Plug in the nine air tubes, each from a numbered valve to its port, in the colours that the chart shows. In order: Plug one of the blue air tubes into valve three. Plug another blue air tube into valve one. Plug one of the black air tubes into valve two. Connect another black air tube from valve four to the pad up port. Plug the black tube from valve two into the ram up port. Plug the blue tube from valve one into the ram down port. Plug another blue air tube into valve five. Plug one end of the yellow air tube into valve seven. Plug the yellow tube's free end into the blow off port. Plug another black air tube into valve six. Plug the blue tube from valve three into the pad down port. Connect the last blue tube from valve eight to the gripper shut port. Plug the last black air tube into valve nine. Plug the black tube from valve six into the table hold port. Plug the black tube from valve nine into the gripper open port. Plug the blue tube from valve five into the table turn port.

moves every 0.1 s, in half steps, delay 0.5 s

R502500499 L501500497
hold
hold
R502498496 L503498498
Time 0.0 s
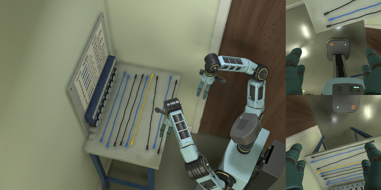C558 R576879502500600500448500415112t519434631i519566631m481566631r481434631e642860512 L525891449500600500552500586112t519566631i519434631m481434631r481566631e551857379

R502498496 L503498498
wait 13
Rt500501500i500499500m500499500r500501500 Lt500499500i500501500m500501500r500499500
Rt500512500i500488500m500488500r500512500 Lt500488500i500512500m500512500r500488500
R501498497 L501498497t500488500r500488500
Rt500511499i500489499m500489499r500511499 Lt500489500i500511500m500511500r500489500e491506501
Rt500511499i500490499m500490499r500510499 Lt500489500i500511500m500511500r500489500
Rt500512496i500489498m500489498r500511498 Lt500489497i500511499m500511499r500489499
Rt500513489i500488492m500488492r500512492 Lt500489491i500511494m500511494r500489494
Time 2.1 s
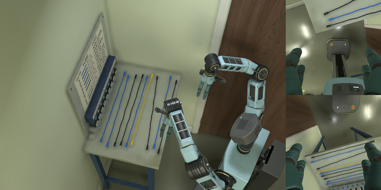C558 R576878502500600500448500415112t519434631i519566631m481566631r481434631e642860512 L525891449500600500552500586112t519566631i519434631m481434631r481566631e551857379

R503498498t500517483i500485486m500485486r500515486 Lt500485484i500512488m500512488r500488488
Rt500514485i500484483m500484483r500516483 Lt500485484i500516483m500516483r500484483
Rt500510489i500487486m500487486r500513486 Lt500489488i500514485m500514485r500486485
Rt500508494i500491490m500491490r500509490 Lt500491493i500510489m500510489r500490489
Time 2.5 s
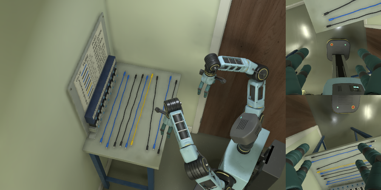C558 R576878502500600500448500415085t519450631i519551631m481551631r481449631e642860512 L525891449500600500552500586087t519551631i519448631m481448631r481552631e550857379

Rt500502498i500492495m500492495r500508495 Lt500493496i500508493m500508493r500492493
Rt500503499i500498498m500498498r500502498 Lt500498498i500507496m500507496r500493496
Rt500503500i500497499m500497499r500503499 Lt500498499i500502498m500502498r500498498
Rt500501499i500498499m500498499r500502499 Li500501499m500501499r500499499
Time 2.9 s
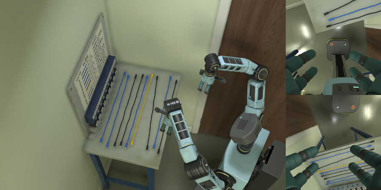C558 R576878502500600500448500415047t519470615i519534619m481534619r481466619e642860512 L525891449500600500552500586051t519532617i519464621m481464621r481536621e550857379

Rt500503498i500494497m500494497r500506497 Lt500497499i500503498m500503498r500497498
Rt500502499i500497499m500497499r500503499 Lt500499500i500501500m500501500r500499500
Rt500504499i500496498m500496498r500504498 Lt500498499i500503499m500503499r500497499
Rt500499501i500501501m500501501r500499501 Lt500500501i500500501m500500501r500500501
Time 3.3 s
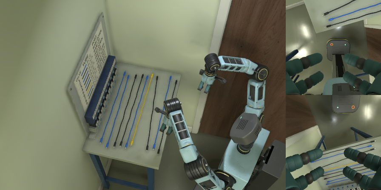C558 R576878502500600500448500415031t519476610i519524610m481524610r481476610e642860512 L525891449500600500552500586030t519522609i519476610m481476610r481524610e550857379

hold
hold
hold
hold
hold
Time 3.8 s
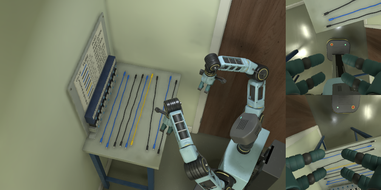C558 R576878502500600500448500415022t519481608i519519608m481519608r481481608e642860512 L525891449500600500552500586025t519520608i519479608m481479608r481521608e550857379

hold
R502498496 L502498496
L504498495
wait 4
R503498498 L502496499
R503492498e498492501 L502490499e498492501
R503482498e498482501 L502482499e498482501
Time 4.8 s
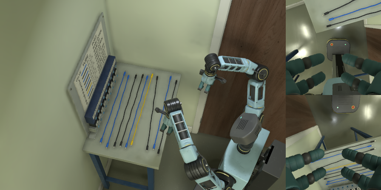C558 R576878502500600500448500415026t519479609i519521609m481521609r481479609e642860512 L525891448500600500552500586026t519521609i519479609m481479609r481521609e550857379

R501472497e497472502 L502472499e498472501
R501462497e497464502 L502464496e498464501
R501454497e497456499 L502454496e498456501
R503444498e496450498 L501446497e499452503
R503436498e494446495 L502436499e500450507
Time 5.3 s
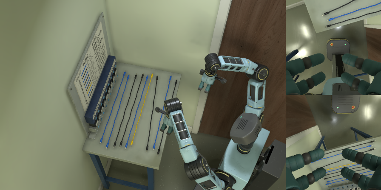C558 R576877502500600500448500415026t519479609i519521609m481521609r481479609e642860512 L525889448500600500552500586026t519521609i519479609m481479609r481521609e550857379

R503438498e495446496 L502438499e500450507
R501444497e496448498 L503444498e499450503
R501450497e497450499 L501450497e498450501
R501450497e497450499 L501450497e498450501
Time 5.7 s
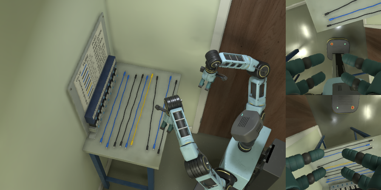C558 R576870502500600500448500415026t519479609i519521609m481521609r481479609e642854512 L525883448500600500552500586026t519521609i519479609m481479609r481521609e550851379

R502448499e497450499 L501448497e498450501
R502450499e498450501 L503450498e498450501
R503448498e498450501 L503450498e498450501
R502450496e498450501 L502450499e498450501
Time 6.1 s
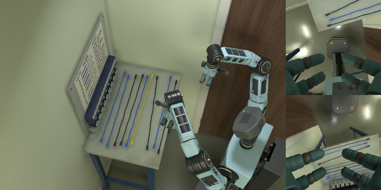C558 R576860502500600500448500415026t519479609i519521609m481521609r481479609e642844511 L525872448500600500552500586026t519521609i519479609m481479609r481521609e550842380

R502448496e497448499 L501448497e499450503
R501450497e497450499 L501450497e498450501
R502448499e497448499 L502446496e499450503
R502448499e498450501 L502448496e498450501
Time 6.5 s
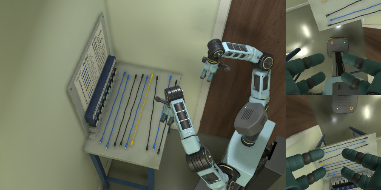C558 R576851502500600500448500415026t519479609i519521609m481521609r481479609e642835511 L525863448500600500552500586026t519521609i519479609m481479609r481521609e550833380

R503450498e498450501 L503450498e498450501
R502448496e497450499 L502450499e499450503
R502450496e497450499 L502450499e499450503
R501448497e497450499 L501448497e499450503
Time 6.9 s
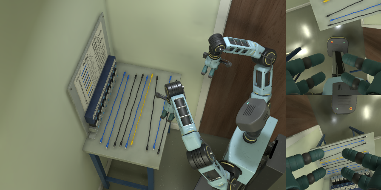C558 R576842502500600500448500415026t519479609i519521609m481521609r481479609e642826511 L525854448500600500552500586026t519521609i519479609m481479609r481521609e550824380

R501448497e497450499 L502448496e498450501
R502450499e498450501 L502450496e498450501
R503448498e497450499 L503448498e498450501
R503448498e498450501 L502448499e498450501
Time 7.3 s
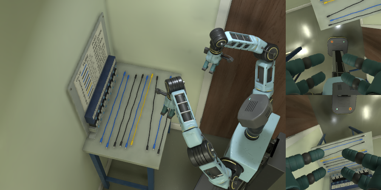C558 R576833502500600500448500415026t519479609i519521609m481521609r481479609e642817511 L525845449500600500552500586026t519521609i519479609m481479609r481521609e550815380

R502448496e497448499 L502448499e499450503
R502450496e497448499 L501448497e498450501
R502448496e497448499 L502448496e498450501
R502448496e498450501 L502450496e498450501
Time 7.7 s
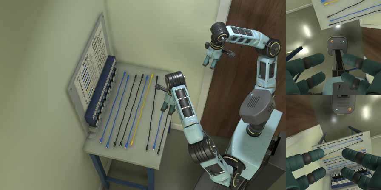C558 R576824502500600500448500415026t519479609i519521609m481521609r481479609e642808511 L525836448500600500552500586026t519521609i519479609m481479609r481521609e550805380

R501448497e498450501 L502450496e498450501
R502452499e499450503 L502452496e498450501
R502458499e501452504 L503458498e497450499
R503468498e502460506 L502466499e497458499
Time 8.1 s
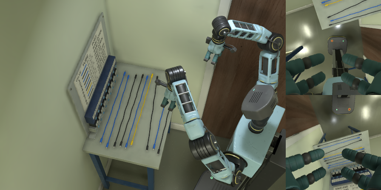C558 R576815502500600500448500415026t519479609i519521609m481521609r481479609e642799511 L525827449500600500552500586026t519521609i519479609m481479609r481521609e550796380

R502478496e501472504 L502476499e497472499
R502486496
L502494496
hold
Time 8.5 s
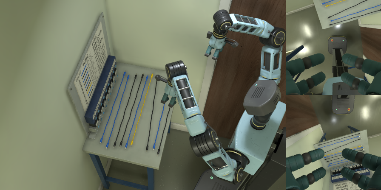C558 R576806502500600500448500415026t519479609i519521609m481521609r481479609e642790511 L525818448500600500552500586026t519521609i519479609m481479609r481521609e550787379

hold
hold
R503498498
B498506500
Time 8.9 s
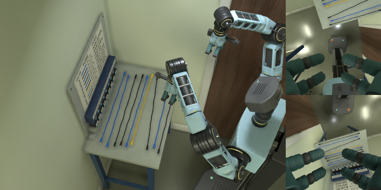C558 R576802502500600500448500415026t519479609i519521609m481521609r481479609e643784512 L525815449500600500552500586026t519521609i519479609m481479609r481521609e550781379

B495518500
B491532500
B487543500
B485549500
B486550500
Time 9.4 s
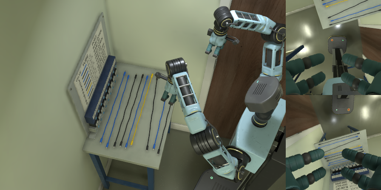C558 R576802502500600500448500415026t519479609i519521609m481521609r481479609e642784512 L525815448500600500552500586026t519521609i519479609m481479609r481521609e550781379

B487545500
B490536500
B494522500
hold
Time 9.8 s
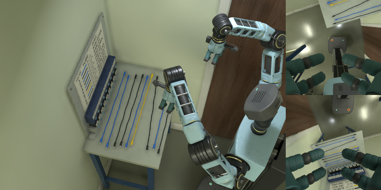C558 R573802488500600500448500415026t519479609i519521609m481521609r481479609e639784499 L521815434500600499552501586026t519521609i519479609m481479609r481521609e546781365

hold
hold
hold
hold
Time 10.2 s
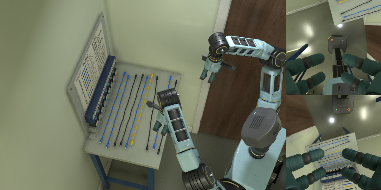C558 R567802466500600501448501415026t519479609i519521609m481521609r481479609e634784480 L515814412500600501552499586026t519521609i519479609m481479609r481521609e541781347

hold
hold
hold
hold
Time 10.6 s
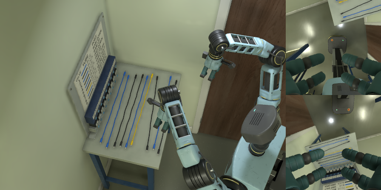C558 R568802470500600499448499415026t519479609i519521609m481521609r481479609e633784479 L516815417500600499552501586026t519521609i519479609m481479609r481521609e541781346

hold
hold
hold
hold
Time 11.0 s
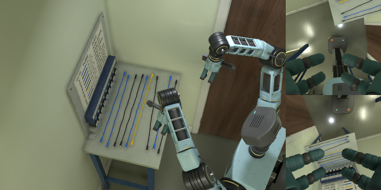C558 R567802467500600500448500414026t519479609i519521609m481521609r481479609e633784478 L516814413500600500552500586026t519521609i519479609m481479609r481521609e541781345

L501502497502500499500
L502510506506500498500
L503518519509500496500
L504526531515500494500e476514497
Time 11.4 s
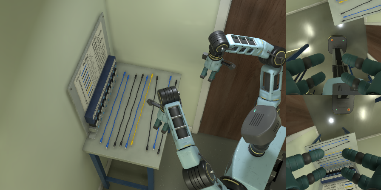C558 R567802469500600500448500415026t519479609i519521609m481521609r481479609e633784478 L516815415500600500552500586026t519521609i519479609m481479609r481521609e541781345

L508532540520498491500e468520495
L512538550527498486500e460526491
L518542558533496485500e456530489
L525542565540494480500e450536483
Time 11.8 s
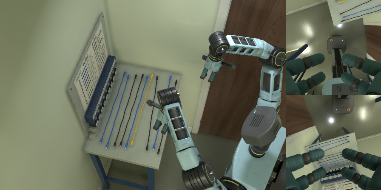C558 R567802468500600500448500415026t519479609i519521609m481521609r481479609e633784478 L516816415501600502552498586026t519521609i519479609m481479609r481521609e540781345

L532538572545490474500e446544481
L540528577552488467500e443552476
L549514580560484460500e438562472
L556496578564482452500e435572469
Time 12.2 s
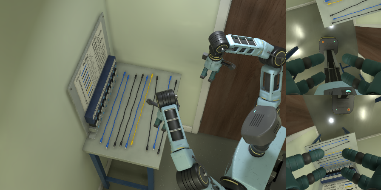C558 R567802468500600500448500415026t519479609i519521609m481521609r481479609e633784478 L517822424507599514550484585026t519521609i519479609m481479609r481521609e535784344

L555474574568478440500e434584467
L548452564570478428500e435598469
L532436551570478421500e439610474
L510432537563478418500e446618481
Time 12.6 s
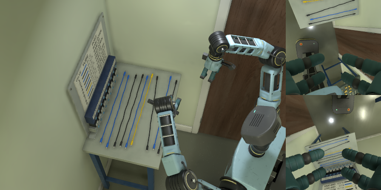C558 R567802468500600500448500415026t519479609i519521609m481521609r481479609e633784478 L523828438520589541541455579026t519521609i519479609m481479609r481521609e527791342

L484440526556480419500e454624490
L462458519546482418500e463628496
L450482515536484418500e472634509
Re496500498 L455508511525488415500e482640512
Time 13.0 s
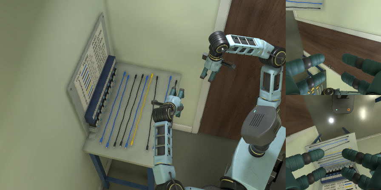C558 R567802468500600500448500415026t519479609i519521609m481521609r481479609e633784478 L532824451537561570513422561026t519521609i519479609m481479609r481521609e516804337

L475532510515494415500e495648521
L500548507508504412500e509652523
L519556499504512410500e525658522
L526556492503516408500e541660518
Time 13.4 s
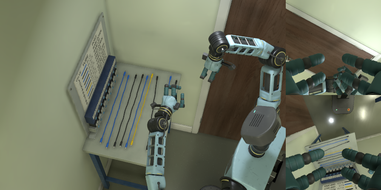C558 R567802468500600500448500415026t519479609i519521609m481521609r481479609e633784478 L530812458545507589460413528026t519521609i519479609m481479609r481521609e508824334

L519552482505516407500e559660513
L501550473505514405500e578658505
L480554463508510405500e596650495
L458568456509500410500e612640484
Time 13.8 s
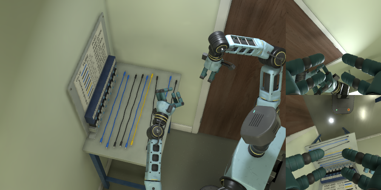C558 R567802468500600500448500415026t519479609i519521609m481521609r481479609e634784478 L526817460539478590421443521026t519521609i519479609m481479609r481521609e506848337

L440594454507484421500e628628476
L428634457498464436500
L428682462484446458500
L441730463462432480500
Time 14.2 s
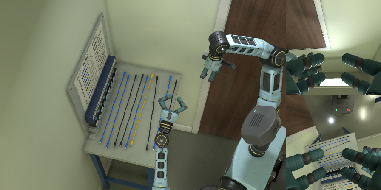C558 R567802468500600500448500415026t519479609i519521609m481521609r481479609e634784478 L528826457528458586404494528026t519521609i519479609m481479609r481521609e514874338

L460770452438426498500
L471806433411424505500e657530447
L461826400387428497500e636512454
L442810372378436481500e592502471
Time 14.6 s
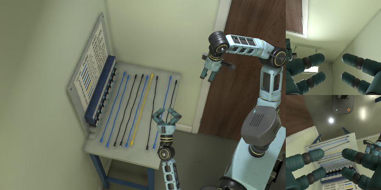C558 R567802468500600500448500415026t519479609i519521609m481521609r481479609e633784478 L516844449496450587409537517026t519521609i519479609m481479609r481521609e535897334

L429762360386446464500e544500490
L429704360404454451500e504502507
L441656366419460444500e481502515
L460620377432468442500e469502519
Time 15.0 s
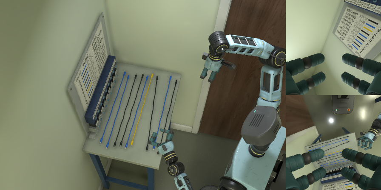C558 R567802468500600500448500415026t519479609i519521609m481521609r481479609e633784478 L506893440455486588414534461026t519521609i519479609m481479609r481521609e562907325

L481592387441474441500e466502521
L498570397448480441500e464502522
L513550409455484444500e464502522
L522536422463490445500e466500521
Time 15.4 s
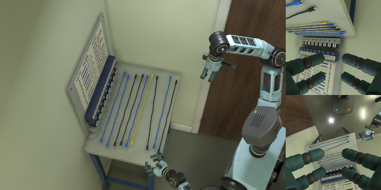C558 R567802468500600500448500415026t519479609i519521609m481521609r481479609e633784478 L494939416435548559438511422026t519521609i519479609m481479609r481521609e573907321

L527522433468494449500e469500519
L532512444475496452500
L533504453478498457500
L530498463482500464500
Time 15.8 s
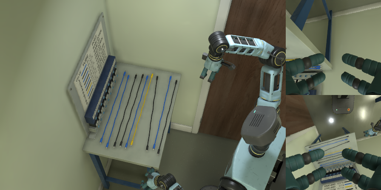C558 R567802468500600500448500415026t519479609i519521609m481521609r481479609e633784478 L490956396451583527452500412026t519521609i519479609m481479609r481521609e568907323

L526496468486502469500
L522494475489502473500
L518494483494502480500
L512494489497500488500
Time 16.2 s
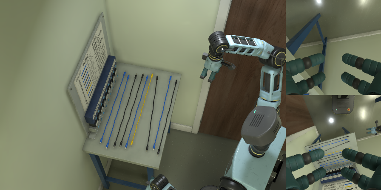C558 R567802468500600500448500415026t519479609i519521609m481521609r481479609e633784478 L496961384478597509456498410026t519521609i519479609m481479609r481521609e564907325

L507496496498500494500
hold
hold
hold
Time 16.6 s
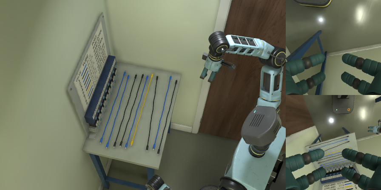C558 R567802468500600500448500415026t519479609i519521609m481521609r481479609e633784478 L501960378496600501455499411026t519521609i519479609m481479609r481521609e560907326

hold
R499512513487498506500
R495526528473496514500
R493534539465496519500
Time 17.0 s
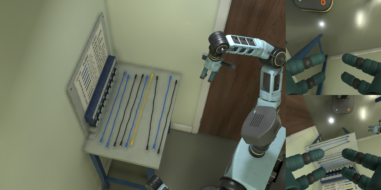C558 R567802468500600500448500415026t519479609i519521609m481521609r481479609e633784478 L502960378500600500454500411026t519521609i519479609m481479609r481521609e559907327

R493536543461498521500
R494536541461498521500
R493536536461500524500
R491536530462500526500e530564552
R491536530464502525500e530568547 Le503502508
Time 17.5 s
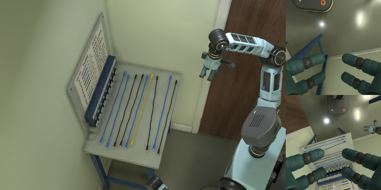C558 R566805470496599490450489414026t519479609i519521609m481521609r481479609e635786481 L501960377500600500454500411026t519521609i519479609m481479609r481521609e559907327

R491536530465504526500
R491536533465506526500
R490536531465506526500
R490536531465508526500
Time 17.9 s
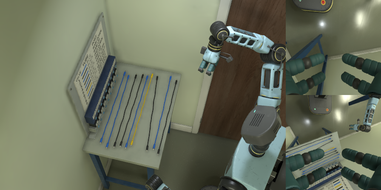C558 R564811477482593467454462420026t519479609i519521609m481521609r481479609e640795491 L502960378500600500454500411026t519521609i519479609m481479609r481521609e559907327

R490536528466510528500 L501500497
R490538528466512528500
R492538527468514527500
R490538528466514525500
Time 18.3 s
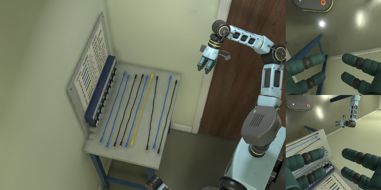C558 R562818483467579448460439432026t519479609i519521609m481521609r481479609e646807498 L502960378500600500455500411026t519521609i519479609m481479609r481521609e560907327

R489540527466516525500
R491540526470516523500
R494528516480512516500
hold
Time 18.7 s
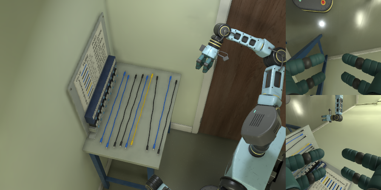C558 R559824488452560435468420449026t519479609i519521609m481521609r481479609e652819502 L502960378500600500454500411026t519521609i519479609m481479609r481521609e560907327

R501502497
R501498494500502500500
hold
R501498497
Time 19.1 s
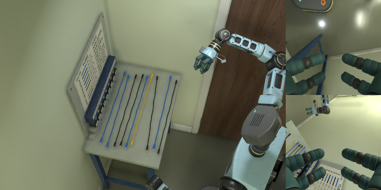C558 R557830493440540431477409467026t519479609i519521609m481521609r481479609e658830503 L502960378500600500454500411026t519521609i519479609m481479609r481521609e560907327

hold
hold
R501500497
R500506500499500503500
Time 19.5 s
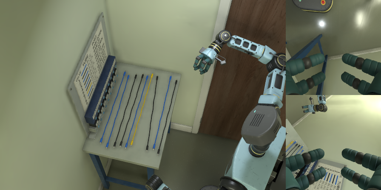C558 R557832494437535431479406472026t519479609i519521609m481521609r481479609e660832503 L502960378500600500454500411026t519521609i519479609m481479609r481521609e560907327

R496520508497504509500
R494538519497508517500
R491560530496512522500
R490582543496518527500
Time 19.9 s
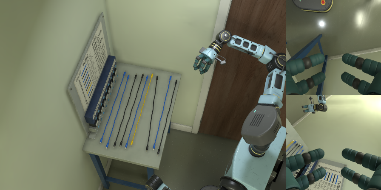C558 R556832494436535431479406472026t519479609i519521609m481521609r481479609e660832503 L502960378500600500454500411026t519521609i519479609m481479609r481521609e560907327

R492606552497526531500
R498634557500536532500
R506666559505546528500e539562476
R519700560511558519500e546572469
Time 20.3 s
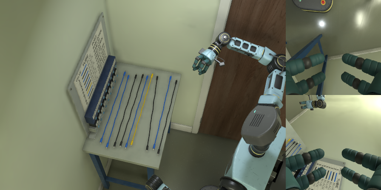C558 R555836496432530432484405474026t519479609i519521609m481521609r481479609e661834503 L502960378500600500454500411026t519521609i519479609m481479609r481521609e560907327

R533732560519570506500e548586457
R553758563525586490500e553596442
R564758565526594470500e548604431
R568734568520598455500e537602426
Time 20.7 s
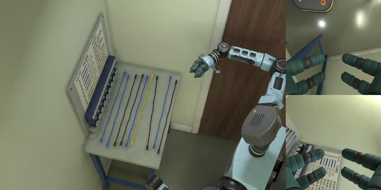C558 R553856507418514444499403477026t519479609i519521609m481521609r481479609e665842501 L502960378500600500454500411026t519521609i519479609m481479609r481521609e560907327

R567696566507596447500
R561664555495590443500
R560642534482584442500e483600429
R554628505472576441500e467600430
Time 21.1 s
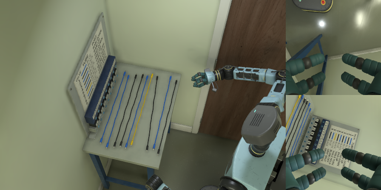C558 R559897520402514486491406468026t519479609i519521609m481521609r481479609e673856494 L502960378500600500454500411026t519521609i519479609m481479609r481521609e560907327

R544618465463564443500e453598431
R531604428456552443500e440592432
R517588397450540444500e430582436
R502568375448528448500e423572441
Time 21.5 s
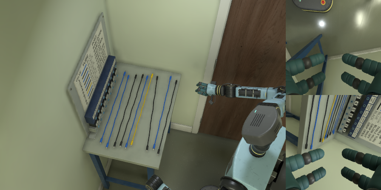C558 R571932533418542539448416482026t519479609i519521609m481521609r481479609e678874481 L502960378500600500454500411026t519521609i519479609m481479609r481521609e560907327

R493546365447516454500e421560447
R484524363447506458500e422550454
R482506370451500463500e426540458
R482494381457496469500e432532464
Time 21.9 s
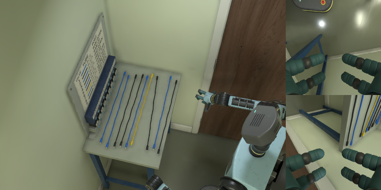C558 R578952529452571551425436518026t519479609i519521609m481521609r481479609e671891469 L502960378500600500454500411026t519521609i519479609m481479609r481521609e560907327

R484486398463494474500e441524470
R485482418470492481500e451516478
R490484442477494487500e463510484
R495488465484496491500
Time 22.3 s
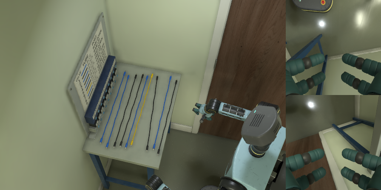C558 R579962506481594529415469543026t519479609i519521609m481521609r481479609e659902459 L501960378500600500454500411026t519521609i519479609m481479609r481521609e560907327

hold
R501496494
hold
hold
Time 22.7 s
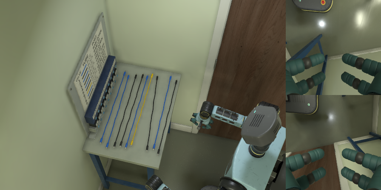C558 R576961485497600505410495543026t519479609i519521609m481521609r481479609e649907453 L501960378500600500454500411026t519521609i519479609m481479609r481521609e560907327

hold
hold
R500500500
hold
hold
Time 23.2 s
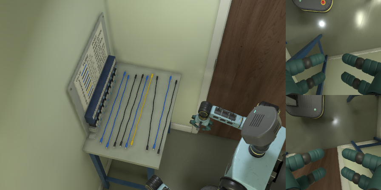C558 R576960482500600500409500542026t519479609i519521609m481521609r481479609e646907452 L502960378500600500454500411026t519521609i519479609m481479609r481521609e560907327

hold
E503508
E512530
E522556
E527570
E524561
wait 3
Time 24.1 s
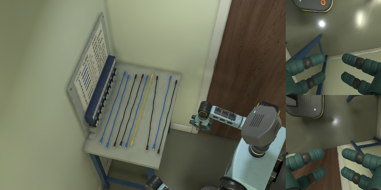C558 R575960482500600500409500542026t519479609i519521609m481521609r481479609e646907452 L501960378500600500454500411026t519521609i519479609m481479609r481521609e560907327

hold
hold
hold
hold
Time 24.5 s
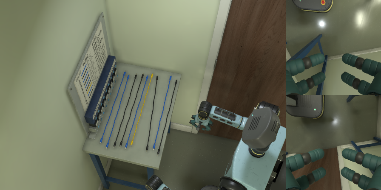C558 R575960482500600500409500542026t519479609i519521609m481521609r481479609e646907452 L501960378500600500454500411026t519521609i519479609m481479609r481521609e560907327

B501499500
B505494502
B511487505
B517480508
B522473510
B528466512
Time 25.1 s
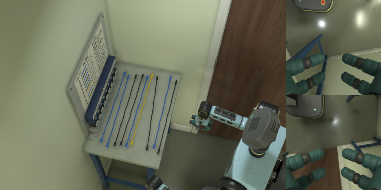C558 R575960482500600500409500542026t519479609i519521609m481521609r481479609e646907452 L501960378500600500454500411026t519521609i519479609m481479609r481521609e560907327

B533461514
B536457516
B539454517
B542451518
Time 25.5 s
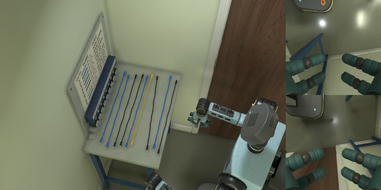C558 R572959489500600500409500541026t519479609i519521609m481521609r481479609e643907459 L500960383500600501456500410026t519521609i519479609m481479609r481521609e559907333

B544448519
B544447520
B544448520
B543449519
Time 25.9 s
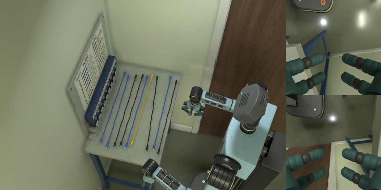C558 R564960510500600500407500537026t519479609i519521609m481521609r481479609e637907481 L496960401500600500460500408026t519521609i519479609m481479609r481521609e558907352

B542451518
B539454517
B535458515
B531463513
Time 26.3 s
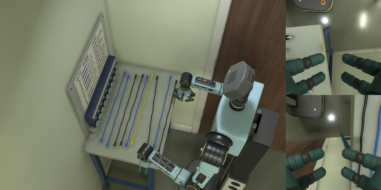C558 R551960536500600500405500531026t519479609i519521609m481521609r481479609e626907511 L490960423500600500466500406026t519521609i519479609m481479609r481521609e554907377

B526469512
B521475510
B515482507
B509489504
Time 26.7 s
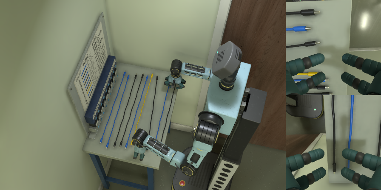C558 R538960559500600500403500526026t519479609i519521609m481521609r481479609e614907539 L483960444500600500471500404026t519521609i519479609m481479609r481521609e550907401

B504496501
B508500500
B518502500
B530502500
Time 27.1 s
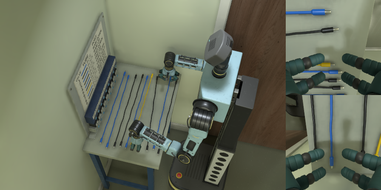C558 R529960573500600499403500523026t519479609i519521609m481521609r481479609e605907556 L479960456500600500474500403026t519521609i519479609m481479609r481521609e547907416

L491504505499500498500 B539503500
B547503500
B551503500
B551503500
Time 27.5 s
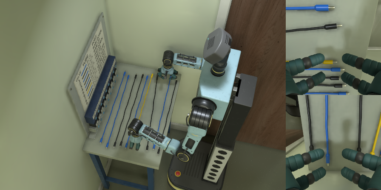C558 R527959575500600500403500522026t519479609i519521609m481521609r481479609e602907560 L477959457499600500474500403026t519521609i519479609m481479609r481521609e545907420

L503498497 B547504500
B541503500
B533502500
B523502500
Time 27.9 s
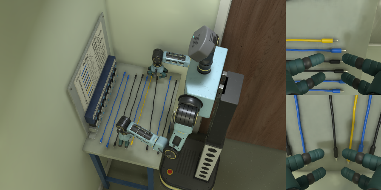C558 R509960580500600500403500522026t519479609i519521609m481521609r481479609e586907564 L459960462500600500474500403026t519521609i519479609m481479609r481521609e528907424

R506498500 B511501500
hold
hold
hold
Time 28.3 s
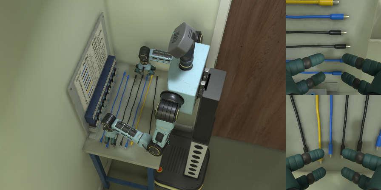C558 R489960585500600500403500522026t519479609i519521609m481521609r481479609e567907570 L439960467500600500474500403026t519521609i519479609m481479609r481521609e509907429

hold
hold
hold
hold
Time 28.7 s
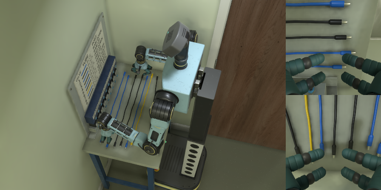C558 R486960586500600500403500522026t519479609i519521609m481521609r481479609e561907571 L435960468500600500474500403026t519521609i519479609m481479609r481521609e503907431

hold
hold
hold
hold
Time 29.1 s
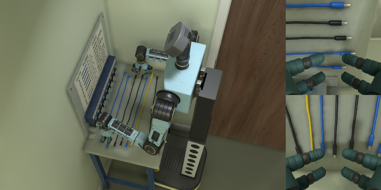C558 R486960586500600500403500522026t519479609i519521609m481521609r481479609e561907571 L436960468500600500474500403026t519521609i519479609m481479609r481521609e503907431

L492508502501500502500t500496500i500504500m500504500r500496500
L482518503501500504500t500498499i500502499m500502499r500498499
L467530507502500506500t500497498i500505497m500505497r500495497
L455542510503500510500t500499499i500501499m500501499r500499499
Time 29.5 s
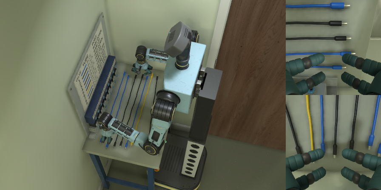C558 R486959586500600500403500522026t519479609i519521609m481521609r481479609e561907571 L436960468500600500474500403026t519521609i519479609m481479609r481521609e503907431

L447548512503500512500t500497499i500504499m500504499r500496499
L447552510503500512500t500500501i500500501m500500501r500500501
L460550506t500498499i500503499m500503499r500497499
L474548505502500506500t500500501i500501500m500501500r500500501
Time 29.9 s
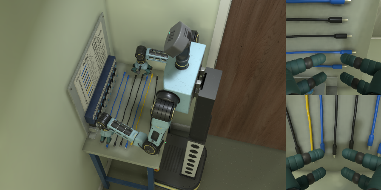C558 R486960586500600500403500522026t519479609i519521609m481521609r481479609e561907571 L433962468499600500474500403021t519518609i519481609m481481609r481519609e502907432

L490538503t500498499i500504499m500504499r500496499
L496526501t500500501i500499501m500499501r500500501
L502514499i500499502m500499502r500501501
L506506498501498502500t500501501
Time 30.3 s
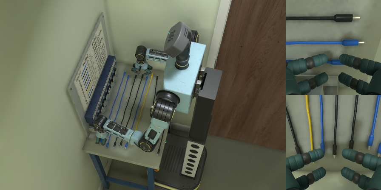C558 R486960586500600500403500522026t519479609i519521609m481521609r481479609e561907571 L424971470494600502474500403017t519516608i519484608m481484608r481516608e496906435

L520502497500496500500i500499501m500499501
L534500497499492498500
L550500495498488494500
L561502494498484492500
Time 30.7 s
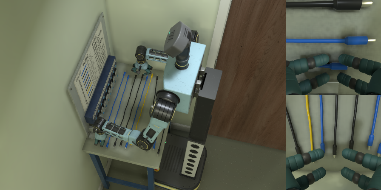C558 R486960586500600500403500522026t519479609i519521609m481521609r481479609e561907571 L422977471492600502474500403014t519515608i519485608m481485608r481515608e494906438

L566502493500484492500
L567500495500484492500
L559500495500486492500e543506499
L548496495498488492500
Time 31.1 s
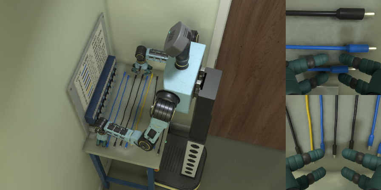C558 R486960586500600500403500522026t519479609i519521609m481521609r481479609e561907571 L425978471493600502477500403016t519516609i519484609m481484609r481516609e496906437

L528484497498490494500
L512470499499488498500t500505500i500495500m500495500r500505500
L502462499500474500500
L498462501500456500500
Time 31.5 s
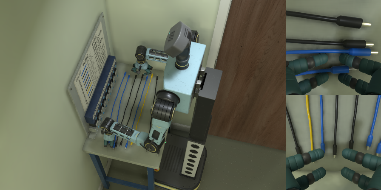C558 R486960586500600500403500522026t519479609i519521609m481521609r481479609e561907571 L437978470497600501487500401016t519516609i519484609m481484609r481516609e504908435

L496466501500436500500
L496470501500422500500
L494474500500414500500
L493476498500412500500
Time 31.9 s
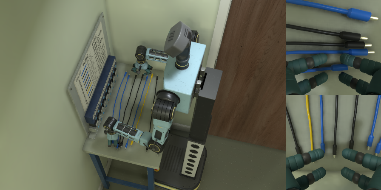C558 R486960586500600500403500522026t519479609i519521609m481521609r481479609e561907571 L441975469500600500495500400021t519519609i519482609m481482609r481518609e509908435

L491476496500412500500
L490476494499412498500
L488476495500412500500
L488476493498412501500e498496556
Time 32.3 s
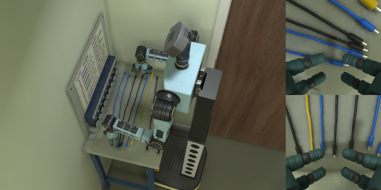C558 R486960586500600500403500522026t519479609i519521609m481521609r481479609e561907571 L440969469500600500534500406026t519521609i519479609m481479609r481521609e511909439

L485476491498414501500
L487478489498418501500
L489482490500432500500e490494525
L492486492500448500500e491498505
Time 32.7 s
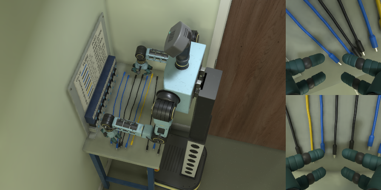C558 R486960586500600500403500522026t519479609i519521609m481521609r481479609e561907571 L438965469500600501578500438026t519521609i519479609m481479609r481521609e512909447

L497492495500470500500e493500496
hold
L501498498
hold
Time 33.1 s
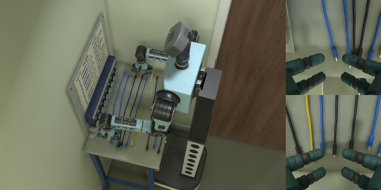C558 R486960586500600500403500522026t519479609i519521609m481521609r481479609e561907571 L436961468500600500599500485026t519521609i519479609m481479609r481521609e512908457

hold
L503512510t500499500i500501500m500501500r500499500
L506530521t500497499i500504498m500504498r500496499
L508554537t500499500i500501500m500501500r500499500
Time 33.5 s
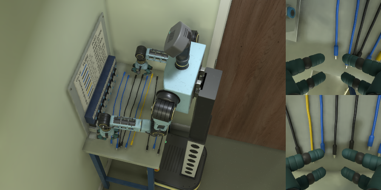C558 R486960586500600500403500522026t519479609i519521609m481521609r481479609e561907571 L435959467500600500600500503026t519521609i519479609m481479609r481521609e511908457

L508570545t500498499i500504498m500504498r500496498e494500493
L508574539t500497501i500503501m500503501r500497501e491502488
L507570525t500498499i500502499m500502499r500498499
L505556511t500498500i500501501m500501501r500499501
L503538503t500498499i500503499m500503499r500498499
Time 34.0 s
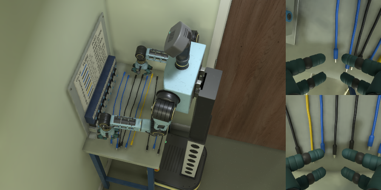C558 R486960586500600500403500522026t519479609i519521609m481521609r481479609e561907571 L435963469500600500600500503022t519519609i519481608m481481608r481519608e511908458

L504520499t500501501i500499501m500499501r500501501
L502508499t500500501i500500501m500500501r500500501
hold
Lt500496501i500504501m500504501r500496501
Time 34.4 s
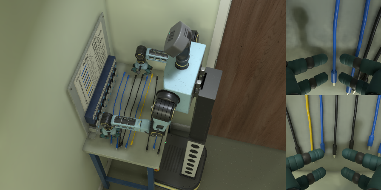C558 R486960586500600500403500522026t519479609i519521609m481521609r481479609e561907571 L436976476501600500600499503017t519517608i519484608m481484608r481516608e509908457

hold
Lt500496501i500504501m500504501r500496501
L501506498t500496501i500504501m500504501r500496501
Lt500496501i500504501m500504501r500496501
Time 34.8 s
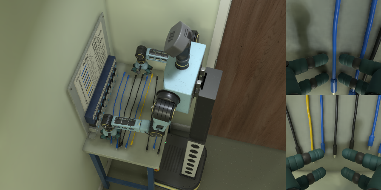C558 R486960586500600500403500522026t519479609i519521609m481521609r481479609e561907571 L436979476500600500600500503015t519516608i519485608m481485608r481515608e509908457

Lt500496501i500504501m500504501r500496501
Lt500495501i500504501m500502501r500500501
Lt500499500i500501500m500501500
Lt500498498i500504497m500504497r500496497
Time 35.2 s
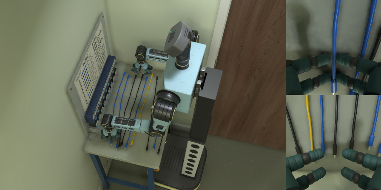C558 R486960586500600500403500522026t519479609i519521609m481521609r481479609e561907571 L436979476500600500600500503006t519511608i519489608m481489608r481511608e509908457

Lt500496496i500507495m500507495r500492495
Lt500494496i500509494m500509494r500490494
L503506497r500491495
hold
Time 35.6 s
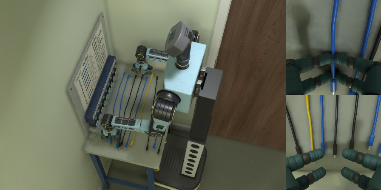C558 R486960586500600500403500522026t519479609i519521609m481521609r481479609e561907571 L436978476500600500600500503000t519507610i519491610m481491610r481510609e509908457

Lt500495497
hold
L503504497
hold
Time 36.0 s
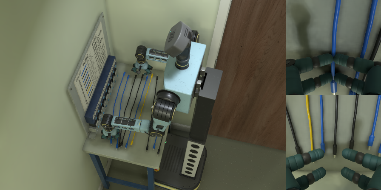C558 R486960586500600500403500522026t519479609i519521609m481521609r481479609e561907571 L436979476500600500600500503000t519507608i519492608m481491608r481509608e509908457

hold
L503492497
L504478499500502500500
L505456505500510500500i500507495m500508495r500493495
L507438513500522500500t500497498i500505497m500505497r500495497
L513428526498540501500t500496498i500506497m500506497
L516428537498556501500t500496497i500507496m500507496r500494496
L520436542498568499500t500495497i500507495m500508495r500493495
L520448542498574499500t500495496i500508494m500508494r500492494
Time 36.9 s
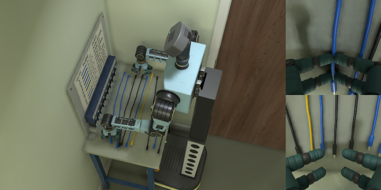C558 R486960586500600500403500522026t519479609i519521609m481521609r481479609e561907571 L436977476500600500600500503000t519507609i519492609m481491609r481509609e509908457

L519466540496574499500
L519482540498574501500m500508494
L519494540498574501500
L517498539498574501500
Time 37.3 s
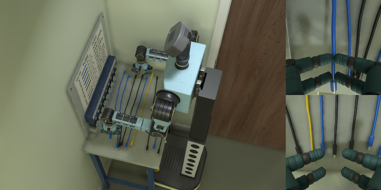C558 R486960586500600500403500522026t519479609i519521609m481521609r481479609e561907571 L438966480499600500598501482000t519508609i519492609m481491609r481509609e511908456

L517500539500574500500
L514500538501574502500
L514500538501574502500
L514500536501574502500
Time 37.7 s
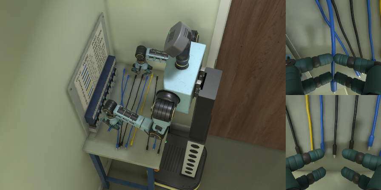C558 R486960586500600500403500522026t519479609i519521609m481521609r481479609e561907571 L441959488498600498581500441000t519508609i519492609m481491609r481509609e510909453

L511502534501574502500
L509504535501572502500
L506508531501566502500
L501512529501556502500
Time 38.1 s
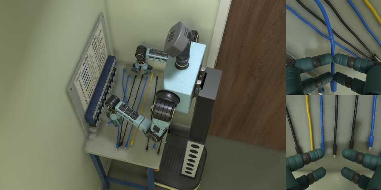C558 R486960586500600500403500522026t519479609i519521609m481521609r481479609e561907571 L444959495496600498546500411000t519508609i519492609m481491609r481509609e507909450

L495524520502538499500
L490530511502520499500
L489530505
L490524503
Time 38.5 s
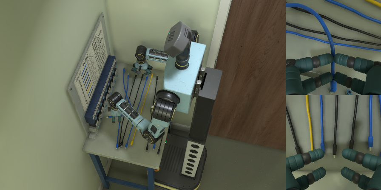C558 R486960586500600500403500522026t519479609i519521609m481521609r481479609e561907571 L445959502494600499502500400000t519508609i519492609m481492609r481508609e503908447

hold
Li500507495m500507495r500493495
Lt500497498i500505497m500505497r500496497
Li500504498m500504498r500497498
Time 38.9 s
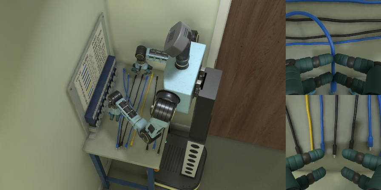C558 R486960586500600500403500522026t519479609i519521609m481521609r481479609e561907571 L445963506494600501475500403000t519508609i519492609m481492609r481508609e498907447

hold
Lm500504497
Li500504497
hold
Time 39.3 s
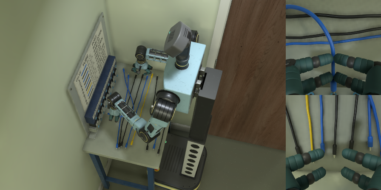C558 R486960586500600500403500522026t519479609i519521609m481521609r481479609e561907571 L443966506494600502474500403000t519508609i519492609m481492609r481508609e497907448

L494500500500502500500
L486502502
L482500503
L485500504
L488500503
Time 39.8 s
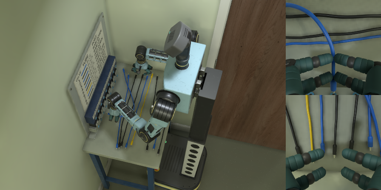C558 R486960586500600500403500522026t519479609i519521609m481521609r481479609e561907571 L443966506494600502475500403000t519508609i519492609m481491609r481509609e498907448

L488498503501502502500
L486498502
L484498502
L480498503i500505497m500505497r500495497
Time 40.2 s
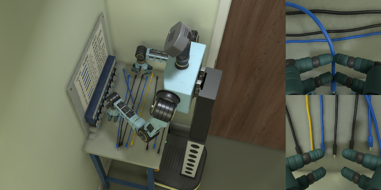C558 R486960586500600500403500522026t519479609i519521609m481521609r481479609e561907571 L441967507494600502474500404000t519508609i519492609m481491609r481509609e496907449

L476498504t500496497i500506496m500506496r500494496
L476498504t500495497i500507496r500493496
L476498504t500495496i500507495m500507495r500493495
L477500506t500494496i500508494m500508494r500492494
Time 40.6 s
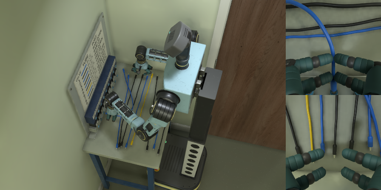C558 R486960586500600500403500522026t519479609i519521609m481521609r481479609e561907571 L439967508494600502473500404000t519508609i519492609m481491609r481509609e494906450

L477500506
hold
L480500503m500508494
L488500501
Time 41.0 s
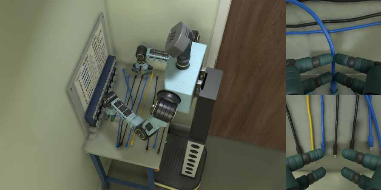C558 R486959586500600500403500522026t519479609i519521609m481521609r481479609e561907571 L437966508493600502473500404000t519508609i519492609m481491609r481509609e492905452

L498500501
L506500498
L510500497
L510500497
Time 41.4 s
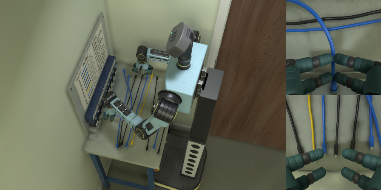C558 R487959586500600500403500522026t519479609i519521609m481521609r481479609e561907571 L436966508493600502473500404000t519508609i519492609m481491609r481509609e491905452

hold
Lt500495496i500507495m500507495r500493495
Lt500497498i500505497m500504498r500495498
Lt500496497i500506496m500505497r500495497
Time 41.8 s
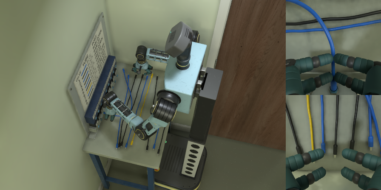C558 R486960586500600500403500522026t519479609i519521609m481521609r481479609e561907571 L436966508493600502473500404000t519508609i519492609m481492609r481509609e492905451

Lm500505496r500494496
Lt500499498i500503497m500502497r500497497
Lt500504499i500497499m500497499r500503499
Lt500508500i500493500m500493500r500507500
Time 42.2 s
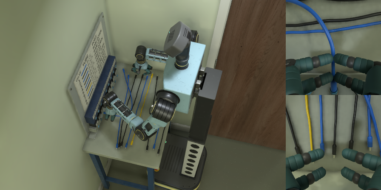C558 R486960586500600500403500522026t519479609i519521609m481521609r481479609e561907571 L437967508493600502473500404000t519508609i519492609m481492609r481509609e493905451

Lt500507500i500493500m500493500r500507500
hold
hold
hold
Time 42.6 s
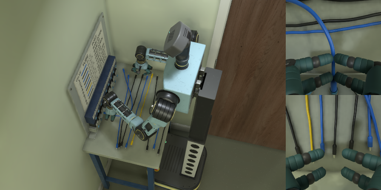C558 R486960586500600500403500522026t519479609i519521609m481521609r481479609e561907571 L437967508493600502473500404000t519508609i519492609m481492609r481509609e493905451

hold
hold
L503498497
L507490496
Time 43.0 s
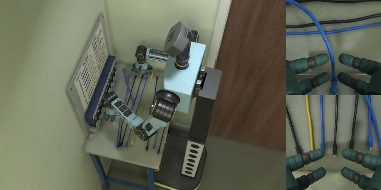C558 R486960586500600500403500522026t519479609i519521609m481521609r481479609e561907571 L438967508493600502473500404015t519516609i519485609m481485609r481516609e493906451

L509480495500498500500
L514464492500496500500
L519454487500492500500t500505500i500495500m500495500r500505500e519506493
L521458476499476498500
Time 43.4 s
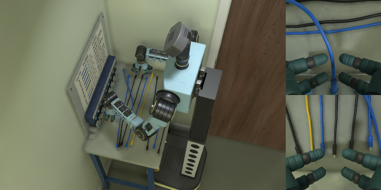C558 R486960586500600500403500522026t519479609i519521609m481521609r481479609e561907571 L437967508493600502473500404016t519516609i519484609m481484609r481517609e493905451

L519470464499460498500
L518484452499444496500r500501500
L515492446499436498500
L514496443499432498500
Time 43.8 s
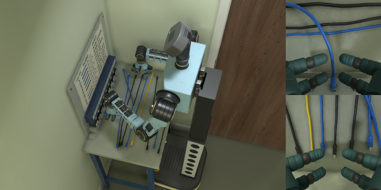C558 R486960586500600500403500522026t519479609i519521609m481521609r481479609e561907571 L439963507493600502474500403016t519516609i519484609m481484609r481517609e494906450

L512498443499432498500
L511498441499430496500
L509500442499430496500
L509500442499430498500
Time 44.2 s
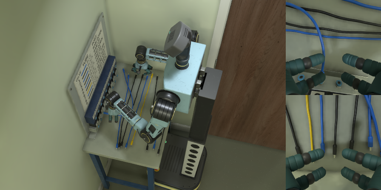C558 R486960586500600500403500522026t519479609i519521609m481521609r481479609e561907571 L442957501494600500499500400026t519521609i519479609m481479609r481521609e500908448

L509502442499430498500
L509504440501430498500
L506504438501432498500
L504504439502432499500
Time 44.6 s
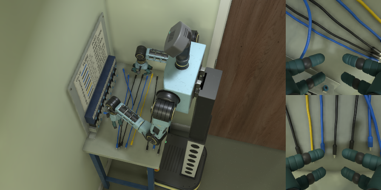C558 R486960586500600500403500522026t519479609i519521609m481521609r481479609e561907571 L444957491496600499541500409026t519521609i519479609m481479609r481521609e507909446

L504506439500432500500e531500517
L504506437500432500500
L504508439500434500500
L505506447500446500500
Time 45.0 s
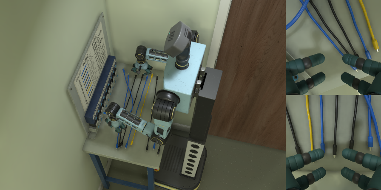C558 R486960586500600500403500522026t519479609i519521609m481521609r481479609e561907571 L445958480499600499576500435026t519521609i519479609m481479609r481521609e513909446

L504504460500460500500
L502502477500476500500
hold
hold
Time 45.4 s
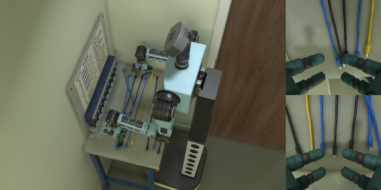C558 R486960586500600500403500522026t519479609i519521609m481521609r481479609e561907571 L446959469500600500596500472026t519521609i519479609m481479609r481521609e519909448

hold
hold
hold
L502510501508502500500t500495500i500505500m500505500r500495500
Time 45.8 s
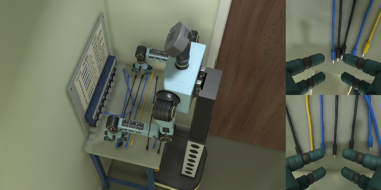C558 R486960586500600500403500522026t519479609i519521609m481521609r481479609e561907571 L446959463500600500600500495026t519521609i519479609m481479609r481521609e522909450

L501524504516500500500
L502542506529500499500t500495500i500505500m500505500r500495500
L500556508535500499500t500495500i500505500m500505500r500495500
L502562506531500500500t500496500i500504500m500505500r500496500
L501560504523500500500t500498499i500503499m500502499r500498499
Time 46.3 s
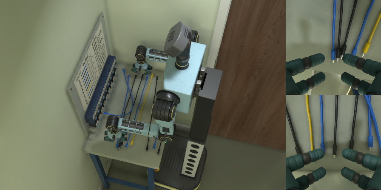C558 R486960586500600500403500522026t519479609i519521609m481521609r481479609e561907571 L446959463500600500600500495026t519521609i519479609m481479609r481521609e522909450

L502548501t500499500i500502500m500502500r500498500
L502536499t500498499i500503499m500502499r500497499
L502520499t500500501i500500501m500500501r500500501
Lt500500501i500500501m500500501r500502503
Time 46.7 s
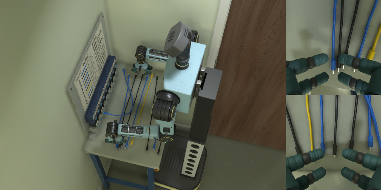C558 R486960586500600500403500522026t519479609i519521609m481521609r481479609e561907571 L446968465501599517600500495013t519514609i519485609m481485609r481514609e522909450

L496506499500502500500
L487504499502504499500r500505506
L478504502502508499500r500506507
L469500502501510502500r500505505
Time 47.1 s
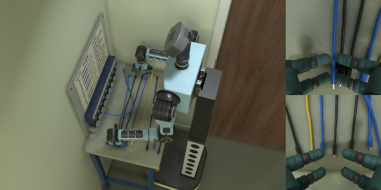C558 R486960586500600500403500522026t519479609i519521609m481521609r481479609e561907571 L446975465501597524600500495007t519512608i519488608m481488608r481509606e521909449

L470498504501510502500r500503503
L476496502501508502500t500504500i500496500m500497500r500506501
L488496501r500504500
L496492499t500505500i500495500m500495500r500505499
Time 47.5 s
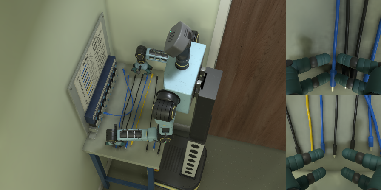C558 R486960586500600500403500522026t519479609i519521609m481521609r481479609e561907571 L444976465502597524600499493008t519512610i519488609m481487609r481511608e519909449

L501476498498500501500t500506500i500493500m500493500r500504498
L504456493494500500500r500503498
L510434483480500503500
L514426474468500504500
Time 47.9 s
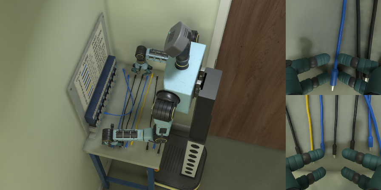C558 R486960586500600500403500522026t519479609i519521609m481521609r481479609e561907571 L439976466503597524599500488012t519514610i519486609m481486609r481516612e513909448

L515432469466500503500
L513448472469500502500
L507470481480500501500
hold
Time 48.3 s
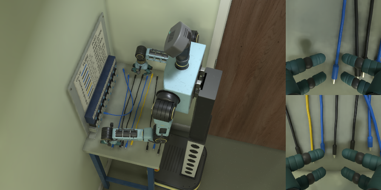C558 R486960586500600500403500522026t519479609i519521609m481521609r481479609e561907571 L439971465503598522599500487025t519521610i519480610m481480609r481521610e513909448

hold
hold
hold
L503512510500504500500t500499499i500502499m500502499r500498499
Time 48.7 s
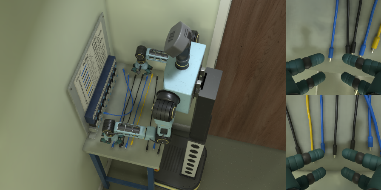C558 R486960586500600500403500522026t519479609i519521609m481521609r481479609e561907571 L441960460500600503599500487027t519521610i519479610m481479609r481521609e517909446

L504530522500508500500t500497498i500505498m500505498r500495498
L502554537500514500500t500499499i500502499m500502499r500499499
L502570547500516500500t500497499i500504498m500504498r500496498
L501574541501516502500t500500501i500501500m500501500r500500501
L501570529t500498499i500504499m500503499r500496499
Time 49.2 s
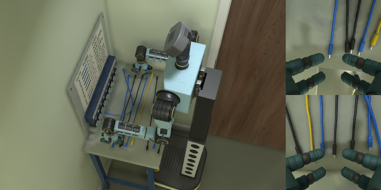C558 R486960586500600500403500522026t519479609i519521609m481521609r481479609e561907571 L441960459500600500599500487027t519521610i519479610m481479609r481521609e517909446

L503554512t500500501i500500501m500500501r500500501
L503538503502502501500t500497499i500503499m500503499r500497499
L502520501t500500501i500500501m500500501r500500501
Lt500498499i500504499m500504499r500496499
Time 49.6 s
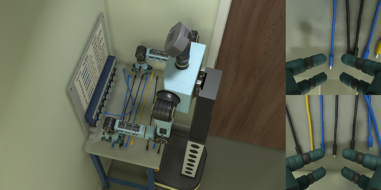C558 R486960586500600500403500522026t519479609i519521609m481521609r481479609e561907571 L441968465501600500598499481021t519519608i519482608m481482608r481518608e516909447

L502506499500500500500t500497499i500506498m500506498r500494498
Lt500496499i500506497m500506497r500494497
Lt500496499i500505497m500505497r500495497
Li500504498m500504498r500496498
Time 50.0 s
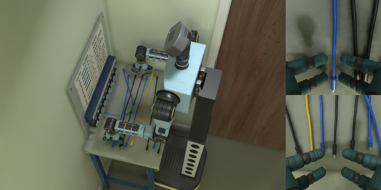C558 R486960586500600500403500522026t519479609i519521609m481521609r481479609e561907571 L441978469500600500597500476017t519517608i519484608m481484608r481516608e514909448

L499502498t500497500i500504499m500504499r500496499
Li500503500m500504499r500496499
Li500503500m500504499r500495499
Lt500498500m500505498
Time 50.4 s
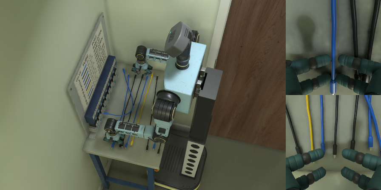C558 R486960586500600500403500522026t519479609i519521609m481521609r481479609e561907571 L442979469500600500597500476008t519514606i519489606m481489606r481511606e514909448

Li500503499m500505498r500495498
Lt500497500
L501502498i500503499r500494498
Lt500497499
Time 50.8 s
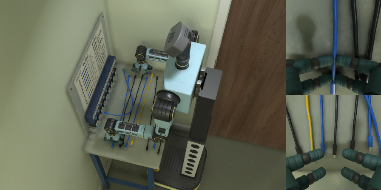C558 R486960586500600500403500522026t519479609i519521609m481521609r481479609e561907571 L442979469500600500597500476002t519511606i519493605m481491606r481509606e514909448

Li500504498m500506497r500494497
L499500498
L499492498
L499478498500502500500t500497499r500494497
L502454501500508500500i500503499m500505498r500495498
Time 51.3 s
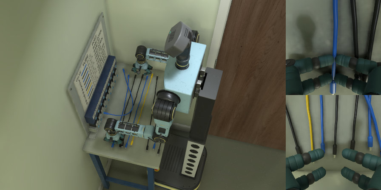C558 R486960586500600500403500522026t519479609i519521609m481521609r481479609e561907571 L442979469500600500597500476000t519510607i519493606m481491607r481509607e514909448

L503434505500520500500t500499500i500501500m500503499r500497499
L505424511498538501500i500501500
L504422515498556501500t500498499i500502499m500504498r500496498
L506434521498566501500i500504498m500505497r500495497e486500479
L504450522498572501500t500497498m500506496r500494496e484498477
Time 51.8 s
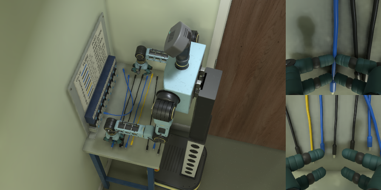C558 R486960586500600500403500522026t519479609i519521609m481521609r481479609e561908571 L441977469500600500597500475000t519510607i519493606m481491607r481509607e514909448

L503470520498572501500t500496498i500505497m500507496r500493496
L501486518498572501500t500496497i500506496m500507495r500492495
L500496516498572501500t500496497
L500500516499574502500m500508495
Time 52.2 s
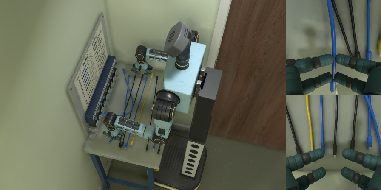C558 R486960586500600500403500522026t519479609i519521609m481521609r481479609e561907571 L442964471499600499588501452001t519510608i519493607m481491608r481509608e514910446

L498500517499574502500
L498500517501572502500
L496502518501572502500
L494504516501570502500
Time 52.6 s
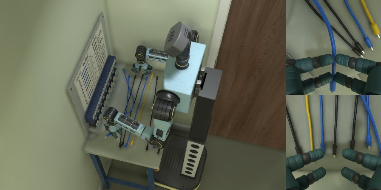C558 R486960586500600500403500522026t519479609i519521609m481521609r481479609e561907571 L442959475498600498559500419000t519509608i519493607m481491608r481508608e512909441

L493508514501564502500
L490512511502554501500
L488524509502536501500
L486530508i500506497
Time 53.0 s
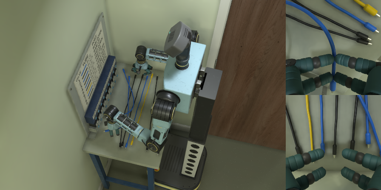C558 R486960586500600500403500522026t519479609i519521609m481521609r481479609e561907571 L441959478495600499517500401000t519509608i519493607m481492609r481508608e507908435

L486530504501506502500
L492524502
L496514501t500495497
Lt500496498i500504498m500506496r500493496
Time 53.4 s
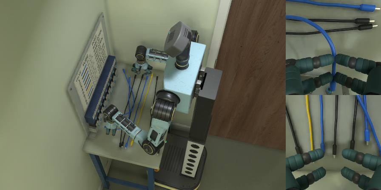C558 R486960586500600500403500522026t519479609i519521609m481521609r481479609e561907571 L440961481494600501479500402000t519509608i519493607m481492609r481508608e502907431

Lt500498499i500502499m500504498r500496498
Li500502499m500503498
hold
Lm500504497
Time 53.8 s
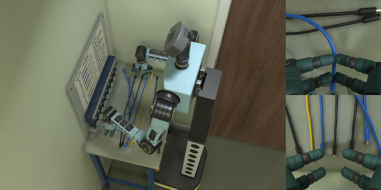C558 R486960586500600500403500522026t519479609i519521609m481521609r481479609e561907571 L437966482494600501474500403000t519510608i519494607m481492609r481508608e500906432

hold
hold
L494498502502496499500
L486498504502494501500
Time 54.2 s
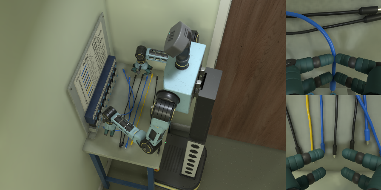C558 R486960586500600500403500522026t519479609i519521609m481521609r481479609e561907571 L437967482493600501475500403000t519510609i519493608m481491609r481509609e499906432

L483498505
L485498504
L486498504
L488498503
L488500503
L485500504
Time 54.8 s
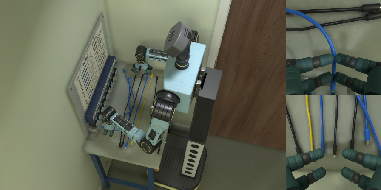C558 R486960586500600500403500522026t519479609i519521609m481521609r481479609e561907571 L435966483493600502477501403000t519510609i519493608m481491609r481509609e499906433

L481498505
L478498504501498502500
L478498504
L476498504
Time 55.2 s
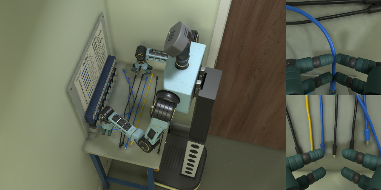C558 R486960586500600500403500522026t519479609i519521609m481521609r481479609e561907571 L433966483493600502477501403000t519510609i519493608m481491609r481509609e497906434

L475498507500500500500
L477500506
hold
hold
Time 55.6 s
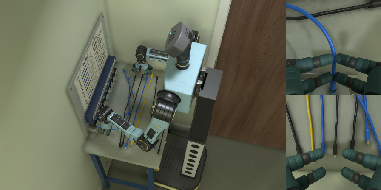C558 R486959586500600500403500522026t519479609i519521609m481521609r481479609e561907571 L431967484493600502478501403001t519510609i519493608m481491609r481509609e495906436

L492500502
L502500499e513504501
L509500495t500498499
L514500496
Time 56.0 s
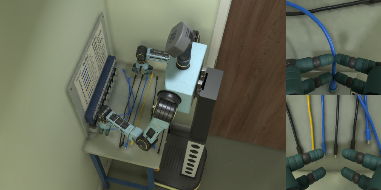C558 R487959586500600500403500522026t519479609i519521609m481521609r481479609e561907571 L429966484493600502478500402000t519509609i519493608m481491609r481509609e493905437

L514500496
L512500497
hold
hold
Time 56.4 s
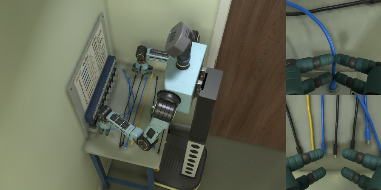C558 R486959586500600500403500522026t519479609i519521609m481521609r481479609e561907571 L429966484492600502478501402000t519509609i519493608m481491609r481509609e494905437

hold
hold
Lt500500499i500500499m500501498r500498498
Lt500504500i500495500m500496499r500504499
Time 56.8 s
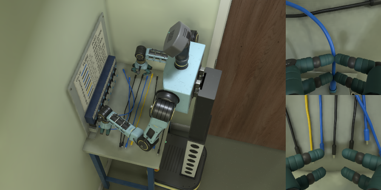C558 R485960586500600500403500522026t519479609i519521609m481521609r481479609e561907571 L430966484492600502478501402000t519509609i519493608m481491609r481509609e496906436

Lt500507501i500491501m500493501r500507500
Lm500493501r500508500
Lr500505501
hold
Lt500501500
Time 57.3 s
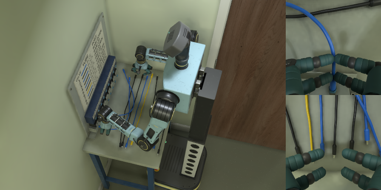C558 R486960586500600500403500522026t519479609i519521609m481521609r481479609e561907571 L430966484493600502478501402000t519509608i519493608m481491608r481509609e496906436

hold
hold
L503498497
L506492498
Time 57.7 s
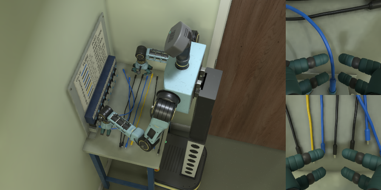C558 R486960586500600500403500522026t519479609i519521609m481521609r481479609e561907571 L431966484493600502478500403015t519515609i519485609m481484609r481516609e496906436

L510482497
L515466496500498500500
L521454492500492500500t500505500i500495500m500495500r500505500
L526458489500478500500
L529470484499464498500
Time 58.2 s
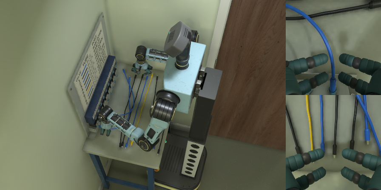C558 R486960586500600500403500522026t519479609i519521609m481521609r481479609e561907571 L431966484493600502478501403016t519516609i519484609m481484609r481516609e496906436

L528484482499448496500i500498500
L528492480499438496500
L527498478499434496500
L527500478499432496500
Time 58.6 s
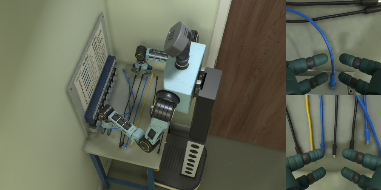C558 R486960586500600500403500522026t519479609i519521609m481521609r481479609e561907571 L433961483492600502479501402018t519517609i519483609m481483609r481517609e498906434

L527500476501432498500
L527502476501432498500
L524500475501432498500e541506528
L522502475501432498500
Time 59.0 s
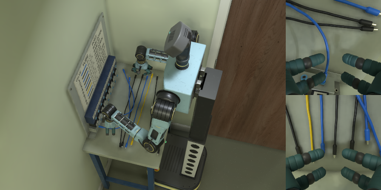C558 R486960586500600500403500522026t519479609i519521609m481521609r481479609e561907571 L437957481493600501502501400026t519521609i519480609m481479609r481521609e503908435

L522502475501432498500
L522504475499432498500
L520504474499432498500
L519504472501432498500
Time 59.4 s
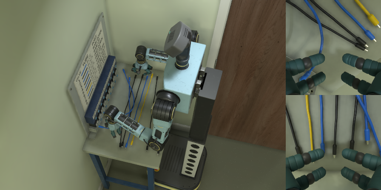C558 R486960586500600500403500522026t519479609i519521609m481521609r481479609e561907571 L443957476496600499548501412026t519521609i519479609m481479609r481521609e510909438

L519504470501432498500
L519506470502436499500
L516506475502446499500
L511504480500460500500
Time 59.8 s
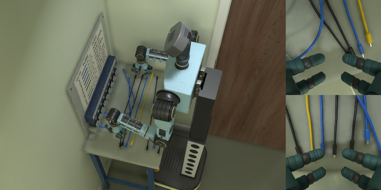C558 R486960586500600500403500522026t519479609i519521609m481521609r481479609e561907571 L446958472498600499580501440026t519521609i519479609m481479609r481521609e518909443

L508502490500478500500
L503500495
hold
hold
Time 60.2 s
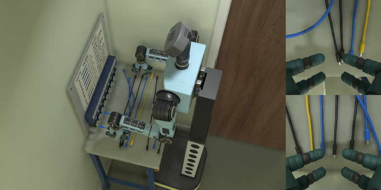C558 R486960586500600500403500522026t519479609i519521609m481521609r481479609e561907571 L450959467500600500597500477026t519521609i519479609m481479609r481521609e523909447

hold
L502510501508500500500t500495500i500505500m500505500r500495500
L502524501516500500500
L503542503529500499500t500495500i500505500m500505500r500495500
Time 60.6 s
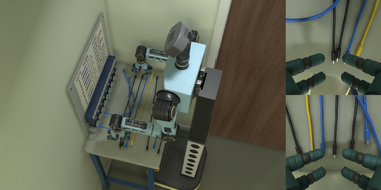C558 R486960586500600500403500522026t519479609i519521609m481521609r481479609e561907571 L451960465500600500600500495026t519521609i519479609m481479609r481521609e526908450

L503556503535500499500t500495500i500505500m500505500r500495500
L503562503531498500500t500499499i500501499m500501499r500499499
L502560501523498500500t500497498i500504498m500504498r500496498
L502548499t500499499i500501499m500501499r500498499
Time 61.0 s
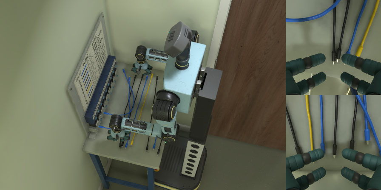C558 R486960586500600500403500522026t519479609i519521609m481521609r481479609e561907571 L451961465500600503600500495021t519519609i519481609m481481609r481519609e526908450

L502534499t500497499i500504498m500504498r500496498
L502520499t500496498i500506497m500506497r500494497
L502510499t500496497i500507496m500507496r500494497
L494502500501502502500t500496499i500505498m500505498
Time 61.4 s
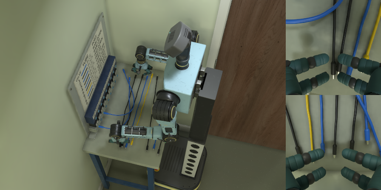C558 R486960586500600500403500522026t519479609i519521609m481521609r481479609e561907571 L451970466501598521600500496012t519514609i519486609m481485609r481515609e526908449

L485500500501506502500t500502503i500496504m500498503r500503504
L474500503500508500500m500497504r500504505
L468502504500510500500r500504505
L468500504500510500500r500503504
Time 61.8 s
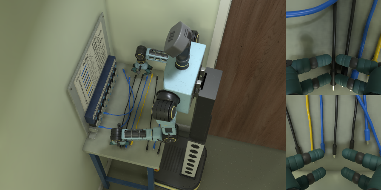C558 R486960586500600500403500522026t519479609i519521609m481521609r481479609e561907571 L451976466501597524600500496004t519510607i519491606m481490606r481509606e525909448

L476498502500508500500t500505500i500495500m500496500r500507502
L488496501
L496490499t500505500i500495500m500495499r500507499
L503474497t500506500i500494500m500494499r500505498
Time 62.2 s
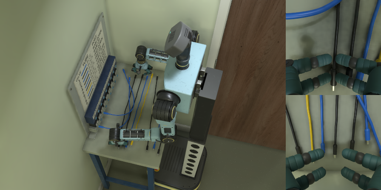C558 R486960586500600500403500522026t519479609i519521609m481521609r481479609e561907571 L448976467502597524600500493006t519511609i519489608m481488609r481512609e523909448

L504456493494500502500i500495500r500503498
L510436483482500503500r500501499
L513426472468500504500
L515432469464500503500
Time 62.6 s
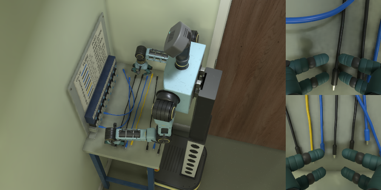C558 R486960586500600500403500522026t519479609i519521609m481521609r481479609e561907571 L444976467503597524599500489015t519516609i519485609m481485610r481518611e518909448

L513448472468500502500
L509470481480500501500
hold
hold
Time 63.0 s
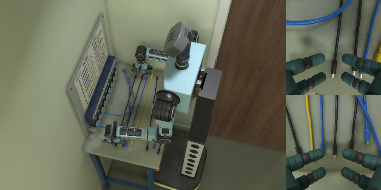C558 R486960586500600500403500522026t519479609i519521609m481521609r481479609e561907571 L445968465502598518599500488025t519521609i519480609m481480609r481521609e519909447

hold
hold
L501514510500504500500t500499500i500501500m500501500r500498499
L500530523500508500500t500497498i500504498m500504498r500495497
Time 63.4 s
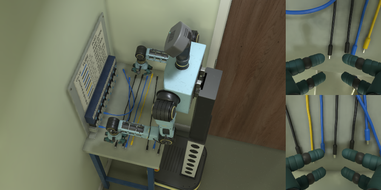C558 R486960586500600500403500522026t519479609i519521609m481521609r481479609e561907571 L447959461500600501599500488026t519521609i519479609m481479609r481521609e522909446

L500554537500512500500t500499499i500501499m500501499r500498499
L500570546500516500500t500497499i500504498m500504498r500496498
L501576541500514500500t500500501i500500501m500500501r500500501
L501570529502510501500t500498500i500503499m500503499r500497499
L504554514t500498501i500502501m500501501r500499501
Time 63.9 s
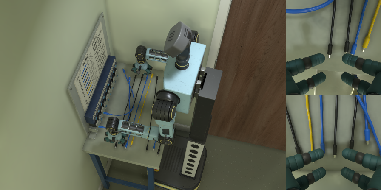C558 R486960586500600500403500522026t519479609i519521609m481521609r481479609e561907571 L446960461500600500599500488025t519521609i519479609m481479609r481521609e521909446

L503538505t500499500i500502500m500502500r500498500
L502520499501500502500t500501501i500499501m500499501r500501501
Lt500498499i500502499m500502499r500498499
Lt500497499i500505498m500505498r500495498
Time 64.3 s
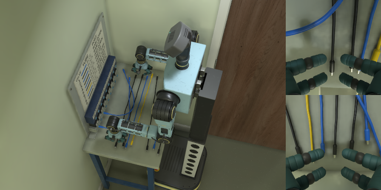C558 R486960586500600500403500522026t519479609i519521609m481521609r481479609e561907571 L446970467501600499598499481020t519518608i519482608m481482607r481518607e519909447

Lt500496498i500507497m500507497r500493497
Lt500496498i500506497m500506497r500494497
Lt500497499i500505498m500505498r500495498
L502502499t500497500m500504499
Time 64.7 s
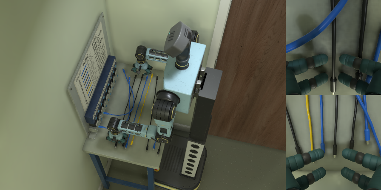C558 R486960586500600500403500522026t519479609i519521609m481521609r481479609e561907571 L446979470500600500597500478016t519517608i519484608m481484608r481516608e518909448

Lt500497500i500503500m500504499r500496499
L502500499t500498501i500501501m500503500r500497500
Lt500498500i500502500m500504499r500496499
Lt500497500i500503499m500505498r500495498
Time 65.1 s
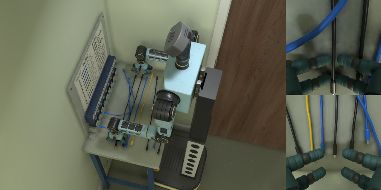C558 R486960586500600500403500522026t519479609i519521609m481521609r481479609e561907571 L446979470500600500597500478007t519513606i519490605m481489605r481510605e518909448

Lt500497499i500504498
Lr500494497
Lt500497499m500506497
hold
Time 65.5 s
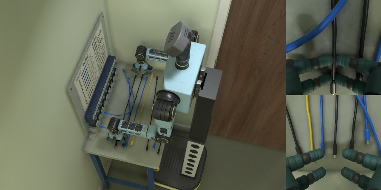C558 R486960586500600500403500522026t519479609i519521609m481521609r481479609e561907571 L446979470500600500597500478002t519510606i519492605m481490606r481510606e518909448

L501500498
L501490498i500504498r500494497
L502476499500502500500
L502454506500510500500i500504499m500505498r500495498
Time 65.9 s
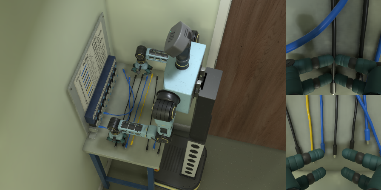C558 R486960586500600500403500522026t519479609i519521609m481521609r481479609e561907571 L446979470500600500597500478000t519509607i519493606m481491607r481509607e518909448

L503436512500520500500t500499500i500502500m500503499r500497499e504498501
L504424522498538501500t500498499m500504498r500496498
L502422531498556501500i500504498m500505497r500495497
L502434537498568501500t500496498m500506496r500494496
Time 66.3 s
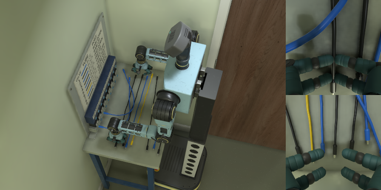C558 R486960586500600500403500522026t519479609i519521609m481521609r481479609e561907571 L446979470500600500597500478000t519509607i519492606m481491607r481509607e518909448

L500450537498572501500i500505497m500507496r500493496
L500470537498572501500t500496497
L499486535498574501500t500496497i500506496
L499496533498574501500m500507495r500493495
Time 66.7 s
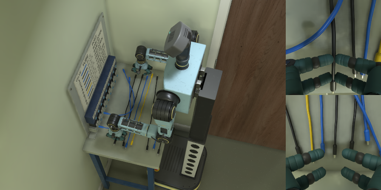C558 R486960586500600500403500522026t519479609i519521609m481521609r481479609e561907571 L446971471500600500595500470001t519509608i519492607m481491608r481509608e519909447

L499500533499574502500
L497500534501572502500i500506497
L497502534501572502500
L494502533501572502500
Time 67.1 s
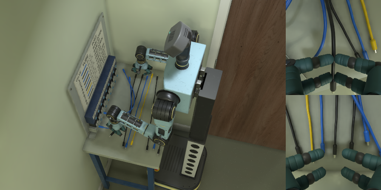C558 R486960586500600500403500522026t519479609i519521609m481521609r481479609e561907571 L446959479498600499572501431000t519509608i519493607m481491608r481509608e515909444

L492502533501572504500t500495497
L491506529501564502500
L488512526501554502500m500508495
L486524518502536501500i500506496r500492495
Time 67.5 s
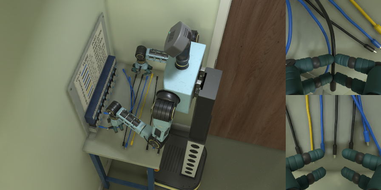C558 R486960586500600500403500522026t519479609i519521609m481521609r481479609e561907571 L445959485496600498534500406000t519509608i519493607m481491608r481509608e509909440

L484532510502520501500
L487530506
L492524502
L496514501
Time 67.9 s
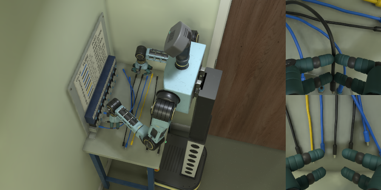C558 R486960586500600500403500522026t519479609i519521609m481521609r481479609e561907571 L444960491494600500491499400000t519509609i519493608m481491608r481509608e502908438

Lt500496498i500504498m500505497r500495497
Lt500498498i500502499m500503498r500497498
Lm500504498
Lr500496498
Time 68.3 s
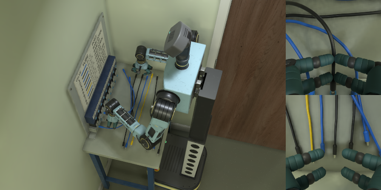C558 R486960586500600500403500522026t519479609i519521609m481521609r481479609e561907571 L441965494494600502474500403000t519509609i519493608m481491609r481508609e498907439

L499498498
L494498500499500498500e495500512
L486496502499498496500
L483496505
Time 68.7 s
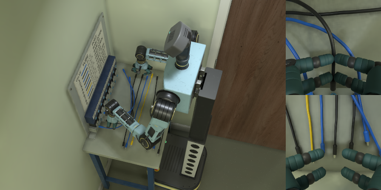C558 R486960586500600500403500522026t519479609i519521609m481521609r481479609e561907571 L440967494494600502474500403000t519509609i519493608m481491609r481509609e498907439

L485498504
L486498504
L488498501
L486498502
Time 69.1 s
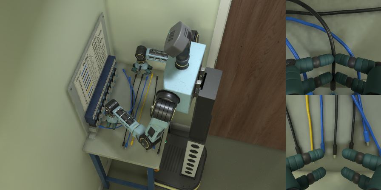C558 R486960586500600500403500522026t519479609i519521609m481521609r481479609e561907571 L440966494494600502475500403000t519509609i519493608m481491609r481509609e498907439

L485498504
L483498505t500497498r500495497
L479498506i500504498m500505496r500495496
L479498506t500496498m500506496r500494496
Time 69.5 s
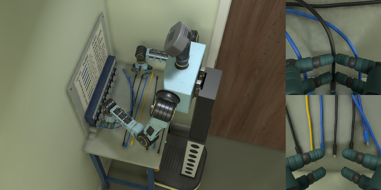C558 R486960586500600500403500522026t519479609i519521609m481521609r481479609e561907571 L437966495496600501475500403000t519509609i519493608m481491609r481509609e495906442

L477498506t500496497i500505497m500507495r500493495
L475500507t500497498i500503498m500504497r500495497
L478500504
hold
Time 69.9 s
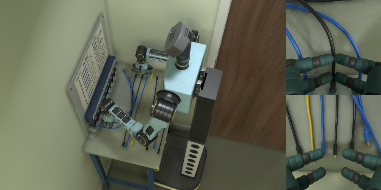C558 R486959586500600500403500522026t519479609i519521609m481521609r481479609e561907571 L435966496495600501475500403000t519509609i519493608m481491609r481509609e493906444

Lm500505497
L490500503
L502500499
L510500497
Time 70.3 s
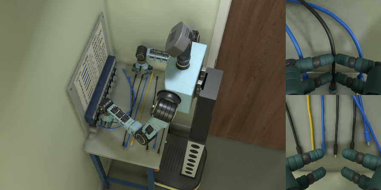C558 R486959586500600500403500522026t519479609i519521609m481521609r481479609e561907571 L433966496496600501475500403000t519509609i519493608m481491609r481509609e491905445

L514500496
L514500496
hold
hold
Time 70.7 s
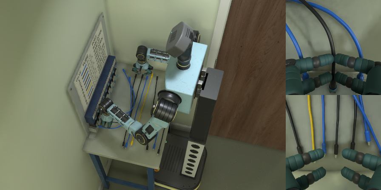C558 R487959586500600500403500522026t519479609i519521609m481521609r481479609e561907571 L432966496495600501475500403000t519508609i519493608m481491609r481509609e491905445

hold
hold
hold
Lt500500499i500500499m500501498r500499498
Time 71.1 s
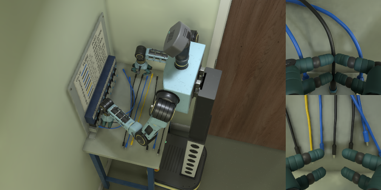C558 R485960586500600500403501522026t519479609i519521609m481521609r481479609e561907571 L433966496495600502475500403000t519508609i519493608m481491609r481509609e493906443

Lt500504500i500495501m500496500r500504500
Lt500507500i500492501m500493500r500507500
Lt500507501m500493501r500507501
hold
Li500497500
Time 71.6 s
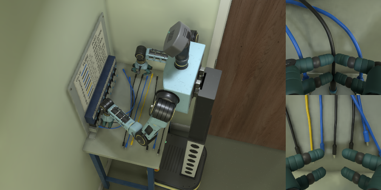C558 R485960586500600500403500522026t519479609i519521609m481521609r481479609e561907571 L433966496495600501475500403000t519508609i519493608m481491609r481508609e493906443

hold
Li500499500
hold
L503498497
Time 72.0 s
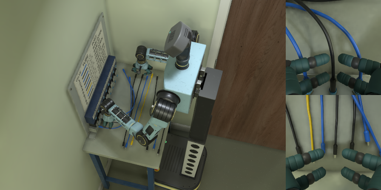C558 R486960586500600500403500522026t519479609i519521609m481521609r481479609e561907571 L435966496495600501475500403013t519515609i519486609m481485609r481515609e494906443

L505488497
L509478495
L517462493500496500500
L524454489500488500500t500505500i500495500m500495500r500505500
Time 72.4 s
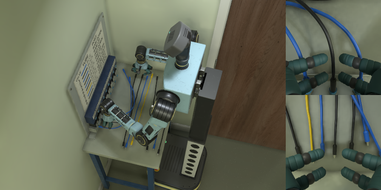C558 R486960586500600500403500522026t519479609i519521609m481521609r481479609e561907571 L434966496495600501475500403016t519516609i519484609m481484609r481516609e493906443

L530460480500472500500
L534472470499454498500
L534486464499440496500
L533494462499432496500e553512505
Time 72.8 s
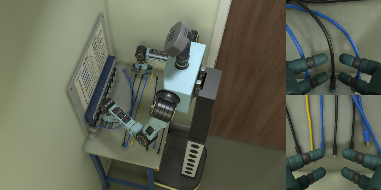C558 R486960586500600500403500522026t519479609i519521609m481521609r481479609e561907571 L435964495495600501475500403016t519516609i519484609m481484609r481516609e494906443

L532498458499428498500
L532500458499428498500
L532502456499428498500
L532502456499428498500
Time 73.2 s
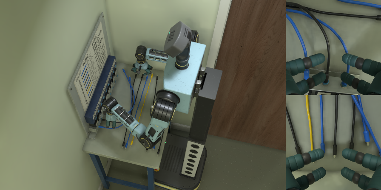C558 R486960586500600500403500522026t519479609i519521609m481521609r481479609e561907571 L440957492495600501495501400026t519521609i519479609m481479609r481521610e498907440

L529504455499428498500
L527504455499428498500
L527506455499428498500
L527506455501428498500
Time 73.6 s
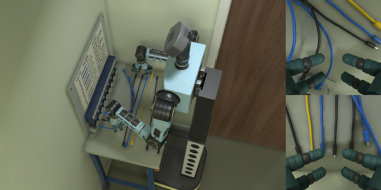C558 R486960586500600500403500522026t519479609i519521609m481521609r481479609e561907571 L446957485497600500538501407026t519521609i519479609m481479609r481521610e508909440

L527506454501428498500
L523506455502432499500
L519506462500444500500
L515506471498458501500
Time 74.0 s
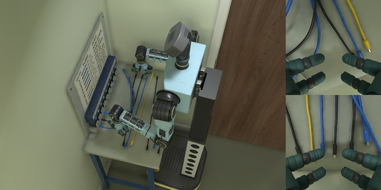C558 R486960586500600500403500522026t519479609i519521609m481521609r481479609e561907571 L451957477499600499574500433026t519521609i519479609m481479609r481521610e518909441

L510504483498476501500
hold
L501500498500498500500
hold
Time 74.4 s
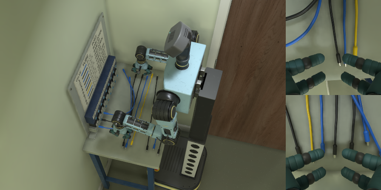C558 R486960586500600500403500522026t519479609i519521609m481521609r481479609e561907571 L455959469500600501596500470026t519521609i519479609m481479609r481521610e527908444

hold
R501510498492500502500t500505500i500495500m500495500r500505500
R498522494485502504500
R496540493473504507500t500505500i500495500m500495500r500505500
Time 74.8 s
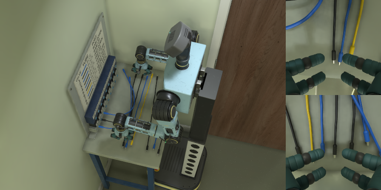C558 R486960586500600500403500522026t519479609i519521609m481521609r481479609e561907571 L456959466500600500599500485026t519521609i519479609m481479609r481521610e530908446

R494554491465504509500t500505500i500495500m500495500r500505500
R496560493469504508500t500501500i500499500m500499500r500501500
R498558494479502508500t500502499i500496498m500496498r500504498
R501548496i500499499m500499499r500501499
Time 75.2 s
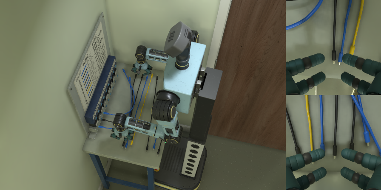C558 R486961586500600497403500522021t519481609i519519609m481519609r481481609e561907571 L456959466500600500599500485026t519521609i519479609m481479609r481521610e530908446

R501534498t500503499i500496498m500496498r500504498
R501518498t500500501i500501501m500501501r500499501
R501508498t500501500i500498500m500498500r500502500
R507502496500502500500t500499500i500501501m500501501r500499501
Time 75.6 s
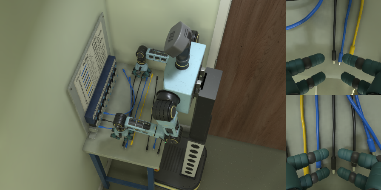C558 R484970584495598479403501524012t519486609i519514609m481514609r481486609e559908571 L456959466500600500599500485026t519521609i519479609m481479609r481521610e530908446

R513500494500504500500t500502499i500498499m500498499r500502499
R525498491500508500500t500501501i500500501m500500501r500500501
R532498487500510500500
R538498486500512500500
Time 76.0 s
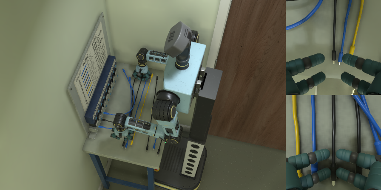C558 R484976584494597476403500525009t519487609i519512608m481512608r481488608e558908570 L456959466500600500599500485026t519521609i519479609m481479609r481521610e530908446

R537500484500512500500
R532502487500510500500
R522500490500506500500r500499501
R507502496500502500500r500498502
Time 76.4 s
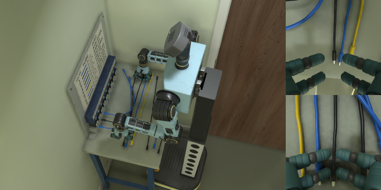C558 R487976583493597477404500528007t519488609i519512608m481512608r481489608e560908569 L456959466500600500599500485026t519521609i519479609m481479609r481521610e530908446

R494502500500496500500r500497503
R477502506500492500500
R466502511500488500500r500496503
R459500515500488500500r500497503
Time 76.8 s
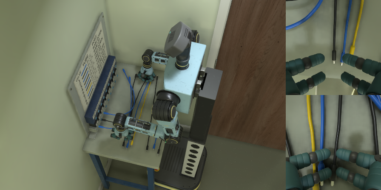C558 R492976581491597477406500534007t519488609i519512609m481512609r481490607e566908566 L456959466500600500599500485026t519521609i519479609m481479609r481521610e530908446

R459498515500486500500r500499500
R466498511500488500500r500501499
R475496509t500496500i500504500m500504500r500497499
R487494506501496502500r500497499
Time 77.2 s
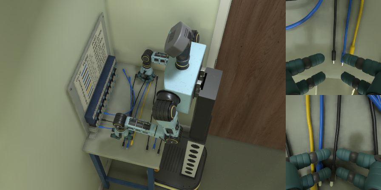C558 R491976581492597477405500532007t519488609i519512609m481512609r481488609e566908566 L456959466500600500599500485026t519521609i519479609m481479609r481521610e530908446

R496490501t500495500i500505500m500505500r500496500
R500474500t500493500i500507500m500507500r500494500
R505456503506500498500
R509436512519502495500
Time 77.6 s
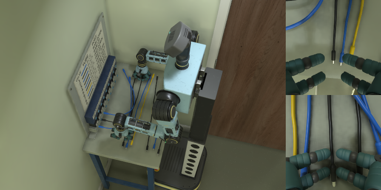C558 R483976584495597477403500524008t519488609i519512609m481512609r481487610e558908570 L456959466500600500599500485026t519521609i519479609m481479609r481521610e530908446

R516428521531502492500
R519434524535504491500
R516448523531504492500
R512468513519502495500
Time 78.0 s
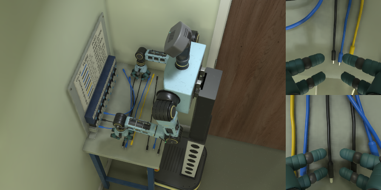C558 R482973584494597477403500523022t519481609i519519609m481519609r481481609e556908571 L456959466500600500599500485026t519521609i519479609m481479609r481521610e530908446

hold
hold
hold
L504510499508500498500t500495500i500505500m500505500r500495500
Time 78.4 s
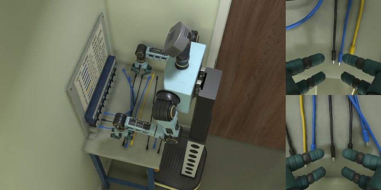C558 R485962588498600494403499524027t519479609i519521609m481521609r481479609e560907573 L456959466500600500599500485026t519521609i519479609m481479609r481521610e530908446

L504524501516502498500
L505542503528502495500t500495500i500505500m500505500r500495500
L503556503536502495500t500495500i500505500m500505500r500495500
L502562501532502496500t500499499i500501499m500501499r500499499
L502560501522502498500t500498498i500503498m500504498r500496498
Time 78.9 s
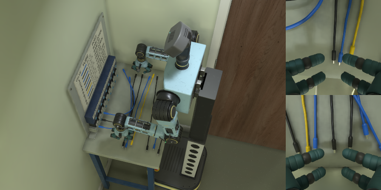C558 R486959590500600500403500525027t519479609i519521609m481521609r481479609e561907573 L456959466500600500599500485026t519521609i519479609m481479609r481521610e530908446

L502548499t500498500i500503500m500503500r500498500
L502534499t500498500i500503499m500503499r500497499
L502520499t500497498i500505497m500505497r500495497
Lt500500501i500499501m500500501r500500501
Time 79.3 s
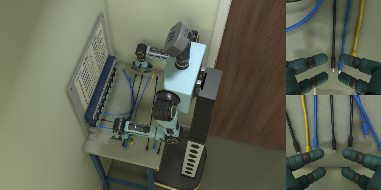C558 R486959590500600500403500525027t519479609i519521609m481521609r481479609e561907573 L457966467503599514599499483014t519515609i519485609m481485609r481515609e530908446

L498502501500502500500t500500501i500499502
L492500502
L482500503502506499500r500503503
L474500505502508499500
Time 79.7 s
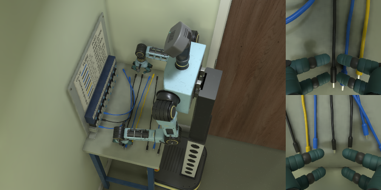C558 R486959590500600500403500525027t519479609i519521609m481521609r481479609e561907573 L457975468505597523598500482009t519512609i519488608m481488608r481512609e529908445

L476500504500508500500r500502502
L483498505t500504500i500496500m500496500r500505501
L490496503501504502500r500506501
L498490501t500505500i500495500m500495500r500506500e498500507
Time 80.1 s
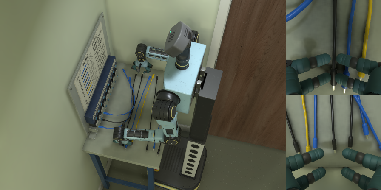C558 R486959590500600500403500525027t519479609i519521609m481521609r481479609e561907573 L456976468505597523598500482008t519512609i519488609m481488609r481511608e528908445

L501474498498500501500t500506500i500494500m500493500r500505499
L504456493494500502500t500505500
L506436482481500505500
L509426471469498506500
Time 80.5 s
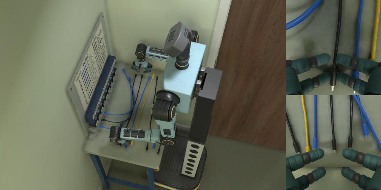C558 R486959590500600500403500525027t519479609i519521609m481521609r481479609e561907573 L452976469506597523597499477010t519513609i519487609m481487609r481514610e523909445

L510432468465498507500
L509450471470498506500
L506470482480500503500
hold
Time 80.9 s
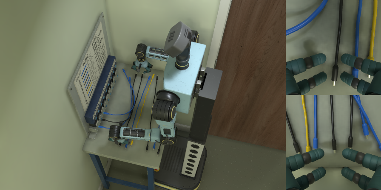C558 R486959590500600500403500525027t519479609i519521609m481521609r481479609e561907573 L451972469505597522597500477023t519520609i519481609m481480609r481520610e524909445

hold
hold
hold
R501514487500498500500t500505500i500495500m500495500r500505500 L504514507500502500500t500495500i500505500m500505500r500494500
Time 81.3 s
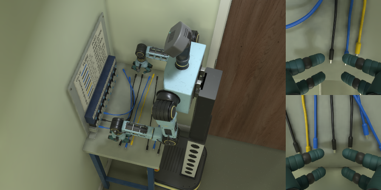C558 R486959590500600500403500525027t519479609i519521609m481521609r481479609e561907573 L453961463501600504597500478026t519521609i519479609m481479609r481521610e527908444

R496530478500496500500 L503530520500506500500
R492554463500492500500t500501499i500499499m500499499r500501499 L503554536500512500500t500495500i500505500m500505500
R490570455500490500500t500502498i500496498m500496498r500504498 L504570547501516502500t500499499i500503498m500503498r500497498
R493576458500490500500t500501500i500499500m500500501r500501500 L504576540501514502500t500499500i500501499m500501499r500499499
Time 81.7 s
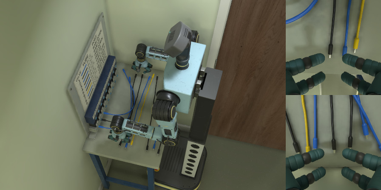C558 R486959590500600500403500525027t519479609i519521609m481521609r481479609e561907573 L453959462500600500597500477026t519521609i519479609m481479609r481521610e527908443

R496570470t500503499i500497499m500497499r500503498 L505570528i500501500m500501500
R500554484t500504498i500495497m500495497r500505497 L506554513502504501500i500500501
R502536493t500500501i500500501m500500501r500500501 L503538505
R501518498 L502520501
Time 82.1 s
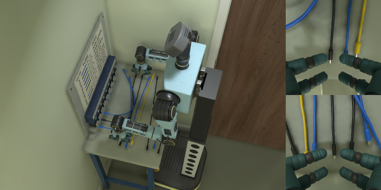C558 R485964587500600500403500523019t519482609i519518609m481518609r481483609e560907572 L453964466501600500597499474016t519516609i519484609m481483609r481516610e526909444

Rm500502502
R502504499r500498501 Lr500500501
Rt500504501i500496501m500496501r500504501 Lt500496501i500504501m500504501r500496501
L502506499
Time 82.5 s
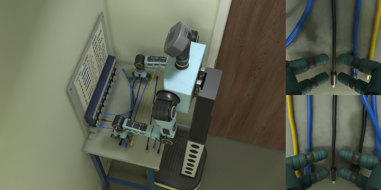C558 R484977581500600500402500519013t519485608i519515607m481515608r481486607e558908569 L454977471501600499595499468014t519515609i519485609m481485609r481515609e524909446

Rt500504501i500496501m500496501r500504501 Lt500496501i500504501m500504501r500496501
Rt500504501i500496501m500496501r500504501 Lt500496501i500504501m500504501r500496501
Rt500504501i500496501m500496501r500504501 Lt500496501i500504501m500502501r500498501
Rt500504501i500496501m500501501r500499501 Lt500495500i500505500m500499500r500501500
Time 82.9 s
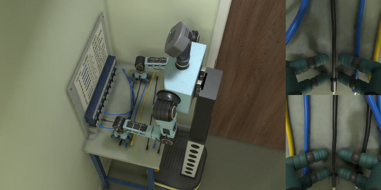C558 R484979581500600500402500519014t519485608i519515608m481515608r481486608e557908569 L454979472500600500595500468013t519515608i519485608m481485608r481515608e524909446

Rt500505500i500495500 Lt500495500i500505500m500499500
Rt500501499i500498499m500498499r500502499 Lt500498498i500503498m500503498r500497498
Rt500503498i500495497m500494497r500506497 L499508498t500497497i500506496m500507496r500493496
Rt500504496i500492495m500491495r500509495 Lt500495496i500509494m500509495r500491495
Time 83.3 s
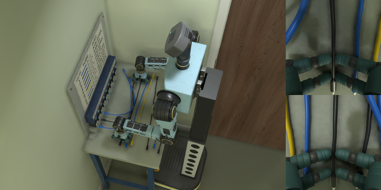C558 R484979581500600500402500518004t519490609i519510608m481510608r481490608e558908569 L454979472500600500595501468003t519509609i519490609m481490609r481510609e524909446

R500506500t500505496i500492494m500491494r500509494
Lm500508495
Rm500492495r500508495
R500504500
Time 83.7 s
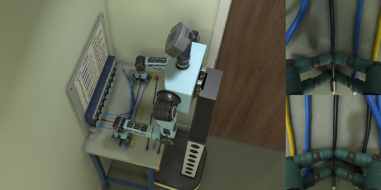C558 R484978581499600500402500518000t519493610i519509610m481511609r481490609e558908569 L454978472500600501595501468000t519507609i519491609m481489609r481511609e524909445

L501504498
hold
hold
R500492500 L500482500498502499500
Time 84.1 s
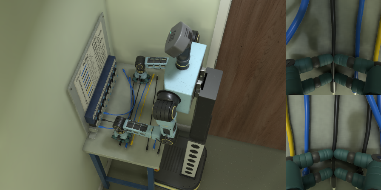C558 R484979581500600500402500518000t519493608i519508608m481509608r481491608e558908569 L454979472500600501595501468000t519507608i519492608m481491608r481509608e524909446

R499478498500498500500 L498458501498508499500
R494456487500492500500i500493496m500493496r500507496 L493428506498524501500t500496497i500507496m500507496r500494496
R490438472501482502500t500503498i500496497m500495497r500505497 L492414510500540500500t500495496i500508494m500507495r500493495
R476424442502464501500i500495497 L489410513498556501500m500508495r500492495
R464422419503448503500t500504498i500494497m500494496r500506496 L486414516498568501500
R453432401503438503500t500505497i500493496m500493495r500507495 L483424515498574501500
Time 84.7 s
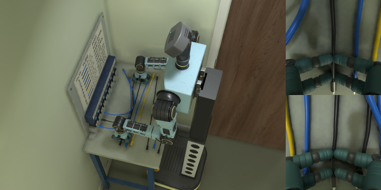C558 R484978581500600500402500518000t519493609i519508608m481509609r481491609e558908569 L454977472500600500594500467000t519508609i519492609m481491608r481509608e524909445

R451448395501434504500i500492495m500492495r500508495e454502490 L481434515498572501500
R449470395501432504500t500505496i500492494m500492494r500508494e446500485 L483442513498568501500
R449486395499430504500 L483446513499564502500
R450496397499430504500 L485452512499560502500
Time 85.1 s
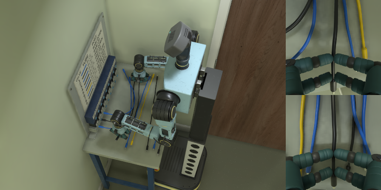C558 R481967575499600501400499504000t519492609i519509609m481509609r481491609e558908570 L452963474499600499583500444000t519508609i519492609m481491609r481509609e523909443

R450498397500430506500 L484456510501554502500
R448498398498430507500 L486460510500548500500
R448500398498430507500 L486462508500544500500e465496495
R447500400495430505500 L487466507501540502500
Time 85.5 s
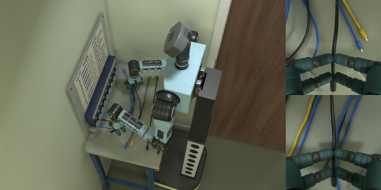C558 R471959556496600502407497464000t519493609i519508609m481509609r481491609e550908568 L448951476497600498552500414000t519508609i519492609m481491609r481509609e514909437

R448502404495432505500 L489470507501534502500
R449506416495440505500 L491474506501530502500
R455514431497452505500 L493478506500526500500
R465524455497470503500 L495482503500520500500t500496497i500506496m500506496r500495496
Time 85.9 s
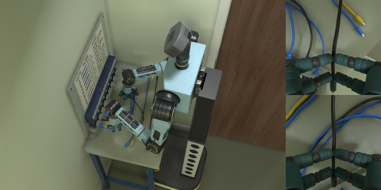C558 R462959538493600499431495428000t519493609i519508609m481509609r481491609e539907565 L445943478496600499521500402000t519508609i519492609m481491609r481509609e507908434

R476530479497484503500 L497486503500516500500t500498499i500504498m500504498r500497498
R484530496 L499490502500510500500
R490522501 L499492504500508500500
R496514501 Lt500497498
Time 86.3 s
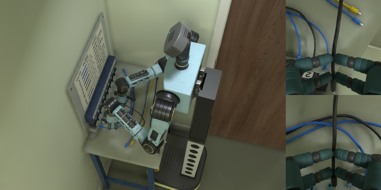C558 R453959523492600495461492408000t519493609i519508609m481509609r481491609e526904560 L443938479495600500502500400000t519508609i519492609m481491609r481509609e502907433

Ri500493496m500493496r500507496 L502498501
R502500501500500500500t500503498i500496497m500496497r500504497
Ri500497498m500496498r500504498
hold
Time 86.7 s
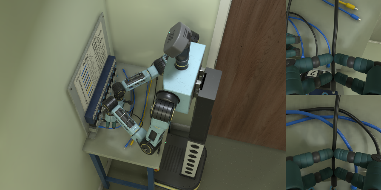C558 R448964517491599493475491404000t519493609i519508609m481509609r481491609e520901556 L442936480495600501491500400000t519508609i519491609m481491609r481509609e499906432

Ri500496498
hold
L503498503
hold
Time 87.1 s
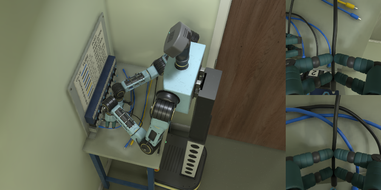C558 R447966517491599493475491404000t519492609i519508609m481509609r481491609e520901556 L442936480495600501489500401000t519508609i519491609m481491609r481509609e499906432

hold
hold
R495498503499502498500
R487498506499504496500
R483498507499502496500 L502500501
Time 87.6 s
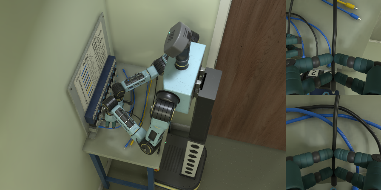C558 R447966517491599493475491404000t519492609i519509609m481509609r481491609e519901556 L442936480495600501489500401000t519508609i519491609m481491609r481509609e499906432

R485498506
R487498506
R489498505
R489498505
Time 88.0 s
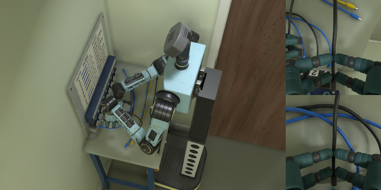C558 R446966518492599493474491404000t519492609i519509609m481509609r481491609e519900556 L442935480495600501489500401000t519508609i519491609m481491609r481509609e499906432

R487498506
R483498507
R481498507i500495497m500495496r500505496
R479498508m500494496r500506496
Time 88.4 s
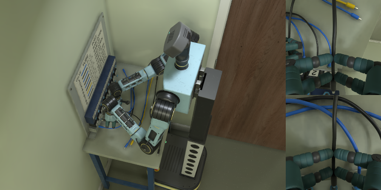C558 R443966518493599492473491404000t519492609i519508609m481509609r481491609e516898554 L442936480495600501489500401000t519508609i519491609m481491609r481509609e499906432

R479498508t500504497i500494496m500493495r500507495
R477498508i500493496
R479500508t500505496i500492495m500492494r500508494
hold
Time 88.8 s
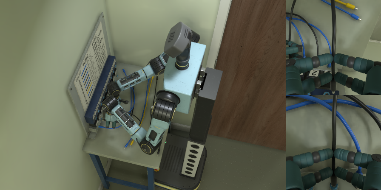C558 R441966519493599492474491404000t519492609i519508609m481509610r481491609e513897554 L442935480495600501489500401000t519508609i519491609m481491609r481509609e499906432

R485498506
R493498504
R502498501
R510498499
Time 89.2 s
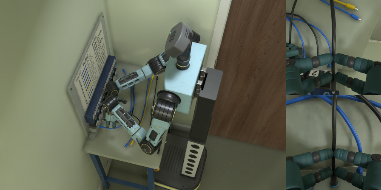C558 R439966520494600492474491404000t519492609i519508609m481509609r481491609e511895553 L442935480495600501489500401000t519508609i519491609m481491609r481509609e498906432

R516498498
hold
Ri500494495m500493495r500507495
Rt500504497i500494496m500494496r500506496
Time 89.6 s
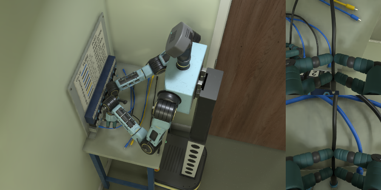C558 R439966520493599492473491404000t519492609i519508609m481509609r481491609e511895553 L442935480494600501489500401000t519508609i519491609m481491609r481509609e498906432

Rt500505496m500493495r500507495
Ri500493495
Rm500492494r500508494 L504496501
Rt500502497i500496496m500496496r500504496 L501492502508506500500
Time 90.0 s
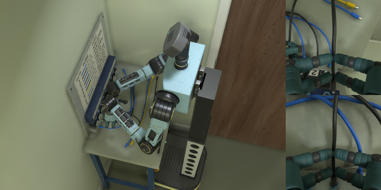C558 R440966519493599492474491404000t519492609i519508609m481509609r481491609e513897554 L441936481495600501489500401000t519508609i519491609m481491609r481509609e498906432

Rt500496499i500503499m500502499r500498499 L496486501516514500500
Rt500492500i500507501m500507500r500493500 L492486502524520498500
R510496497t500492500i500508501m500507500r500493500 L488492503526522497500
R508490500t500495501 L487508506520518497500
R509482502 L484522508
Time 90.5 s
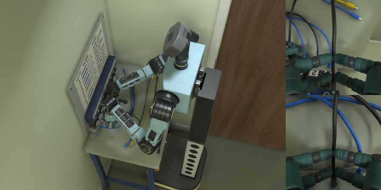C558 R440966519493599492473491404000t519492609i519508609m481509609r481492609e513897554 L441936480495600501489500401000t519508609i519491609m481491609r481509609e499906432

R516468506500504500500i500501500 L486526510
R524456512500508500500t500495500i500505500m500505500r500495500 L492522510i500505497m500505497r500495497
R533456532499522498500r500495500 L500512506501500502500t500496497i500506496m500506496r500494496
R542464555501538498500 Li500505497m500505497r500495497
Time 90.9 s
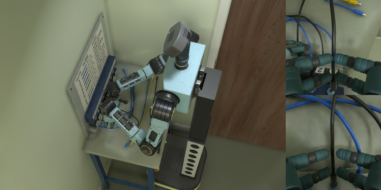C558 R441966519493599492474491404012t519485609i519513609m481514609r481486609e514897554 L440934481497599513479513403000t519508609i519491609m481491609r481509609e499906430

R546478579503552495500t500499500 Lt500497498i500504497m500504497r500496497
R547488593503562495500
R548494601503568495500
R548498603503570495500 Lr500496498
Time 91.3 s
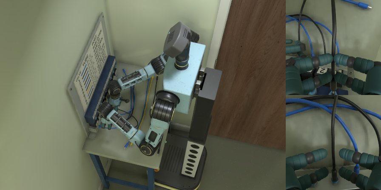C558 R443961520493599493472491405019t519482609i519517609m481517609r481483609e517899556 L437938482499598518475517405000t519508609i519492609m481491609r481509609e498906430

R549500605503570495500
R549502605503570495500
R547504606502570493500e549510514
R545504606500568494500e544508509
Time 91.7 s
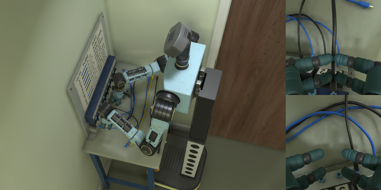C558 R450956531493600495446492416026t519479609i519521609m481521609r481479609e525903563 L437939483498598518475517405000t519508609i519492609m481491609r481509609e498906430

R545506606500568494500
R545508608501570496500
R545512608501570496500
R544514604500566494500
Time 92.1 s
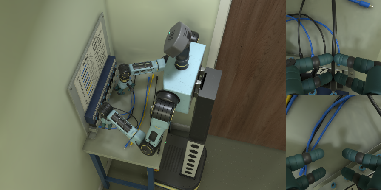C558 R458956550494600498416494446026t519479609i519521609m481521609r481479609e536906568 L437939483498598518475517405000t519508609i519492609m481491609r481509609e498906430

R536510588501554496500
R528508565501540496500
R516504537501522498500
R508502514500510500500
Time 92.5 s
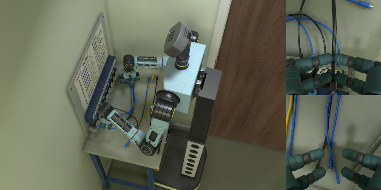C558 R466957568497600500401497485026t519479609i519521609m481521609r481479609e544907570 L437939483498598518475517405000t519508609i519492609m481490609r481509609e498906430

hold
hold
hold
hold
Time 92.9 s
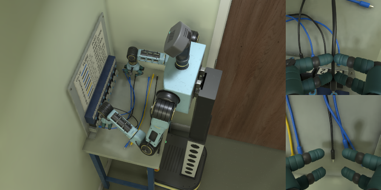C558 R472959585500600500402500520026t519479609i519521609m481521609r481479609e548908572 L437939483498598518475517405000t519508609i519492609m481490609r481509609e498906430

hold
hold
hold
R501498498
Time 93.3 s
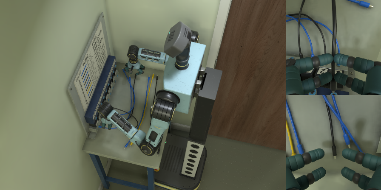C558 R473959587500600500403500524026t519479609i519521609m481521609r481479609e548908572 L437939483498598518475517405000t519508609i519492609m481490609r481509609e498906430

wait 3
R500510494490496503500t500505500i500495500m500495500r500505500 L492500500499502498500
R501524487476492504500 L482500503499506496500
R499542480461488508500t500505500i500495500m500495500r500505500 L480500503
R498556478451486509500t500504500i500495500m500495500r500505500 L483500505
R499562480457488509500t500502499i500497499m500497499r500503499 L486500504
R500560485469492508500t500502500i500498500m500498500r500502500 L488498503
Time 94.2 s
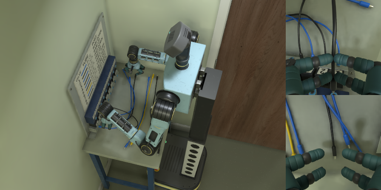C558 R473959586500600499403500524025t519479609i519521609m481521609r481479609e548908572 L437939483498598518475517405000t519508609i519492609m481490609r481509609e498906430

R502550491485496504500t500502499i500497499m500497499r500503499 L488498503
R503536495t500500501i500499500m500499500r500501500 L486498504
R502520499t500500501 L481498505i500505497m500505497r500495497
L479498506t500496497i500505496m500506496r500494496
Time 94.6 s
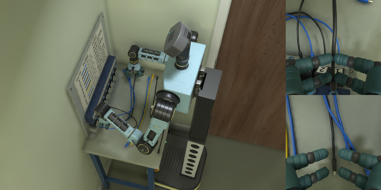C558 R472967582497597476401501517013t519485609i519515609m481515609r481485609e547907572 L434939484500598518473517405000t519508609i519492609m481490609r481509609e495905431

R504504499500504500500 L479500506i500506496
R510502497500508500500 L477498506t500495496i500507495m500507495r500493495
R514502498500512500500 L474500505i500508494m500508494r500492494
R514500498500512500500 L479500506t500494496
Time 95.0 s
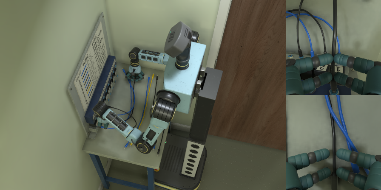C558 R473976581495594466401500514010t519487609i519512608m481513608r481488608e545907572 L432939484500598518472517405000t519508609i519492609m481490609r481509609e493905432

R508502500500510500500 L479500506
hold
L488500503
R494504502 L498500501
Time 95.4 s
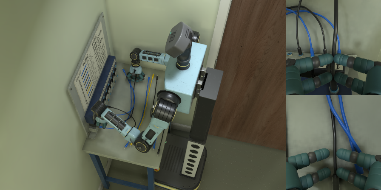C558 R474976580494594466401500517010t519487610i519513609m481513608r481488608e545907572 L430939485500598518473517405000t519508609i519492609m481490609r481509609e490904434

Rm500500501 L506500500
L512500499e515504500
Rt500500499 Lm500508494
hold
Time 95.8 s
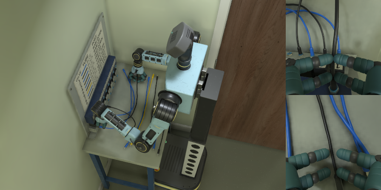C558 R476976580492594467403499522010t519487610i519513609m481513609r481488608e549908571 L429939484500598518473517405000t519508609i519492609m481491609r481509609e490904434

Rm500501501
Rm500502501 Lt500495496i500507495m500507495r500493495
Li500508495m500508495r500492495
R502500499500498500500i500502501m500503501r500498501
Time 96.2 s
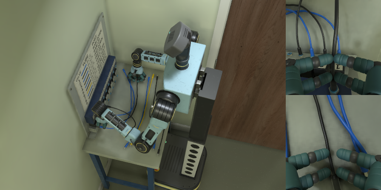C558 R475976580492594467403500522010t519487610i519513609m481512609r481488608e549908570 L430939484500598518473517405000t519508609i519492609m481491609r481509609e492904433

R504500501504496499500
R504500501508492498500t500499500 Lm500508494
R507502502516486498500
R509504502522482496500
R509504502526478497500
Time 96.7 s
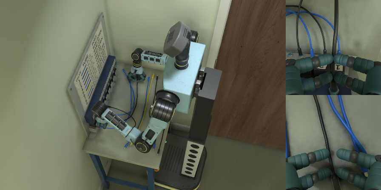C558 R475976580492594467403500522010t519487609i519513609m481513609r481487608e549908570 L430939484500598518473517405000t519508609i519492609m481491609r481509609e492904433

R509504502526478497500
R509506502529480499500
R509508504529484499500 Li500508494
R507510502525490500500
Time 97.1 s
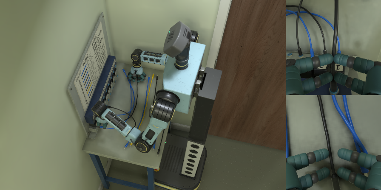C558 R476977581495596471402500518012t519486609i519514609m481514609r481486609e549908571 L430939484500598518473517405000t519508609i519492609m481491609r481509609e492904433

R504510501518496499500
R504508501510498499500
R504506501504500501500
Rt500505501i500495501m500496501r500505501
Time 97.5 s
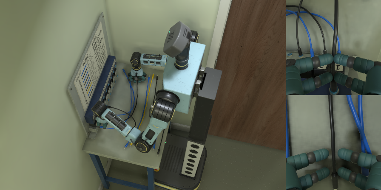C558 R477978582500599489400500504012t519486609i519514609m481515609r481486609e551908571 L430939484500598518473517405000t519508609i519492609m481491609r481509609e492904433

hold
Rm500495500
R502506499t500505500i500495500m500495500r500505500
Rt500505500i500495500m500501500r500499500
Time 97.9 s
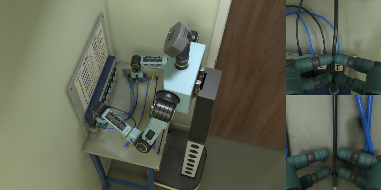C558 R477979582500600500400500500012t519486609i519514609m481514609r481486609e552908571 L430939484500598518473517405000t519508609i519492609m481491609r481509609e492904433

Rt500505500m500501500r500499500
Rt500501499i500497498m500496498r500503498
Rt500503497i500494496m500493496r500507496
Rt500505496i500491494m500491494r500509494
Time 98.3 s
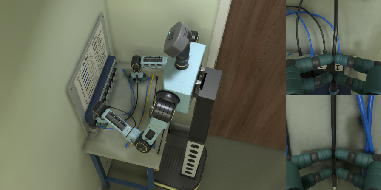C558 R477978582500600500400500500002t519491609i519510609m481511609r481490609e552908571 L430939484500598518473517405000t519508609i519492609m481491609r481509609e492904433

hold
Ri500492495m500492495
hold
hold
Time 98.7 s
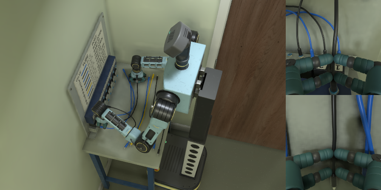C558 R477978582500600500400500500000t519493609i519509609m481510609r481491609e552908571 L430939484500598518473517405000t519508609i519492609m481491609r481509609e492904434

hold
R504504499
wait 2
R504492499
R503480497500500500500 Lt500498497i500504496m500504496r500496496
R497458488500494500500t500504497i500493496m500493496r500507496 Lt500504499i500497499m500498499r500502499
R492440471501486502500t500502498i500495497m500496497r500505497 L508498498t500508500i500493500m500493500r500507500
R480426439501472504500i500496498m500496498r500504498 L509490495t500508501i500492501m500493501r500507501
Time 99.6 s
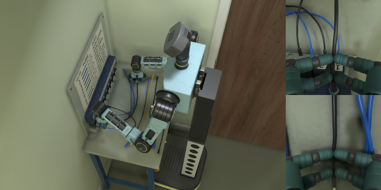C558 R477979582500600500400500500000t519493608i519508608m481509608r481492608e552908571 L430939484500598518473517405000t519508609i519492609m481491609r481509609e492904433

R470422409502458506500t500503498i500495497m500495497r500505497 L511480493t500505501m500494501r500506501
R460422389500448506500i500494496m500494496r500506496 L515466486500496500500m500498500r500503500
R455426377500442506500t500504497r500507495 L522460480500490500500t500505500i500494500m500494500r500506500e503498481
R452430374498440507500t500505497i500493495m500493495r500508495 L536470474498474499500e514498461
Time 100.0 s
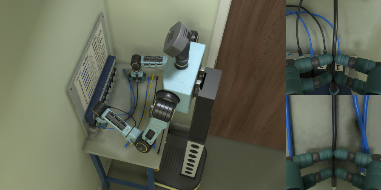C558 R477976582500600500400500499000t519493609i519508609m481509609r481491609e553908571 L430939484500598518473517405002t519509608i519491608m481491609r481509608e492904433

R453434372498438509500t500505496i500492494m500492494r500508494 L549490468494458500500e534500458
R454436374496438509500 L563510465491444498500
R454436374496436509500 L568522461491436496500
R453436376496438507500i500492495 L568528461493432496500
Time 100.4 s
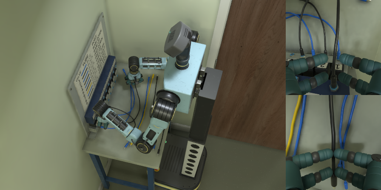C558 R471961565496600501404496473000t519492609i519508609m481510609r481491609e551908570 L433935483500598518474517405017t519517609i519484609m481484609r481517609e493904433

R451438377494436508500 L566530460493430496500
R448440375494436508500 L564530460492430494500
R449444377492438508500e420468449 L563530458492430492500
R452458391493446506500 L563530458492430492500
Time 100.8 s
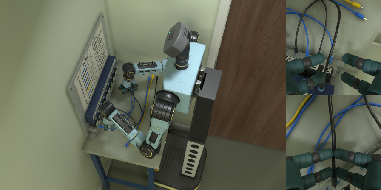C558 R462949543491600498421492439000t519492609i519508609m481509609r481492609e541908566 L441933477496599514500514401026t519521609i519479609m481479609r481521609e499905426

R458474412493456504500m500492495e437464465 L563532458492430492500
R469498444495472503500e452470490 L562534461494432491500
R476518473 L558542462494436493500
R484526494496496501500 L546556471497450495500
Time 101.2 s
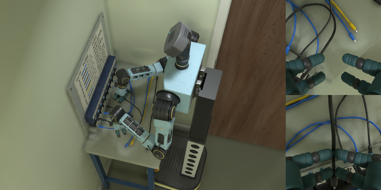C558 R453938520489599492451487414000t519492609i519508609m481509609r481492609e527904559 L452939470494600508542509410026t519521609i519479609m481479609r481521609e514906424

R489522499 L532568479497466495500
R496512499 L518566489497482497500
Rt500505497i500494496m500494496r500507496 L509554494
Rt500503498i500496497m500496497r500504497 L504532499
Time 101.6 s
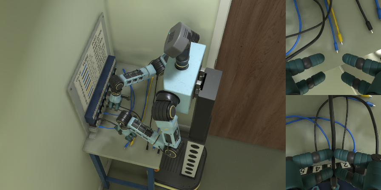C558 R446935505490599487474484405000t519492609i519508608m481509609r481492609e515898553 L463945462498600502576503435026t519521609i519479609m481479609r481521609e529905426

Ri500497498m500497498r500504498 L504514501501500502500
hold
hold
hold
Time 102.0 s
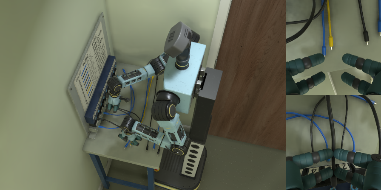C558 R444938505490598485475483405000t519492609i519508608m481509609r481492609e514897553 L468956458500600500588500452026t519521609i519479609m481479609r481521609e538903428

R502500501
hold
R503500503
hold
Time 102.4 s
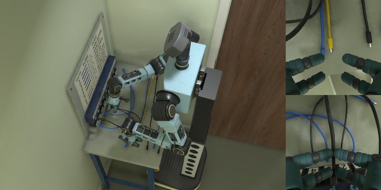C558 R444939505490598485475483405000t519492609i519508609m481510609r481492609e514897553 L468959458500600500588500452026t519521609i519479609m481479609r481521609e539903428

hold
Rr500504497
hold
hold
hold
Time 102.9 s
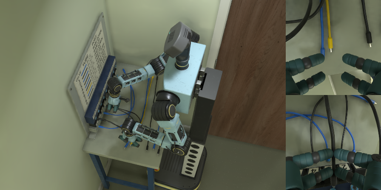C558 R444939505490598485475483405000t519492609i519508609m481510609r481491609e514897553 L468959458500600500588500452026t519521609i519479609m481479609r481521609e539903428

hold
hold
hold
hold
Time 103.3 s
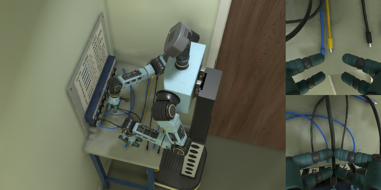C558 R444939505490598485475483405000t519492609i519508609m481510609r481492609e514897553 L468959458500600500588500452026t519521609i519479609m481479609r481521609e539903428

R493500504501498504500
R486500508502498506500
R482500509
R485500506
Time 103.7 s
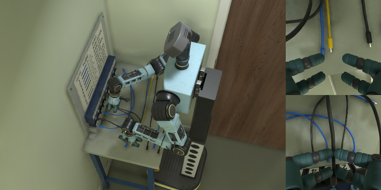C558 R444939505490598485475483405000t519492609i519508609m481510609r481492609e514897553 L468959458500600500588500452026t519521609i519479609m481479609r481521609e539903428

R487498506
R489498505t500503498
R487498506
R485498506
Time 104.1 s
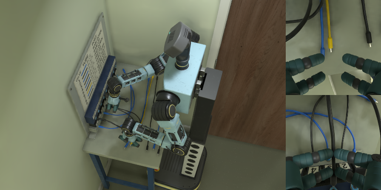C558 R442939505488598486476483404000t519492609i519508609m481510609r481492609e513896553 L469959458500600500588500452026t519521609i519479609m481479609r481521609e539903428

R483498507
R481498507i500496498m500495497r500505497
R479500508i500495497m500494496r500506496
R477500508t500504497i500494496
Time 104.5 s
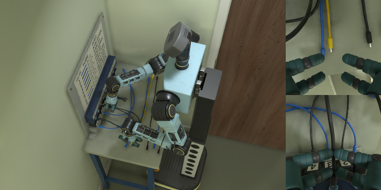C558 R439939506488598486476483404000t519492609i519508609m481510609r481492609e512895553 L468959458500600500588500452026t519521609i519479609m481479609r481521609e539903428

R477500508t500505497i500493496m500493495r500507495
R477500508t500505496i500493495m500492494r500508494
Ri500492495
R483500507
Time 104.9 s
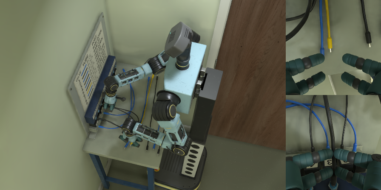C558 R437939507488598486476483404000t519492609i519508609m481510609r481492609e510894552 L469959458500600500588500452026t519521609i519479609m481479609r481521609e539903428

R493500504
R502500501
R510500499
R514500498
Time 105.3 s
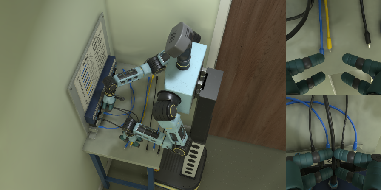C558 R436939507487598486476483404000t519492609i519508609m481510609r481492609e508892552 L469959458499600500588501452026t519521609i519479609m481479609r481521609e539903428

hold
Rt500505497i500494496m500493496r500507496
R510498499t500503498i500496497m500496497r500504497
Ri500495497m500495497r500505497
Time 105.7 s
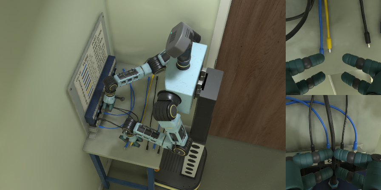C558 R436939507487598486476483404000t519492609i519508609m481510609r481492609e509893552 L469959458500600500588500452026t519521609i519479609m481479609r481521609e539903428

Rt500504497i500494496m500494496r500506496
Rt500505497i500493496m500493495r500507495
hold
Rt500502498i500497497m500496497r500503497
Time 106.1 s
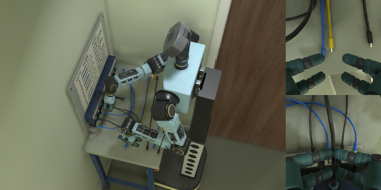C558 R437939507487598486476483404000t519492609i519508609m481509609r481492609e510894553 L468959458500600500588500452026t519521609i519479609m481479609r481521609e539903428

Rt500496499i500503499m500502499r500497499
Rt500492500i500507500m500506500r500492500
Rt500492500i500508501m500507500r500492500
L502498501
Rt500499500r500498500
Ri500501500m500501500
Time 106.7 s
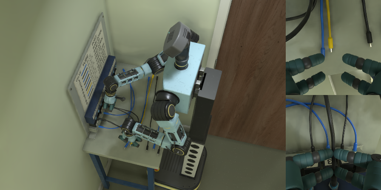C558 R437939507488598486476483404000t519492609i519508609m481509609r481492609e510894553 L468959458500600500588500452026t519521609i519479609m481479609r481521609e539903428

hold
hold
hold
R509490502
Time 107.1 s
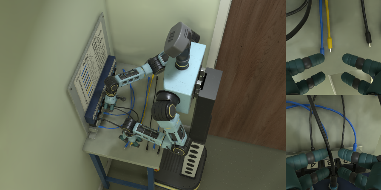C558 R438939507487598486476483404015t519484609i519515609m481515609r481484609e511894553 L469959458500600500588500452026t519521609i519479609m481479609r481521609e539903428

R511482503
R519468509500502500500
R526460520502506499500t500495500i500505500m500505500r500495500
R534472549503520497500
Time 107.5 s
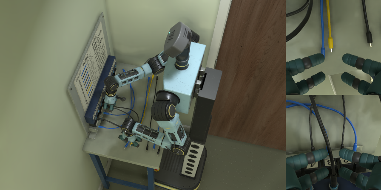C558 R437939507487598486476483404016t519484609i519516609m481516609r481484609e510894553 L468959458500600500588500452026t519521609i519479609m481479609r481521609e539903428

R538494581505536495500
R542518613504550493500
R545532629504558493500
R545542639506562490500
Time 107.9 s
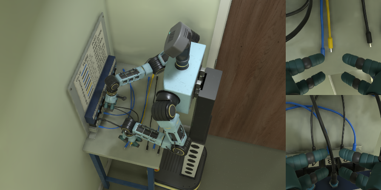C558 R439936507487598486476483405016t519484609i519516609m481516609r481484609e511895554 L468959458500600500588500452026t519521609i519479609m481479609r481521609e539903428

R543546640506564490500
R543550640505564488500
R543552640503562489500
R541554640503562489500
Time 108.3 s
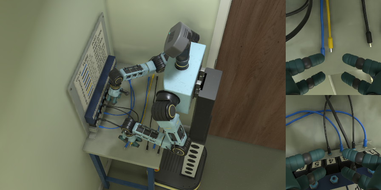C558 R445934520487599490458485410025t519479609i519521609m481521609r481479609e517899560 L468959458500600500588500452026t519521609i519479609m481479609r481521609e539903428

R539556639504562491500
R538558637502560491500
R539558630501556489500
R533548607500546492500
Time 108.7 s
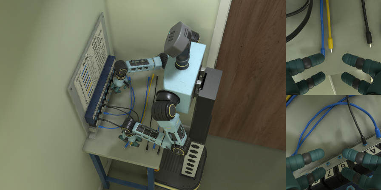C558 R452942544490599496427490432026t519479609i519521609m481521609r481479609e529904569 L468959458500600500588500452026t519521609i519479609m481479609r481521609e539903428

R523536579500536494500e510500508
R514520546
hold
hold
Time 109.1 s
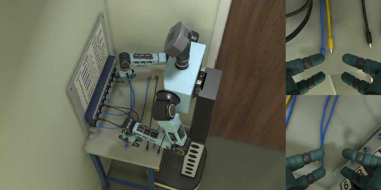C558 R459952569496600500407496464026t519479609i519521609m481521609r481479609e537905575 L468959458500600500588500452026t519521609i519479609m481479609r481521609e539903428

hold
hold
hold
hold
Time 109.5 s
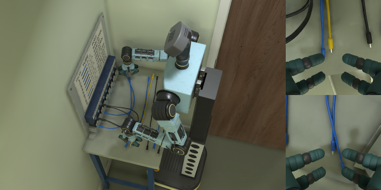C558 R463959585500600499401500487026t519479609i519521609m481521609r481479609e539904578 L468959458500600500588500452026t519521609i519479609m481479609r481521609e539903428

R501498498
hold
hold
hold
hold
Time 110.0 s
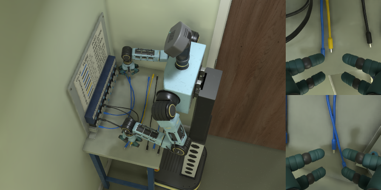C558 R464959585500600500401500488026t519479609i519521609m481521609r481479609e540905578 L468959458500600500588500452026t519521609i519479609m481479609r481521609e539903428

R506498498 L508500498 B502500500
R514498496 L514500496 B506500500
R519500495500502500500 L519500495 B509500500
R523502494 L521500494 B511501500
R523500494 L523500494e525488500 B511501501
R525500493 L523500492 B510500501
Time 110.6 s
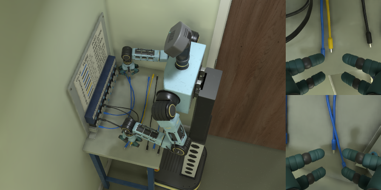C558 R464959585500600500401500488026t519479609i519521609m481521609r481479609e540905578 L468959458500600500588500452026t519521609i519479609m481479609r481521609e539903428

R519498493 L519500493 B507500500
R514498496 L514498496
R508498498
hold
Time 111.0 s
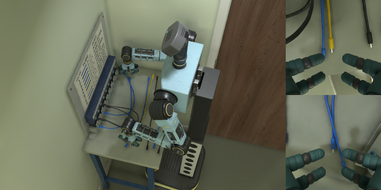C558 R463959585500600500401500488026t519479609i519521609m481521609r481479609e539905579 L468959459500600500588500452026t519521609i519479609m481479609r481521609e538902428

hold
hold
hold
hold
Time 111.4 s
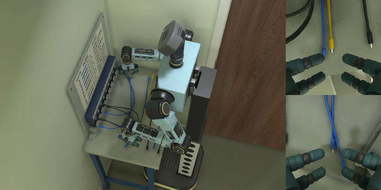C558 R463959585500600500401500488026t519479609i519521609m481521609r481479609e540906579 L468959459500600500588500452026t519521609i519479609m481479609r481521609e539900429

hold
hold
R504508493489500499500t500505500i500495500m500495500r500505500
R505520488479500497500
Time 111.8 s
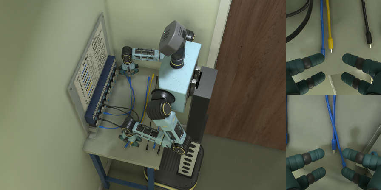C558 R463959585500600500401500488026t519479609i519521609m481521609r481479609e540906579 L468959458500600500588500452026t519521609i519479609m481479609r481521609e539900429

R508538481462500496500t500505500i500495500m500495500r500505500
R508550477451500496500t500505500i500495500m500495500r500505500
R508556477456500497500t500501500i500499500m500499500r500501500
R508556483467502499500t500502499i500496498m500496498r500503498
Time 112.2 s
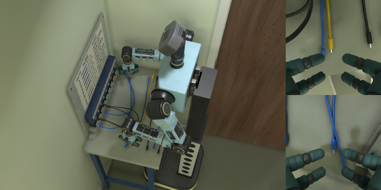C558 R463959585500600500401500488026t519479609i519521609m481521609r481479609e540906579 L468959458500600500588500452026t519521609i519479609m481479609r481521609e539900429

R504546491t500502500i500497500m500497500r500502500
R503534495494500500500t500502499i500497498m500497498r500503498
R504518499t500504498i500495497m500495497r500505497
R504508499500500500500t500500501i500500501m500500501r500501501
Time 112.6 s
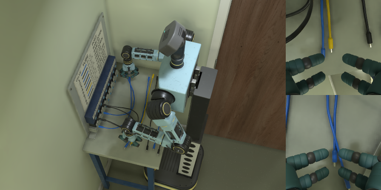C558 R465966581503597477401500488012t519486609i519515609m481515609r481485609e538906579 L468959458500600500588500452026t519521609i519479609m481479609r481521609e539900429

R508500500500504500500t500499501
R514500498500510500500
R524500498500516500500r500499501
R532500498501522502500
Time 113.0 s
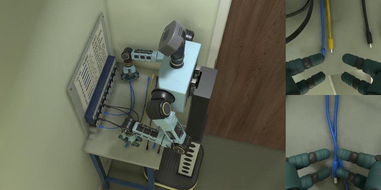C558 R465974579504594466401500488008t519488608i519512608m481512608r481488608e535905578 L468959458500600500588500452026t519521609i519479609m481479609r481521609e539900429

R539500498500526500500
R541500497500526500500t500499500i500501500m500501500r500499500
R536500495500524500500
R529500492500520500500m500501500
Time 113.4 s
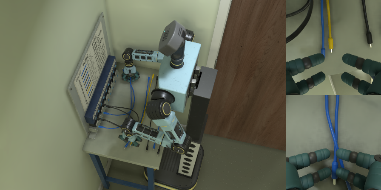C558 R466975579503594466400500492008t519488609i519512609m481512609r481488609e536906578 L468959458500600500588500452026t519521609i519479609m481479609r481521609e539900429

R519502487500514500500m500501500
R510504483
R503506479
R499506480
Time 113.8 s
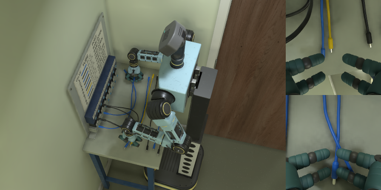C558 R473975579497594466400500507009t519487609i519512609m481513609r481488609e544907575 L468959458500600500588500452026t519521609i519479609m481479609r481521609e539900429

R498504484
R499504488
Rm500499500
hold
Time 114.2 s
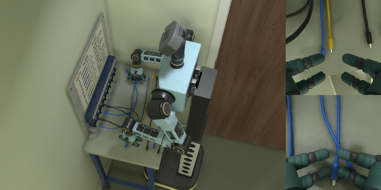C558 R476975577495594466401500515010t519487609i519513609m481514609r481487609e550908573 L468959458500600500588500452026t519521609i519479609m481479609r481521609e539900429

hold
hold
Rt500497500i500503500m500503500r500496500
Rm500504500
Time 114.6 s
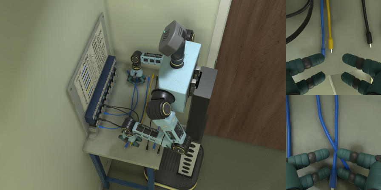C558 R475976574495594466401500515010t519487609i519513609m481514609r481487609e550908571 L468959458500600500588500452026t519521609i519479609m481479609r481521609e539900429

hold
Rm500501500
R502498499t500495500i500506500m500505500r500495500
R502492499506500498500
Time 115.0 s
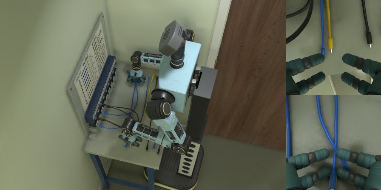C558 R475976574495594466401500515010t519487609i519513609m481513609r481487609e549908571 L468959458500600500588500452026t519521609i519479609m481479609r481521609e539900429

R502482501512498499500
R502468506522496496500
R504458515530496496500
R505450536536494495500
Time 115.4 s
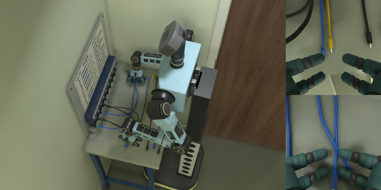C558 R475976574495594466401500515016t519484609i519516609m481516609r481484609e549908571 L468959458500600500588500452026t519521609i519479609m481479609r481521609e539900429

R508448552538494496500
R508456554532494496500
R507468544524496498500
R503482526514498498500
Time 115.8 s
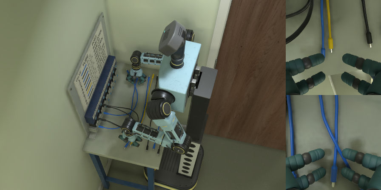C558 R475973575496597475401500514026t519479609i519521609m481521609r481479609e551908571 L468959458500600500588500452026t519521609i519479609m481479609r481521609e539900429

R501492512
R501496502
hold
hold
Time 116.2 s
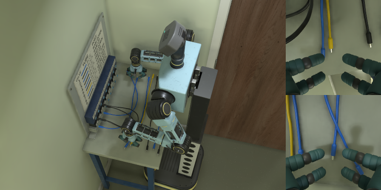C558 R476964584499600495401499510026t519479609i519521609m481521609r481479609e552907575 L468959458500600500588500452026t519521609i519479609m481479609r481521609e539900429

R504516499500508500500t500504500i500496500m500496500r500504500
R504532499500514500500t500502499i500497498m500497499r500503499
R503554497500520500500t500503500i500496500m500497500r500503500
R503564497502522499500t500502499i500497498m500497498r500503498
R503562497t500500501i500500501m500500501r500500501
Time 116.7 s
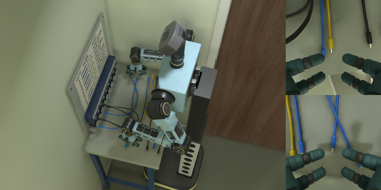C558 R476963586500600500400500510026t519479609i519521609m481521609r481479609e553907576 L468959458500600500588500452026t519521609i519479609m481479609r481521609e539900429

R503552495500508500500t500502499i500497499m500497499r500503499
R499534490t500500501i500500501m500500501r500500501
R497518482
R494506469
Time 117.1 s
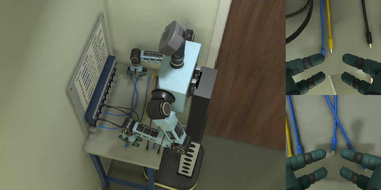C558 R477968586500600500401500517020t519482609i519518608m481518609r481482609e552907575 L468959458500600500588500452026t519521609i519479609m481479609r481521609e539900429

R493500456
R491500451
R489500451
R491500459
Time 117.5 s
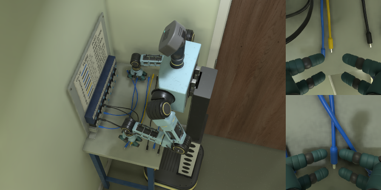C558 R477978585500600500403501523016t519483608i519516608m481516608r481484608e550908572 L468959458500600500588500452026t519521609i519479609m481479609r481521609e539900429

R494500469
R497500482
hold
Ri500501500
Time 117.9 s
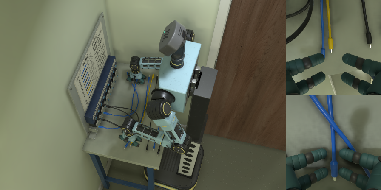C558 R475978579500600500403500524017t519483609i519517609m481517609r481483609e550908570 L468959458500600500588500452026t519521609i519479609m481479609r481521609e539900429

hold
hold
hold
Rt500501500i500499500m500499500r500501500
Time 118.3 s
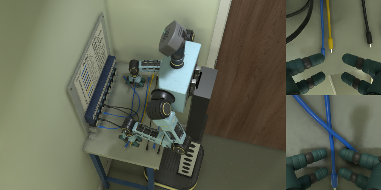C558 R474978573500600500403500524017t519483609i519517609m481517609r481483609e549909567 L468959458500600500588500452026t519521609i519479609m481479609r481521609e539900429

Rt500501499i500498499m500498499r500502499
R501498502496498501500t500503498i500495497m500495497r500505497
R503498503492496502500t500505496i500492495m500492495r500508495
R503496505490494503500t500505497i500493496m500493496r500507496
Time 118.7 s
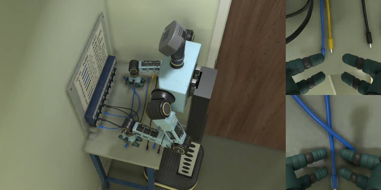C558 R474978573500600500403500523018t519483609i519517609m481517609r481483609e549909567 L468959458500600500588500452026t519521609i519479609m481479609r481521609e539900429

R503498505t500498502i500502502m500502502r500498502
R503502505500496500500t500498503i500504504m500504504r500496504
R503506503506498498500
R502506501510498499500r500498502
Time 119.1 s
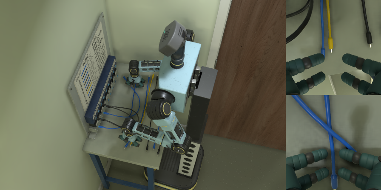C558 R474978573500600499403500523015t519484608i519515608m481515608r481485608e549909567 L468959458500600500588500452026t519521609i519479609m481479609r481521609e539900429

hold
hold
R500504500502500499500t500500501m500502502r500498502
Rt500504501i500496501m500496501r500504501
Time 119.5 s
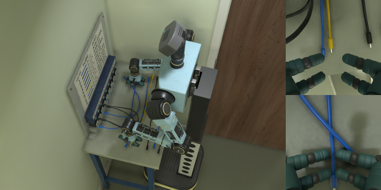C558 R474978573499600495402500520010t519486608i519513607m481512607r481488607e549909568 L468959458500600500588500452026t519521609i519479609m481479609r481521609e539900429

hold
R502506499t500505500i500495500m500495500r500505500
Rt500505500i500495500m500495500r500505500
Rt500505500i500495500m500500501r500500501
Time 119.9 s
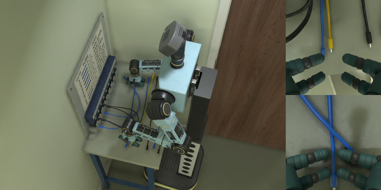C558 R474979574499600500402499520012t519486608i519514608m481513608r481487608e549909568 L468959458500600500588500452026t519521609i519479609m481479609r481521609e539900429

Rt500505500i500495500m500501500r500499500
Rt500501498i500498498m500497498r500503498
Rt500503497i500494496m500493496r500507496
Rt500505496i500491494m500490494r500510494
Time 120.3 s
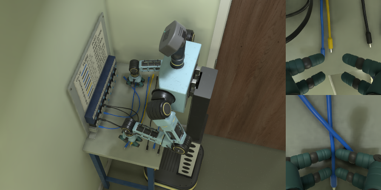C558 R474979574500600500402499520004t519490609i519510609m481510609r481490609e549909568 L469959458500600500588500452026t519521609i519479609m481479609r481521609e539900429

hold
hold
hold
hold
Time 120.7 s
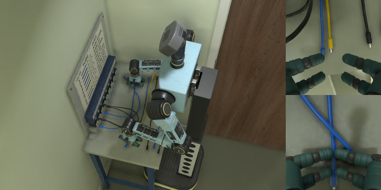C558 R474978574499600500402499520000t519493609i519509609m481510609r481490609e549909568 L469959458500600500588500452026t519521609i519479609m481479609r481521609e539900429

R502504501
hold
hold
R502492501
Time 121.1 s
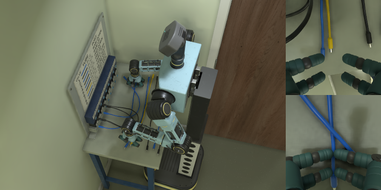C558 R474979574500600500402499520000t519492609i519508609m481509609r481491609e549909568 L468959458500600500588500452026t519521609i519479609m481479609r481521609e539900429

R501478498
R496454485500492500500t500505497i500493495m500492495r500507495
R488436464500482500500t500503498i500496497m500495497r500505497
R477422429502464501500
R466414402503450503500i500495497
R458412381502438506500t500504497i500494496m500494496r500506496
R456410373502434506500m500493495r500507495
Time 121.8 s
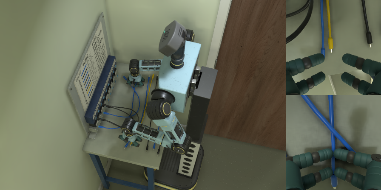C558 R474976573500600500402500519000t519492609i519508609m481509609r481491609e549909568 L468959458500600500588500452026t519521609i519479609m481479609r481521609e539900429

R456410371500434506500t500505497i500493495m500492495r500508495
R456410373499434504500t500505496i500492494m500491494r500509494
R455410375499432504500e419488461
R454414374499432504500
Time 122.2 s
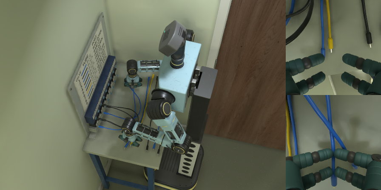C558 R470963561498600502400498497000t519492609i519508609m481509609r481491609e548909567 L468959458500600500588500452026t519521609i519479609m481479609r481521609e539900429

R452426372498430507500r500508494
R451440370496428507500e408466466
R449458371495428505500e403456478
R454474380495432505500m500492494e405450484
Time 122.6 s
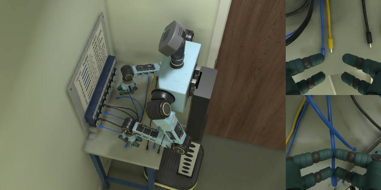C558 R461947538494600501410495457000t519492609i519508609m481509609r481492609e537908564 L468959458500600500588500452026t519521609i519479609m481479609r481521609e539900429

R468488417495454503500e435462488
R485494460
hold
R504498501496498501500t500505497i500493496m500493495r500507495
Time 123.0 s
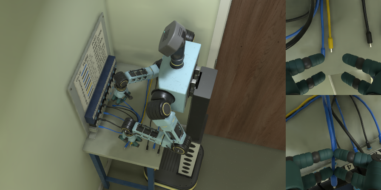C558 R452935515491600497437492423000t519492609i519508609m481508609r481492609e521904556 L468959458500600500588500452026t519521609i519479609m481479609r481521609e539900429

Rt500503498i500496498m500496497r500504497
Ri500497498
Rr500504498
hold
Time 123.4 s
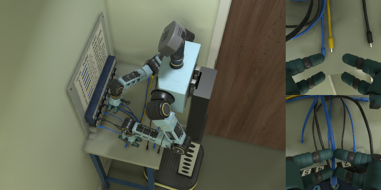C558 R447932501491599494459490409000t519492609i519508609m481508609r481492609e509897553 L468959458500600500588500452026t519521609i519479609m481479609r481521609e539900429

R491502482501490502500e482488496
R478506454499474502500i500496498m500496497e458468490
R471514446499470502500e448458491
R471526462499478502500i500495497m500495497r500505497e461466494
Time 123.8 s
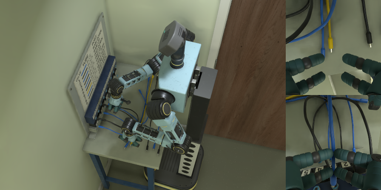C558 R447932502491599492459489409000t519492609i519508609m481509609r481492609e509897554 L468959458500600500588500452026t519521609i519479609m481479609r481521609e539900429

R479530483t500504497m500494496r500506496e479480497
R486526495498496501500e488490501
R496516501i500494496e493494504
Rt500505497i500493496m500493495r500507495
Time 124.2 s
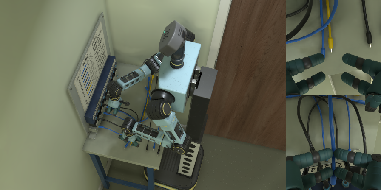C558 R444933497491599492468489406000t519492609i519508609m481509609r481492609e506895553 L468959458500600500588500452026t519521609i519479609m481479609r481521609e539900429

Rt500504497i500495497m500494496r500505496
Rt500503498i500496498m500496497r500504497
hold
hold
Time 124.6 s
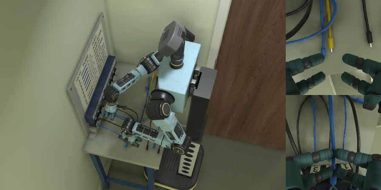C558 R440938493491599491474489404000t519492609i519508609m481509609r481492609e500890552 L468959458500600500588500452026t519521609i519479609m481479609r481521609e539900429

hold
hold
hold
R503498503
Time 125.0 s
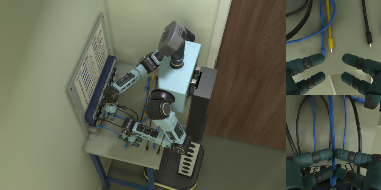C558 R440939493491599490474488404000t519492609i519508609m481509609r481492609e500890552 L468959458500600500588500452026t519521609i519479609m481479609r481521609e539900429

hold
hold
hold
hold
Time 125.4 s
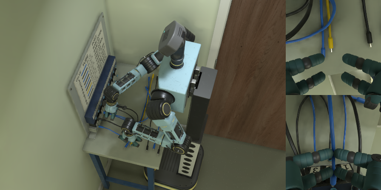C558 R440939493491599490474488404000t519492610i519508609m481509609r481492609e500890552 L468959458500600500588500452026t519521609i519479609m481479609r481521609e539900429

hold
hold
hold
hold
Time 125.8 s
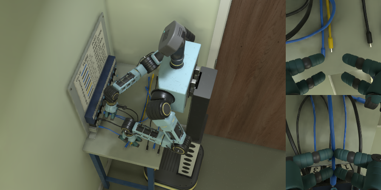C558 R440939493491599490474488404000t519492610i519508609m481509609r481492609e500890552 L468959458500600500588500452026t519521609i519479609m481479609r481521609e539900429

R495500503502496506500
R487500506503492510500
R484500508502492508500
R486500508
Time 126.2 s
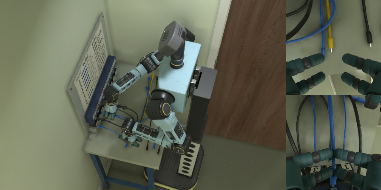C558 R440939493491599490474488404000t519492610i519508609m481509609r481492609e500890552 L468959458500600500588500452026t519521609i519479609m481479609r481521609e539900429

R487498506
R489498505
R486498504
R485498506
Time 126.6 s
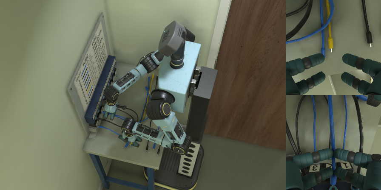C558 R439939494488599491478489403000t519492610i519508609m481509609r481492609e500890553 L468959458500600500588500452026t519521609i519479609m481479609r481521609e539900429

R483498507
R479498508
R479500508
R478500510
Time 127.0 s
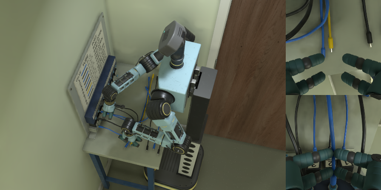C558 R436939495487599491479489403000t519492610i519508609m481509609r481492609e498889553 L468959458500600500588500452026t519521609i519479609m481479609r481521609e539900429

R476500511t500504497i500495497m500494496r500505497
R477500508i500494496r500506496
R481500507t500505496m500493495
R483502507i500493495m500492495r500507495
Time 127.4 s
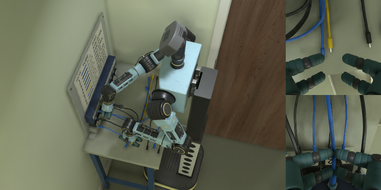C558 R434939495487599491479488403000t519492610i519508609m481509609r481492609e497887552 L469959458500600500588500452026t519521609i519479609m481479609r481521609e539900429

R493502504r500508495
R502502501t500506496i500492495m500491494r500508494
R508502500
R514502498
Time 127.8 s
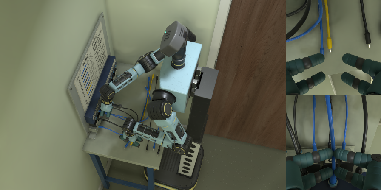C558 R432939496487599491479489403000t519492610i519508609m481509609r481491609e496886551 L469959458499600500588501452026t519521609i519479609m481479609r481521609e539900429

hold
Rt500503497i500495497m500495497r500505497
R508498500t500503498i500496498m500496498r500504498
Rm500496497
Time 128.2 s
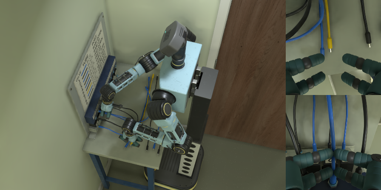C558 R433939496486599491479488403000t519492609i519508609m481508609r481492609e497887551 L469959458500600500588500452026t519521609i519479609m481479609r481521609e539900429

Rt500504497i500495497m500495496r500505497
Rr500506496
Ri500494496m500494496 L504494501
Rt500501497i500497497m500497497r500503497 L506476500
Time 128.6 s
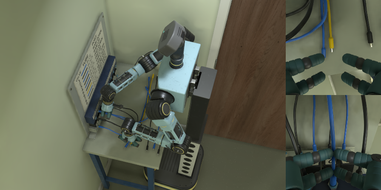C558 R434939495487599491479489403000t519492610i519508609m481508609r481492609e497888552 L468959458500600500588500452026t519521609i519479609m481479609r481521609e539900429

Rt500496499i500503499m500503499r500497499 L513458501
Rt500493500i500508501m500507500r500493501 L539456498500498500500
R508496500t500493500i500508501m500508500r500492500 L571470496500496500500
R511488501t500495500 L608506492500492500500
R515478502t500498500m500503500r500497500 L628536491500490500500
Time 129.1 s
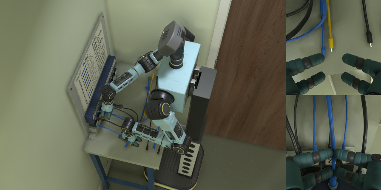C558 R434939495487599491479489403000t519492610i519508609m481508609r481492609e497888552 L468959458500600500588500452026t519521609i519479609m481479609r481521609e539900429

R526464505500502500500 L616546492499492498500
R544458509500506500500t500495500i500505500m500505500r500495500 L590538495
R575468519501516498500 L553522498500498500500
R609486527501528498500 L525508500500498500500
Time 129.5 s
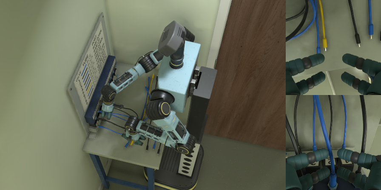C558 R434939495487599491479489403014t519485609i519515609m481515609r481485609e498888552 L476953458499600500589501454026t519521609i519479609m481479609r481521609e544896427

R635504534501536496500t500499500
R651516539503540495500
R655526540502542493500
R648530537502542493500 L502500501
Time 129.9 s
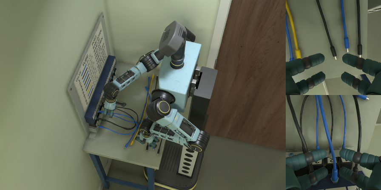C558 R440933496487599491477488403021t519481609i519518609m481519609r481481609e499889555 L494960456500600500591500458026t519521609i519479609m481479609r481521609e559882424

R624528531502534493500
R591522523503526495500
R551514513
R522508506
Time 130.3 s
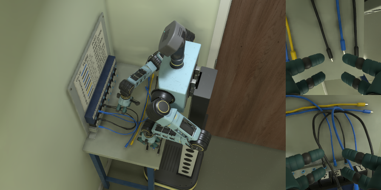C558 R463933502486599494457489411026t519479609i519521609m481521609r481479609e511899563 L496960456500600500591500458026t519521609i519479609m481479609r481521609e561880424

hold
hold
hold
hold
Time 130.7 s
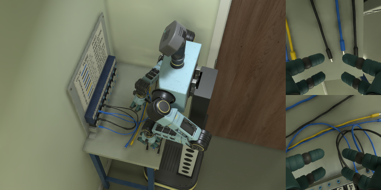C558 R483938507488599498440491421026t519479609i519521609m481521609r481479609e528905570 L496960456500600500591500458026t519521609i519479609m481479609r481521609e561880424

hold
R500500500
hold
hold
R498500501498502501500
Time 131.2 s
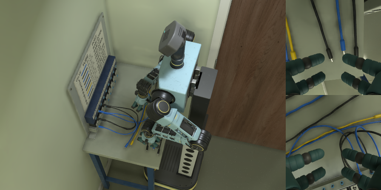C558 R485938508489599498438492422026t519479609i519521609m481521609r481479609e530906570 L496960456500600500591500458026t519521609i519479609m481479609r481521609e561880424

R492498502496506499500
R479492508492512500500e514506490
R461488518485522500500e528510482
R447486535480534501500e543514474
R439492560480544501500e554514471
R441504590480554501500e564512467
R453524626485560498500e575510464
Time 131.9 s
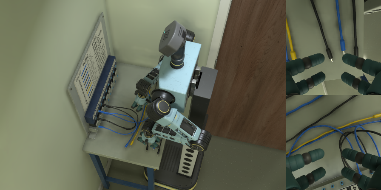C558 R484938508489599498437491423026t519479609i519521609m481521609r481479609e530906570 L496960456500600500591500458026t519521609i519479609m481479609r481521609e561880424

R478544659490566494500e583506461
R511562681497568490500e587502462
R549574694505568486500e588496464
R582578691512564482500e584490465
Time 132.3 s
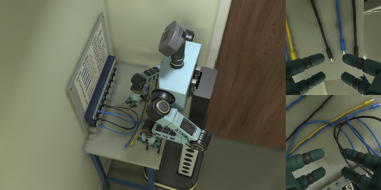C558 R475936513488599489425484436026t519479609i519521609m481521609r481479609e536908566 L496960456500600500591500458026t519521609i519479609m481479609r481521609e561880424

R607574677515556479500e576486467
R614562650517546479500e565486472
R605546617516534481500e552486478
R579530578515524486500e535490484
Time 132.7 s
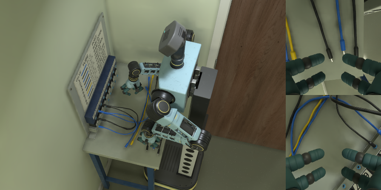C558 R470942538486598485406482471026t519479609i519521609m481521609r481479609e549909560 L496960456500600500591500458026t519521609i519479609m481479609r481521609e561880424

R547516543
R519506518
hold
R500500500501500498500
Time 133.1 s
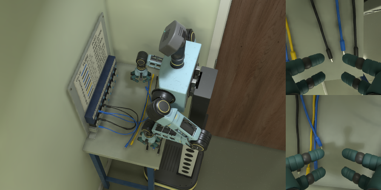C558 R486955569494600493400494505026t519479609i519521609m481521609r481479609e563907554 L496960456500600500591500458026t519521609i519479609m481479609r481521609e561880424

hold
Rt500501500i500499500m500499500r500501500
R498506501494498502500t500505500i500495500m500495500r500505500
R498516501486496502500
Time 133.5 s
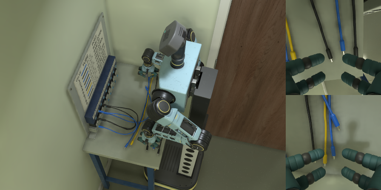C558 R496959580499600499401499515026t519479609i519521609m481521609r481479609e568906552 L496960456500600500591500458026t519521609i519479609m481479609r481521609e561880424

R498532501472490503500t500505500i500495500m500495500r500505500
R496548501460486504500t500505500i500495500m500495500r500505500
R497558503460484504500t500502500i500498500m500497500r500503500
R497558503468488502500t500502499i500497498m500497498r500503499
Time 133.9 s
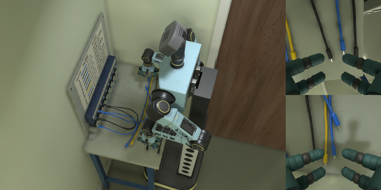C558 R497959580500600500401500515026t519479609i519521609m481521609r481479609e568906552 L496960456500600500591500458026t519521609i519479609m481479609r481521609e561880424

R499550502480494501500t500501500i500499500m500499500r500501500
R500538500t500502499i500497498m500497498r500503498
R501524498t500504498i500494497m500494497r500505497
Rt500500501i500500501m500500501r500500501
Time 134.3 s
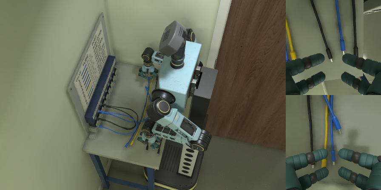C558 R496964579499599486400501510013t519485609i519515609m481515609r481485609e565907555 L496960456500600500591500458026t519521609i519479609m481479609r481521609e561880424

R498504499502496501500t500499501i500501502m500501502r500499502
R491502498501492502500
R481500499500486500500
R473500499500480500500
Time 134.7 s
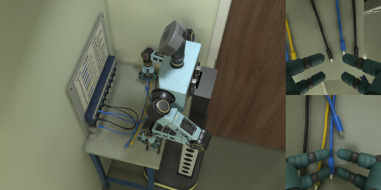C558 R496973580500596471400501504010t519487609i519513608m481513608r481487608e561908559 L496960456500600500591500458026t519521609i519479609m481479609r481521609e561880424

R471500499500480500500
R475500498500482500500t500499500i500502500m500502500r500498500
R484500500504488501500t500496500i500505500m500505500r500494500
R494502500511494501500
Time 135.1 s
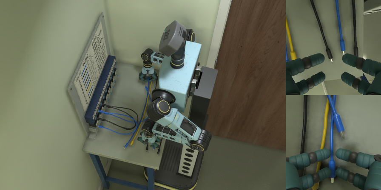C558 R496975579499596471400500503007t519488609i519511609m481511609r481488609e561908559 L496960456500600500591500458026t519521609i519479609m481479609r481521609e561880424

R500506500519498503500r500495501
R504510499528500503500
R504510499534500503500r500501500
R502510499532500504500
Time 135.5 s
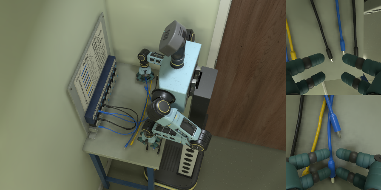C558 R491975579503596471400500491008t519488609i519512609m481512609r481488609e557909563 L496960456500600500591500458026t519521609i519479609m481479609r481521609e561880424

R502510493526500504500
R504510482519500503500
R505506472
R505502464
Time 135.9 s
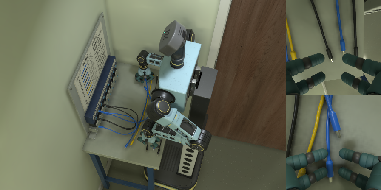C558 R490976579503598481401501488016t519484609i519516609m481516609r481482609e558908562 L496960456500600500591500458026t519521609i519479609m481479609r481521609e561880424

R505502464e507498473
R502500470e505498478
R503500479
hold
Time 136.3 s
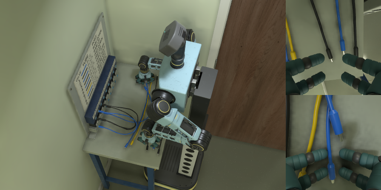C558 R491978579501600498401501489017t519484609i519517609m481517609r481483609e562908559 L496960456500600500591500458026t519521609i519479609m481479609r481521609e561880424

hold
hold
Rt500501500i500499500m500499500r500501500
R502502499500498500500i500498499m500498499r500502499
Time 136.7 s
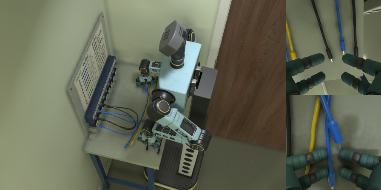C558 R491978573500600500401500489016t519484609i519516609m481516609r481483609e563907555 L496960456500600500591500458026t519521609i519479609m481479609r481521609e561880424

R502502499500494500500t500503499i500495498m500496498r500504498
R502504499t500505497i500493496m500493496r500507496
R502506499i500493496m500493496r500507496
Rt500499501i500502502m500501502r500499502
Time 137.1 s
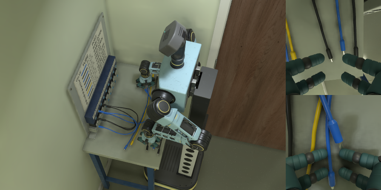C558 R491978571500600500401500488016t519484609i519516609m481516609r481483609e564907554 L496960456500600500591500458026t519521609i519479609m481479609r481521609e561880424

Rt500497503m500504504
Rt500502503i500499504
Ri500497502m500502502
Rt500504501i500496501
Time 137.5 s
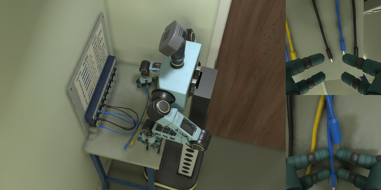C558 R492979571500600500401500486007t519488607i519511607m481511606r481489606e564907554 L496960456500600500591500458026t519521609i519479609m481479609r481521609e561880424

Rt500504501i500496501
Rt500504501i500496501
Rt500501501i500498501
Rt500502499i500497498m500497499r500503499
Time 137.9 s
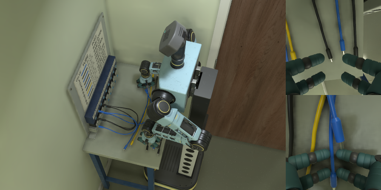C558 R492979571500600500401500486006t519489608i519511608m481512608r481487608e564907555 L496960456500600500591500458026t519521609i519479609m481479609r481521609e561880424

Rt500504497i500494496m500493497r500507497
R501508502502500499500t500505496i500492494m500491495r500509495
hold
R501504502t500505497i500492495
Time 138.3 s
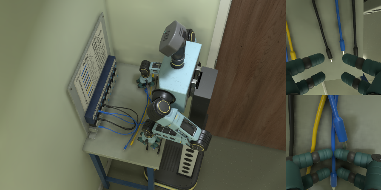C558 R492978571500600499401500486001t519492609i519509609m481513609r481487609e564907555 L497960456500600500591500458026t519521609i519479609m481479609r481521609e561880424

hold
hold
hold
R490498503500498500500 L476488504500502500500
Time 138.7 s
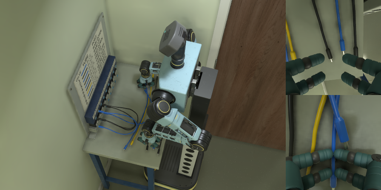C558 R492979571500600499401500486000t519492608i519508608m481509607r481490607e564907555 L496960456500600500591500458026t519521609i519479609m481479609r481521609e561880424

R477492506500492500500 L446476508500504500500
R447486512500484500500 L406458512500506500500
R425480514500476500500t500504498i500494497m500497498r500503498 L378452516500508500500
R414464502502468499500t500503498i500496498m500499499r500501499 L382472515500508500500
R417444483502462499500 L406504512500508500500
R432420454502454501500t500503498 L446530506
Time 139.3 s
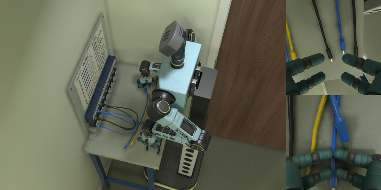C558 R492979571500600500401500485000t519492608i519508608m481509607r481491607e564907555 L496960456500600500591500458026t519521609i519479609m481479609r481521609e560881424

R448402429501448502500 L478540502
R455398408501442504500i500495497m500498499r500503499 L498530499
R454406398503436503500t500504497i500494496m500497498r500504498
R450418391503432503500i500493496m500496497
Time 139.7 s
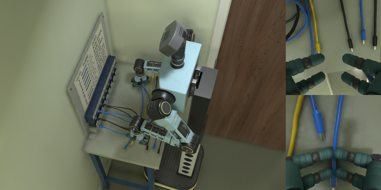C558 R481975573501600500404501473000t519492609i519508609m481509608r481490608e554909559 L477953459500600500589500454026t519521609i519479609m481479609r481521609e547895427

R446426390502430501500t500505497i500493495m500495497r500505497
R444430391501430502500t500505496i500492494m500494496r500505496e424488477
R445438395501432502500t500506496r500506496
R456468410499444504500
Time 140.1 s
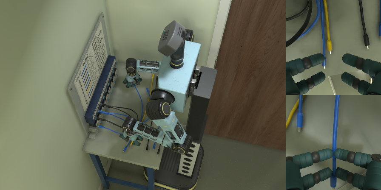C558 R469960562499600502417500445000t519492609i519508609m481510608r481490608e546909561 L470959459500600500588500452026t519521609i519479609m481479609r481521609e540899428

R468504432499458504500
R483550461499476502500 L504498501
R493580483
R499594498
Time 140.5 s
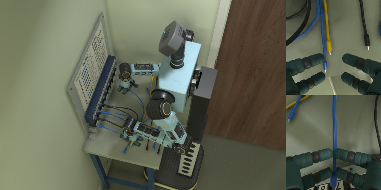C558 R460946543497600503447501415000t519492609i519508609m481509608r481491608e534908559 L470959459500600500588500452026t519521609i519479609m481479609r481521609e540899428

R499590502
R495574505
R491558506
R491542504
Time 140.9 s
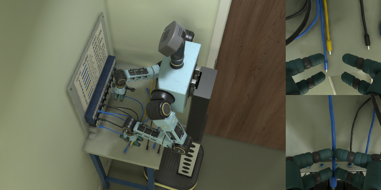C558 R453945530495600503473501404000t519492609i519508609m481509608r481491608e525906556 L470959459500600500588500452026t519521609i519479609m481479609r481521609e540899428

R493528504
hold
R501506502t500505497i500493496m500496497r500504497
Rt500503498i500495497m500498499r500502499
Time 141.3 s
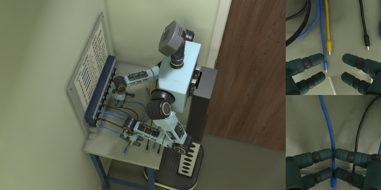C558 R451960529495600502475501403000t519492609i519508609m481509608r481491608e526906556 L470959459500600500588500452026t519521609i519479609m481479609r481521609e540899428

Ri500496498m500499499r500501499
hold
R501498502
R495498503498498494500
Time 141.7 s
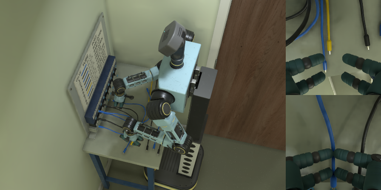C558 R450966530495600502474501403000t519492609i519508609m481509608r481491608e524905555 L470959459500600500588500452026t519521609i519479609m481479609r481521609e540899428

R487498506497498488500
R485498506495498489500
R486498504
R489498505
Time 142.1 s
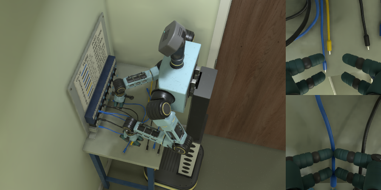C558 R450966530494600502474500403000t519492609i519508609m481510608r481490608e524905555 L470959459500600500588500452026t519521609i519479609m481479609r481521609e540899428

R489498505
R487498506
R485498504
R483498505e477488508
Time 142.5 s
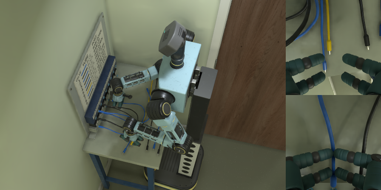C558 R448966531499600500475500403000t519492609i519508609m481510608r481490608e520904555 L470959459500600500588500452026t519521609i519479609m481479609r481521609e540899428

R479498506i500495497m500497499r500503499e476488512
R479500508t500504497i500494496m500496498r500504498
R477498508t500505497i500493496m500495497r500504497
R477498508t500505496i500492495r500505496
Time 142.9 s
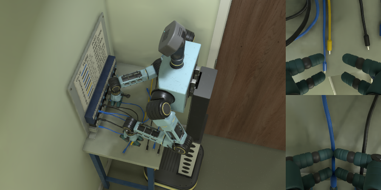C558 R445966531500600499475500403000t519492609i519508609m481510608r481490608e518903555 L470959459500600500588500452026t519521609i519479609m481479609r481521609e540899428

R479500508t500506496i500492494m500494496r500506496
R481498507i500491494
R483498507
R492500502
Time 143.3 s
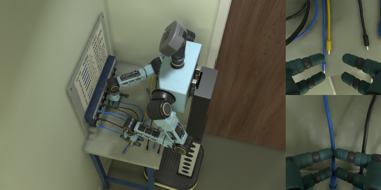C558 R443966532500600500476500403000t519492609i519508609m481510608r481490608e514901556 L471959459500600500588501452026t519521609i519479609m481479609r481521609e540899428

R502500499
R508500500
R512500499m500494496
R512498499
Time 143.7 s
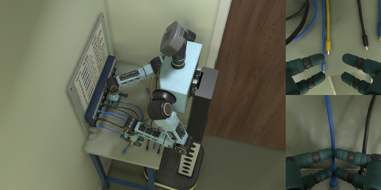C558 R442966532500600500476500403000t519492609i519508609m481510608r481490608e513900556 L471959459499600500588501452026t519521609i519479609m481479609r481521609e540899428

hold
R508498498i500492495m500495497
Ri500491494m500494496
hold
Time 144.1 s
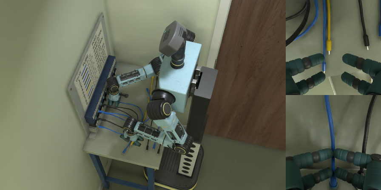C558 R443966532499600500476499403000t519492609i519508609m481509608r481490608e515901557 L470959459500600500588500452026t519521609i519479609m481479609r481521609e540899428

Rm500495496
Rt500503497i500495496m500498498r500503498
Rt500497499i500503499m500503500r500497500
Rt500493500i500508500m500507501r500493501
Rt500492500i500509500m500507501r500493501
hold
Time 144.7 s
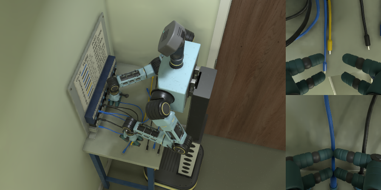C558 R443966532500600500475500403000t519492609i519508609m481508608r481491608e515902557 L470959459500600500588500452026t519521609i519479609m481479609r481521609e540899428

Rt500498500i500503500
R501500502
hold
hold
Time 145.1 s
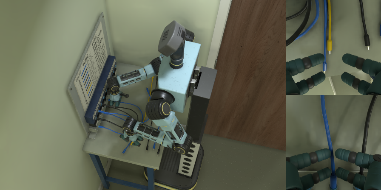C558 R444966532500600499475500403005t519489609i519510609m481511608r481488608e516902557 L470959459500600500588500452026t519521609i519479609m481479609r481521609e540899428

R504498499
R506490498
R508478498
R512454499
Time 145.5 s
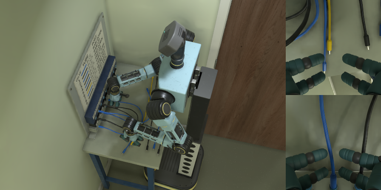C558 R444966532500600499475500403017t519484609i519516609m481516609r481484609e516902557 L470959459500600500588500452026t519521609i519479609m481479609r481521609e540899428

R516432498t500495500i500505500m500505500r500495500
R516404500
R516388504502504499500
R528402520501518498500
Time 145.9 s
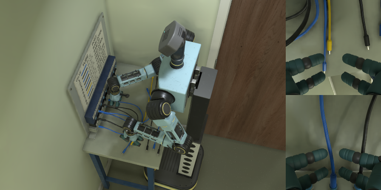C558 R444965531500600499475499403016t519484609i519516609m481516609r481484609e516902557 L470959459500600500588500452026t519521609i519479609m481479609r481521609e540899428

R547434537501532498500
R569476558499550498500
R585508573501562498500
R594526583501570498500
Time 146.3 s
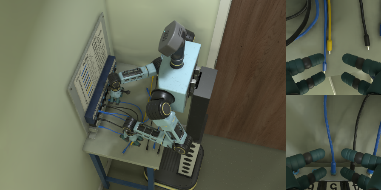C558 R446952531499600499475499403025t519480609i519520609m481520609r481480609e518903558 L470959459500600500588500452026t519521609i519479609m481479609r481521609e540899428

R595532585501572498500
R593534585501572498500e608512500
R593534585501572498500
R593534587501572498500
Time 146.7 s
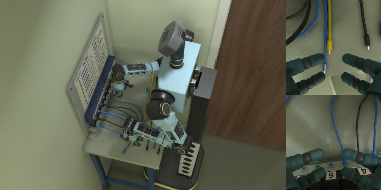C558 R455942538499600499455499411026t519479609i519521609m481521609r481479609e524905560 L470959459500600500588500452026t519521609i519479609m481479609r481521609e540899428

R592532589502572499500
R590532590504570499500
R590534590503570497500
R590534590501570498500
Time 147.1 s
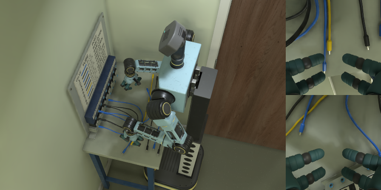C558 R471947553500600499422499438026t519479609i519521609m481521609r481479609e543909563 L470959459500600500588500452026t519521609i519479609m481479609r481521609e540899428

R586532589501570498500
R571526574502558499500
R554520556504542499500e527490476
R532512533504524499500
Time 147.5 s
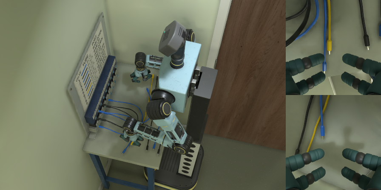C558 R487953568499600499403499477026t519479609i519521609m481521609r481479609e560908561 L470959459500600500588500452026t519521609i519479609m481479609r481521609e540899428

hold
hold
hold
hold
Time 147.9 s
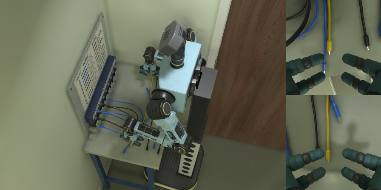C558 R500958583500600499401500515026t519479609i519521609m481521609r481479609e571905558 L470959459500600500588500452026t519521609i519479609m481479609r481521609e540899428

hold
R499510498496498501500t500505500i500495500m500495500r500505500
R499524496490496503500
R498542494484492502500t500505500i500495500m500495500r500505500
R497556495480488503500t500505500i500495500m500495500r500505500
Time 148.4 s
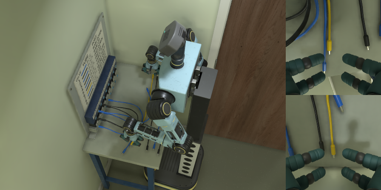C558 R503959586500600500403500522026t519479609i519521609m481521609r481479609e573904555 L470959459500600500588500452026t519521609i519479609m481479609r481521609e540899428

R497562495482488503500t500504500i500495500m500495500r500505500
R499560496486492504500t500502499i500497499m500497499r500503499
R501548496t500501500i500498500m500498500r500502500
R501534498t500502499i500498499m500498499r500502499
R501518498t500500501i500500501m500500501r500500501
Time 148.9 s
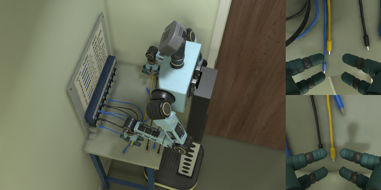C558 R503963585499600495402500520017t519484609i519517609m481517609r481483609e572905556 L470959459500600500588500452026t519521609i519479609m481479609r481521609e540899428

R500508500i500500501r500500501
R496502499500496500500m500500501
R490500501500494500500
R483500498500490500500
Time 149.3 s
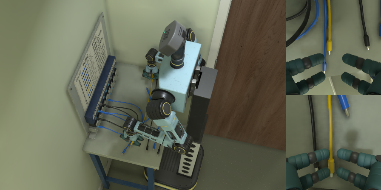C558 R502974584499599486401501514009t519487609i519513609m481513609r481487609e570905558 L470959460500600500588500452026t519521609i519479609m481479609r481521609e540899428

R481502497500490500500
R485502491500492500500
R491504488
R496504485
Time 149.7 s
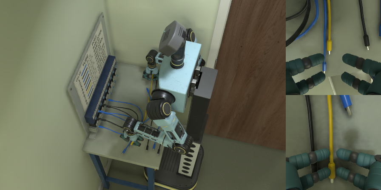C558 R502976584498599486401500514009t519488610i519512609m481512609r481488609e570906558 L470959459500600500588500452026t519521609i519479609m481479609r481521609e540899428

R500506484
R500504485
R499504490
hold
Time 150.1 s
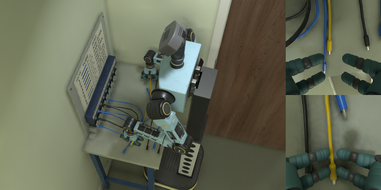C558 R499976583499599486400501508009t519487610i519512609m481512609r481488609e567906560 L470959459500600500588500452026t519521609i519479609m481479609r481521609e540899428

hold
hold
hold
hold
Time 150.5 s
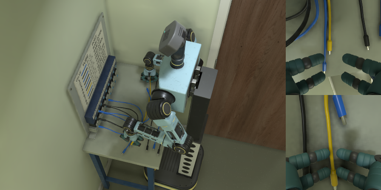C558 R499977581499599486400500508009t519487610i519512609m481512609r481487609e567906559 L470959459500600500588500452026t519521609i519479609m481479609r481521609e540899428

R501500498t500500499m500500499r500501499
hold
R499500498
R499500498
hold
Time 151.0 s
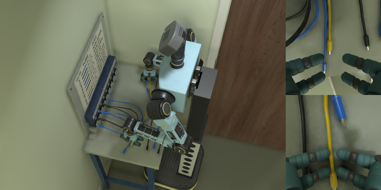C558 R498977580499599486400500508009t519487610i519512609m481512609r481488609e567906559 L470959459500600500588500452026t519521609i519479609m481479609r481521609e540899428

Rm500500501
Rr500500501
hold
hold
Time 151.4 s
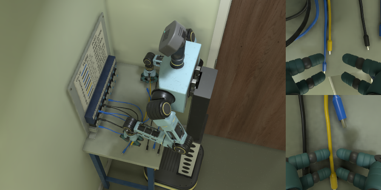C558 R498978580499599486400500508009t519488609i519512609m481512608r481488609e567906558 L470959459500600500588500452026t519521609i519479609m481479609r481521609e540899428

R500500500502498499500t500498500i500502499m500503500r500498500
R501500502502494499500i500502500r500497500
R501502502504492501500m500503500r500497500
R501502502508490500500m500501500
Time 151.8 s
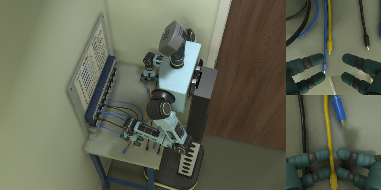C558 R498978580499599486400500508009t519488609i519512609m481512609r481488609e567906558 L470959459500600500588500452026t519521609i519479609m481479609r481521609e540899428

R501504502513490501500
R501506502516490500500
R501508502516494500500
R501508502515498500500r500500501
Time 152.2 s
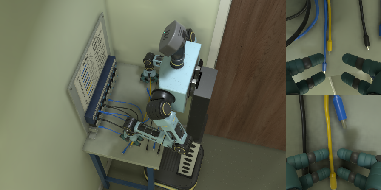C558 R498978580500599487400500506012t519486609i519514609m481514609r481487609e567906559 L470959459500600500588500452026t519521609i519479609m481479609r481521609e540899428

Rr500500501
hold
Rm500500501
Rt500504501i500496501m500496501r500504501
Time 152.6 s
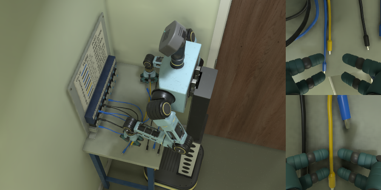C558 R498978580500600495400500500012t519486609i519514609m481514609r481486609e568906559 L470959459500600500588500452026t519521609i519479609m481479609r481521609e540899428

R500506500
Rt500505500i500495500m500495500r500505500
Rt500505500i500495500m500495500r500505500
Rt500505500i500495500m500501500r500499500
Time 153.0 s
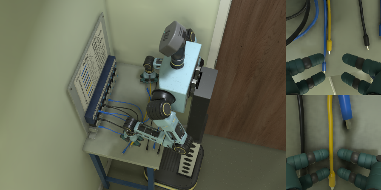C558 R498979581500600500400500499012t519486609i519514609m481514609r481486609e569906558 L470959459500600500588500452026t519521609i519479609m481479609r481521609e540899428

Rt500505500
R502508501t500501499i500498499m500498499r500502499
Rt500502498i500495497m500494497r500506497
Rt500504496i500492494m500491495r500509495
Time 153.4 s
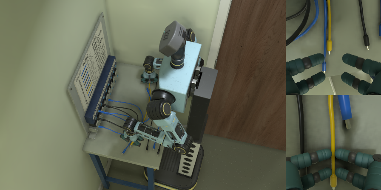C558 R498979581500600500400500499004t519490609i519510609m481510609r481490609e569906558 L470959459500600500588500452026t519521609i519479609m481479609r481521609e540899428

hold
Rt500505497m500492495r500508495
L501500502
hold
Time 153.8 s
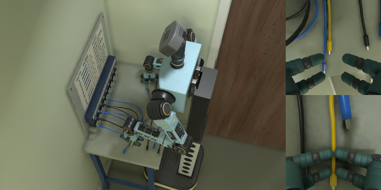C558 R498979581500600499400500499000t519492609i519509609m481510609r481490609e569906558 L471959459500600500588500452026t519521609i519479609m481479609r481521609e540899428

R502504499
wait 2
R502494499
R502480499499498498500
R492454494500492500500t500504497i500493496m500493496r500507496
R482434486500482500500t500502499i500496498m500496498r500504498
R463420470502464499500t500503498i500495497m500495497r500505497
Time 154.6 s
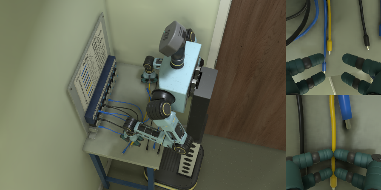C558 R498979581500600500400500499000t519492608i519508608m481509608r481491608e569906558 L470959459500600500588500452026t519521609i519479609m481479609r481521609e540899428

R448418458502448499500i500494496m500494496r500506496
R435432449502436499500t500504497i500493495m500493495r500507495e453510527
R430454448502430501500i500492495m500492495r500508495
R428476447502430501500t500505496m500492494r500508494
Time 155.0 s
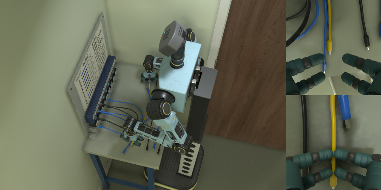C558 R498975580500600500400500498000t519492609i519508609m481509609r481491609e570906559 L470959460500600500588500452026t519521609i519479609m481479609r481521609e540899428

R428490449502430501500
R428496449501430502500
R428500449501428504500
R427502451501428504500
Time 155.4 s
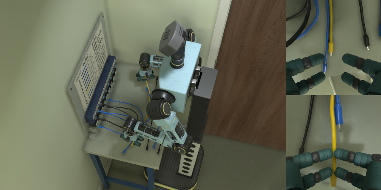C558 R490962574500600501404500471000t519492609i519508609m481509609r481491609e565907563 L470959459500600500588500452026t519521609i519479609m481479609r481521609e540899428

R426504453499430504500
R431508458499440504500
R439514466499450504500
R455524479499468502500
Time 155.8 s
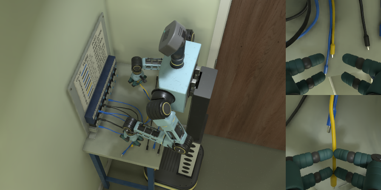C558 R477959565498600503426501433000t519492609i519508609m481509609r481491609e554908568 L470959459500600500588500452026t519521609i519479609m481479609r481521609e540899428

R469530492499482502500
R483530498
R490522503
R496512501
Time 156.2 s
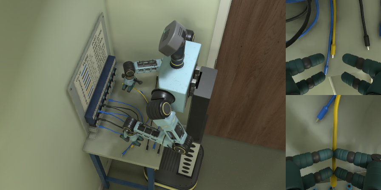C558 R464960556496600503460501408000t519492609i519508609m481509609r481491609e541908571 L470959459500600500588500452026t519521609i519479609m481479609r481521609e540899428

Rt500504497i500493496m500493496r500507496
Rt500503498i500496497m500496497r500505497
Rt500502499i500497498m500496498r500504498
hold
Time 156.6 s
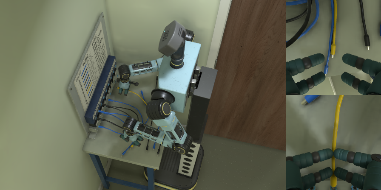C558 R457965554495600502475500403000t519492609i519508609m481509609r481491609e534907571 L470959459500600500588500452026t519521609i519479609m481479609r481521609e540899428

R502500501
hold
hold
R504498501
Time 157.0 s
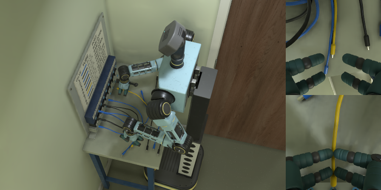C558 R456966554494600502475500403000t519492609i519508609m481509609r481491609e534907570 L470959459500600500588500452026t519521609i519479609m481479609r481521609e540899428

hold
hold
R502500501
hold
hold
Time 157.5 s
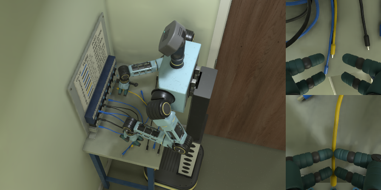C558 R456966554494600501475500403000t519492609i519508609m481509609r481491609e534907570 L470959459500600500588500452026t519521609i519479609m481479609r481521609e540899428

hold
R492498502499500498500
R485498504498500494500
R481498505
R482498503
R486498502
R488498503
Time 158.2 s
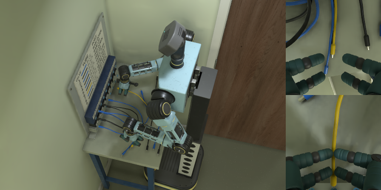C558 R456966554494600501475500403000t519492609i519508609m481509609r481491609e534907571 L470959459500600500588500452026t519521609i519479609m481479609r481521609e540899428

R488498503
R486498504
R481498505t500503498i500496497r500505497
R479498506i500495496m500495496r500506496
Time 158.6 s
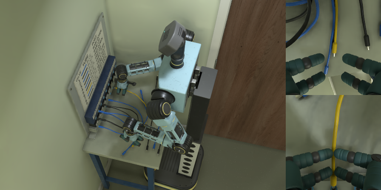C558 R453966555497600501475500403000t519492609i519508609m481509609r481491609e530906570 L470959459500600500588500452026t519521609i519479609m481479609r481521609e540899428

R477500506t500504497i500494496m500494496
R475498507m500493495r500507495
R473498507t500505497i500493495m500492495r500508495
R477500506t500505496i500492494m500492494r500509494
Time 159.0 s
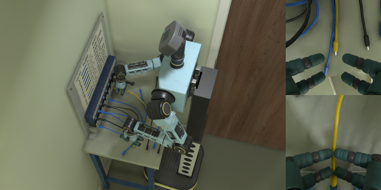C558 R451966556497600501475500403000t519492609i519508609m481509609r481491610e528905570 L470959459500600500588500452026t519521609i519479609m481479609r481521609e540899428

hold
R481500505
R488500503
R500498500
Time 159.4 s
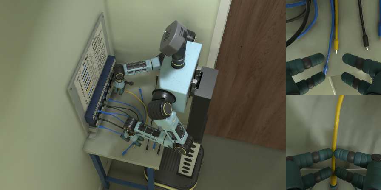C558 R449966556496600501475500403000t519492609i519508609m481509609r481491609e525904570 L471959459499600500588501452026t519521609i519479609m481479609r481521609e540899428

R506498498
R512500497e515506496
Re511506493
R510498497
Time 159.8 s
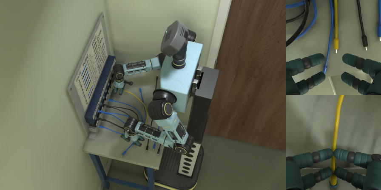C558 R449966556496600501475500403000t519492609i519508609m481509609r481491609e524904570 L472959459499600500588501452026t519521609i519479609m481479609r481521609e540899428

Ri500493495m500493495r500507495
Ri500492494m500492494r500508494
hold
L504500501t500495500i500505500m500505500r500495500
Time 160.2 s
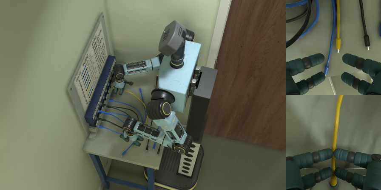C558 R449966556496600501475500403000t519492609i519508609m481509609r481491609e526905570 L470959460500600500588500452026t519521609i519479609m481479609r481521609e540899428

L509506504505500497500
L515512510513500493500t500495500i500505500m500505500r500495500
L524524519524500488500t500495500i500505500m500505500r500495500
L532534527533500483500t500499500i500501500m500501500r500499500
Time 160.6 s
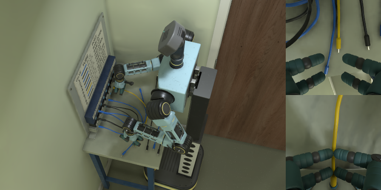C558 R449966556496600501475500403000t519492609i519508609m481509609r481491609e527906569 L470959459500600500588500452026t519521609i519479609m481479609r481521609e540899428

L536540528536500480500t500498499i500503498m500504498r500497498
L534542526535500483500t500498500i500503500m500503500r500497500
L526544520526500487500t500498499i500503499m500503499r500497499
L518544512516498492500t500496498i500505497m500505497r500495497e495506514
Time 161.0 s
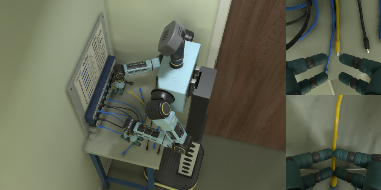C558 R450966556496600501475500403000t519492609i519508609m481509609r481491609e527906569 L472961461503600505588500452016t519516609i519484609m481484609r481516609e541899428

L510536506t500499500i500500501m500500501r500499500
L505526503504500499500m500499501r500501501
L504516499
Lt500501501
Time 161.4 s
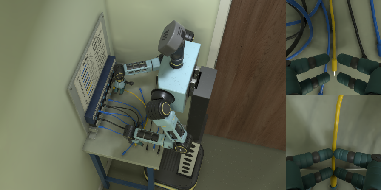C558 R450966556496600501475500403000t519492609i519508609m481509609r481491609e527906569 L477968466514596525588500452010t519513609i519487608m481487609r481513608e541899429

L508502498501496502500r500500501
L514498496500492500500
L521498492500486500500
L526498489500482500500
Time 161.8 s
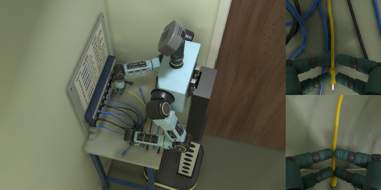C558 R450966556496600501475500403000t519492609i519508609m481508609r481491609e527905569 L479974468517594530588500453007t519511609i519488609m481488609r481511608e540900431

L530500490500480500500
L530500494500482500500
L523502500
L517504508498494501500
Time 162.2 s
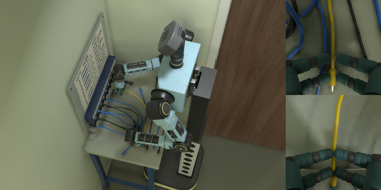C558 R450966556496600501475500403000t519492609i519508609m481508609r481491609e527905569 L480975467516594531589500455008t519512609i519488609m481488609r481512609e541899431

L512506513
L508506514
L507504513
L507504511
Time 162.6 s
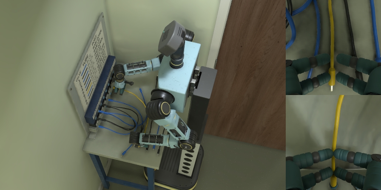C558 R450966556496600501475500403000t519492609i519508609m481508609r481491609e527905569 L484975466512594532594500466008t519512609i519488609m481488609r481512609e547896432

hold
hold
hold
Lm500501500
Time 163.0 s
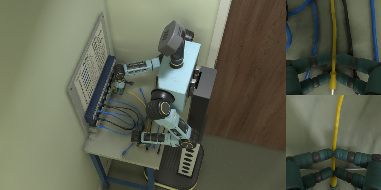C558 R450966556496600501475500403000t519492609i519508609m481508609r481491609e527905569 L486976468511594532594500467008t519512609i519488609m481488609r481512609e549895434

hold
Lt500502500i500498500m500499501r500502500
L504502499491502504500r500503500
L504506501479504508500m500498501
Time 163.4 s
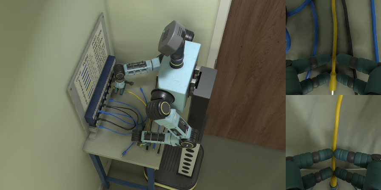C558 R450966556496600501475500403000t519492609i519508609m481508609r481491609e527905569 L486976469512594532594500467008t519512609i519488609m481487609r481512609e549895435

L506510500464506514500r500502500
L506512500455508518500
L506512498459506517500m500498501
L504512499470504512500t500495500i500505500m500504501r500497501
Lr500496501
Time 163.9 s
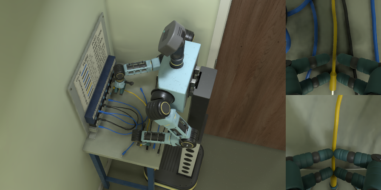C558 R450966556496600501475500403000t519492609i519508609m481508609r481491609e527905569 L486977469511595530594500467011t519513609i519487609m481487609r481513609e549895435

Lt500495500i500505500m500499501r500501501
L502506499498500501500t500495500i500505500
Lt500495500i500505500
Lt500500499i500501500m500501500r500499500
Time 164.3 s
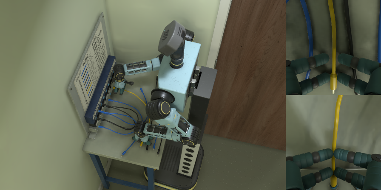C558 R450966556496600501475500403000t519492609i519508609m481508609r481491609e527905569 L486978468503600507593500463012t519514609i519486609m481487608r481514608e551894438

Lt500498498i500504498m500505498r500495498
Lt500496497i500507496m500508496r500492496
Lt500495497i500508495m500508495r500492495
Lt500495497
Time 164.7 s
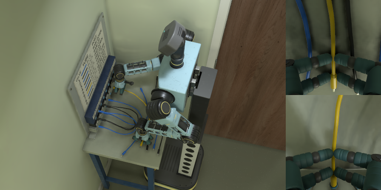C558 R450966556496600501475500403000t519492609i519508609m481508609r481491609e527905569 L486979468500600500593500462002t519508609i519491609m481488609r481514609e551894440

hold
L503504497
hold
hold
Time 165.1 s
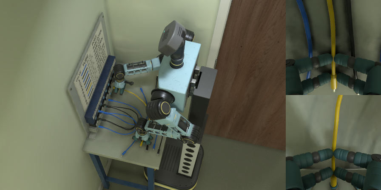C558 R450966556496600501475500403000t519492609i519508609m481508609r481491609e527905569 L486979468500600500593500462001t519508608i519491608m481489608r481512608e551895440

hold
L503502497
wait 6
Lt500497498i500506496m500506497r500494497
L504502499t500502500i500500499m500501499r500498499
Lt500507501i500494501m500496501r500503501
Lt500508501i500492501m500495501r500504501
Lt500507501i500492501m500495501r500504501
Lt500505501i500493501m500496501
Lt500504501m500496501r500503501
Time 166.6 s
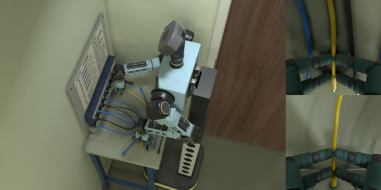C558 R450966556496600501475500403000t519492609i519508609m481508609r481491609e527905569 L486979468500600500593500462000t519508608i519492608m481489608r481512608e551894440

hold
hold
L502502499t500499500i500501500m500502500r500498500
Lt500497499i500505498m500505498r500495498
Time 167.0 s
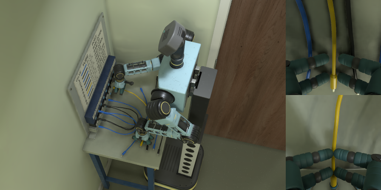C558 R450966556496600501475500403000t519492609i519508609m481508609r481491609e527905569 L486979468500600500593500462014t519515608i519485608m481485608r481515608e551894440

L500500500t500495497i500508496m500508496r500492496
L500498500t500495497i500507496m500507496r500493496
L500494500t500502502i500497502m500496502r500505502
R506500498 L502486499t500508503i500490504m500489503r500511503
L502476499m500488503r500512503
L501462496m500494501r500507501
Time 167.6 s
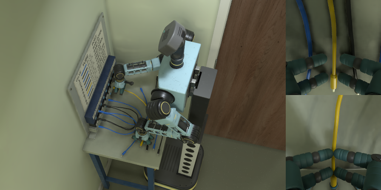C558 R450966556496600501475500403000t519492609i519508609m481508609r481491609e527905569 L486979468500600500593500462017t519516608i519484608m481485608r481515608e551895440

L497450488m500499500r500501500
L491440475i500499500
L486432462
L487436458
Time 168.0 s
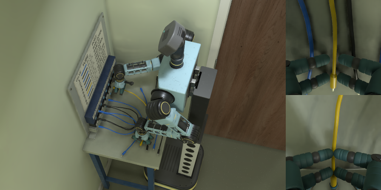C558 R450966556496600501475500403000t519492609i519508609m481508609r481491609e527905569 L486978468500600500593500462015t519516608i519485608m481484608r481516608e551895440

L488446464e504494491
L493466475
L497482488
hold
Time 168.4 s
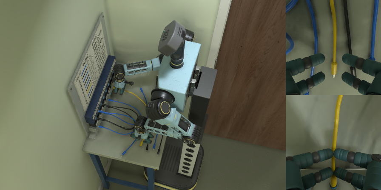C558 R450966556496600501475500403000t519492609i519508609m481508609r481491609e527905569 L485970467500600500593500462026t519521609i519479609m481478609r481522610e553893439

hold
hold
hold
hold
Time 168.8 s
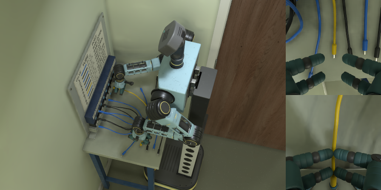C558 R450966556496600501475500403000t519492609i519508609m481508609r481491609e527905569 L482960461500600500593500462026t519521609i519479609m481479609r481521609e554891436

L503500497
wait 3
L506510507t500495500i500505500m500505500r500495500
L511522518
L517538533i500505500m500505500r500495500
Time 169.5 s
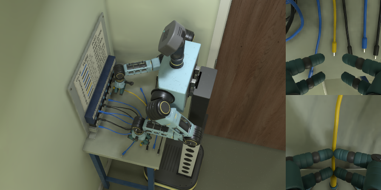C558 R450966556496600501475500403000t519492609i519508609m481508609r481491609e527905569 L482959460500600500593500462026t519521609i519479609m481479609r481521609e554891436

L520552542501502502500t500498499i500503498m500503498r500497498
L520558544t500499500i500501500m500501500r500499500
L518560539m500501500r500499500
L515556525
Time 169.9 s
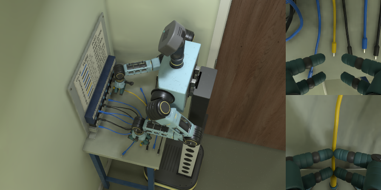C558 R450966556496600501475500403000t519492609i519508609m481508609r481491609e527905569 L483960460500600500593500462021t519518609i519481609m481481609r481519609e554891436

L509550512
L505538503
L504526499
L502514499
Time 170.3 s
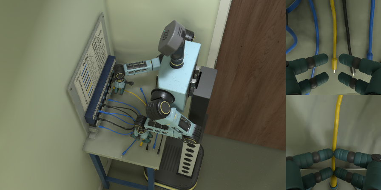C558 R450966556496600501475500403000t519492609i519508609m481508609r481491609e527905569 L485970468500600499592500462015t519515609i519484608m481484609r481516609e553892439

hold
Lt500496501i500504501m500504501r500496501
hold
Lt500496501i500504501m500504501r500496501
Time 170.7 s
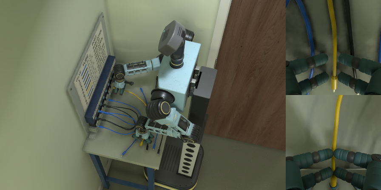C558 R450966556496600501475500403000t519492609i519508609m481508609r481491609e527905569 L486978470500600500592500462015t519515609i519484609m481485609r481515609e552894441

L503506497t500496501i500504501m500504501r500496501
Lt500496501i500504501m500504501r500496501
Lt500496501i500504501m500499501r500501501
Lt500495500i500505500
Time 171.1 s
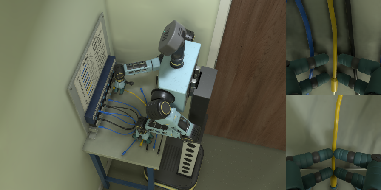C558 R450966556496600501475500403000t519492609i519508609m481508609r481491609e527905569 L486979470500600500592500462010t519513608i519487608m481487608r481513608e551894441

L501508498t500499499i500502499m500502499r500498499
Lt500498498i500505497m500506497r500494497
Lt500496497i500507495m500509495r500492495
Lt500495497i500508495m500509495r500492495
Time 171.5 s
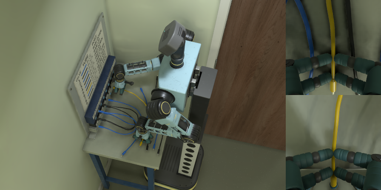C558 R450966556496600501475500403000t519492609i519508609m481508609r481491609e527905569 L487979470500600500592500462002t519509609i519490609m481490609r481510609e551894441

Lm500508495r500492495
hold
L503504497
hold
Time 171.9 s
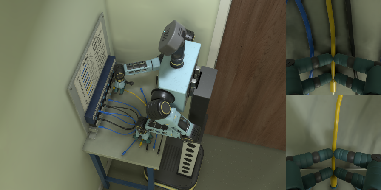C558 R450966556496600501475500403000t519492609i519508609m481508609r481491609e527905569 L486979470500600500592500462000t519508608i519491608m481491608r481509608e551894441

hold
Ri500492495 L503492497
Rt500502498i500496496m500496496r500504496 L503476497
Rt500496500i500503499m500502499r500498499 L502442499t500496497i500507496m500507496r500493496
R506498498t500492500i500507500m500507500r500493500 L502410499t500497499i500504498m500504498r500496498
R510488499t500492500i500508500m500508500r500493500 L501378502498502499500t500497498i500505497m500505497r500495497
R514476498i500506501m500506501 L499360504496504499500t500496497i500506496m500506496r500494496
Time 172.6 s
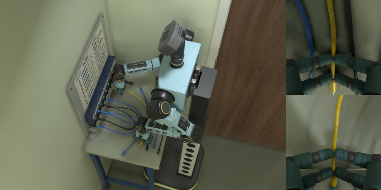C558 R450966556496600501475500403000t519492609i519508609m481508609r481491609e527905569 L486979470500600500592500462000t519507608i519491608m481491608r481509608e551894441

R521462501500504500500t500498500 L490364515483514498500i500507495m500507495r500493495
R527454501500508500500i500501500m500501500 L482382525475522498500t500495497i500508495m500508495r500492495
R523464502500508500500 L483424523477518498500t500495496i500508494m500508494r500492494e436550486
L491462513487510499500e420548440
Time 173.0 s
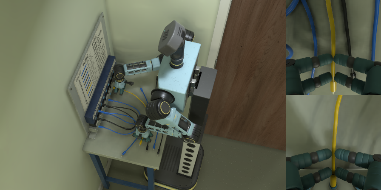C558 R450966556497600501475500403006t519488609i519511608m481511608r481489609e527905569 L486970470499600500592500462000t519508609i519491609m481491609r481509609e554892440

Le409540408
Le404528401
Le396518405
Le390508413
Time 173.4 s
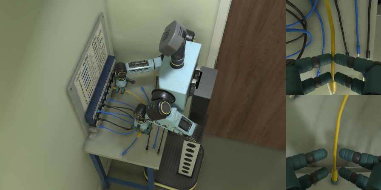C558 R453960556496600501473500404017t519483609i519516609m481516609r481484609e530906570 L485947472499600492589497455000t519508609i519492609m481491609r481509609e553893442

Le386498421
Le382490430
Le383482440
Le383474448
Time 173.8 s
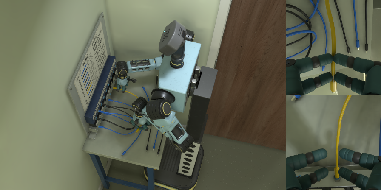C558 R455958556496600501471500404017t519483609i519516609m481516609r481484609e532907570 L484942474498599487587495451000t519507609i519492609m481491609r481509609e539900429

Le383468458
L503500497e386462468
Le390458475
Le395454484
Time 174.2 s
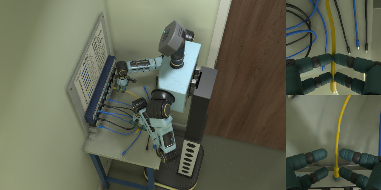C558 R454958556496600501471500404017t519483609i519516609m481516609r481484609e531907570 L484942474498599487587495451000t519507609i519492609m481491609r481509609e519901415

Le400450491
Le406448498
Le412448505
Le418446509
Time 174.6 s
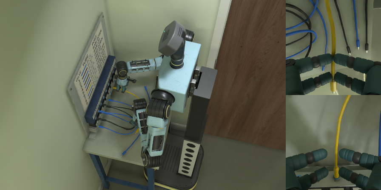C558 R454958556496600501471500404017t519483609i519516609m481516609r481484609e532907570 L484942474498599487587495451000t519507609i519492609m481491609r481509609e499896407

R516496504500508500500t500496500i500505500m500505500r500495500 L495492505493506498500e417458532
R545490515500528500500 L480472526477520500500e418486580
R575488526499548498500 L465456549464538503500e409500625
R595490537499564498500 L455446566459550509500e406488653
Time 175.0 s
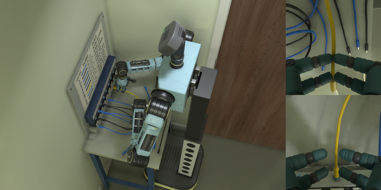C558 R454958556496600501471500404017t519483609i519516609m481516609r481484609e532907570 L484942474498599487587495451000t519507609i519492609m481491609r481509609e481888405

R602494543499570498500t500499500 L447450574464558512500e409460657
R605498545499572498500 L440458578472564512500e419432646
R604500543499574496500 L436470579482568511500e431410624
R604502541499574496500 L436482579493570506500e445398597
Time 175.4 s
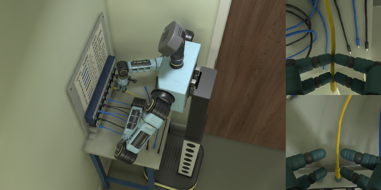C558 R457957556496600501465500406023t519481609i519520609m481520609r481480609e534907570 L482941475498598483585493448000t519507609i519492609m481491609r481509609e467881411

R602504541499574496500 L434490580505572497500e464412559
R602506543499574498500 L438496578513572486500e476432519
R601508546499574498500 L441498576519570478500
R602510548499574498500 L444502571523568469500e493478465
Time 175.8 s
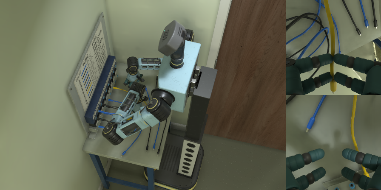C558 R474956563497600501431499427026t519479609i519521609m481521609r481479609e551908569 L473933487483592465564483425000t519507609i519492609m481491609r481509609e451876437

R592512544501568498500 L448506563523562463500
R574510536501554498500 L453512556521552461500
R552508525501536498500 L460518544518540466500
R528504513501520498500 L468528527513524478500
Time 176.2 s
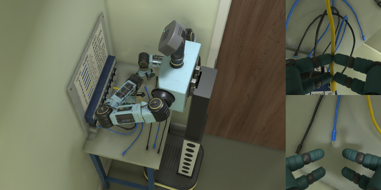C558 R492957571499600500406499465026t519479609i519521609m481521609r481479609e568906563 L461931502470592475526482405000t519507609i519492609m481491609r481508609e443861450

L477534514
R504500501 L485532506503504497500
R502500499500500500500 L492522502
L498512499t500495497i500507496m500507496r500493496
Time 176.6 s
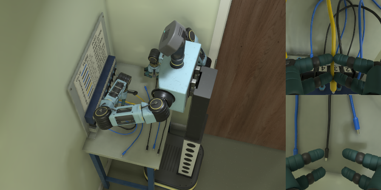C558 R508959579499600500400500505026t519479609i519521609m481521609r481479609e580901555 L452932514484599495486493401000t519507609i519492609m481491609r481508609e442858445

L501504498t500497498i500504497m500505497r500496497
Li500503498m500504498r500497498
hold
hold
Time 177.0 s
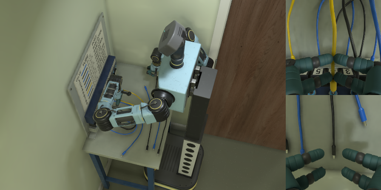C558 R511959581501600500401501514026t519479609i519521609m481521609r481479609e582900553 L447937518493600501475499403000t519507609i519492609m481491609r481508609e443860445

hold
hold
R501498498
R501498496
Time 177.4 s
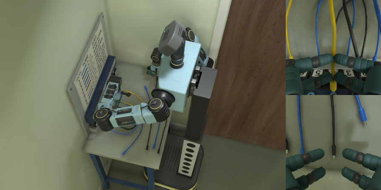C558 R511959581500600500401500514026t519479609i519521609m481521609r481479609e582900553 L446939518493600501474500403000t519508609i519491609m481491609r481509609e443861445

hold
hold
hold
R500514494t500503500i500497500m500497500r500504500 L494498502499502498500
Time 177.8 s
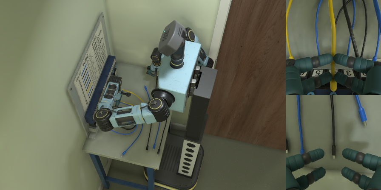C558 R511959581500600500401501514026t519479609i519521609m481521609r481479609e582900553 L446939518493600502474500403000t519508609i519491609m481491609r481509609e443861445

R501532487t500505500i500495500m500495500r500505500 L484498502499506498500
R499558482501498502500 L482500503
R498574478t500501500i500497499m500497499r500503499 L484500502
R499576482i500499500m500499500r500501500 L486500504
R500568485t500502499i500497499m500497499r500503499 L488498503
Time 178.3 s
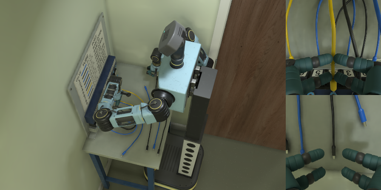C558 R511959580500600500401501514026t519479609i519521609m481521609r481479609e582900553 L446939518493600502474500403000t519508609i519491609m481491610r481509609e443861445

R502550493t500501500i500500501m500500501r500500501e486506493 L486498504
R501534498t500502499i500498499m500498499r500503499 L484498502
R501518498t500504501i500496501m500496501r500504501 L480498503i500505497m500505496r500495497
Rr500505500 L479500506m500506496
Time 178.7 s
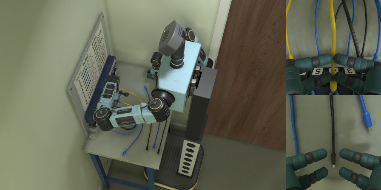C558 R510968578500600500401500513017t519483609i519517609m481517609r481483609e581900552 L443939519494600501472500404000t519508609i519491609m481491610r481509609e443861445

Rt500504501i500496501m500496501r500504501 L477500506t500496497i500506496m500507495r500494496
Rt500504501i500496501m500496501r500504501 L475500507i500507495r500493495
Rt500504501i500496501m500495501r500504501 L473500507t500495496m500508494r500492495
Rt500505500i500495500m500501500r500500501 L475500507i500508494
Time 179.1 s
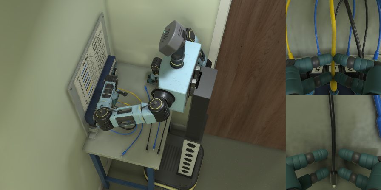C558 R510978576500600500401500513015t519484608i519515609m481516609r481485609e579901551 L441939520494600501472500404000t519508609i519491609m481491610r481509609e443861446

Rt500505500i500495500r500499500 Li500508495
Rt500502499i500499499m500499499r500501499 L479500506
Rt500502498i500496497m500495497r500504497 L488502503t500496497i500506496m500507495r500493496
Rt500504497i500493495m500492496r500508496 L498500501t500497499i500504498m500505497r500496498
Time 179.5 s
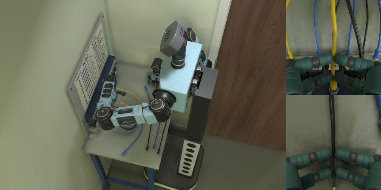C558 R511979576499600500401499513004t519490609i519510609m481511609r481490609e579901551 L439939520494600502472500404000t519508609i519492609m481491610r481509609e443861447

Rt500505496i500491494m500491494r500509494 L506500498
L510500497t500497498i500504497m500505496r500495497
Rm500492495r500508495 L510500497t500496497i500506496m500506495r500494496
Lm500507495r500493496
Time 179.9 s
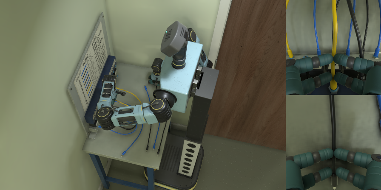C558 R511978576499600500401499513000t519493610i519509610m481511609r481490609e579901551 L439939520494600502472500404000t519508609i519492609m481491609r481509609e443861447

Li500505497m500505496r500495497
Li500505496m500506496r500495497
Li500506496m500507495r500494496
R502502501 L506500498
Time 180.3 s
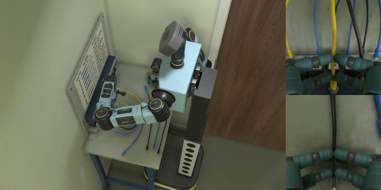C558 R510979576500600500401500513000t519493608i519508608m481509608r481492608e579901551 L439939520494600502472500404000t519508610i519491609m481490610r481509609e443861446

R502492501 Lt500499497i500503497m500504496r500497497
R502478499500498500500 Lt500504499i500497499m500498498r500503499
R491452490500490500500i500493496m500493496r500507496 Lt500508500i500493500m500494500r500507500
R475432478502478499500t500503498i500495497m500495497r500505497 L508496498t500508501i500492501m500493500r500507501
R450418461502460499500 L508488498t500505501r500506501
R428414447502444499500t500504498i500494496m500494496r500506496 L511478495i500498500m500498500r500503500
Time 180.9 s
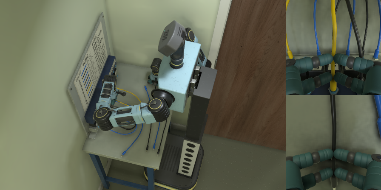C558 R510979576500600500401500513000t519493608i519508608m481509608r481492608e579901551 L440939520494600501472500404000t519508609i519492609m481491609r481508609e443861446

R413422438502432499500t500504497i500493495m500493495r500507495 L520464491500496500500r500501500
R408432435502426499500t500505497i500492495m500492495r500508495 L532458481500488500500t500505500i500495500m500495500r500505500e494478479
R408444435502426501500t500505496m500492494r500508494 L556468462499470498500e498484468
R408452435502426501500 L578484442499452498500
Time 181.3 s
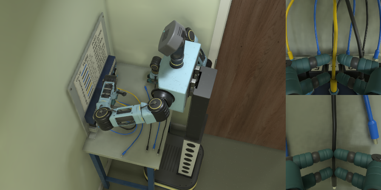C558 R508972575500600500400500508000t519492609i519508609m481509609r481491609e580901552 L440939520494600501472500404012t519515609i519486609m481486609r481514609e443861446

R406456436502426501500 L594500425499440496500
R405456436501426502500 L600510418499432496500
R403456439501426504500 L602516415499428496500
R404458441501426504500e390498506 L600520416499426496500
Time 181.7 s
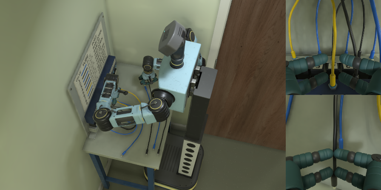C558 R494958565499600502405500470000t519492609i519508609m481509609r481492609e571905558 L443933518494600502474500403018t519518610i519483609m481483609r481517609e443859444

R409466445499430504500 L600526416499426496500
R419482451499438502500 L600532416501426496500
R441518466499454502500 L600542416501428498500
R466556480499472502500 L598552416501428498500e550538437
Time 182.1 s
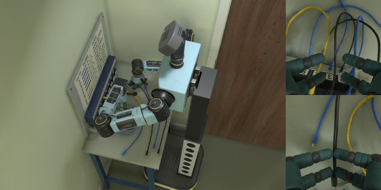C558 R477950554498600503427501431000t519492609i519508609m481509609r481492609e553909563 L458932507495600500507500400026t519521610i519479609m481479609r481521609e444860434

R483580492 L594568417501430498500e556538438
R493588498 L591582420501432498500e561536440
R492578502 L587596421501434498500e566536445
R491562504 L581600423501438498500e564530452
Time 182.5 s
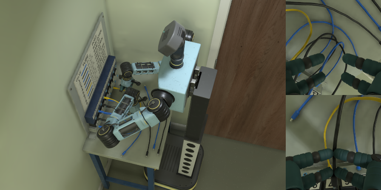C558 R461944544495600503463501407000t519492609i519508609m481509609r481492609e535908564 L475937492497600499550500414026t519521610i519479609m481479609r481521609e450866423

R489544505 L566586435502450499500
R493528504 L549564452502464499500
R497514503 L528534474502480499500
Rt500504497i500493496m500493496r500507496 L514514490
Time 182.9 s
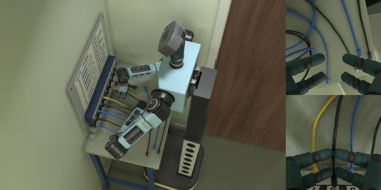C558 R455956541495600502475501403000t519492609i519508609m481509609r481492609e531907564 L491948477499600499582500443026t519521610i519479609m481479609r481521609e459873412

Rt500503498i500496497m500496497r500504497 L506502498500498500500
Ri500496498m500496498r500504498
R502500501
hold
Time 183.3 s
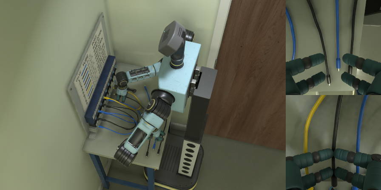C558 R453965542494600502475500403000t519492609i519508609m481509609r481492609e530907563 L503964465500600500596500473026t519521610i519479609m481479609r481521609e469878405

hold
R502500501t500503498 L501500502
R503500503 L501500504
hold
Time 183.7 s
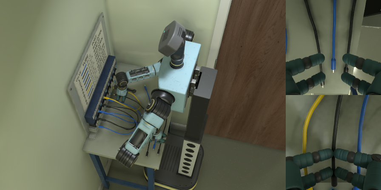C558 R453966542494600502474500403000t519492609i519508609m481509609r481491609e529907563 L505966464500600500597500477026t519521610i519479609m481479609r481521609e471879404

hold
hold
R494498502499504498500
R486498504498506494500
R483498505
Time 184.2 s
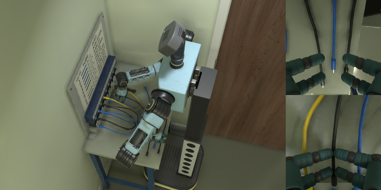C558 R453966542494600502474500403000t519492609i519508609m481510609r481491610e530907563 L505966464500600500597500476026t519521610i519479609m481479609r481521609e471879404

R485498506
R489498505
R489498505
R487498506
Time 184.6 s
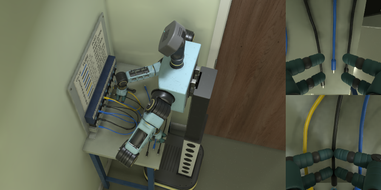C558 R452966542495600501473500404000t519492609i519508609m481510609r481491610e529907563 L505966464500600500597500476026t519521610i519479609m481479609r481521609e470879404

R485498506
R483498507
R479498508i500495497m500495496r500505496
R479498506t500504497m500494496r500506496
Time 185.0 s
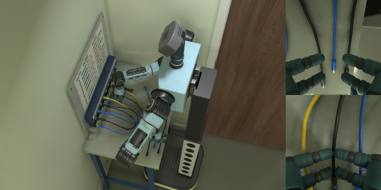C558 R449966543497600501472500404000t519492609i519508609m481510609r481491610e525906563 L505966464500600500597500476026t519521610i519479609m481479609r481521609e470879404

R477498506i500494496m500493495r500507495
R475498507t500505496i500493495
R477500508m500492494r500508494
Ri500492494r500509494
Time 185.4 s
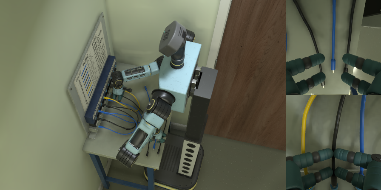C558 R447966544497600501472500404000t519492609i519508609m481510609r481491610e523905562 L505966464500600500597500476026t519521610i519479609m481479609r481521609e470879404

R483498507
R493498504
R502498501
R508500498
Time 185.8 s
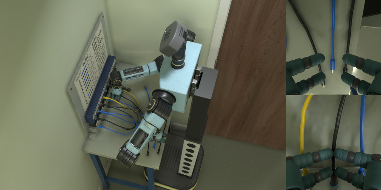C558 R445966544497600501472500404000t519492609i519508609m481509609r481491609e520904562 L506966464500600500597500476026t519521610i519479609m481479609r481521609e470879404

R514500496
hold
Rr500508494
Ri500493495m500493495
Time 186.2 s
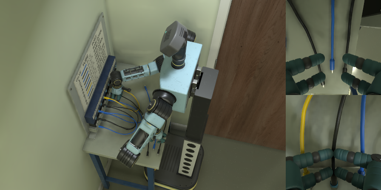C558 R446966544496600501472500404000t519492609i519508609m481509609r481491609e520904562 L506966464500600500597500476026t519521610i519479609m481479609r481521609e470879404

R508498498i500492494m500492494
hold
hold
Rt500502497i500496496m500496496r500504496
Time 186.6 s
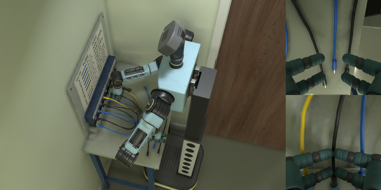C558 R446966544496600501472500404000t519492609i519508609m481509609r481492609e523905563 L504966464500600500597500476026t519521610i519479609m481479609r481521609e470879404

Rt500496499i500503499m500502499r500497499
Rt500492500i500508500m500507500r500493500
Rt500492501i500508501m500507500r500492500
Rt500495501
Rr500497500
hold
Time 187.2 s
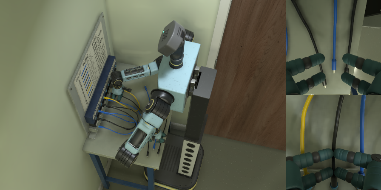C558 R446966544497600501472500404000t519492609i519508609m481509609r481492609e523905563 L505966464500600500597500476026t519521610i519479609m481479609r481521609e471879404

hold
hold
R504496501
R508488500
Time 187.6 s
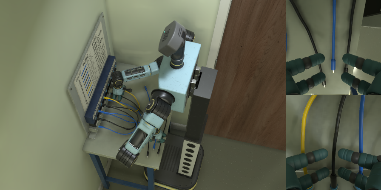C558 R447966543497600501472500404015t519484609i519515609m481515609r481484609e523905562 L505966464500600500597500476026t519521610i519479609m481479609r481521609e471879404

R512478499500502500500
R521464501500504500500
R532454504500510500500t500495500i500505500m500505500r500495500
R557458514499528498500
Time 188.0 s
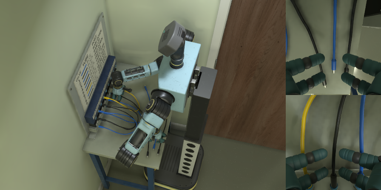C558 R447966543497600501472500404016t519484609i519516609m481516609r481484609e523905562 L505966464500600500597500476026t519521610i519479609m481479609r481521609e470879404

R579470525499546498500
R598484536499560498500t500499500e595518491
R608494540499568496500
R613502545499570496500
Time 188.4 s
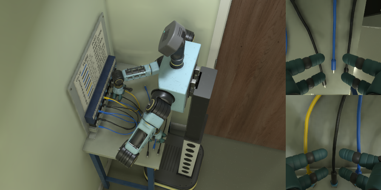C558 R449963543496600501471500404017t519484609i519516609m481516609r481483609e525905563 L505966464500600500597500476026t519521610i519479609m481479609r481521609e470879404

R611508545499572496500
R609510546499572496500
R603512545499570496500
R587512539499558498500
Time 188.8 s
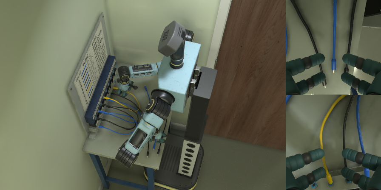C558 R458957546497600501454499411026t519479609i519521609m481521609r481479609e537908563 L505966464500600500597500476026t519521610i519479609m481479609r481521609e470879404

R566510530499542498500
R538506517499524498500
hold
hold
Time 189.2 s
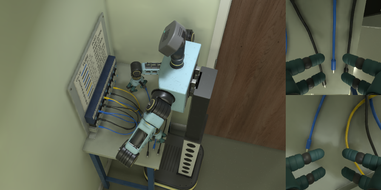C558 R480957554499600500418499443026t519479609i519521609m481521609r481479609e557909561 L505966464500600500597500476026t519521610i519479609m481479609r481521609e470879404

hold
R502500499
R504502499t500505500i500495500m500495500r500505500
R505516495
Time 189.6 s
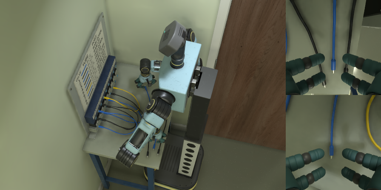C558 R492959560499600500405499469026t519479609i519521609m481521609r481479609e569906558 L505966464500600500597500476026t519521610i519479609m481479609r481521609e470879404

R506532490t500501500i500499500m500499500r500501500
R508556483t500502498i500497498m500497498r500503498
R509572479t500501500i500499500m500500501r500501500
R508576483t500503499i500497499m500497499r500503499
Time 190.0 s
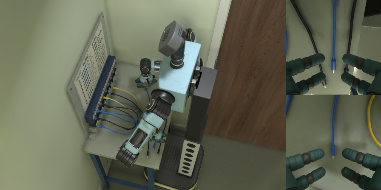C558 R492959560500600500405500470026t519479609i519521609m481521609r481479609e569906558 L505966464500600500597500476026t519521610i519479609m481479609r481521609e470879404

R505568488t500504498i500495497m500495497r500505497
R503552495t500500501i500500501m500499501r500500501
R502536499
R502520501m500502502r500498502
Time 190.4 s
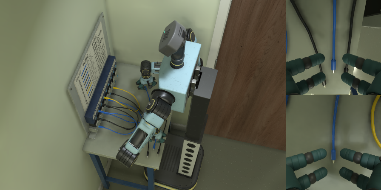C558 R493964559500600500405500470019t519483609i519518609m481518608r481482609e569906557 L505966464500600500597500476026t519521610i519479609m481479609r481521609e470879404

Rt500499500
hold
Rt500504501i500496501m500496501r500504501
hold
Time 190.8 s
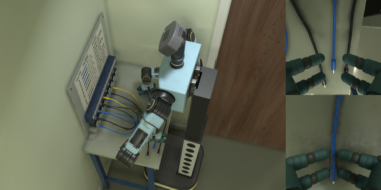C558 R494977556500600500405500470012t519486608i519514607m481514607r481486607e568906556 L505966464500600500597500476026t519521610i519479609m481479609r481521609e470879404

Rt500504501i500496501m500496501r500504501
Rt500504501i500496501m500496501r500504501
Rt500504501i500496501m500496501r500504501
Rt500504501i500496501m500501501r500499501
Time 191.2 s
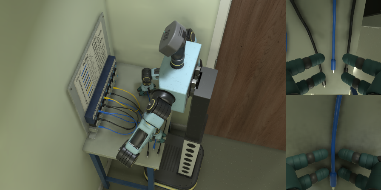C558 R494979556500600500405500470014t519485608i519515608m481515608r481485608e568906556 L505966464500600500597500476026t519521610i519479609m481479609r481521609e470879404

Rt500505500i500495500
Rt500501499i500499499m500499499r500501499
Rt500502498i500496497m500495497r500505497
R502508501502500499500t500504496i500493495m500492495r500508495
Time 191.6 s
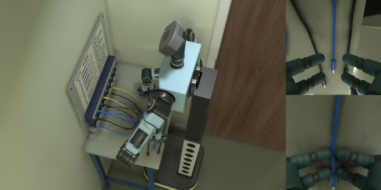C558 R494979556500600500405500470004t519490609i519510609m481510608r481489608e568906556 L505966464500600500597500476026t519521610i519479609m481479609r481521609e470879404

Rt500505497i500491495m500491495r500509495
Rt500505497i500492495
hold
R502504501
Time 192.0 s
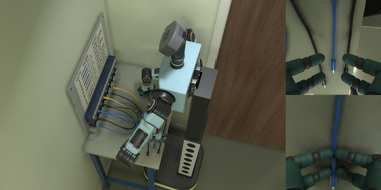C558 R494978556500600499405500470000t519493609i519509609m481511609r481489609e568906556 L505966464500600500597500476026t519521610i519479609m481479609r481521609e470879404

hold
hold
hold
hold
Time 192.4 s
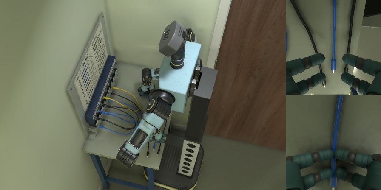C558 R494979556500600500405500470000t519493608i519509608m481509608r481491608e568906556 L505966464500600500597500476026t519521610i519479609m481479609r481521609e470879404

R502492501
R502478499
R495452497500496500500t500504497i500493496m500493496r500507496
R485430490501488502500t500503498i500496497m500496497r500504497e499500496
R462414473500472506500i500495497m500495497r500505497
R439406456498456509500t500504498i500494497m500494496r500506496
R420404447498442509500t500504497i500493495m500493495r500507495
R410406441497434511500t500505497i500492495m500492495r500508495
R405410438495432512500t500505496m500492494
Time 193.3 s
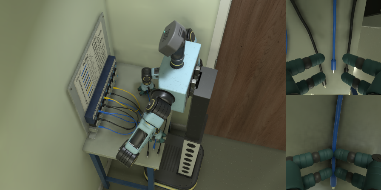C558 R494975556500600500405500469000t519493609i519509608m481509609r481491609e569906556 L505966464500600500597500476026t519521610i519479609m481479609r481521609e470879404

R405412438493432512500
R406414440492432510500
R406418442492432510500
R414432448492440508500
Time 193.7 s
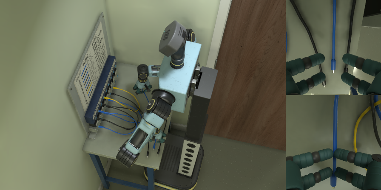C558 R484959549495600499415496448000t519493609i519509609m481509609r481491609e563908557 L505966464500600500597500476026t519521610i519479609m481479609r481521609e470879404

R427454457491450506500
R447486473493468504500
R465510486
R482522496
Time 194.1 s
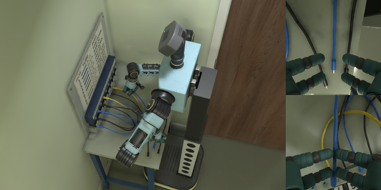C558 R467944538490599494444489418000t519493609i519508609m481509609r481491609e544909560 L505966464500600500597500476026t519521610i519479609m481479609r481521609e470879404

R489520499
R496514501
R500506500t500504497i500495496m500494496r500505496
Rt500503498i500495497m500495497r500504497
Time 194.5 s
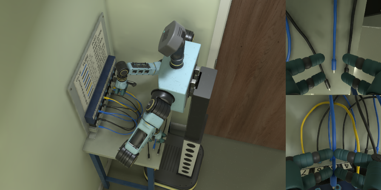C558 R453935530490599486473484405000t519492609i519508609m481509609r481491609e527906560 L505966464500600500597500476026t519521610i519479609m481479609r481521609e470879404

Ri500497498m500496498r500503498
hold
Rm500496497
Ri500496498
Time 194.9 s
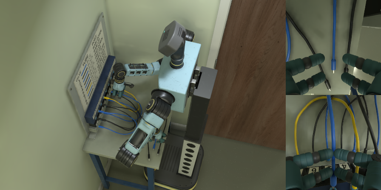C558 R450938529490598485475483405000t519492609i519508609m481509609r481491609e526906559 L505966464500600500597500476026t519521610i519479609m481479609r481521609e470879404

hold
hold
hold
R493500504500496500500e492498494
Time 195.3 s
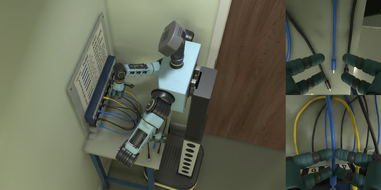C558 R450939529489598485475483405000t519492609i519509609m481509609r481491609e526906559 L505966464500600500597500476026t519521610i519479609m481479609r481521609e470879404

R486500508500494500500
R481500507
R485498506
R487498506
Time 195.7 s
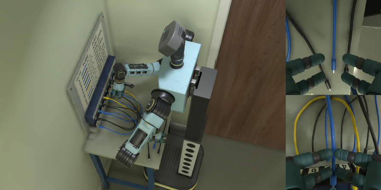C558 R450939529489598485475483405000t519492609i519509609m481509609r481491609e526906559 L505966464500600500597500476026t519521610i519479609m481479609r481521609e470879404

R489498505
R487498506
R485498506
R483498507
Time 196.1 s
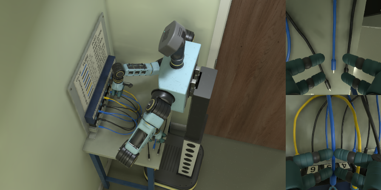C558 R448939530490598485477483404000t519492609i519509609m481509609r481491609e524905559 L505966464500600500597500476026t519521610i519479609m481479609r481521609e470879404

R481500507i500495497m500495497r500504497
R479500508m500494496r500505497
R477500508t500504497i500494496r500506496
R477500508i500493496m500493495r500507496
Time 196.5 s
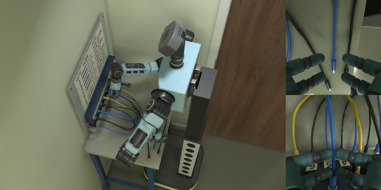C558 R445939531490598485477483404000t519492609i519509609m481509609r481491609e522904559 L505966464500600500597500476026t519521610i519479609m481479609r481521609e470879404

R479500508t500505496i500493495m500492494r500508495
R481500507i500492495
R483500505
R490500503
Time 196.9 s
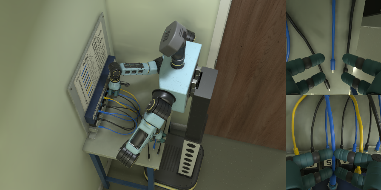C558 R443939531490598485477483404000t519492609i519508609m481509609r481491609e519904559 L505966464500600500597500476026t519521610i519479609m481479609r481521609e470879404

R502500499
R508500498
R514500496
hold
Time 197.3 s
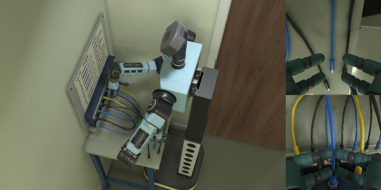C558 R442939532490598485477483404000t519492609i519508609m481509609r481491609e518903559 L506966464500600500597500476026t519521610i519479609m481479609r481521609e470879404

hold
Ri500493495m500493495r500507495
Rm500492494
hold
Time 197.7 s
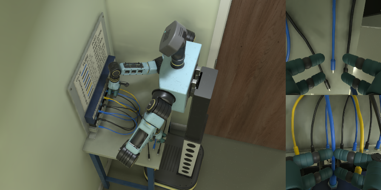C558 R442939531489598485477483404000t519492609i519508609m481509609r481491609e520904559 L505966464500600500597500476026t519521610i519479609m481479609r481521609e470879404

R508500500
Rt500502497i500496496m500496496r500504496
Rt500496499i500503499m500503499r500498499
Rt500492500i500507500m500507500r500493500
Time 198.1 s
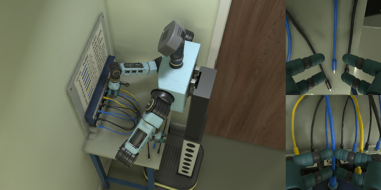C558 R443939531490598485477483404000t519492609i519508609m481508609r481491609e520904559 L505966464500600500597500476026t519521610i519479609m481479609r481521609e470879404

Rt500492501i500508501m500508500r500493501
Rt500495501r500494501
Rm500503500
Rr500499500
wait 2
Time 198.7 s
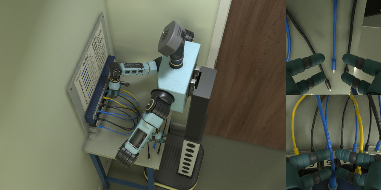C558 R443939531490598485477483404009t519487609i519512608m481512609r481487608e521904559 L505966464500600500597500476026t519521610i519479609m481479609r481521609e471879404

R504496501m500499500
R509488502
R513478503
R525466508500504500500
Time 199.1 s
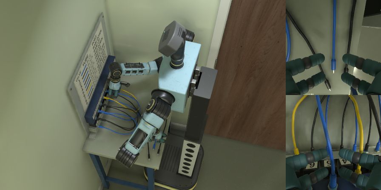C558 R444939531490598485477483404017t519484609i519516609m481517609r481483609e521904559 L505966464500600500597500476026t519521610i519479609m481479609r481521609e470879404

R541460516501510498500t500495500i500505500m500505500r500495500
R572476531501526498500
R599500544503544497500
R623522557505558495500t500499500e625526502
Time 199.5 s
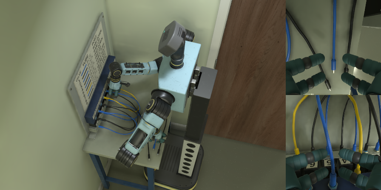C558 R444938531490598485477483404017t519484609i519516609m481516609r481483609e521904559 L505966464500600500597500476026t519521610i519479609m481479609r481521609e471879404

R633534564506566492500e642516498
R638542567506570490500e650504495
R636548569506570490500e651488493
R634550570504570491500
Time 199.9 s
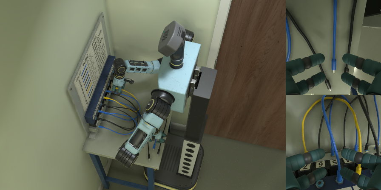C558 R452933534489598486468484407025t519479609i519520609m481520609r481480609e525906560 L505966464500600500597500476026t519521610i519479609m481479609r481521609e470879404

R634552570504570491500
R632554570504570491500
R632556570504570491500
R631558571502568491500
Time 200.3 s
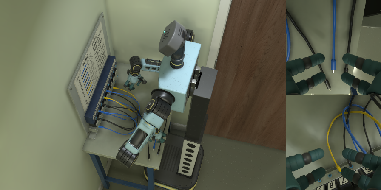C558 R475939546488599493433487427026t519479609i519521609m481521609r481479609e550909561 L505966464500600500597500476026t519521610i519479609m481479609r481521609e470879404

R631560571502568491500
R629562571501568489500e572434452
R622562571499564490500e551446451
R601552560500554492500
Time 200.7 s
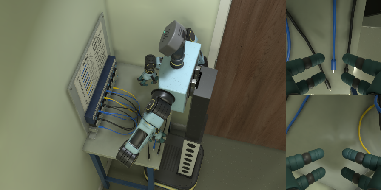C558 R498948558492600498408492461026t519479609i519521609m481521609r481479609e576903558 L505966464500600500597500476026t519521610i519479609m481479609r481521609e470879404

R576538546501540496500
R544522526501524498500
hold
hold
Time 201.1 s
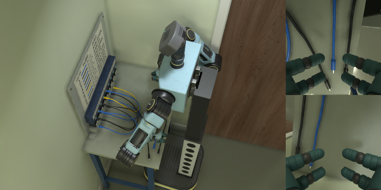C558 R521959570497600500400497501026t519479609i519521609m481521609r481479609e594891552 L505966464500600500597500476026t519521610i519479609m481479609r481521609e470879404

R502500501
hold
R500502500t500505500i500495500m500495500r500505500 L501502502t500495500i500505500m500505500r500495500
R499512498 L501516504t500498499i500503499m500503499r500497499
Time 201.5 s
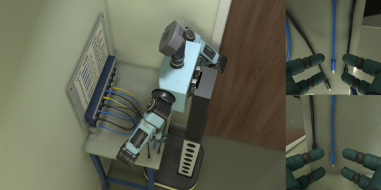C558 R533965578499600500403500524026t519479609i519521609m481521609r481479609e598885546 L505966464500600500597500476026t519521610i519479609m481479609r481521609e470879404

R497524495t500501500i500499500m500499500r500501500 L502532508t500496500i500504500m500504500r500496500
R496540493t500502499i500497499m500497499r500503499 L502550508t500498499i500503499m500503499r500497499
R496550493500498500500t500501500i500499500m500500501r500501500 L502560508t500499500i500501500m500500501r500499500
R497552495t500503499i500497499m500497499r500503499 L502556506t500498498i500504498m500503498r500497498
R499546496t500504498i500495497m500495497r500505497 L502540501t500495500i500505500m500505500r500495500
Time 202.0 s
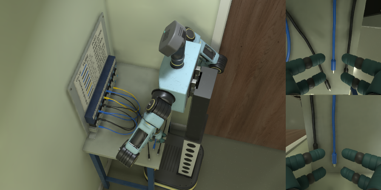C558 R533965578500600500403500524022t519481609i519519609m481519609r481481609e598885546 L505966464500600500597500476022t519519610i519481609m481481609r481519609e470879404

R499536498t500500501i500500501m500500501r500500501 L502522499r500496501
R502524499t500499501i500501501m500501501r500499501 Lt500496501i500504501m500504501r500496501
R501514502t500498501 Lt500496501i500504501m500504501r500496501
Lt500496501i500504501m500504501r500496501
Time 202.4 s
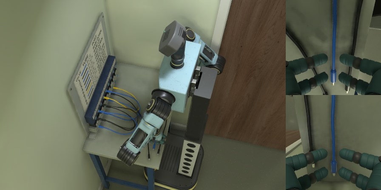C558 R533971577500600500403500524017t519483609i519517609m481516609r481483609e596887546 L505974466500600500597500476017t519517609i519484609m481483609r481517609e471883408

Rm500501501 Lt500496501i500504501m500502501r500496501
R501504502t500504501i500496501m500496501r500504501 L498506501t500495501i500505501m500499501r500501501
Lt500499500i500501500m500501500r500499500
Rt500504501i500496501m500496501r500504501 Lt500498498i500504498m500504498r500496498
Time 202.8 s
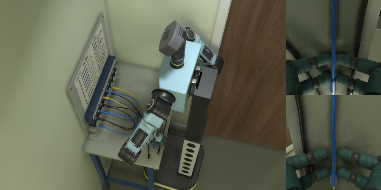C558 R533979576500600500403500523014t519485609i519515608m481515608r481485608e594889547 L506979466500600500597500476006t519511608i519489608m481489608r481511608e472885409

Rt500504501i500496501m500496501r500504501 L498506501t500496497i500507496m500507496r500493496
Rt500504501i500496501m500500501r500502501 Lt500494496i500508494m500509494r500491494
Rt500505500i500495500r500499500 Lr500492495
R500506500t500505500i500495500 Lm500508495
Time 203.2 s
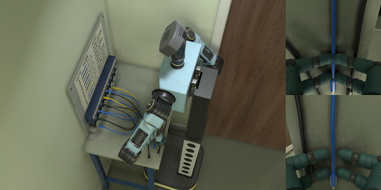C558 R533979576500600500403500523010t519487608i519513608m481513608r481486608e594889547 L506978466500600500597500476000t519508610i519491610m481490609r481510609e472885409

Rt500501499i500498499m500497499r500502499
Rt500503498i500495497m500494497r500507497
Rt500505496i500492494m500491495r500509495
Rm500492495r500509495
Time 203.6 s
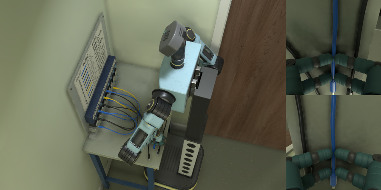C558 R533978576500600500403500523002t519492609i519509609m481511609r481489609e594889547 L506979466500600500597500476000t519508609i519492609m481491608r481509608e472885409

hold
Ri500492495
hold
hold
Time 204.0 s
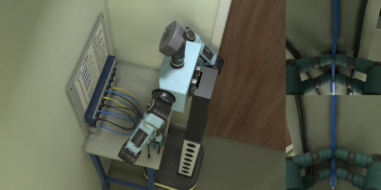C558 R533979576500600500403500523000t519492609i519509609m481509609r481490608e594889547 L506979466500600500597500476000t519508609i519492608m481491608r481509608e472885409

hold
R500492500 L497484503500502500500e490494503
R498478501 L494458510498506501500
R485454498500492500500t500504497i500493496m500494496r500506496 L484424527498514501500t500496497i500507496m500507496r500493496
R469438494500480500500t500503498i500496497m500496497r500504497 L474398544498524501500t500495497i500508495m500508495r500493495
R443426488502462499500t500502499i500496498m500496498r500504498 L463384564498536501500r500492495e452474529
R419424482502446499500t500503498i500495497m500495497r500505497 L455380578499546502500t500495496e440476553
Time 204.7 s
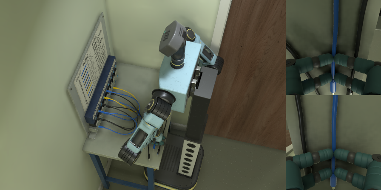C558 R533979576500600500403500523000t519493608i519509608m481509608r481490608e594889547 L506979466500600500597500476000t519508609i519492608m481491608r481509608e472885409

R400434481502436499500i500494496m500494496 L447390590499552502500
R392450481502430499500t500504497i500493496r500507496 L443404596499556502500
R390470482502428499500t500505497i500493495m500493495r500507495 L443422596499556502500
R390486482502428501500t500505496i500492494m500492494r500508494 L444438593499556502500
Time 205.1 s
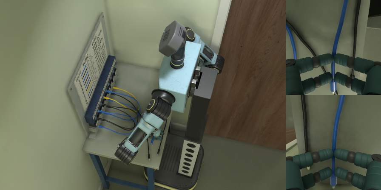C558 R529970575500600500401500516000t519492609i519509609m481509609r481490609e595889547 L502965471500600500594500467000t519508609i519492609m481491609r481509609e468882409

R390496482502428501500e403546555 L446450587499554502500
R390498484501428502500e397538548 L449460582499550502500
R390500484501428502500 L452470575501546502500
R390500484501430504500 L456478568501542502500
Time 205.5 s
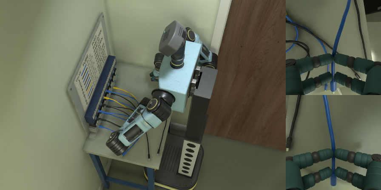C558 R512959572500600502403500477000t519492609i519508609m481509609r481490609e589895557 L493946487498600500579501439000t519508609i519492609m481491609r481508609e458878420

R389500486501430504500 L462482560502536501500
R389502486499430504500 L466486552503532503500
R398506490499436504500 L471488545503528503500
R411512491499448504500 L475492538501524502500
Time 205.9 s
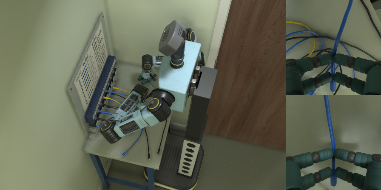C558 R492959569498600504422501437000t519492609i519508609m481509609r481491609e572904568 L483938502497600499556501417000t519508609i519492609m481491609r481508609e450873434

R436522494499466504500 L481494530501520502500t500495497i500507495m500507495r500494495
R460530498499482502500 L486496524501516502500t500497498i500504497m500504497r500496497
R479530499 L492498517502510501500i500503498m500504498r500497498
R489524499 L494498510502506499500
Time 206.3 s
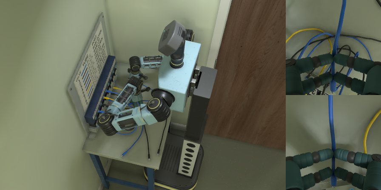C558 R472959567496600503456501410000t519492609i519508609m481509609r481491609e552907575 L476935513496600501536502407000t519508609i519492609m481491609r481508609e447870443

R496514499 L499498504
L501498502500502500500
Rt500504498i500494497m500495497r500505497 L502500499
Rt500502499i500496498m500497498r500503498
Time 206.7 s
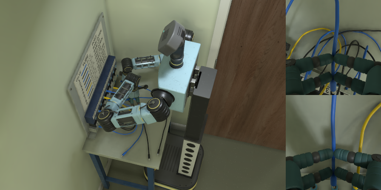C558 R461964566495600502474501403000t519493609i519508609m481509609r481491609e540906577 L472934518495600501524502403000t519508609i519492609m481491609r481509609e446868448

hold
Rm500496498
hold
R501498498 L501500498
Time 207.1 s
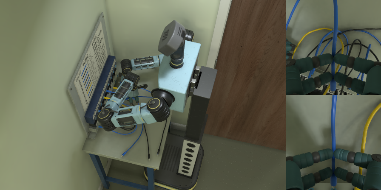C558 R459966566494600502475500403000t519493609i519508609m481509609r481491609e538906577 L472934520495600502522503402000t519508609i519492609m481491609r481509609e446868448

L501500496
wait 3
R490498501499500498500
R480498503499498496500
R478498504499498496500 L502498499
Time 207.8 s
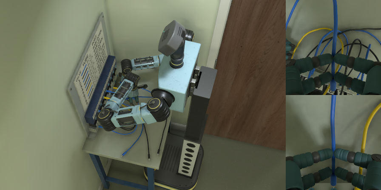C558 R459966566494600502475500403000t519492609i519508609m481509609r481490609e538906577 L472934519495600502522503402000t519508609i519492609m481491610r481509609e446868448

R482498503
R488498501
R488498503
R488500503
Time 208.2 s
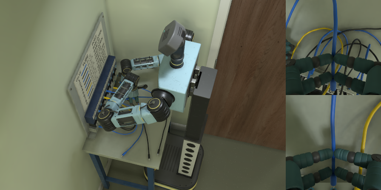C558 R459966566494600501475500403000t519492609i519508609m481509609r481490609e538906577 L472934519495600502522503402000t519508609i519492609m481491610r481509609e446868448

R485500504
R481498505
R479498506t500503498i500495497m500495497r500505497 Lm500504497
R478498504t500504497m500495496r500506496
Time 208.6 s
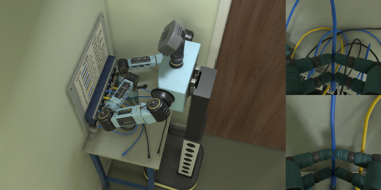C558 R455966567496600501475500403000t519492609i519508609m481509609r481490609e533905576 L471934519495600502522503402000t519508609i519492609m481491610r481509609e446868448

R476498504i500494496m500494496r500507496
R474498505t500505496i500493495m500493495r500507495
R479498506i500492495m500492495r500508495
Ri500492494r500509494
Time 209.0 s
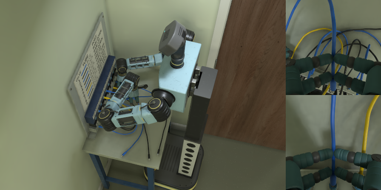C558 R453966568496600501475500403000t519492609i519508609m481509609r481490609e531905576 L472934519495600502522503402000t519508609i519492609m481491610r481509609e446868448

hold
R490498501
R499498498
R507498496m500492494
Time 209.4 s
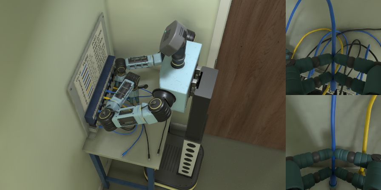C558 R451966568496600501475500403000t519492609i519508609m481509609r481490609e528904576 L472934519495600502522503402000t519508609i519492609m481491610r481509609e446868448

R511498495
R511498495
hold
Ri500493495m500493495r500508495
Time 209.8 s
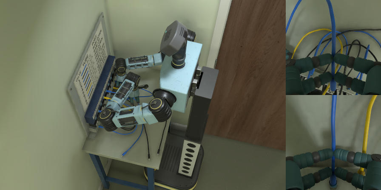C558 R452966568495600501475500403000t519492609i519508609m481509609r481490609e528904576 L472934519495600502522503402000t519508609i519492609m481491610r481509609e446868448

Ri500492494r500508494
hold
Ri500492495
Rt500502497i500496496m500496496r500505496
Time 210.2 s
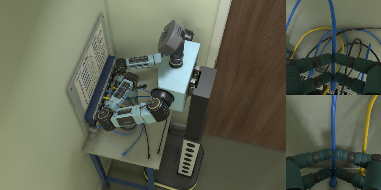C558 R452966568496600501475500403000t519492609i519508609m481509609r481490609e531905577 L471934519495600502522503402000t519508609i519492609m481491610r481509609e446868448

Rt500496499i500503499m500502499r500498499 L502498499
Rt500492500i500507500m500507500r500494500 L501498504500502500500
R508498498t500492501i500508501m500507501r500494500 L498498507500506500500
R508488498t500495501m500506501r500495501e503504495 L494496510500508500500
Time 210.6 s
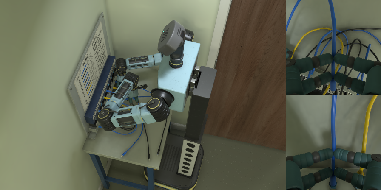C558 R452966568496600501475500403000t519492609i519508609m481509609r481491609e531905577 L471934519495600502522503402000t519508609i519492609m481490610r481509609e446868448

R512476497m500503500 L491496513501508502500e495488512
R522460496498504499500i500501500m500501500r500499500 L488496516501510502500
R538452494493512496500t500495500i500505500m500505500r500495500 L485496521501514502500
R567460495485528491500 L476494535501522502500
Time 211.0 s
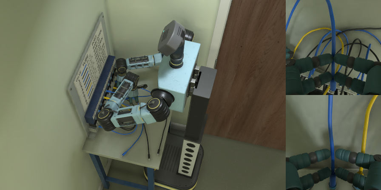C558 R453966568496600501475500403009t519487609i519512608m481512608r481487609e531905576 L471934520495600502521503402000t519508609i519492609m481490610r481509609e446868449

R594472494476542488500 L468492550502532501500
R614486495470556487500 L459492563502538501500
R625496496470564489500e617506467 L453496566502540501500i500505497m500505496r500496497
R633502496473570493500e633496454 L451502565501540502500m500506496r500495497
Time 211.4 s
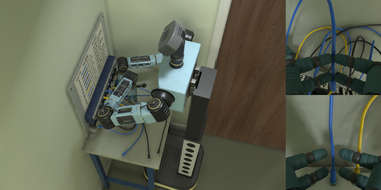C558 R455961567496600500474499403017t519483609i519516609m481516609r481484609e533905576 L469933522495600502515503401000t519508609i519492609m481490610r481509609e445866451

R635506495478572494500e644482441 L454508560502536501500t500496497i500506496m500507495r500494496
R638508497484574496500e647464432 L462518543502526501500i500507495r500493495
R640512498491574498500e646448420 L472528526502514501500t500495496i500508495m500508494
R641514500499574496500e637430410 L482530509502506501500r500492494
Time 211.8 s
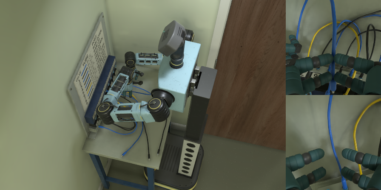C558 R472957566500599486449488415026t519479609i519521609m481521609r481479609e546907576 L463932532495600503496503400000t519508609i519492609m481490610r481509609e445864456

R639518500507574494500e621416402 L488524501
R635520503514570490500e597408398 L495514497
R634522506519568485500 L499506498t500495497i500507496m500507495r500494496
R630524507521566478500 Lt500497498i500504497m500505496r500496497
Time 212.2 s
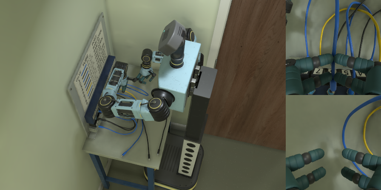C558 R495957565493596474418480447026t519479609i519521609m481521609r481479609e571905566 L455935542496600504476503403000t519508609i519492609m481491610r481508609e447863464

R621526505522562475500 L499500498501500502500i500503498m500504497r500497498
R599522505519550476500
R573516503515536479500
R542510501509522487500
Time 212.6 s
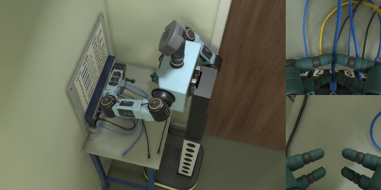C558 R519961566486597482402484487026t519479609i519521609m481521609r481479609e593891549 L453939543495600505475504403000t519508609i519492609m481491609r481508609e448865466

L502498499
hold
hold
hold
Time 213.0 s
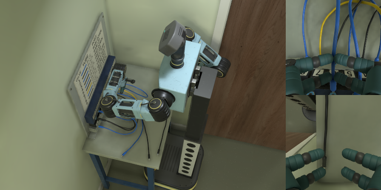C558 R539965568496600497402497520026t519479609i519521609m481521609r481479609e600878534 L453939543495600505475504403000t519508609i519492609m481490610r481509609e448865466

R501516496500498500500t500505500i500495500m500495500r500505500 L494500500499502498500
R500532494500496500500t500502499i500497499m500497499r500503499 L486500502499504498500
R500552492t500504500i500496500m500496500r500504500 L482500503
R498560494t500502499i500497499m500497499r500503499 L484500502
R500556494500498500500t500502500i500498500m500498500r500502500 L486500502
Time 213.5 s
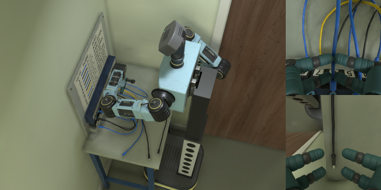C558 R542966568500600500404500527026t519479609i519521609m481521609r481479609e599876530 L453939543494600505475504403000t519508609i519492609m481490610r481509609e448865466

R501540496t500502499i500497499m500497499r500503499 L488500501
R501522498t500504500i500496500m500496500r500504500 L486498504
Rt500504501i500496501m500496501r500504501 L485498504
Rt500504501i500496501m500496501r500504501 L481498505i500504497m500505497r500496498
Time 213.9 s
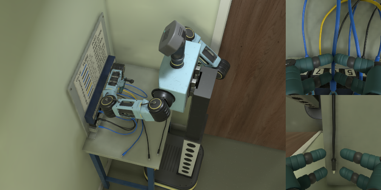C558 R542971568500600500403500526020t519482609i519518609m481518609r481482609e598878531 L451939543496600505473504404000t519508609i519492609m481490610r481509609e448865466

Rt500504501i500496501m500496501r500504501 L476500504i500505497m500506496r500495497
R498504501t500504501i500496501m500496501r500504501 L477500506t500496497i500506496
Rt500504501i500496501m500501501r500499501 L475500507m500507495r500494496
Rt500504501i500496501 L473500507t500495496i500507495m500508494r500493495
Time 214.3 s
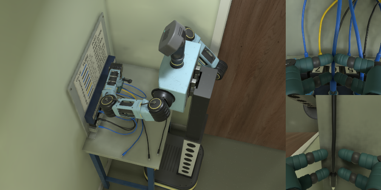C558 R542979567500600500403500525013t519485608i519514608m481514608r481486608e596882533 L448939544496600505473504404000t519508609i519492609m481490610r481509609e448865467

Rt500503500i500497500 L475500507i500508495m500509494r500492495
Rt500502498i500497498m500496498r500504498 Li500508494
Rt500503497i500494496m500492496r500508496
Rt500505496i500491494m500491494r500509494 L488502501
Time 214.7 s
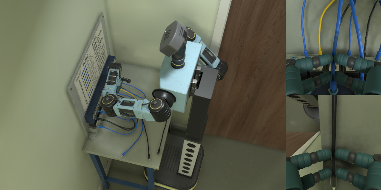C558 R542979567500600500403499525002t519491609i519509609m481510609r481490609e596882533 L447939544496600505473504404000t519508609i519492609m481490610r481509609e448865468

Rm500492495r500508495 L498502499
Ri500492495 L505502497
L510500497
L510500497
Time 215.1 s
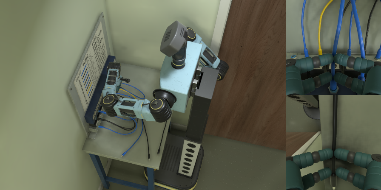C558 R543978567499600500403499525000t519492609i519509609m481511609r481490609e596882533 L445939544495600505473504404000t519508609i519492609m481491610r481509609e449865468

Li500507496m500507495r500494496
Lt500497498i500504497m500505496r500496497
Lt500496498i500505497r500495497
Lt500496497i500506496m500506495r500495496
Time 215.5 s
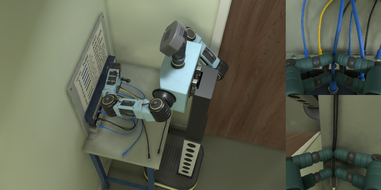C558 R542979567500600500403500525000t519492608i519508608m481509608r481491608e596882533 L446939544495600505473504404000t519508609i519492609m481491610r481508609e448865467

R502502499 Lm500507495r500494496
R502492499 Lt500498498i500503497m500504497r500497498
R499478498 Lt500504499i500497499m500498498r500503499
R487454499500492500500t500504497i500493496m500494496r500507496e504490493 Lt500507500i500492500m500494499r500507500
R469436500502480499500t500502499i500496498m500496498r500504498 L507498496t500507500i500492500m500493499r500508500
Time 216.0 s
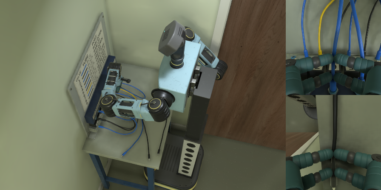C558 R542979567500600500403500525000t519492608i519508608m481509608r481491608e596882533 L446939544495600505473504404000t519508609i519492609m481491609r481508609e448865467

R439424504502462499500 L509488496m500495501r500506501
R411422507502446499500t500503498i500495497m500495497r500505497 L511476493
R391434510502434499500t500504497i500494496m500494496r500506496 L521462484500494500500r500501500
R383450512502430499500 L535458470499488498500t500505500i500495500m500495500r500505500e485480473
R381470513502428501500t500505497i500493495m500493495r500507495 L561468442499472498500e483488453
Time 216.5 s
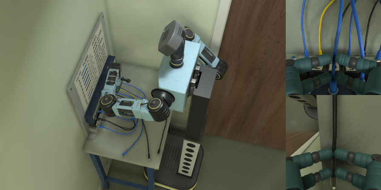C558 R541975567500600500403500523000t519492609i519508609m481509609r481491609e597881532 L447939544496600505473504404006t519512609i519489608m481489608r481511608e448865467

R382484515502428501500t500505496i500492494m500492494r500508494 L582486412498456499500e486502433
R382494515502428501500 L598504387498442499500e492514423
R382496515502428501500 L602512376497436497500e501526417
R380498517503428503500 L600518370497430497500e508532413
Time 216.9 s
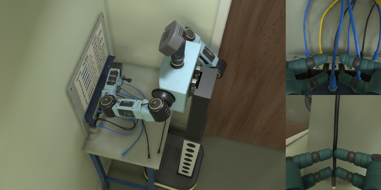C558 R527962568500600501400500495000t519492609i519508609m481509609r481491609e595886539 L449935543495600505474504404016t519516609i519484609m481484609r481516609e447864465

R379498520501428504500 L596522369497428495500e515536409
R377500520501428504500 L589528369498426494500e524536405
R379502520499430504500 L583534368499426496500
R389506519499438504500 L574540367497426497500
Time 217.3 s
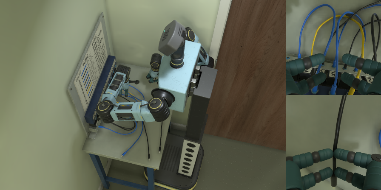C558 R506959571499600503412500452000t519492609i519508609m481509609r481491609e582900555 L461932530494600504497504400026t519521609i519479609m481479609r481521609e445863455

R405512515499448504500 L564546367497426497500
R431522512499466504500 L554554370499424496500
R456532507499482504500 L547560372499424496500
R478530504 L539564374499426496500
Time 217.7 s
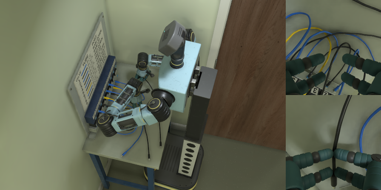C558 R484959574497600503442501419000t519492609i519508609m481509609r481491609e562907568 L477935507495600502539503408026t519521609i519479609m481479609r481521609e447869439

R490524501501498502500 L531566374499428498500e573462392
R496514499 L521568376501428498500e570450405
L512564383502430499500
Rt500503498i500494497m500495497r500506497 L505554403502442499500
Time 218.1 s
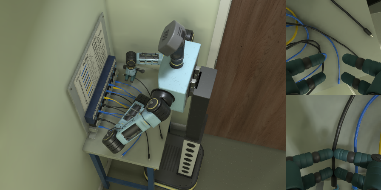C558 R466961577495600502472500404000t519492609i519508608m481509609r481491609e546907576 L489944484497600500576502435026t519521609i519479609m481479609r481521609e456874418

R502500501t500502499i500496498m500497498r500504498 L502538429500458500500
L502522460500476500500
L502508483
hold
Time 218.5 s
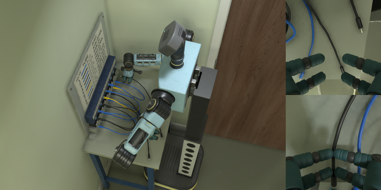C558 R463966578494600502475500403000t519492609i519508608m481509609r481491609e542907576 L494956462499600499597500476026t519521609i519479609m481479609r481521609e469869398

hold
L502500501500500500500
L502502501t500495500i500505500m500505500r500495500
R492500502499502496500 L501512504t500498499i500502499m500502499r500498499
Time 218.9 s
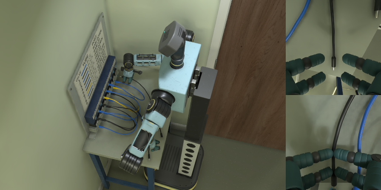C558 R463966578494600502475500403000t519492609i519508609m481510609r481491609e542907576 L495964448500600500600500505026t519521609i519479609m481479609r481521609e476862390

R485498504498504492500 L502526508t500496500i500504500m500504500r500496500
R481498505 L502542514500502500500t500498499i500503499m500503499r500497499
R485498504 L502554514t500498501i500502501m500502501r500498501
R487498506 L503556510500502500500t500498499i500503499m500503499r500497499
R489498505 L503550505t500500501i500500501m500500501r500500501
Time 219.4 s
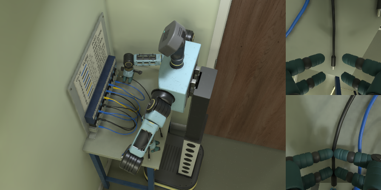C558 R463966578494600502475500403000t519492609i519508609m481510609r481491609e542907576 L495964447500600500600500506024t519520609i519480609m481480609r481520609e477862390

R489498505 L505538503
R486498504 L502526501t500496501i500504501m500504501r500496501
R483498505 L500514500t500495500m500505500r500495500
R479500506t500503498m500495497r500505497 L500506500t500495500i500505500m500505500r500495500
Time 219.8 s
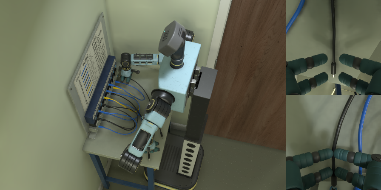C558 R459966579498600501473500404000t519492609i519508609m481510609r481491609e537906576 L495971449500600500600500505017t519516609i519484608m481484609r481516608e475868393

R479500506t500504497i500495496m500494496r500506496 Lt500495500i500505500m500505500r500495500
R477498506i500494496e478496494 Lt500495500i500504500m500500501r500500501
R477498506t500505496i500493495m500493495r500507495 Lt500495500i500505500
R479500506i500492495m500492494r500508494 Lt500495500i500505500m500499500
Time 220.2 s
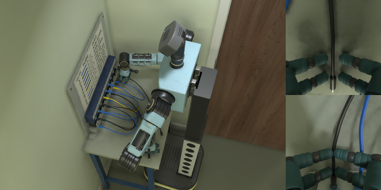C558 R457966579498600501473500404000t519492609i519508609m481510609r481491609e535906576 L495978450500600500600500505014t519515609i519485609m481485609r481515609e474873397

R481498505 Lt500499498i500503498m500503498r500497498
R483498505 Lt500497497i500506496m500507496r500493496
R492498502 Lt500495496i500509494m500510494r500490494
R502498499
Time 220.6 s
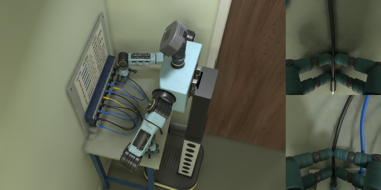C558 R455966580497600501473500404000t519492609i519508609m481510609r481491609e532905576 L495979450500600500600500505002t519509609i519490609m481490609r481510609e474873397

R508498498 Lm500508495r500492495
R513498494
hold
Rt500504497i500495496m500495496r500506496
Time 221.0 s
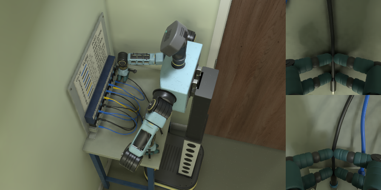C558 R455966580497600501473500404000t519492609i519508609m481509609r481491609e531905575 L495979450500600500600500505001t519508609i519491609m481490608r481510608e474873397

Ri500494496m500494496r500507496
Rt500505496i500493495m500493495r500507495
Ri500492495r500508494
R508500498 L501500498
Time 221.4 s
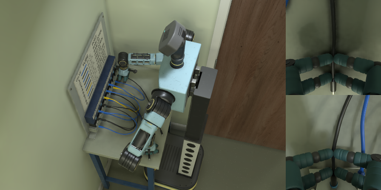C558 R455966580497600501473500404000t519492609i519508609m481509609r481491609e533906575 L495979450500600500600500505000t519507608i519492608m481491608r481509608e474873397

Rt500502497i500496496m500496496r500504496 L501492498
Rt500496499i500503499m500502499r500498499 L502478499e493488498
Rt500492500i500508500m500507500r500493500 L501452512499506502500t500496497i500507496m500507496r500493496
R508498498t500492501i500508501m500507501r500493500 L498428532499514504500t500497498i500504497m500504497r500496497
R508490500498500501500t500495501m500506501 L492410562500526506500i500505497m500505497r500495497
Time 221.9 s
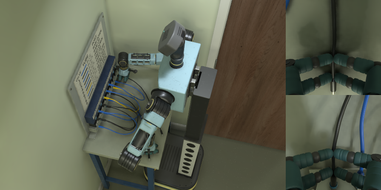C558 R456966580497600501473500404000t519492609i519508609m481509609r481491609e534906575 L495979450500600500600500505000t519507608i519492608m481491608r481509608e474873397

R510480499t500499500m500503500 L482398590500536508500t500496497i500506496m500506496r500494496
R518466497500502500500m500501500 L477394609499544513500m500507496r500493496
R530456496500508500500t500494500i500506500m500506500r500494500 L476396620500548515500t500495496i500508495m500508495r500492495e439530576
R556458491500524500500t500485506i500516506m500515506r500485506 L476408628502552516500i500508494e432534601
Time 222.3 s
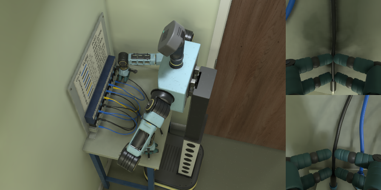C558 R456966580498600501473500404006t519488608i519510608m481511608r481489609e534906575 L494975450500600500600500504000t519508609i519491609m481491609r481509609e473871396

R584468488499542498500t500480511i500521511m500521511r500479511 L474422635504556515500e430530618
R608482486499556498500 L473438642504560515500e435524629
R618492485499566498500 L471450646507562517500e444514633
R624498486499570496500t500497501 L469458649508562516500e453500628
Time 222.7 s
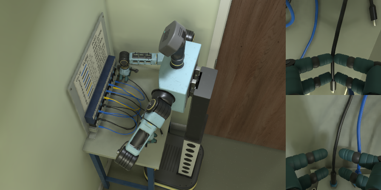C558 R458963579497600501472500404016t519484609i519516609m481516609r481484609e536906576 L492958464495600501599505485000t519508609i519491609m481491609r481509609e469871399

R623502486499572496500 L467464649510562514500e463488617
R623504486499572496500e605478429 L467470649514564513500e470480605
R623506486499572498500e604468423 L467478649516564512500e478476595
R623508488499570498500e600458418 L465482648518564512500
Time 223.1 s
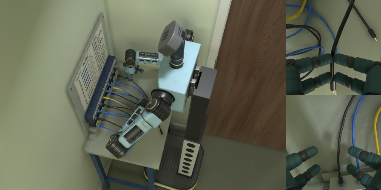C558 R470957577497600501453500412053t519465619i519534618m481534618r481466618e548908573 L486944487487599505587514454000t519507609i519492609m481491609r481509609e457876418

R621510489499570498500e592446418 L463486648517564510500
R620514491499570498500 L462488647519566508500i500507495r500493495
R613514491499568498500 L460488647520566505500t500496497i500506496m500506496r500494496
R595512493501556498500 L460490647522566505500t500497499i500504498m500504498r500497498
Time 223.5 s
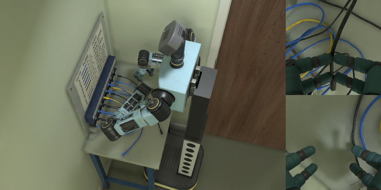C558 R491957575499600501420499439059t519462620i519538620m481538620r481462620e568906562 L480937514482597516562524425000t519507609i519492609m481491609r481509609e450875441

R571510494501540498500 L460490645521564503500
R541506497501524498500 L461496633521556501500t500497498m500504497
L462502614518546499500i500505497m500505496r500496497
L470514582513530501500t500496497m500506496r500495497
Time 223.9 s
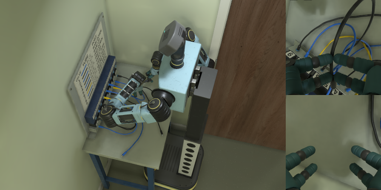C558 R513958573499600500402499479060t519462620i519538620m481538620r481462620e585897548 L474935541486594531527534410000t519508609i519492608m481491609r481508609e448870457

R501500498 L478524551509516502500i500506496
L486526526m500507495r500494496
L490522511t500495496i500507495
L495512503i500508495m500508494r500493496
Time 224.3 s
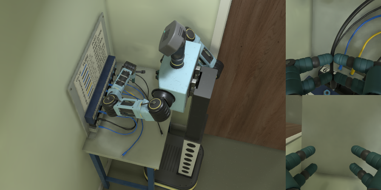C558 R526960572500600500400500507060t519462620i519538620m481538620r481462620e593888538 L468934567500590544490544411000t519508609i519491609m481491610r481509609e450867471

Li500507495r500494496
L499502498t500497498i500504497m500505497r500497498
Li500504498m500504497
hold
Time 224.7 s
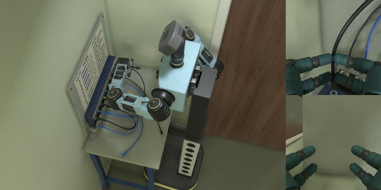C558 R527960573500600500400500508060t519462620i519538620m481538620r481462620e593888538 L464937580506588548478548415000t519508609i519492609m481491610r481508608e456869479

hold
hold
L489498499501500502500
L478498502502502506500
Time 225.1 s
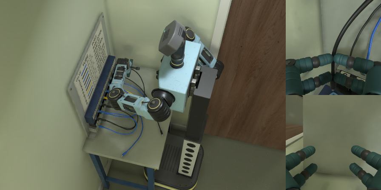C558 R527960572500600500400500508060t519462620i519538620m481538620r481462620e593888538 L463938581506587549478549416000t519508609i519492609m481491610r481508608e457870480

L476498502
L482498503
L486498502
L490498501
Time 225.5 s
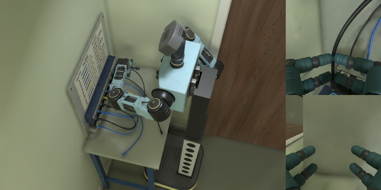C558 R527960572500600500400500508060t519462620i519538620m481538620r481462620e593888538 L463938581506587549478549416000t519508609i519492609m481490610r481508608e457870480

L488500501e500492506
L482500503i500504497
L478500504t500496497i500505497m500506496r500496497
L474498503i500506496m500507495r500495497
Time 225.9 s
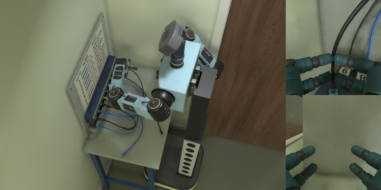C558 R527960572500600500400500508060t519462620i519538620m481538620r481462620e593888538 L459938581504587549476549416000t519508610i519492609m481490610r481508608e457870480

L474498503t500495496r500494496
L470500504i500507495m500508494r500493496
L468502504t500494496i500508495m500509494r500492495
L468502504
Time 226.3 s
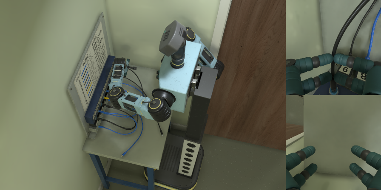C558 R527960572500600500400500508060t519462620i519538620m481538620r481462620e593888538 L457938582504587549476549416000t519508610i519492609m481490610r481509609e457869481

hold
L476502504
L486502502i500508494
L495502497m500508494
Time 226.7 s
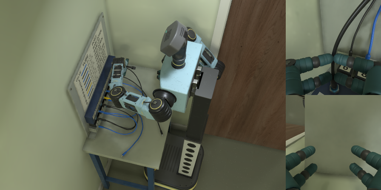C558 R528960572500600500400500508060t519462620i519538620m481538620r481462620e593888538 L455938582504587549476549416000t519508609i519492609m481491609r481509609e458869482

L503502495
L507502494
L507502496
hold
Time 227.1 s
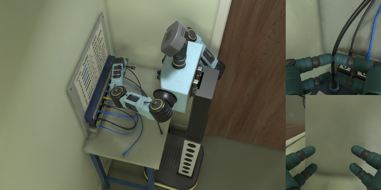C558 R528960572500600500400500508060t519462620i519538620m481538620r481462620e593888538 L455938583504587549476549416000t519507609i519492609m481491609r481509609e458869483

hold
hold
L503498497t500495496i500507495m500507495r500494495
Lr500493495
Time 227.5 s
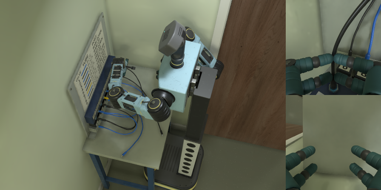C558 R526960572500600500400500508060t519462620i519538620m481538620r481462620e593888538 L455938582504587549476549416000t519507609i519492609m481491609r481509609e457869482

Lt500494496i500508495m500508495
hold
Lt500498497i500504496m500504496r500496496
Lt500504499i500497499m500498499r500503499
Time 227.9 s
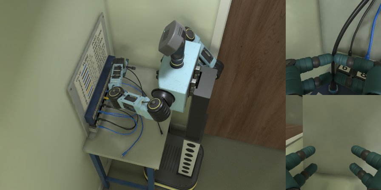C558 R527960572500600500400500508060t519462620i519538620m481538620r481462620e593888538 L456938582504587549476549416000t519507609i519492609m481491609r481508609e457869482

Lt500508499i500492500m500493500r500507500
Lt500508500i500492501m500493501r500508501
Lt500506501m500494501
Lt500504500
Lt500501500i500499500m500499500r500501500
Lt500499500
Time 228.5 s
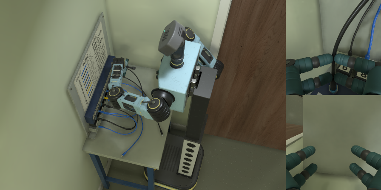C558 R527960572500600500400500508060t519462620i519538620m481538620r481462620e593888538 L456938582504587549476549416003t519510609i519491608m481490608r481509608e457869481

hold
L503498497
L506490490
L508480483
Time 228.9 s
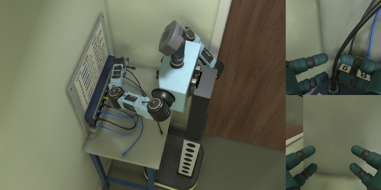C558 R527960572500600500400500508060t519462620i519538620m481538620r481462620e593888538 L456938582504587549476549416018t519518609i519484609m481484609r481516609e457869481

L515468469498494501500
L525462454498488501500t500505500i500495500m500495500r500505500
L542476433494470500500
L556494415489454499500
L567510402484440496500t500501500
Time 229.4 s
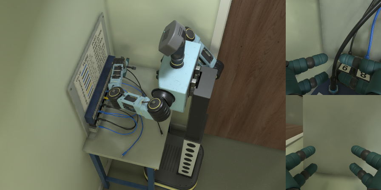C558 R527960572500600500400500508060t519462620i519538620m481538620r481462620e593888538 L456938581504587549476549416017t519516609i519484609m481484609r481516609e457869481

L571518394482432496500e496518470
L573522392482428494500e505526478
L571524392481426492500
L570524390483426490500
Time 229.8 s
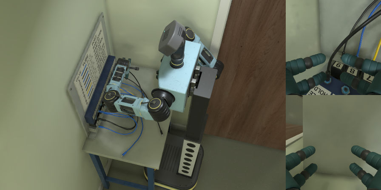C558 R527960572500600500400500508060t519462620i519538620m481538620r481462620e593888538 L461933573498588547486547413025t519521609i519480609m481480609r481520609e451866474

L570524390485426490500
L570526388486428487500
L570526388486428487500e526552466
L569526386488428485500e529550459
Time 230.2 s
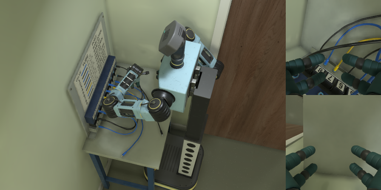C558 R527960572500600500400500508060t519462620i519538620m481538620r481462620e593888538 L473936554484592535524538410026t519521609i519479609m481479609r481521609e450869468

L569528386490426484500e530550449
L567532385492426484500
L567540385492428484500
L566554383495428483500
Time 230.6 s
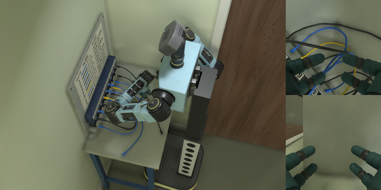C558 R527960572500600500400500508060t519462620i519538620m481538620r481462620e593888538 L485940535479596519563528427026t519521609i519479609m481479609r481521609e453878463

L566566383497428482500
L566576383499430482500e549524388
L563578386502434483500e547510390
L552566406503444487500
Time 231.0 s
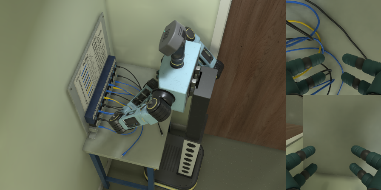C558 R527960572500600500400500508060t519462620i519538620m481538620r481462620e593888538 L496945515484599505591517461026t519521609i519479609m481479609r481521609e458886453

L537548430501458489500
L523528461500476494500
hold
hold
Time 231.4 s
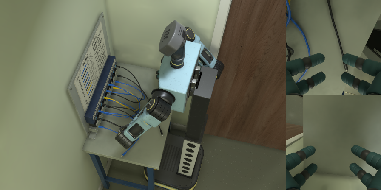C558 R527960572500600500400500508060t519462620i519538620m481538620r481462620e593888538 L508957494494600499600506504026t519521609i519479609m481479609r481521609e467894435

L500500500
hold
hold
hold
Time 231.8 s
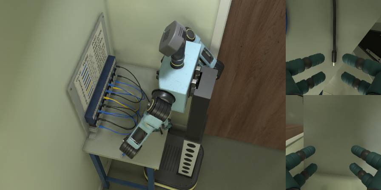C558 R527960572500600500400500508060t519462620i519538620m481538620r481462620e593888538 L515966482500600500596500527026t519521609i519479609m481479609r481521609e473893422

L498500501
L497500503
hold
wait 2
L499508511t500495500i500505500m500505500r500495500
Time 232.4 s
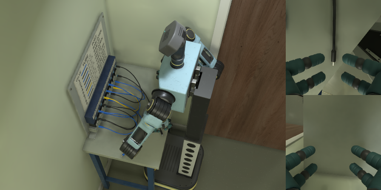C558 R527960572500600500400500508060t519462620i519538620m481538620r481462620e593888538 L515966482500600499596500528026t519521609i519479609m481479609r481521609e473893421

L495520522
L494534533t500499499i500502499m500501499r500499499
L493544535t500498499i500504498m500504498r500496498
L495548528502500499500i500502499m500502499r500498499
L496546516t500496499i500504498m500505498r500495498e503510520
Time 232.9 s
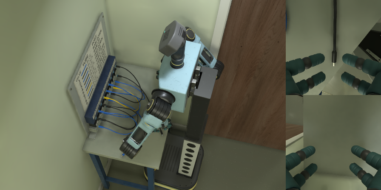C558 R527960572500600500400500508060t519462620i519538620m481538620r481462620e593888538 L514966483500600499596500528026t519521609i519479609m481479609r481521609e473893421

L499538504t500496498i500506497m500506497r500494497
L500528500t500501501i500499501m500499501r500501501
L499516498
hold
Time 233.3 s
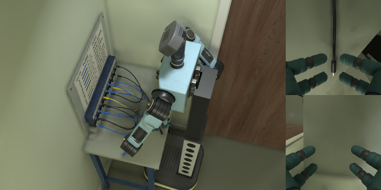C558 R527960572500600500400500508060t519462620i519538620m481538620r481462620e593888538 L513971487500600499596500527018t519517608i519483609m481483609r481518608e474896426

hold
Lt500497502i500503502m500503502r500496502
L500504500r500496501
Lt500496501i500504501m500504501r500496501
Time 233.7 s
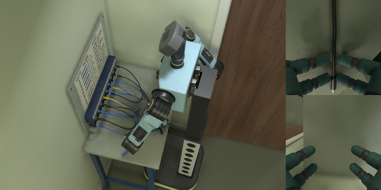C558 R527960572500600500400500508060t519462620i519538620m481538620r481462620e593888538 L513978489500600500596500528010t519514607i519488607m481488607r481513606e475898429

Lt500495501i500504501m500504501r500496501
Li500504501m500504501r500496501
Lt500496501i500504501m500499501r500501501
Lt500495500i500505500
Lt500499499i500501499m500502499r500498499
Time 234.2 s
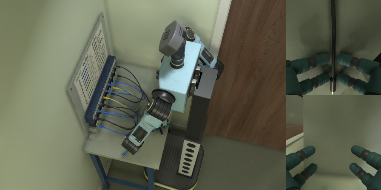C558 R527960572500600500400500508060t519462620i519538620m481538620r481462620e593888538 L513979490501600500596499527009t519512609i519488608m481488608r481513609e475898428

Lt500497498i500504497m500506497r500494497
Lt500496496i500507495m500508495r500491495
Lt500495496i500508494m500509494r500491494
Li500508495m500508495r500492495
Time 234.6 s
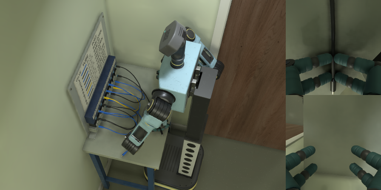C558 R527960572500600500400500508060t519462620i519538620m481538620r481462620e593888538 L513978490501600500596499527001t519508609i519491609m481490609r481510609e475898429

hold
hold
hold
hold
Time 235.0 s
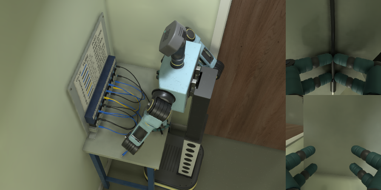C558 R527960572500600500400500508060t519462620i519538620m481538620r481462620e593888538 L513979490500600500596499527000t519507609i519491609m481491608r481509609e475898428

L497492497
L498478499501502502500
L494454508501508502500t500496497i500507496m500507496r500493496
L488432524499518502500t500497499i500504498m500505498r500496498e475488517
L473410546497534505500m500504498e460484544
L460398568496550509500t500497498i500505497m500505497r500495497e450480569
L452392583497560511500t500496497i500506496m500506496r500494496e446474585
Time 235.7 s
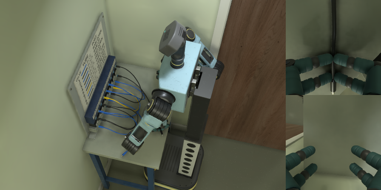C558 R527960572500600500400500508060t519462620i519538620m481538620r481462620e593888538 L513978489500600500596500527000t519507608i519491608m481491609r481509609e475898428

L447394589497566511500i500507495m500507495r500493495e445468591
L447408589499568513500t500495497i500508495m500508495r500492495e449462590
L446428587499568513500t500495496i500508494m500508494r500492494e456458584
L446450587501568512500e462454574
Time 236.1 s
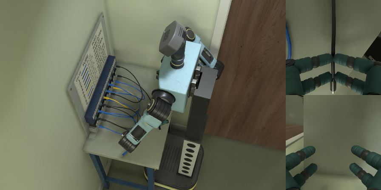C558 R527960572500600500400500508060t519462620i519538620m481538620r481462620e593888538 L510965494498600500599502514000t519508609i519491609m481491609r481509609e471896431

L446466587503568512500
L444476585505568511500
L443478583507568511500m500508494
L443478581509568510500
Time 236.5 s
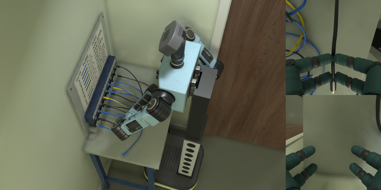C558 R527960572500600500400500508060t519462620i519538620m481538620r481462620e593888538 L500948510491600501596509474000t519507609i519492609m481491609r481509609e462890445

L443478581510568508500
L443478581510568508500
L440478580510568508500e479452524
L440478580512568507500e483454521
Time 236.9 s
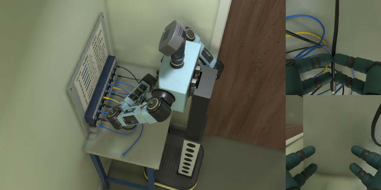C558 R527960572500600500400500508060t519462620i519538620m481538620r481462620e593888538 L490942526486599507576516437000t519507609i519492609m481491609r481509609e456883458

L440478580514568505500
L438480578513568503500
L438480577513568503500
L444486569513560501500
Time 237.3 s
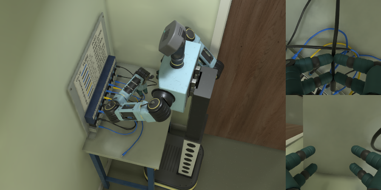C558 R527960572500600500400500508060t519462620i519538620m481538620r481462620e593888538 L480938541486597518543522413000t519507609i519492609m481491609r481509609e452875464

L452496560513548501500
L464512545508530500500
L477524529504516501500
L486526516
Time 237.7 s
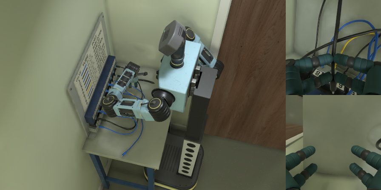C558 R527960572500600500400500508060t519462620i519538620m481538620r481462620e593888538 L469935556494596529503529404000t519507609i519492609m481491609r481509609e450867468

L494522508
L497514503
Lt500496497i500506496m500506496r500495496
Lt500498498i500504498m500504498r500497498
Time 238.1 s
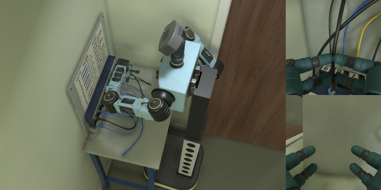C558 R527960572500600500400500508060t519462620i519538620m481538620r481462620e593888538 L461935566502594534477534409000t519507609i519492609m481491609r481508609e451866473

hold
hold
hold
hold
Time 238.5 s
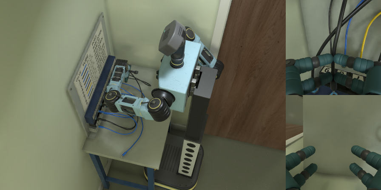C558 R527960572500600500400500508060t519462620i519538620m481538620r481462620e593888538 L459938568503594535476534409000t519507609i519492609m481491609r481509609e453868475

L503498495
hold
hold
hold
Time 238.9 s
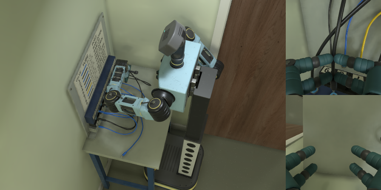C558 R527960572500600500400500508060t519462620i519538620m481538620r481462620e593888538 L459939568503594535476534409000t519508609i519492609m481491609r481509609e453868475

hold
hold
hold
hold
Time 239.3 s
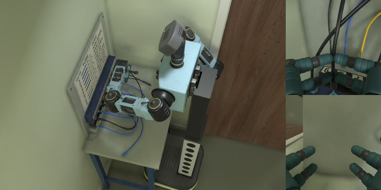C558 R527960572500600500400500508060t519462620i519538620m481538620r481462620e593888538 L460939568502594535476534409000t519508609i519492609m481491609r481509609e453868475

hold
hold
hold
L492500500501504504500
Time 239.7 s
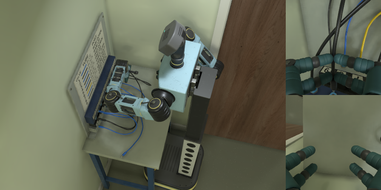C558 R527960572500600500400500508060t519462620i519538620m481538620r481462620e593888538 L460939568502594535476534409000t519508609i519492609m481491610r481509609e453868475

L484500502502506506500
L480500503502506506500
L484498502
L486498502
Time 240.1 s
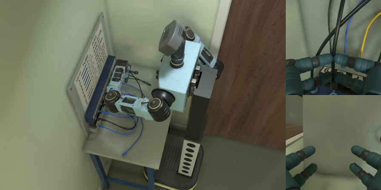C558 R527960572500600500400500508060t519462620i519538620m481538620r481462620e593888538 L460939568503594535476534409000t519508609i519492609m481491610r481509609e453868475

L488498501
L486498502
L484498502
L480500503t500497498r500496497
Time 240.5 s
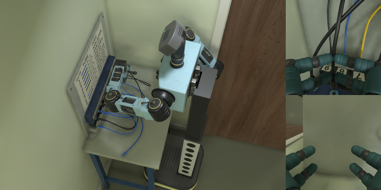C558 R527960572500600500400500508060t519462620i519538620m481538620r481462620e593888538 L457939569501594535472534410000t519508609i519492609m481491610r481509609e453867475

L476500504
L476500504
L474500503
L472500503
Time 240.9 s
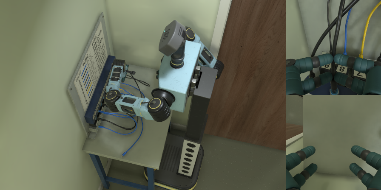C558 R527960572500600500400500508060t519462620i519538620m481538620r481462620e593888538 L455939569501594535472534410000t519508609i519492609m481491610r481509609e453867476

L470502504
hold
Lm500504497
L490502501
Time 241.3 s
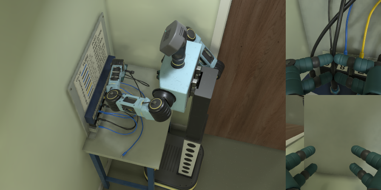C558 R528960572500600500400500508060t519462620i519538620m481538620r481462620e593888538 L453938570501594535472534410000t519508609i519492609m481491610r481509609e453867477

L499502498e495494495
L505502497e495494495
L509502494e495496495
L509500496
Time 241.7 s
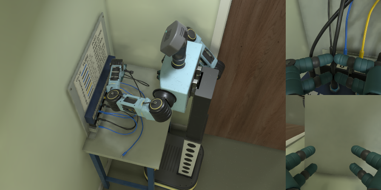C558 R528960572500600500400500508060t519462620i519538620m481538620r481462620e593888538 L452938570500593536472534410000t519508609i519492609m481491610r481510609e454867477

hold
L507498496
hold
hold
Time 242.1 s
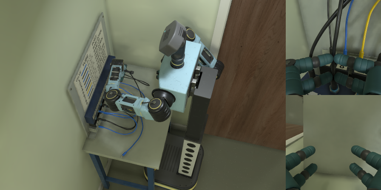C558 R527960572500600500400500508060t519462620i519538620m481538620r481462620e593888538 L452939570500593536472534410000t519508609i519492609m481491609r481509608e453867476

hold
Lt500499499i500501498m500501498r500499499
Lt500504499i500496499m500497499r500504500
Lt500508500i500493500m500493500r500507501
Li500493501r500507501
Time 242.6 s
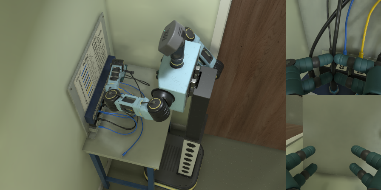C558 R527960572500600500400500508060t519462620i519538620m481538620r481462620e593888538 L453939569501594535472534410000t519508609i519492609m481491609r481509608e453867476

Li500495501
hold
Li500499500
hold
hold
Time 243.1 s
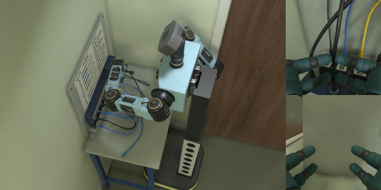C558 R527960572500600500400500508060t519462620i519538620m481538620r481462620e593888538 L453939569501594535472534410007t519512609i519489608m481488609r481512608e453867476

L503498497
L504490493
L507480488
L511466472500498500500
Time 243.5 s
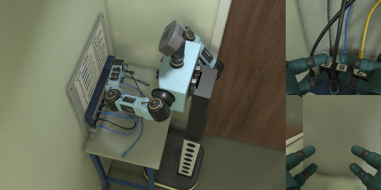C558 R527960572500600500400500508060t519462620i519538620m481538620r481462620e593888538 L453939569501594535472534410016t519516609i519484609m481484609r481516609e453867476

L517458454498494501500t500505500i500495500m500495500r500505500
L516464419496484499500
L514476389491474498500
L511490361487464497500e469482399
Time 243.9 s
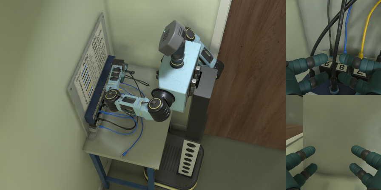C558 R527960572500600500400500508060t519462620i519538620m481538620r481462620e593888538 L454938569501594535472534410016t519516609i519484609m481484609r481516609e452867476

L509498347484460496500
L509502340484458496500
L509504338484458494500
L509508338484458494500
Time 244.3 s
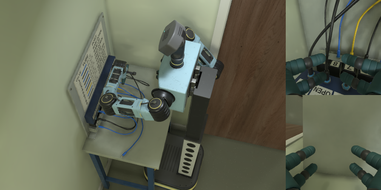C558 R527960572500600500400500508060t519462620i519538620m481538620r481462620e593888538 L456932559498594534477533408024t519520609i519480609m481480609r481520609e448864468

L509510338484456494500e515484378
L509514340483456492500
L509518340485458491500
L509524340485458491500
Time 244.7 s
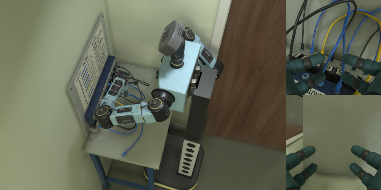C558 R527960572500600500400500508060t519462620i519538620m481538620r481462620e593888538 L457931533493596526501526404026t519521609i519479609m481479609r481521609e443861449

L510530342485458491500
L509538345487458489500
L509548347489460489500
L508556349489460489500
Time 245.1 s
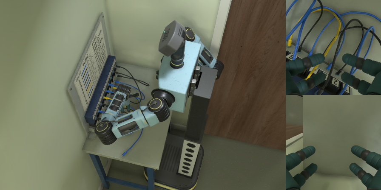C558 R527960572500600500400500508060t519462620i519538620m481538620r481462620e593888538 L458933504491598516527518405026t519521609i519479609m481479609r481521609e446859426

L508562357489462490500
L506570383492470492500
L504574414494478493500
L502568452
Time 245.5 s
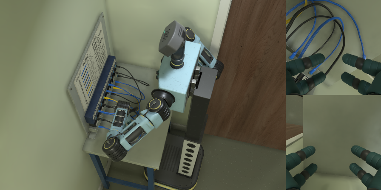C558 R527960572500600500400500508060t519462620i519538620m481538620r481462620e593888538 L459939477494600507551510414026t519521609i519479609m481479609r481521609e457857404

L501554479498494499500
L501532496
L501514502
hold
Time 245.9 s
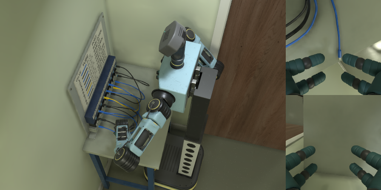C558 R527960572500600500400500508060t519462620i519538620m481538620r481462620e593888538 L460949455499600502567503426026t519521609i519479609m481479609r481521609e471853390

hold
hold
hold
Le493496504
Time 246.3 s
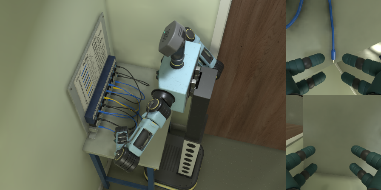C558 R527960572500600500400500508060t519462620i519538620m481538620r481462620e593888538 L460959448500600501571500430026t519521609i519479609m481479609r481521609e471855391

L501498504
L502498506
hold
hold
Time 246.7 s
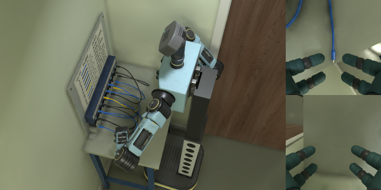C558 R527960572500600500400500508060t519462620i519538620m481538620r481462620e593888538 L460959448500600501571500430026t519521609i519479609m481479609r481521609e471855391

hold
L505514505t500495500i500505500m500505500r500495500
L508532508t500498499i500503499m500503499r500497499
L514556513t500496500i500504500m500504500r500496500
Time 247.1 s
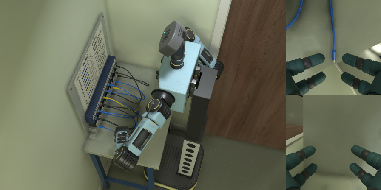C558 R527960572500600500400500508060t519462620i519538620m481538620r481462620e593888538 L460959449500600501571500430026t519521609i519479609m481479609r481521609e470855391

L517572516t500498499i500503498m500503498r500497498
L516576514t500500501i500500501m500501500r500499500
L511568511500498500500t500498499i500503498m500503498r500497498
L506552507t500500501i500500501m500500501r500500501
L505534503t500498499i500503499m500502499r500498499
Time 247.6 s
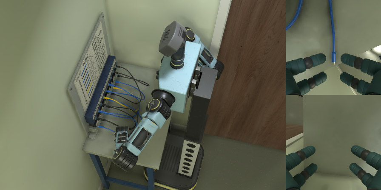C558 R527960572500600500400500508060t519462620i519538620m481538620r481462620e593888538 L461962449500600500571500430020t519518609i519482609m481482609r481519609e469856393

L502518501t500500501i500500501m500499501r500500501
hold
Li500498501
Lt500496501i500504501m500504501r500496501
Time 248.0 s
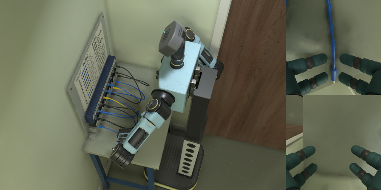C558 R527960572500600500400500508060t519462620i519538620m481538620r481462620e593888538 L463975452500600500571500430017t519517609i519484608m481484608r481516608e465864399

L500506500
Lt500496501r500496501
Lt500496501i500504501m500504501r500496501
Lt500496501i500504501m500504501r500496501
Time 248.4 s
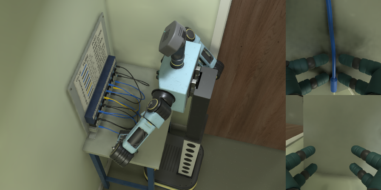C558 R527960572500600500400500508060t519462620i519538620m481538620r481462620e593888538 L463979452500600500572500430014t519515608i519485608m481485608r481515608e464867401

Lt500496501i500504501m500499501r500502501
Lt500496501i500504501m500498501
Lt500499499i500501499m500501499r500498499
Lt500498498i500504497m500505498r500494498
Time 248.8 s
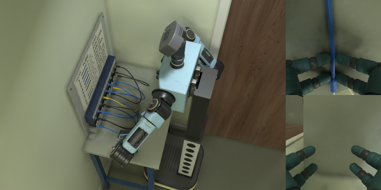C558 R527960572500600500400500508060t519462620i519538620m481538620r481462620e593888538 L464979452500600500572500430006t519511608i519489608m481489608r481511608e464867401

Lt500496497i500507495m500508496r500491496
Lt500495497i500508495m500508496r500492496
hold
L499504498
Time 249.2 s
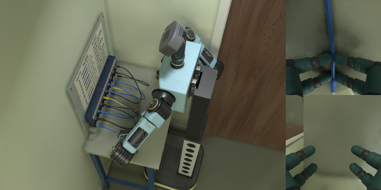C558 R527960572500600500400500508060t519462620i519538620m481538620r481462620e593888538 L464979452500600500572500430001t519508609i519491609m481490608r481510608e464867401

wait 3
L499492498
L499476498
L500446500t500496497i500506496m500506496r500494496
L501416502t500498499i500504498m500504498r500496498
L502386506498502501500t500497498i500505497m500505497r500496497
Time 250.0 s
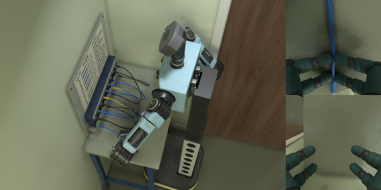C558 R527960572500600500400500508060t519462620i519538620m481538620r481462620e593888538 L464979452500600500572500430000t519507608i519491608m481491608r481509608e464867401

L502366514500504500500m500506496r500495496
L501370541501512502500t500496497i500507495m500507495r500494495e509452479
L501386574501522502500t500495497m500507495r500493495
L498408608501532504500i500508495m500508495
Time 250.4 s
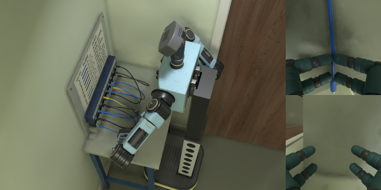C558 R527960572500600500400500508060t519462620i519538620m481538620r481462620e593888538 L463973452500600500572500430000t519507608i519491608m481491609r481509609e465865399

L496426632501538504500
L495440646501542504500
L497452652503544503500t500496498i500505497m500505497r500495497
L497462654503546505500t500498498i500503498m500503498r500497498e422518636
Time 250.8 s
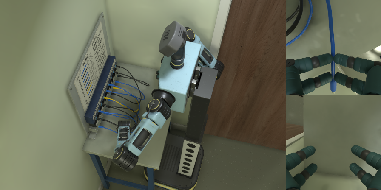C558 R527960572500600500400500508060t519462620i519538620m481538620r481462620e593888538 L463951456499600501569501427000t519508609i519491608m481491609r481509609e470855392

L497470654505546505500t500497498i500504498m500504498r500496498e437510643
L498478656505546505500e452508645
L496484656507546504500i500505497m500505497r500495497e468504643
L496490656507548504500t500496497i500506496m500506496r500494496e483506639
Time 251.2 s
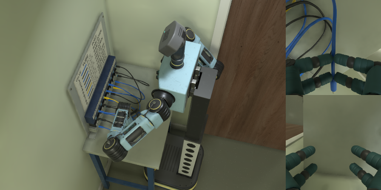C558 R527960572500600500400500508060t519462620i519538620m481538620r481462620e593888538 L462938479497600502550503413000t519508609i519492609m481491609r481509609e458857404

L493494655507548504500t500497498i500504497m500504497r500496497
L493496655507546504500
L493498653509546504500
L491502637509540502500
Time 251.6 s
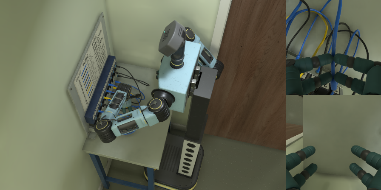C558 R527960572500600500400500508060t519462620i519538620m481538620r481462620e593888538 L461933506495600505524506403000t519508609i519491609m481491609r481509609e445859429

L489508615507534502500
L485520576507522502500
L484530541505512503500
L486532516
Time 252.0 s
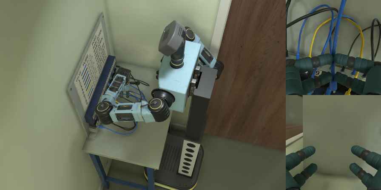C558 R527960572500600500400500508060t519462620i519538620m481538620r481462620e593888538 L460932534496600509495508400000t519508609i519492609m481491609r481509609e444861454

L488526503
hold
L497506497i500505497m500505497r500495497
L499502498i500504498m500504497r500497498
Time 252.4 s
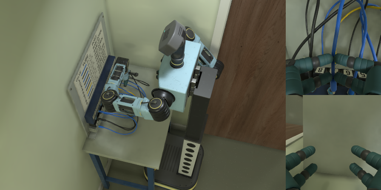C558 R527960572500600500400500508060t519462620i519538620m481538620r481462620e593888538 L458934553497599512477511403000t519508609i519492609m481491609r481509609e449862472

hold
hold
hold
hold
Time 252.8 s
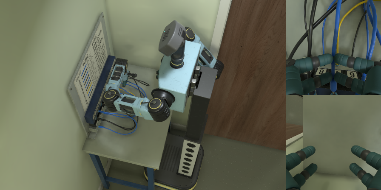C558 R527960572500600500400500508060t519462620i519538620m481538620r481462620e593888538 L456939555497599513475512404000t519508609i519492609m481491609r481509609e451865475

L501500496
L500500494
hold
hold
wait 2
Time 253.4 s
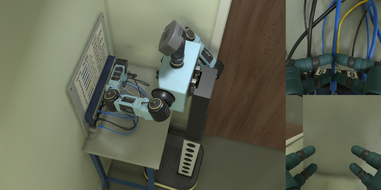C558 R527960572500600500400500508060t519462620i519538620m481538620r481462620e593888538 L456939555497599513475512404000t519508609i519492609m481491609r481509609e451865475

hold
hold
hold
hold
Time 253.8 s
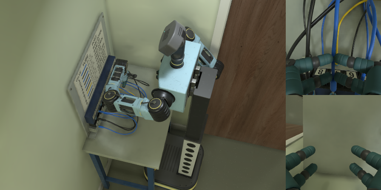C558 R527960572500600500400500508060t519462620i519538620m481538620r481462620e593888538 L456939555497599513475512404000t519508609i519492609m481491609r481509609e451865474

hold
L494498500498502494500
L484496502497506488500
L482496503
L484498502500502494500
L486498502
L488498501e499492504
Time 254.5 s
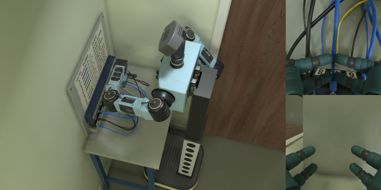C558 R527960572500600500400500508060t519462620i519538620m481538620r481462620e593888538 L456939555497599513475512404000t519508609i519492609m481491609r481509609e451865474

L486498502
L484498502
L480500503i500504497r500496497
L476500504i500504498
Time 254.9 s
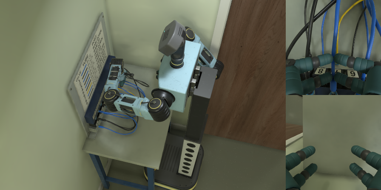C558 R527960572500600500400500508060t519462620i519538620m481538620r481462620e593888538 L453939556503599512473512404000t519508609i519492609m481491609r481509609e451865475

L476500504
L474500503
L472500503
L474502503
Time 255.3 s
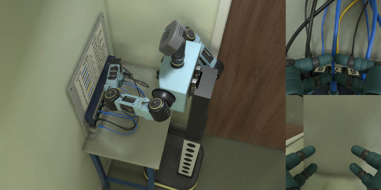C558 R527960572500600500400500508060t519462620i519538620m481538620r481462620e593888538 L451938556503599512473512404000t519508609i519492609m481491609r481509609e451864476

hold
hold
L490502501
L499502496
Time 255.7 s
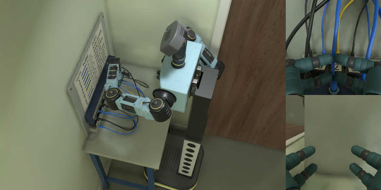C558 R528960572500600500400500508060t519462620i519538620m481538620r481462620e593888538 L449938557503599512473513405000t519508609i519492609m481491609r481509609e452864477

L507502494i500504497
L511502493i500505497m500505497r500495497
L511502495t500496497i500505496r500494497
Li500506496m500506497r500494497
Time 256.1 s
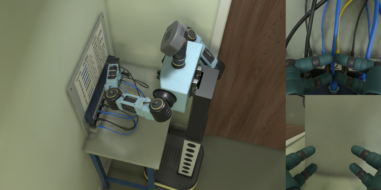C558 R528960572500600500400500508060t519462620i519538620m481538620r481462620e593888538 L449938557502599512473513405000t519508609i519492609m481491609r481509609e452864477

Lm500506496r500494496
Lt500497498i500504497m500503498r500497498
hold
hold
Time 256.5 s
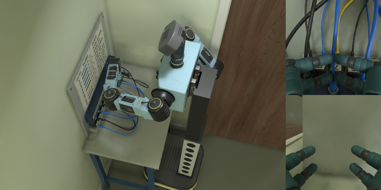C558 R526960572500600500400500508060t519462620i519538620m481538620r481462620e593888538 L449938557502599512473513404000t519508609i519492609m481492608r481508608e451864476

Lt500500499i500501498m500501499r500500499
Lt500505499i500496499m500496500r500505500
Lt500508500i500493500m500493501r500508501
Li500493501m500492501
Lm500495501
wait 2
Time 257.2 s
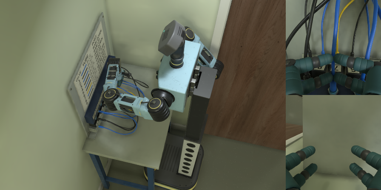C558 R527960572500600500400500508060t519462620i519538620m481538620r481462620e593887538 L450938557503599512473512404000t519508609i519492609m481492608r481508608e451864476

hold
hold
L503498497
L505490495
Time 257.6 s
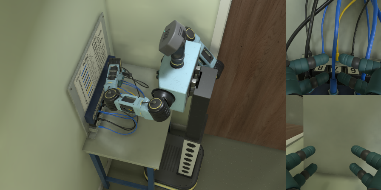C558 R527960572500600500400500508060t519462620i519538620m481538620r481462620e593888538 L450939556503599512473512404014t519515609i519485609m481484609r481515609e452864476

L508478492
L515464486500498500500
L526456472500494500500t500506500i500494500m500494500r500506500
L548466446498484501500t500515506i500485506m500485506r500515506
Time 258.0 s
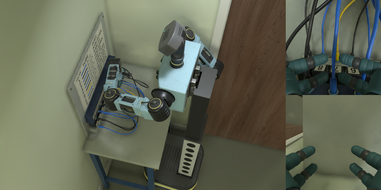C558 R527960572500600500400500508060t519462620i519538620m481538620r481462620e593888538 L450939556503599512473512404015t519516609i519484609m481484609r481516609e452864476

L567482418496474501500t500520510i500479511m500479511r500521511e473490437
L583500393496462499500t500515509e476498426
L592510378495456497500t500509505
L592518372495452497500
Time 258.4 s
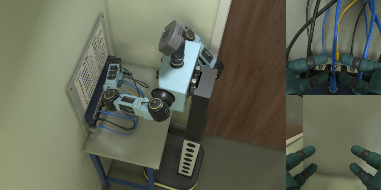C558 R527960572500600500400500508060t519462620i519538620m481538620r481462620e593888538 L451935556503599512474513404015t519516609i519484609m481484609r481516609e450863474

L592520370493450498500
L587522367493448498500
L580522365493448498500
L575528362493446496500
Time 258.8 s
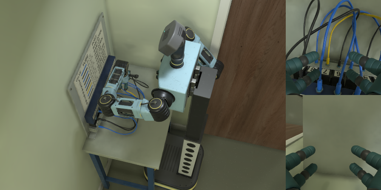C558 R527960572500600500400500508060t519462620i519538620m481538620r481462620e593888538 L461931544500599512487512402053t519535618i519466618m481466618r481534618e446861464

L569534362493444496500e523528407
L561544362493442496500
L552552362495442495500
L544560362495442495500
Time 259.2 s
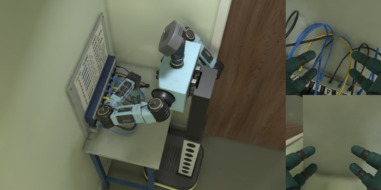C558 R527960572500600500400500508060t519462620i519538620m481538620r481462620e593888538 L477935521497600509517509402060t519538620i519462620m481462620r481538620e445865449

L536564362495442495500
L524568363495440495500e569480378
L515566368495442497500e575470385
L508556390497452497500e570468405
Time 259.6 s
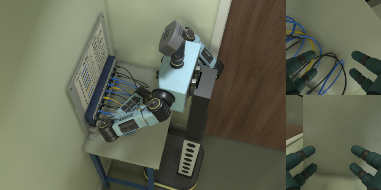C558 R527960572500600500400500508060t519462620i519538620m481538620r481462620e593888538 L489940497497600505549506413060t519538620i519462620m481462620r481538620e449870432

L505542418497464497500e557474433
L502522454498480499500e531482463
L499510480
hold
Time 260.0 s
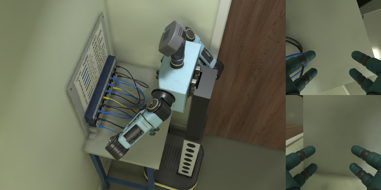C558 R527960572500600500400500508060t519462620i519538620m481538620r481462620e593888538 L495952472499600502577502436060t519538620i519462620m481462620r481538620e460871409

hold
hold
hold
hold
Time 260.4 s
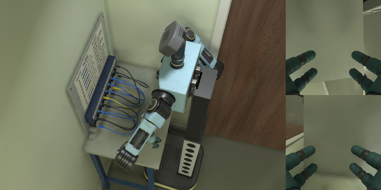C558 R527960572500600500400500508060t519462620i519538620m481538620r481462620e593888538 L496960456500600500590500457060t519538620i519462620m481462620r481538620e470866396

L501500504
L502500506
hold
hold
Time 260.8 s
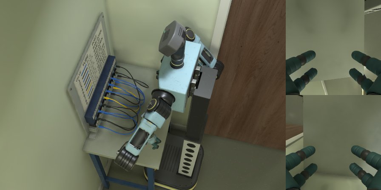C558 R527960572500600500400500508060t519462620i519538620m481538620r481462620e593888538 L496961455500600500591500458060t519538620i519462620m481462620r481538620e470866395

hold
hold
hold
hold
hold
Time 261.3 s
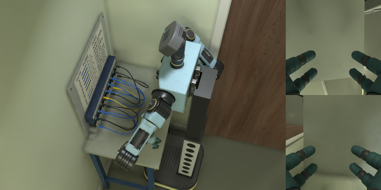C558 R527960572500600500400500508060t519462620i519538620m481538620r481462620e593888538 L496961456500600500591500458060t519538620i519462620m481462620r481538620e470866396

hold
hold
hold
hold
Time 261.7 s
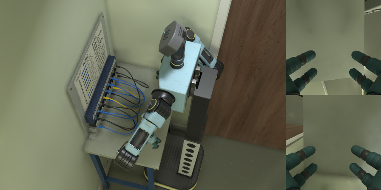C558 R527960572500600500400500508060t519462620i519538620m481538620r481462620e593888538 L496961456500600500591500458060t519538620i519462620m481462620r481538620e470866396

hold
hold
hold
hold
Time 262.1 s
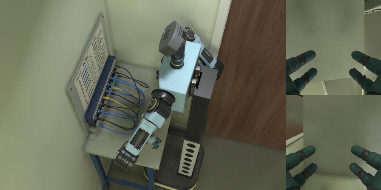C558 R527960572500600500400500508060t519462620i519538620m481538620r481462620e593888538 L496961456500600500591500458060t519538620i519462620m481462620r481538620e470866396

done
